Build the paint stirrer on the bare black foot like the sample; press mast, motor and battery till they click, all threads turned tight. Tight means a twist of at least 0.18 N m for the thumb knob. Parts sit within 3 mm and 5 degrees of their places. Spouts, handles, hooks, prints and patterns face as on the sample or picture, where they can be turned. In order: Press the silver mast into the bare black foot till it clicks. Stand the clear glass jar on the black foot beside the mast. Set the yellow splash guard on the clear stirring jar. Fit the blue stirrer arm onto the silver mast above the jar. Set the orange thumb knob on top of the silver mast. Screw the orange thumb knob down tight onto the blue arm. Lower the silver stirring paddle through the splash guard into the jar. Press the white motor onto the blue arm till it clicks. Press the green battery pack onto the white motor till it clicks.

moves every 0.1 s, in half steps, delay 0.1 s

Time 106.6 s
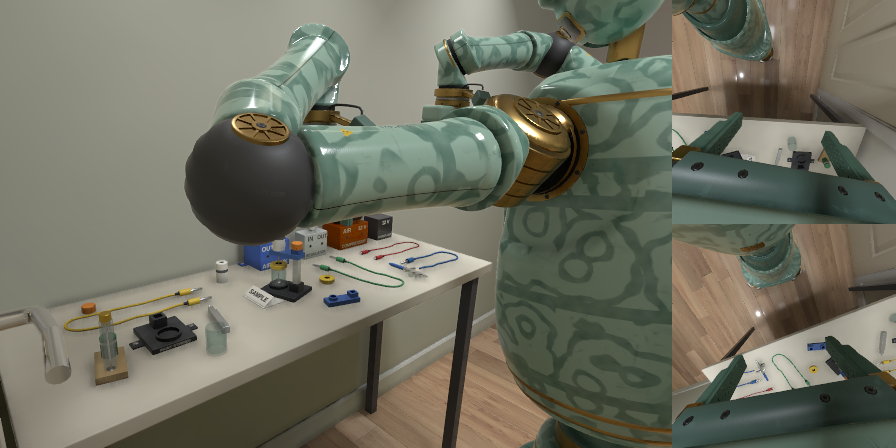C515 R556528458500600501417500445110e617465495 L494540393500600500417500445110e486511327

hold
B501500500
B503501499
R500500500 L500500500 B507502498
B510503498
B513505497
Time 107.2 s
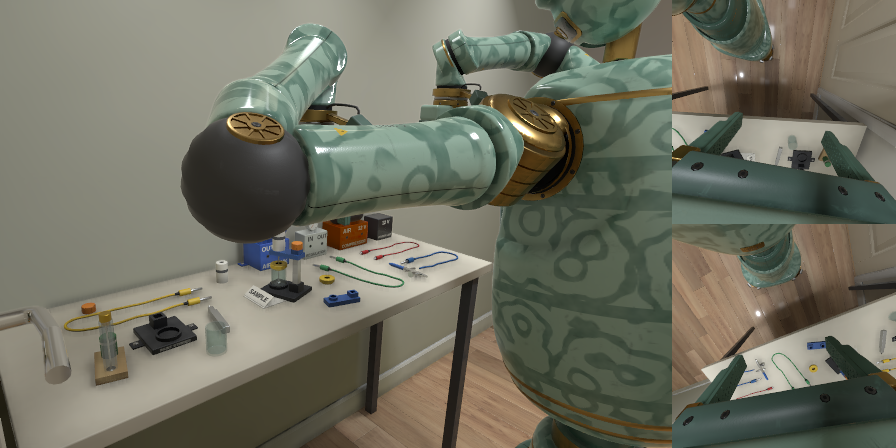C515 R554528460500600501416500445110e615465497 L492540395500600500417500445110e484511329

B516506496
B519506496
B522507495
B525508494
B527508494
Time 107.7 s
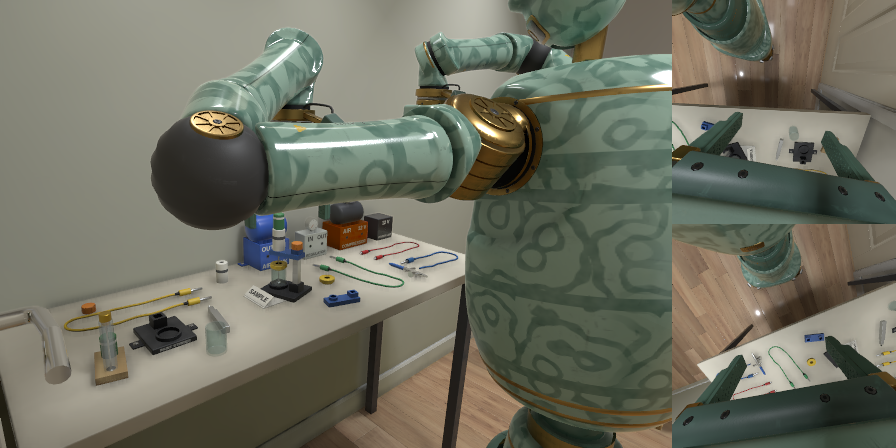C515 R547528467500600501416500446110e610465502 L484540403500600500416500446110e476511336

B528509494
B529509493
R502498499 L502498499 B530509493
B530510493
B531510493
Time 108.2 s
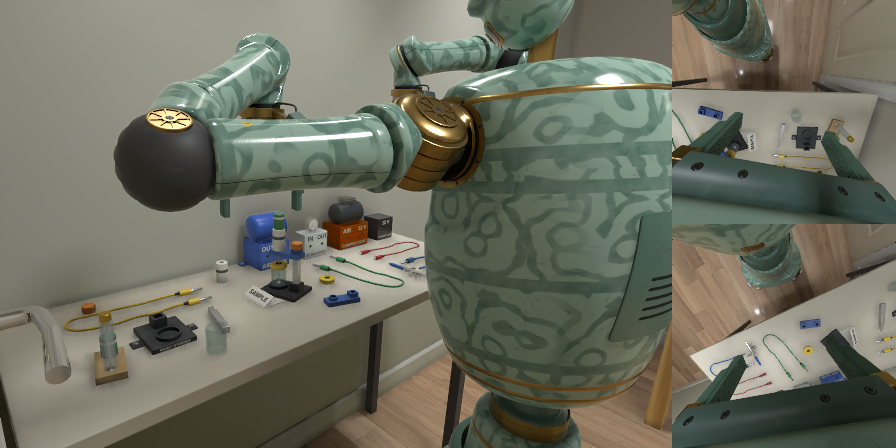C515 R537528479500600501414500449110e600465512 L472540417500600500414500448110e463511349

B531510493
B530510493
B529509493
B528509493
B527508494
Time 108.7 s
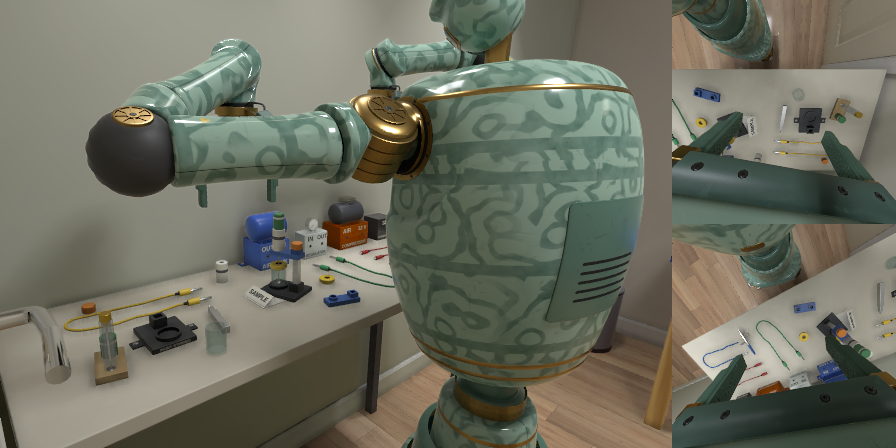C515 R526528492500600501413500451110e590465523 L459540431501600500413500451110e448511364

B525508494
B522507495
B519506496
B516505497
B514505497
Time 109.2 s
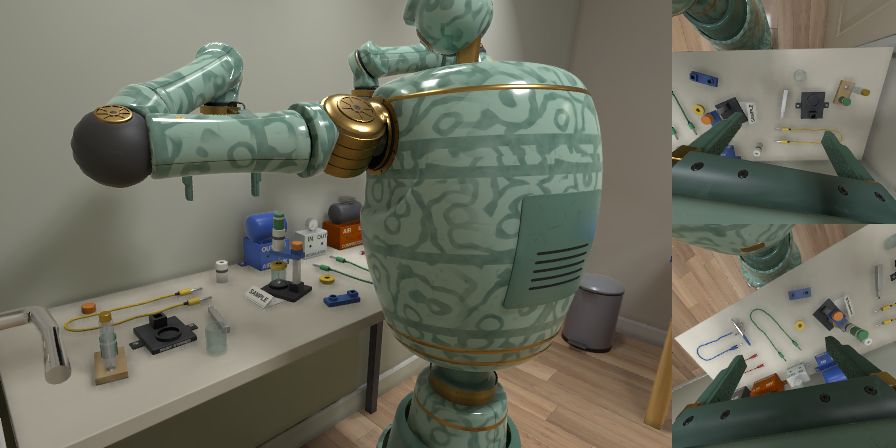C515 R517528502500600501412500453110e582465533 L449540443500600500412500452110e436511377

B511504497
B507502498
B504501499
hold
hold
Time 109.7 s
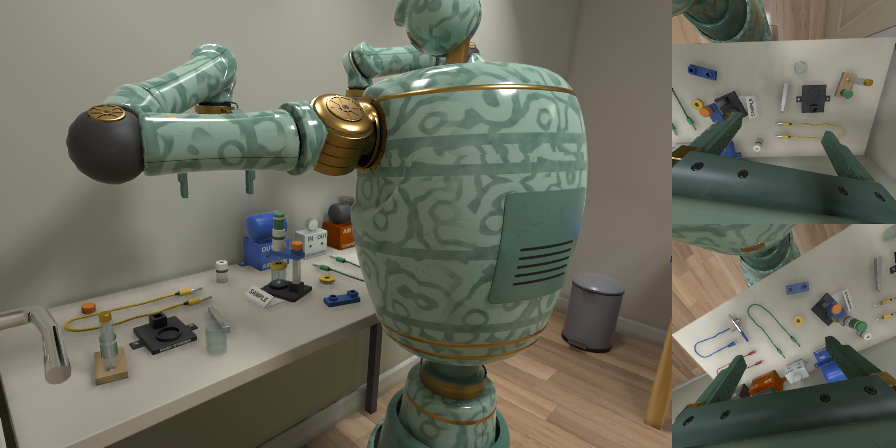C515 R515527505500600501412500453110e580465536 L447540446500600500412500453110e433511381

hold
R502496499 L502496499
R502484499e504474489 L502484499e502486499
R501470497e508452479 L501470497e501470497
R503456496e509444476 L501458497e501460497
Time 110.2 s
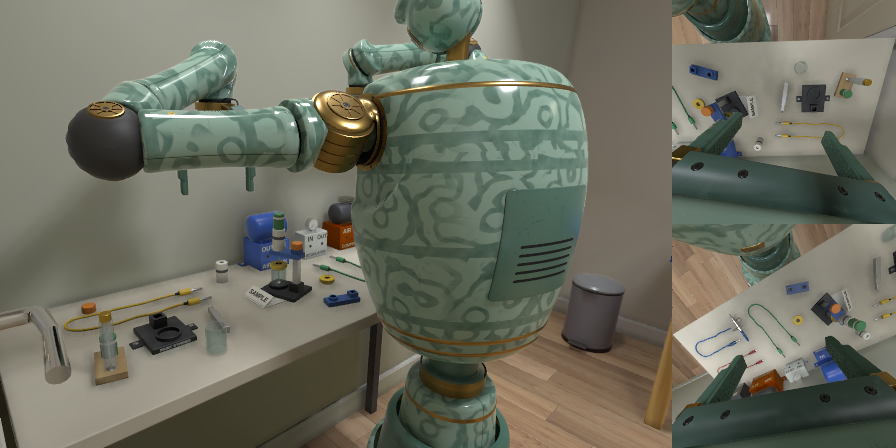C515 R515525505500600501412500453110e580463535 L447538446500600500412500453110e433510381

R503450496e510446478 L503450496e500456500
R500448500501500502500e507446481 L500448500e501450497
R500454500e506450484 L500452500e501452497
R500458500e505454487 L500456500e501454497
R500460500e503456488 L500460500e503456496
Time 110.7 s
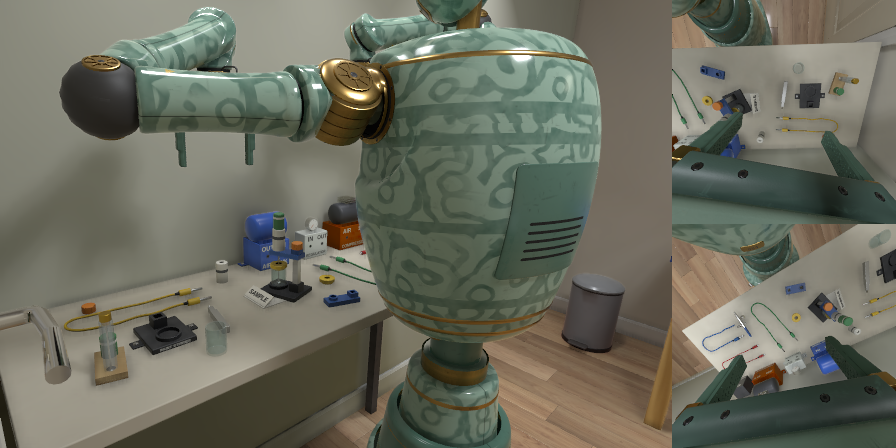C515 R515511504499600501412500453110e582445528 L447524446501600500412500453110e433495381

R500458500e503456488 L502458499e503456496
R500458500e502458490 L502458499e501456497
R501458502e502458490 L500458500e501454497
R501460502e502458490 L500458500e501454497
R500462500e501460493 L500460500e501456497
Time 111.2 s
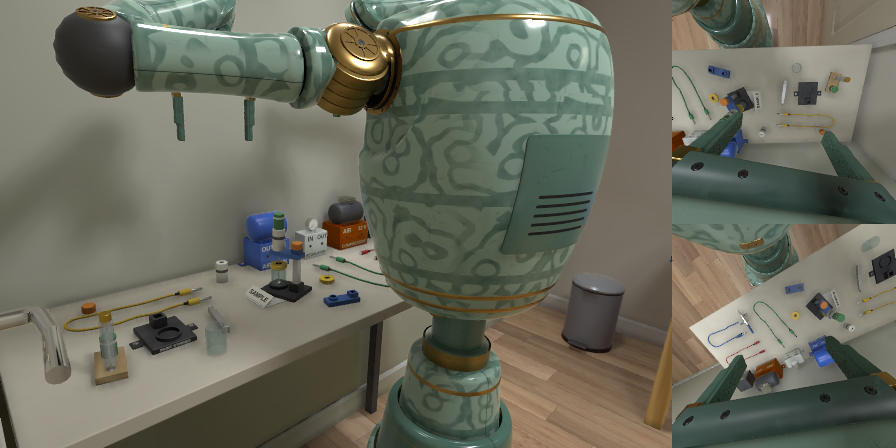C515 R515501505499600501412500453110e583436526 L447514446501600500412500453110e433485380

R500468500e500462496 L500466500e503458496
R500478500e498470496 L500478500e503468496
hold
R501498502499500498500
hold
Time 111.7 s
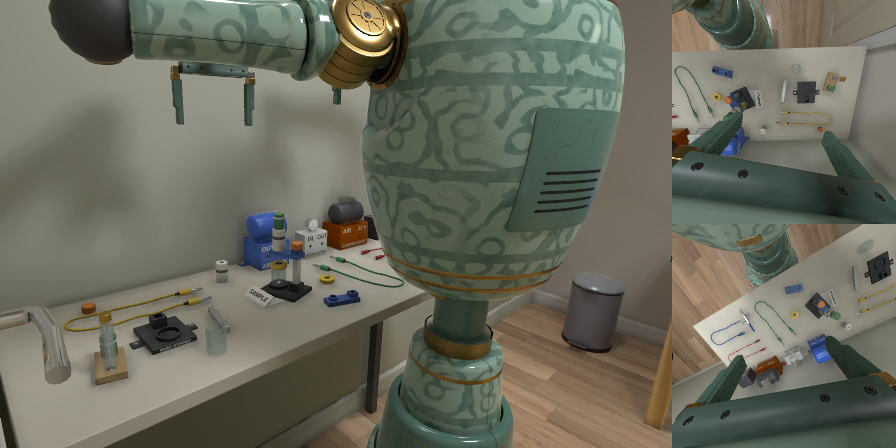C515 R515495504499600501412500453110e583428525 L447508446501600500412500453110e434476379

hold
hold
L495498509501506502500
L489504518504516503500
L485528525505532502500
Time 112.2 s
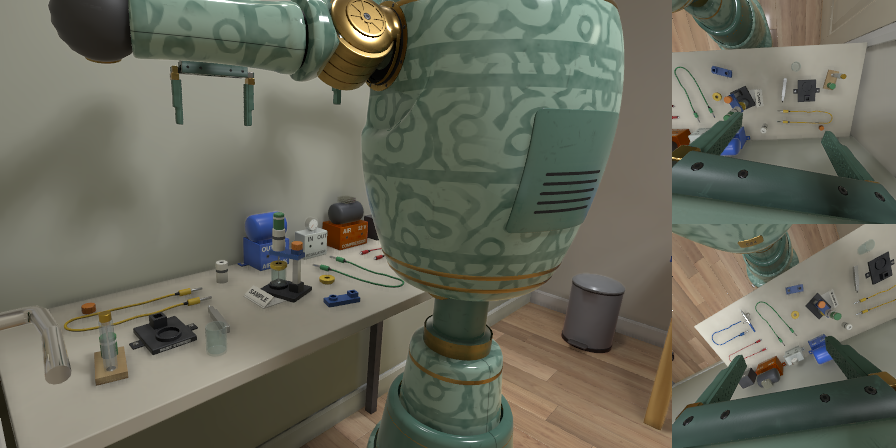C515 R515495505500600501412500453110e583428525 L446508447500600500410500456110e433476380

L483554525508546503460
L485566520511554504460
L490564516512558503460
L495560513512560501460
L498556510513558499468
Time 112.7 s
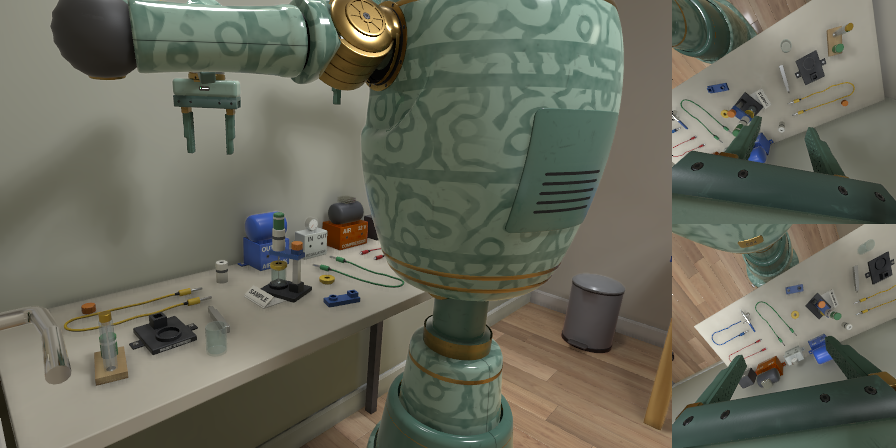C515 R515495505500600501412500453110e583428525 L443523453500600509400500501046e434481378

L497554508513558499500e517558485
L499552507512558497500e517558490
L501550506511558495500e517554494
L502548504509558496500
L502546504509558496500
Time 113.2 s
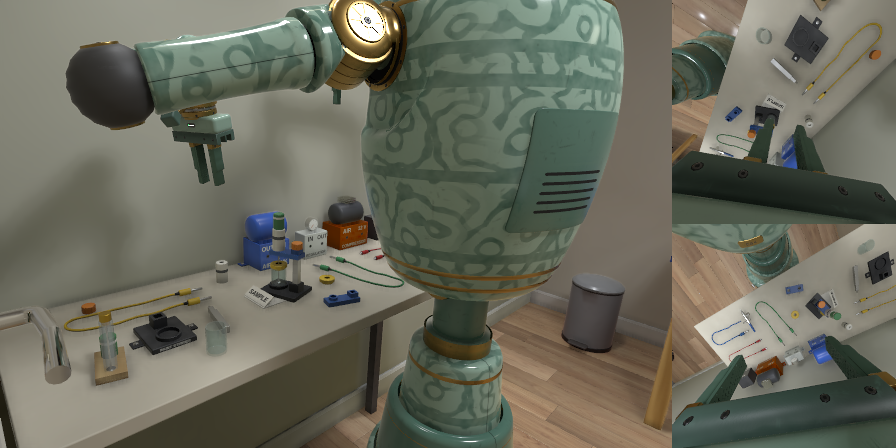C515 R515495505500600501412500453110e583428525 L442537455511598516415501553029e438494375

L501546502508558494500
L501546502507558492500e511544510
L502546499507558490500e510544517
L504546498507558490500
L504546498504558489500
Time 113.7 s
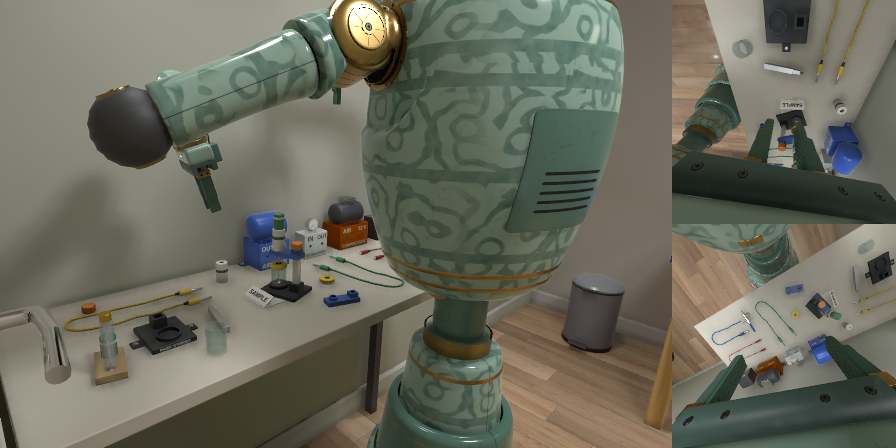C515 R515495505500600501412500453110e583428525 L443550456527595513455501589029e441506378

L503546496502558490500
L500546496502558490500e502534537
L502546495501556488500e505538540
L502548495499556489500
L499550494498558490500
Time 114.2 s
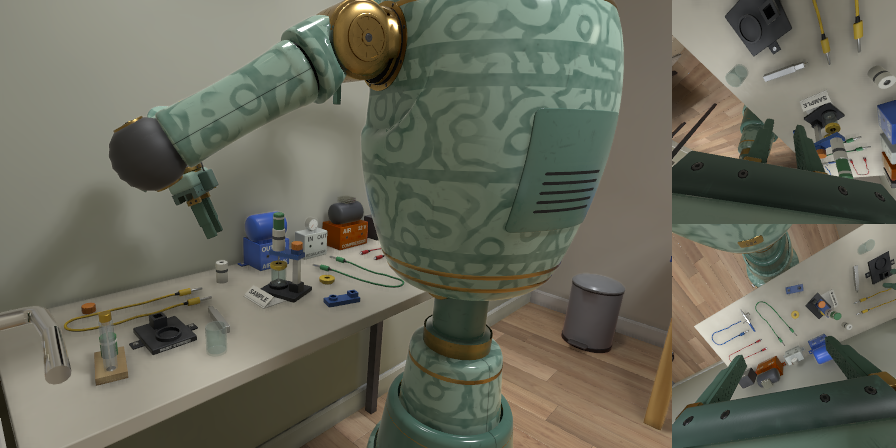C515 R515495505500600501412500453110e583428525 L444565455541591494514501599029e442516389

L499552494498558490500
L499556494496558491500
L499558494496556491500e504524551
L497562493494556492500e501518550
L496566491492556493500e507520552
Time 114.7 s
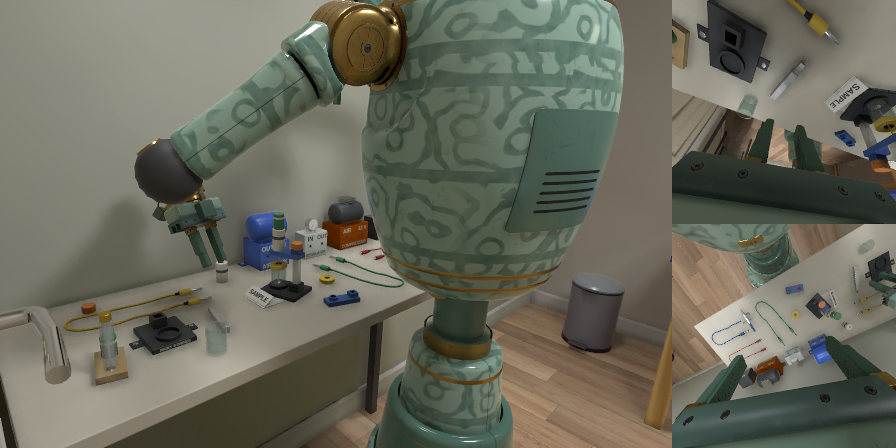C515 R515495505500600501412500453110e583428525 L443579453541586470559500581029e443522400

L497568493492552493500e512522550
L497564495494542496500e516522543
L498548496497524499500e515518528
L499530498500508500500
L500516500
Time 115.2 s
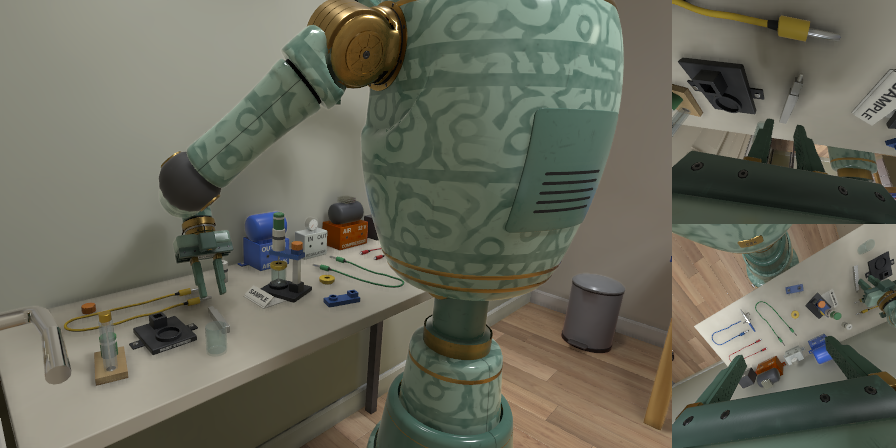C515 R515495505500600501412500453110e583428525 L442595452531582452584500554029e447528413

L500506500
hold
hold
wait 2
L501510502
L504522503500502500500
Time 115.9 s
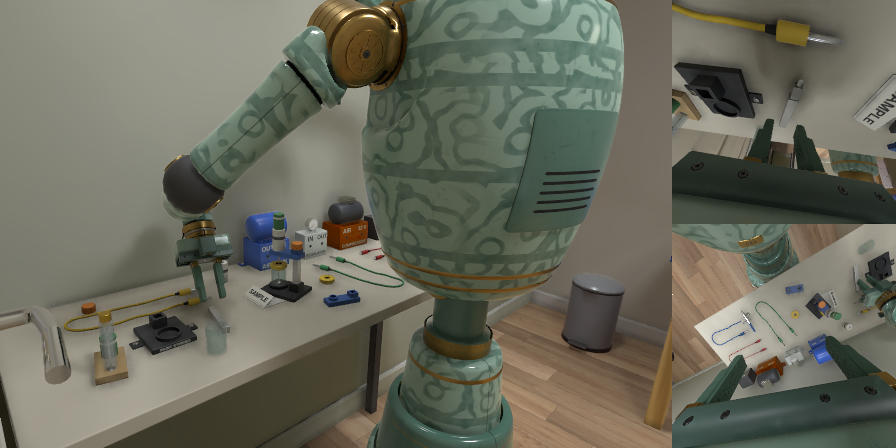C515 R515495505500600501412500453110e583428525 L442596452530582452584500554029e447528413

L504532505
L503538505500502500500
L502532504
L501518502
L500508500503500501500
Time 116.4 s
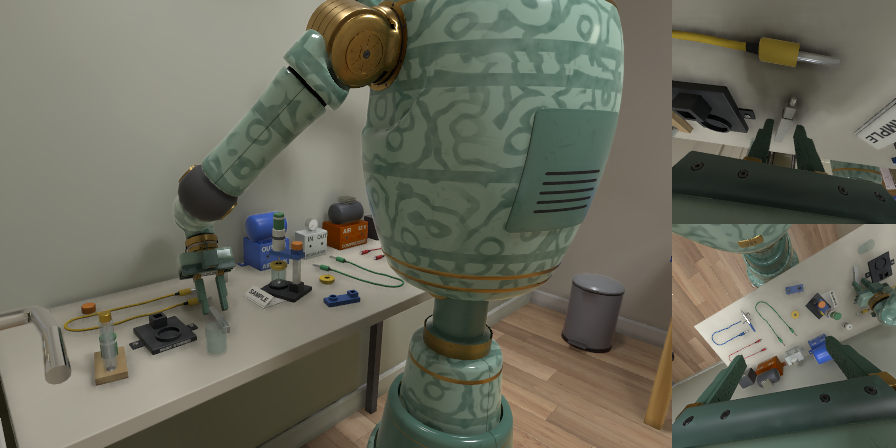C515 R515495505500600501412500453110e583428525 L443604453530582452585500553029e451532417

L500504500
hold
hold
L502500499500500500477
hold
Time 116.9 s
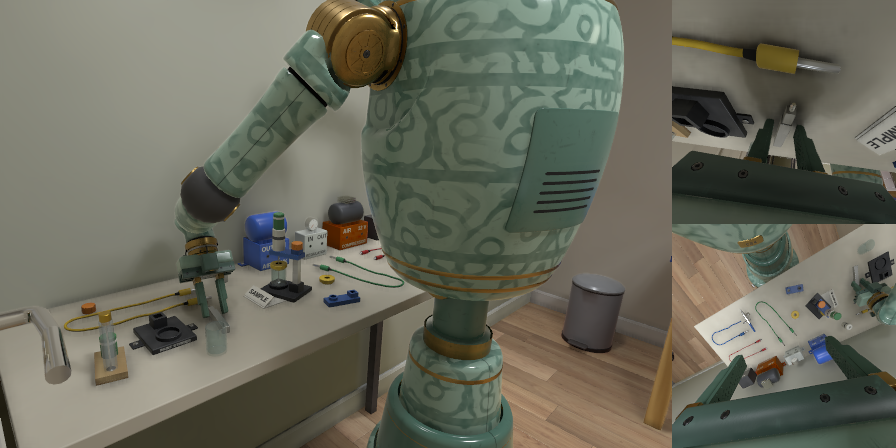C515 R515495505500600501412500453110e583428525 L443606453530583452585500553029e452533417

hold
hold
hold
hold
L500486500501500502500
L499472503507496506500
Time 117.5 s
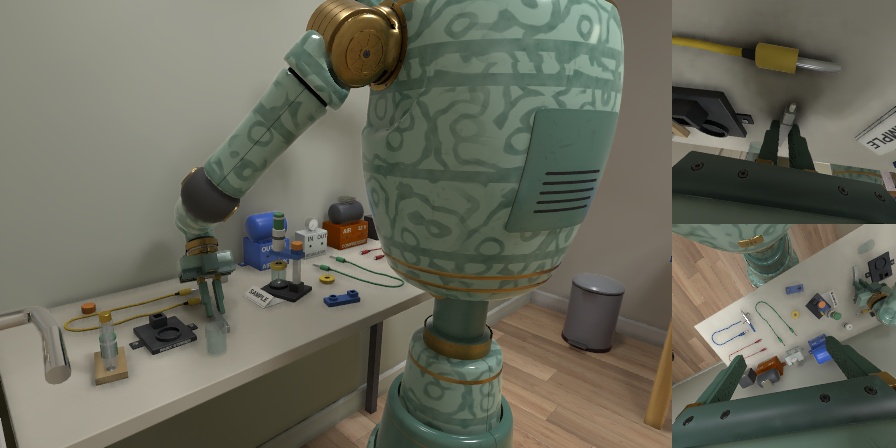C515 R515495505500600500412500453110e583428525 L443606453530583453585500553014e452533417

L498466505520488515500
L496466506533482524500
L493468510541478532500e502488404
L492470511543476535500e512490406
L490472511541476536500e516490415
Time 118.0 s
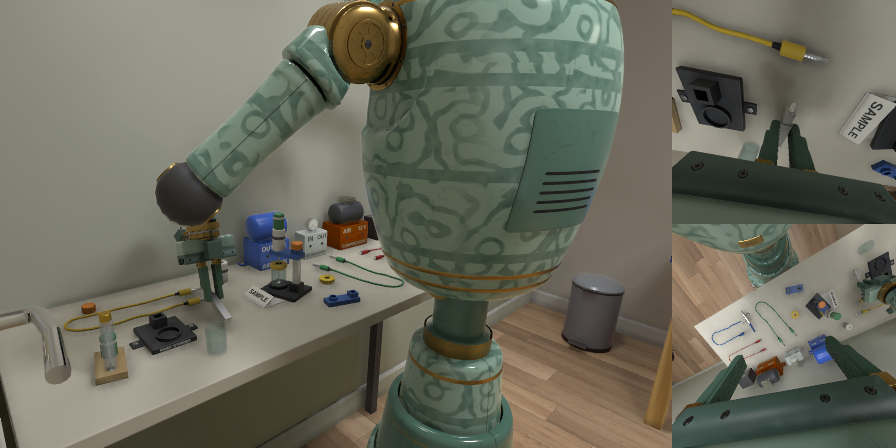C515 R515495505500600500412500453110e583428525 L442597455516597480576501565014e450529400

L490474511538478540500e522490424
L489474510536478540500e530494431
L487472506535476541500e537500438
L486472504534476544500e546508448
L486470504530474546500e556518459
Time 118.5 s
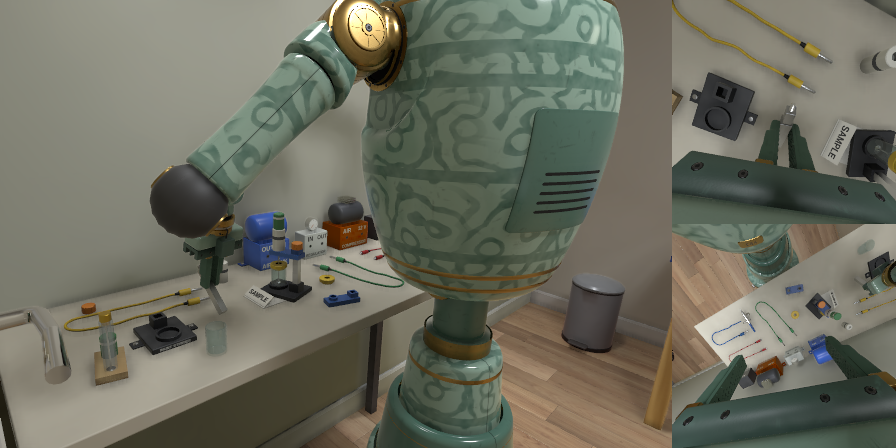C515 R515495505500600500412500453110e583428525 L438589458475595517557500582013e459528377

L485468500526472547500e562526471
L484468499525472548500e567534482
L485466496520470548500e570540494
L483464492517466547500
L482462489512460545500
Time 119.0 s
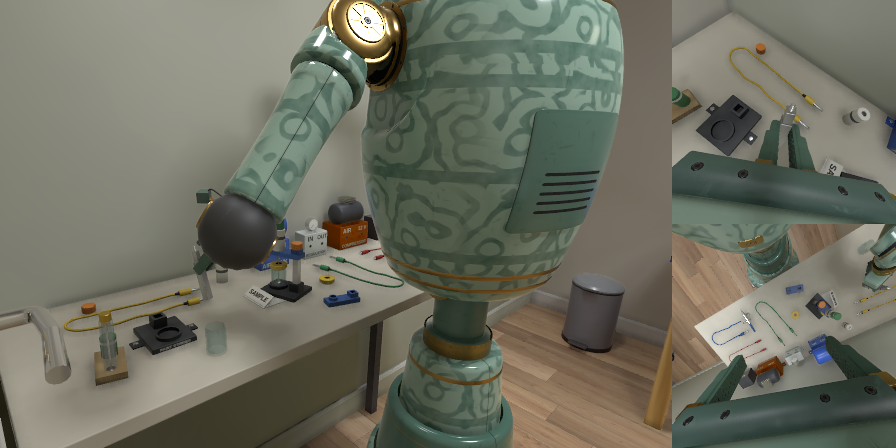C515 R515495505500600501412500453110e583428525 L434581457437574523535500594013e473535372

L482460484507456539500
L480458481502448523500
L477458473500442509500
L471464467499440503500
L467474462500438500500
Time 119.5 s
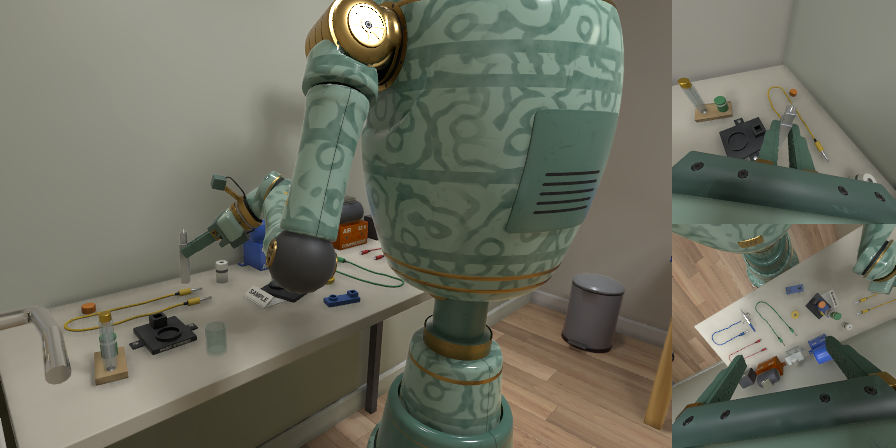C515 R515495505500600501412500453110e583428525 L428570452418556491489499599013e491548385

L464492460500438500500
L464512460499440498500
L469534466499446498500
L479550474499454498500
L492544488500474500500
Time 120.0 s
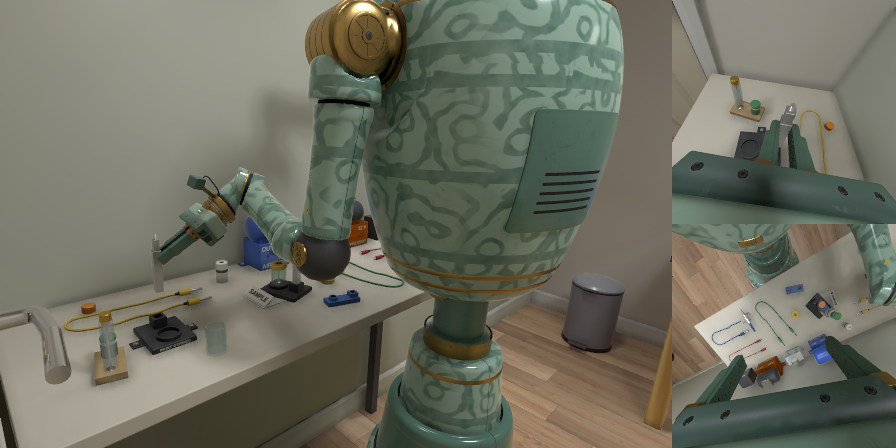C515 R515495505500600501412500453110e583428525 L418572441434556450439499579013e497553410

L499530498500492500500
L500516500
L500508500
hold
hold
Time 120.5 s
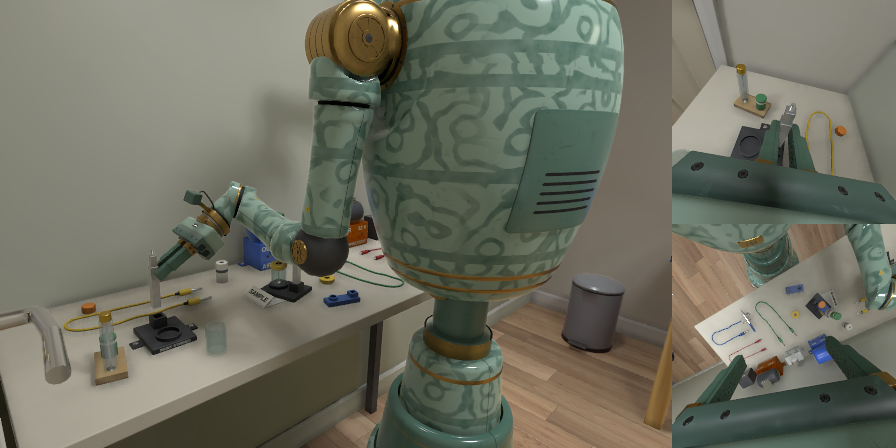C515 R515495505500600501412500453110e583428525 L418579440438556445433500574013e497553415

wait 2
L503502501
L505508502
L503510501
L502510499
L502510499
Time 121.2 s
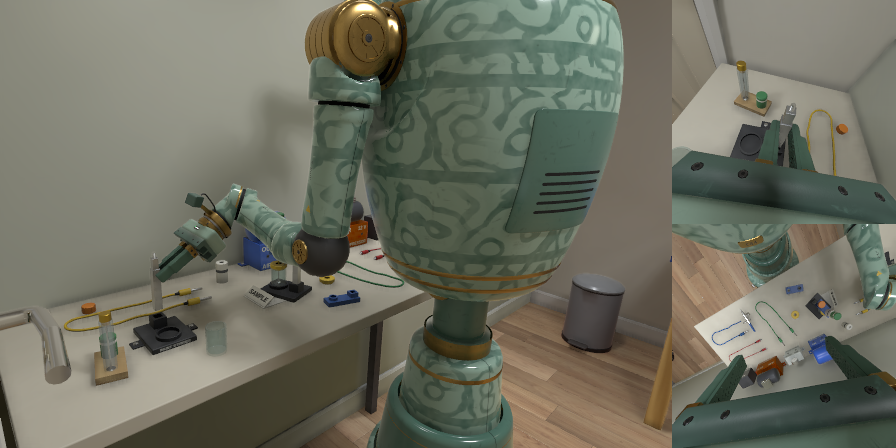C515 R515495505500600500412500453110e583428525 L418580441438556445433500575013e497553415

L502510499502500499500
L500510500
L500510500
L501510502
L501510502
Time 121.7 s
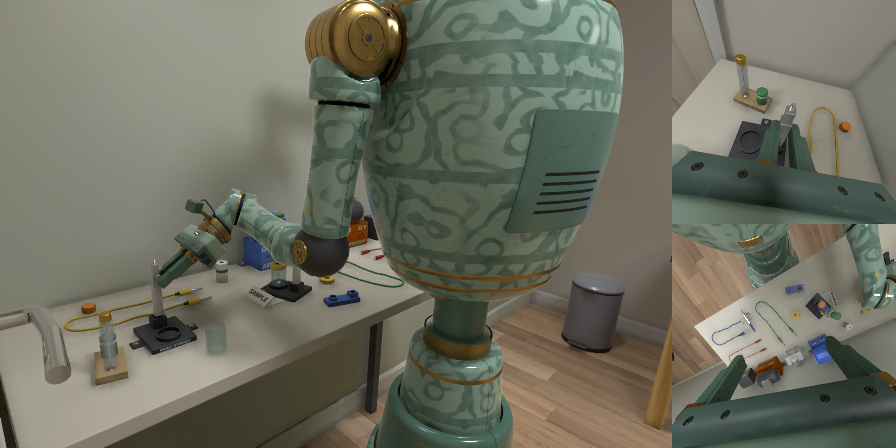C515 R515495505500600501412500453110e583428525 L418583441438556445433499574013e497553414

L500510500
L500516500
L500520500501500497500
L502512499
L503506501
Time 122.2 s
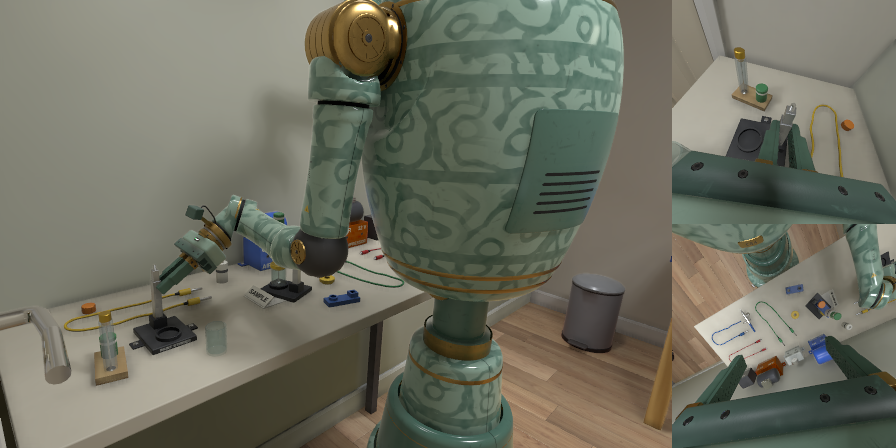C515 R515495505500600501412500453110e583428525 L418586441438556445433499574013e497553414

L503506501
L502508499
L502508499
L503508501
R502500499 L503508501
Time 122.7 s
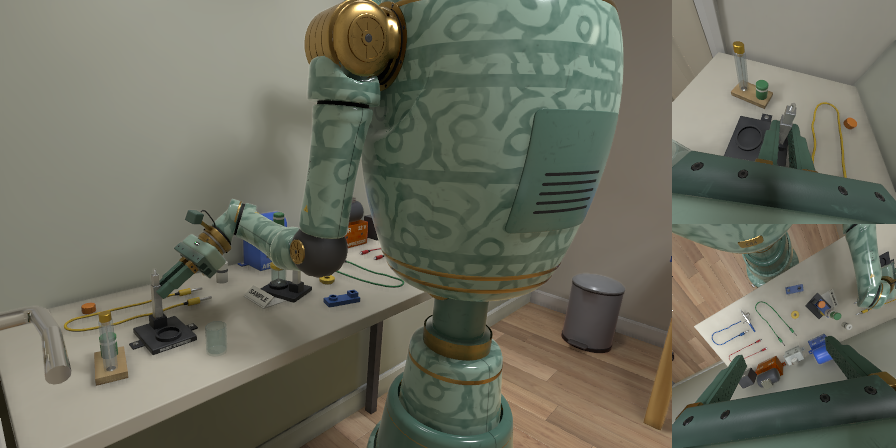C515 R515495505500600501412500453110e583428525 L418588441438556445433499574013e496553414

hold
hold
hold
L504502500
L504498500
L504496500
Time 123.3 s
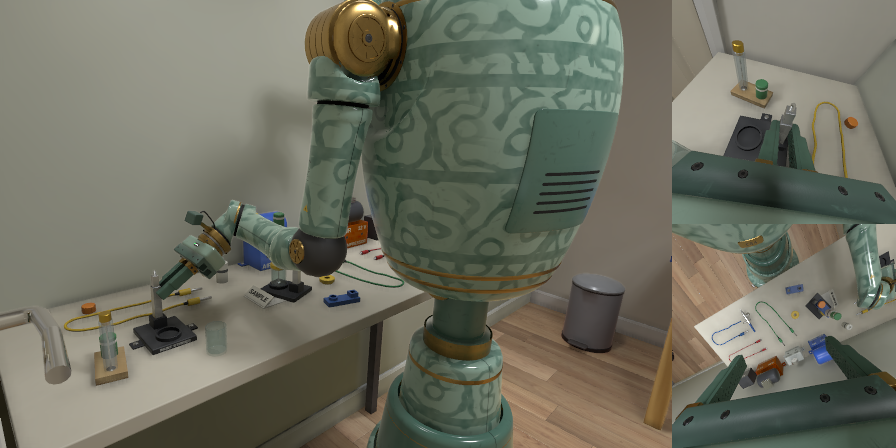C515 R515495505500600500412500453110e583428525 L418589441438556445433500574013e496553414

hold
hold
L502498499
hold
hold
hold
L500498500500500500500
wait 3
L502498499500500500513
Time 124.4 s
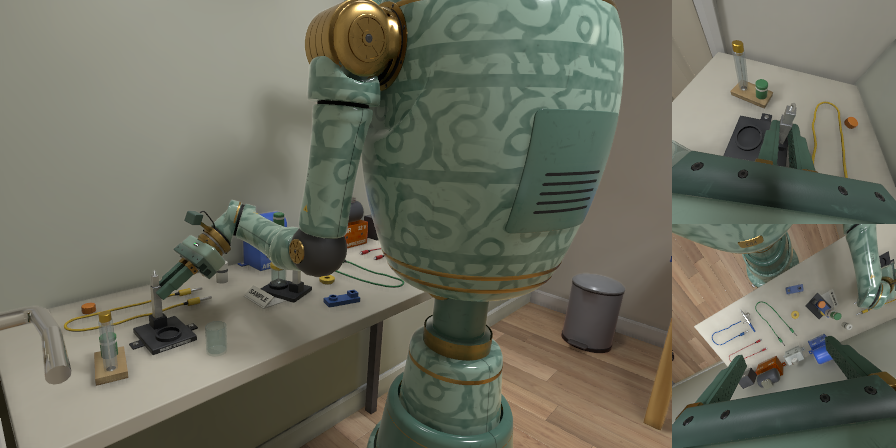C515 R515495505500600501412500453110e583428525 L418589441439557445433500574013e496553414

hold
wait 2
L500498500
L502482499
L503462501
L503438501502504499500
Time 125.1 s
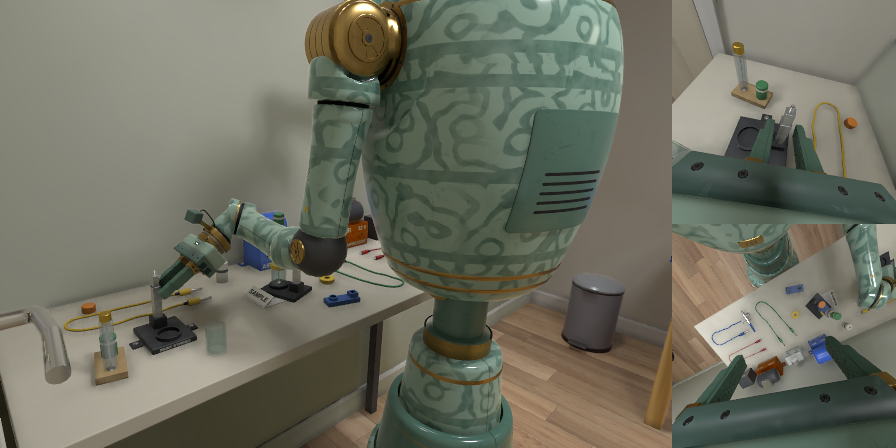C515 R515495505500600500412500453110e583428525 L418587441439557445433500574026e496553414

L504424500505512496500
L512438497509528487500
L519462493513542481500
L523480492513548476500
L524490491511550475525
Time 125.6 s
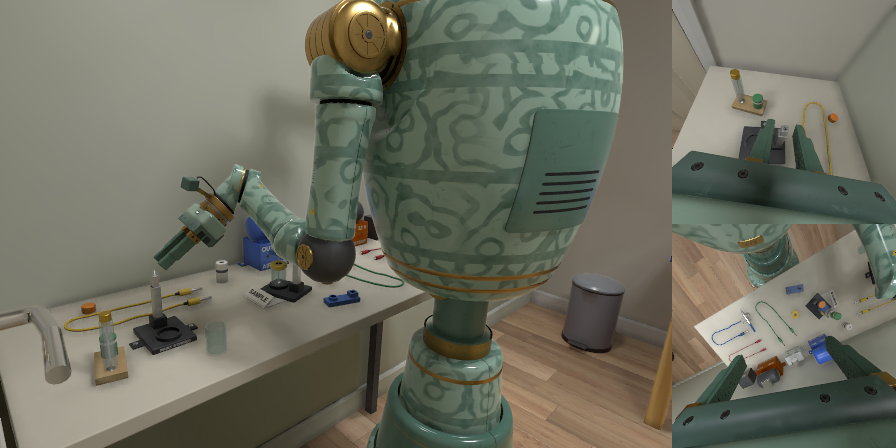C515 R515495505500600500412500453110e583428525 L421572440435567465453500588026e500553402

L526496490508550474500e498482415
L529500491507548472500
L529502491504548471500
L528502489502550471500
L530504488500550471500
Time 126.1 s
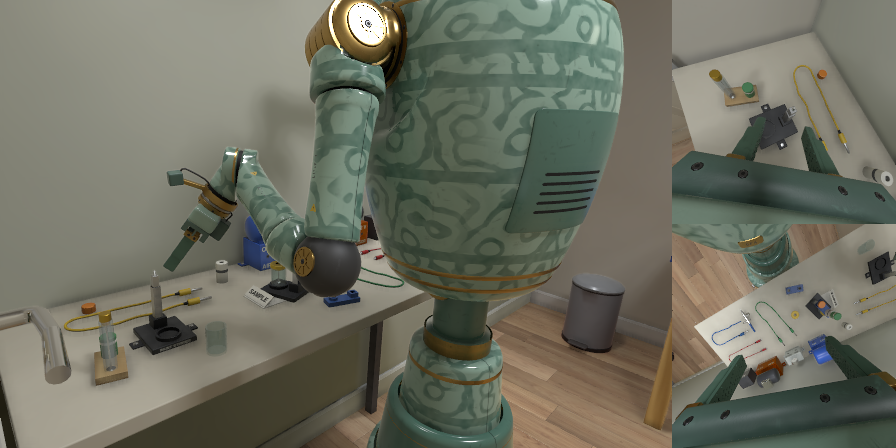C515 R515495505500600500412500453110e583428525 L428571438444583496493500600051e500548385

L530504488496548473500
L531506486494548472500
L531506486491550471500e468472460
L532508483487550473500e464472466
L533510480486548475500e461468468
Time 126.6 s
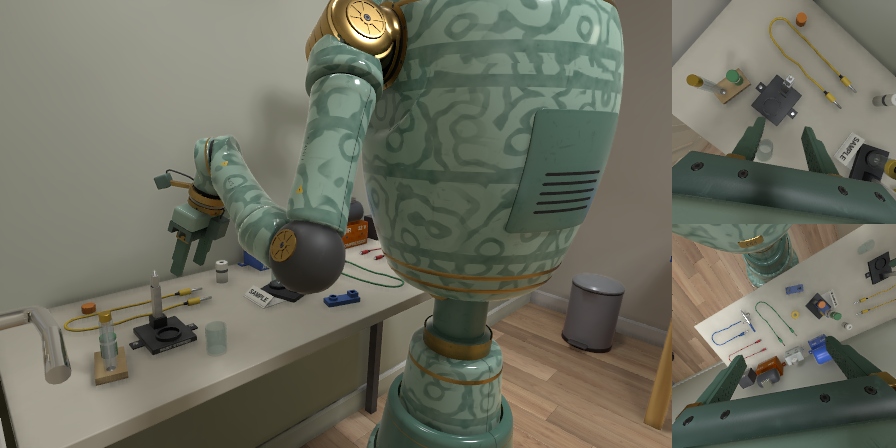C515 R515495505500600500412500453110e583428525 L437573434473595513544500590051e491539369

L534512478485548476500e460468470
L535514475483548477500e462470476
L537522472479548479500e471474480
L539532471481544482500
L534548473489524490500
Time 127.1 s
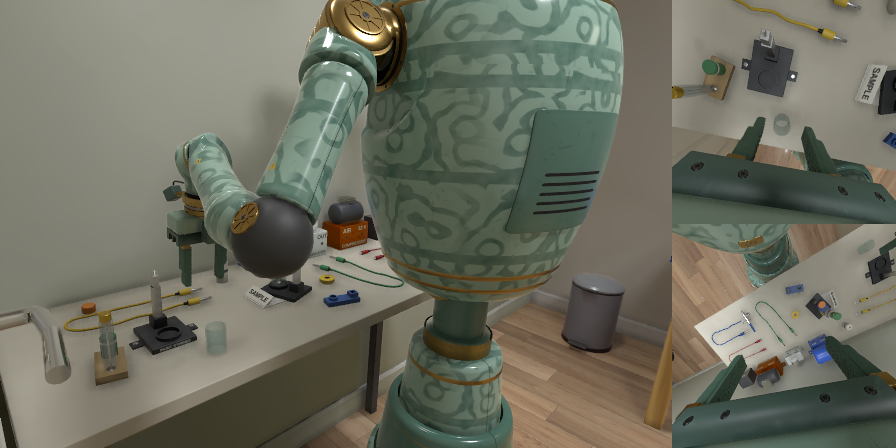C515 R515495505500600501412500453110e583428525 L446576428495600505576501564051e484533363

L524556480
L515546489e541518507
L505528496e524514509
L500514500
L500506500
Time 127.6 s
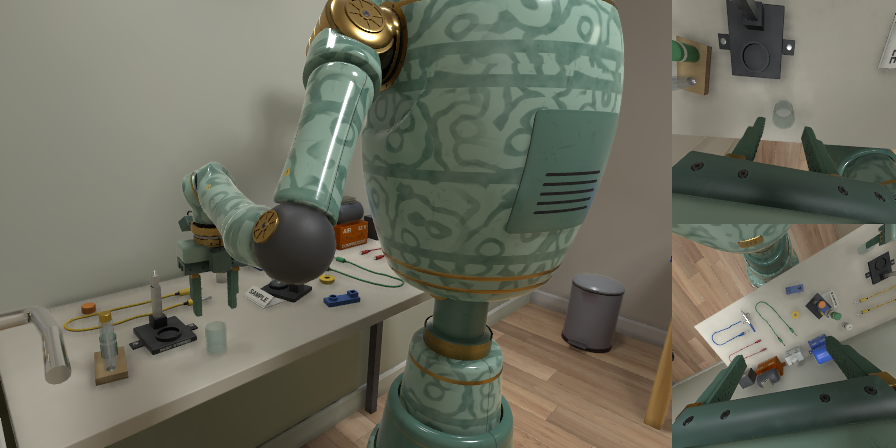C515 R515495505500600501412500453110e583428525 L451588423500600500583500556051e491535364

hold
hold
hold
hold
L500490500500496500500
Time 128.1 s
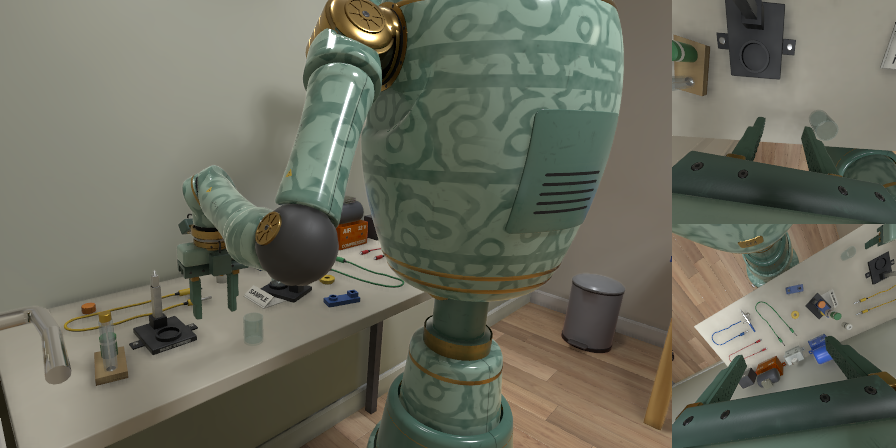C515 R515495505500600501412500453110e583428525 L451589423500600500583500556051e491535364

L503482501500488500500
L508482503500470500500
L515486504500456500500e515510508
L518498505500456500500e524514513
L516508506500464500500e525514515
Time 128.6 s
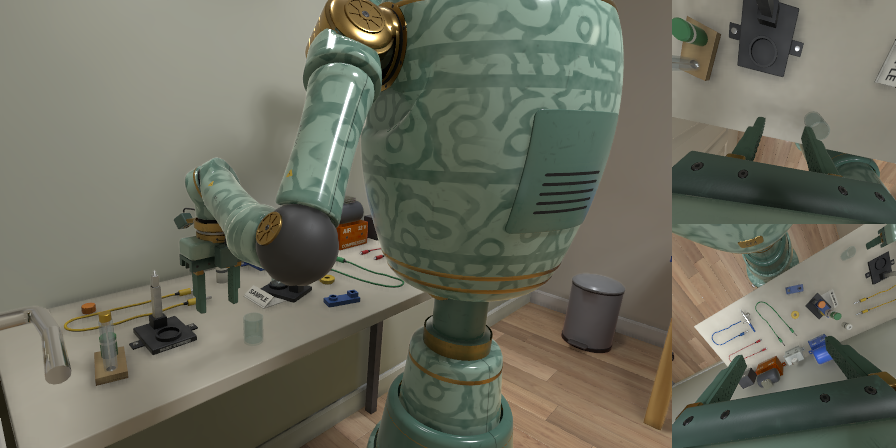C515 R515495505500600501412500453110e583428525 L453585424500600500570500572051e492536364

L508516503500478500500
L503518501
L502512499
L500506500
hold
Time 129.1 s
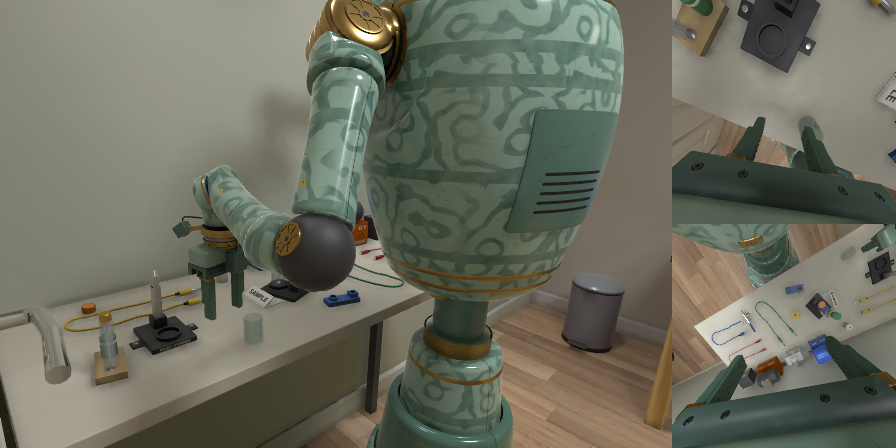C515 R515495505500600501412500453110e583428525 L455589425500600500556500583051e497538366

L500500500
hold
hold
L505484502500496500500
L511470506500488500500
L529470520500470500500e510510513
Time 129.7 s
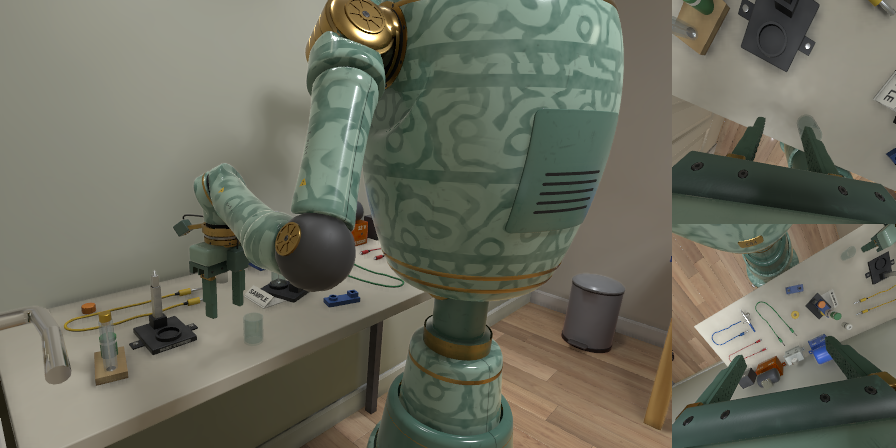C515 R515495505500600501412500453110e583428525 L455587425500600500554500584051e497538366

L547478531500456500500e526522528
L554500535500454500500e539524532
L547522529500460500500e543520531
L527528516500478500500e531512519
L509524505500492500500
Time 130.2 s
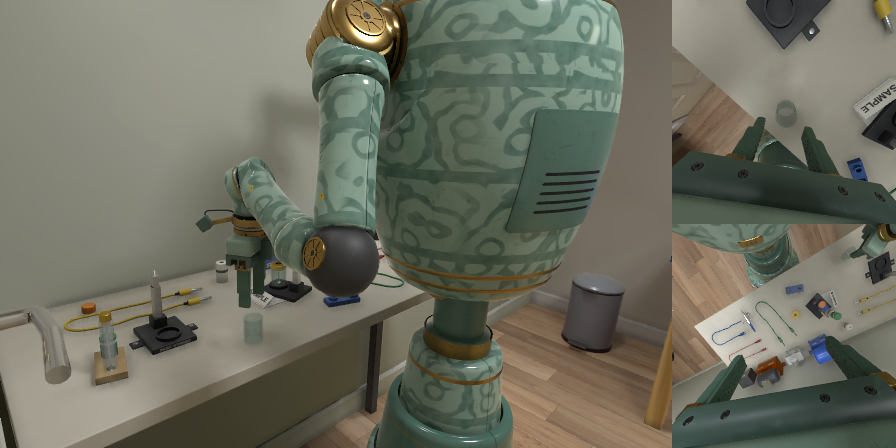C515 R515495505500600501412500453110e583428525 L467587433500600500521500598051e506543373

L499514498
L499508498
hold
hold
hold
L498508501
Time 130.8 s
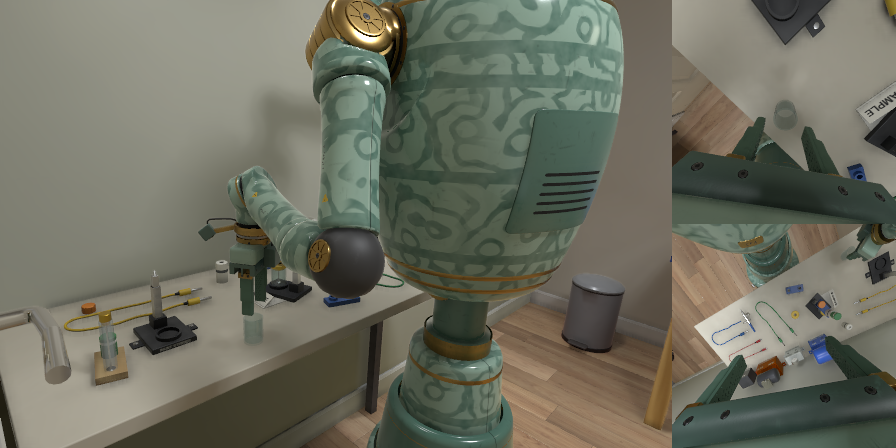C515 R515495505500600501412500453110e583428525 L467589432500600500520500598051e506543372

L496520502
L496532502
L496538502
L498532501500500500500
L500518500
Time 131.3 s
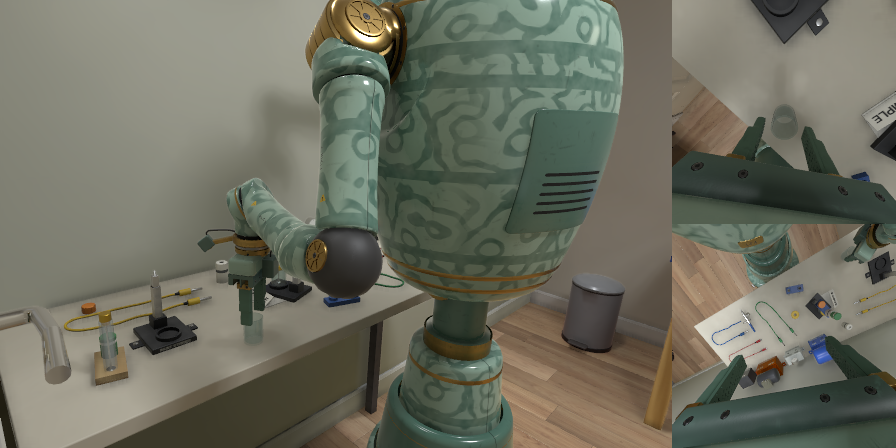C515 R515495505500600501412500453110e583428525 L466597433500600500520500598051e505543372

L500508500
L500504500
hold
hold
L502498499499500498482
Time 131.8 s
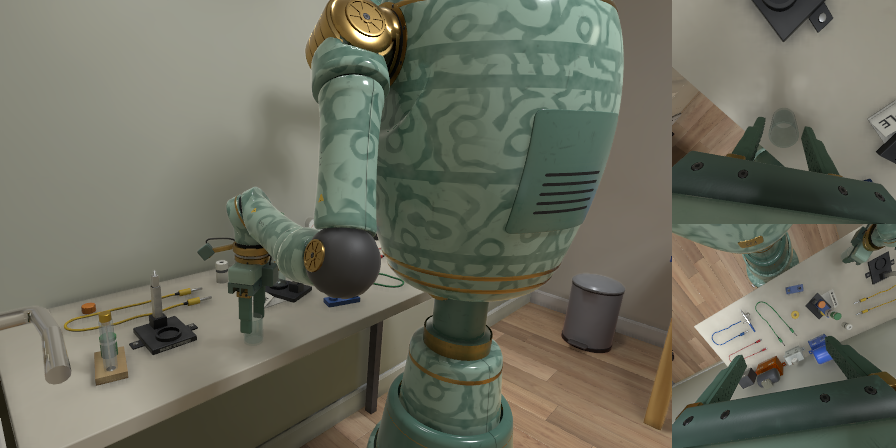C515 R515495505500600501412500453110e583428525 L466599433500600500520500598051e505543372

hold
L500500500500500500500
hold
hold
hold
L500486500e506500504
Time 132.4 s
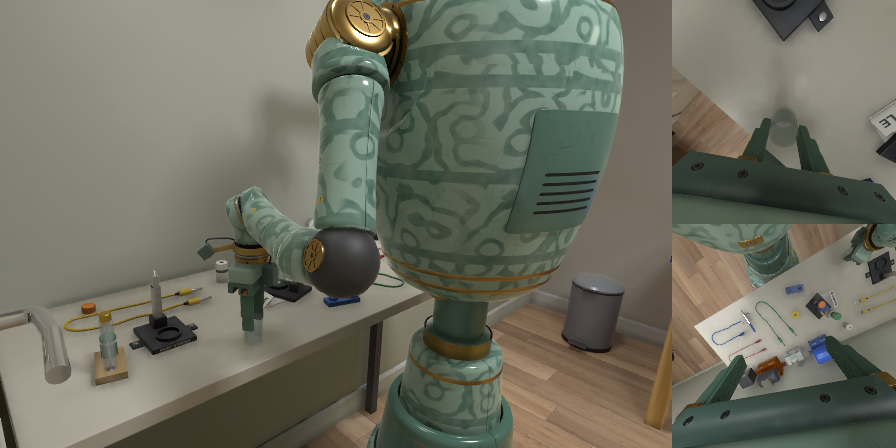C515 R515495505500600501412500453110e583428525 L466599433500600500520500598036e505543372

L497470499e504502505
L482448500500498500500e490504507
L462434498500494500500e470506512
L438436496500492500500e448506516
L419450496500490500500e428502516
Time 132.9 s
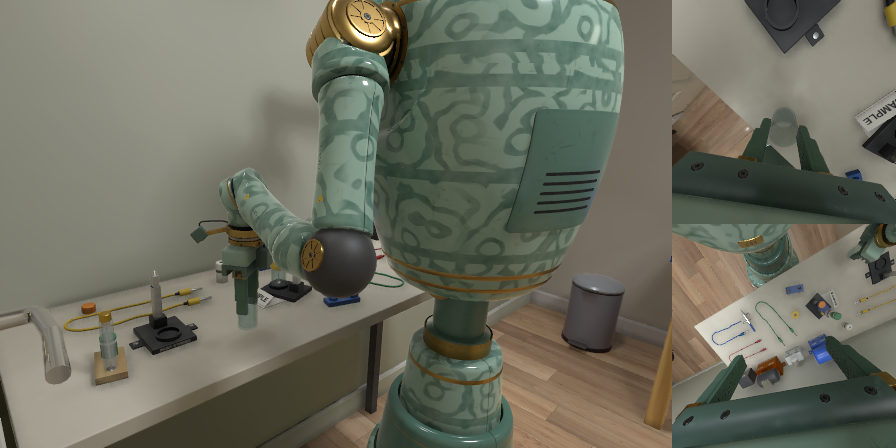C515 R515495505500600501412500453110e583428525 L460587433500600500517500599036e499544375

L407466495500490500500e421496515
L404478494500490500500e426492517
L404494494500490500500e438496524
L407508495499490503500e453500531
L428526496499492503500e475508532
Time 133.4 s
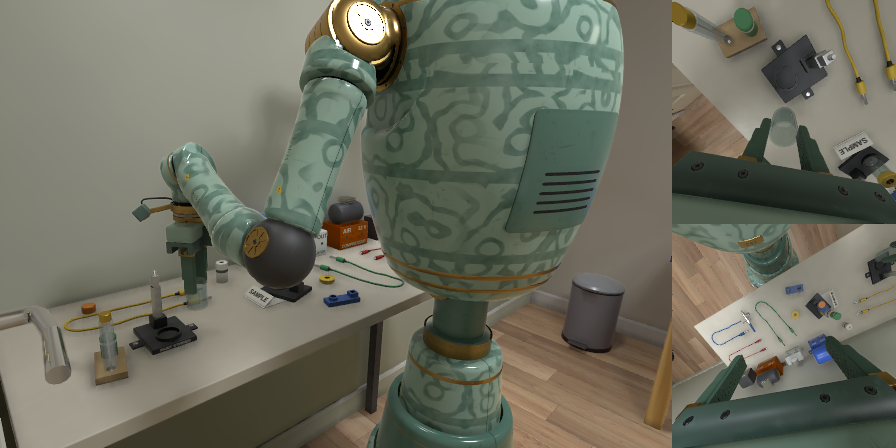C515 R515495505500600501412500453110e583428525 L438581431501600500509500600036e483543379

L452540496e494510529
L479538497501498502500e506510517
L495524498e508506507
L502514499
hold
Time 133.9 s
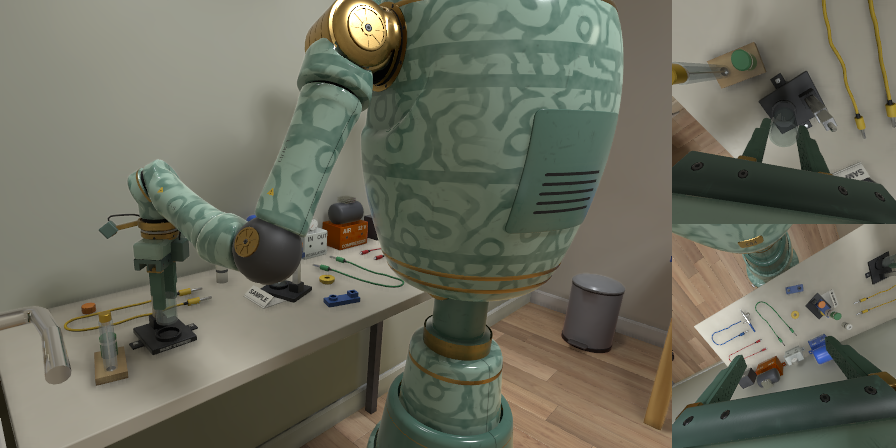C515 R515495505500600501412500453110e583428525 L426589431501600500505500600036e480544385

L502502499
hold
hold
hold
L500502500
L499506498
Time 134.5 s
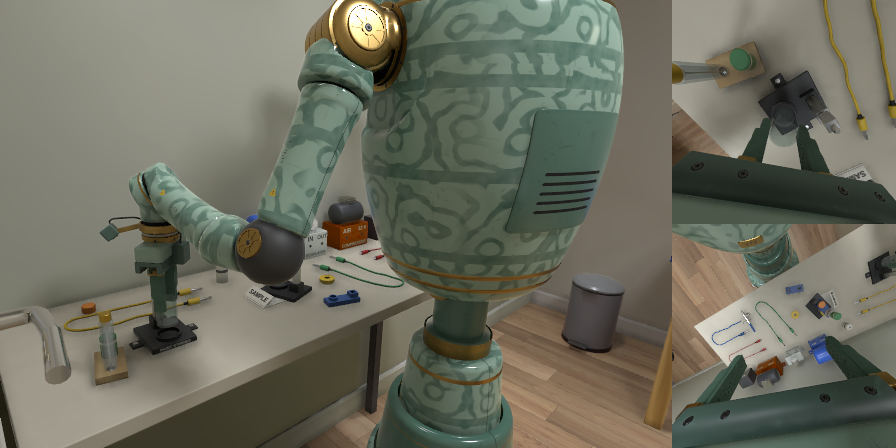C515 R515495505500600501412500453110e583428525 L426590431500600500505500600036e481545385

L499510498
L500512500
L500512500
L500510500
L502508499
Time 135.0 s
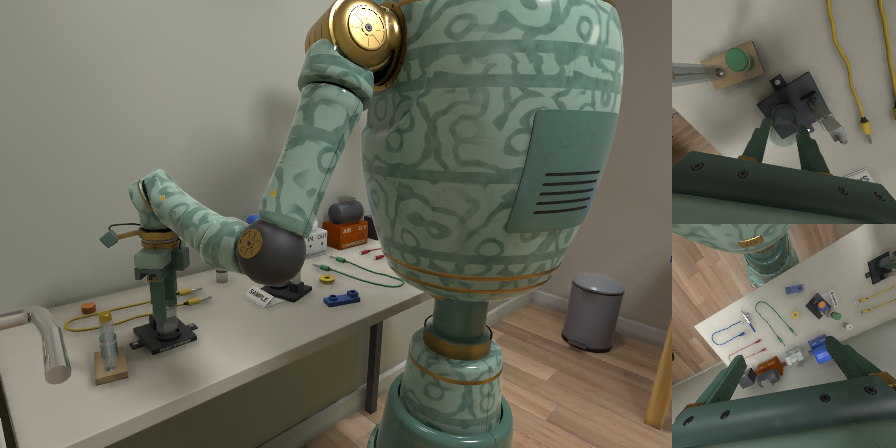C515 R515495505500600501412500453110e583428525 L426593430500600500505500600036e481545385

L502506499
L500506500
L500508500
L500508500
L499508498
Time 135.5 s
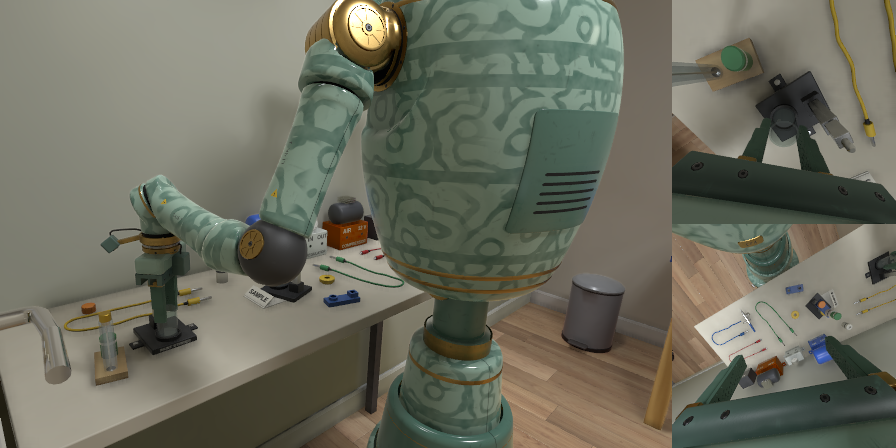C515 R515495505500600501412500453110e583428525 L426596431500600500505500600036e482545385

hold
hold
hold
L500500500500500500512
hold
hold
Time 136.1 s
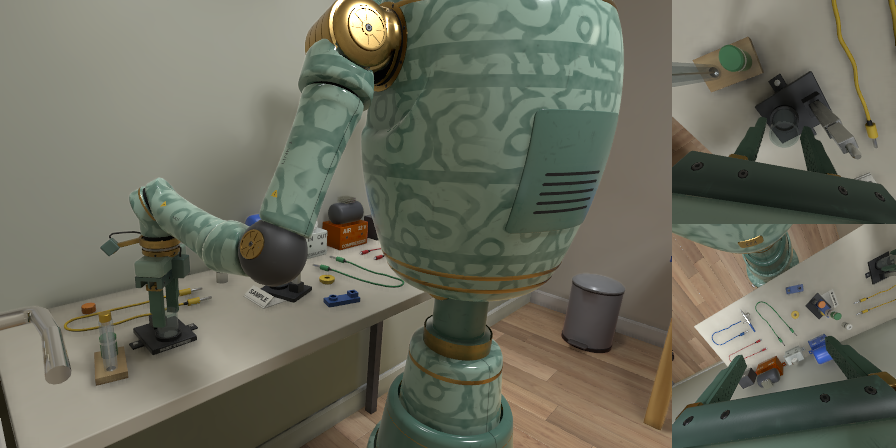C515 R515495505500600501412500453110e583428525 L426596430501600500505500600048e482545385

hold
R503492501 L502490499
R505478502 L502474499e498500501
R524474509 L506448504e496498500
R557480522 L514422516499500503500e485492496
R583496532 L527410529499502503507e462476476
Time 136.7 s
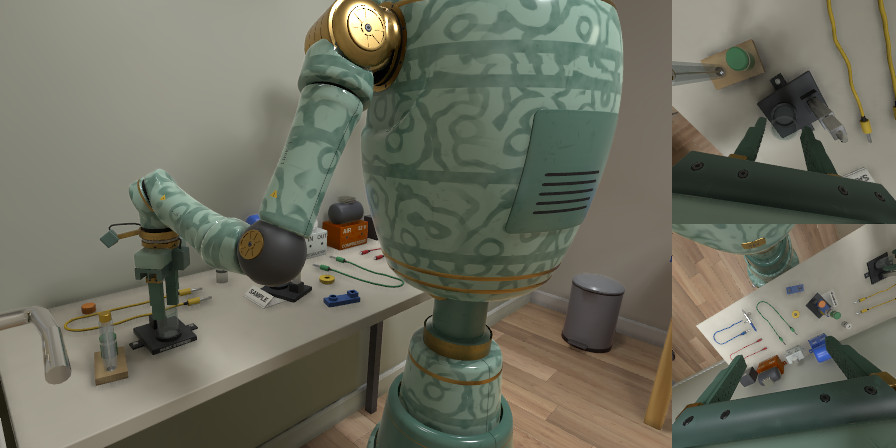C515 R517492506500600501412500453110e586426525 L426591431501600500505500600048e481545385

R592514537 L541410545499504503500e430448453
R589532536 L552420555499504503500e411432455
R586546533 L559430561501502502500e402426475
R581556531 L565440564501502502500e402428502
R576566531 L570444569501504502500e409436531
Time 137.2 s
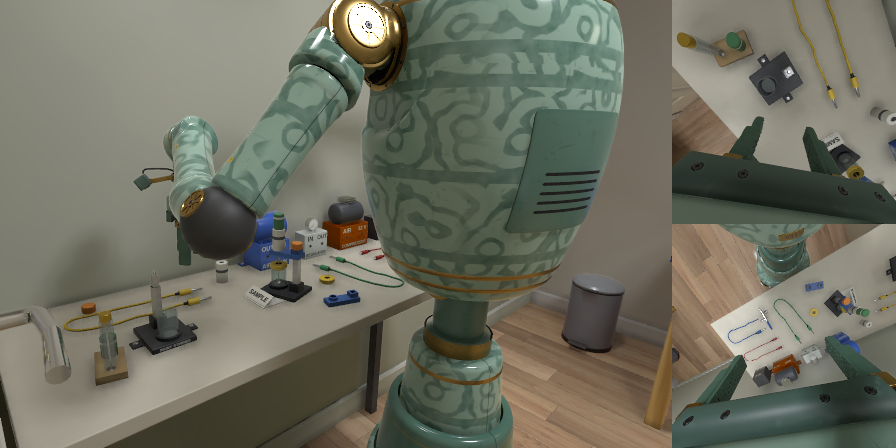C515 R540497514499600501412500453110e609430533 L437568443496600500507500600055e463532377

R565574527 L571450571501504502500e421450557
R555584523 L573456572501502502500e431464579
R541582516 L573464572501502502500e445476594
R527576510 L573468576502504504500e454476610
R513560505 L575474580502504504500e465478620
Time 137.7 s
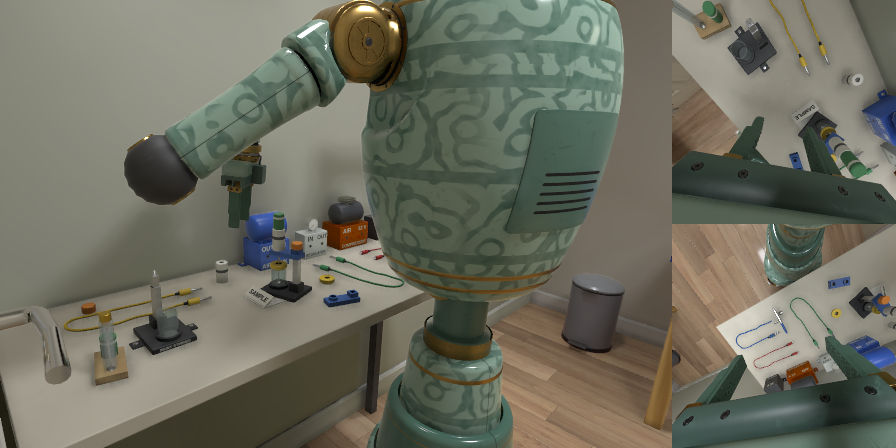C515 R556518521500600500412500453110e623443540 L456556462492600500510501599055e443519394

R505540502 L577482579502504504500e477478626
R503522501 L577492579e491478628
R502508499 L577500581502502504500e507486625
L577512579502504504500e525498616
L576526577502504504500e539510603
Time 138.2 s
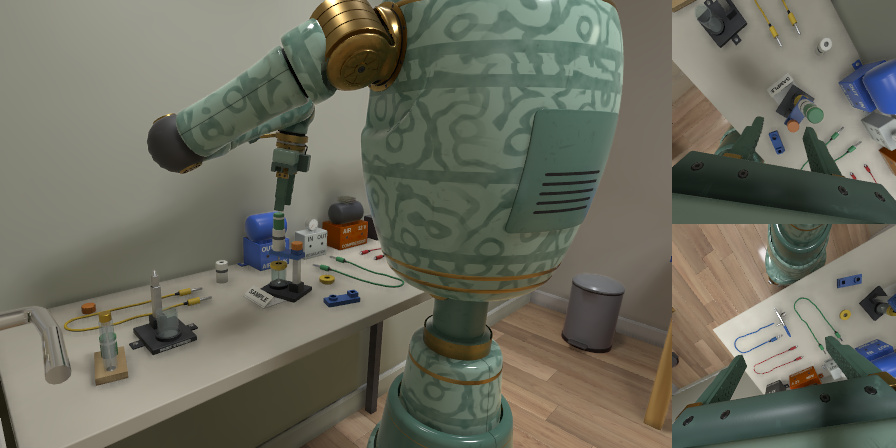C515 R558528522500600501412500453110e623449542 L476552483488599501514501599055e438514427

L569544572502504504500
L562560566502504504500
L555576556502504504500
L546588547502504504500
L537598536502504504500
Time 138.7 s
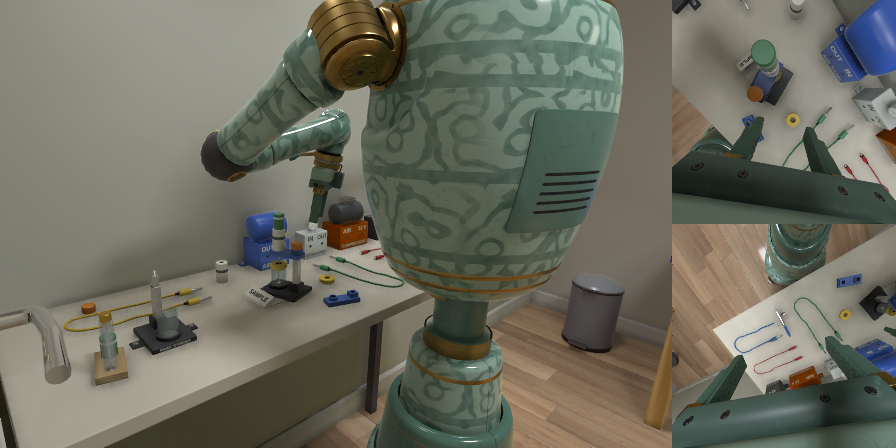C515 R558528522500600501412500453110e623449542 L494566501483599502517501598055e453522448

L524604524504502503500
L516602515504502503500e556552478
L508594507504504503500e545540479
L504572503
L501548502
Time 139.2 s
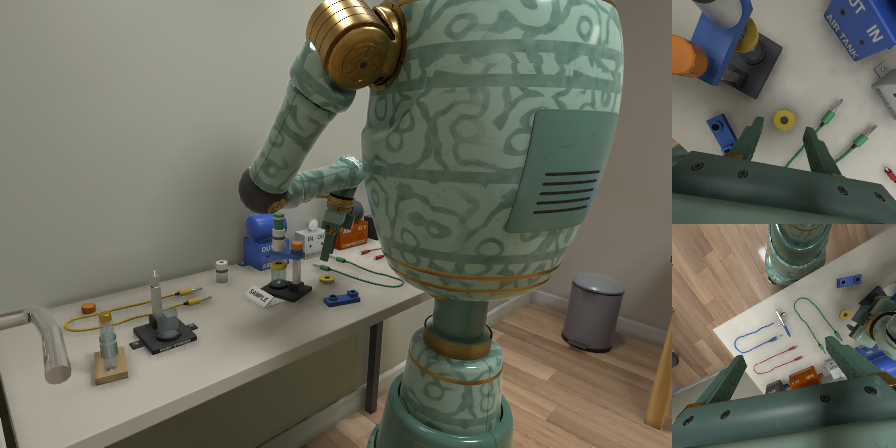C515 R558528522500600501412500453110e623449542 L500594507481598503520501598055e470537446

L502526499
L502512499
L500504500
hold
hold
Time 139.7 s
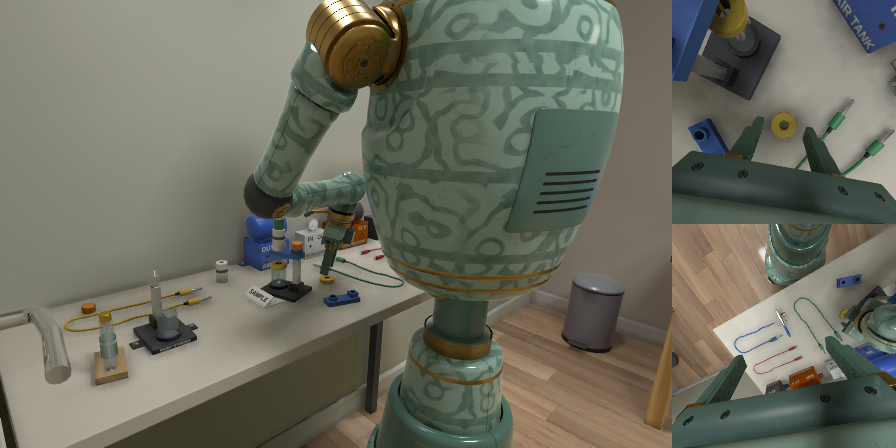C515 R558528522500600501412500453110e623449542 L500599508481598504520500598055e471538445

hold
L500506500
L502516499
L502526499501498502500
L503530501
L500522500
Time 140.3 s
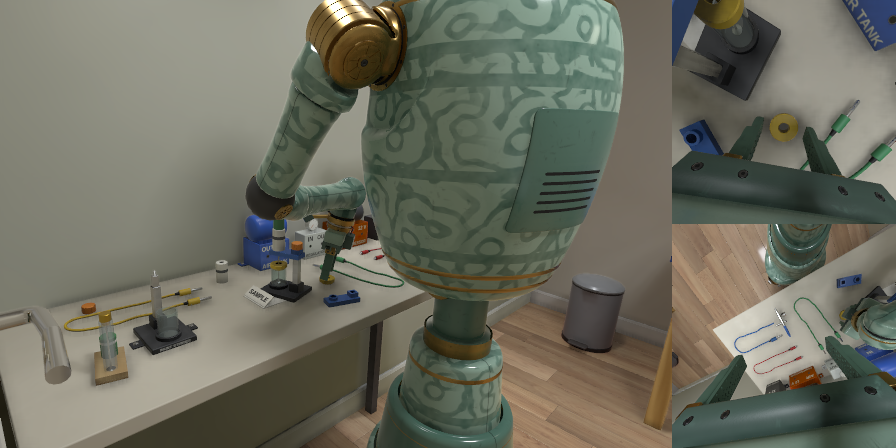C515 R558528522500600501412500453110e623449542 L500603508480598504519500598055e472538445

L500512500
L500506500
L502504499
hold
hold
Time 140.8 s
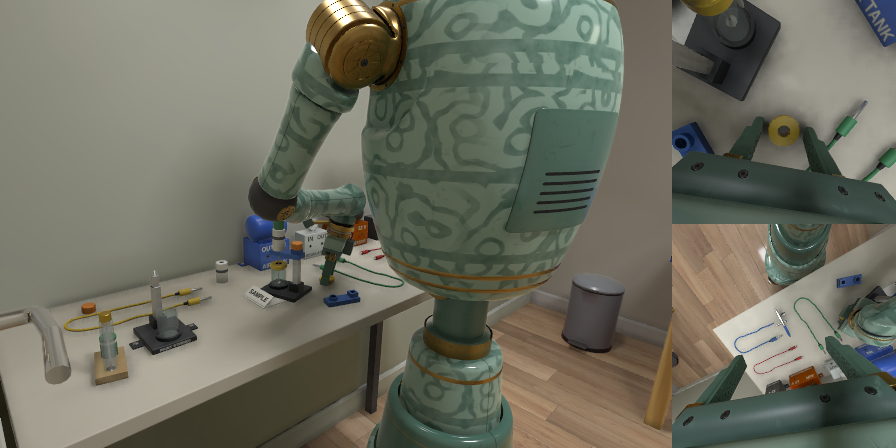C515 R558528522500600501412500453110e623449542 L501606508480598504519500598055e473539445

L499500498500500500480
hold
L500498500
hold
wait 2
L500484500
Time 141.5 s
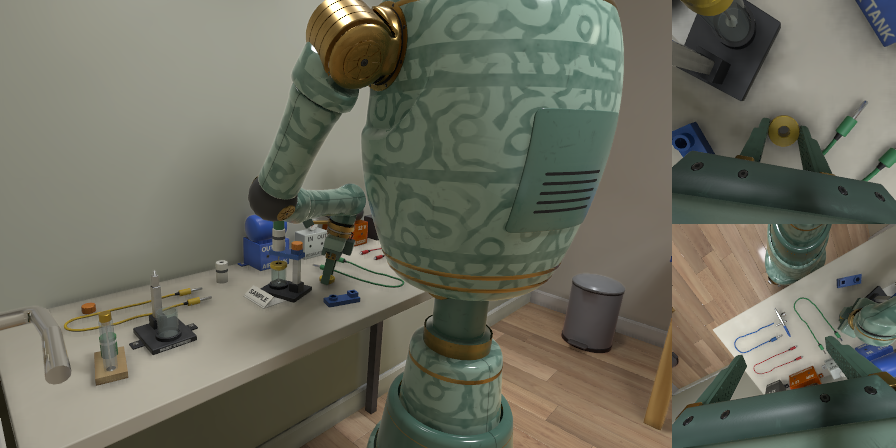C515 R558528522500600500412500453110e623449542 L501606508480598504519500598040e473539445

L499464498
L498436496500496500500
L497414495500492500500
L491400491498490501500
L486396484498488501500
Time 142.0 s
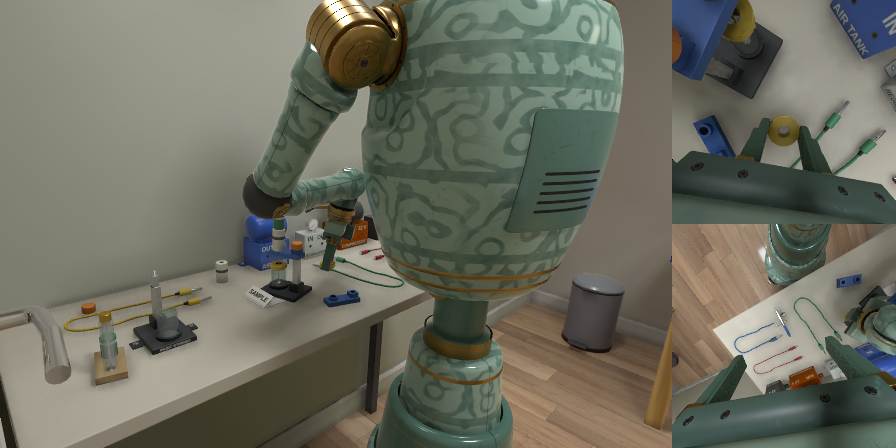C515 R558528522500600500412500453110e623449542 L500593507480598504517499599040e470537445

L479396479500486500500e448458516
L471402471500486500500e419422525
L461410459497484499500e409404518
L454418449496482500500
L447430439497482499500
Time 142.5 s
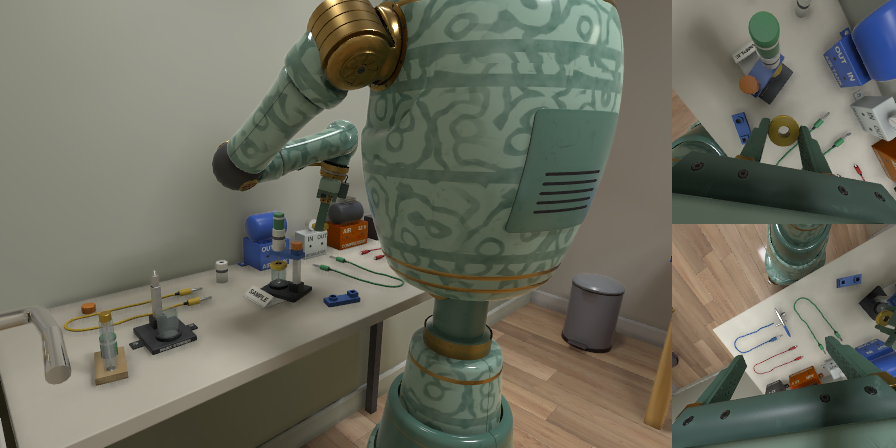C515 R558528522500600500412500453110e623449542 L493567501480598502505499600040e453523448

L439444431497482499500
L432460426498482501500
L429472423498482501500e451464413
L428486421498480501500e459476398
L425498420498482501500e470478388
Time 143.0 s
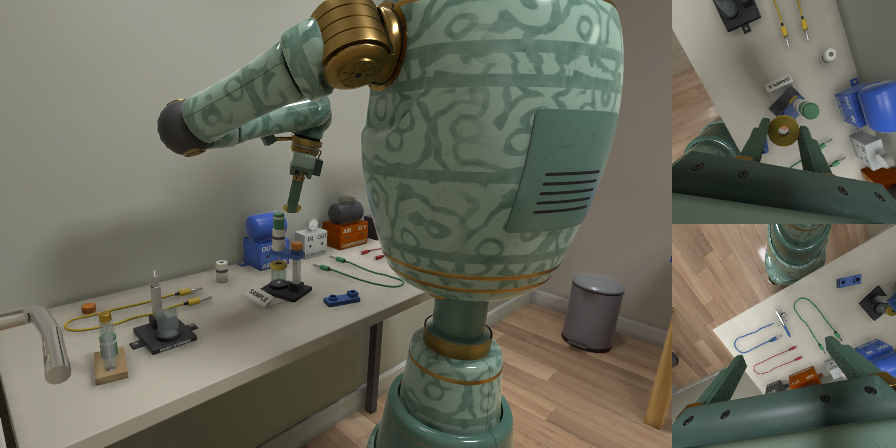C515 R558528522500600500412500453110e623449542 L477553482480598498489499599040e436508432

L425508420498484501500e478476382
L427514419498484501500
L429522423500486500500
L430528425500488500500
L430534426499488503500
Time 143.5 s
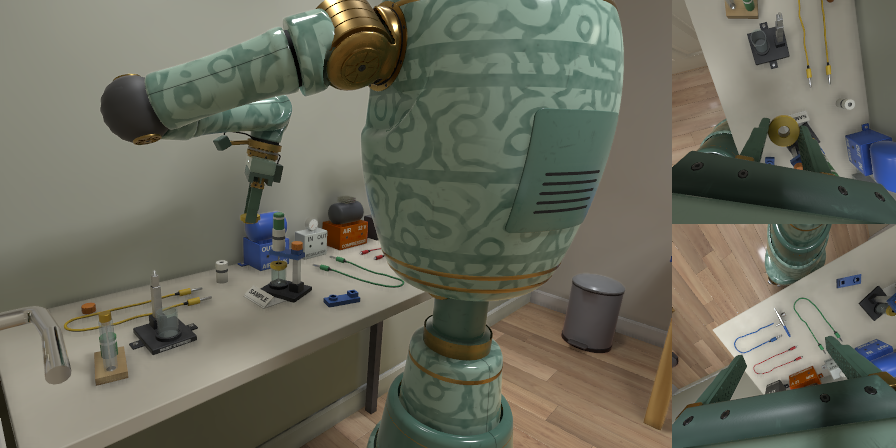C515 R558528522500600500412500453110e623449542 L455557459481598494472500596040e431496396

L433540427501490502500
L435546431500494500500
L436550433
L442556437
L447564443
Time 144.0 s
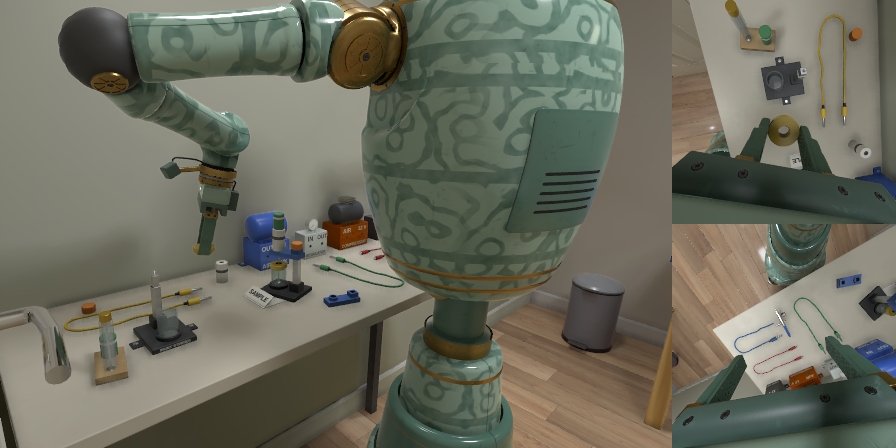C515 R558528522500600500412500453110e623449542 L437570440481598492467501594040e433481382

L459566455
L473562471
L487548486
L497528495
L503512501
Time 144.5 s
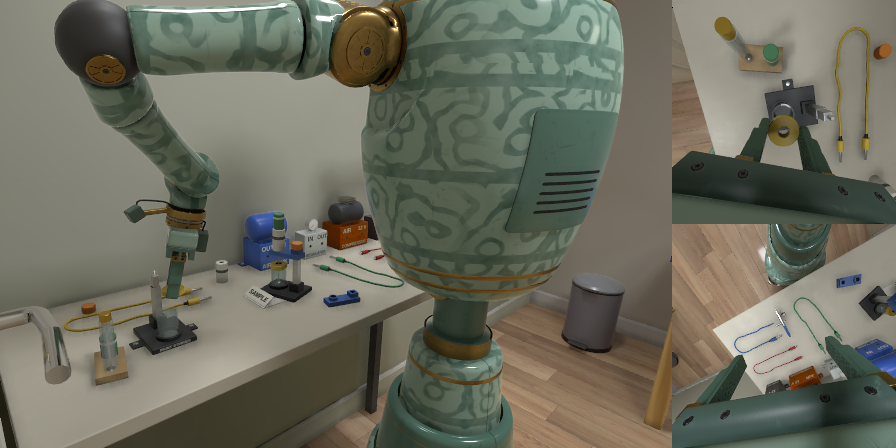C515 R558528522500600501412500453110e623449542 L429586432482598493467501594040e433484381

L501506502
L500502500
hold
hold
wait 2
L495500498501500502500
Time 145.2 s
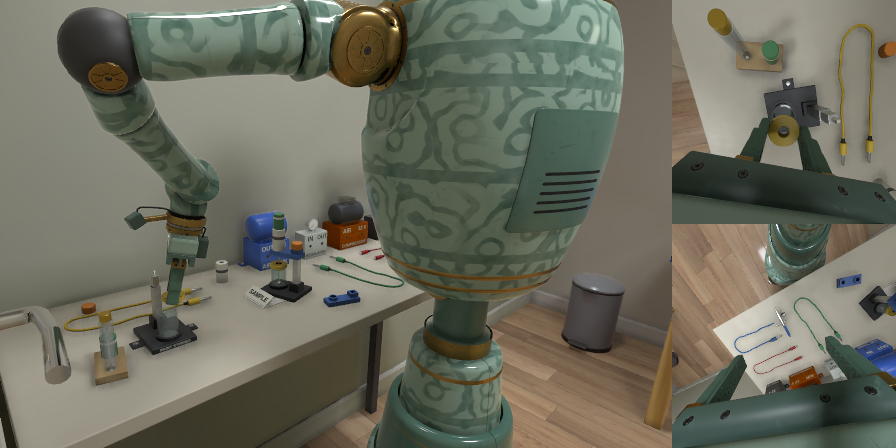C515 R558528522500600501412500453110e623449542 L429587432481598493466501594040e433485382

L489502494
L489504492
L490506493
L493508494
L496510497
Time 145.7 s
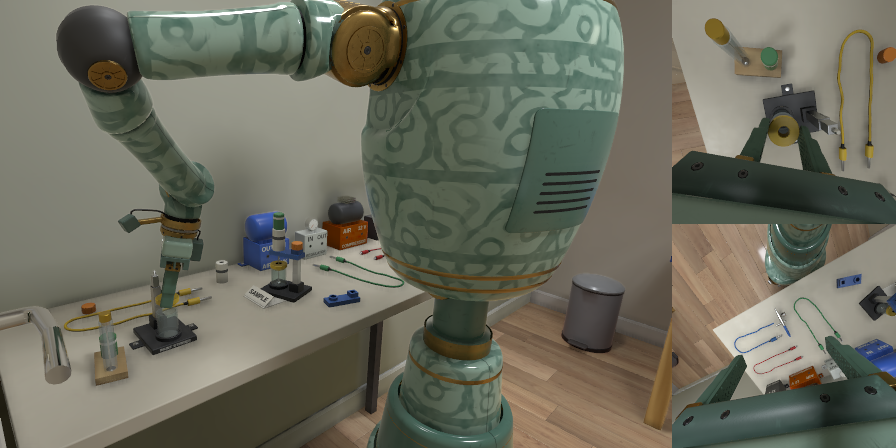C515 R558528522500600501412500453110e623449542 L427588431481598493466500594040e433484381

L499510498
L500508500
L500508500
L500508500
L502508499
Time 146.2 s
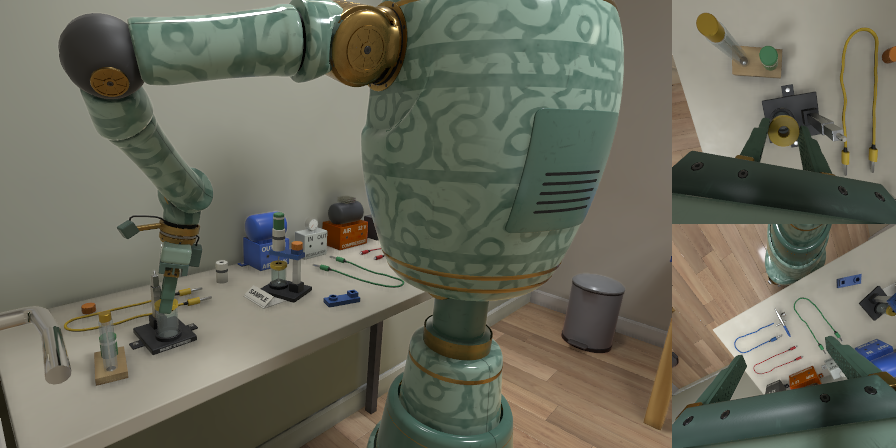C515 R558528522500600501412500453110e623449542 L426591430481598493466500594040e433486382

L502508499
L500508500
L500506500
L500504500
hold
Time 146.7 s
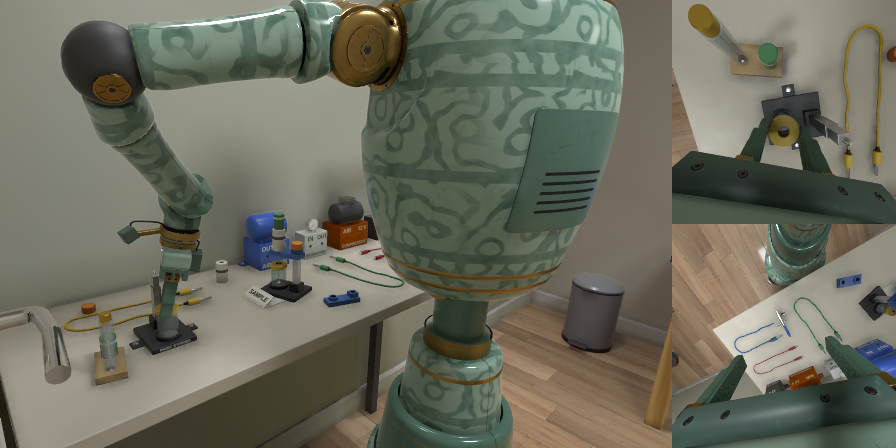C515 R558528522500600501412500453110e623449542 L426593430481598493466500594040e433488382

hold
L500500500
hold
hold
hold
L500500500500500500512
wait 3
L502492499
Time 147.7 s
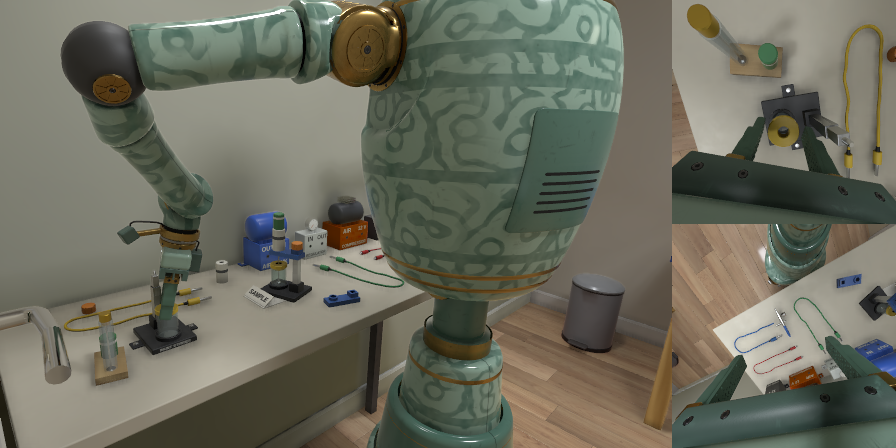C515 R558528522500600501412500453110e623449542 L426593430481598493466500594052e433488382

L502478499
L512466507502494499500
L541458523502482499500
L571458538503470496540
L586470548502460495540
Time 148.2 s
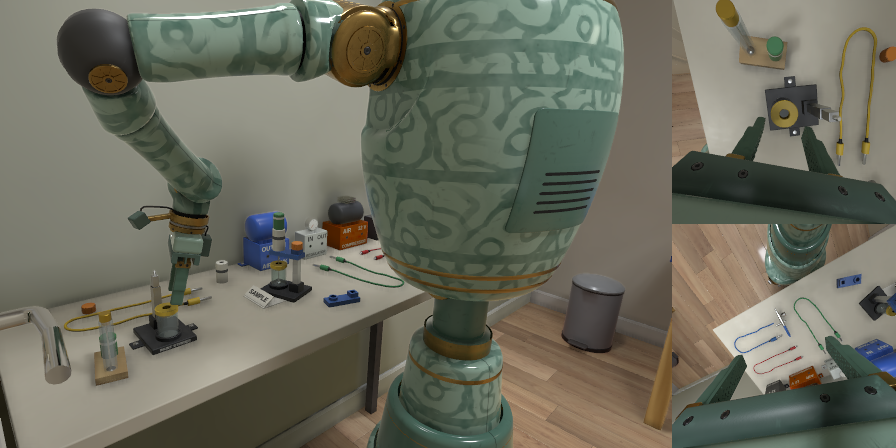C515 R558528522500600501412500453110e623449542 L432585434482598492458499591052e433485382

L595484553504452494540
L598492554504446494511
L596496555506442495500
L593500554506442495500
L593502552506442495500
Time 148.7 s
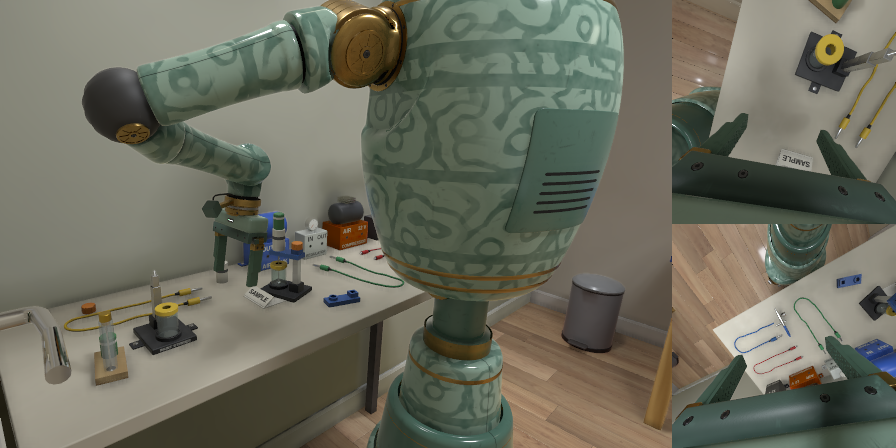C515 R558528522500600501412500453110e623449542 L460581449492599490418499557096e435504392

L588502552507442497500
L588504552507440497500
L588508552507440497500
L589510553508440498500
L592514554509442500500
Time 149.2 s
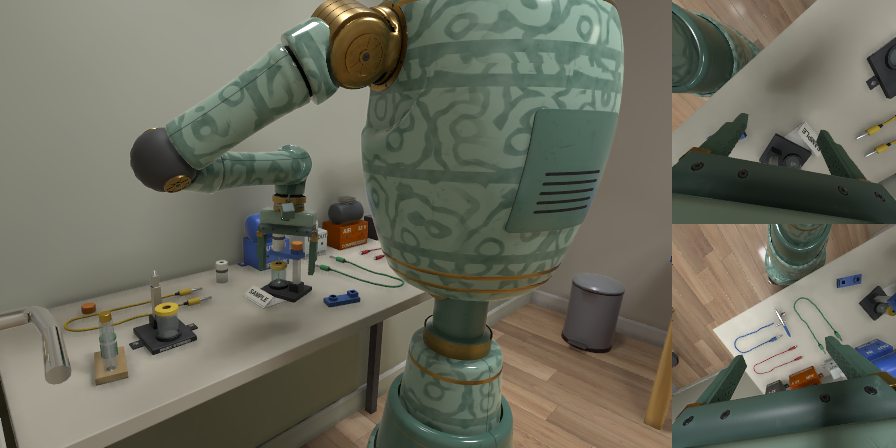C515 R558528522500600501412500453110e623449542 L482583462499600494401500511096e440518404

L592518554509444500500
L592522556507448501500
L585530551506456499500
L570542540504464500500
L548546526503476501500
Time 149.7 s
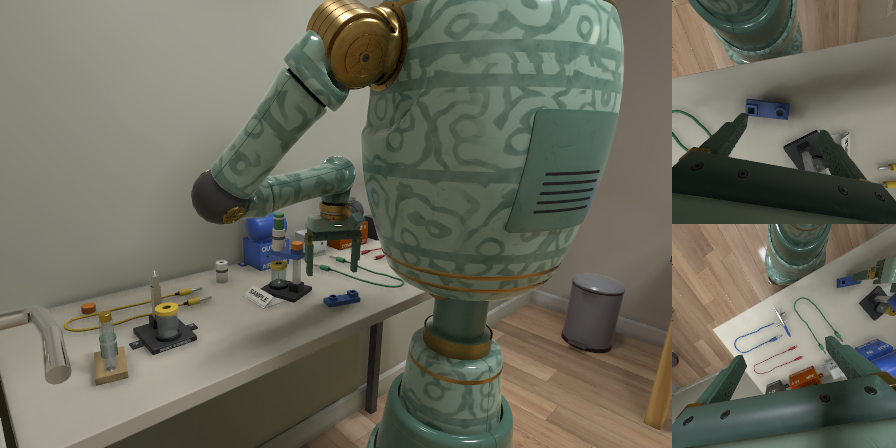C515 R558528522500600501412500453110e623449542 L506589477500600499407500464096e454535422

L521536512503488501500
L504524503
L499512498
L499504498
hold
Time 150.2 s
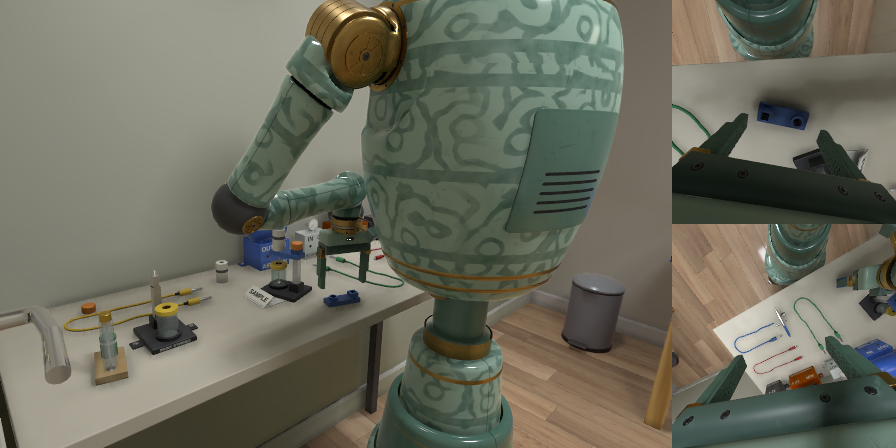C515 R558528522500600501412500453110e623449542 L510596479499600500410500457096e462540425

hold
hold
L501510497
L503522496499502498500
L503534496
L501540497
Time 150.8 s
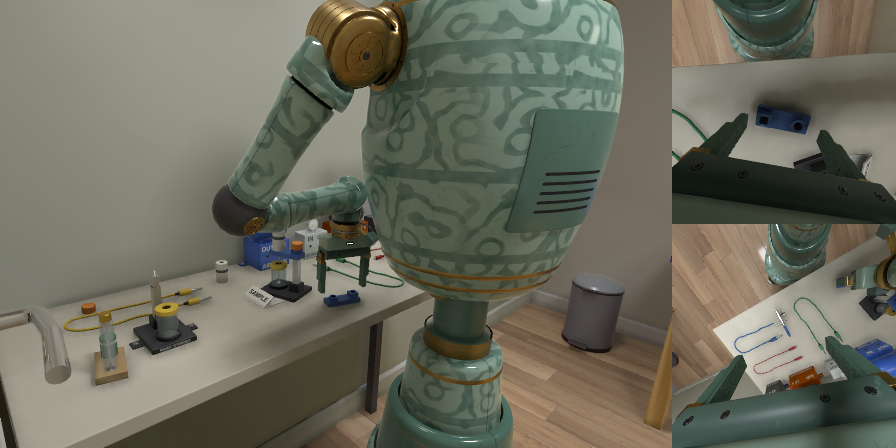C515 R558528522500600501412500453110e623449542 L510600479500600500409500458096e462540424

L501532497
L500520500
L500508500
L500504500
hold
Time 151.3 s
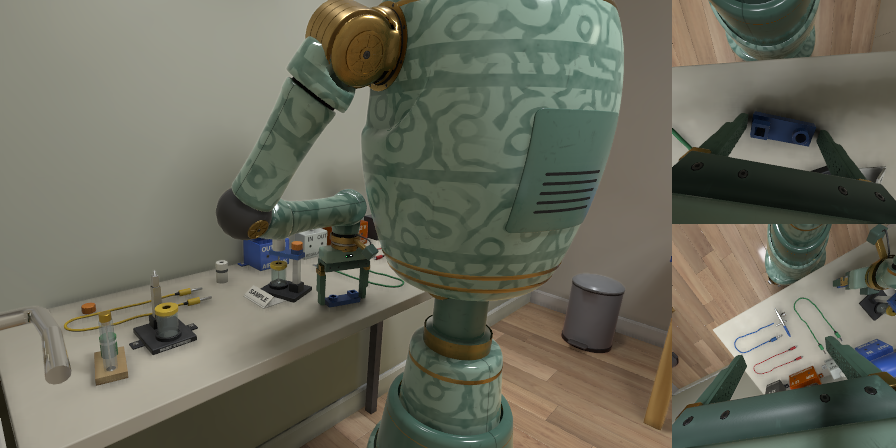C515 R558528522500600501412500453110e623449542 L510606479500600500409500458096e464541423

hold
L500498500500500500478
hold
hold
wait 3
L499482498500498500500
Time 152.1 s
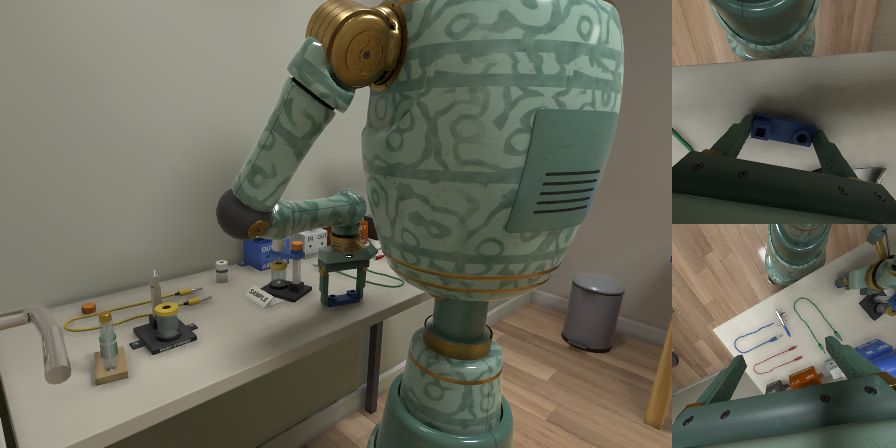C515 R558528522500600501412500453110e623449542 L510606479500600500409500458081e464541423

L496462497500494500500
L484436490500484500500
L469416481500474500500
L447416472500464500500
L429426462500456500500
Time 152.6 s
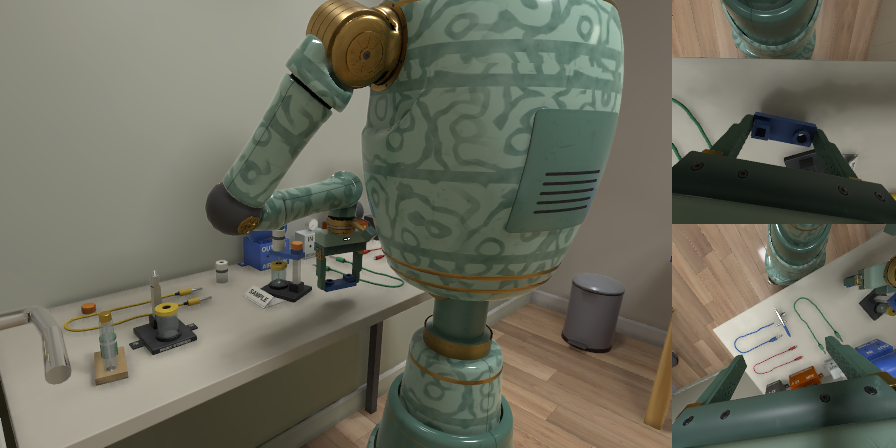C515 R558528522500600500412500453110e623449542 L505591476501600501417501445081e456536419

L420434456500450500500
L414444452498446501500
L411452451498442501500
L408458450500440500500
L407462451500440500500
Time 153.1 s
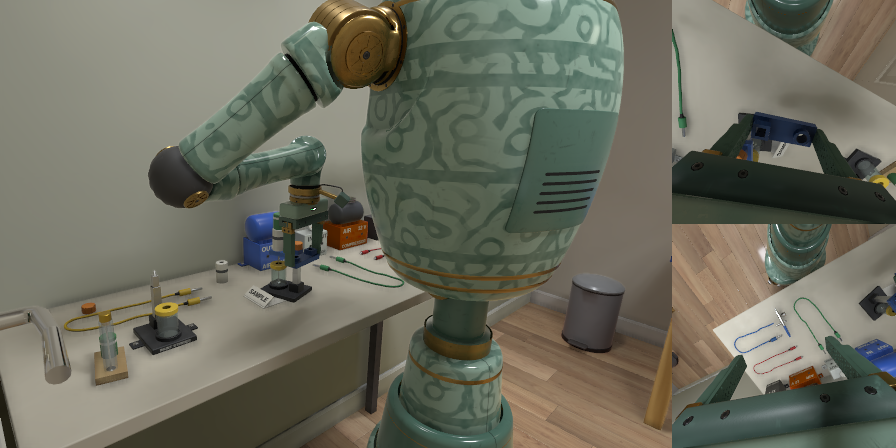C515 R558528522500600500412500453110e623449542 L485577465500600501448501415081e443523406

L407466451500440500500
L409470452500440500500
L407474451500440500500
L406478449500440500500
L404480450500442500500
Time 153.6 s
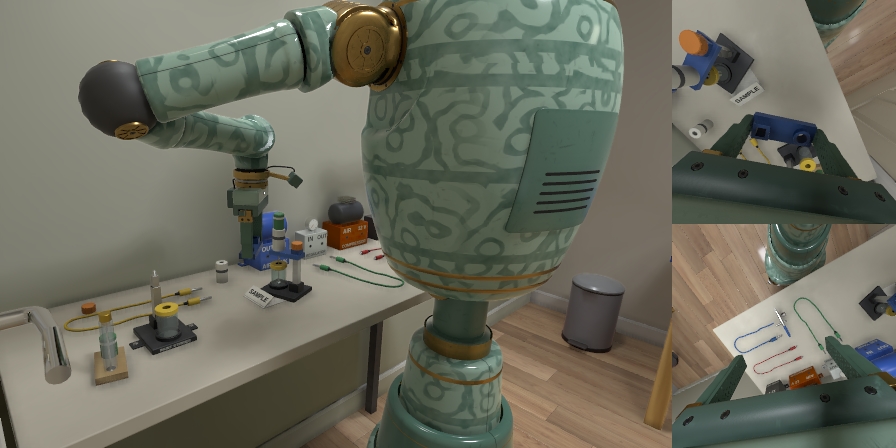C515 R558528522500600500412500453110e623449542 L460568452501600501503501400081e433495386

L402482451500446500500
L402484451501448502500
L401490449501452502500
L403498448501458502500
L414512454500466500500
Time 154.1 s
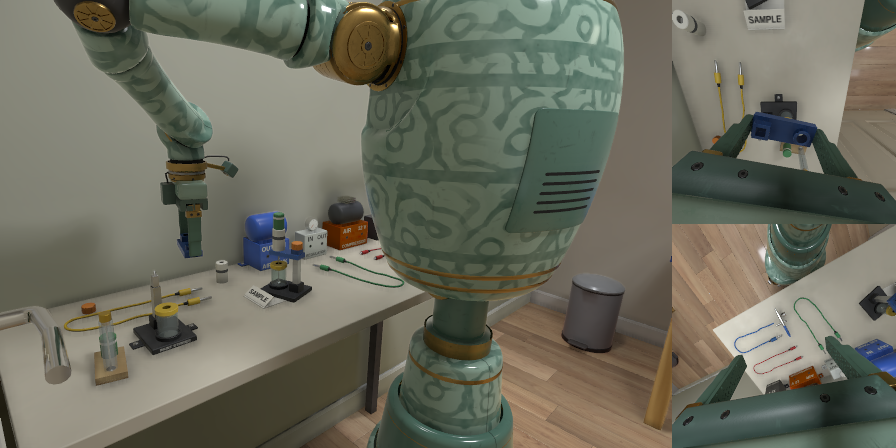C515 R558528522500600500412500453110e623449542 L433565439500600501551501414081e434466379

L432524463500474500500
L462528480501486502500
L488524493
L502514499
L503506501
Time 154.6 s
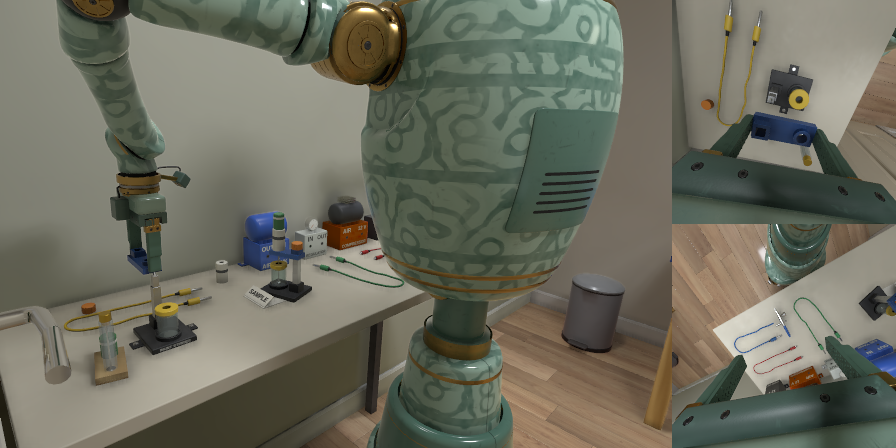C515 R558528522500600501412500453110e623449542 L418570431500600501567501426081e434465379

hold
hold
hold
L509500509499500498500
L517502517
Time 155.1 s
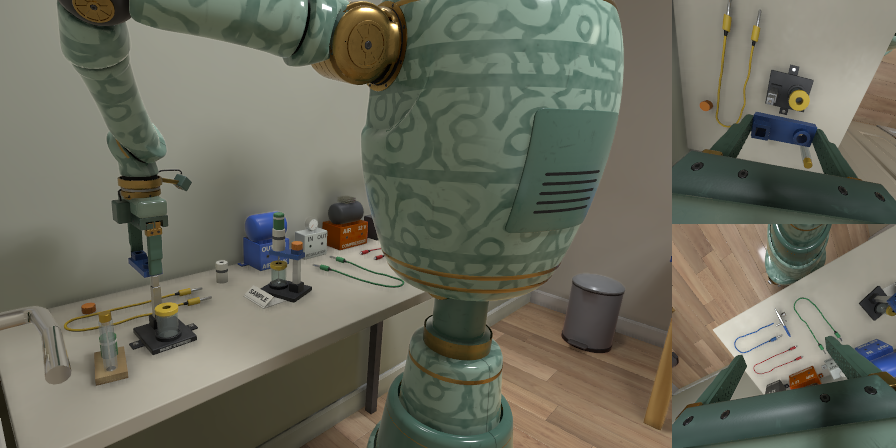C515 R558528522500600501412500453110e623449542 L419571431500600501567501426081e434466379

L518506520
L517510517
L512510512
L508512507
L504512503
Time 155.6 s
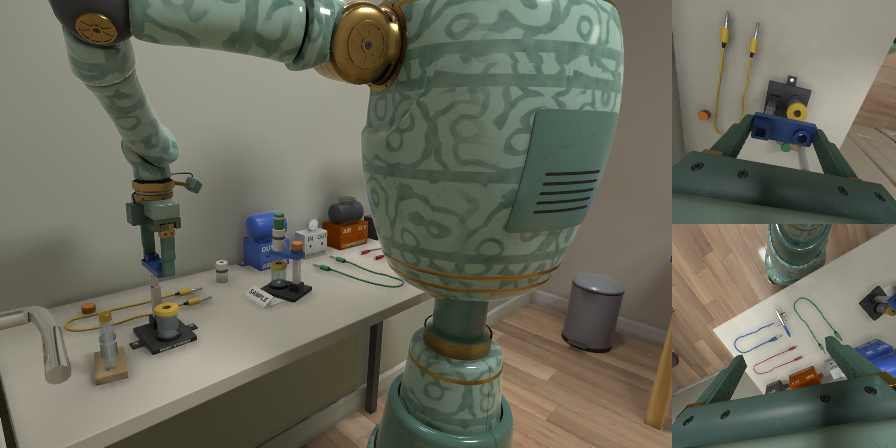C515 R558528522500600501412500453110e623449542 L423573436500600501567500426081e434471380

L502512499
L502512499499500498500
L502512499
hold
L500502500
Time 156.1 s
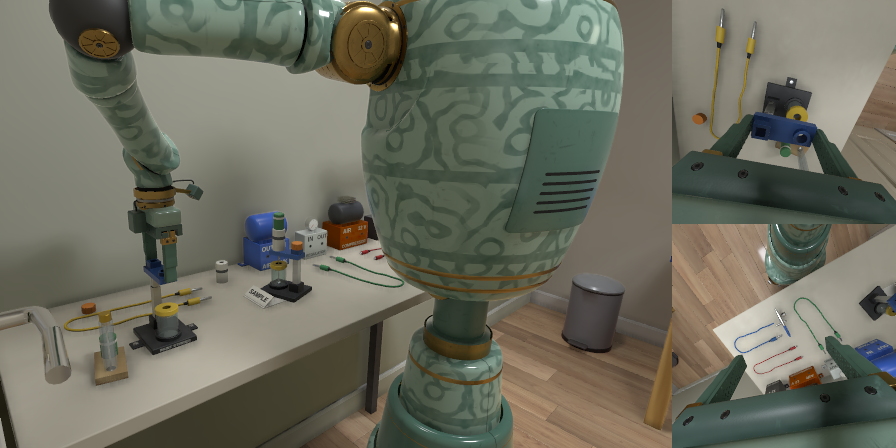C515 R558528522500600501412500453110e623449542 L423577436501600500567500426081e433475380

hold
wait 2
L499502498501500502500
L499506498
L500508500501500502500
L500508500
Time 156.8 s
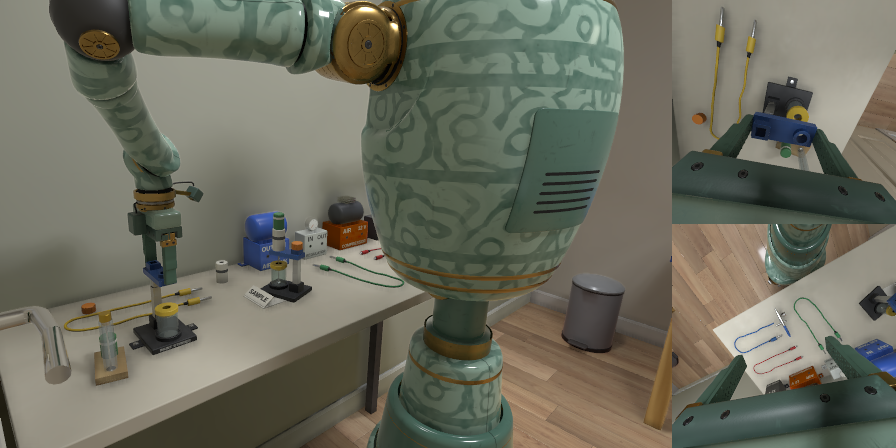C515 R558528522500600501412500453110e623449542 L423578436500600501567500426081e433476380

L502508499
L502510499
L501514497
L501518497
L500500500499500498500
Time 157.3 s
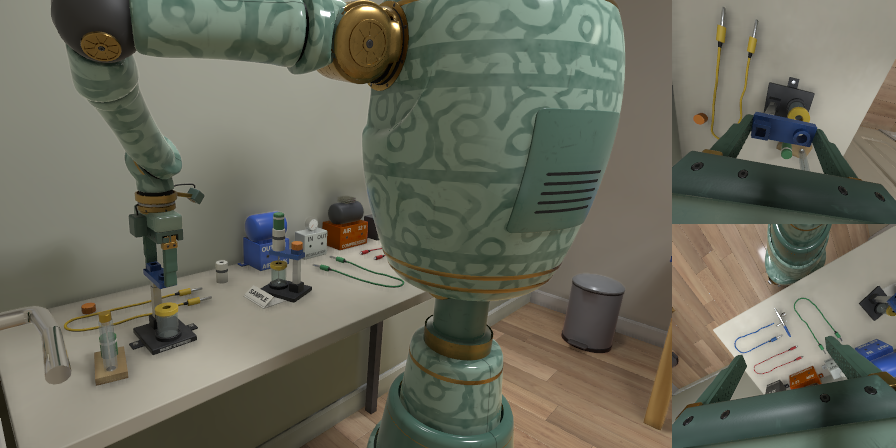C515 R558528522500600501412500453110e623449542 L423578436499600502567502426081e433476380

hold
hold
hold
hold
hold
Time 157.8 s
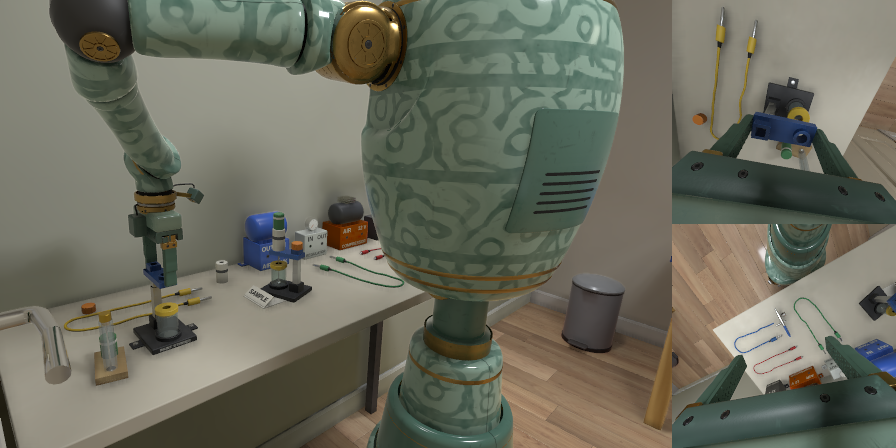C515 R558528522500600501412500453110e623449542 L423578436500600501567501426081e433476380

L501504497
L501508497
L501512497
L501514497497500499500
L501516497
hold
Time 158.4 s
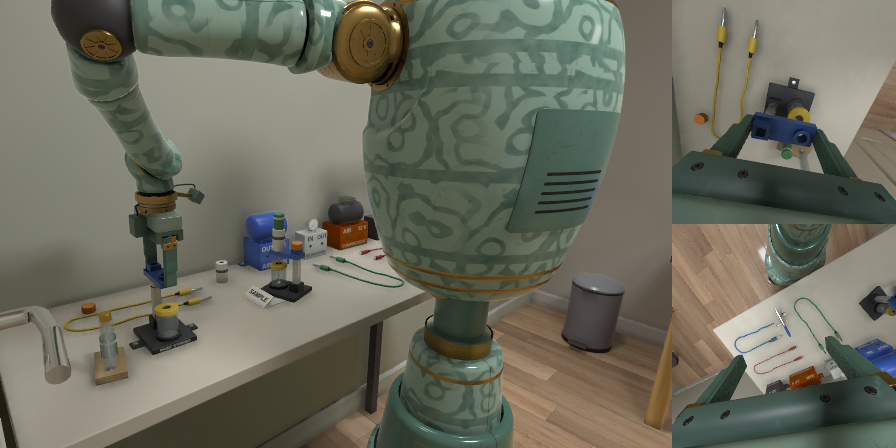C515 R558528522500600501412500453110e623449542 L423578436498600502567503426081e433476380

hold
L500512500
L498510501
L497510499
hold
L498510496
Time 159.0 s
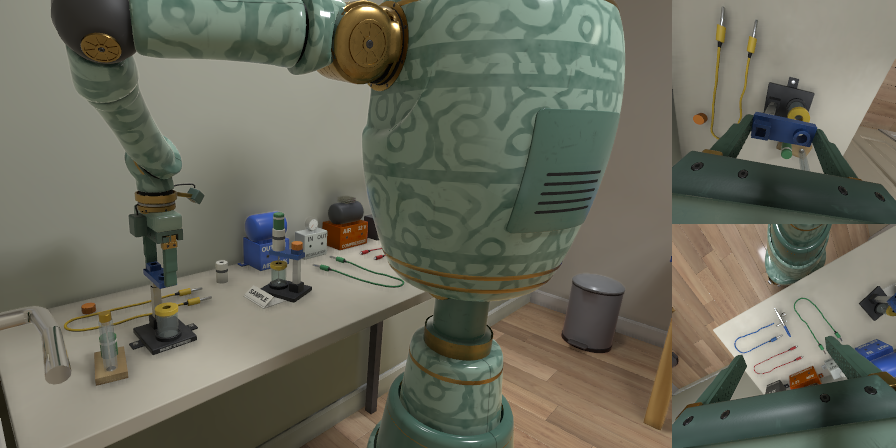C515 R558528522500600501412500453110e623449542 L423578436499600501567502426081e433476380

L499510494
L502510495
L503510496
L504510498
L504510500
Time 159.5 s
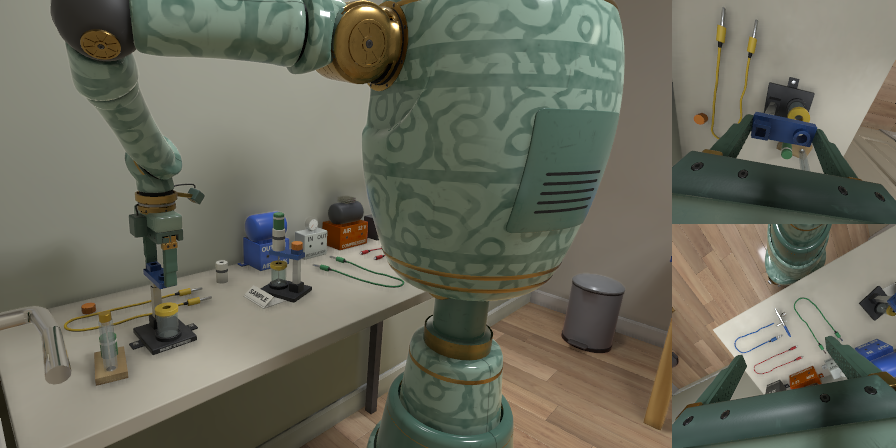C515 R558528522500600501412500453110e623449542 L423578436499600502567502426081e433476380

L503510501
hold
L501510502
L498510501
L499510498
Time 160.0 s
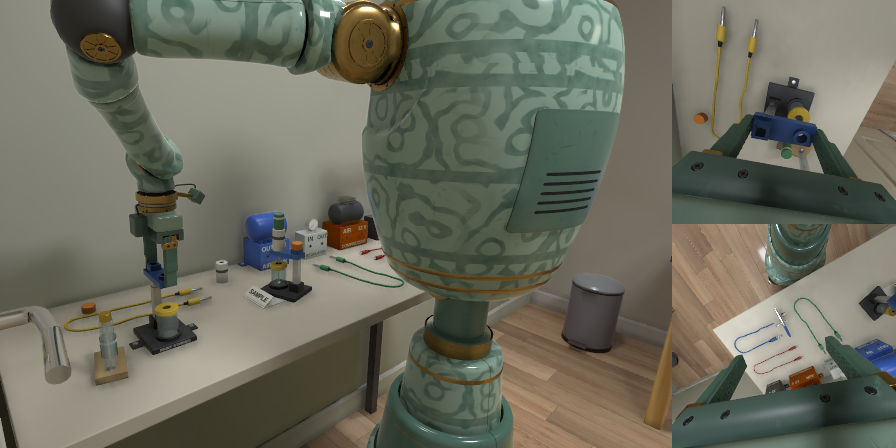C515 R558528522500600501412500453110e623449542 L423578436499600501567502426081e433476380

L501510497
hold
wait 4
L501508497
L499506498
L500506500
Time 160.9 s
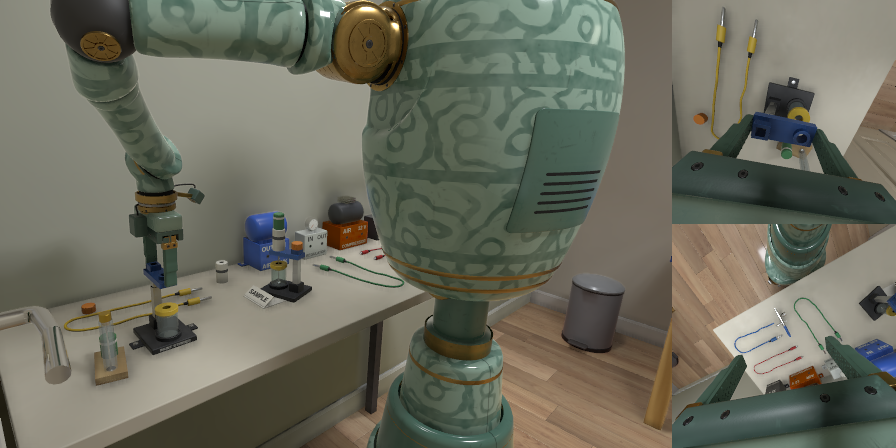C515 R558528522500600501412500453110e623449542 L423578436499600501567502426081e433476380

hold
L502506499
L504504498
hold
L503506496
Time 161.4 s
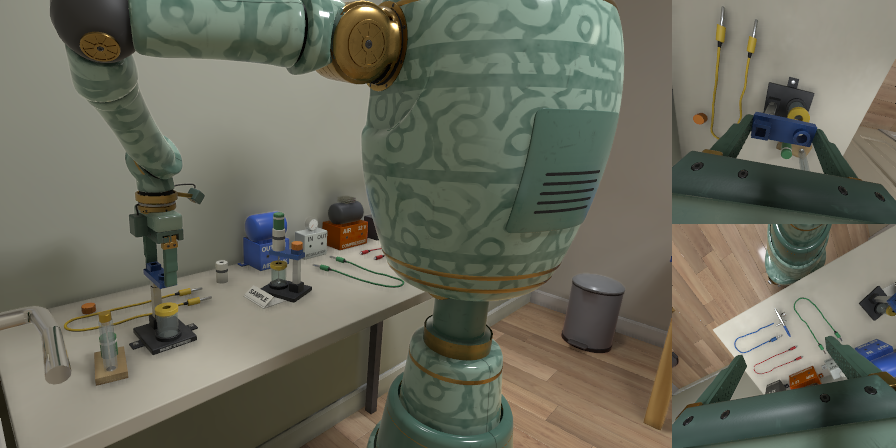C515 R558528522500600501412500453110e623449542 L423578436499600501567502426081e433476380

hold
L502506495
L500504496
L498506496
hold
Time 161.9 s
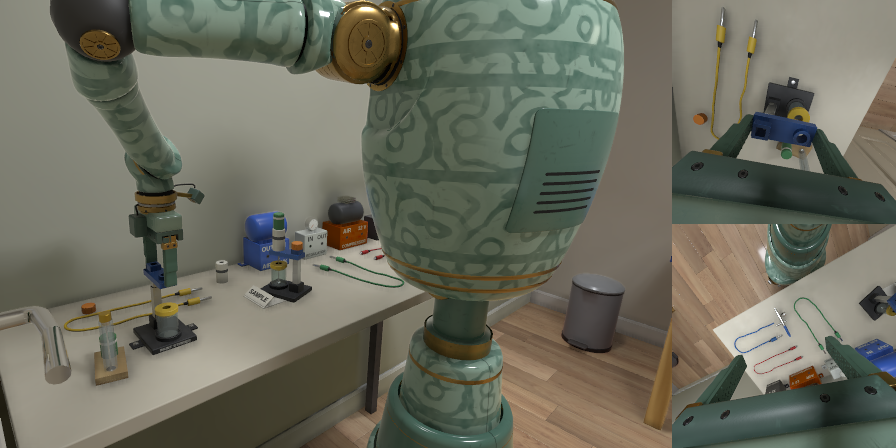C515 R558528522500600501412500453110e623449542 L423578436499600502567502426081e433476380

L498506496
L496506497
L496506500
L498506501
L499504503
hold
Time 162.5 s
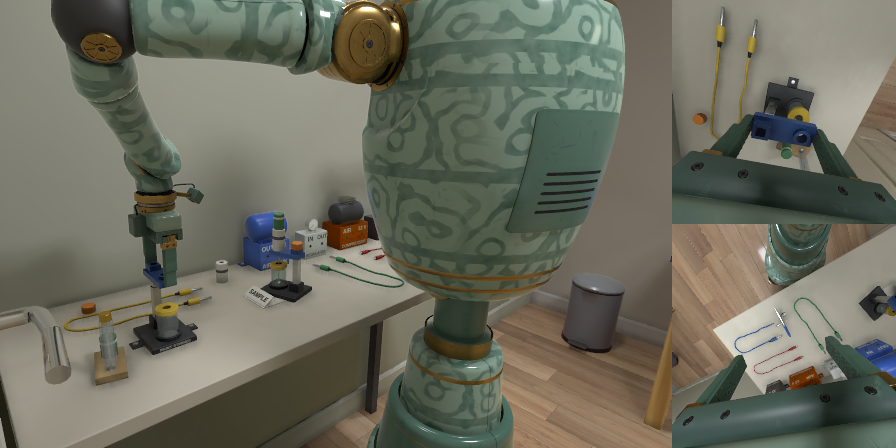C515 R558528522500600501412500453110e623449542 L423578436499600501567501426081e433476380

L500506504
L502506504
L504504505
hold
L504504503
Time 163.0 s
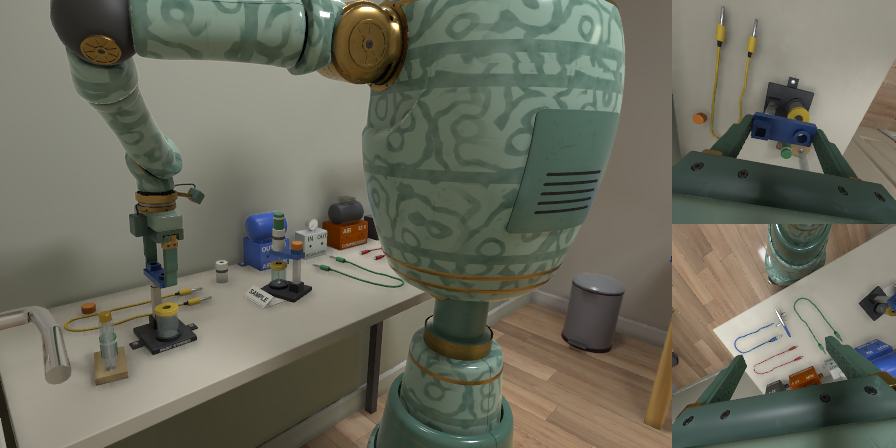C515 R558528522500600501412500453110e623449542 L423578436499600501567501426081e433477380

L504506500
L503504496
hold
L504506494
L503506492
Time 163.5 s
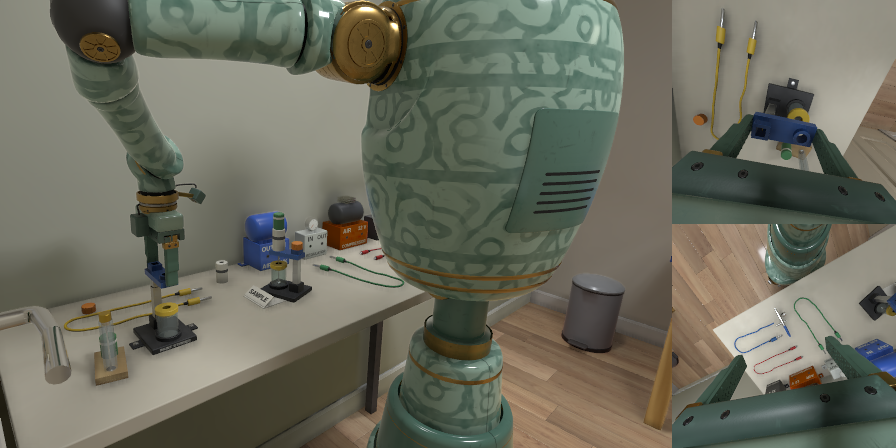C515 R558528522500600501412500453110e623449542 L423578436499600501567502426081e433476380

L499506489
hold
L498504492
L499502498
L500502500
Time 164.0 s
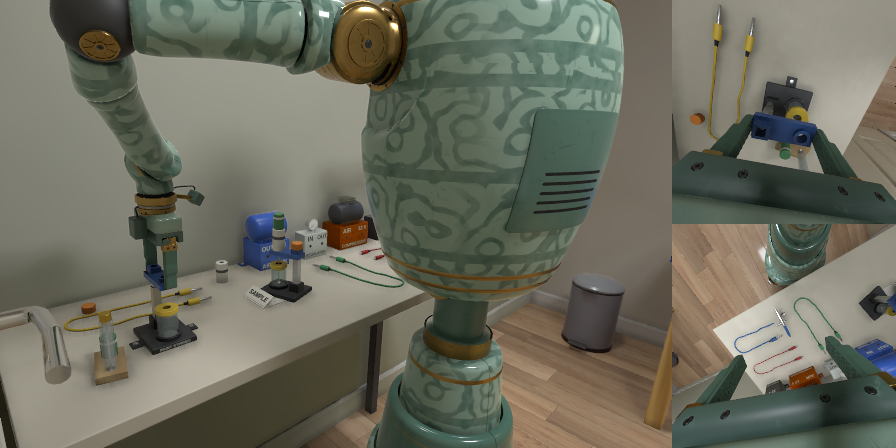C515 R558528522500600500412500453110e623449542 L423579435500600501567501426081e433476380

L500504500499500498500
L499506498499502498500
L499508498499502498500
L502508499
L502508499497500499500
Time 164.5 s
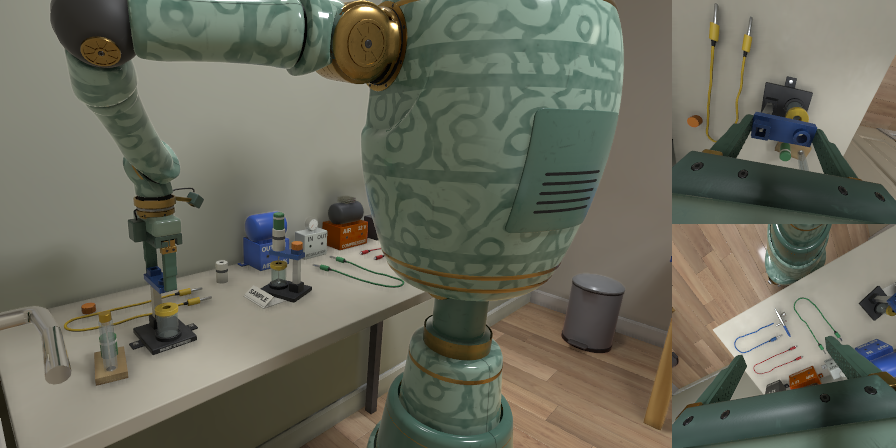C515 R558528522500600501412500453110e623449542 L423581435501600501566500425081e433478380

L501508497
L502508499498500496500
L502508499
L502508499499502498500
L501508497499502498500
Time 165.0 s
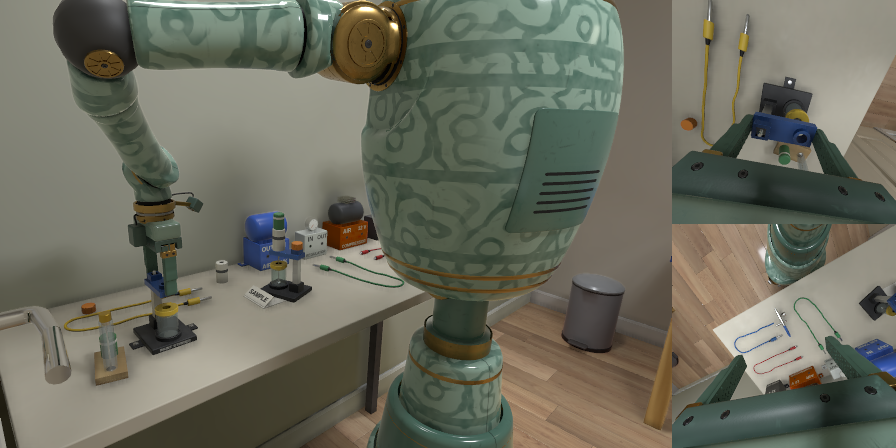C515 R558528522500600501412500453110e623449542 L423583435503600499566498425081e433481381

L501508497
L503510496496500497500
L503512496
hold
L503512496499500498500
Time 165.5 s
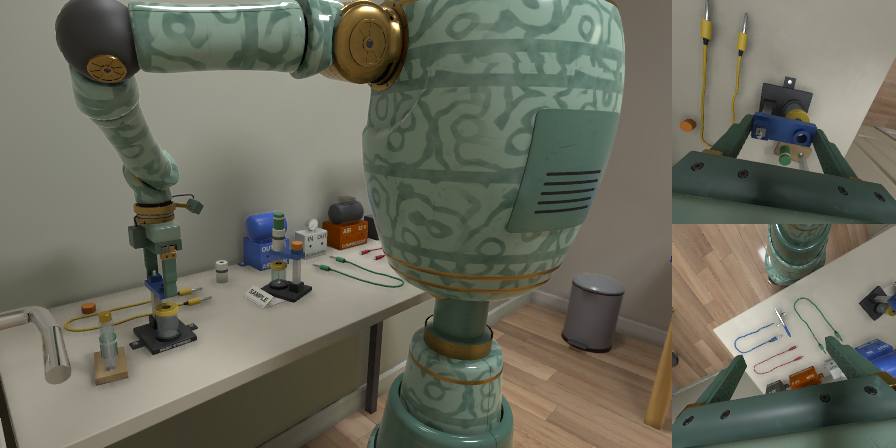C515 R558528522500600501412500453110e623449542 L423583435503600499566497424081e433482381

hold
L501510497499500498500
L501508497500500500500
L498500501
hold
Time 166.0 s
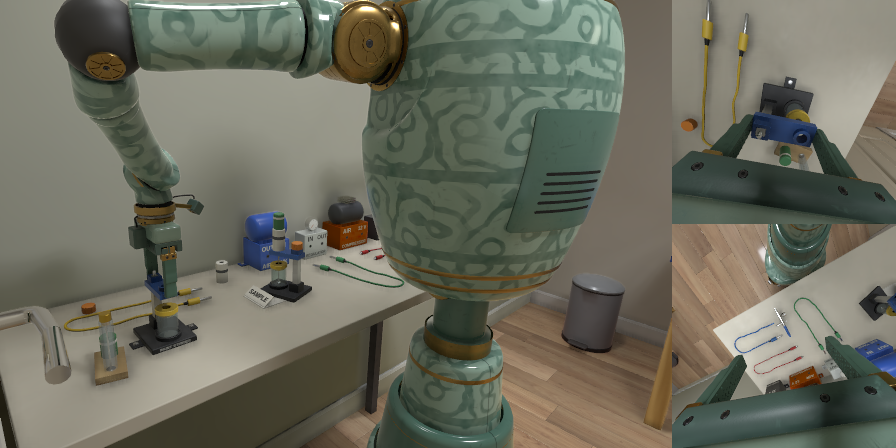C515 R558528522500600501412500453110e623449542 L423584435502600500566499424081e433481381

hold
hold
hold
L500500500500500500511
hold
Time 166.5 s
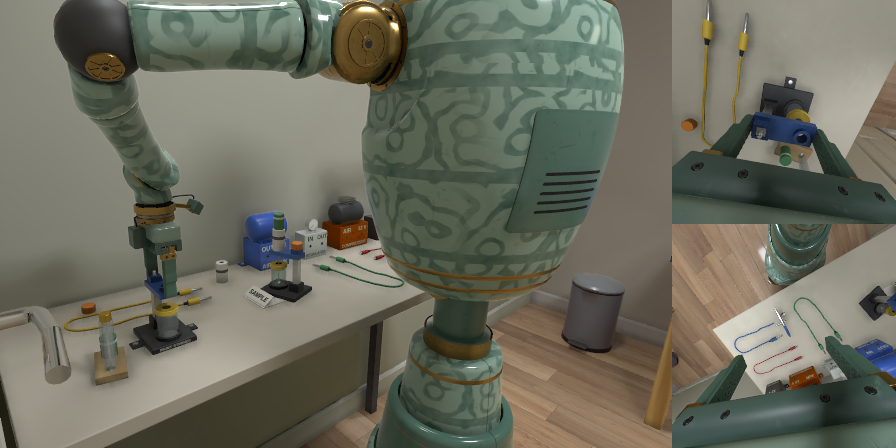C515 R558528522500600501412500453110e623449542 L423584435502600500566498424081e433481381

hold
hold
L500496500
L500482500
L498464501
L485442507498506501500
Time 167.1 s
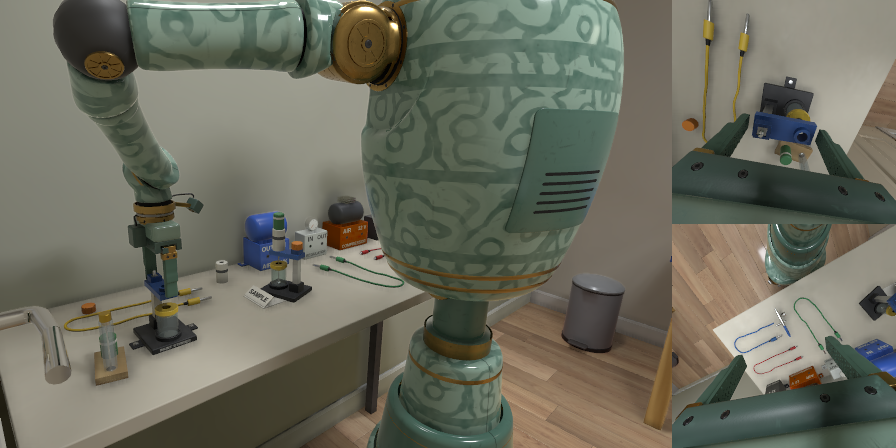C515 R558528522500600501412500453110e623449542 L423582435502600500565498424092e433480381

L465428514497516504500
L433450527495528509500
L408482539493538512460
L397510544491548513460
L395522545492552517460
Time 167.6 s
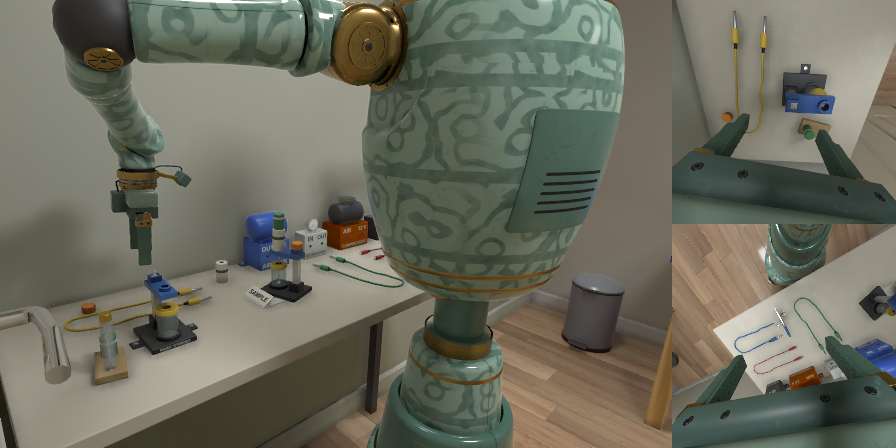C515 R558528522500600501412500453110e623449542 L409570441496600496550499413090e433480382

L398534545496554520481
L403544543497556521500
L410560540499554521500
L420574537500548520500
L444580526500538515500
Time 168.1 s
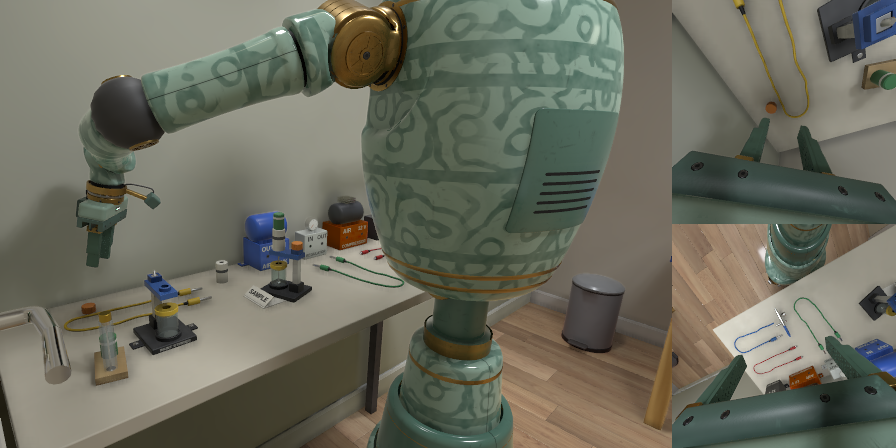C515 R558528522500600501412500453110e623449542 L383580453479598499502500400040e434504396

L467578515501528513500
L485560507502516508500
L496538502
L500518500
L500508500
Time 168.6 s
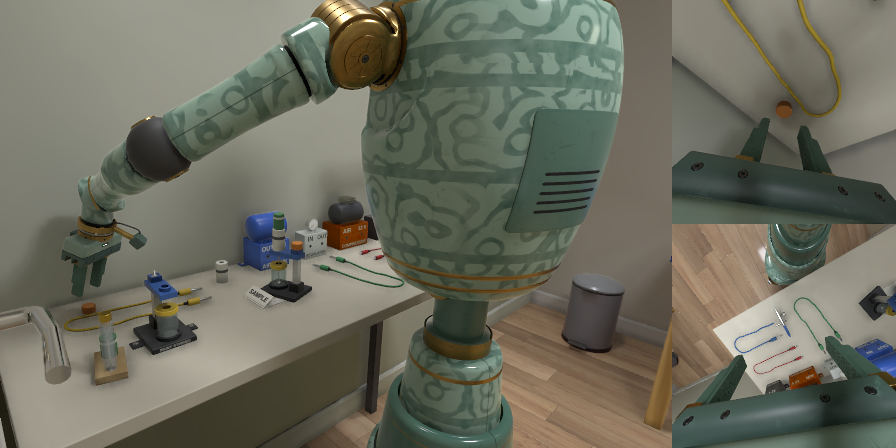C515 R558528522500600501412500453110e623449542 L374597457472596506480500402040e438515408

hold
hold
hold
L502508499
L503518501
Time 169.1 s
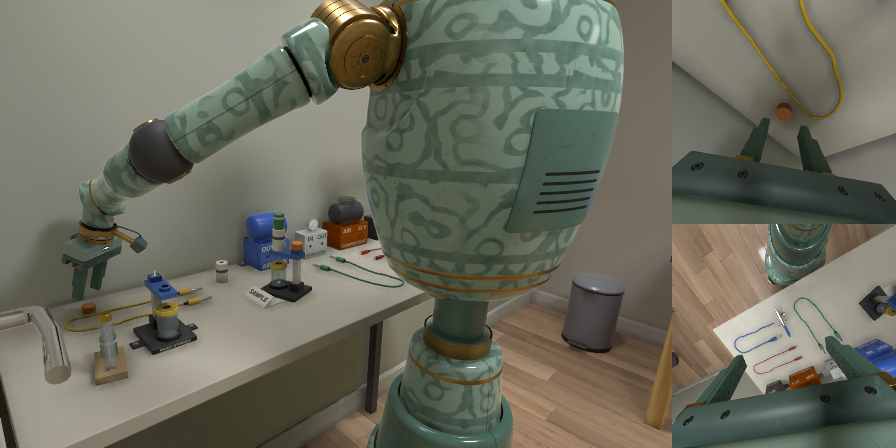C515 R558528522500600501412500453110e623449542 L374598457471596506480500402040e438516408

L503528501
L503534501501500502500
L503528501
L502516499
L499506498
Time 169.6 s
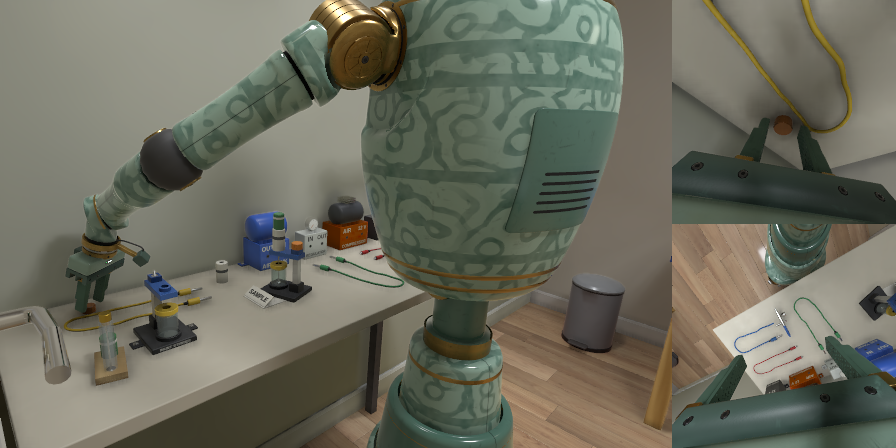C515 R558528522500600501412500453110e623449542 L375605457471595506480500402040e440519412

L500502500
hold
L500500500500500500481
hold
hold
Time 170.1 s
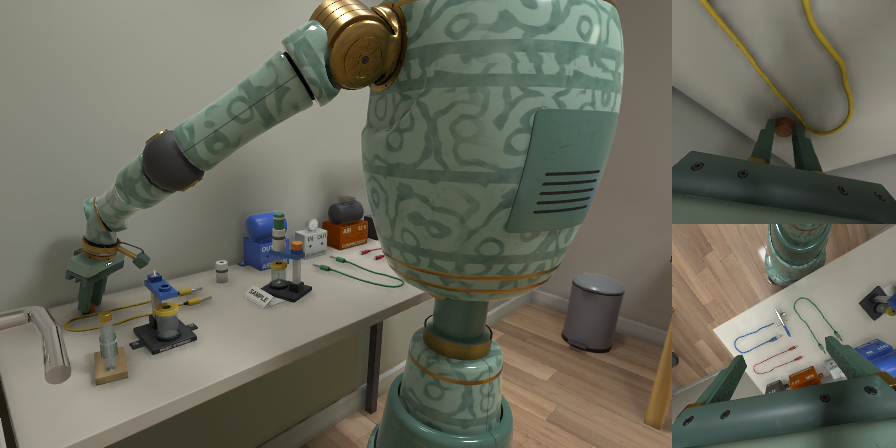C515 R558528522500600501412500453110e623449542 L375606457471595506480500402025e440519413

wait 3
L502482499
L502462499500498500500
L509434496500492500500
L518412492500486500500e476448438
L531402486499480498500
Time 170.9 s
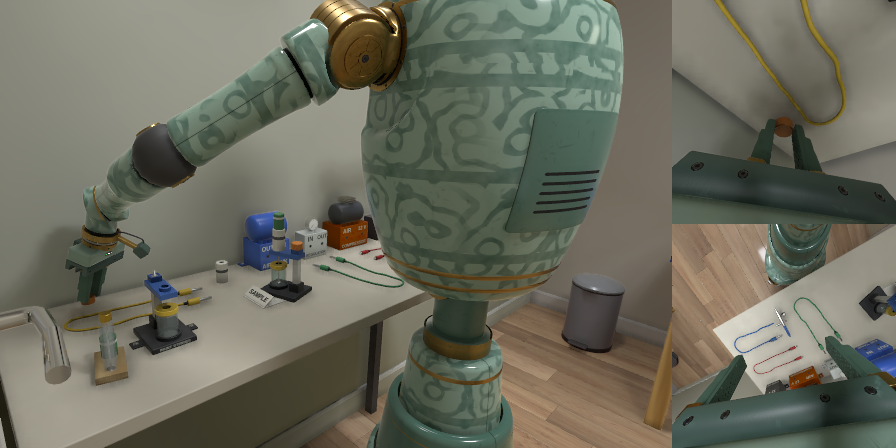C515 R558528522500600500412500453110e623449542 L375598457470595505483500401024e438516407

L546404481499476498500
L559410475499472498500
L570420470499470498500
L579430465499468498500
L586442462499470498500
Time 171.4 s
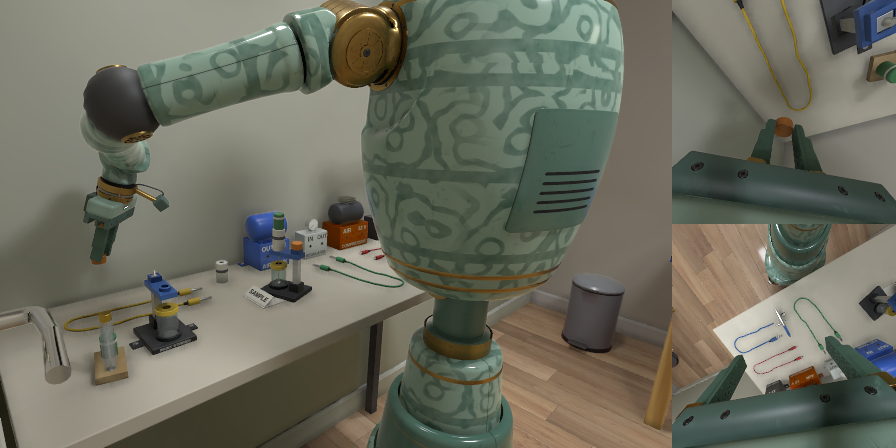C515 R558528522500600500412500453110e623449542 L388574451469595498506500400024e433497390

L591456460499472498500
L593470459499474498500
L582498464499478498500
L564522472499486498500
L536530483500492500500
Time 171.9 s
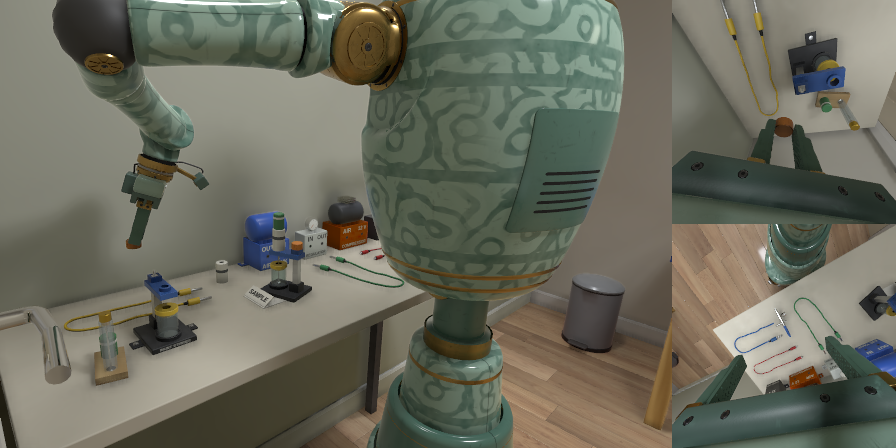C515 R558528522500600501412500453110e623449542 L411564441471595491530500405024e433478382

L513526494
L502516499
L500506500
hold
hold
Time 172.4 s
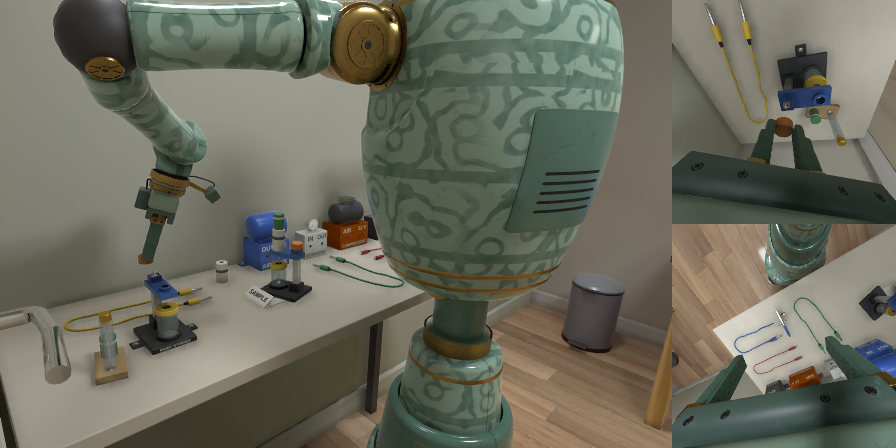C515 R558528522500600501412500453110e623449542 L416569439471595490533500406024e433481382

hold
L503500501
L505502502502500499500
L508504503
L511504504
L510506502
L505508502
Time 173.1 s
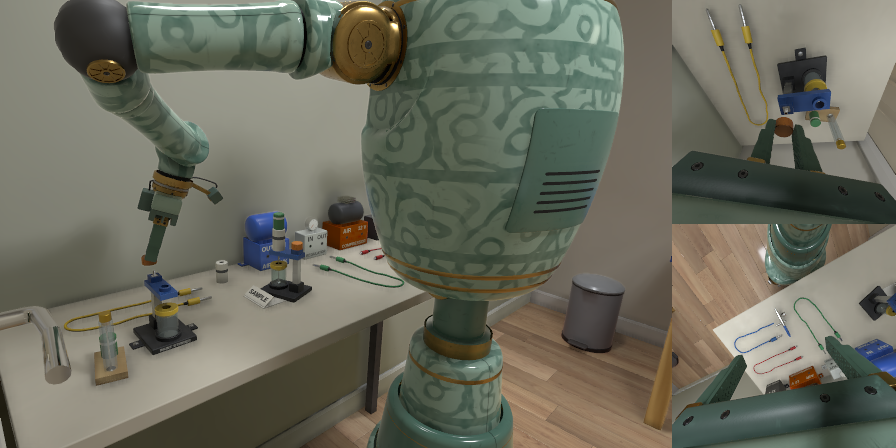C515 R558528522500600501412500453110e623449542 L417570440472595490533500406024e433482382

L504510500499500498500
L504510500
L503510501
L502510499
L500508500
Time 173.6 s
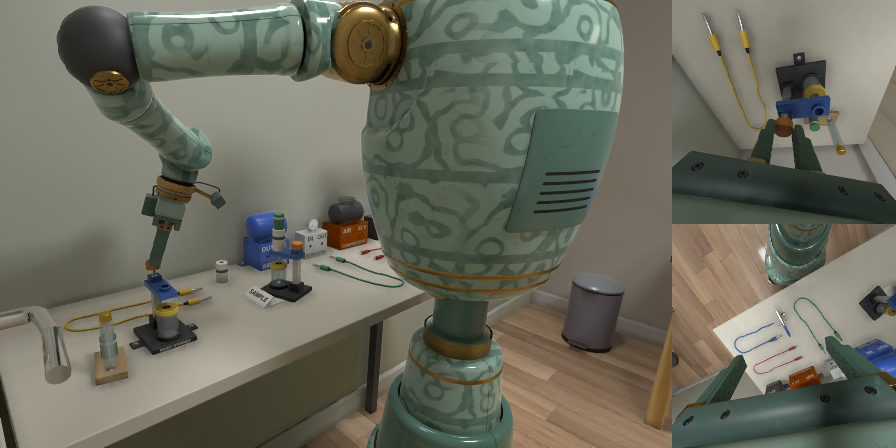C515 R558528522500600501412500453110e623449542 L418573440472596490533500406024e433484382

L500508500
L500506500
L500508500
L500508500
L499506498
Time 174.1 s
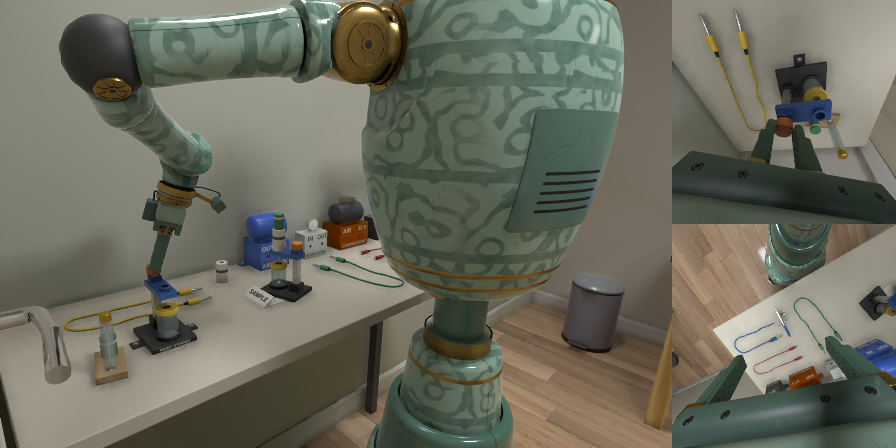C515 R558528522500600501412500453110e623449542 L419575440472596490533500406024e433486383

L499506498
hold
hold
L500500500
hold
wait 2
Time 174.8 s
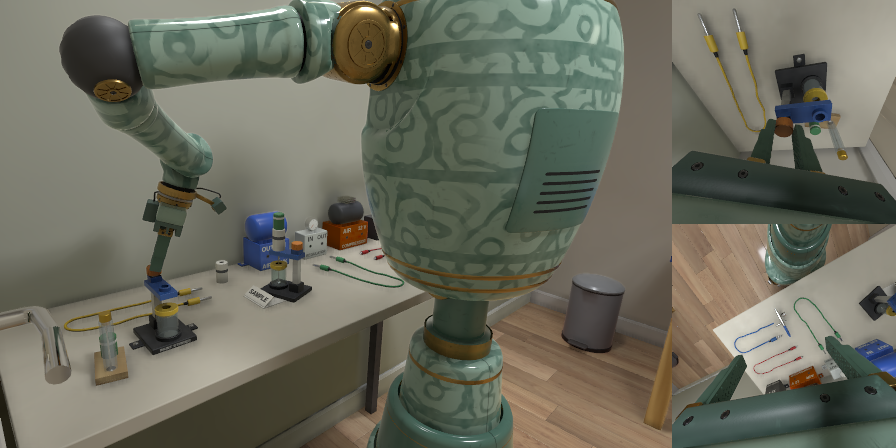C515 R558528522500600501412500453110e623449542 L419575440472596490533500406024e433487383

L499500498500500500510
L499500498500500500509
hold
L500502500502500495500
L500506500506500489500
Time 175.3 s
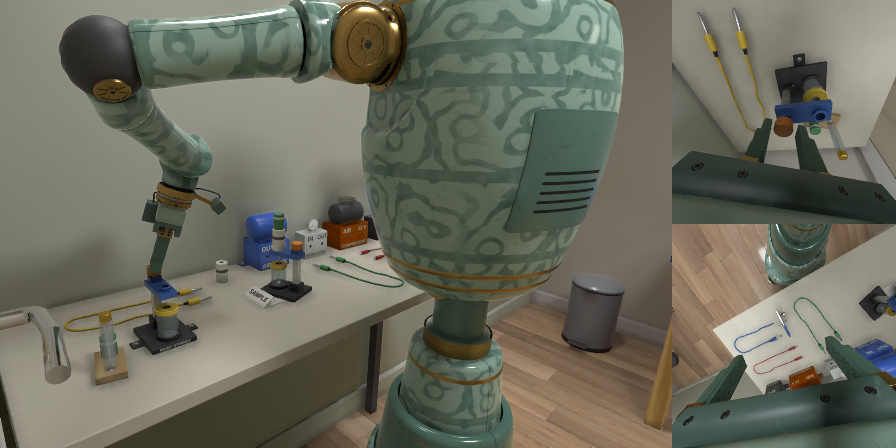C515 R558528522500600501412500453110e623449542 L419576440473596490533500406033e433486383

L500504500507500481500
L500502500509500476500
L501500502511500475500
L501500502511500475500
L498498501509500481500
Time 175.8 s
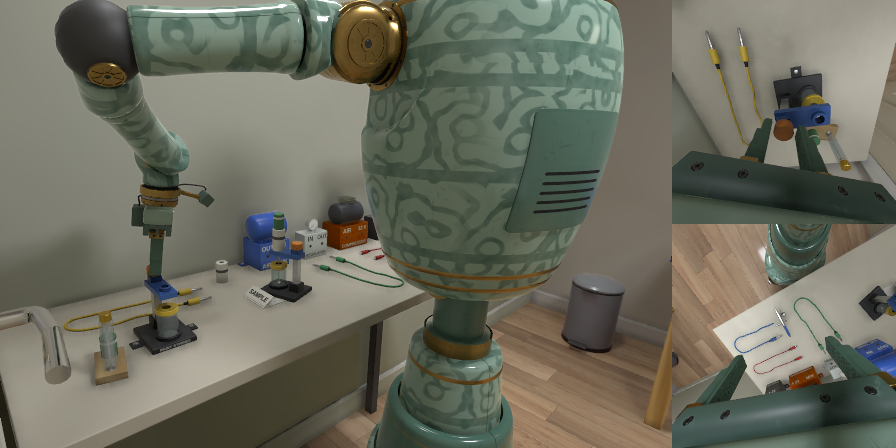C515 R558528522500600501412500453110e623449542 L419577440492600497534500406033e433482382

L498498501505500487500
L500500500
hold
hold
L502498499502500499488
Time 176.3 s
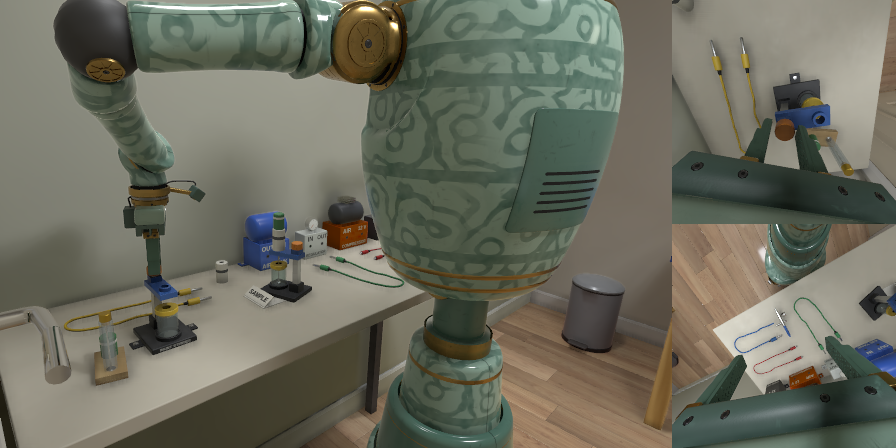C515 R558528522500600501412500453110e623449542 L418577440500600500534500406033e433481382

hold
hold
hold
hold
L498500501
L500502500
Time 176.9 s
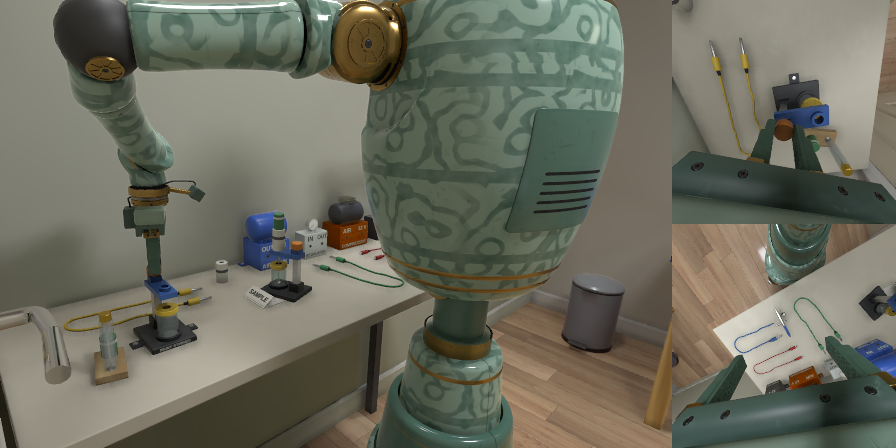C515 R558528522500600501412500453110e623449542 L419577440501600500533500406025e433481381

L500502500501500502500
hold
hold
L498502501501544502500
L498502501501588502500
L499502503501604502500
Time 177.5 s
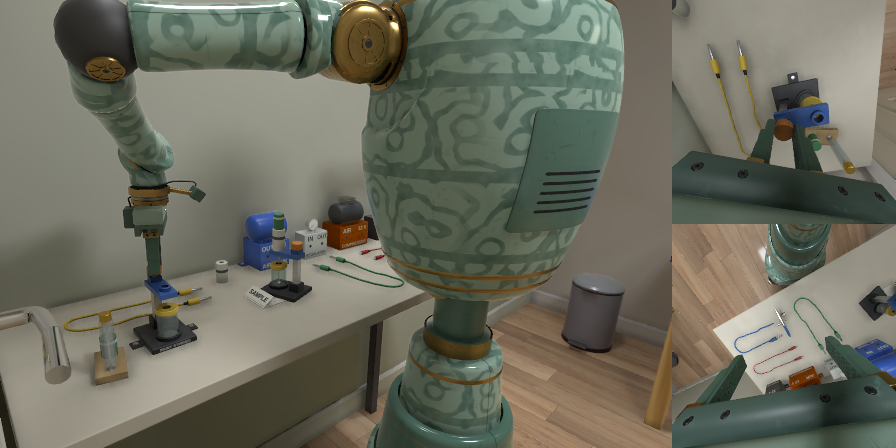C515 R558528522500600501412500453110e623449542 L419577440501600500521500402025e433481381

L499502503501606502500
L499502503501606502500
L499502503500606500500
L500502504500606500500
L500502504501606502500
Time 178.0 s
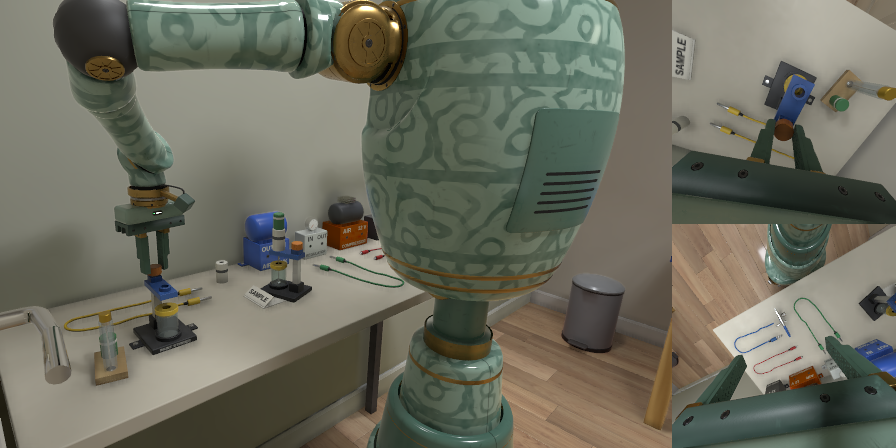C515 R558528522500600501412500453110e623449542 L418577440501600500425501434025e433481381

L500502504501606502500
L503502505499606503500
L503502505499606503500
L503502505501608502500
L503502505501606502500
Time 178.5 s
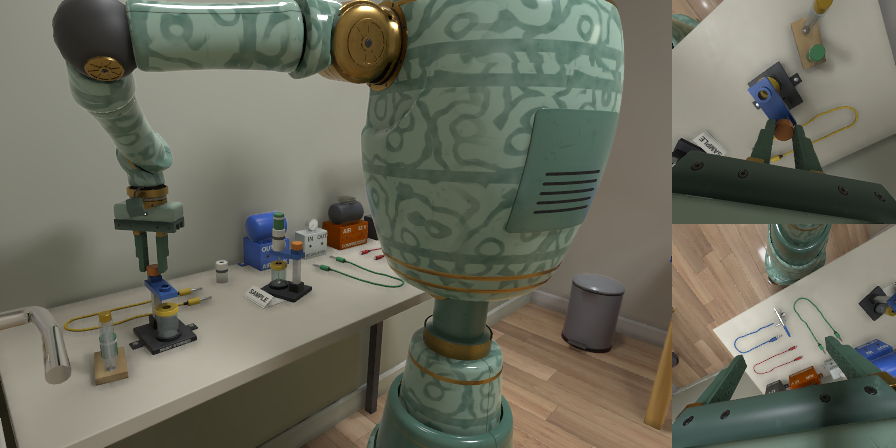C515 R558528522500600501412500453110e623449542 L418577439501600500401501517025e433481381

L504500505501606502500
L505500506501608502500
L505500506501606502500
L507500506500606500500
L506500504500608500500
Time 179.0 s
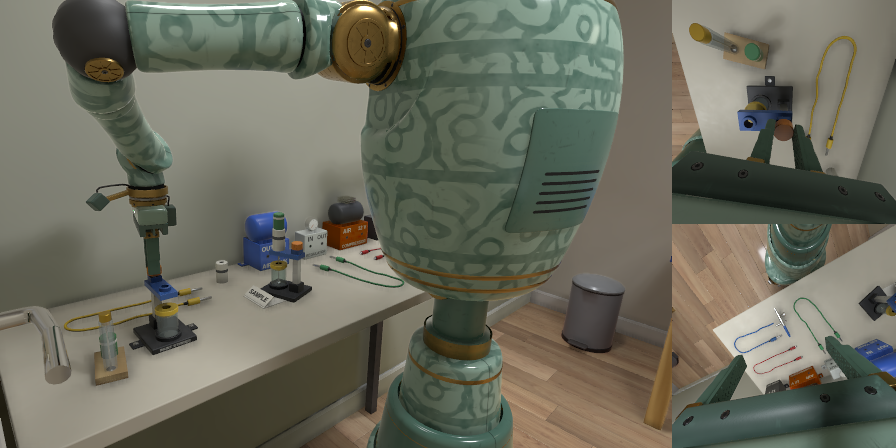C515 R558528522500600501412500453110e623449542 L418577440500600500459500591025e433481382

L506500504502608499500
L506500504500606500500
L507500501500606500500
L507500501499608498500
L507500501497606499500
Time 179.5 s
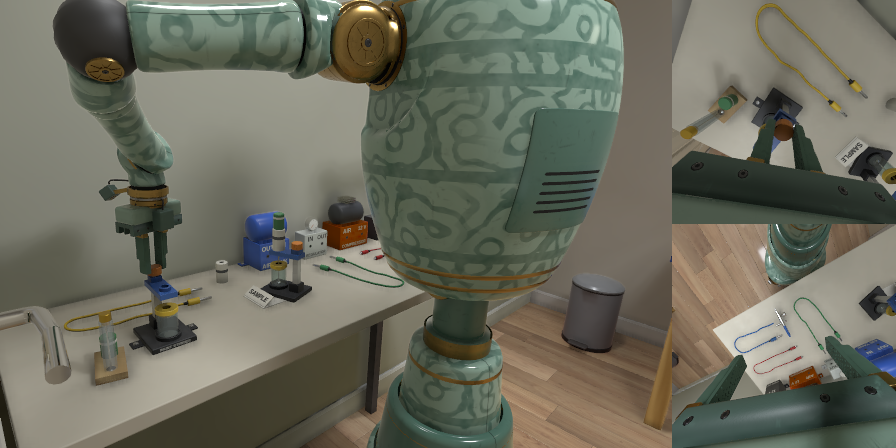C515 R558528522500600501412500453110e623449542 L418577440500600501562500579025e433481382

L506500499498598501500
L504500500500564500500
hold
hold
hold
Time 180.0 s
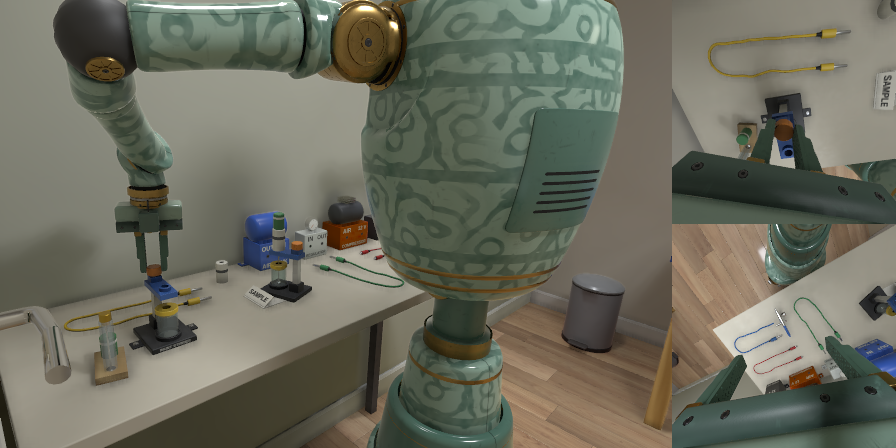C515 R558528522500600501412500453110e623449542 L418577440500600501594500533025e433481381

L504500498500454500510
L504500498499408498508
L504500498499390498500
L502500499500390500500
L500500500500388500500
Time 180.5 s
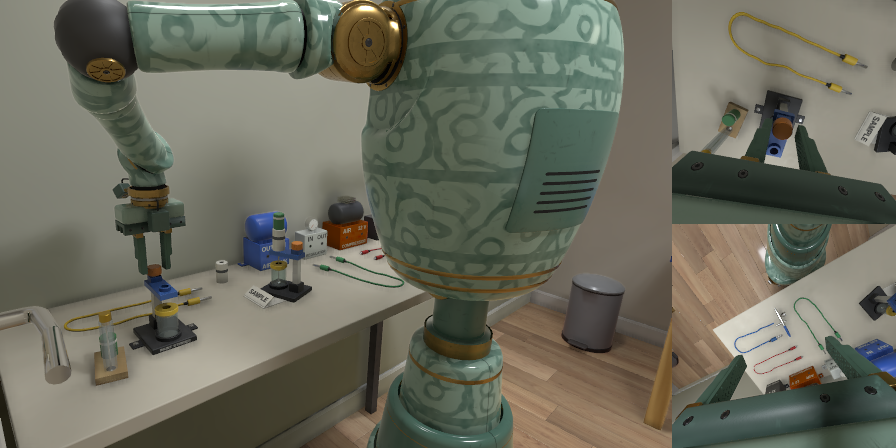C515 R558528522500600501412500453110e623449542 L418577440501600500564499577033e433481382

L500500500502388499500
L500498500502388499500
L502498499500388500500
L502500499500388500500
L500500500502388499500
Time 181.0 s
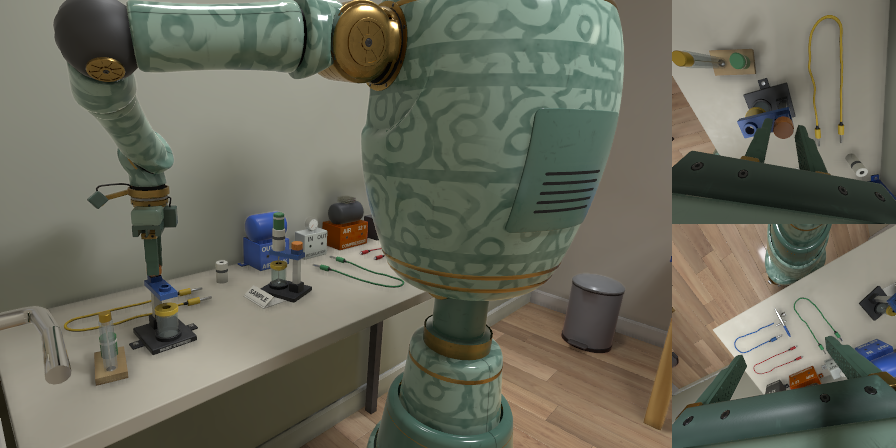C515 R558528522500600501412500453110e623449542 L418577440500600500466500594033e433481381

L500500500502388499500
L500500500500388500500
L502500499500388500500
L502498499502388499500
L499498498502388499500
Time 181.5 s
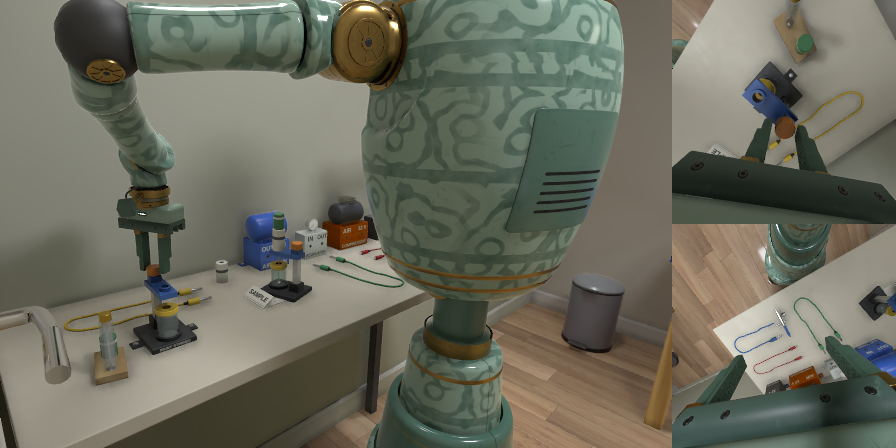C515 R558528522500600501412500453110e623449542 L418577440500600500402500517033e433481382

L500500500502388499500
L500500500502388499500
L502498499501388497500
L502498499501390497500
L500500500502388499500
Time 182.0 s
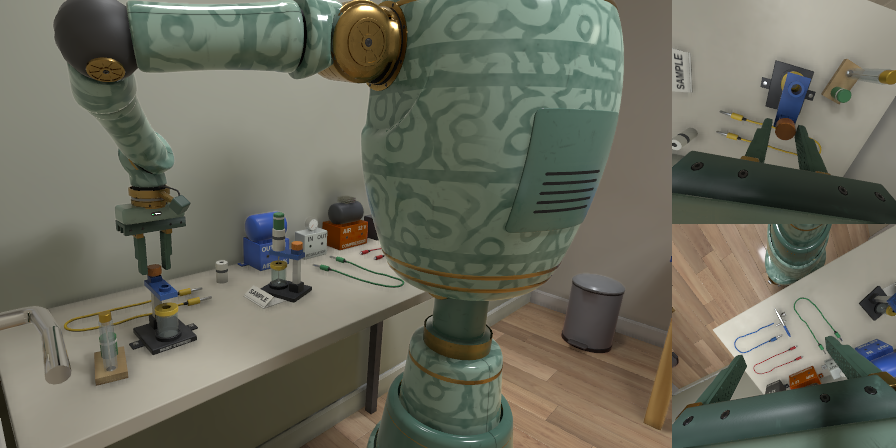C515 R558528522500600501412500453110e623449542 L419577440500600500436501423033e433481381

L500500500500388500500
L500500500500388500500
L500498500502388499500
L502498499502404499489
L502500499500482500500
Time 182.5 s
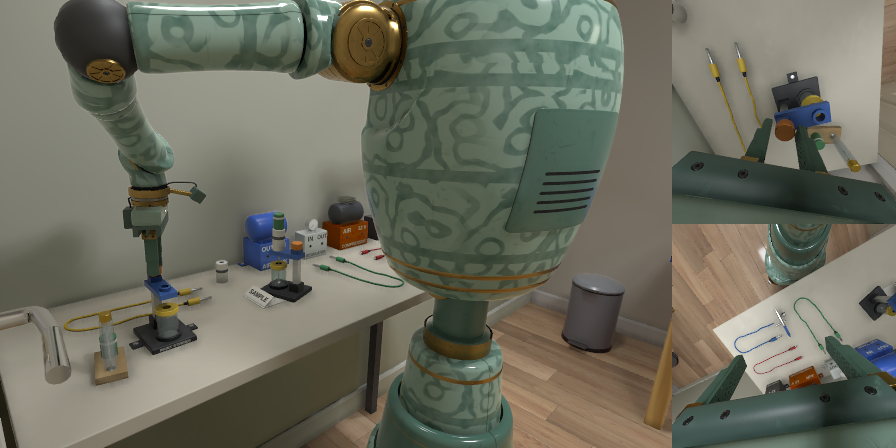C515 R558528522500600501412500453110e623449542 L418577440500600501543500410033e433481381

L500500500498564501500
L500500500498604501500
L500500500498612501500
L498500501498612501496
L499500503498612501500
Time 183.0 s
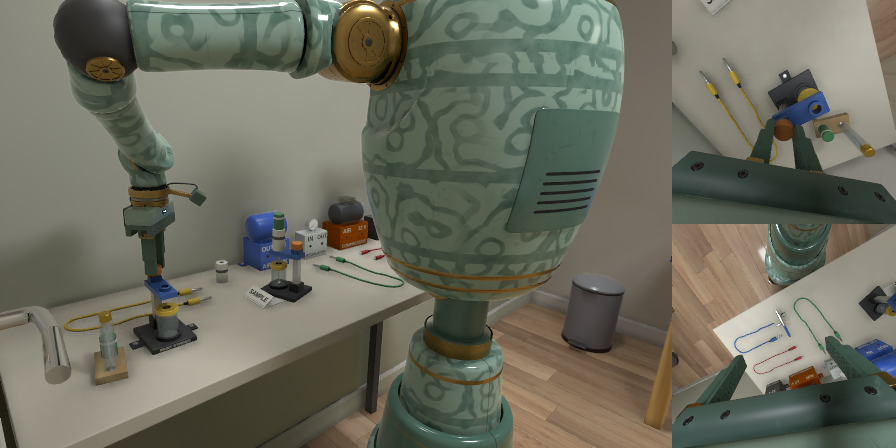C515 R558528522500600501412500453110e623449542 L419577440500600501489501401025e433481381

L499500503498614501500
L499500503499614503500
L500500504499612503500
L500500504499612503500
L501500506499614503500
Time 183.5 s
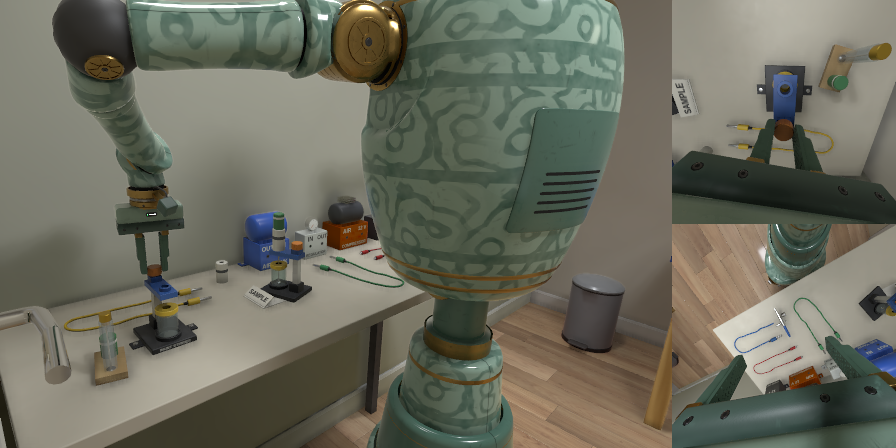C515 R558528522500600501412500453110e623449542 L418577439501600501405501469025e433481381

L503500505499614503500
L503500505499614503500
L503500507501612502500
L505500506501612502500
L505500506503614501500
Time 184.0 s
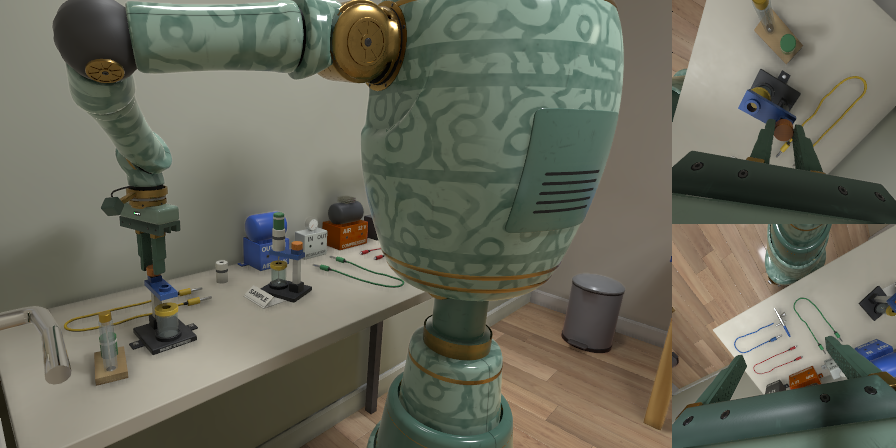C515 R558528522500600501412500453110e623449542 L418577440501600499426501567025e433481382

L505498506503612501500
L507498506503612501500
L506498504502614499500
L506498504500614500500
L508498503500612500500
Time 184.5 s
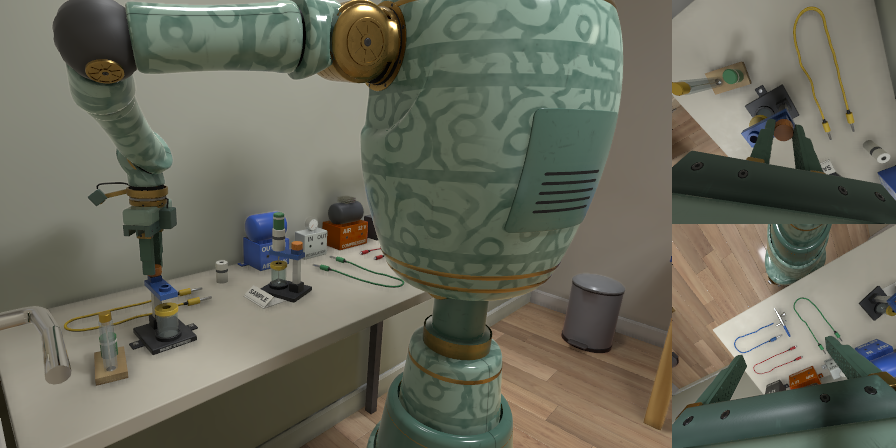C515 R558528522500600501412500453110e623449542 L418577440500600500521500598025e433481382

L507498501500612500500
L507498501500612500500
L506498499500606500500
L504498500500566500500
L504498500498526501500
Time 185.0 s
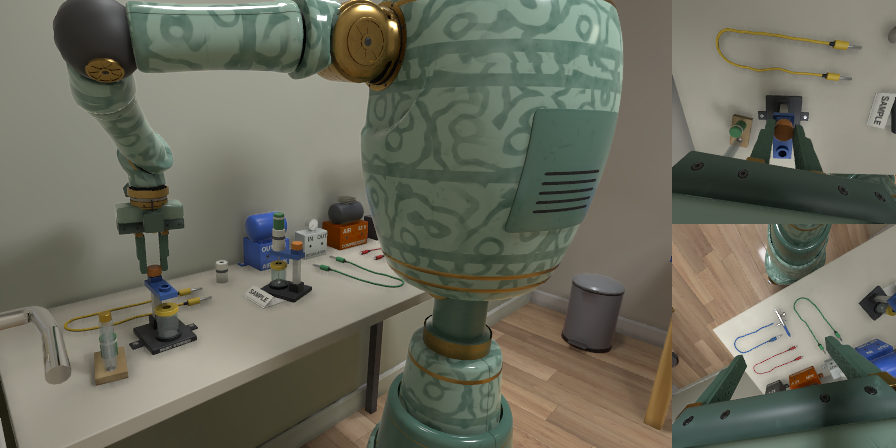C515 R558528522500600501412500453110e623449542 L418577440500600501590499543025e433481381

hold
hold
L502498499500500500500
hold
hold
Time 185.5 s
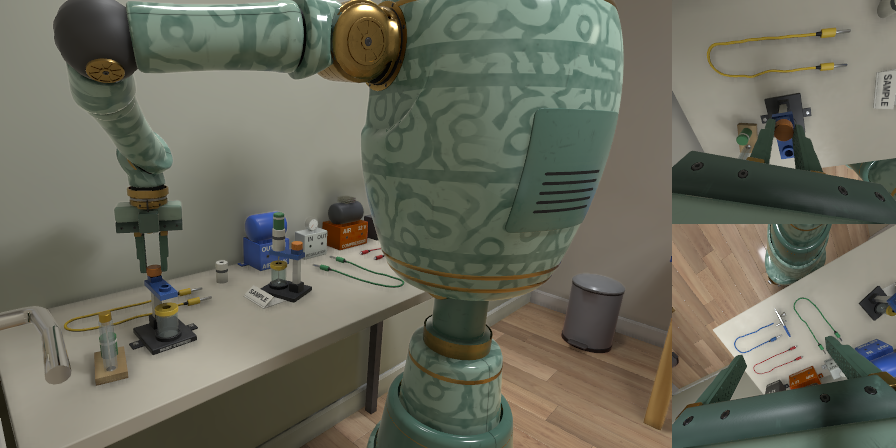C515 R558528522500600501412500453110e623449542 L418577440500600501595499532025e433481381

hold
L502498499500454500510
L504498498500406500508
L504498500500388500500
L506498499502386499500
L506498499502388499500
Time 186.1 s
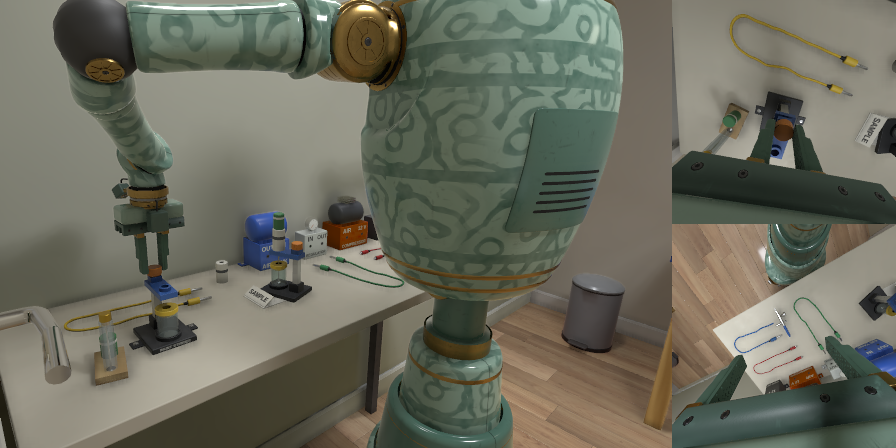C515 R557528522500600501412500453110e623449542 L418577440500600501556500583025e433481381

L507498501501386497500
L501498502502386499500
L498500501500388500500
L499500498499390498500
L501500497502390499500
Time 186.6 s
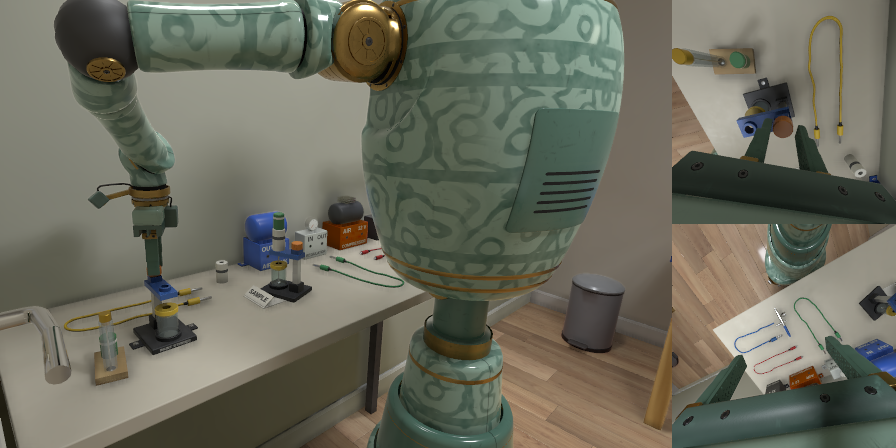C515 R558528522500600501412500453110e623449542 L418577440500600500465500594033e433481381

L502500499502388499500
L502498499502386499500
L500498500500388500500
L500500500500388500500
L500500500502388499500
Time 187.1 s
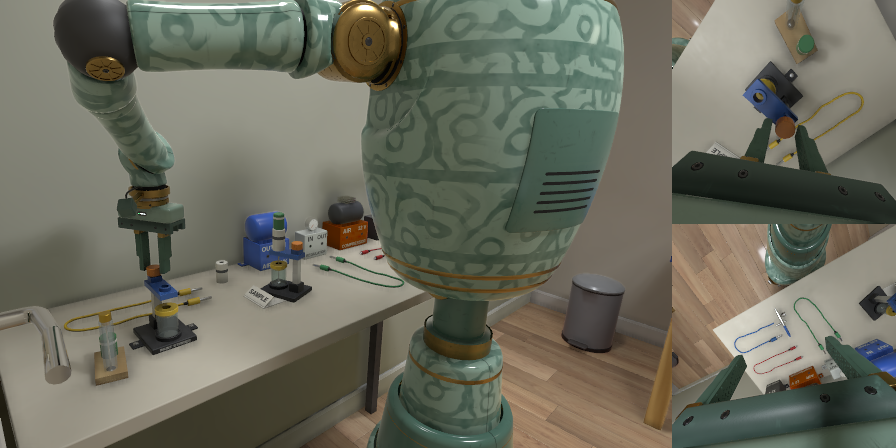C515 R558528522500600501412500453110e623449542 L419577440500600500401500517033e433481381

L500498500502388499500
L500498500502388499500
L500500500502388499500
L502500499501388497500
L502500499501388497500
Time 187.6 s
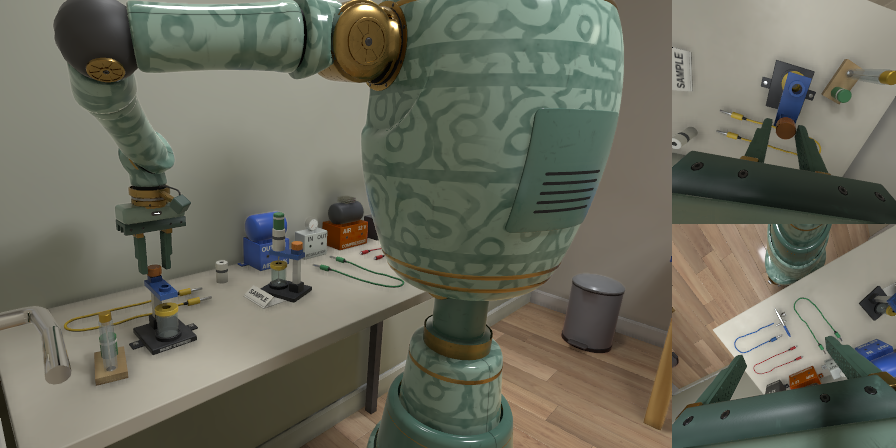C515 R558528522500600501412500453110e623449542 L418577440500600501437500423033e433481381

L500498500500388500500
L500498500500388500500
L500500500502390499500
L500500500502404499488
L501500497500482500500
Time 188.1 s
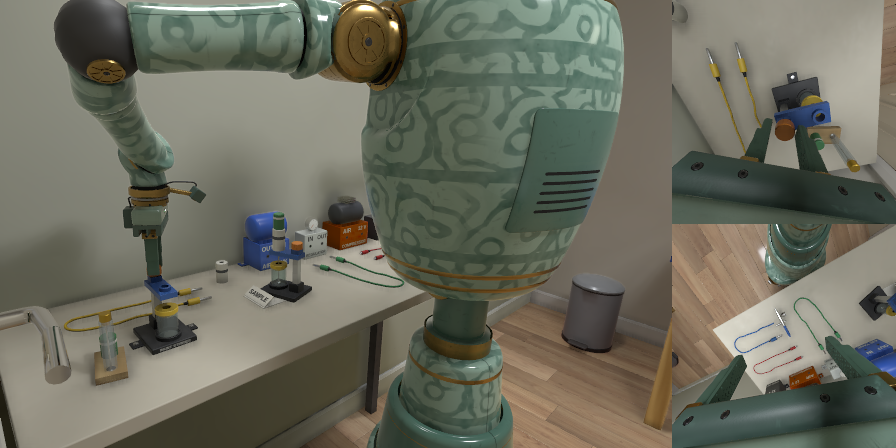C515 R558528522500600501412500453110e623449542 L418577440501600500535500406033e433481381

L500498500501564502500
L500498500498604501500
L501498502498612501500
L501498502501612502500
L499498503501612502500
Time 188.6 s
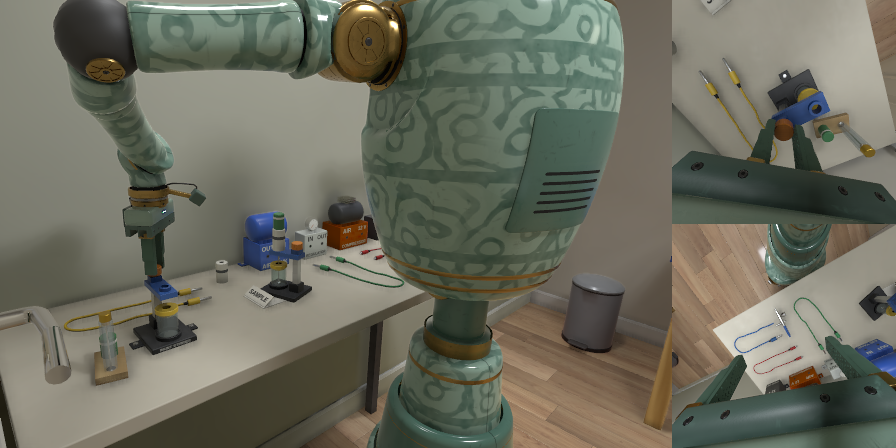C515 R558528522500600501412500453110e623449542 L419577440501600500479500402025e433481381

L499498503499612503500
L500498504499612503500
L500498504499612503500
L500498504499612503500
L502498504499610503500
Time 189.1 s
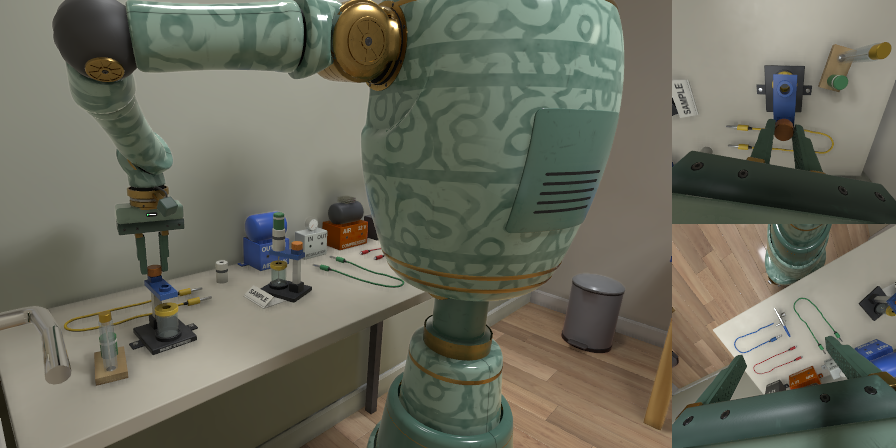C515 R558528522500600501412500453110e623449542 L418577440501600500405501469025e433481381

L503498505499610503500
L503498505499612503500
L503498505501612502500
L504498505501612502500
L504498505501612502500
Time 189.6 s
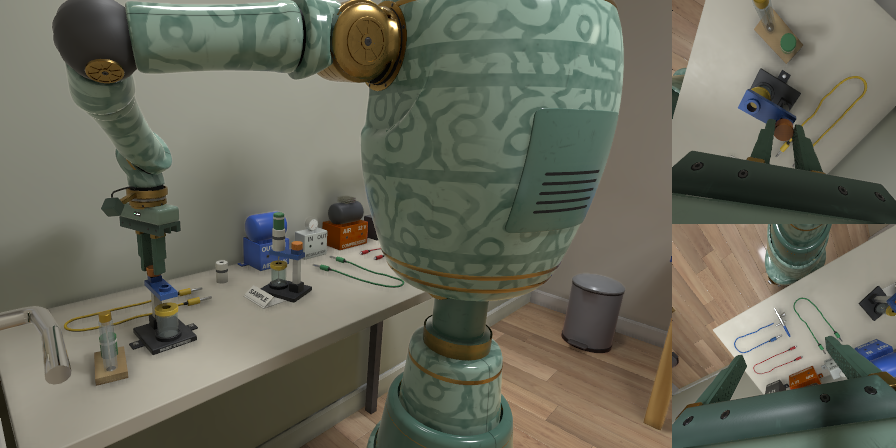C515 R558528522500600501412500453110e623449542 L418577440501600500419501558025e433481381

L504498505501614502500
L506498504501612502500
L506498504501612502500
L506498504500612500500
L506498504500610500500
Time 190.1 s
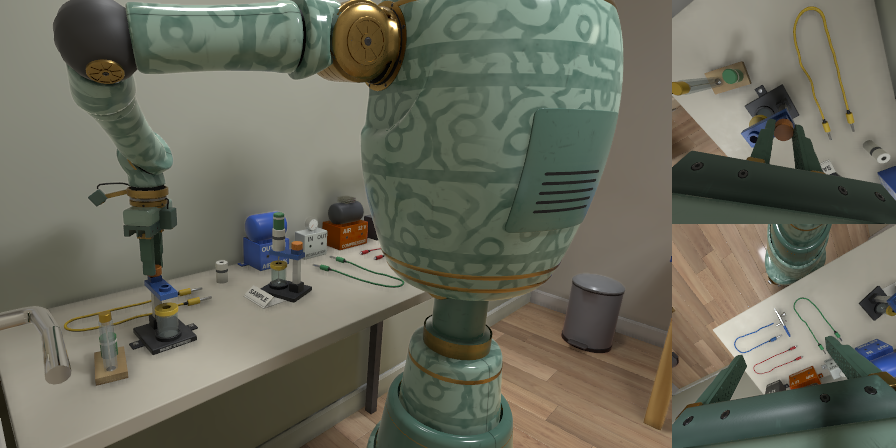C515 R558528522500600501412500453110e623449542 L418577440500600500511500599025e433481382

L505498502500610500500
L505498502500612500500
L504498500500606500500
L504498500500566500500
L504498500500522500500
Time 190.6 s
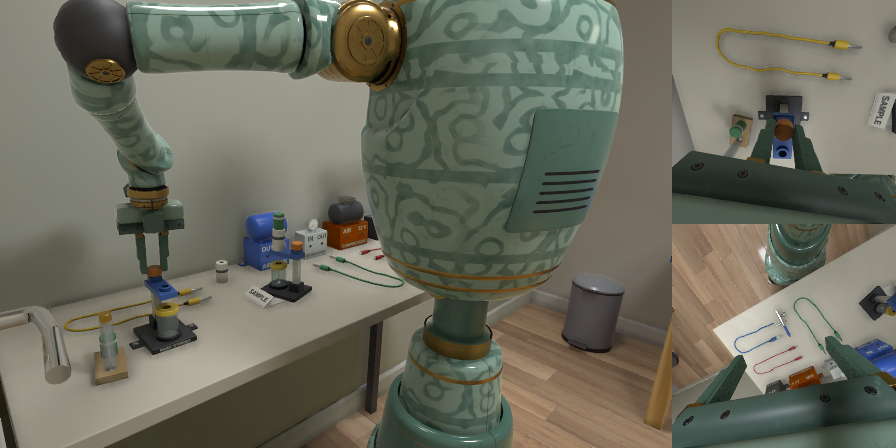C515 R558528522500600501412500453110e623449542 L418577440500600501593500537025e433481381

hold
hold
L504498500500454500510
L504498500499406498508
L502498499502388499500
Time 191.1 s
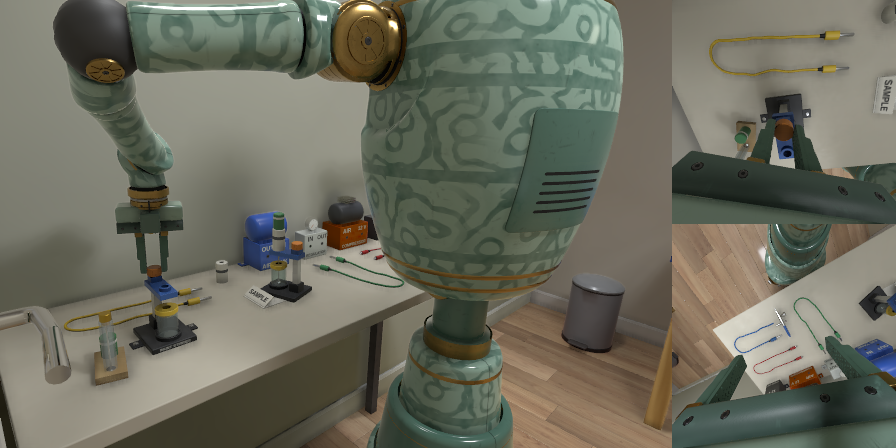C515 R558528522500600501412500453110e623449542 L418577440500600501584500554035e433481381

L500498500502388499500
L500498500500388500500
L500500500500388500500
L502500499502388499500
L502500499502388499500
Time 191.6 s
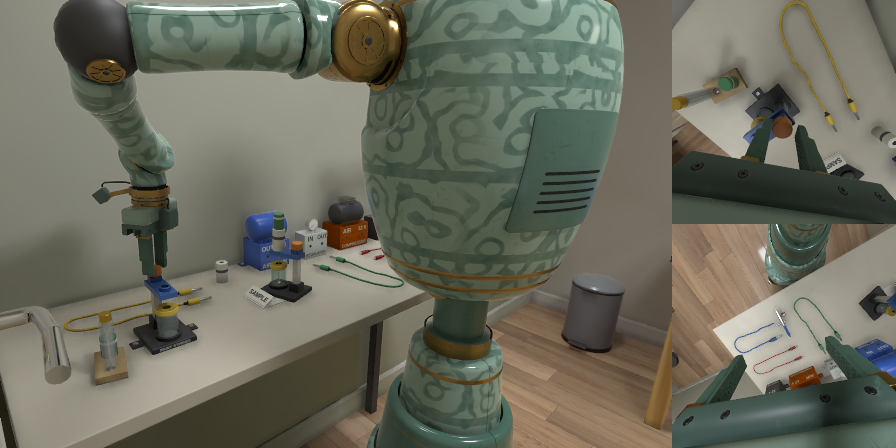C515 R558528522500600501412500453110e623449542 L418577440500600501496499600033e433481381

L500498500502388499500
L500498500502388499500
L499498498499388498500
L501500497499388498500
L502500499502390499500
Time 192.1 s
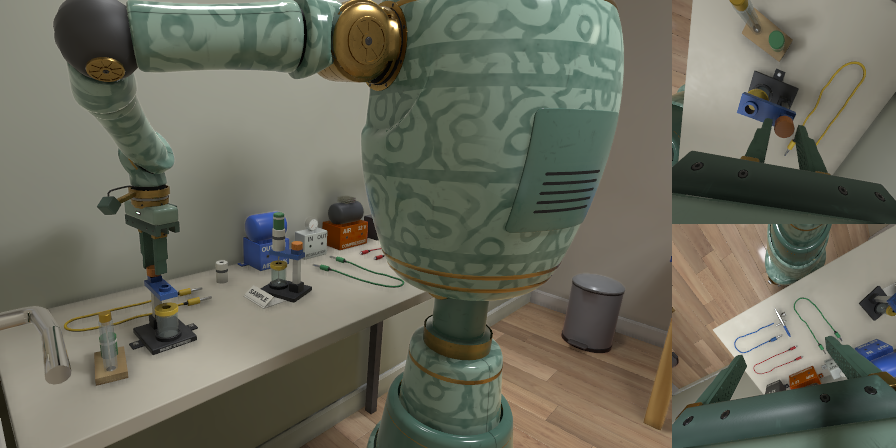C515 R558528522500600501412500453110e623449542 L418577440500600500411500546033e433481381

L502500499502388499500
L500500500502388499500
L500498500500388500500
L500498500500388500500
L500500500502388499500
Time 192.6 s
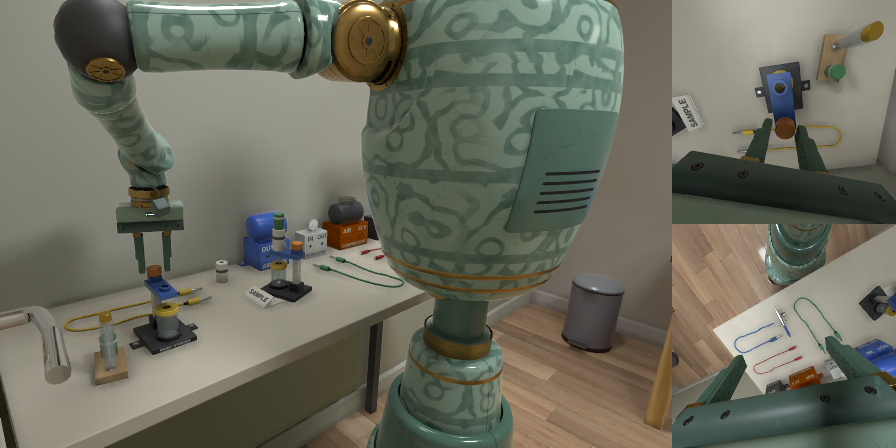C515 R558528522500600501412500453110e623449542 L418577440500600500416500446033e433481381

L502500499502388499500
L502500499502388499500
L500498500502390499500
L500498500502390499500
L500498500502388499500
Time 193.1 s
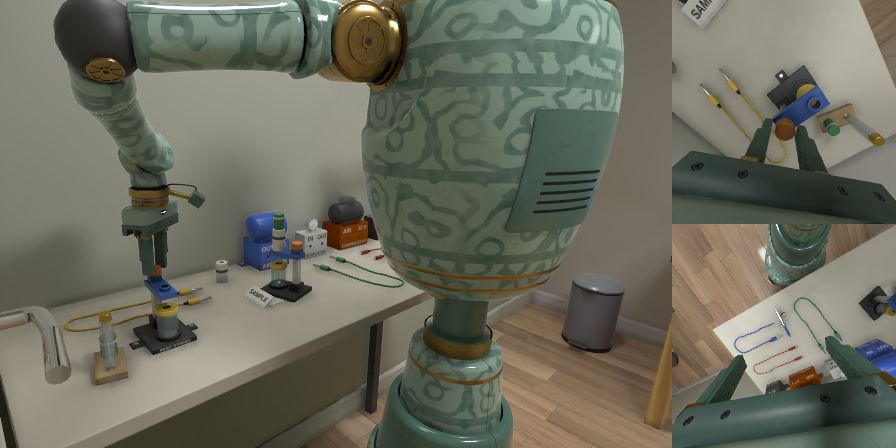C515 R558528522500600501412500453110e623449542 L418577440500600501495501400033e433481381

L500500500502402499489
L500500500500482500500
L500500500498566501500
L500500500498604501500
L501500502498612501500
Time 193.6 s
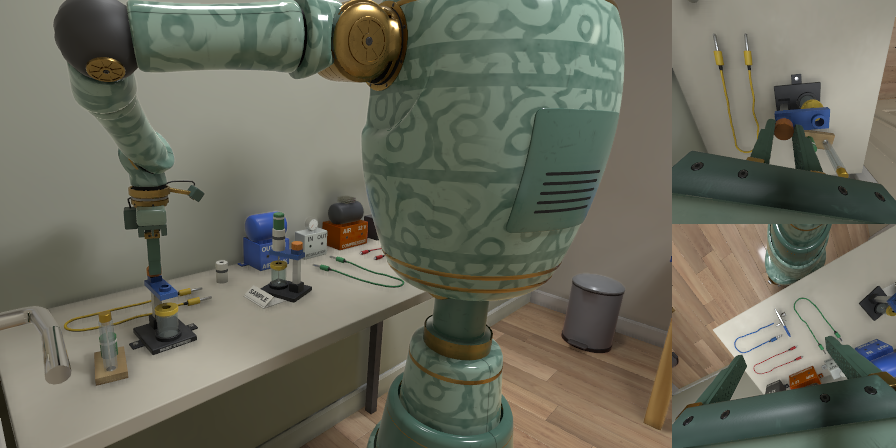C515 R558528522500600501412500453110e623449542 L418577440500600501531501405025e433481381

L501500502498614501500
L501500502498614501500
L501500502498614501500
L499500503498614501500
L500500504498612501500
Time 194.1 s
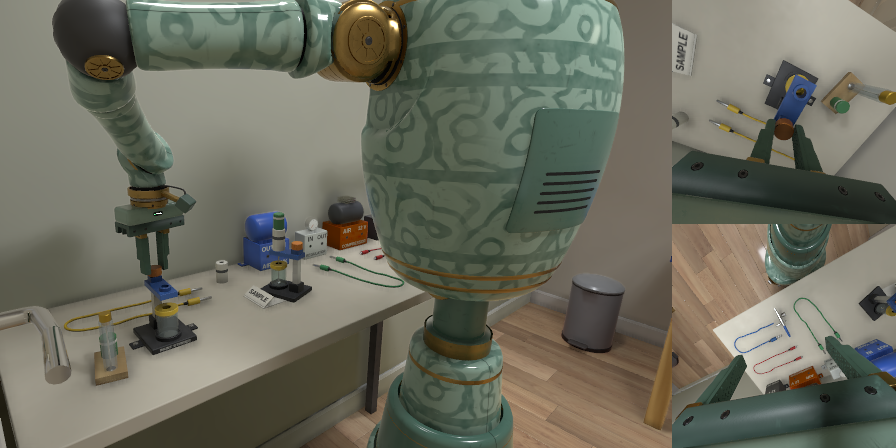C515 R558528522500600501412500453110e623449542 L418577440500600501434501425025e433480381

L502500504499614503500
L502500504499614503500
L503500505499614503500
L503500505499614503500
L503500505501614502500
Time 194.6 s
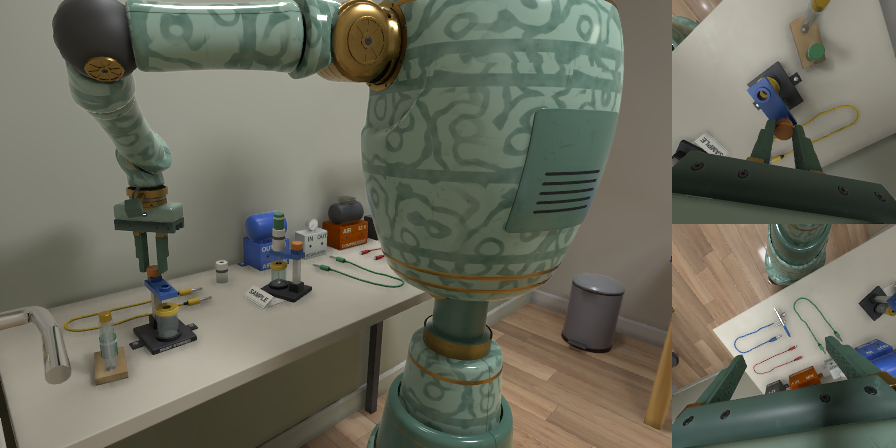C515 R558528522500600501412500453110e623449542 L418577440501600500402501519025e433481381

L504500505501614502500
L504498505501614502500
L504498505501616502500
L504498505503614501500
L506498504500612500500
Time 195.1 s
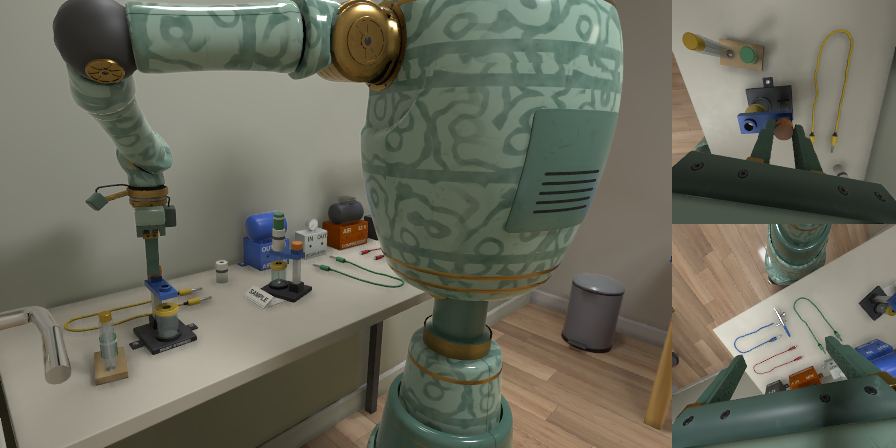C515 R558528522500600501412500453110e623449542 L418577440500600500469500595025e433481381

L506498504500614500500
L506498504500614500500
L505498502500614500500
L505498502500614500500
L504498500498606501500
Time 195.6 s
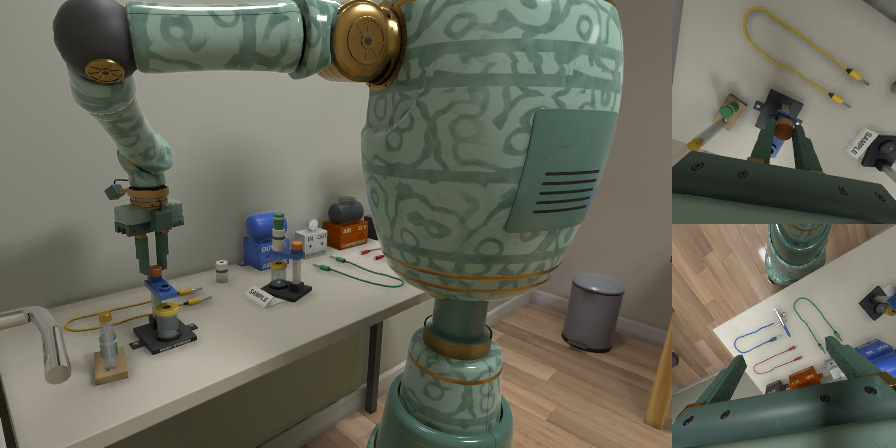C515 R558528522500600501412500453110e623449542 L418577440500600501566500575025e433481381

L504498500498566501500
L504498500498526501500
hold
hold
L502498499500500500500
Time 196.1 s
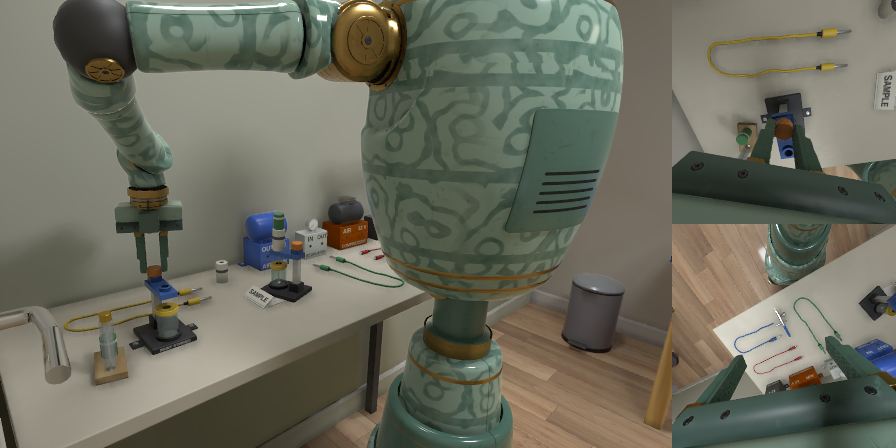C515 R558528522500600501412500453110e623449542 L418577440500600501594499533025e433481381

hold
hold
hold
L503498501500454500510
L504498500500406500508
L502498499500390500500
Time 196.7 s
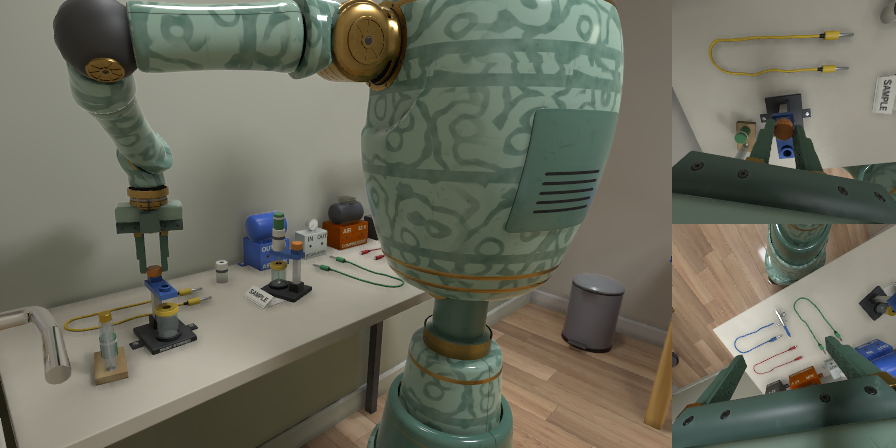C515 R558528522500600501412500453110e623449542 L418577440500600501584499554035e433481381

L502500499500388500500
L500500500502388499500
L500500500502388499500
L499498498502388499500
L502498499502386499500
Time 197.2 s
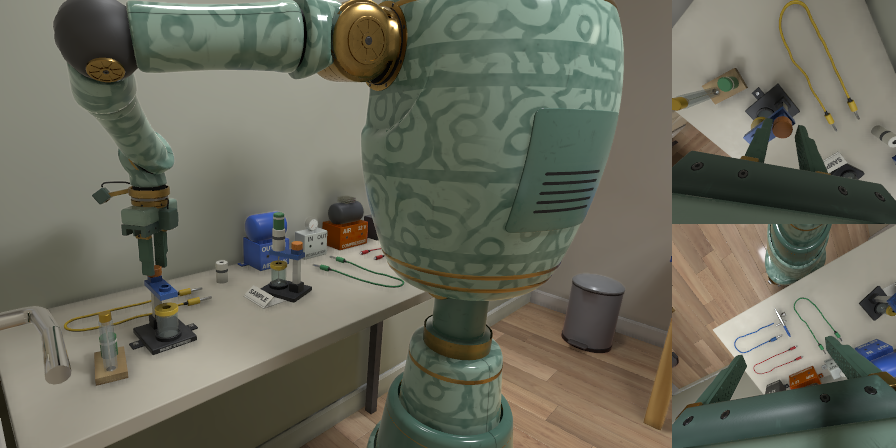C515 R558528522500600501412500453110e623449542 L418577440500600501506499600033e433481381

L502500499499386498500
L500500500499388498500
L500500500502388499500
L500498500502390499500
L502498499500390500500
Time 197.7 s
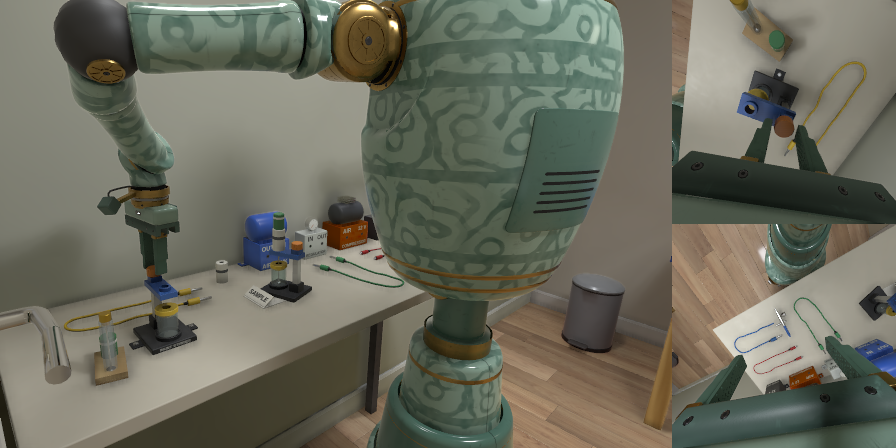C515 R558528522500600501412500453110e623449542 L418577440500600501416500554033e433481381

L500500500500388500500
L500500500502388499500
L500498500502388499500
L502498499502388499500
L502500499502388499500
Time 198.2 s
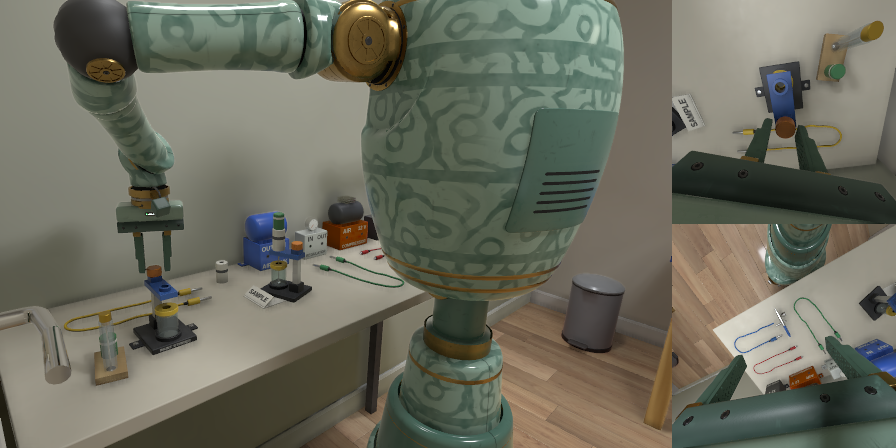C515 R558528522500600501412500453110e623449542 L418577440500600501416500446033e433481381

L500500500502388499500
L500500500502388499500
L500498500502388499500
L502498499501388497500
L500500500501388497500
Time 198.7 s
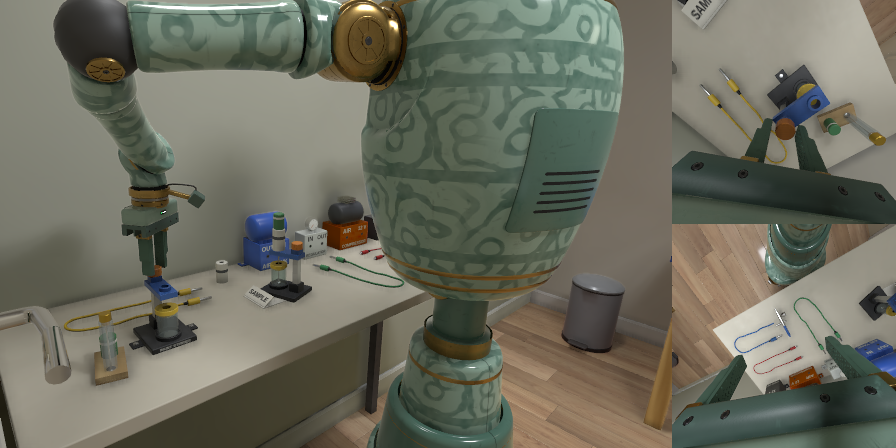C515 R558528522500600501412500453110e623449542 L418577440500600501494501400033e433481381

L500500500500404500488
L500500500500480500500
L500498500500564500500
L500498500498606501500
L501498502499612503500
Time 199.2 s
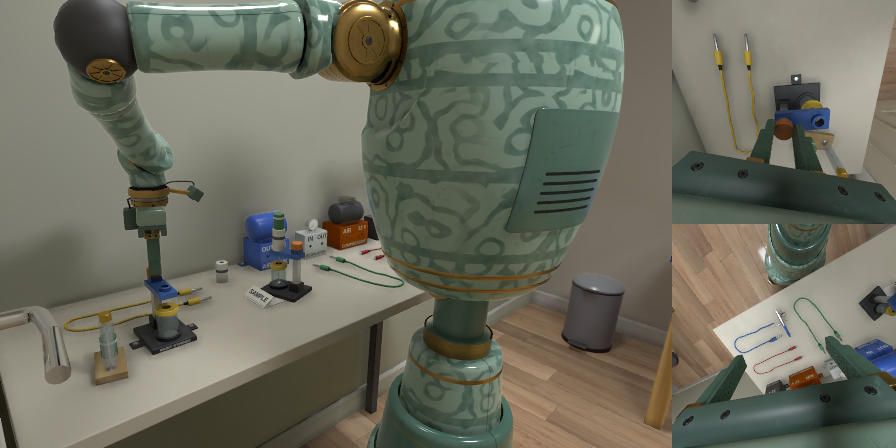C515 R558528522500600501412500453110e623449542 L419577440501600500532500405025e433481381

L501498502500612500500
L499498503498612501500
L499498503498612501500
L500498504498614501500
L500498504499614503500
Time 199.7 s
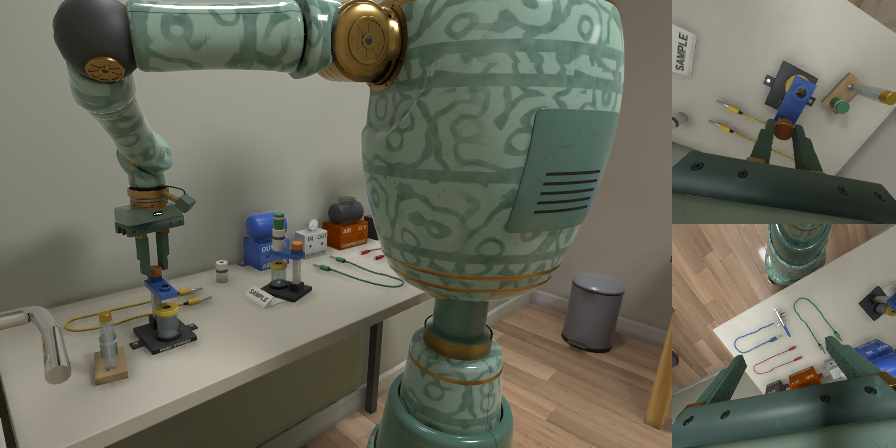C515 R558528522500600501412500453110e623449542 L418577440501600501426501432025e433481381

L502498504499612503500
L503498505499612503500
L503498505500612504500
L503498505502612504500
L503498505501612502500
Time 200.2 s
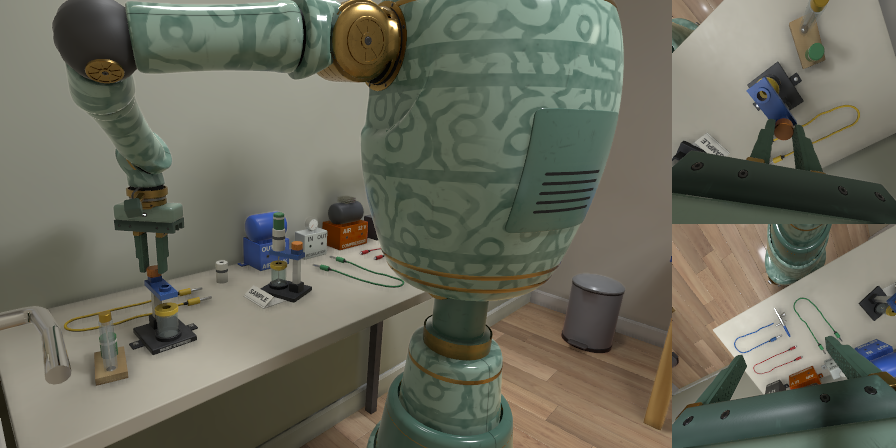C515 R558528522500600501412500453110e623449542 L418577439501600500405501530025e433481381

L505498506501614502500
L505498506501614502500
L505498506503612501500
L506498504503612501500
L506498504502612499500
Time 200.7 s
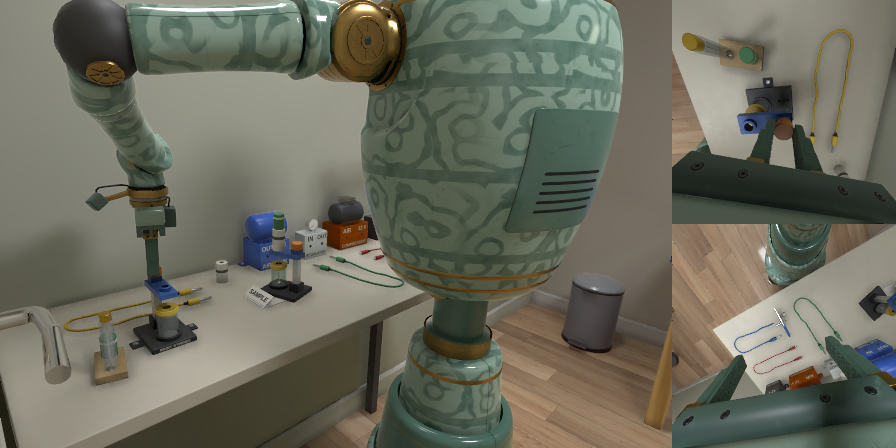C515 R558528522500600501412500453110e623449542 L418577440500600500478500598025e433481381

L506498504500614500500
L506498504500614500500
L505498502500612500500
L505498502500612500500
L505498502500606500500
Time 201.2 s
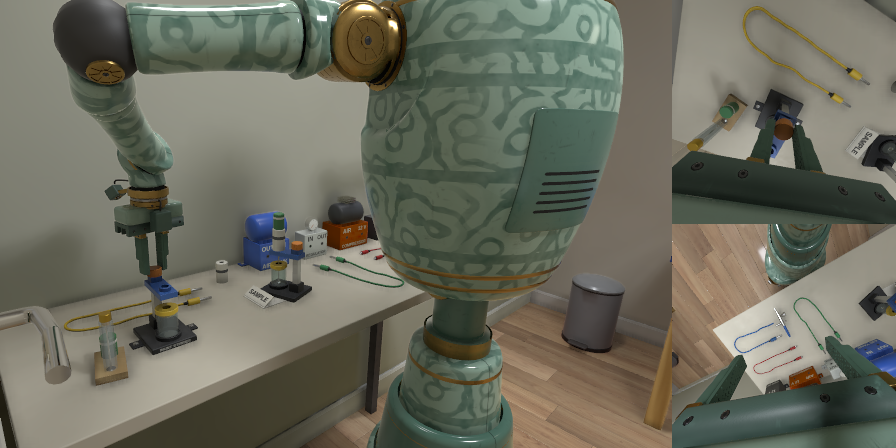C515 R558528522500600501412500453110e623449542 L418577440500600500566500575025e433481381

L504498500500566500500
L504498500500524500500
hold
hold
L502498499
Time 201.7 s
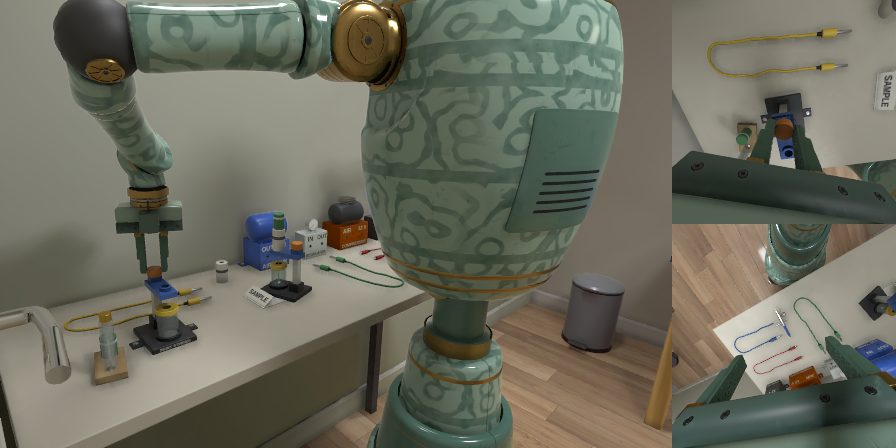C515 R558528522500600501412500453110e623449542 L418577440500600501594499533025e433481381

hold
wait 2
L502498499500454500510
L504498500500406500508
L504498500500390500500
L502498499500390500500
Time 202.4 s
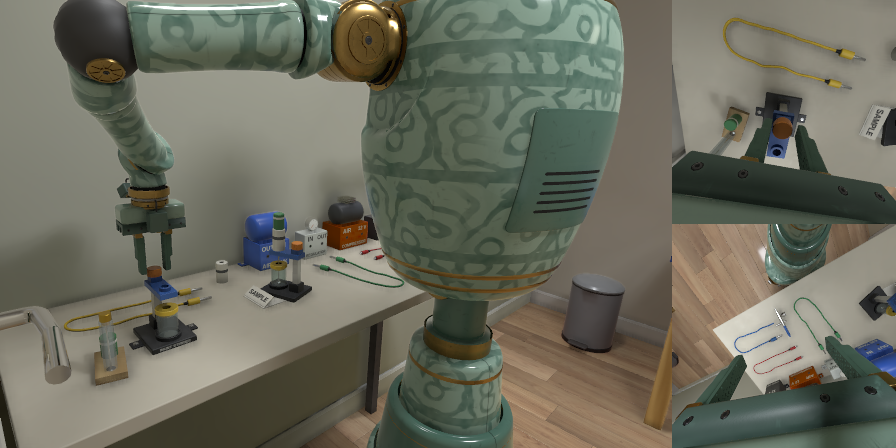C515 R558528522500600501412500453110e623449542 L419577440500600501571500571033e433481381

L500498500502388499500
L500500500502388499500
L499500498502388499500
L500500500502388499500
L500498500499388498500
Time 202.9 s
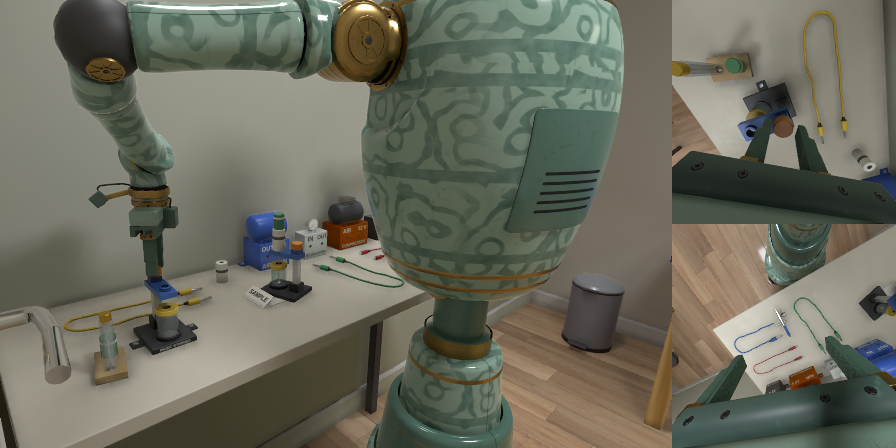C515 R558528522500600501412500453110e623449542 L418577440500600501464499593033e433481381

L500498500499388498500
L502500499502388499500
L502500499502388499500
L500498500500390500500
L500498500500388500500
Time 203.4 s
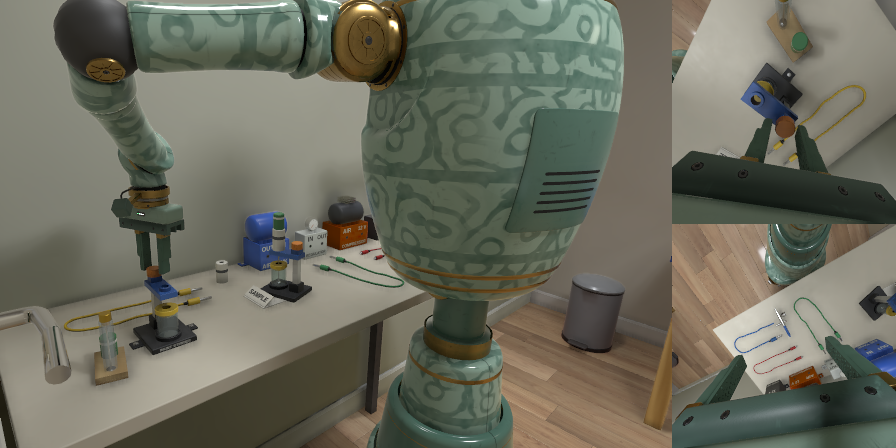C515 R558528522500600501412500453110e623449542 L419577440500600501403500526033e433481381

L500500500502388499500
L502500499502388499500
L501500497502388499500
L500498500502388499500
L500498500502388499500
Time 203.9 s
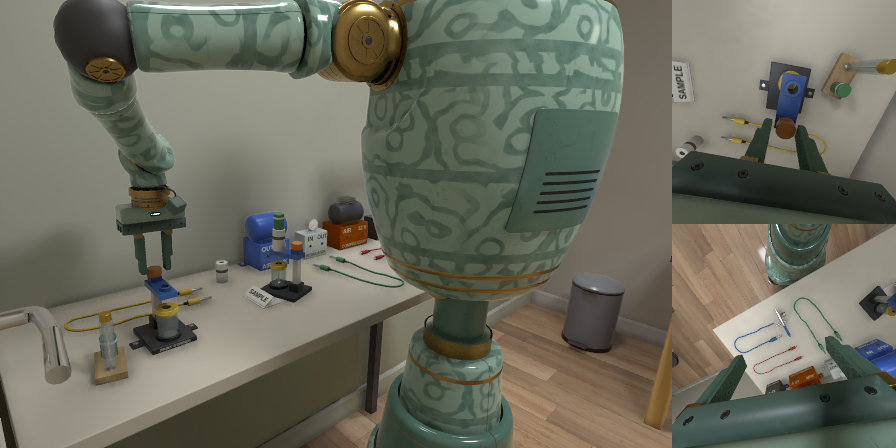C515 R558528522500600501412500453110e623449542 L418577440500600501437501422033e433481381

L500500500502388499500
L502500499501388497500
L502500499501390497500
L500498500500388500500
L500498500500402500488
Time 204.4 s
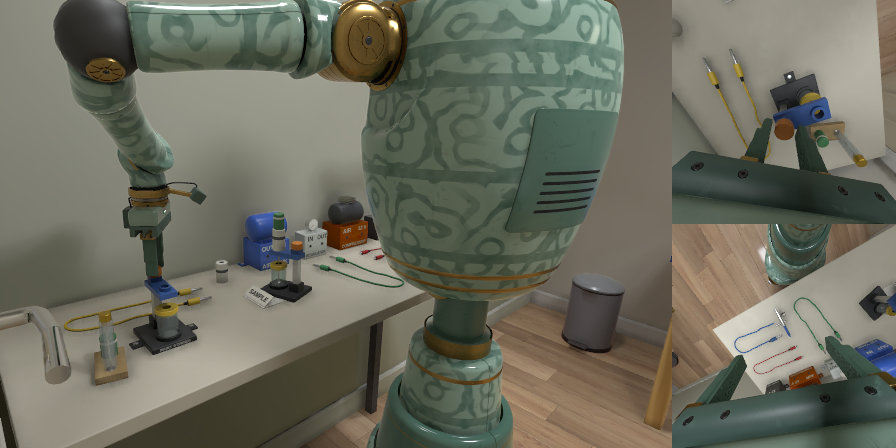C515 R558528522500600501412500453110e623449542 L419577440501600501525500403033e433481381

L500498500500480500500
L500500500500564500500
L500500500500604500500
L500500500498614501500
L501500502498614501500
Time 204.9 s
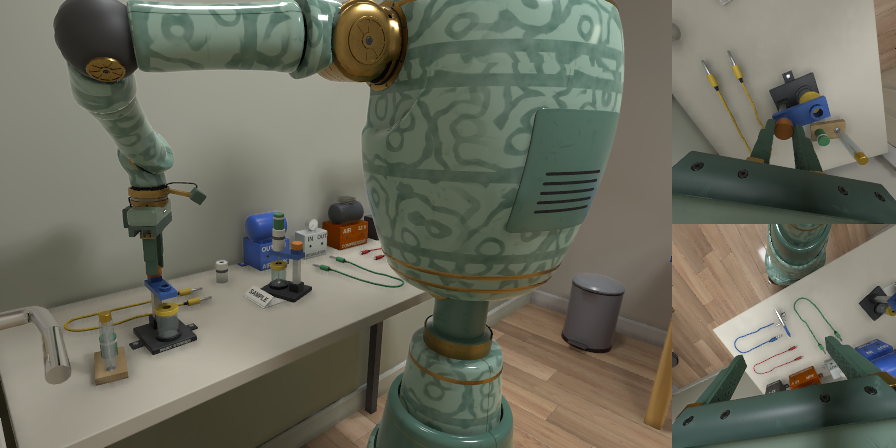C515 R558528522500600501412500453110e623449542 L419577440501600501491501400025e433481381

L499500503498614501500
L499500503499612503500
L499500503499612503500
L500500504499614503500
L500500504499614503500
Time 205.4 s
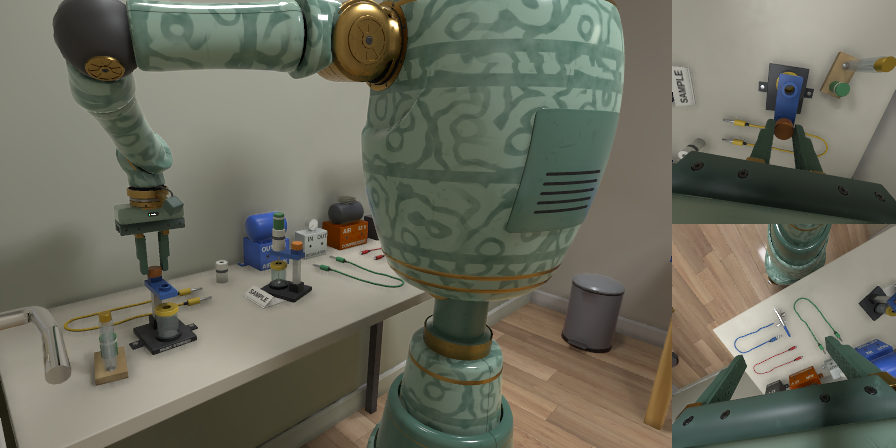C515 R558528522500600501412500453110e623449542 L418577440501600501414501449025e433481381

L501498506499612503500
L503498505499612503500
L503498505501614502500
L503498505501614502500
L505498506501614502500
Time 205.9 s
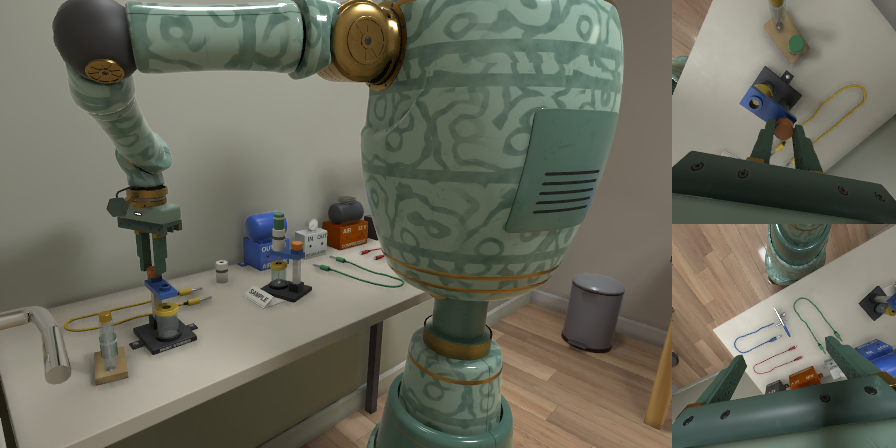C515 R558528522500600501412500453110e623449542 L418577439501600499413501549025e433481381

L505498506503610501500
L502498499500468500500
hold
hold
hold
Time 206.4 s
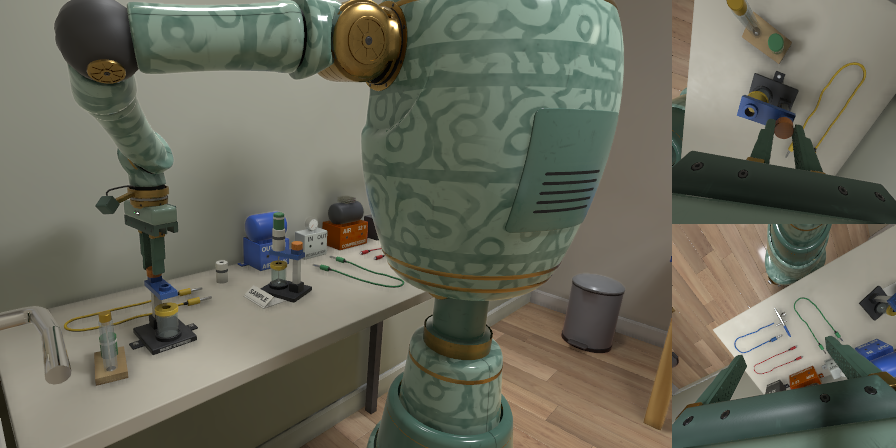C515 R558528522500600500412500453110e623449542 L418577440500600499422501563025e433481382

hold
L500498500500506500500
L500498500500514500500
L499498498500520500500
L500500500500500500500
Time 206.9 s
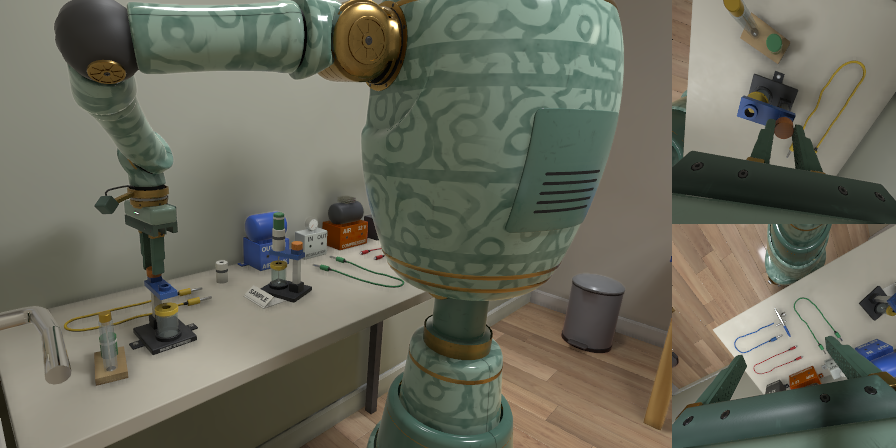C515 R558528522500600501412500453110e623449542 L418577440500600499426501567025e433482381

hold
hold
hold
hold
L499500498500498500512
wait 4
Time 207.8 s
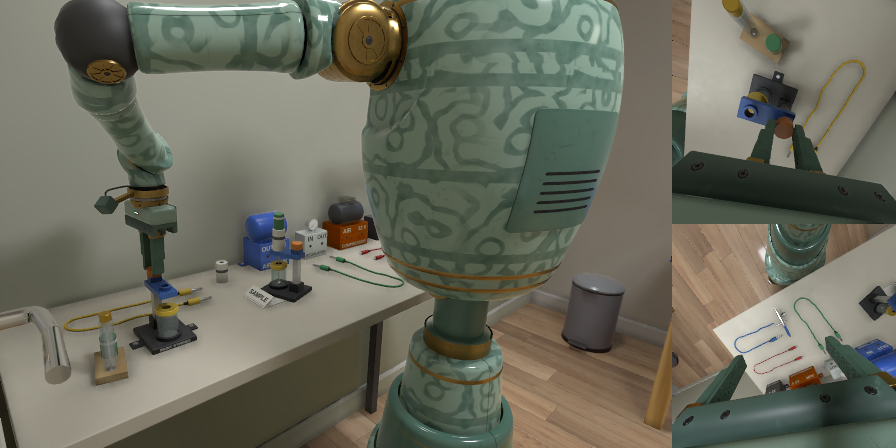C515 R558528522500600501412500453110e623449542 L418577440500600499425501567025e433481381

L502498499500498500500
hold
L503488501
L502470499500502500500
L498452481500518500500
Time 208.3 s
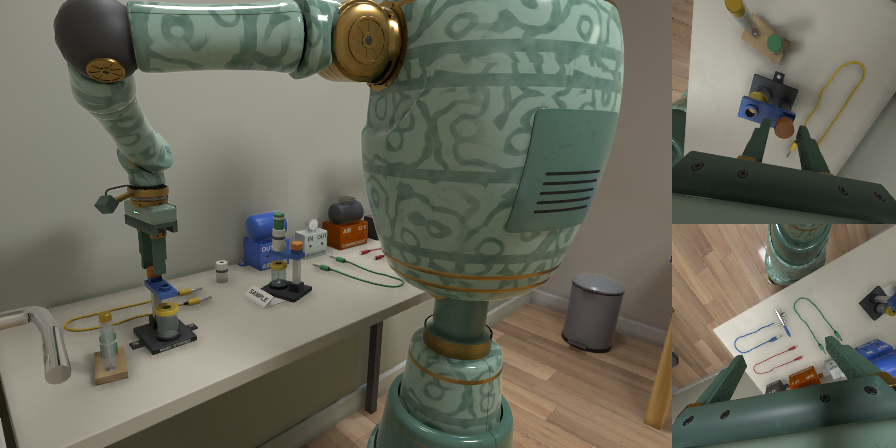C515 R558528522500600501412500453110e623449542 L418576440500600499425501566037e433481381

L495440456500538500495
L493448437500552500500
L493464428500558500500
L492482426500560500500
L492492426498560501500
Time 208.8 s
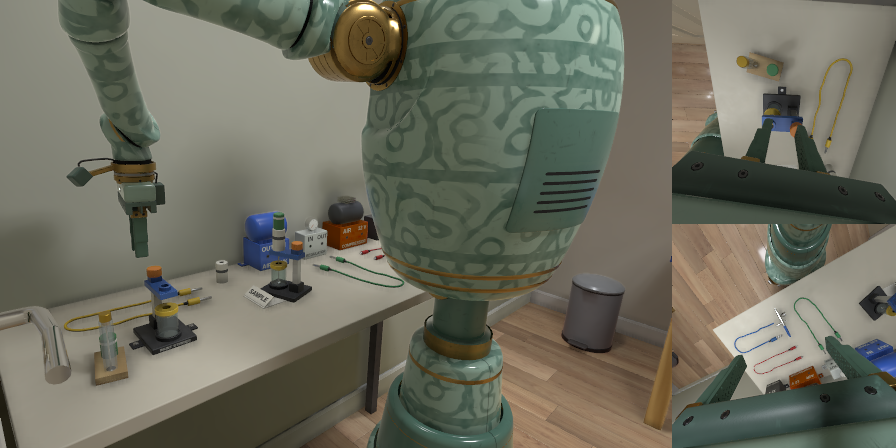C515 R558528522500600500412500453110e623449542 L417564428500600500452500588032e436457380

L491500425497560499500
L490508423497560499500
L490526427500556500500
L494544439500548500500
L495544460498532501500
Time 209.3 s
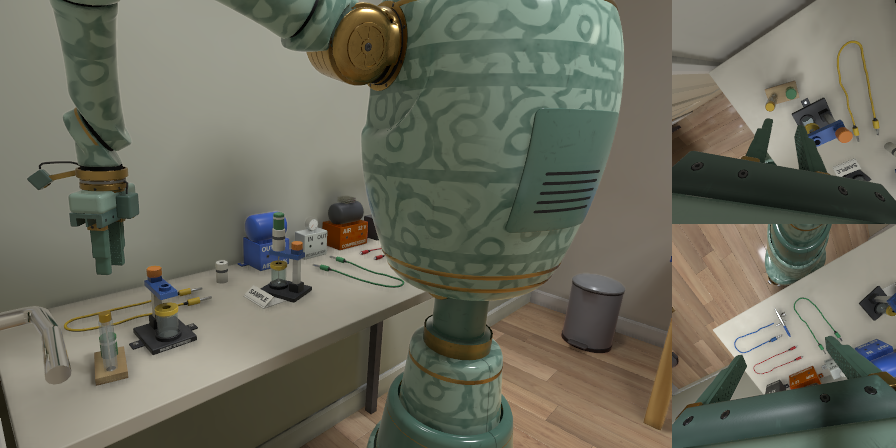C515 R558528522500600500412500453110e623449542 L414567406500600500509500600032e440452375

L497532484
L501520497
L500508500500500500500
L500502500
hold
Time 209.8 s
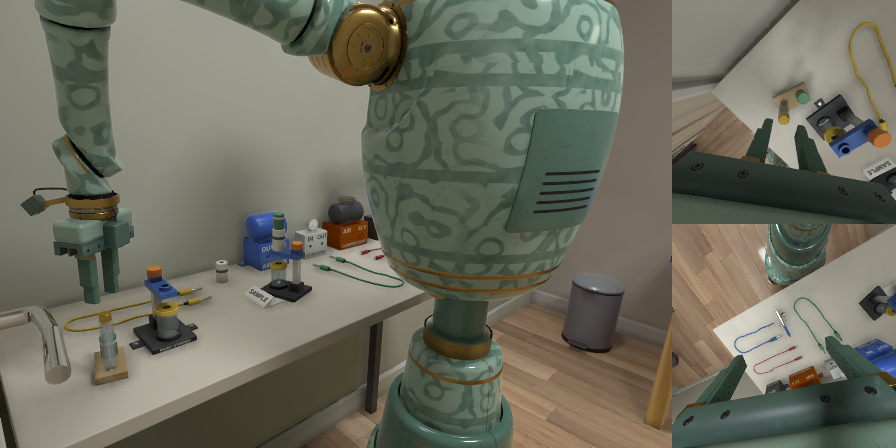C515 R558528522500600500412500453110e623449542 L414574403500600500519500598032e439456375

hold
L500506500
L500516500500502500500
L498526501
L497530499500502500500
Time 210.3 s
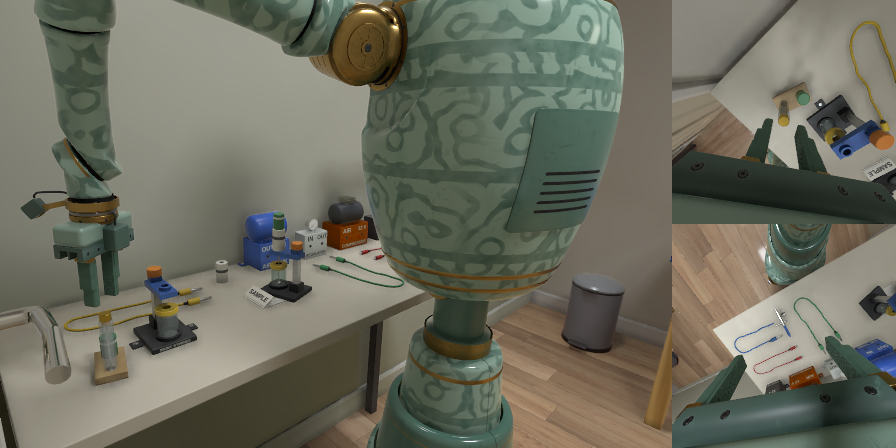C515 R558528522500600501412500453110e623449542 L414575403500600500519500598032e438457375

L499524498
L500514500
L500506500
L500502500
hold
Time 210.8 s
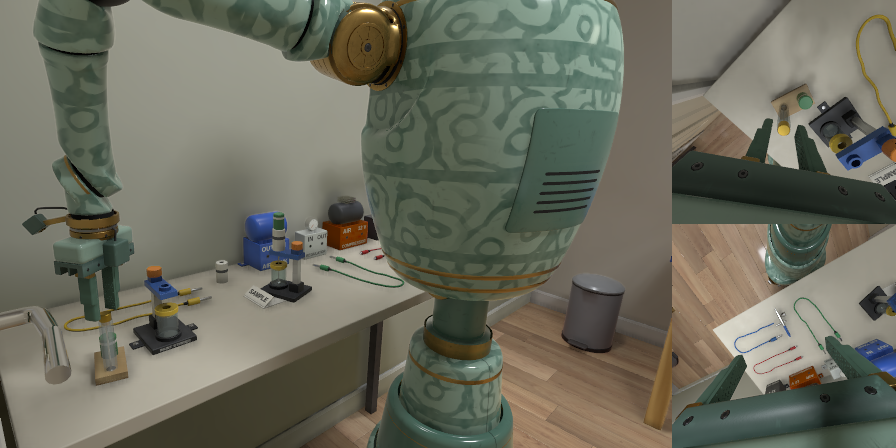C515 R558528522500600501412500453110e623449542 L413581403500600500520500598032e437462376

L500500500500500500481
hold
hold
hold
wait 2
L502482499
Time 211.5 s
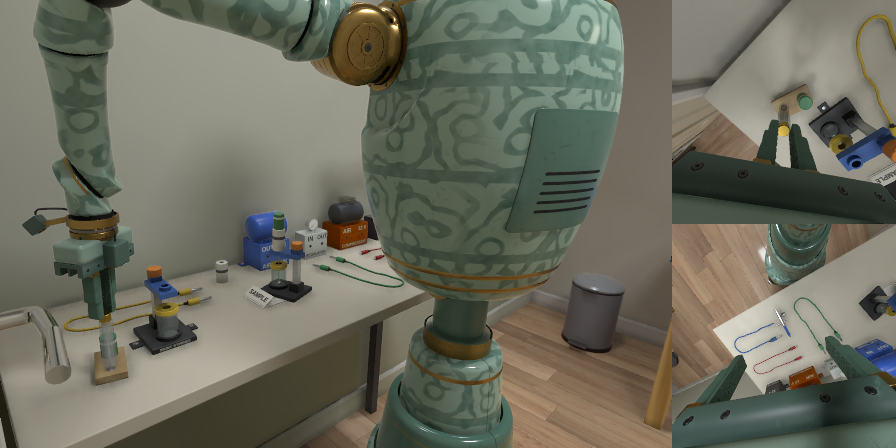C515 R558528522500600501412500453110e623449542 L413581403500600500520500598016e437462376

L502460499
L502428499
L503404501
L503390501500498500500
L506390504502494499500
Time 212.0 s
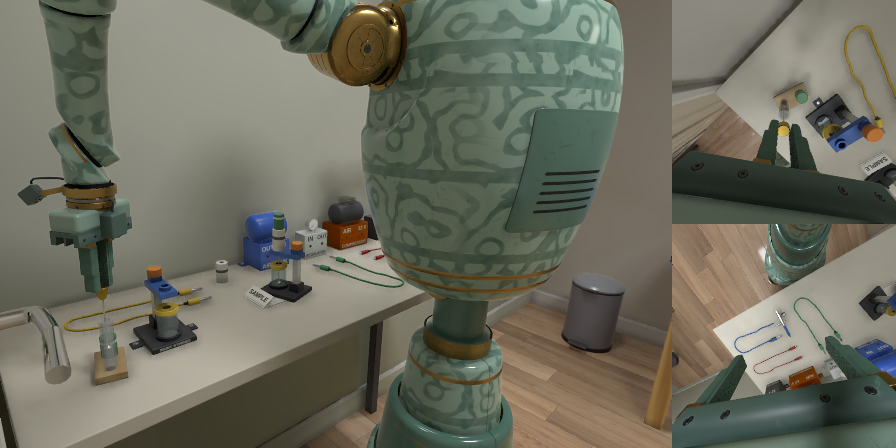C515 R558528522500600501412500453110e623449542 L413564403499600500520500598016e443446374

L514400525501482497500
L524418546501470497500
L531444563499464498500
L533464571500462500500
L535484574502462499500e490474553
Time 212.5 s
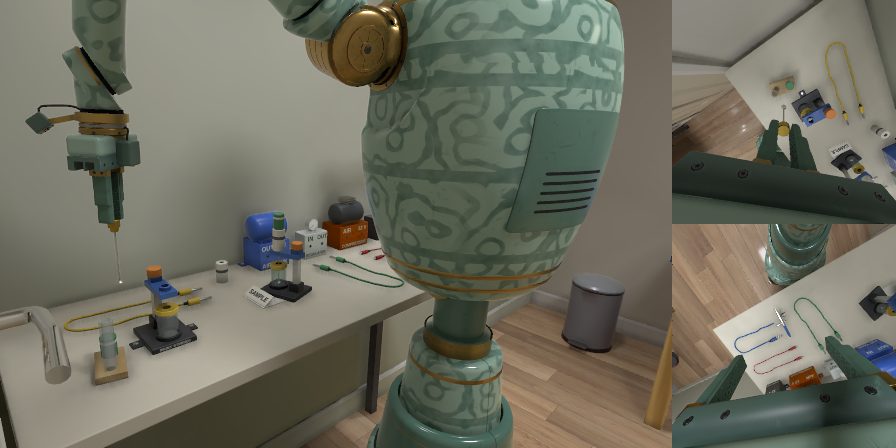C515 R558528522500600501412500453110e623449542 L418543411500600500500500600016e450433376

L535500576502462499500
L532524569502466499500
L526540556502474499500
L517540532502486499500
L507530510
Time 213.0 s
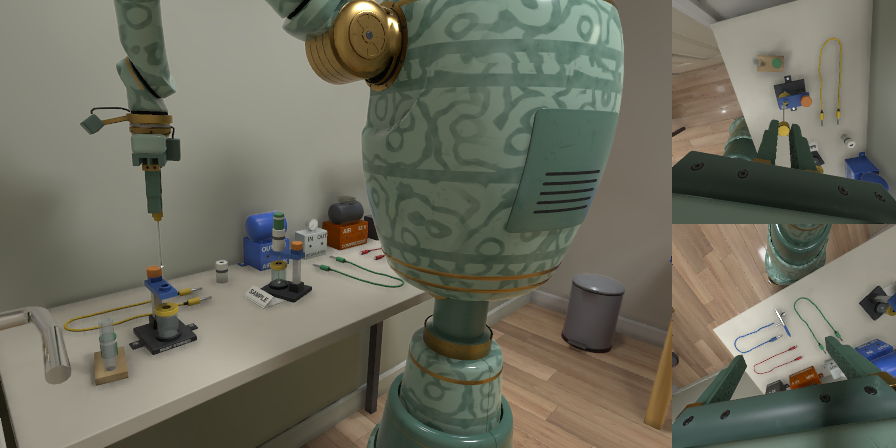C515 R558528522500600501412500453110e623449542 L427547430500600499467501595016e442432394

L500516500
L499506498
hold
L500500500
hold
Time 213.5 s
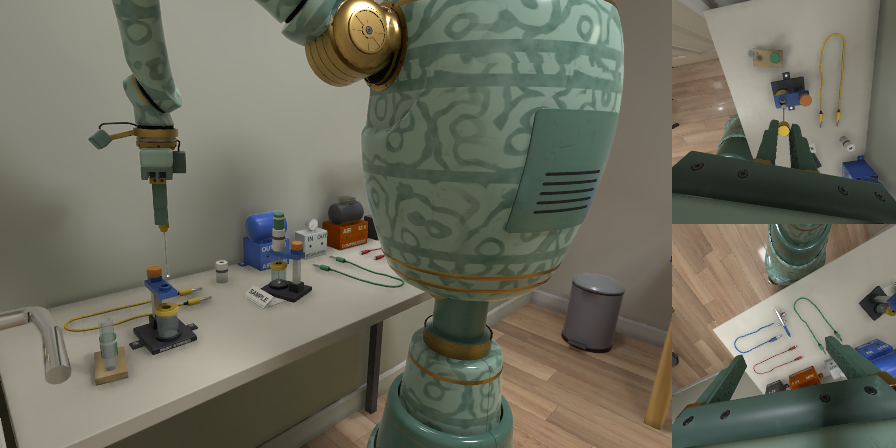C515 R558528522500600501412500453110e623449542 L427550431500600500467500594016e441434394

hold
hold
L498502496
L497506493
L497508493
L498510496
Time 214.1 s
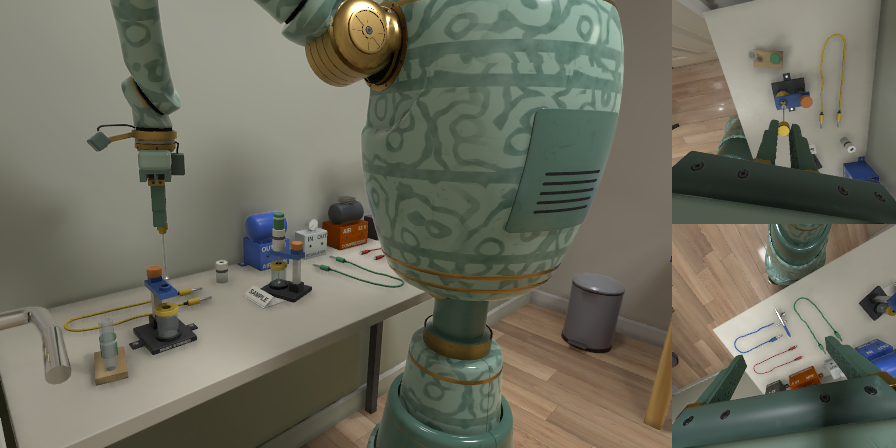C515 R558528522500600501412500453110e623449542 L426551430500600500467500594016e440434394

L499510498500498500500
L499510498
L502510499
L502510499
L500508500
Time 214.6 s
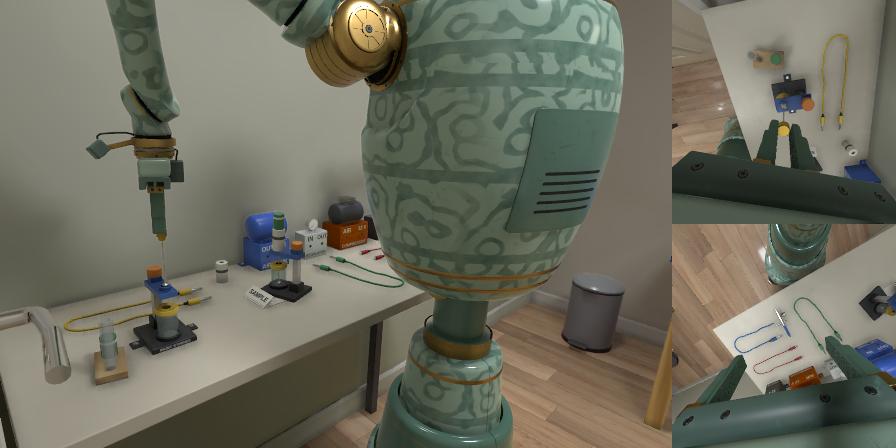C515 R558528522500600501412500453110e623449542 L426554430500600500466500594016e439436394

L500508500
L502510499
L502510499
L500508500
hold
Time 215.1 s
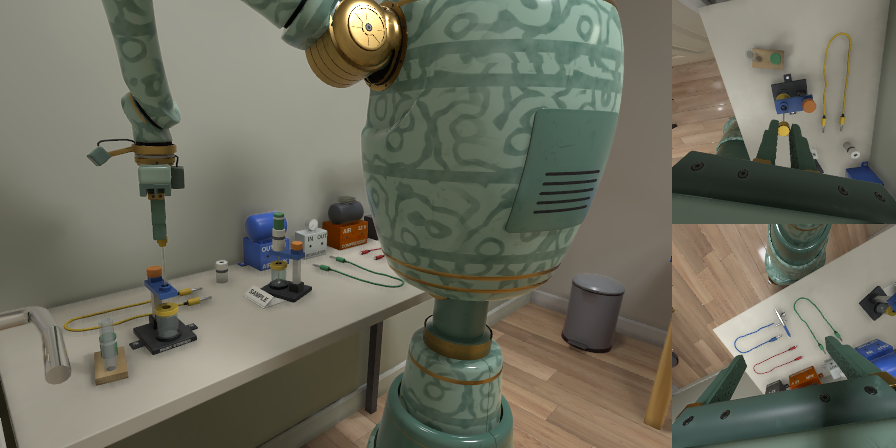C515 R558528522500600501412500453110e623449542 L426557429500600500466500594016e438438395

hold
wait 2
L500510500
L500522500
L500532500
L500536500500502500500
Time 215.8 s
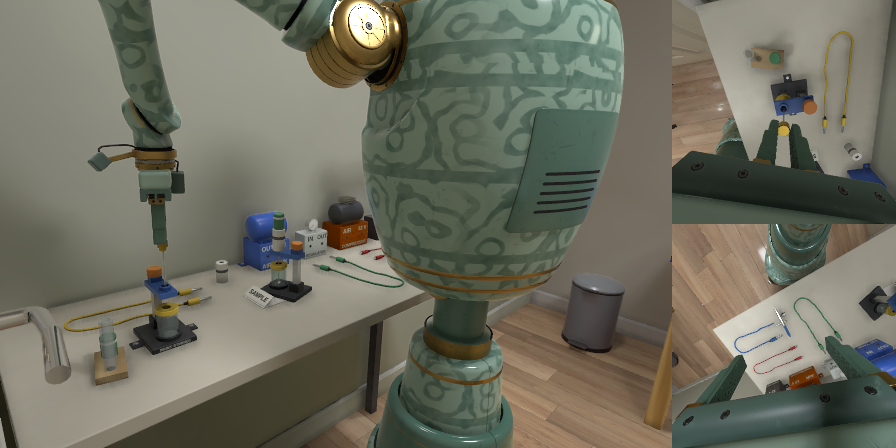C515 R558528522500600501412500453110e623449542 L426560430500600500466500594016e436441395

L500536500
L500536500
L500536500
L500536500
L500530500e491528500
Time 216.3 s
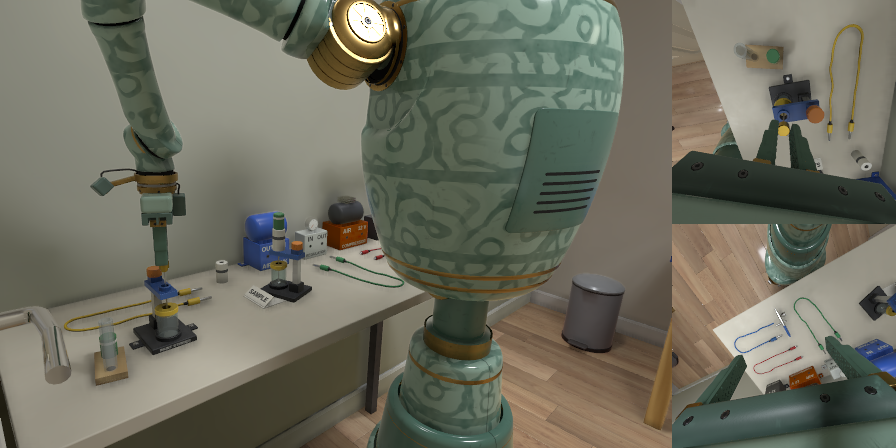C515 R558528522500600501412500453110e623449542 L426571430501600500467501594016e432453394

L500520500e494520501
L500510500
hold
hold
hold
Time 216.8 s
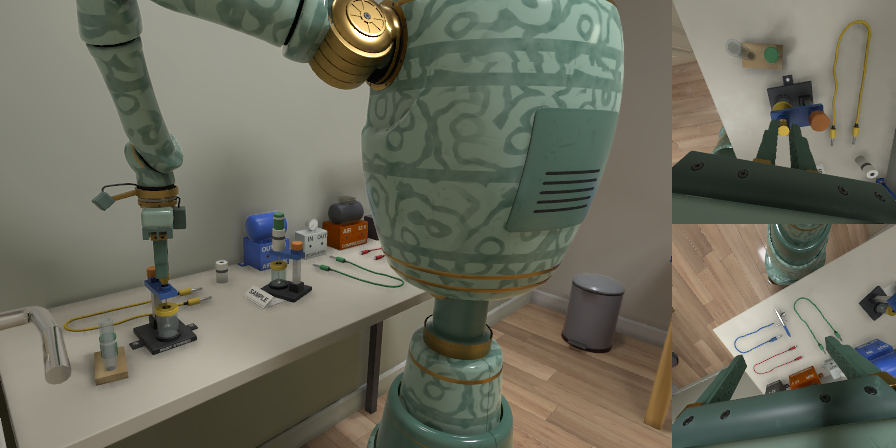C515 R558528522500600501412500453110e623449542 L426575430500600500467500594016e431456394

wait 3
L503500501
L503504501
L502506499
L500508500
L500508500
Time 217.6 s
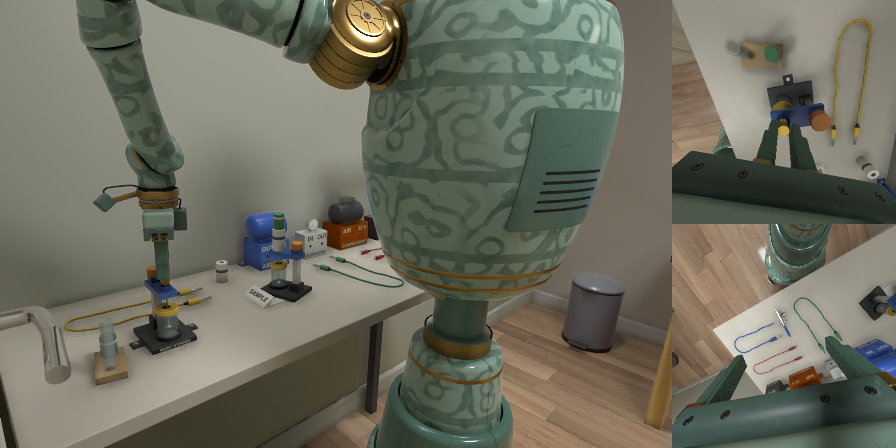C515 R558528522500600501412500453110e623449542 L426576430500600500467500594016e430458394

L500508500
L501510502
L501508502
L501506502
hold
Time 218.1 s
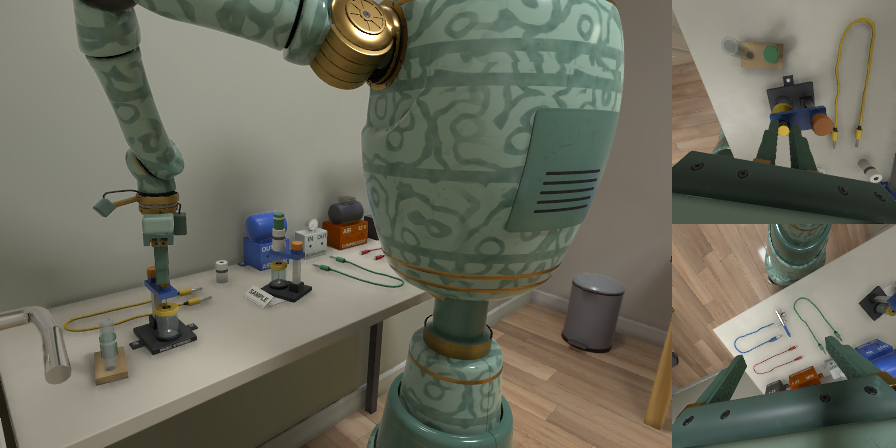C515 R558528522500600501412500453110e623449542 L426578430500600499467501594016e430460393

hold
hold
L500508500e503522474
Le507534457
L500506500e508536456
L499506498e508534465
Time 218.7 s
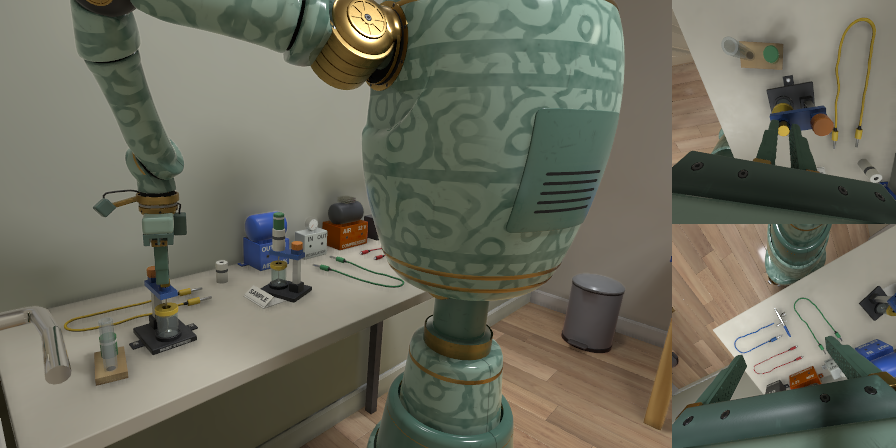C515 R558528522500600500412500453110e623449542 L426578430500600499467501594016e431463389

Le508528470
Le507528477
L501506497e506520480
Le505520487
hold
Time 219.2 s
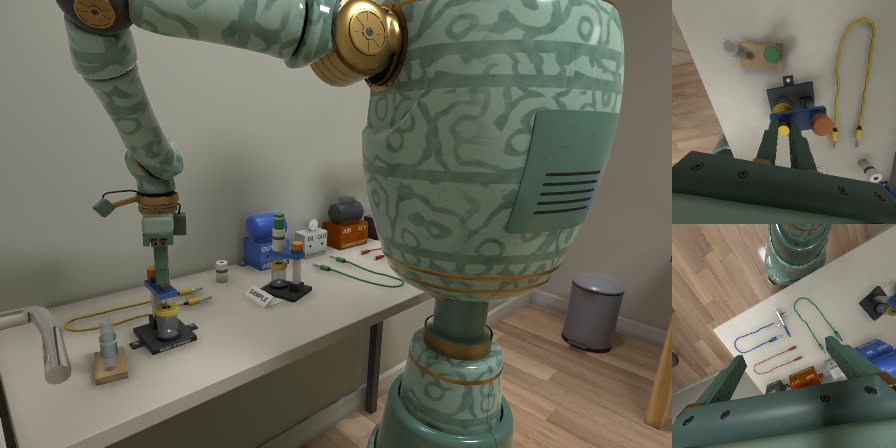C515 R558528522500600500412500453110e623449542 L426578430500600500467500594016e433468382

hold
hold
hold
L500500500
hold
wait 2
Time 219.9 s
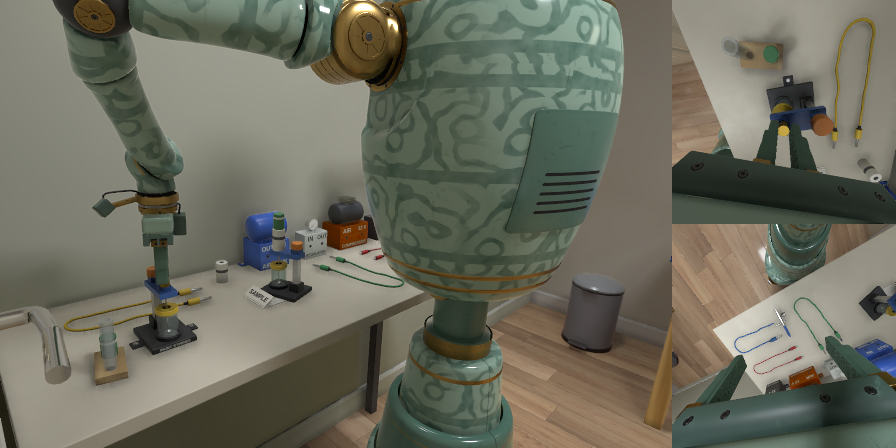C515 R558528522500600501412500453110e623449542 L426578430500600500467500594016e433469381

L499500498500500500512
hold
hold
hold
L502496499
L503484501
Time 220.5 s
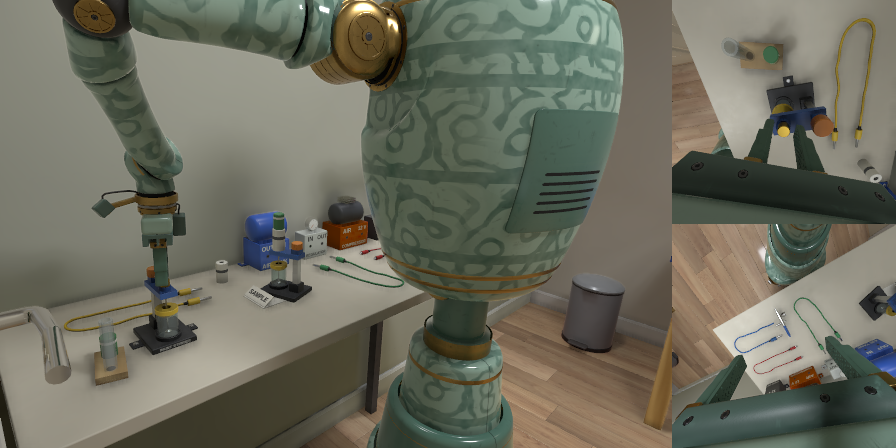C515 R558528522500600501412500453110e623449542 L426578430500600500467500595028e433469381

L502472510500498500500
L505466544500496500500
L510466579500494500515
L511478599500492500500
L510490606500490500500
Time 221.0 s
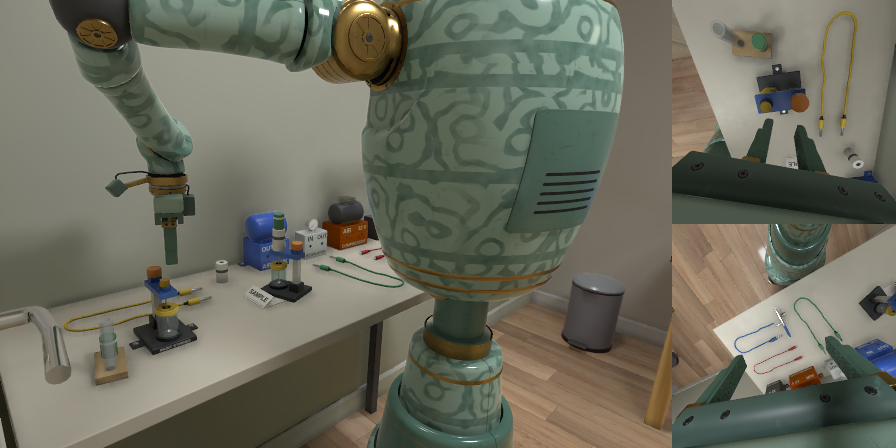C515 R558528522500600501412500453110e623449542 L427570442500600500464500593043e433472381

L510500608500488500500e509652549
L509504610500488500500
L511510609500488500500
L511516609501488502500
L510520608501488502500
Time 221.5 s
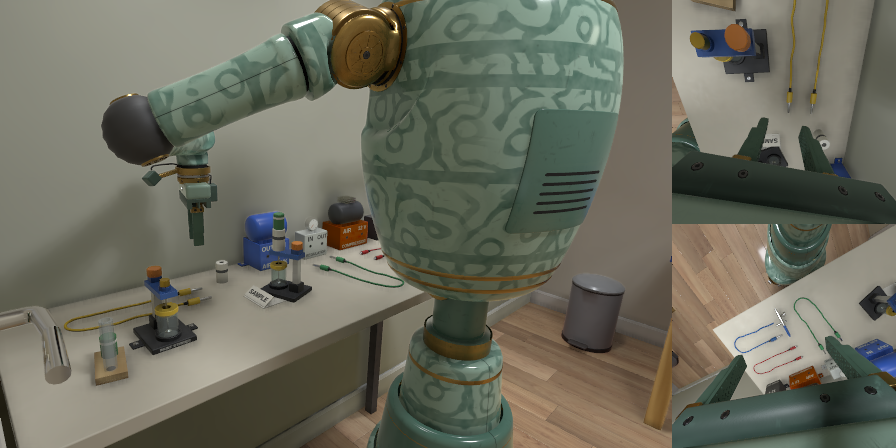C515 R558528522500600501412500453110e623449542 L430571471501600500454501589043e435508397

L511526605501488502500
L510536601501490502500
L509548595501492502500
L507558572501494502500
L503562545501494502500
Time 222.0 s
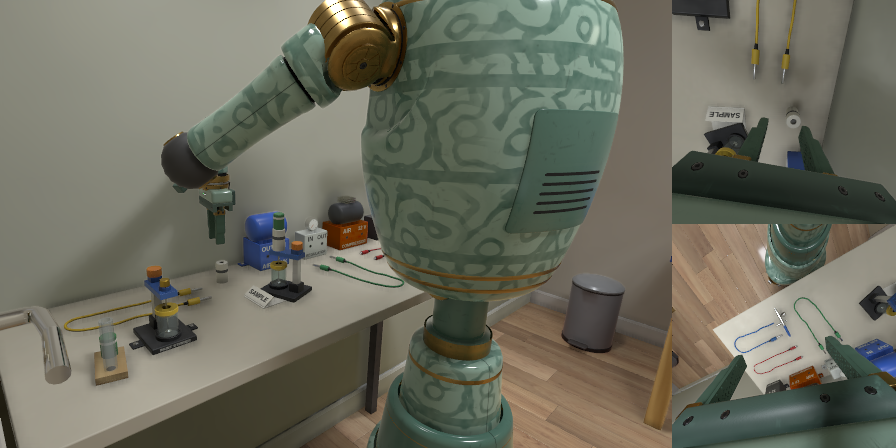C515 R558528522500600501412500453110e623449542 L433580499501600500446501584043e442521425

L500550520
L499534503
L498518496
hold
L499502498
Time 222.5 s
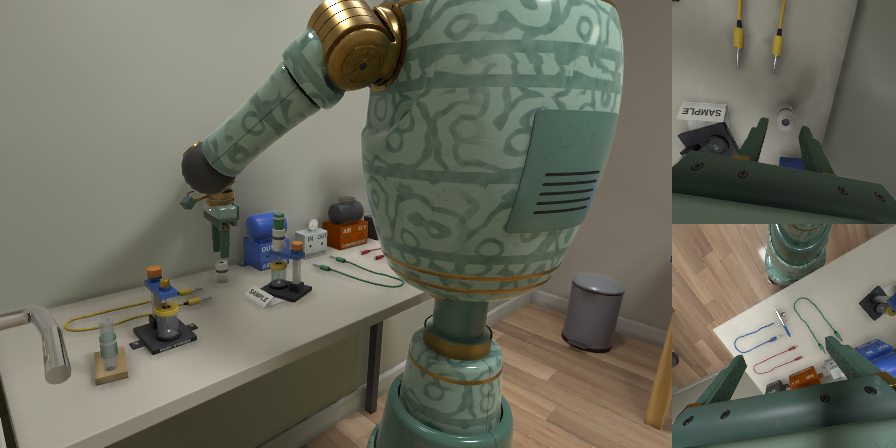C515 R558528522500600501412500453110e623449542 L433590503500600500445500583043e447525433

hold
hold
hold
hold
L498506501
L496516502
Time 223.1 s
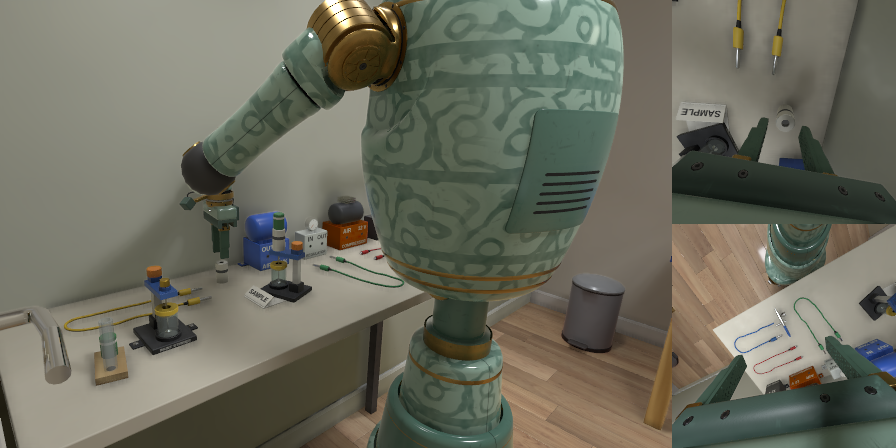C515 R558528522500600501412500453110e623449542 L433590503500600500445500583043e447525433

L498530501
L498542501
L500542500
L500536500502500499500
L500526500
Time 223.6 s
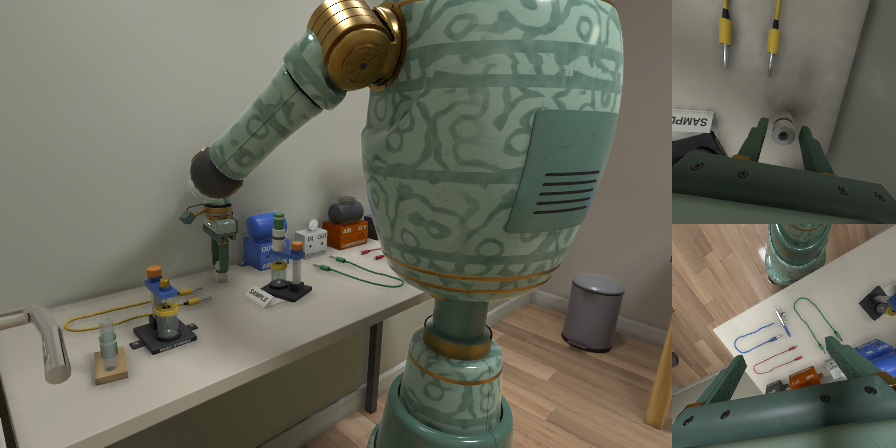C515 R558528522500600501412500453110e623449542 L432599504500600500445500583043e450527435

L500514500
L502506499
hold
hold
L499500498
L499500498500500500474
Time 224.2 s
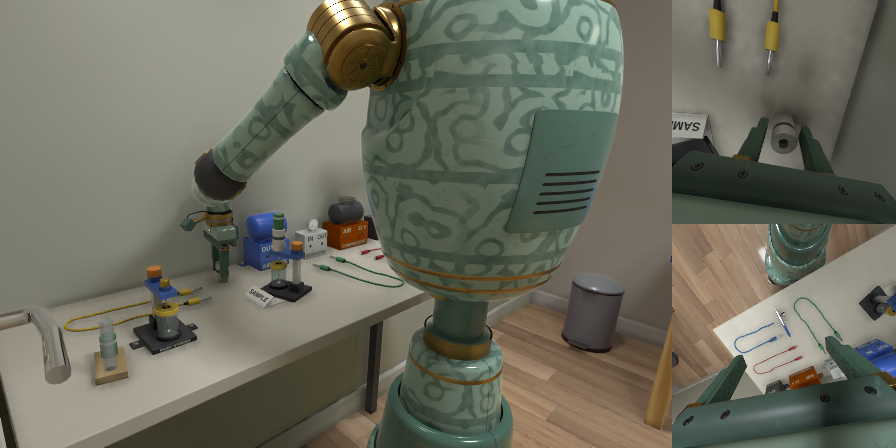C515 R558528522500600501412500453110e623449542 L433603504500600500445500583043e451528436

L500500500
hold
hold
hold
hold
L502484499
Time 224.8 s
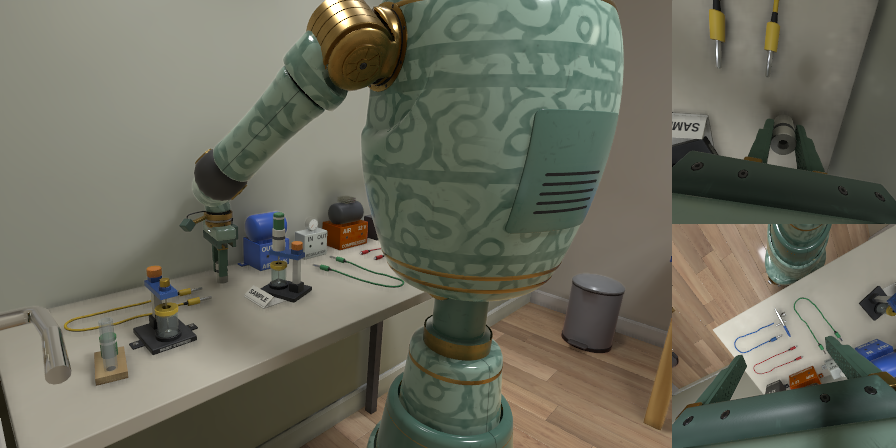C515 R558528522500600501412500453110e623449542 L433603504500600500445500583028e451528436

L501464497
L498436486
L498414472500498500500
L499410454500496500500
L497416437499494498500
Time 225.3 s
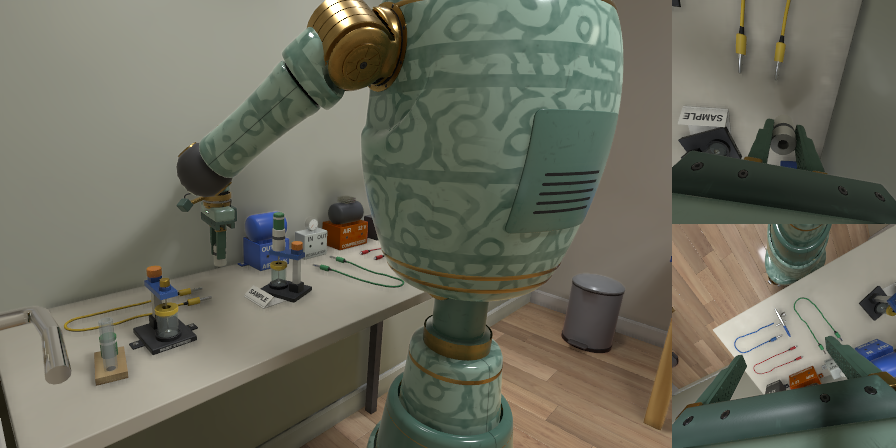C515 R558528522500600500412500453110e623449542 L432588500499600501444499583028e446525430

L497424422497494499500
L494432412497494499500
L494444408499494498500
L495450403499494498500
L495456399499494498500e482430405
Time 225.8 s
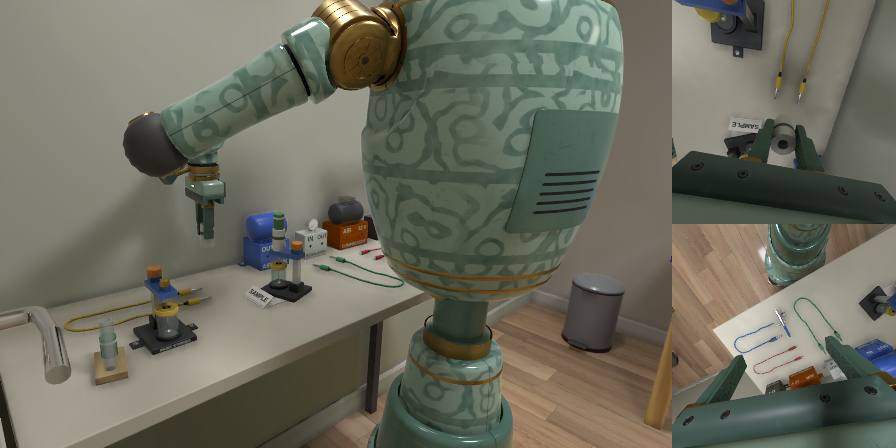C515 R558528522500600500412500453110e623449542 L431570478499600501439499579028e436513407

L494462397499494498500
L493468395499494498500
L495474394497496499500
L495482394497496499500
L494490397500496500500
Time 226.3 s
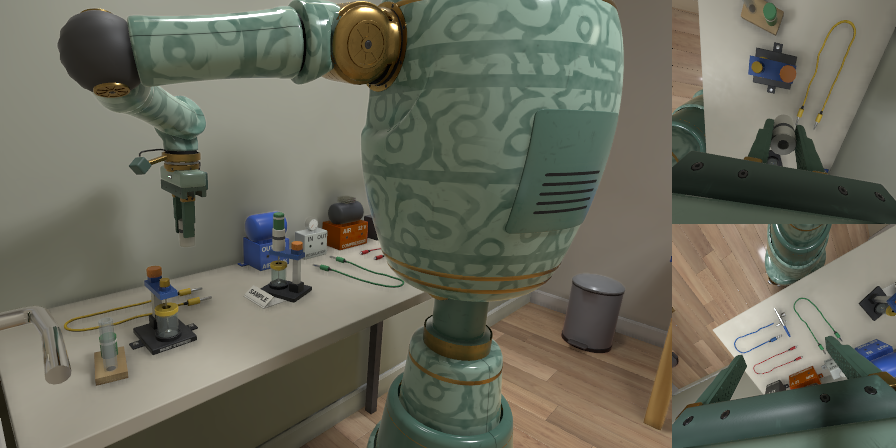C515 R558528522500600500412500453110e623449542 L429561447500600500435500576028e433474382

L493506413
L492522431500496500500
L495528460
L498524486
L501514497
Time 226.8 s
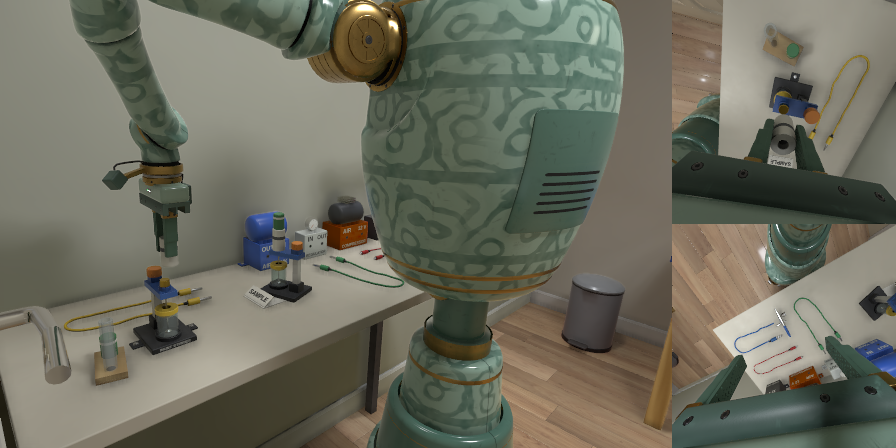C515 R558528522500600501412500453110e623449542 L428566432500600500433500574028e435459381

L500506500
hold
hold
hold
L499500498
L496500495
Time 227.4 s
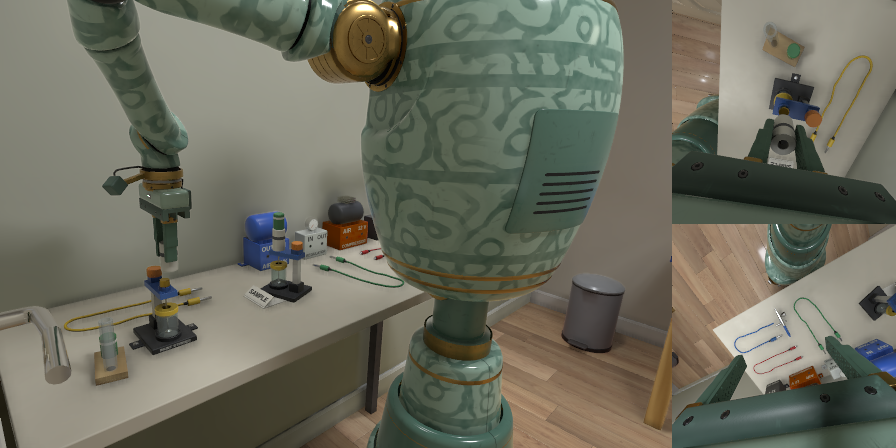C515 R558528522500600501412500453110e623449542 L428567432500600500433500574028e434460381

L494500492
L494504492
L494506492
L495508494
L496508495
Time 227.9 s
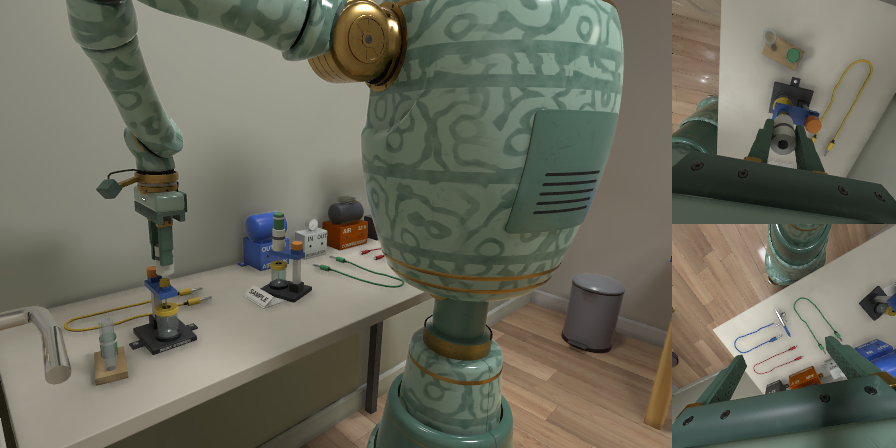C515 R558528522500600501412500453110e623449542 L426569430500600500433500574028e434460381

L498510496
L501510497502500499500
L502510499
L500508500
L500508500
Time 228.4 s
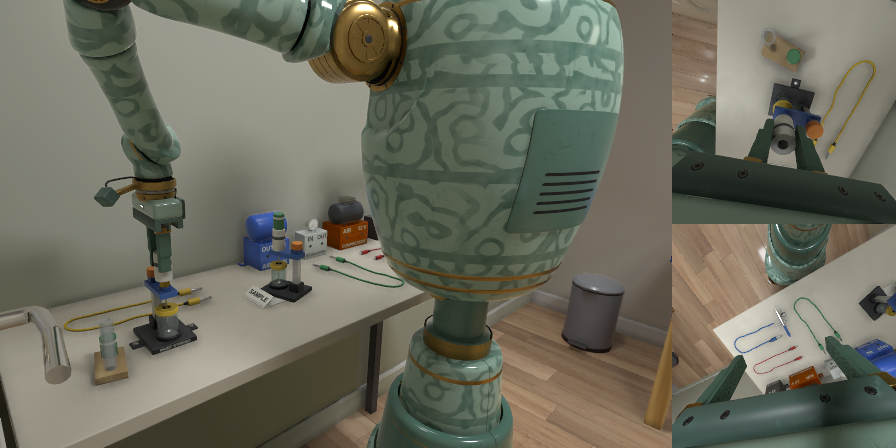C515 R558528522500600501412500453110e623449542 L426572429501600501433500574028e434462381

L500508500
L500510500
L500510500
L502508499
L502506499
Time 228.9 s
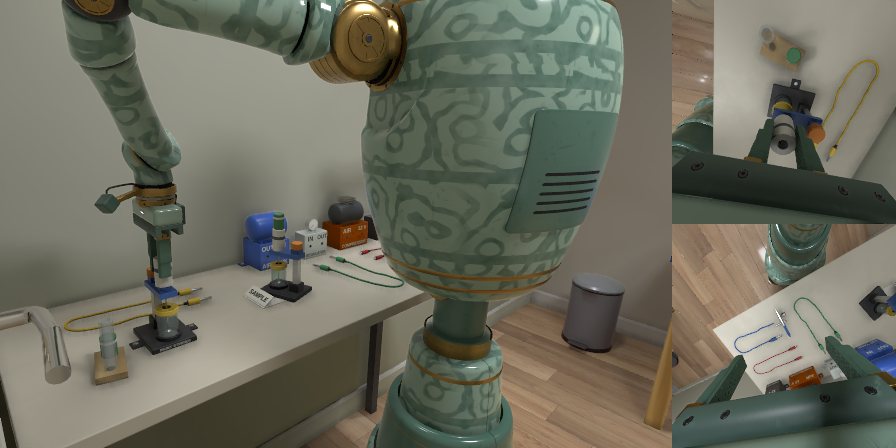C515 R558528522500600501412500453110e623449542 L426574430501600501433500574028e434465381

L500508500
L500510500
L500514500
L500516500
L498500501
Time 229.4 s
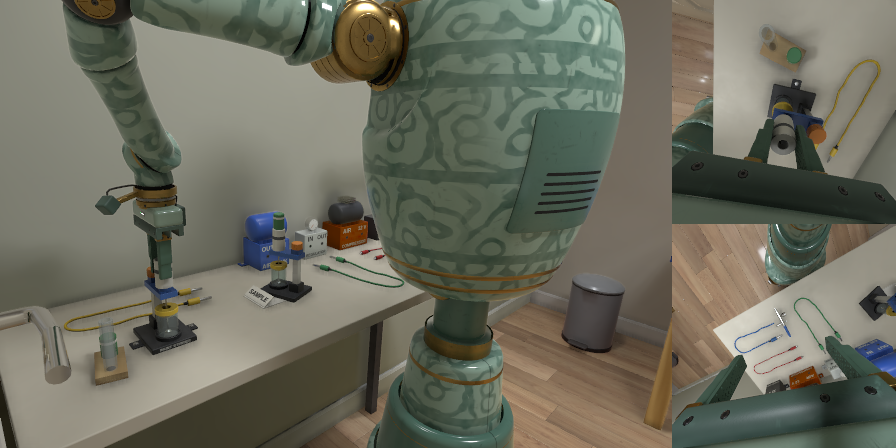C515 R558528522500600501412500453110e623449542 L426575430501600501433500574028e434466381

L500500500
hold
hold
hold
hold
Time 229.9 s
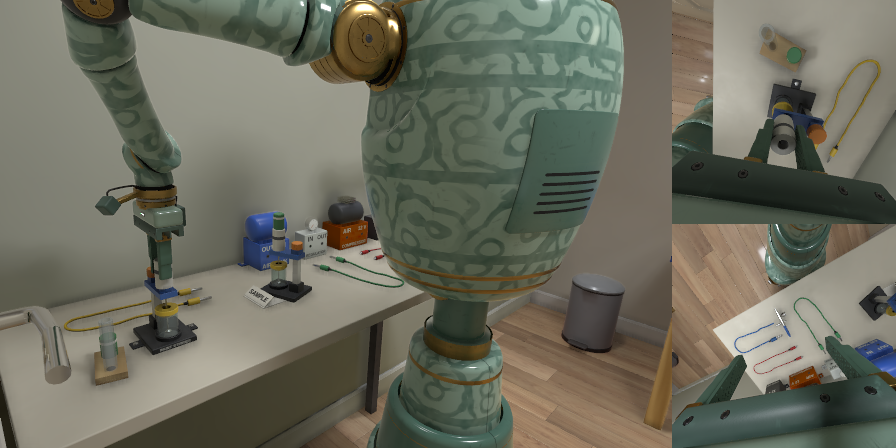C515 R558528522500600501412500453110e623449542 L426575430501600501433500574028e434466381

L500500500
L500502500
L500504500
L500506500
L500506500
L500504500
L500504500
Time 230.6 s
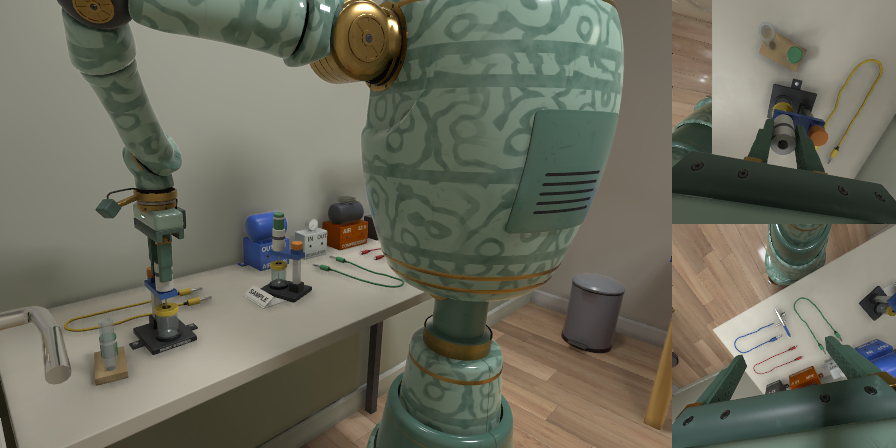C515 R558528522500600501412500453110e623449542 L426576430501600501433500574028e433467381

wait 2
L499506498
L498506501
hold
L500504500
hold
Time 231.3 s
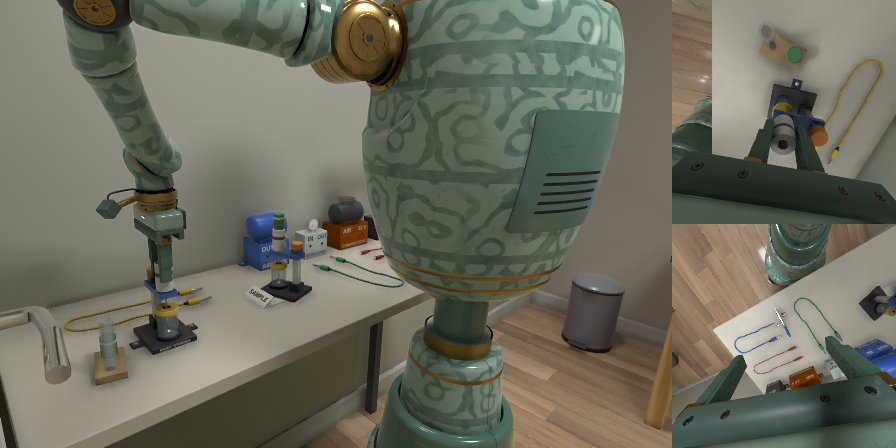C515 R558528522500600501412500453110e623449542 L426576430501600501433500574028e433467381

L502504499
hold
L499506498
L498506496
L498504496
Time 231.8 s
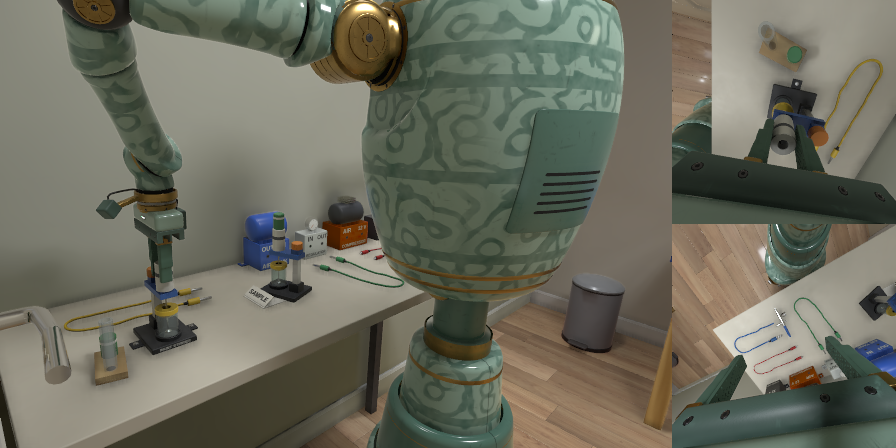C515 R558528522500600501412500453110e623449542 L426576430501600501433500574028e433467381

L497504499
L496506500
hold
L496504502
L499504503
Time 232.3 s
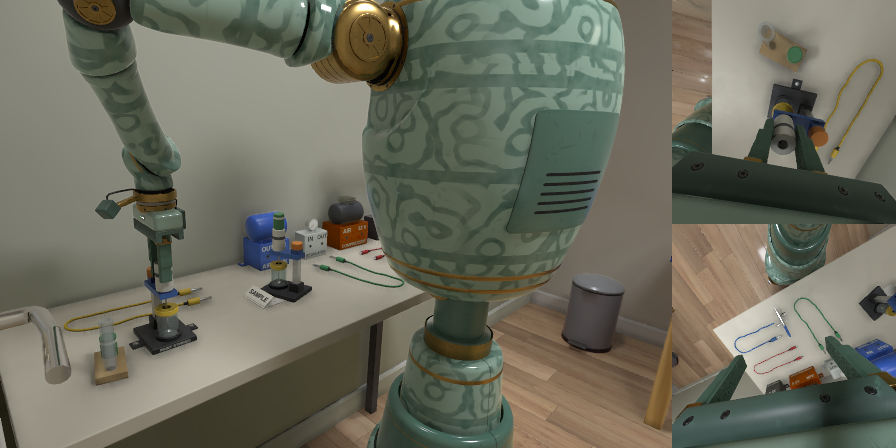C515 R558528522500600501412500453110e623449542 L426576430501600501433500574028e433467381

hold
L500506504
hold
L502504504
L504504503
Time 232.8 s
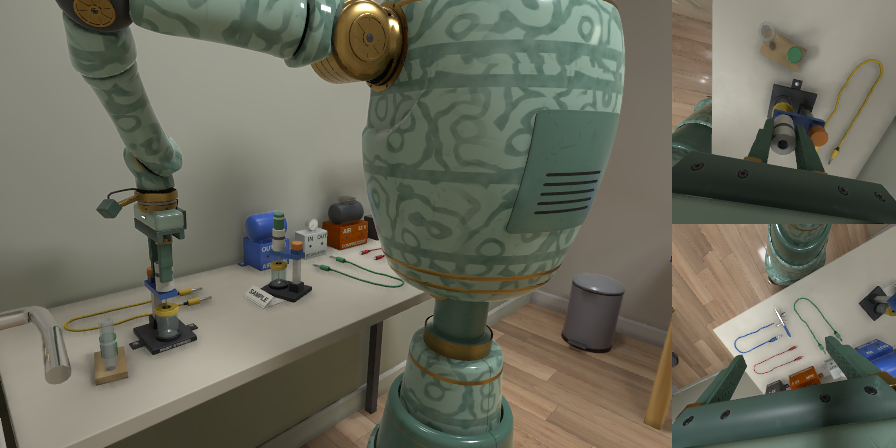C515 R558528522500600501412500453110e623449542 L426576430500600500433500574028e433468381

L504504500
hold
L504506500
L504506498
L505504496
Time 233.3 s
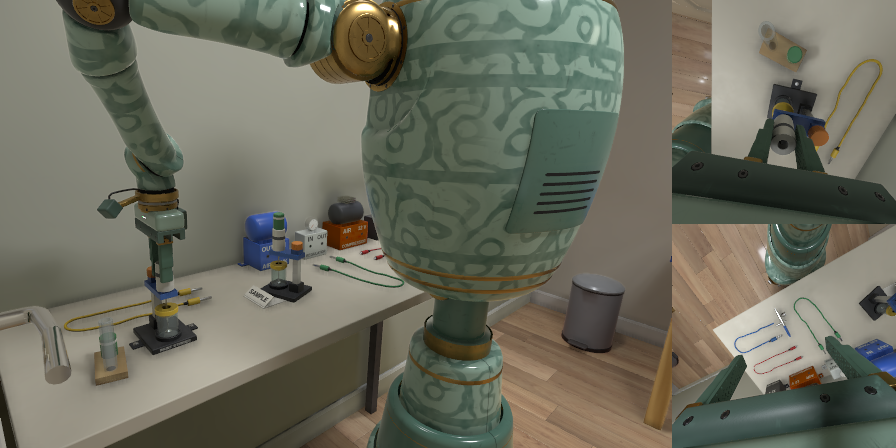C515 R558528522500600501412500453110e623449542 L426576430500600501433499574028e433467381

L502504495
L500506496
hold
L499504494
L496504495
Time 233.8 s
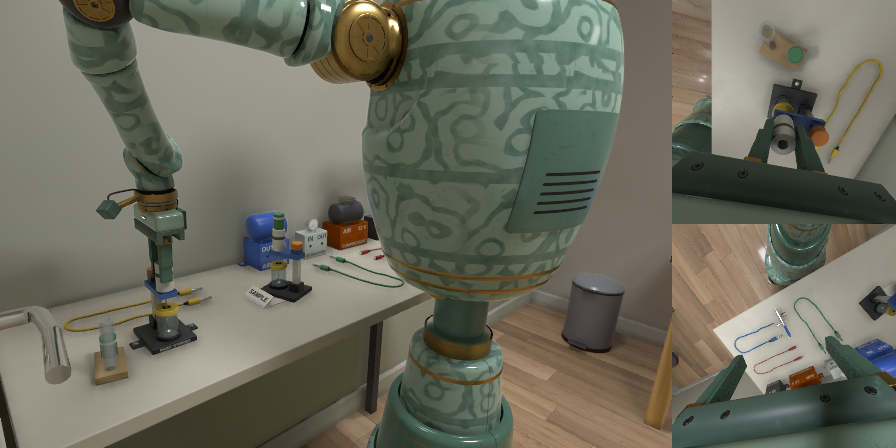C515 R558528522500600501412500453110e623449542 L426576429500600502433499574028e434466381

L496506495
L494506496
L495506498
L493504499
L491506500
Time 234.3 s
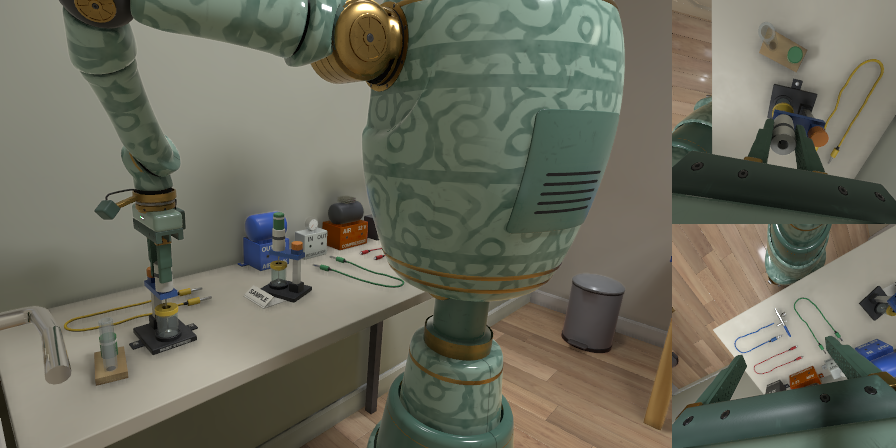C515 R558528522500600501412500453110e623449542 L426576429501600501433500574028e433467381

L492506502
L492504502
L491504504
L492504506
L494506507
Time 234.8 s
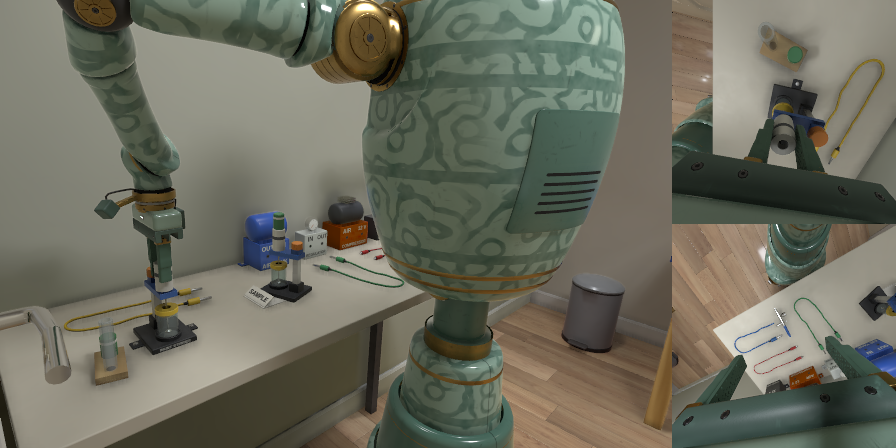C515 R558528522500600501412500453110e623449542 L426576430502600500433501574028e433468381

L494504507
L495504509
L496504511
L498504510
L500504509
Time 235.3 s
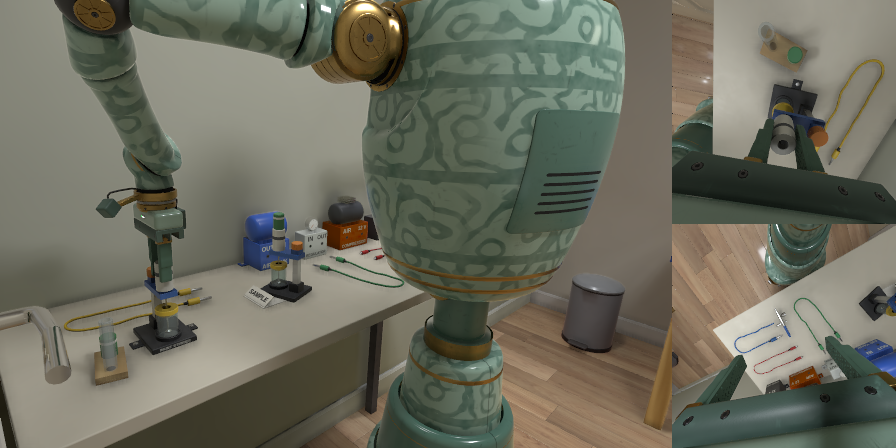C515 R558528521500600501412500453110e623449542 L426576430501600499433501574028e433469381

L501504506
L502504504503502501500
L503504501
L502504499
L501504497
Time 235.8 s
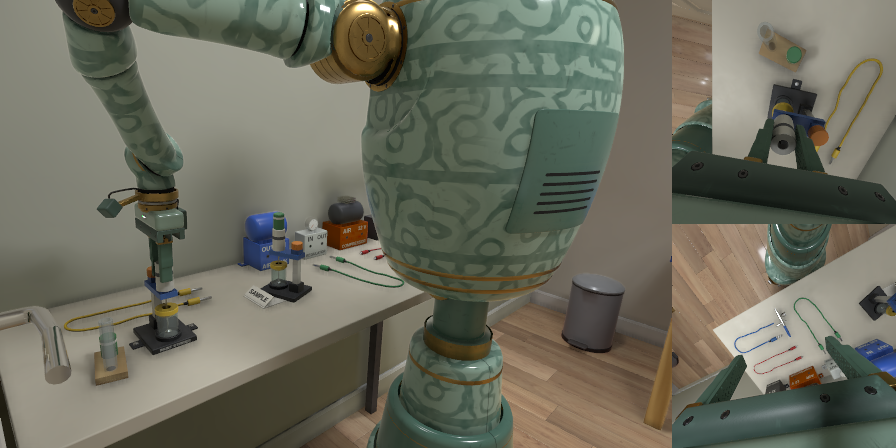C515 R558528522500600501412500453110e623449542 L426576430500600500434500575028e433468381

L503504496
hold
L501506497
L503506496
L505504497
L505504496
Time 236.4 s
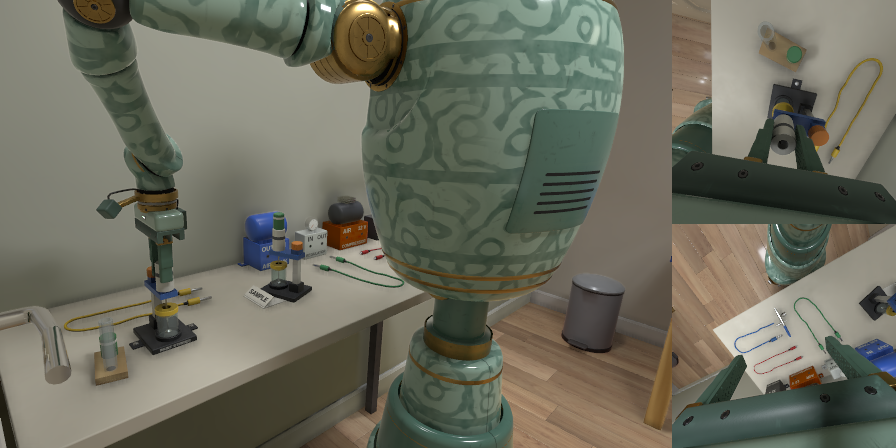C515 R558528522500600501412500453110e623449542 L426576430500600501434499575028e433467381

L504506494
L506506493
L507506492
L507506490
L507506488
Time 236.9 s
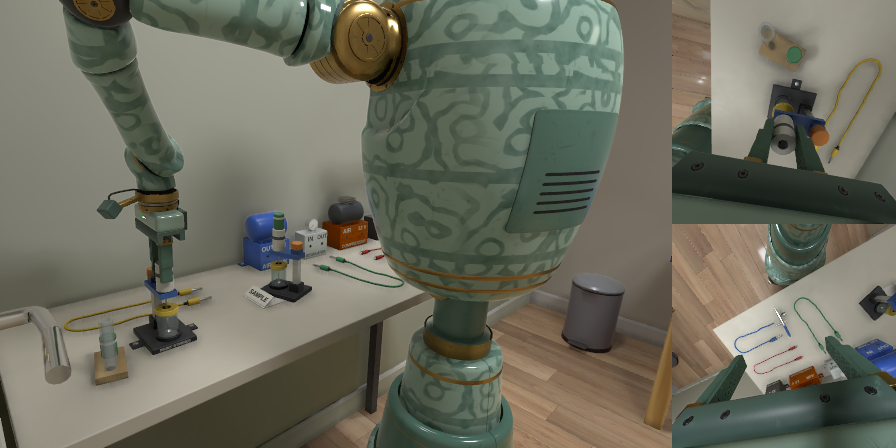C515 R558528522500600500412500453110e623449542 L426576429499600502434498575028e434466381

hold
L507506486
L505506487
L502506490499500498500
L501498497500500500500
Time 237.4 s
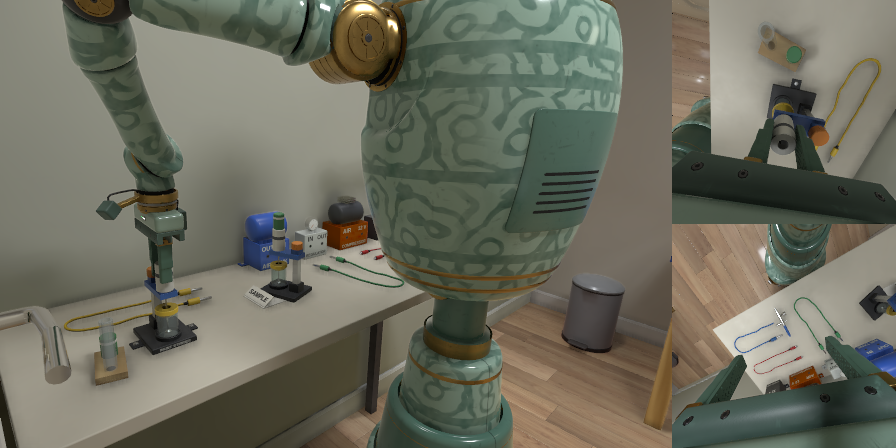C515 R558528522500600500412500453110e623449542 L426576429499600503434498575028e434465381

hold
hold
hold
hold
L503502496
L501506497
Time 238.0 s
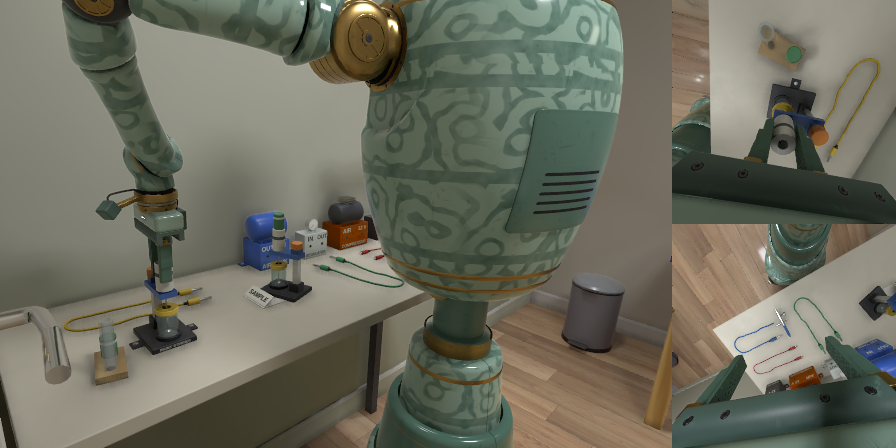C515 R558528522500600500412500453110e623449542 L426576429499600503433497575028e434465381

L500508496
L500510496
L500514496
L500518496
L502520495
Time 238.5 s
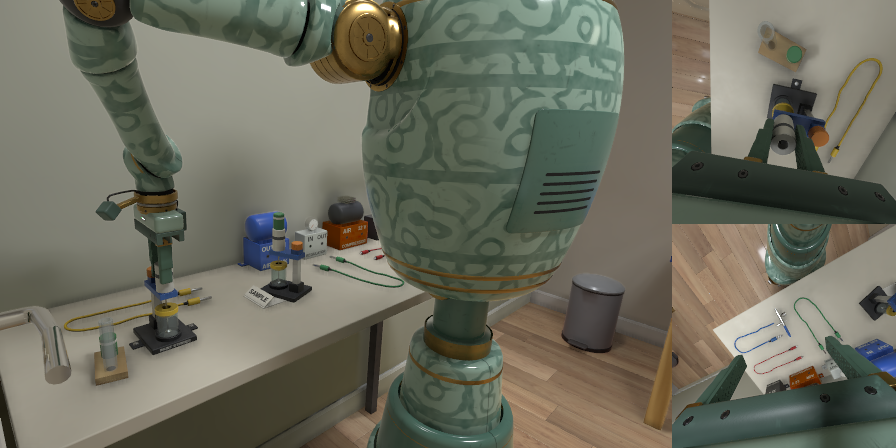C515 R558528522500600500412500453110e623449542 L426577429501600501433500575029e433467381

L500522496
L500524496
L500526496
L502528495
L502530495
L502532495
L497502499500500500500
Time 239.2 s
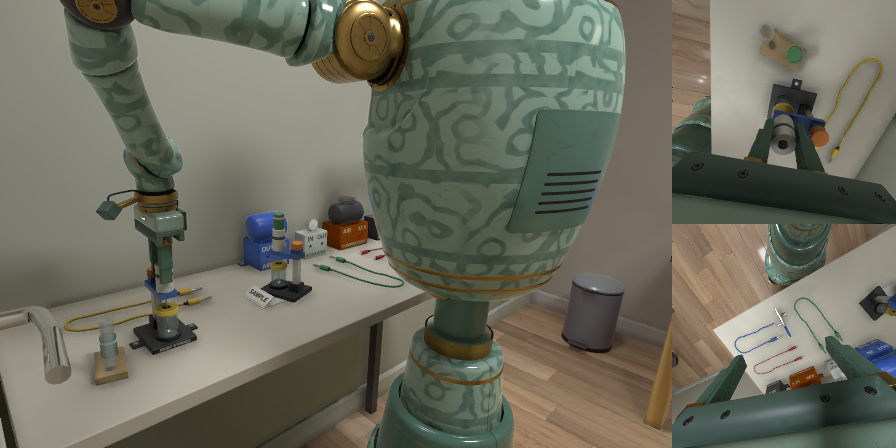C515 R558528522500600500412500453110e623449542 L426577429500600502433499575028e433467381

L499502498
L499502498504500503500
hold
hold
hold
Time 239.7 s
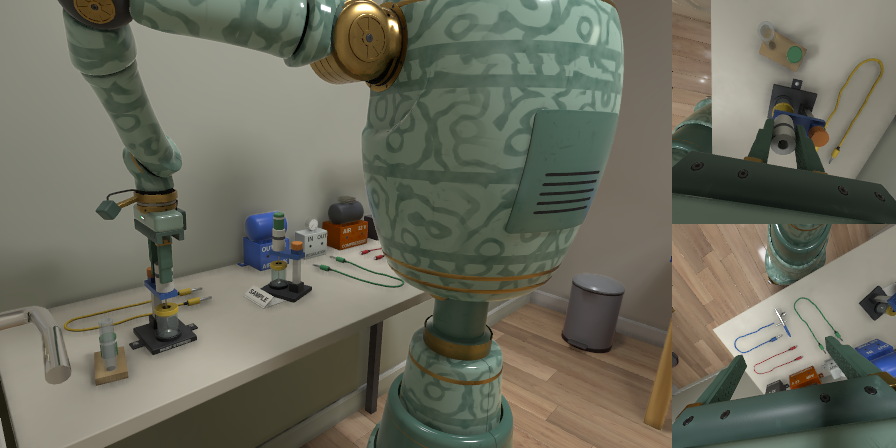C515 R558528522500600501412500453110e623449542 L426576429501600501433500575028e433467381

L503502496
L503500496
hold
hold
hold
L502498499500500500500
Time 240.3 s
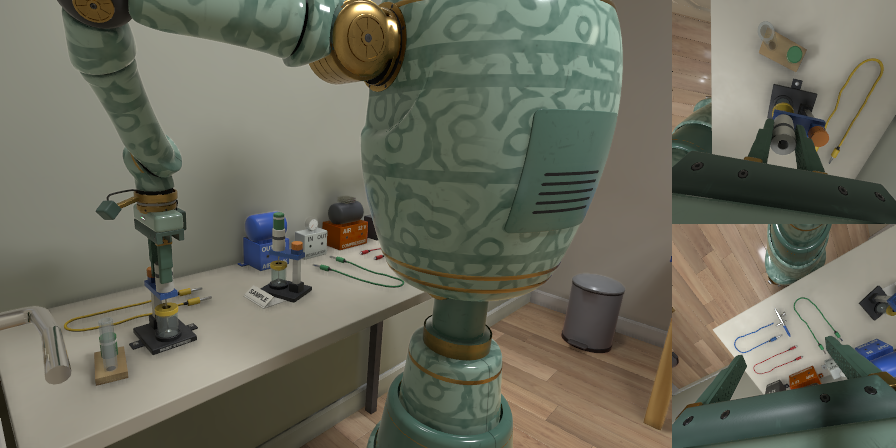C515 R558528522500600500412500453110e623449542 L426577429501600501433500575028e433467381

hold
hold
hold
L502498499
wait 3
L502498499500500500512
hold
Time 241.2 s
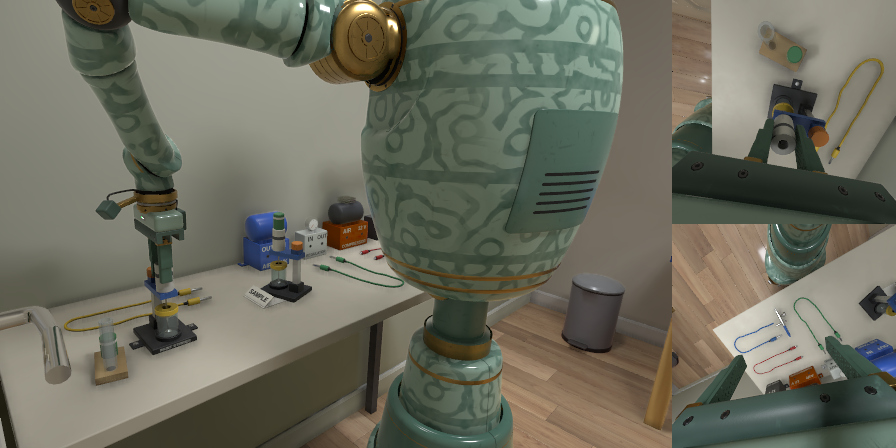C515 R558528522500600501412500453110e623449542 L426576429501600501433500575028e433467381

hold
L500500500
L500498500
L499486498504500503500
L500470496
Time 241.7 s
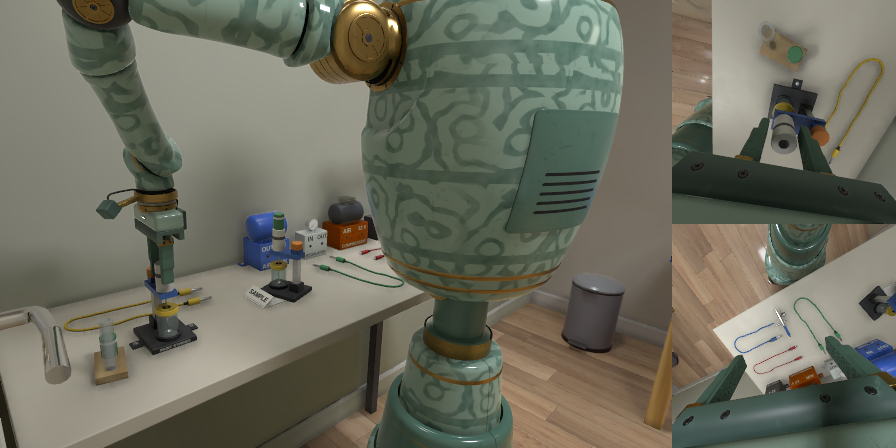C515 R558528522500600501412500453110e623449542 L426576429501600501433500575040e433467381

L501446493503498501500
L491434486500490500500
L466458465500476500500
L442496447502462499500
L438530443502454499500
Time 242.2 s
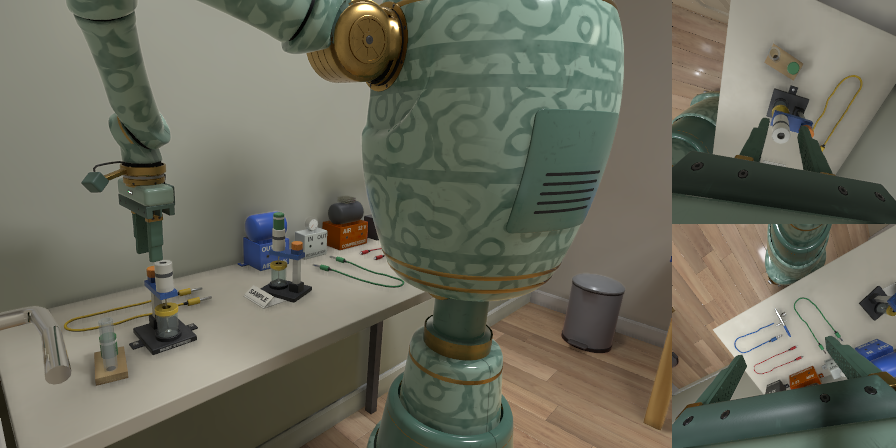C515 R558528522500600500412500453110e623449542 L419565422499600503422498562040e437451381

L443552449500450500500
L455568461500450500500
L467576471500454500500
L480574481500466500500
L489562492498478501500
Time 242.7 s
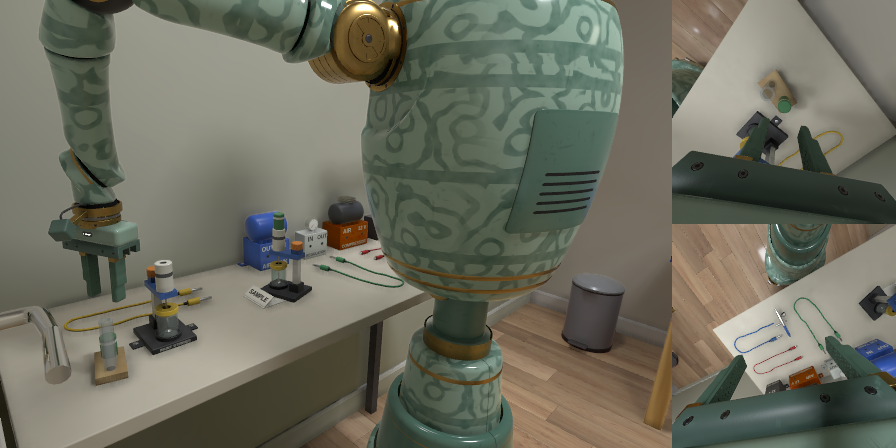C515 R558528522500600501412500453110e623449542 L408583413499600502403499525040e434467380

L496542497498488501500
L500524500
L502512499
hold
hold
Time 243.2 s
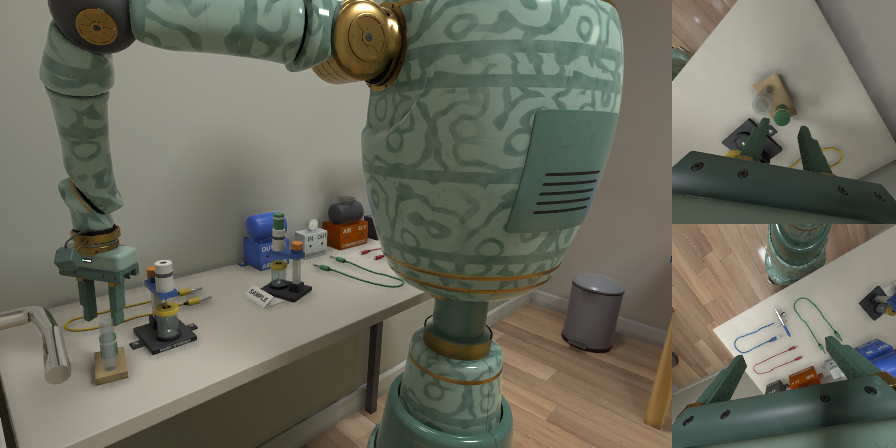C515 R558528522500600501412500453110e623449542 L408590412499600501402498520040e433474380

L500500500
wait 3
L502506499
L501514497
L502528495499500498500
L502538495496500497500
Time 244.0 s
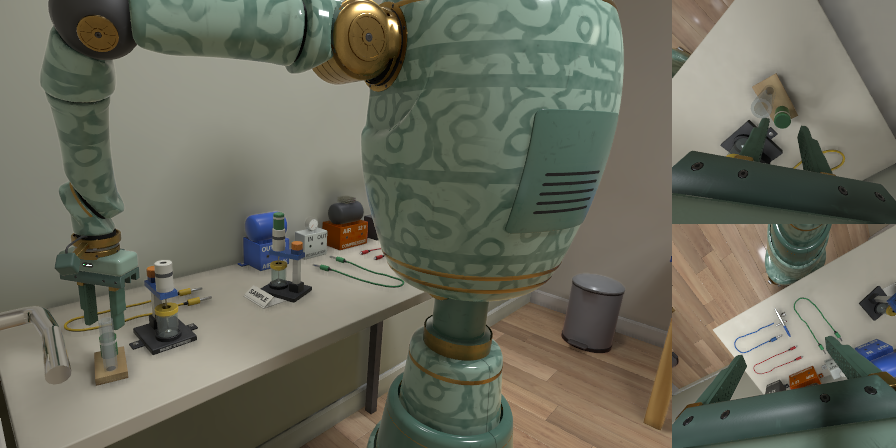C515 R558528522500600501412500453110e623449542 L408593412499600501402499520040e434477380

L503540496
L500534500
L500522500
L500512500
L500506500
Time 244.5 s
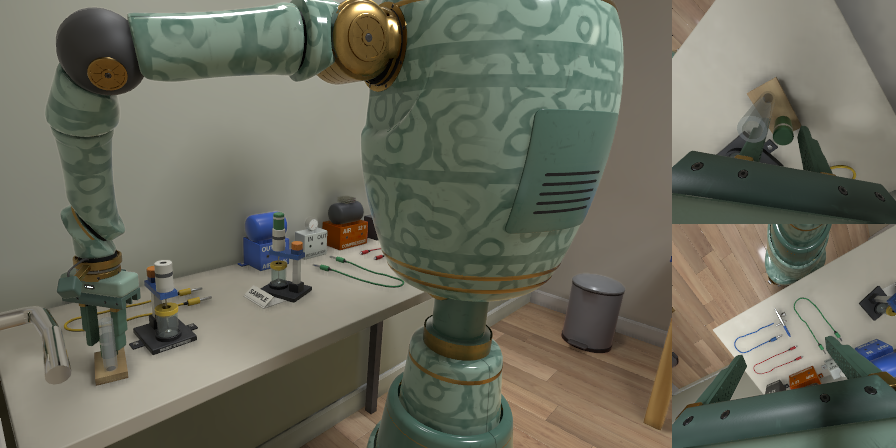C515 R558528522500600501412500453110e623449542 L408601411500600500402500520040e434486380

hold
L500500500
L500500500500500500473
hold
hold
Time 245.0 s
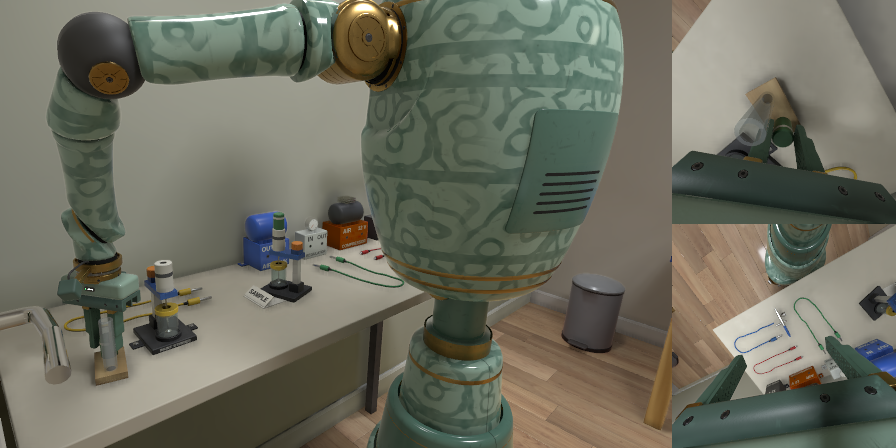C515 R558528522500600501412500453110e623449542 L408602412500600500402500520025e434486380

hold
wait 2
L502486499
L502468499
L503442501500504500500
L506420504502506499500
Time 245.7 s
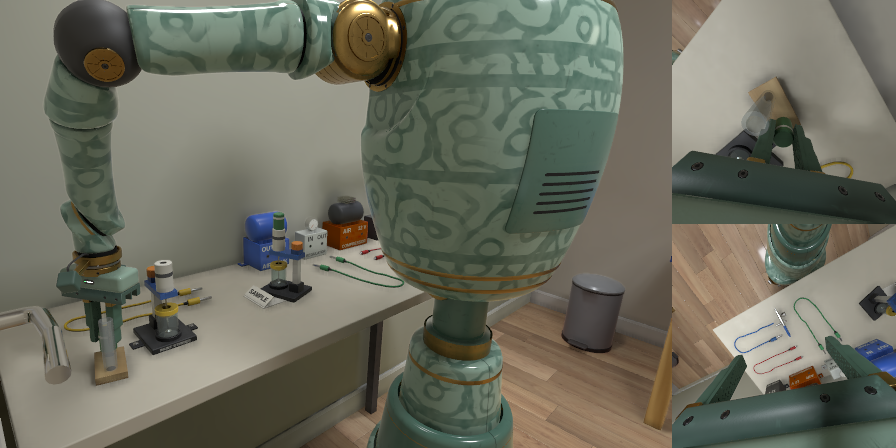C515 R558528522500600501412500453110e623449542 L408595412500600500402500521024e434479380

L511406510500510500500
L517402517500512500500
L524406524499512498500
L530410530499514498500
L536414539499516498500
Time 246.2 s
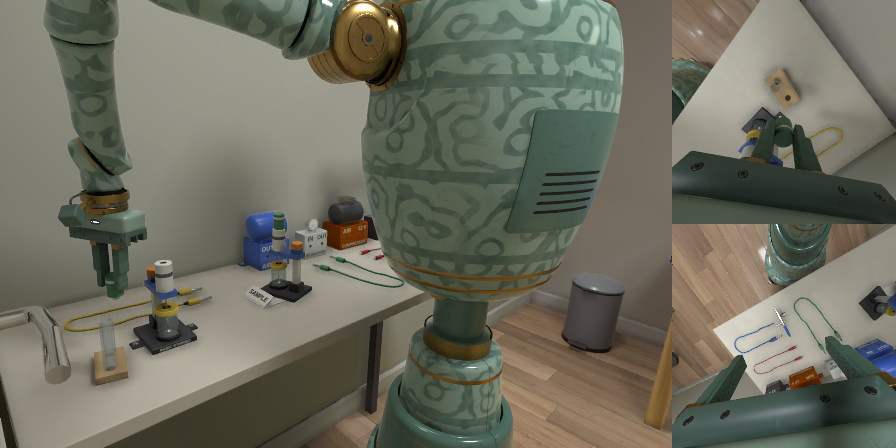C515 R558528522500600501412500453110e623449542 L412572416499600500404499530024e435459381

L543420546501514497500
L550432554502512499500
L552448555500512500500
L547478549499510498500
R500500500 L536508539501506497500
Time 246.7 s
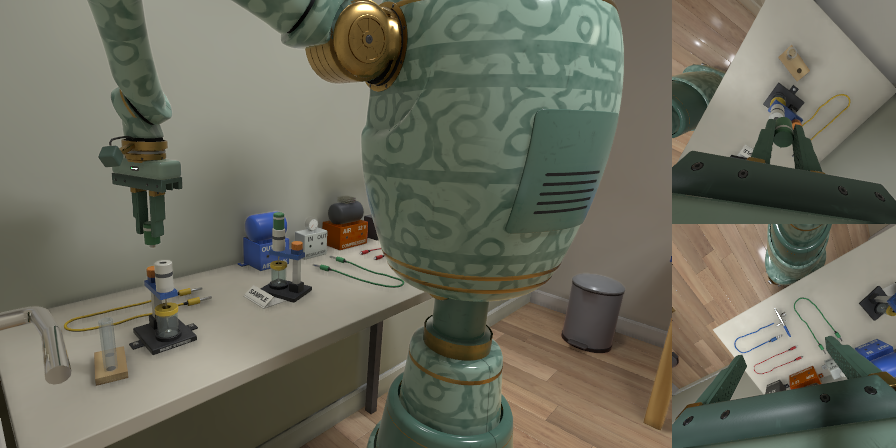C515 R558528522500600501412500453110e623449542 L424554429499600500409499541024e439444384

L519520522
L506520508
L501512502
L500504500
hold
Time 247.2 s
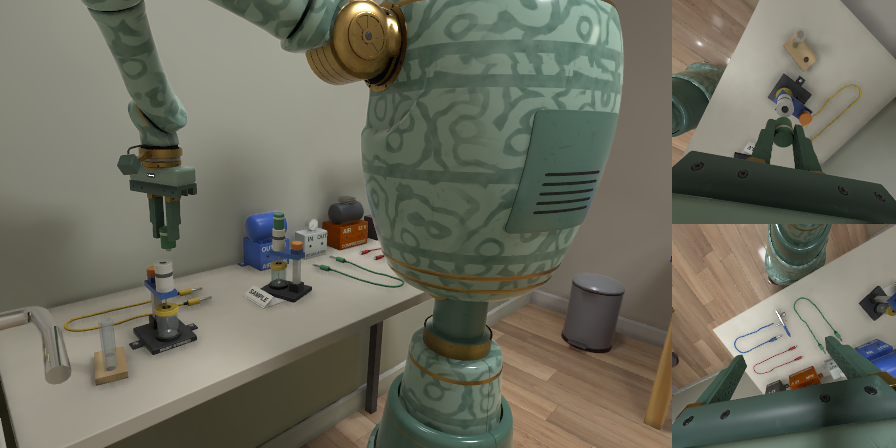C515 R558528522500600501412500453110e623449542 L428558433500600500410500543024e436449385

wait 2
L500500496
L498502492
L496502491
L496502491498500501500
L496504491
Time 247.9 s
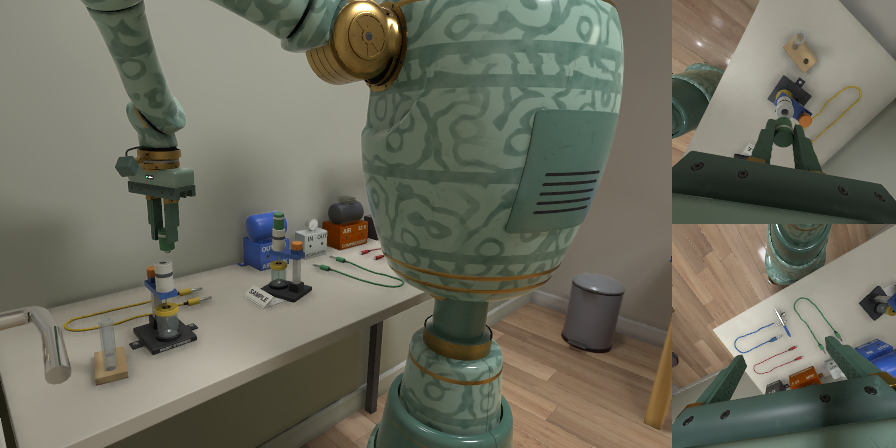C515 R558528522500600501412500453110e623449542 L427559431500600500410500543024e436448385

L496506491
L498506492
L499508494
L498508496
L498506496
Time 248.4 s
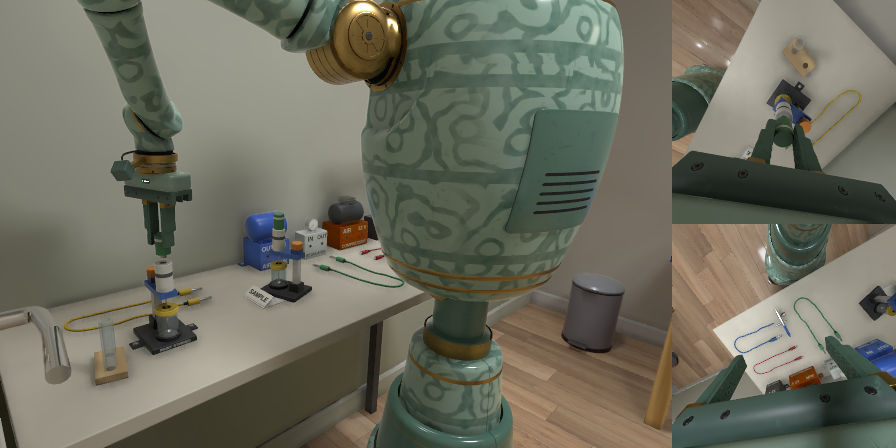C515 R558528522500600501412500453110e623449542 L426561429500600500410500543024e436450385

L499504498
L502506499
L502506499
L500508500
L500508500
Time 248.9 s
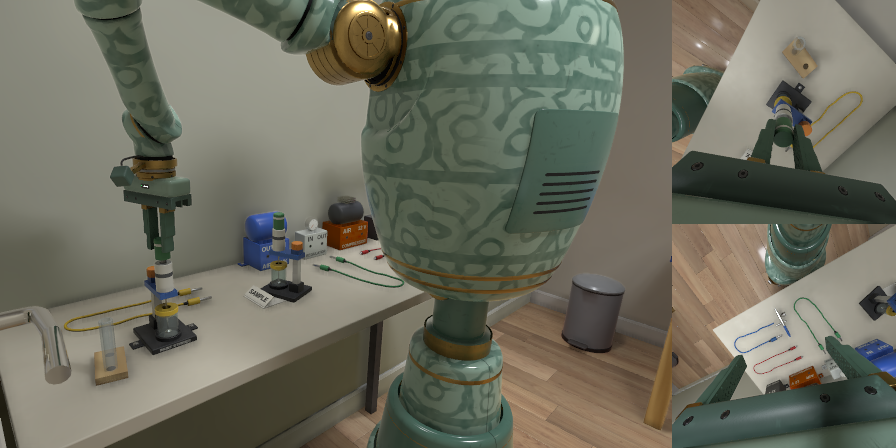C515 R558528522500600501412500453110e623449542 L426563429500600500410500543024e436451385

L500508500
L500510500
L500512500
L499512498
L499510498500500500500
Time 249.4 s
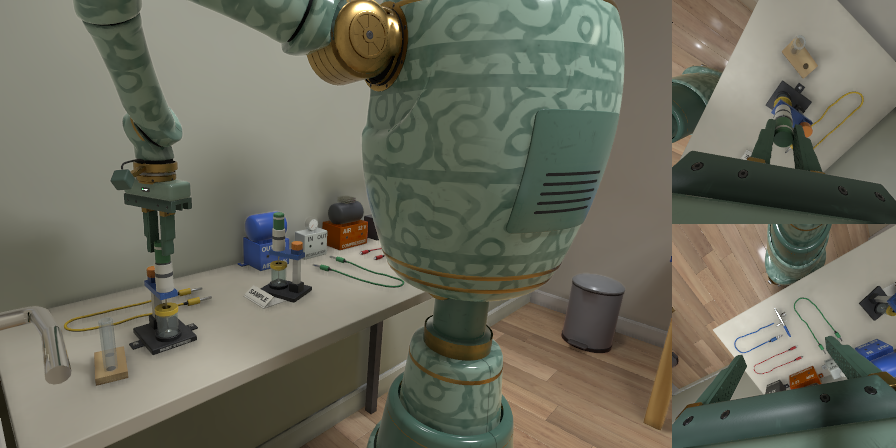C515 R558528522500600501412500453110e623449542 L426564429500600500410500543024e435453384

hold
hold
L500502500
L500498500
hold
hold
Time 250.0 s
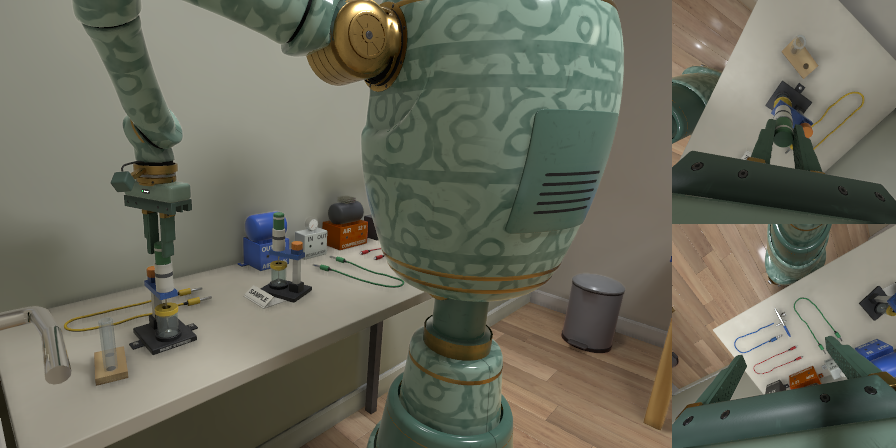C515 R558528522500600501412500453110e623449542 L426565429500600500410500543024e435453384

hold
hold
hold
L501496497
hold
hold
L502498499
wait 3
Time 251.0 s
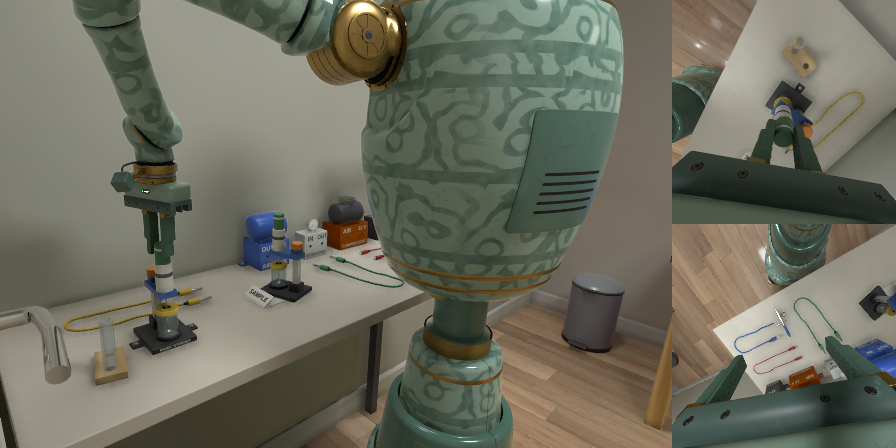C515 R558528522500600501412500453110e623449542 L426565429500600500410500543024e435453384

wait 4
L500498500500500500513
hold
hold
L502500499
hold
L502490499
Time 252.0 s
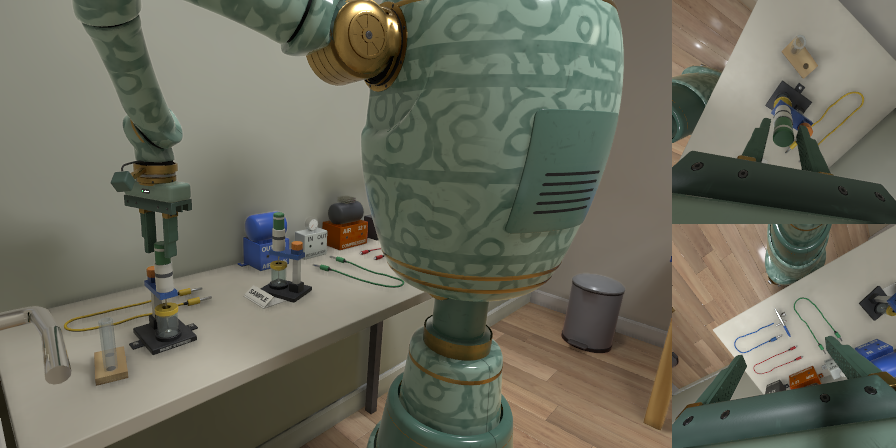C515 R558528522500600501412500453110e623449542 L426565429500600500410500543037e435453384

L499476498
L504452500
L511430504
L526420512
L547426525500500500533
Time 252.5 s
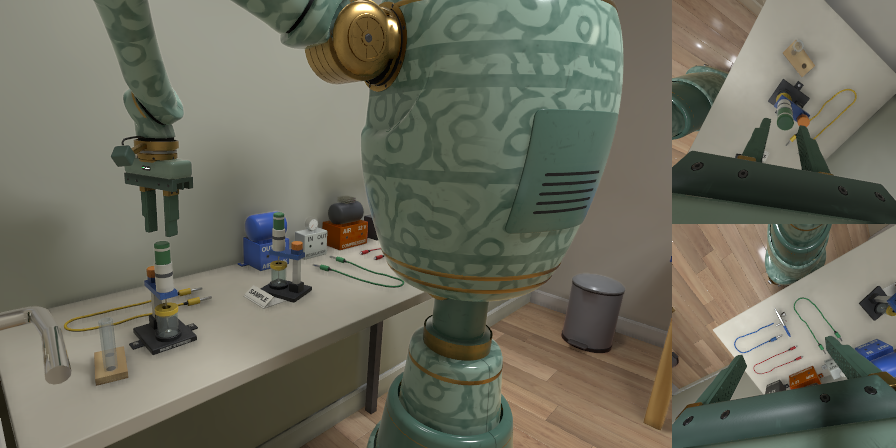C515 R558528522500600501412500453110e623449542 L428553430499600500410500543037e439443385

L560448529
L561472531
L546494523
L526508512
L511512506
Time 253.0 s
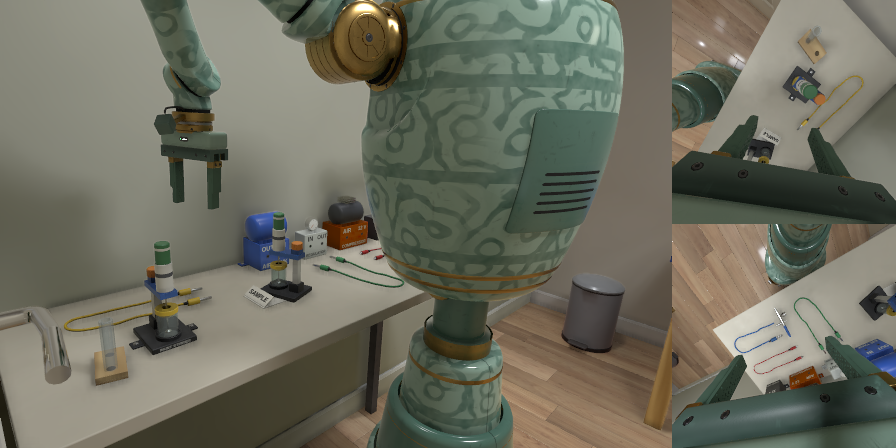C515 R558528522500600501412500453110e623449542 L441543437499600499410499543070e443433389

hold
L503502501
hold
hold
hold
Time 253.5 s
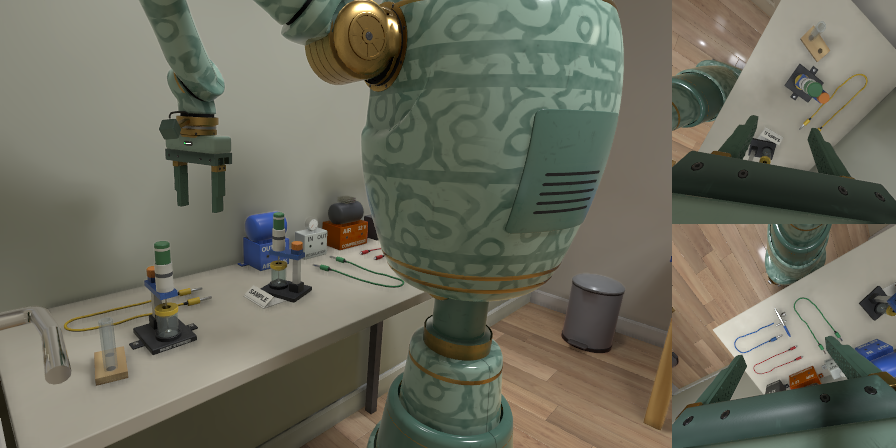C515 R558528522500600501412500453110e623449542 L442545437499600500410500543070e442435390

hold
hold
hold
hold
hold
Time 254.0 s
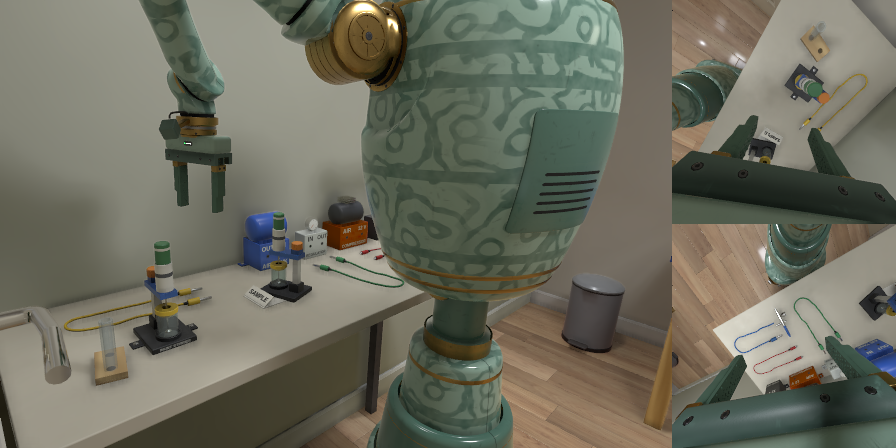C515 R558528522500600501412500453110e623449542 L442545437500600500410500543070e442435390

hold
hold
hold
hold
hold
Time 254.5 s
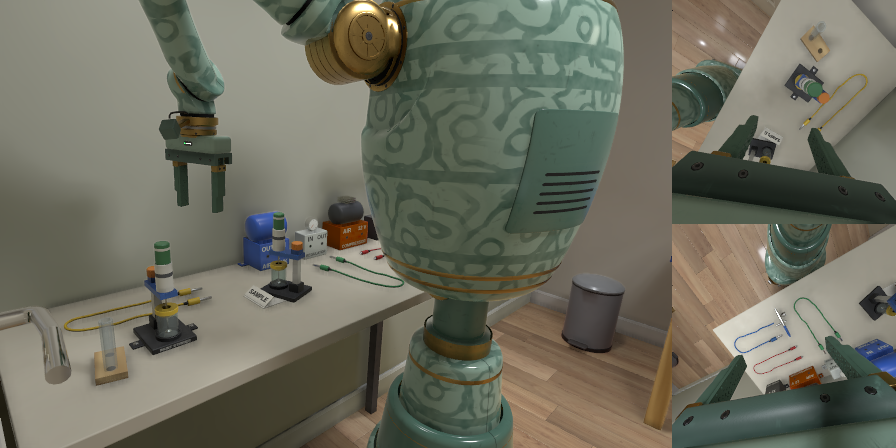C515 R558528522500600501412500453110e623449542 L442545437500600500410500543070e442435390

done
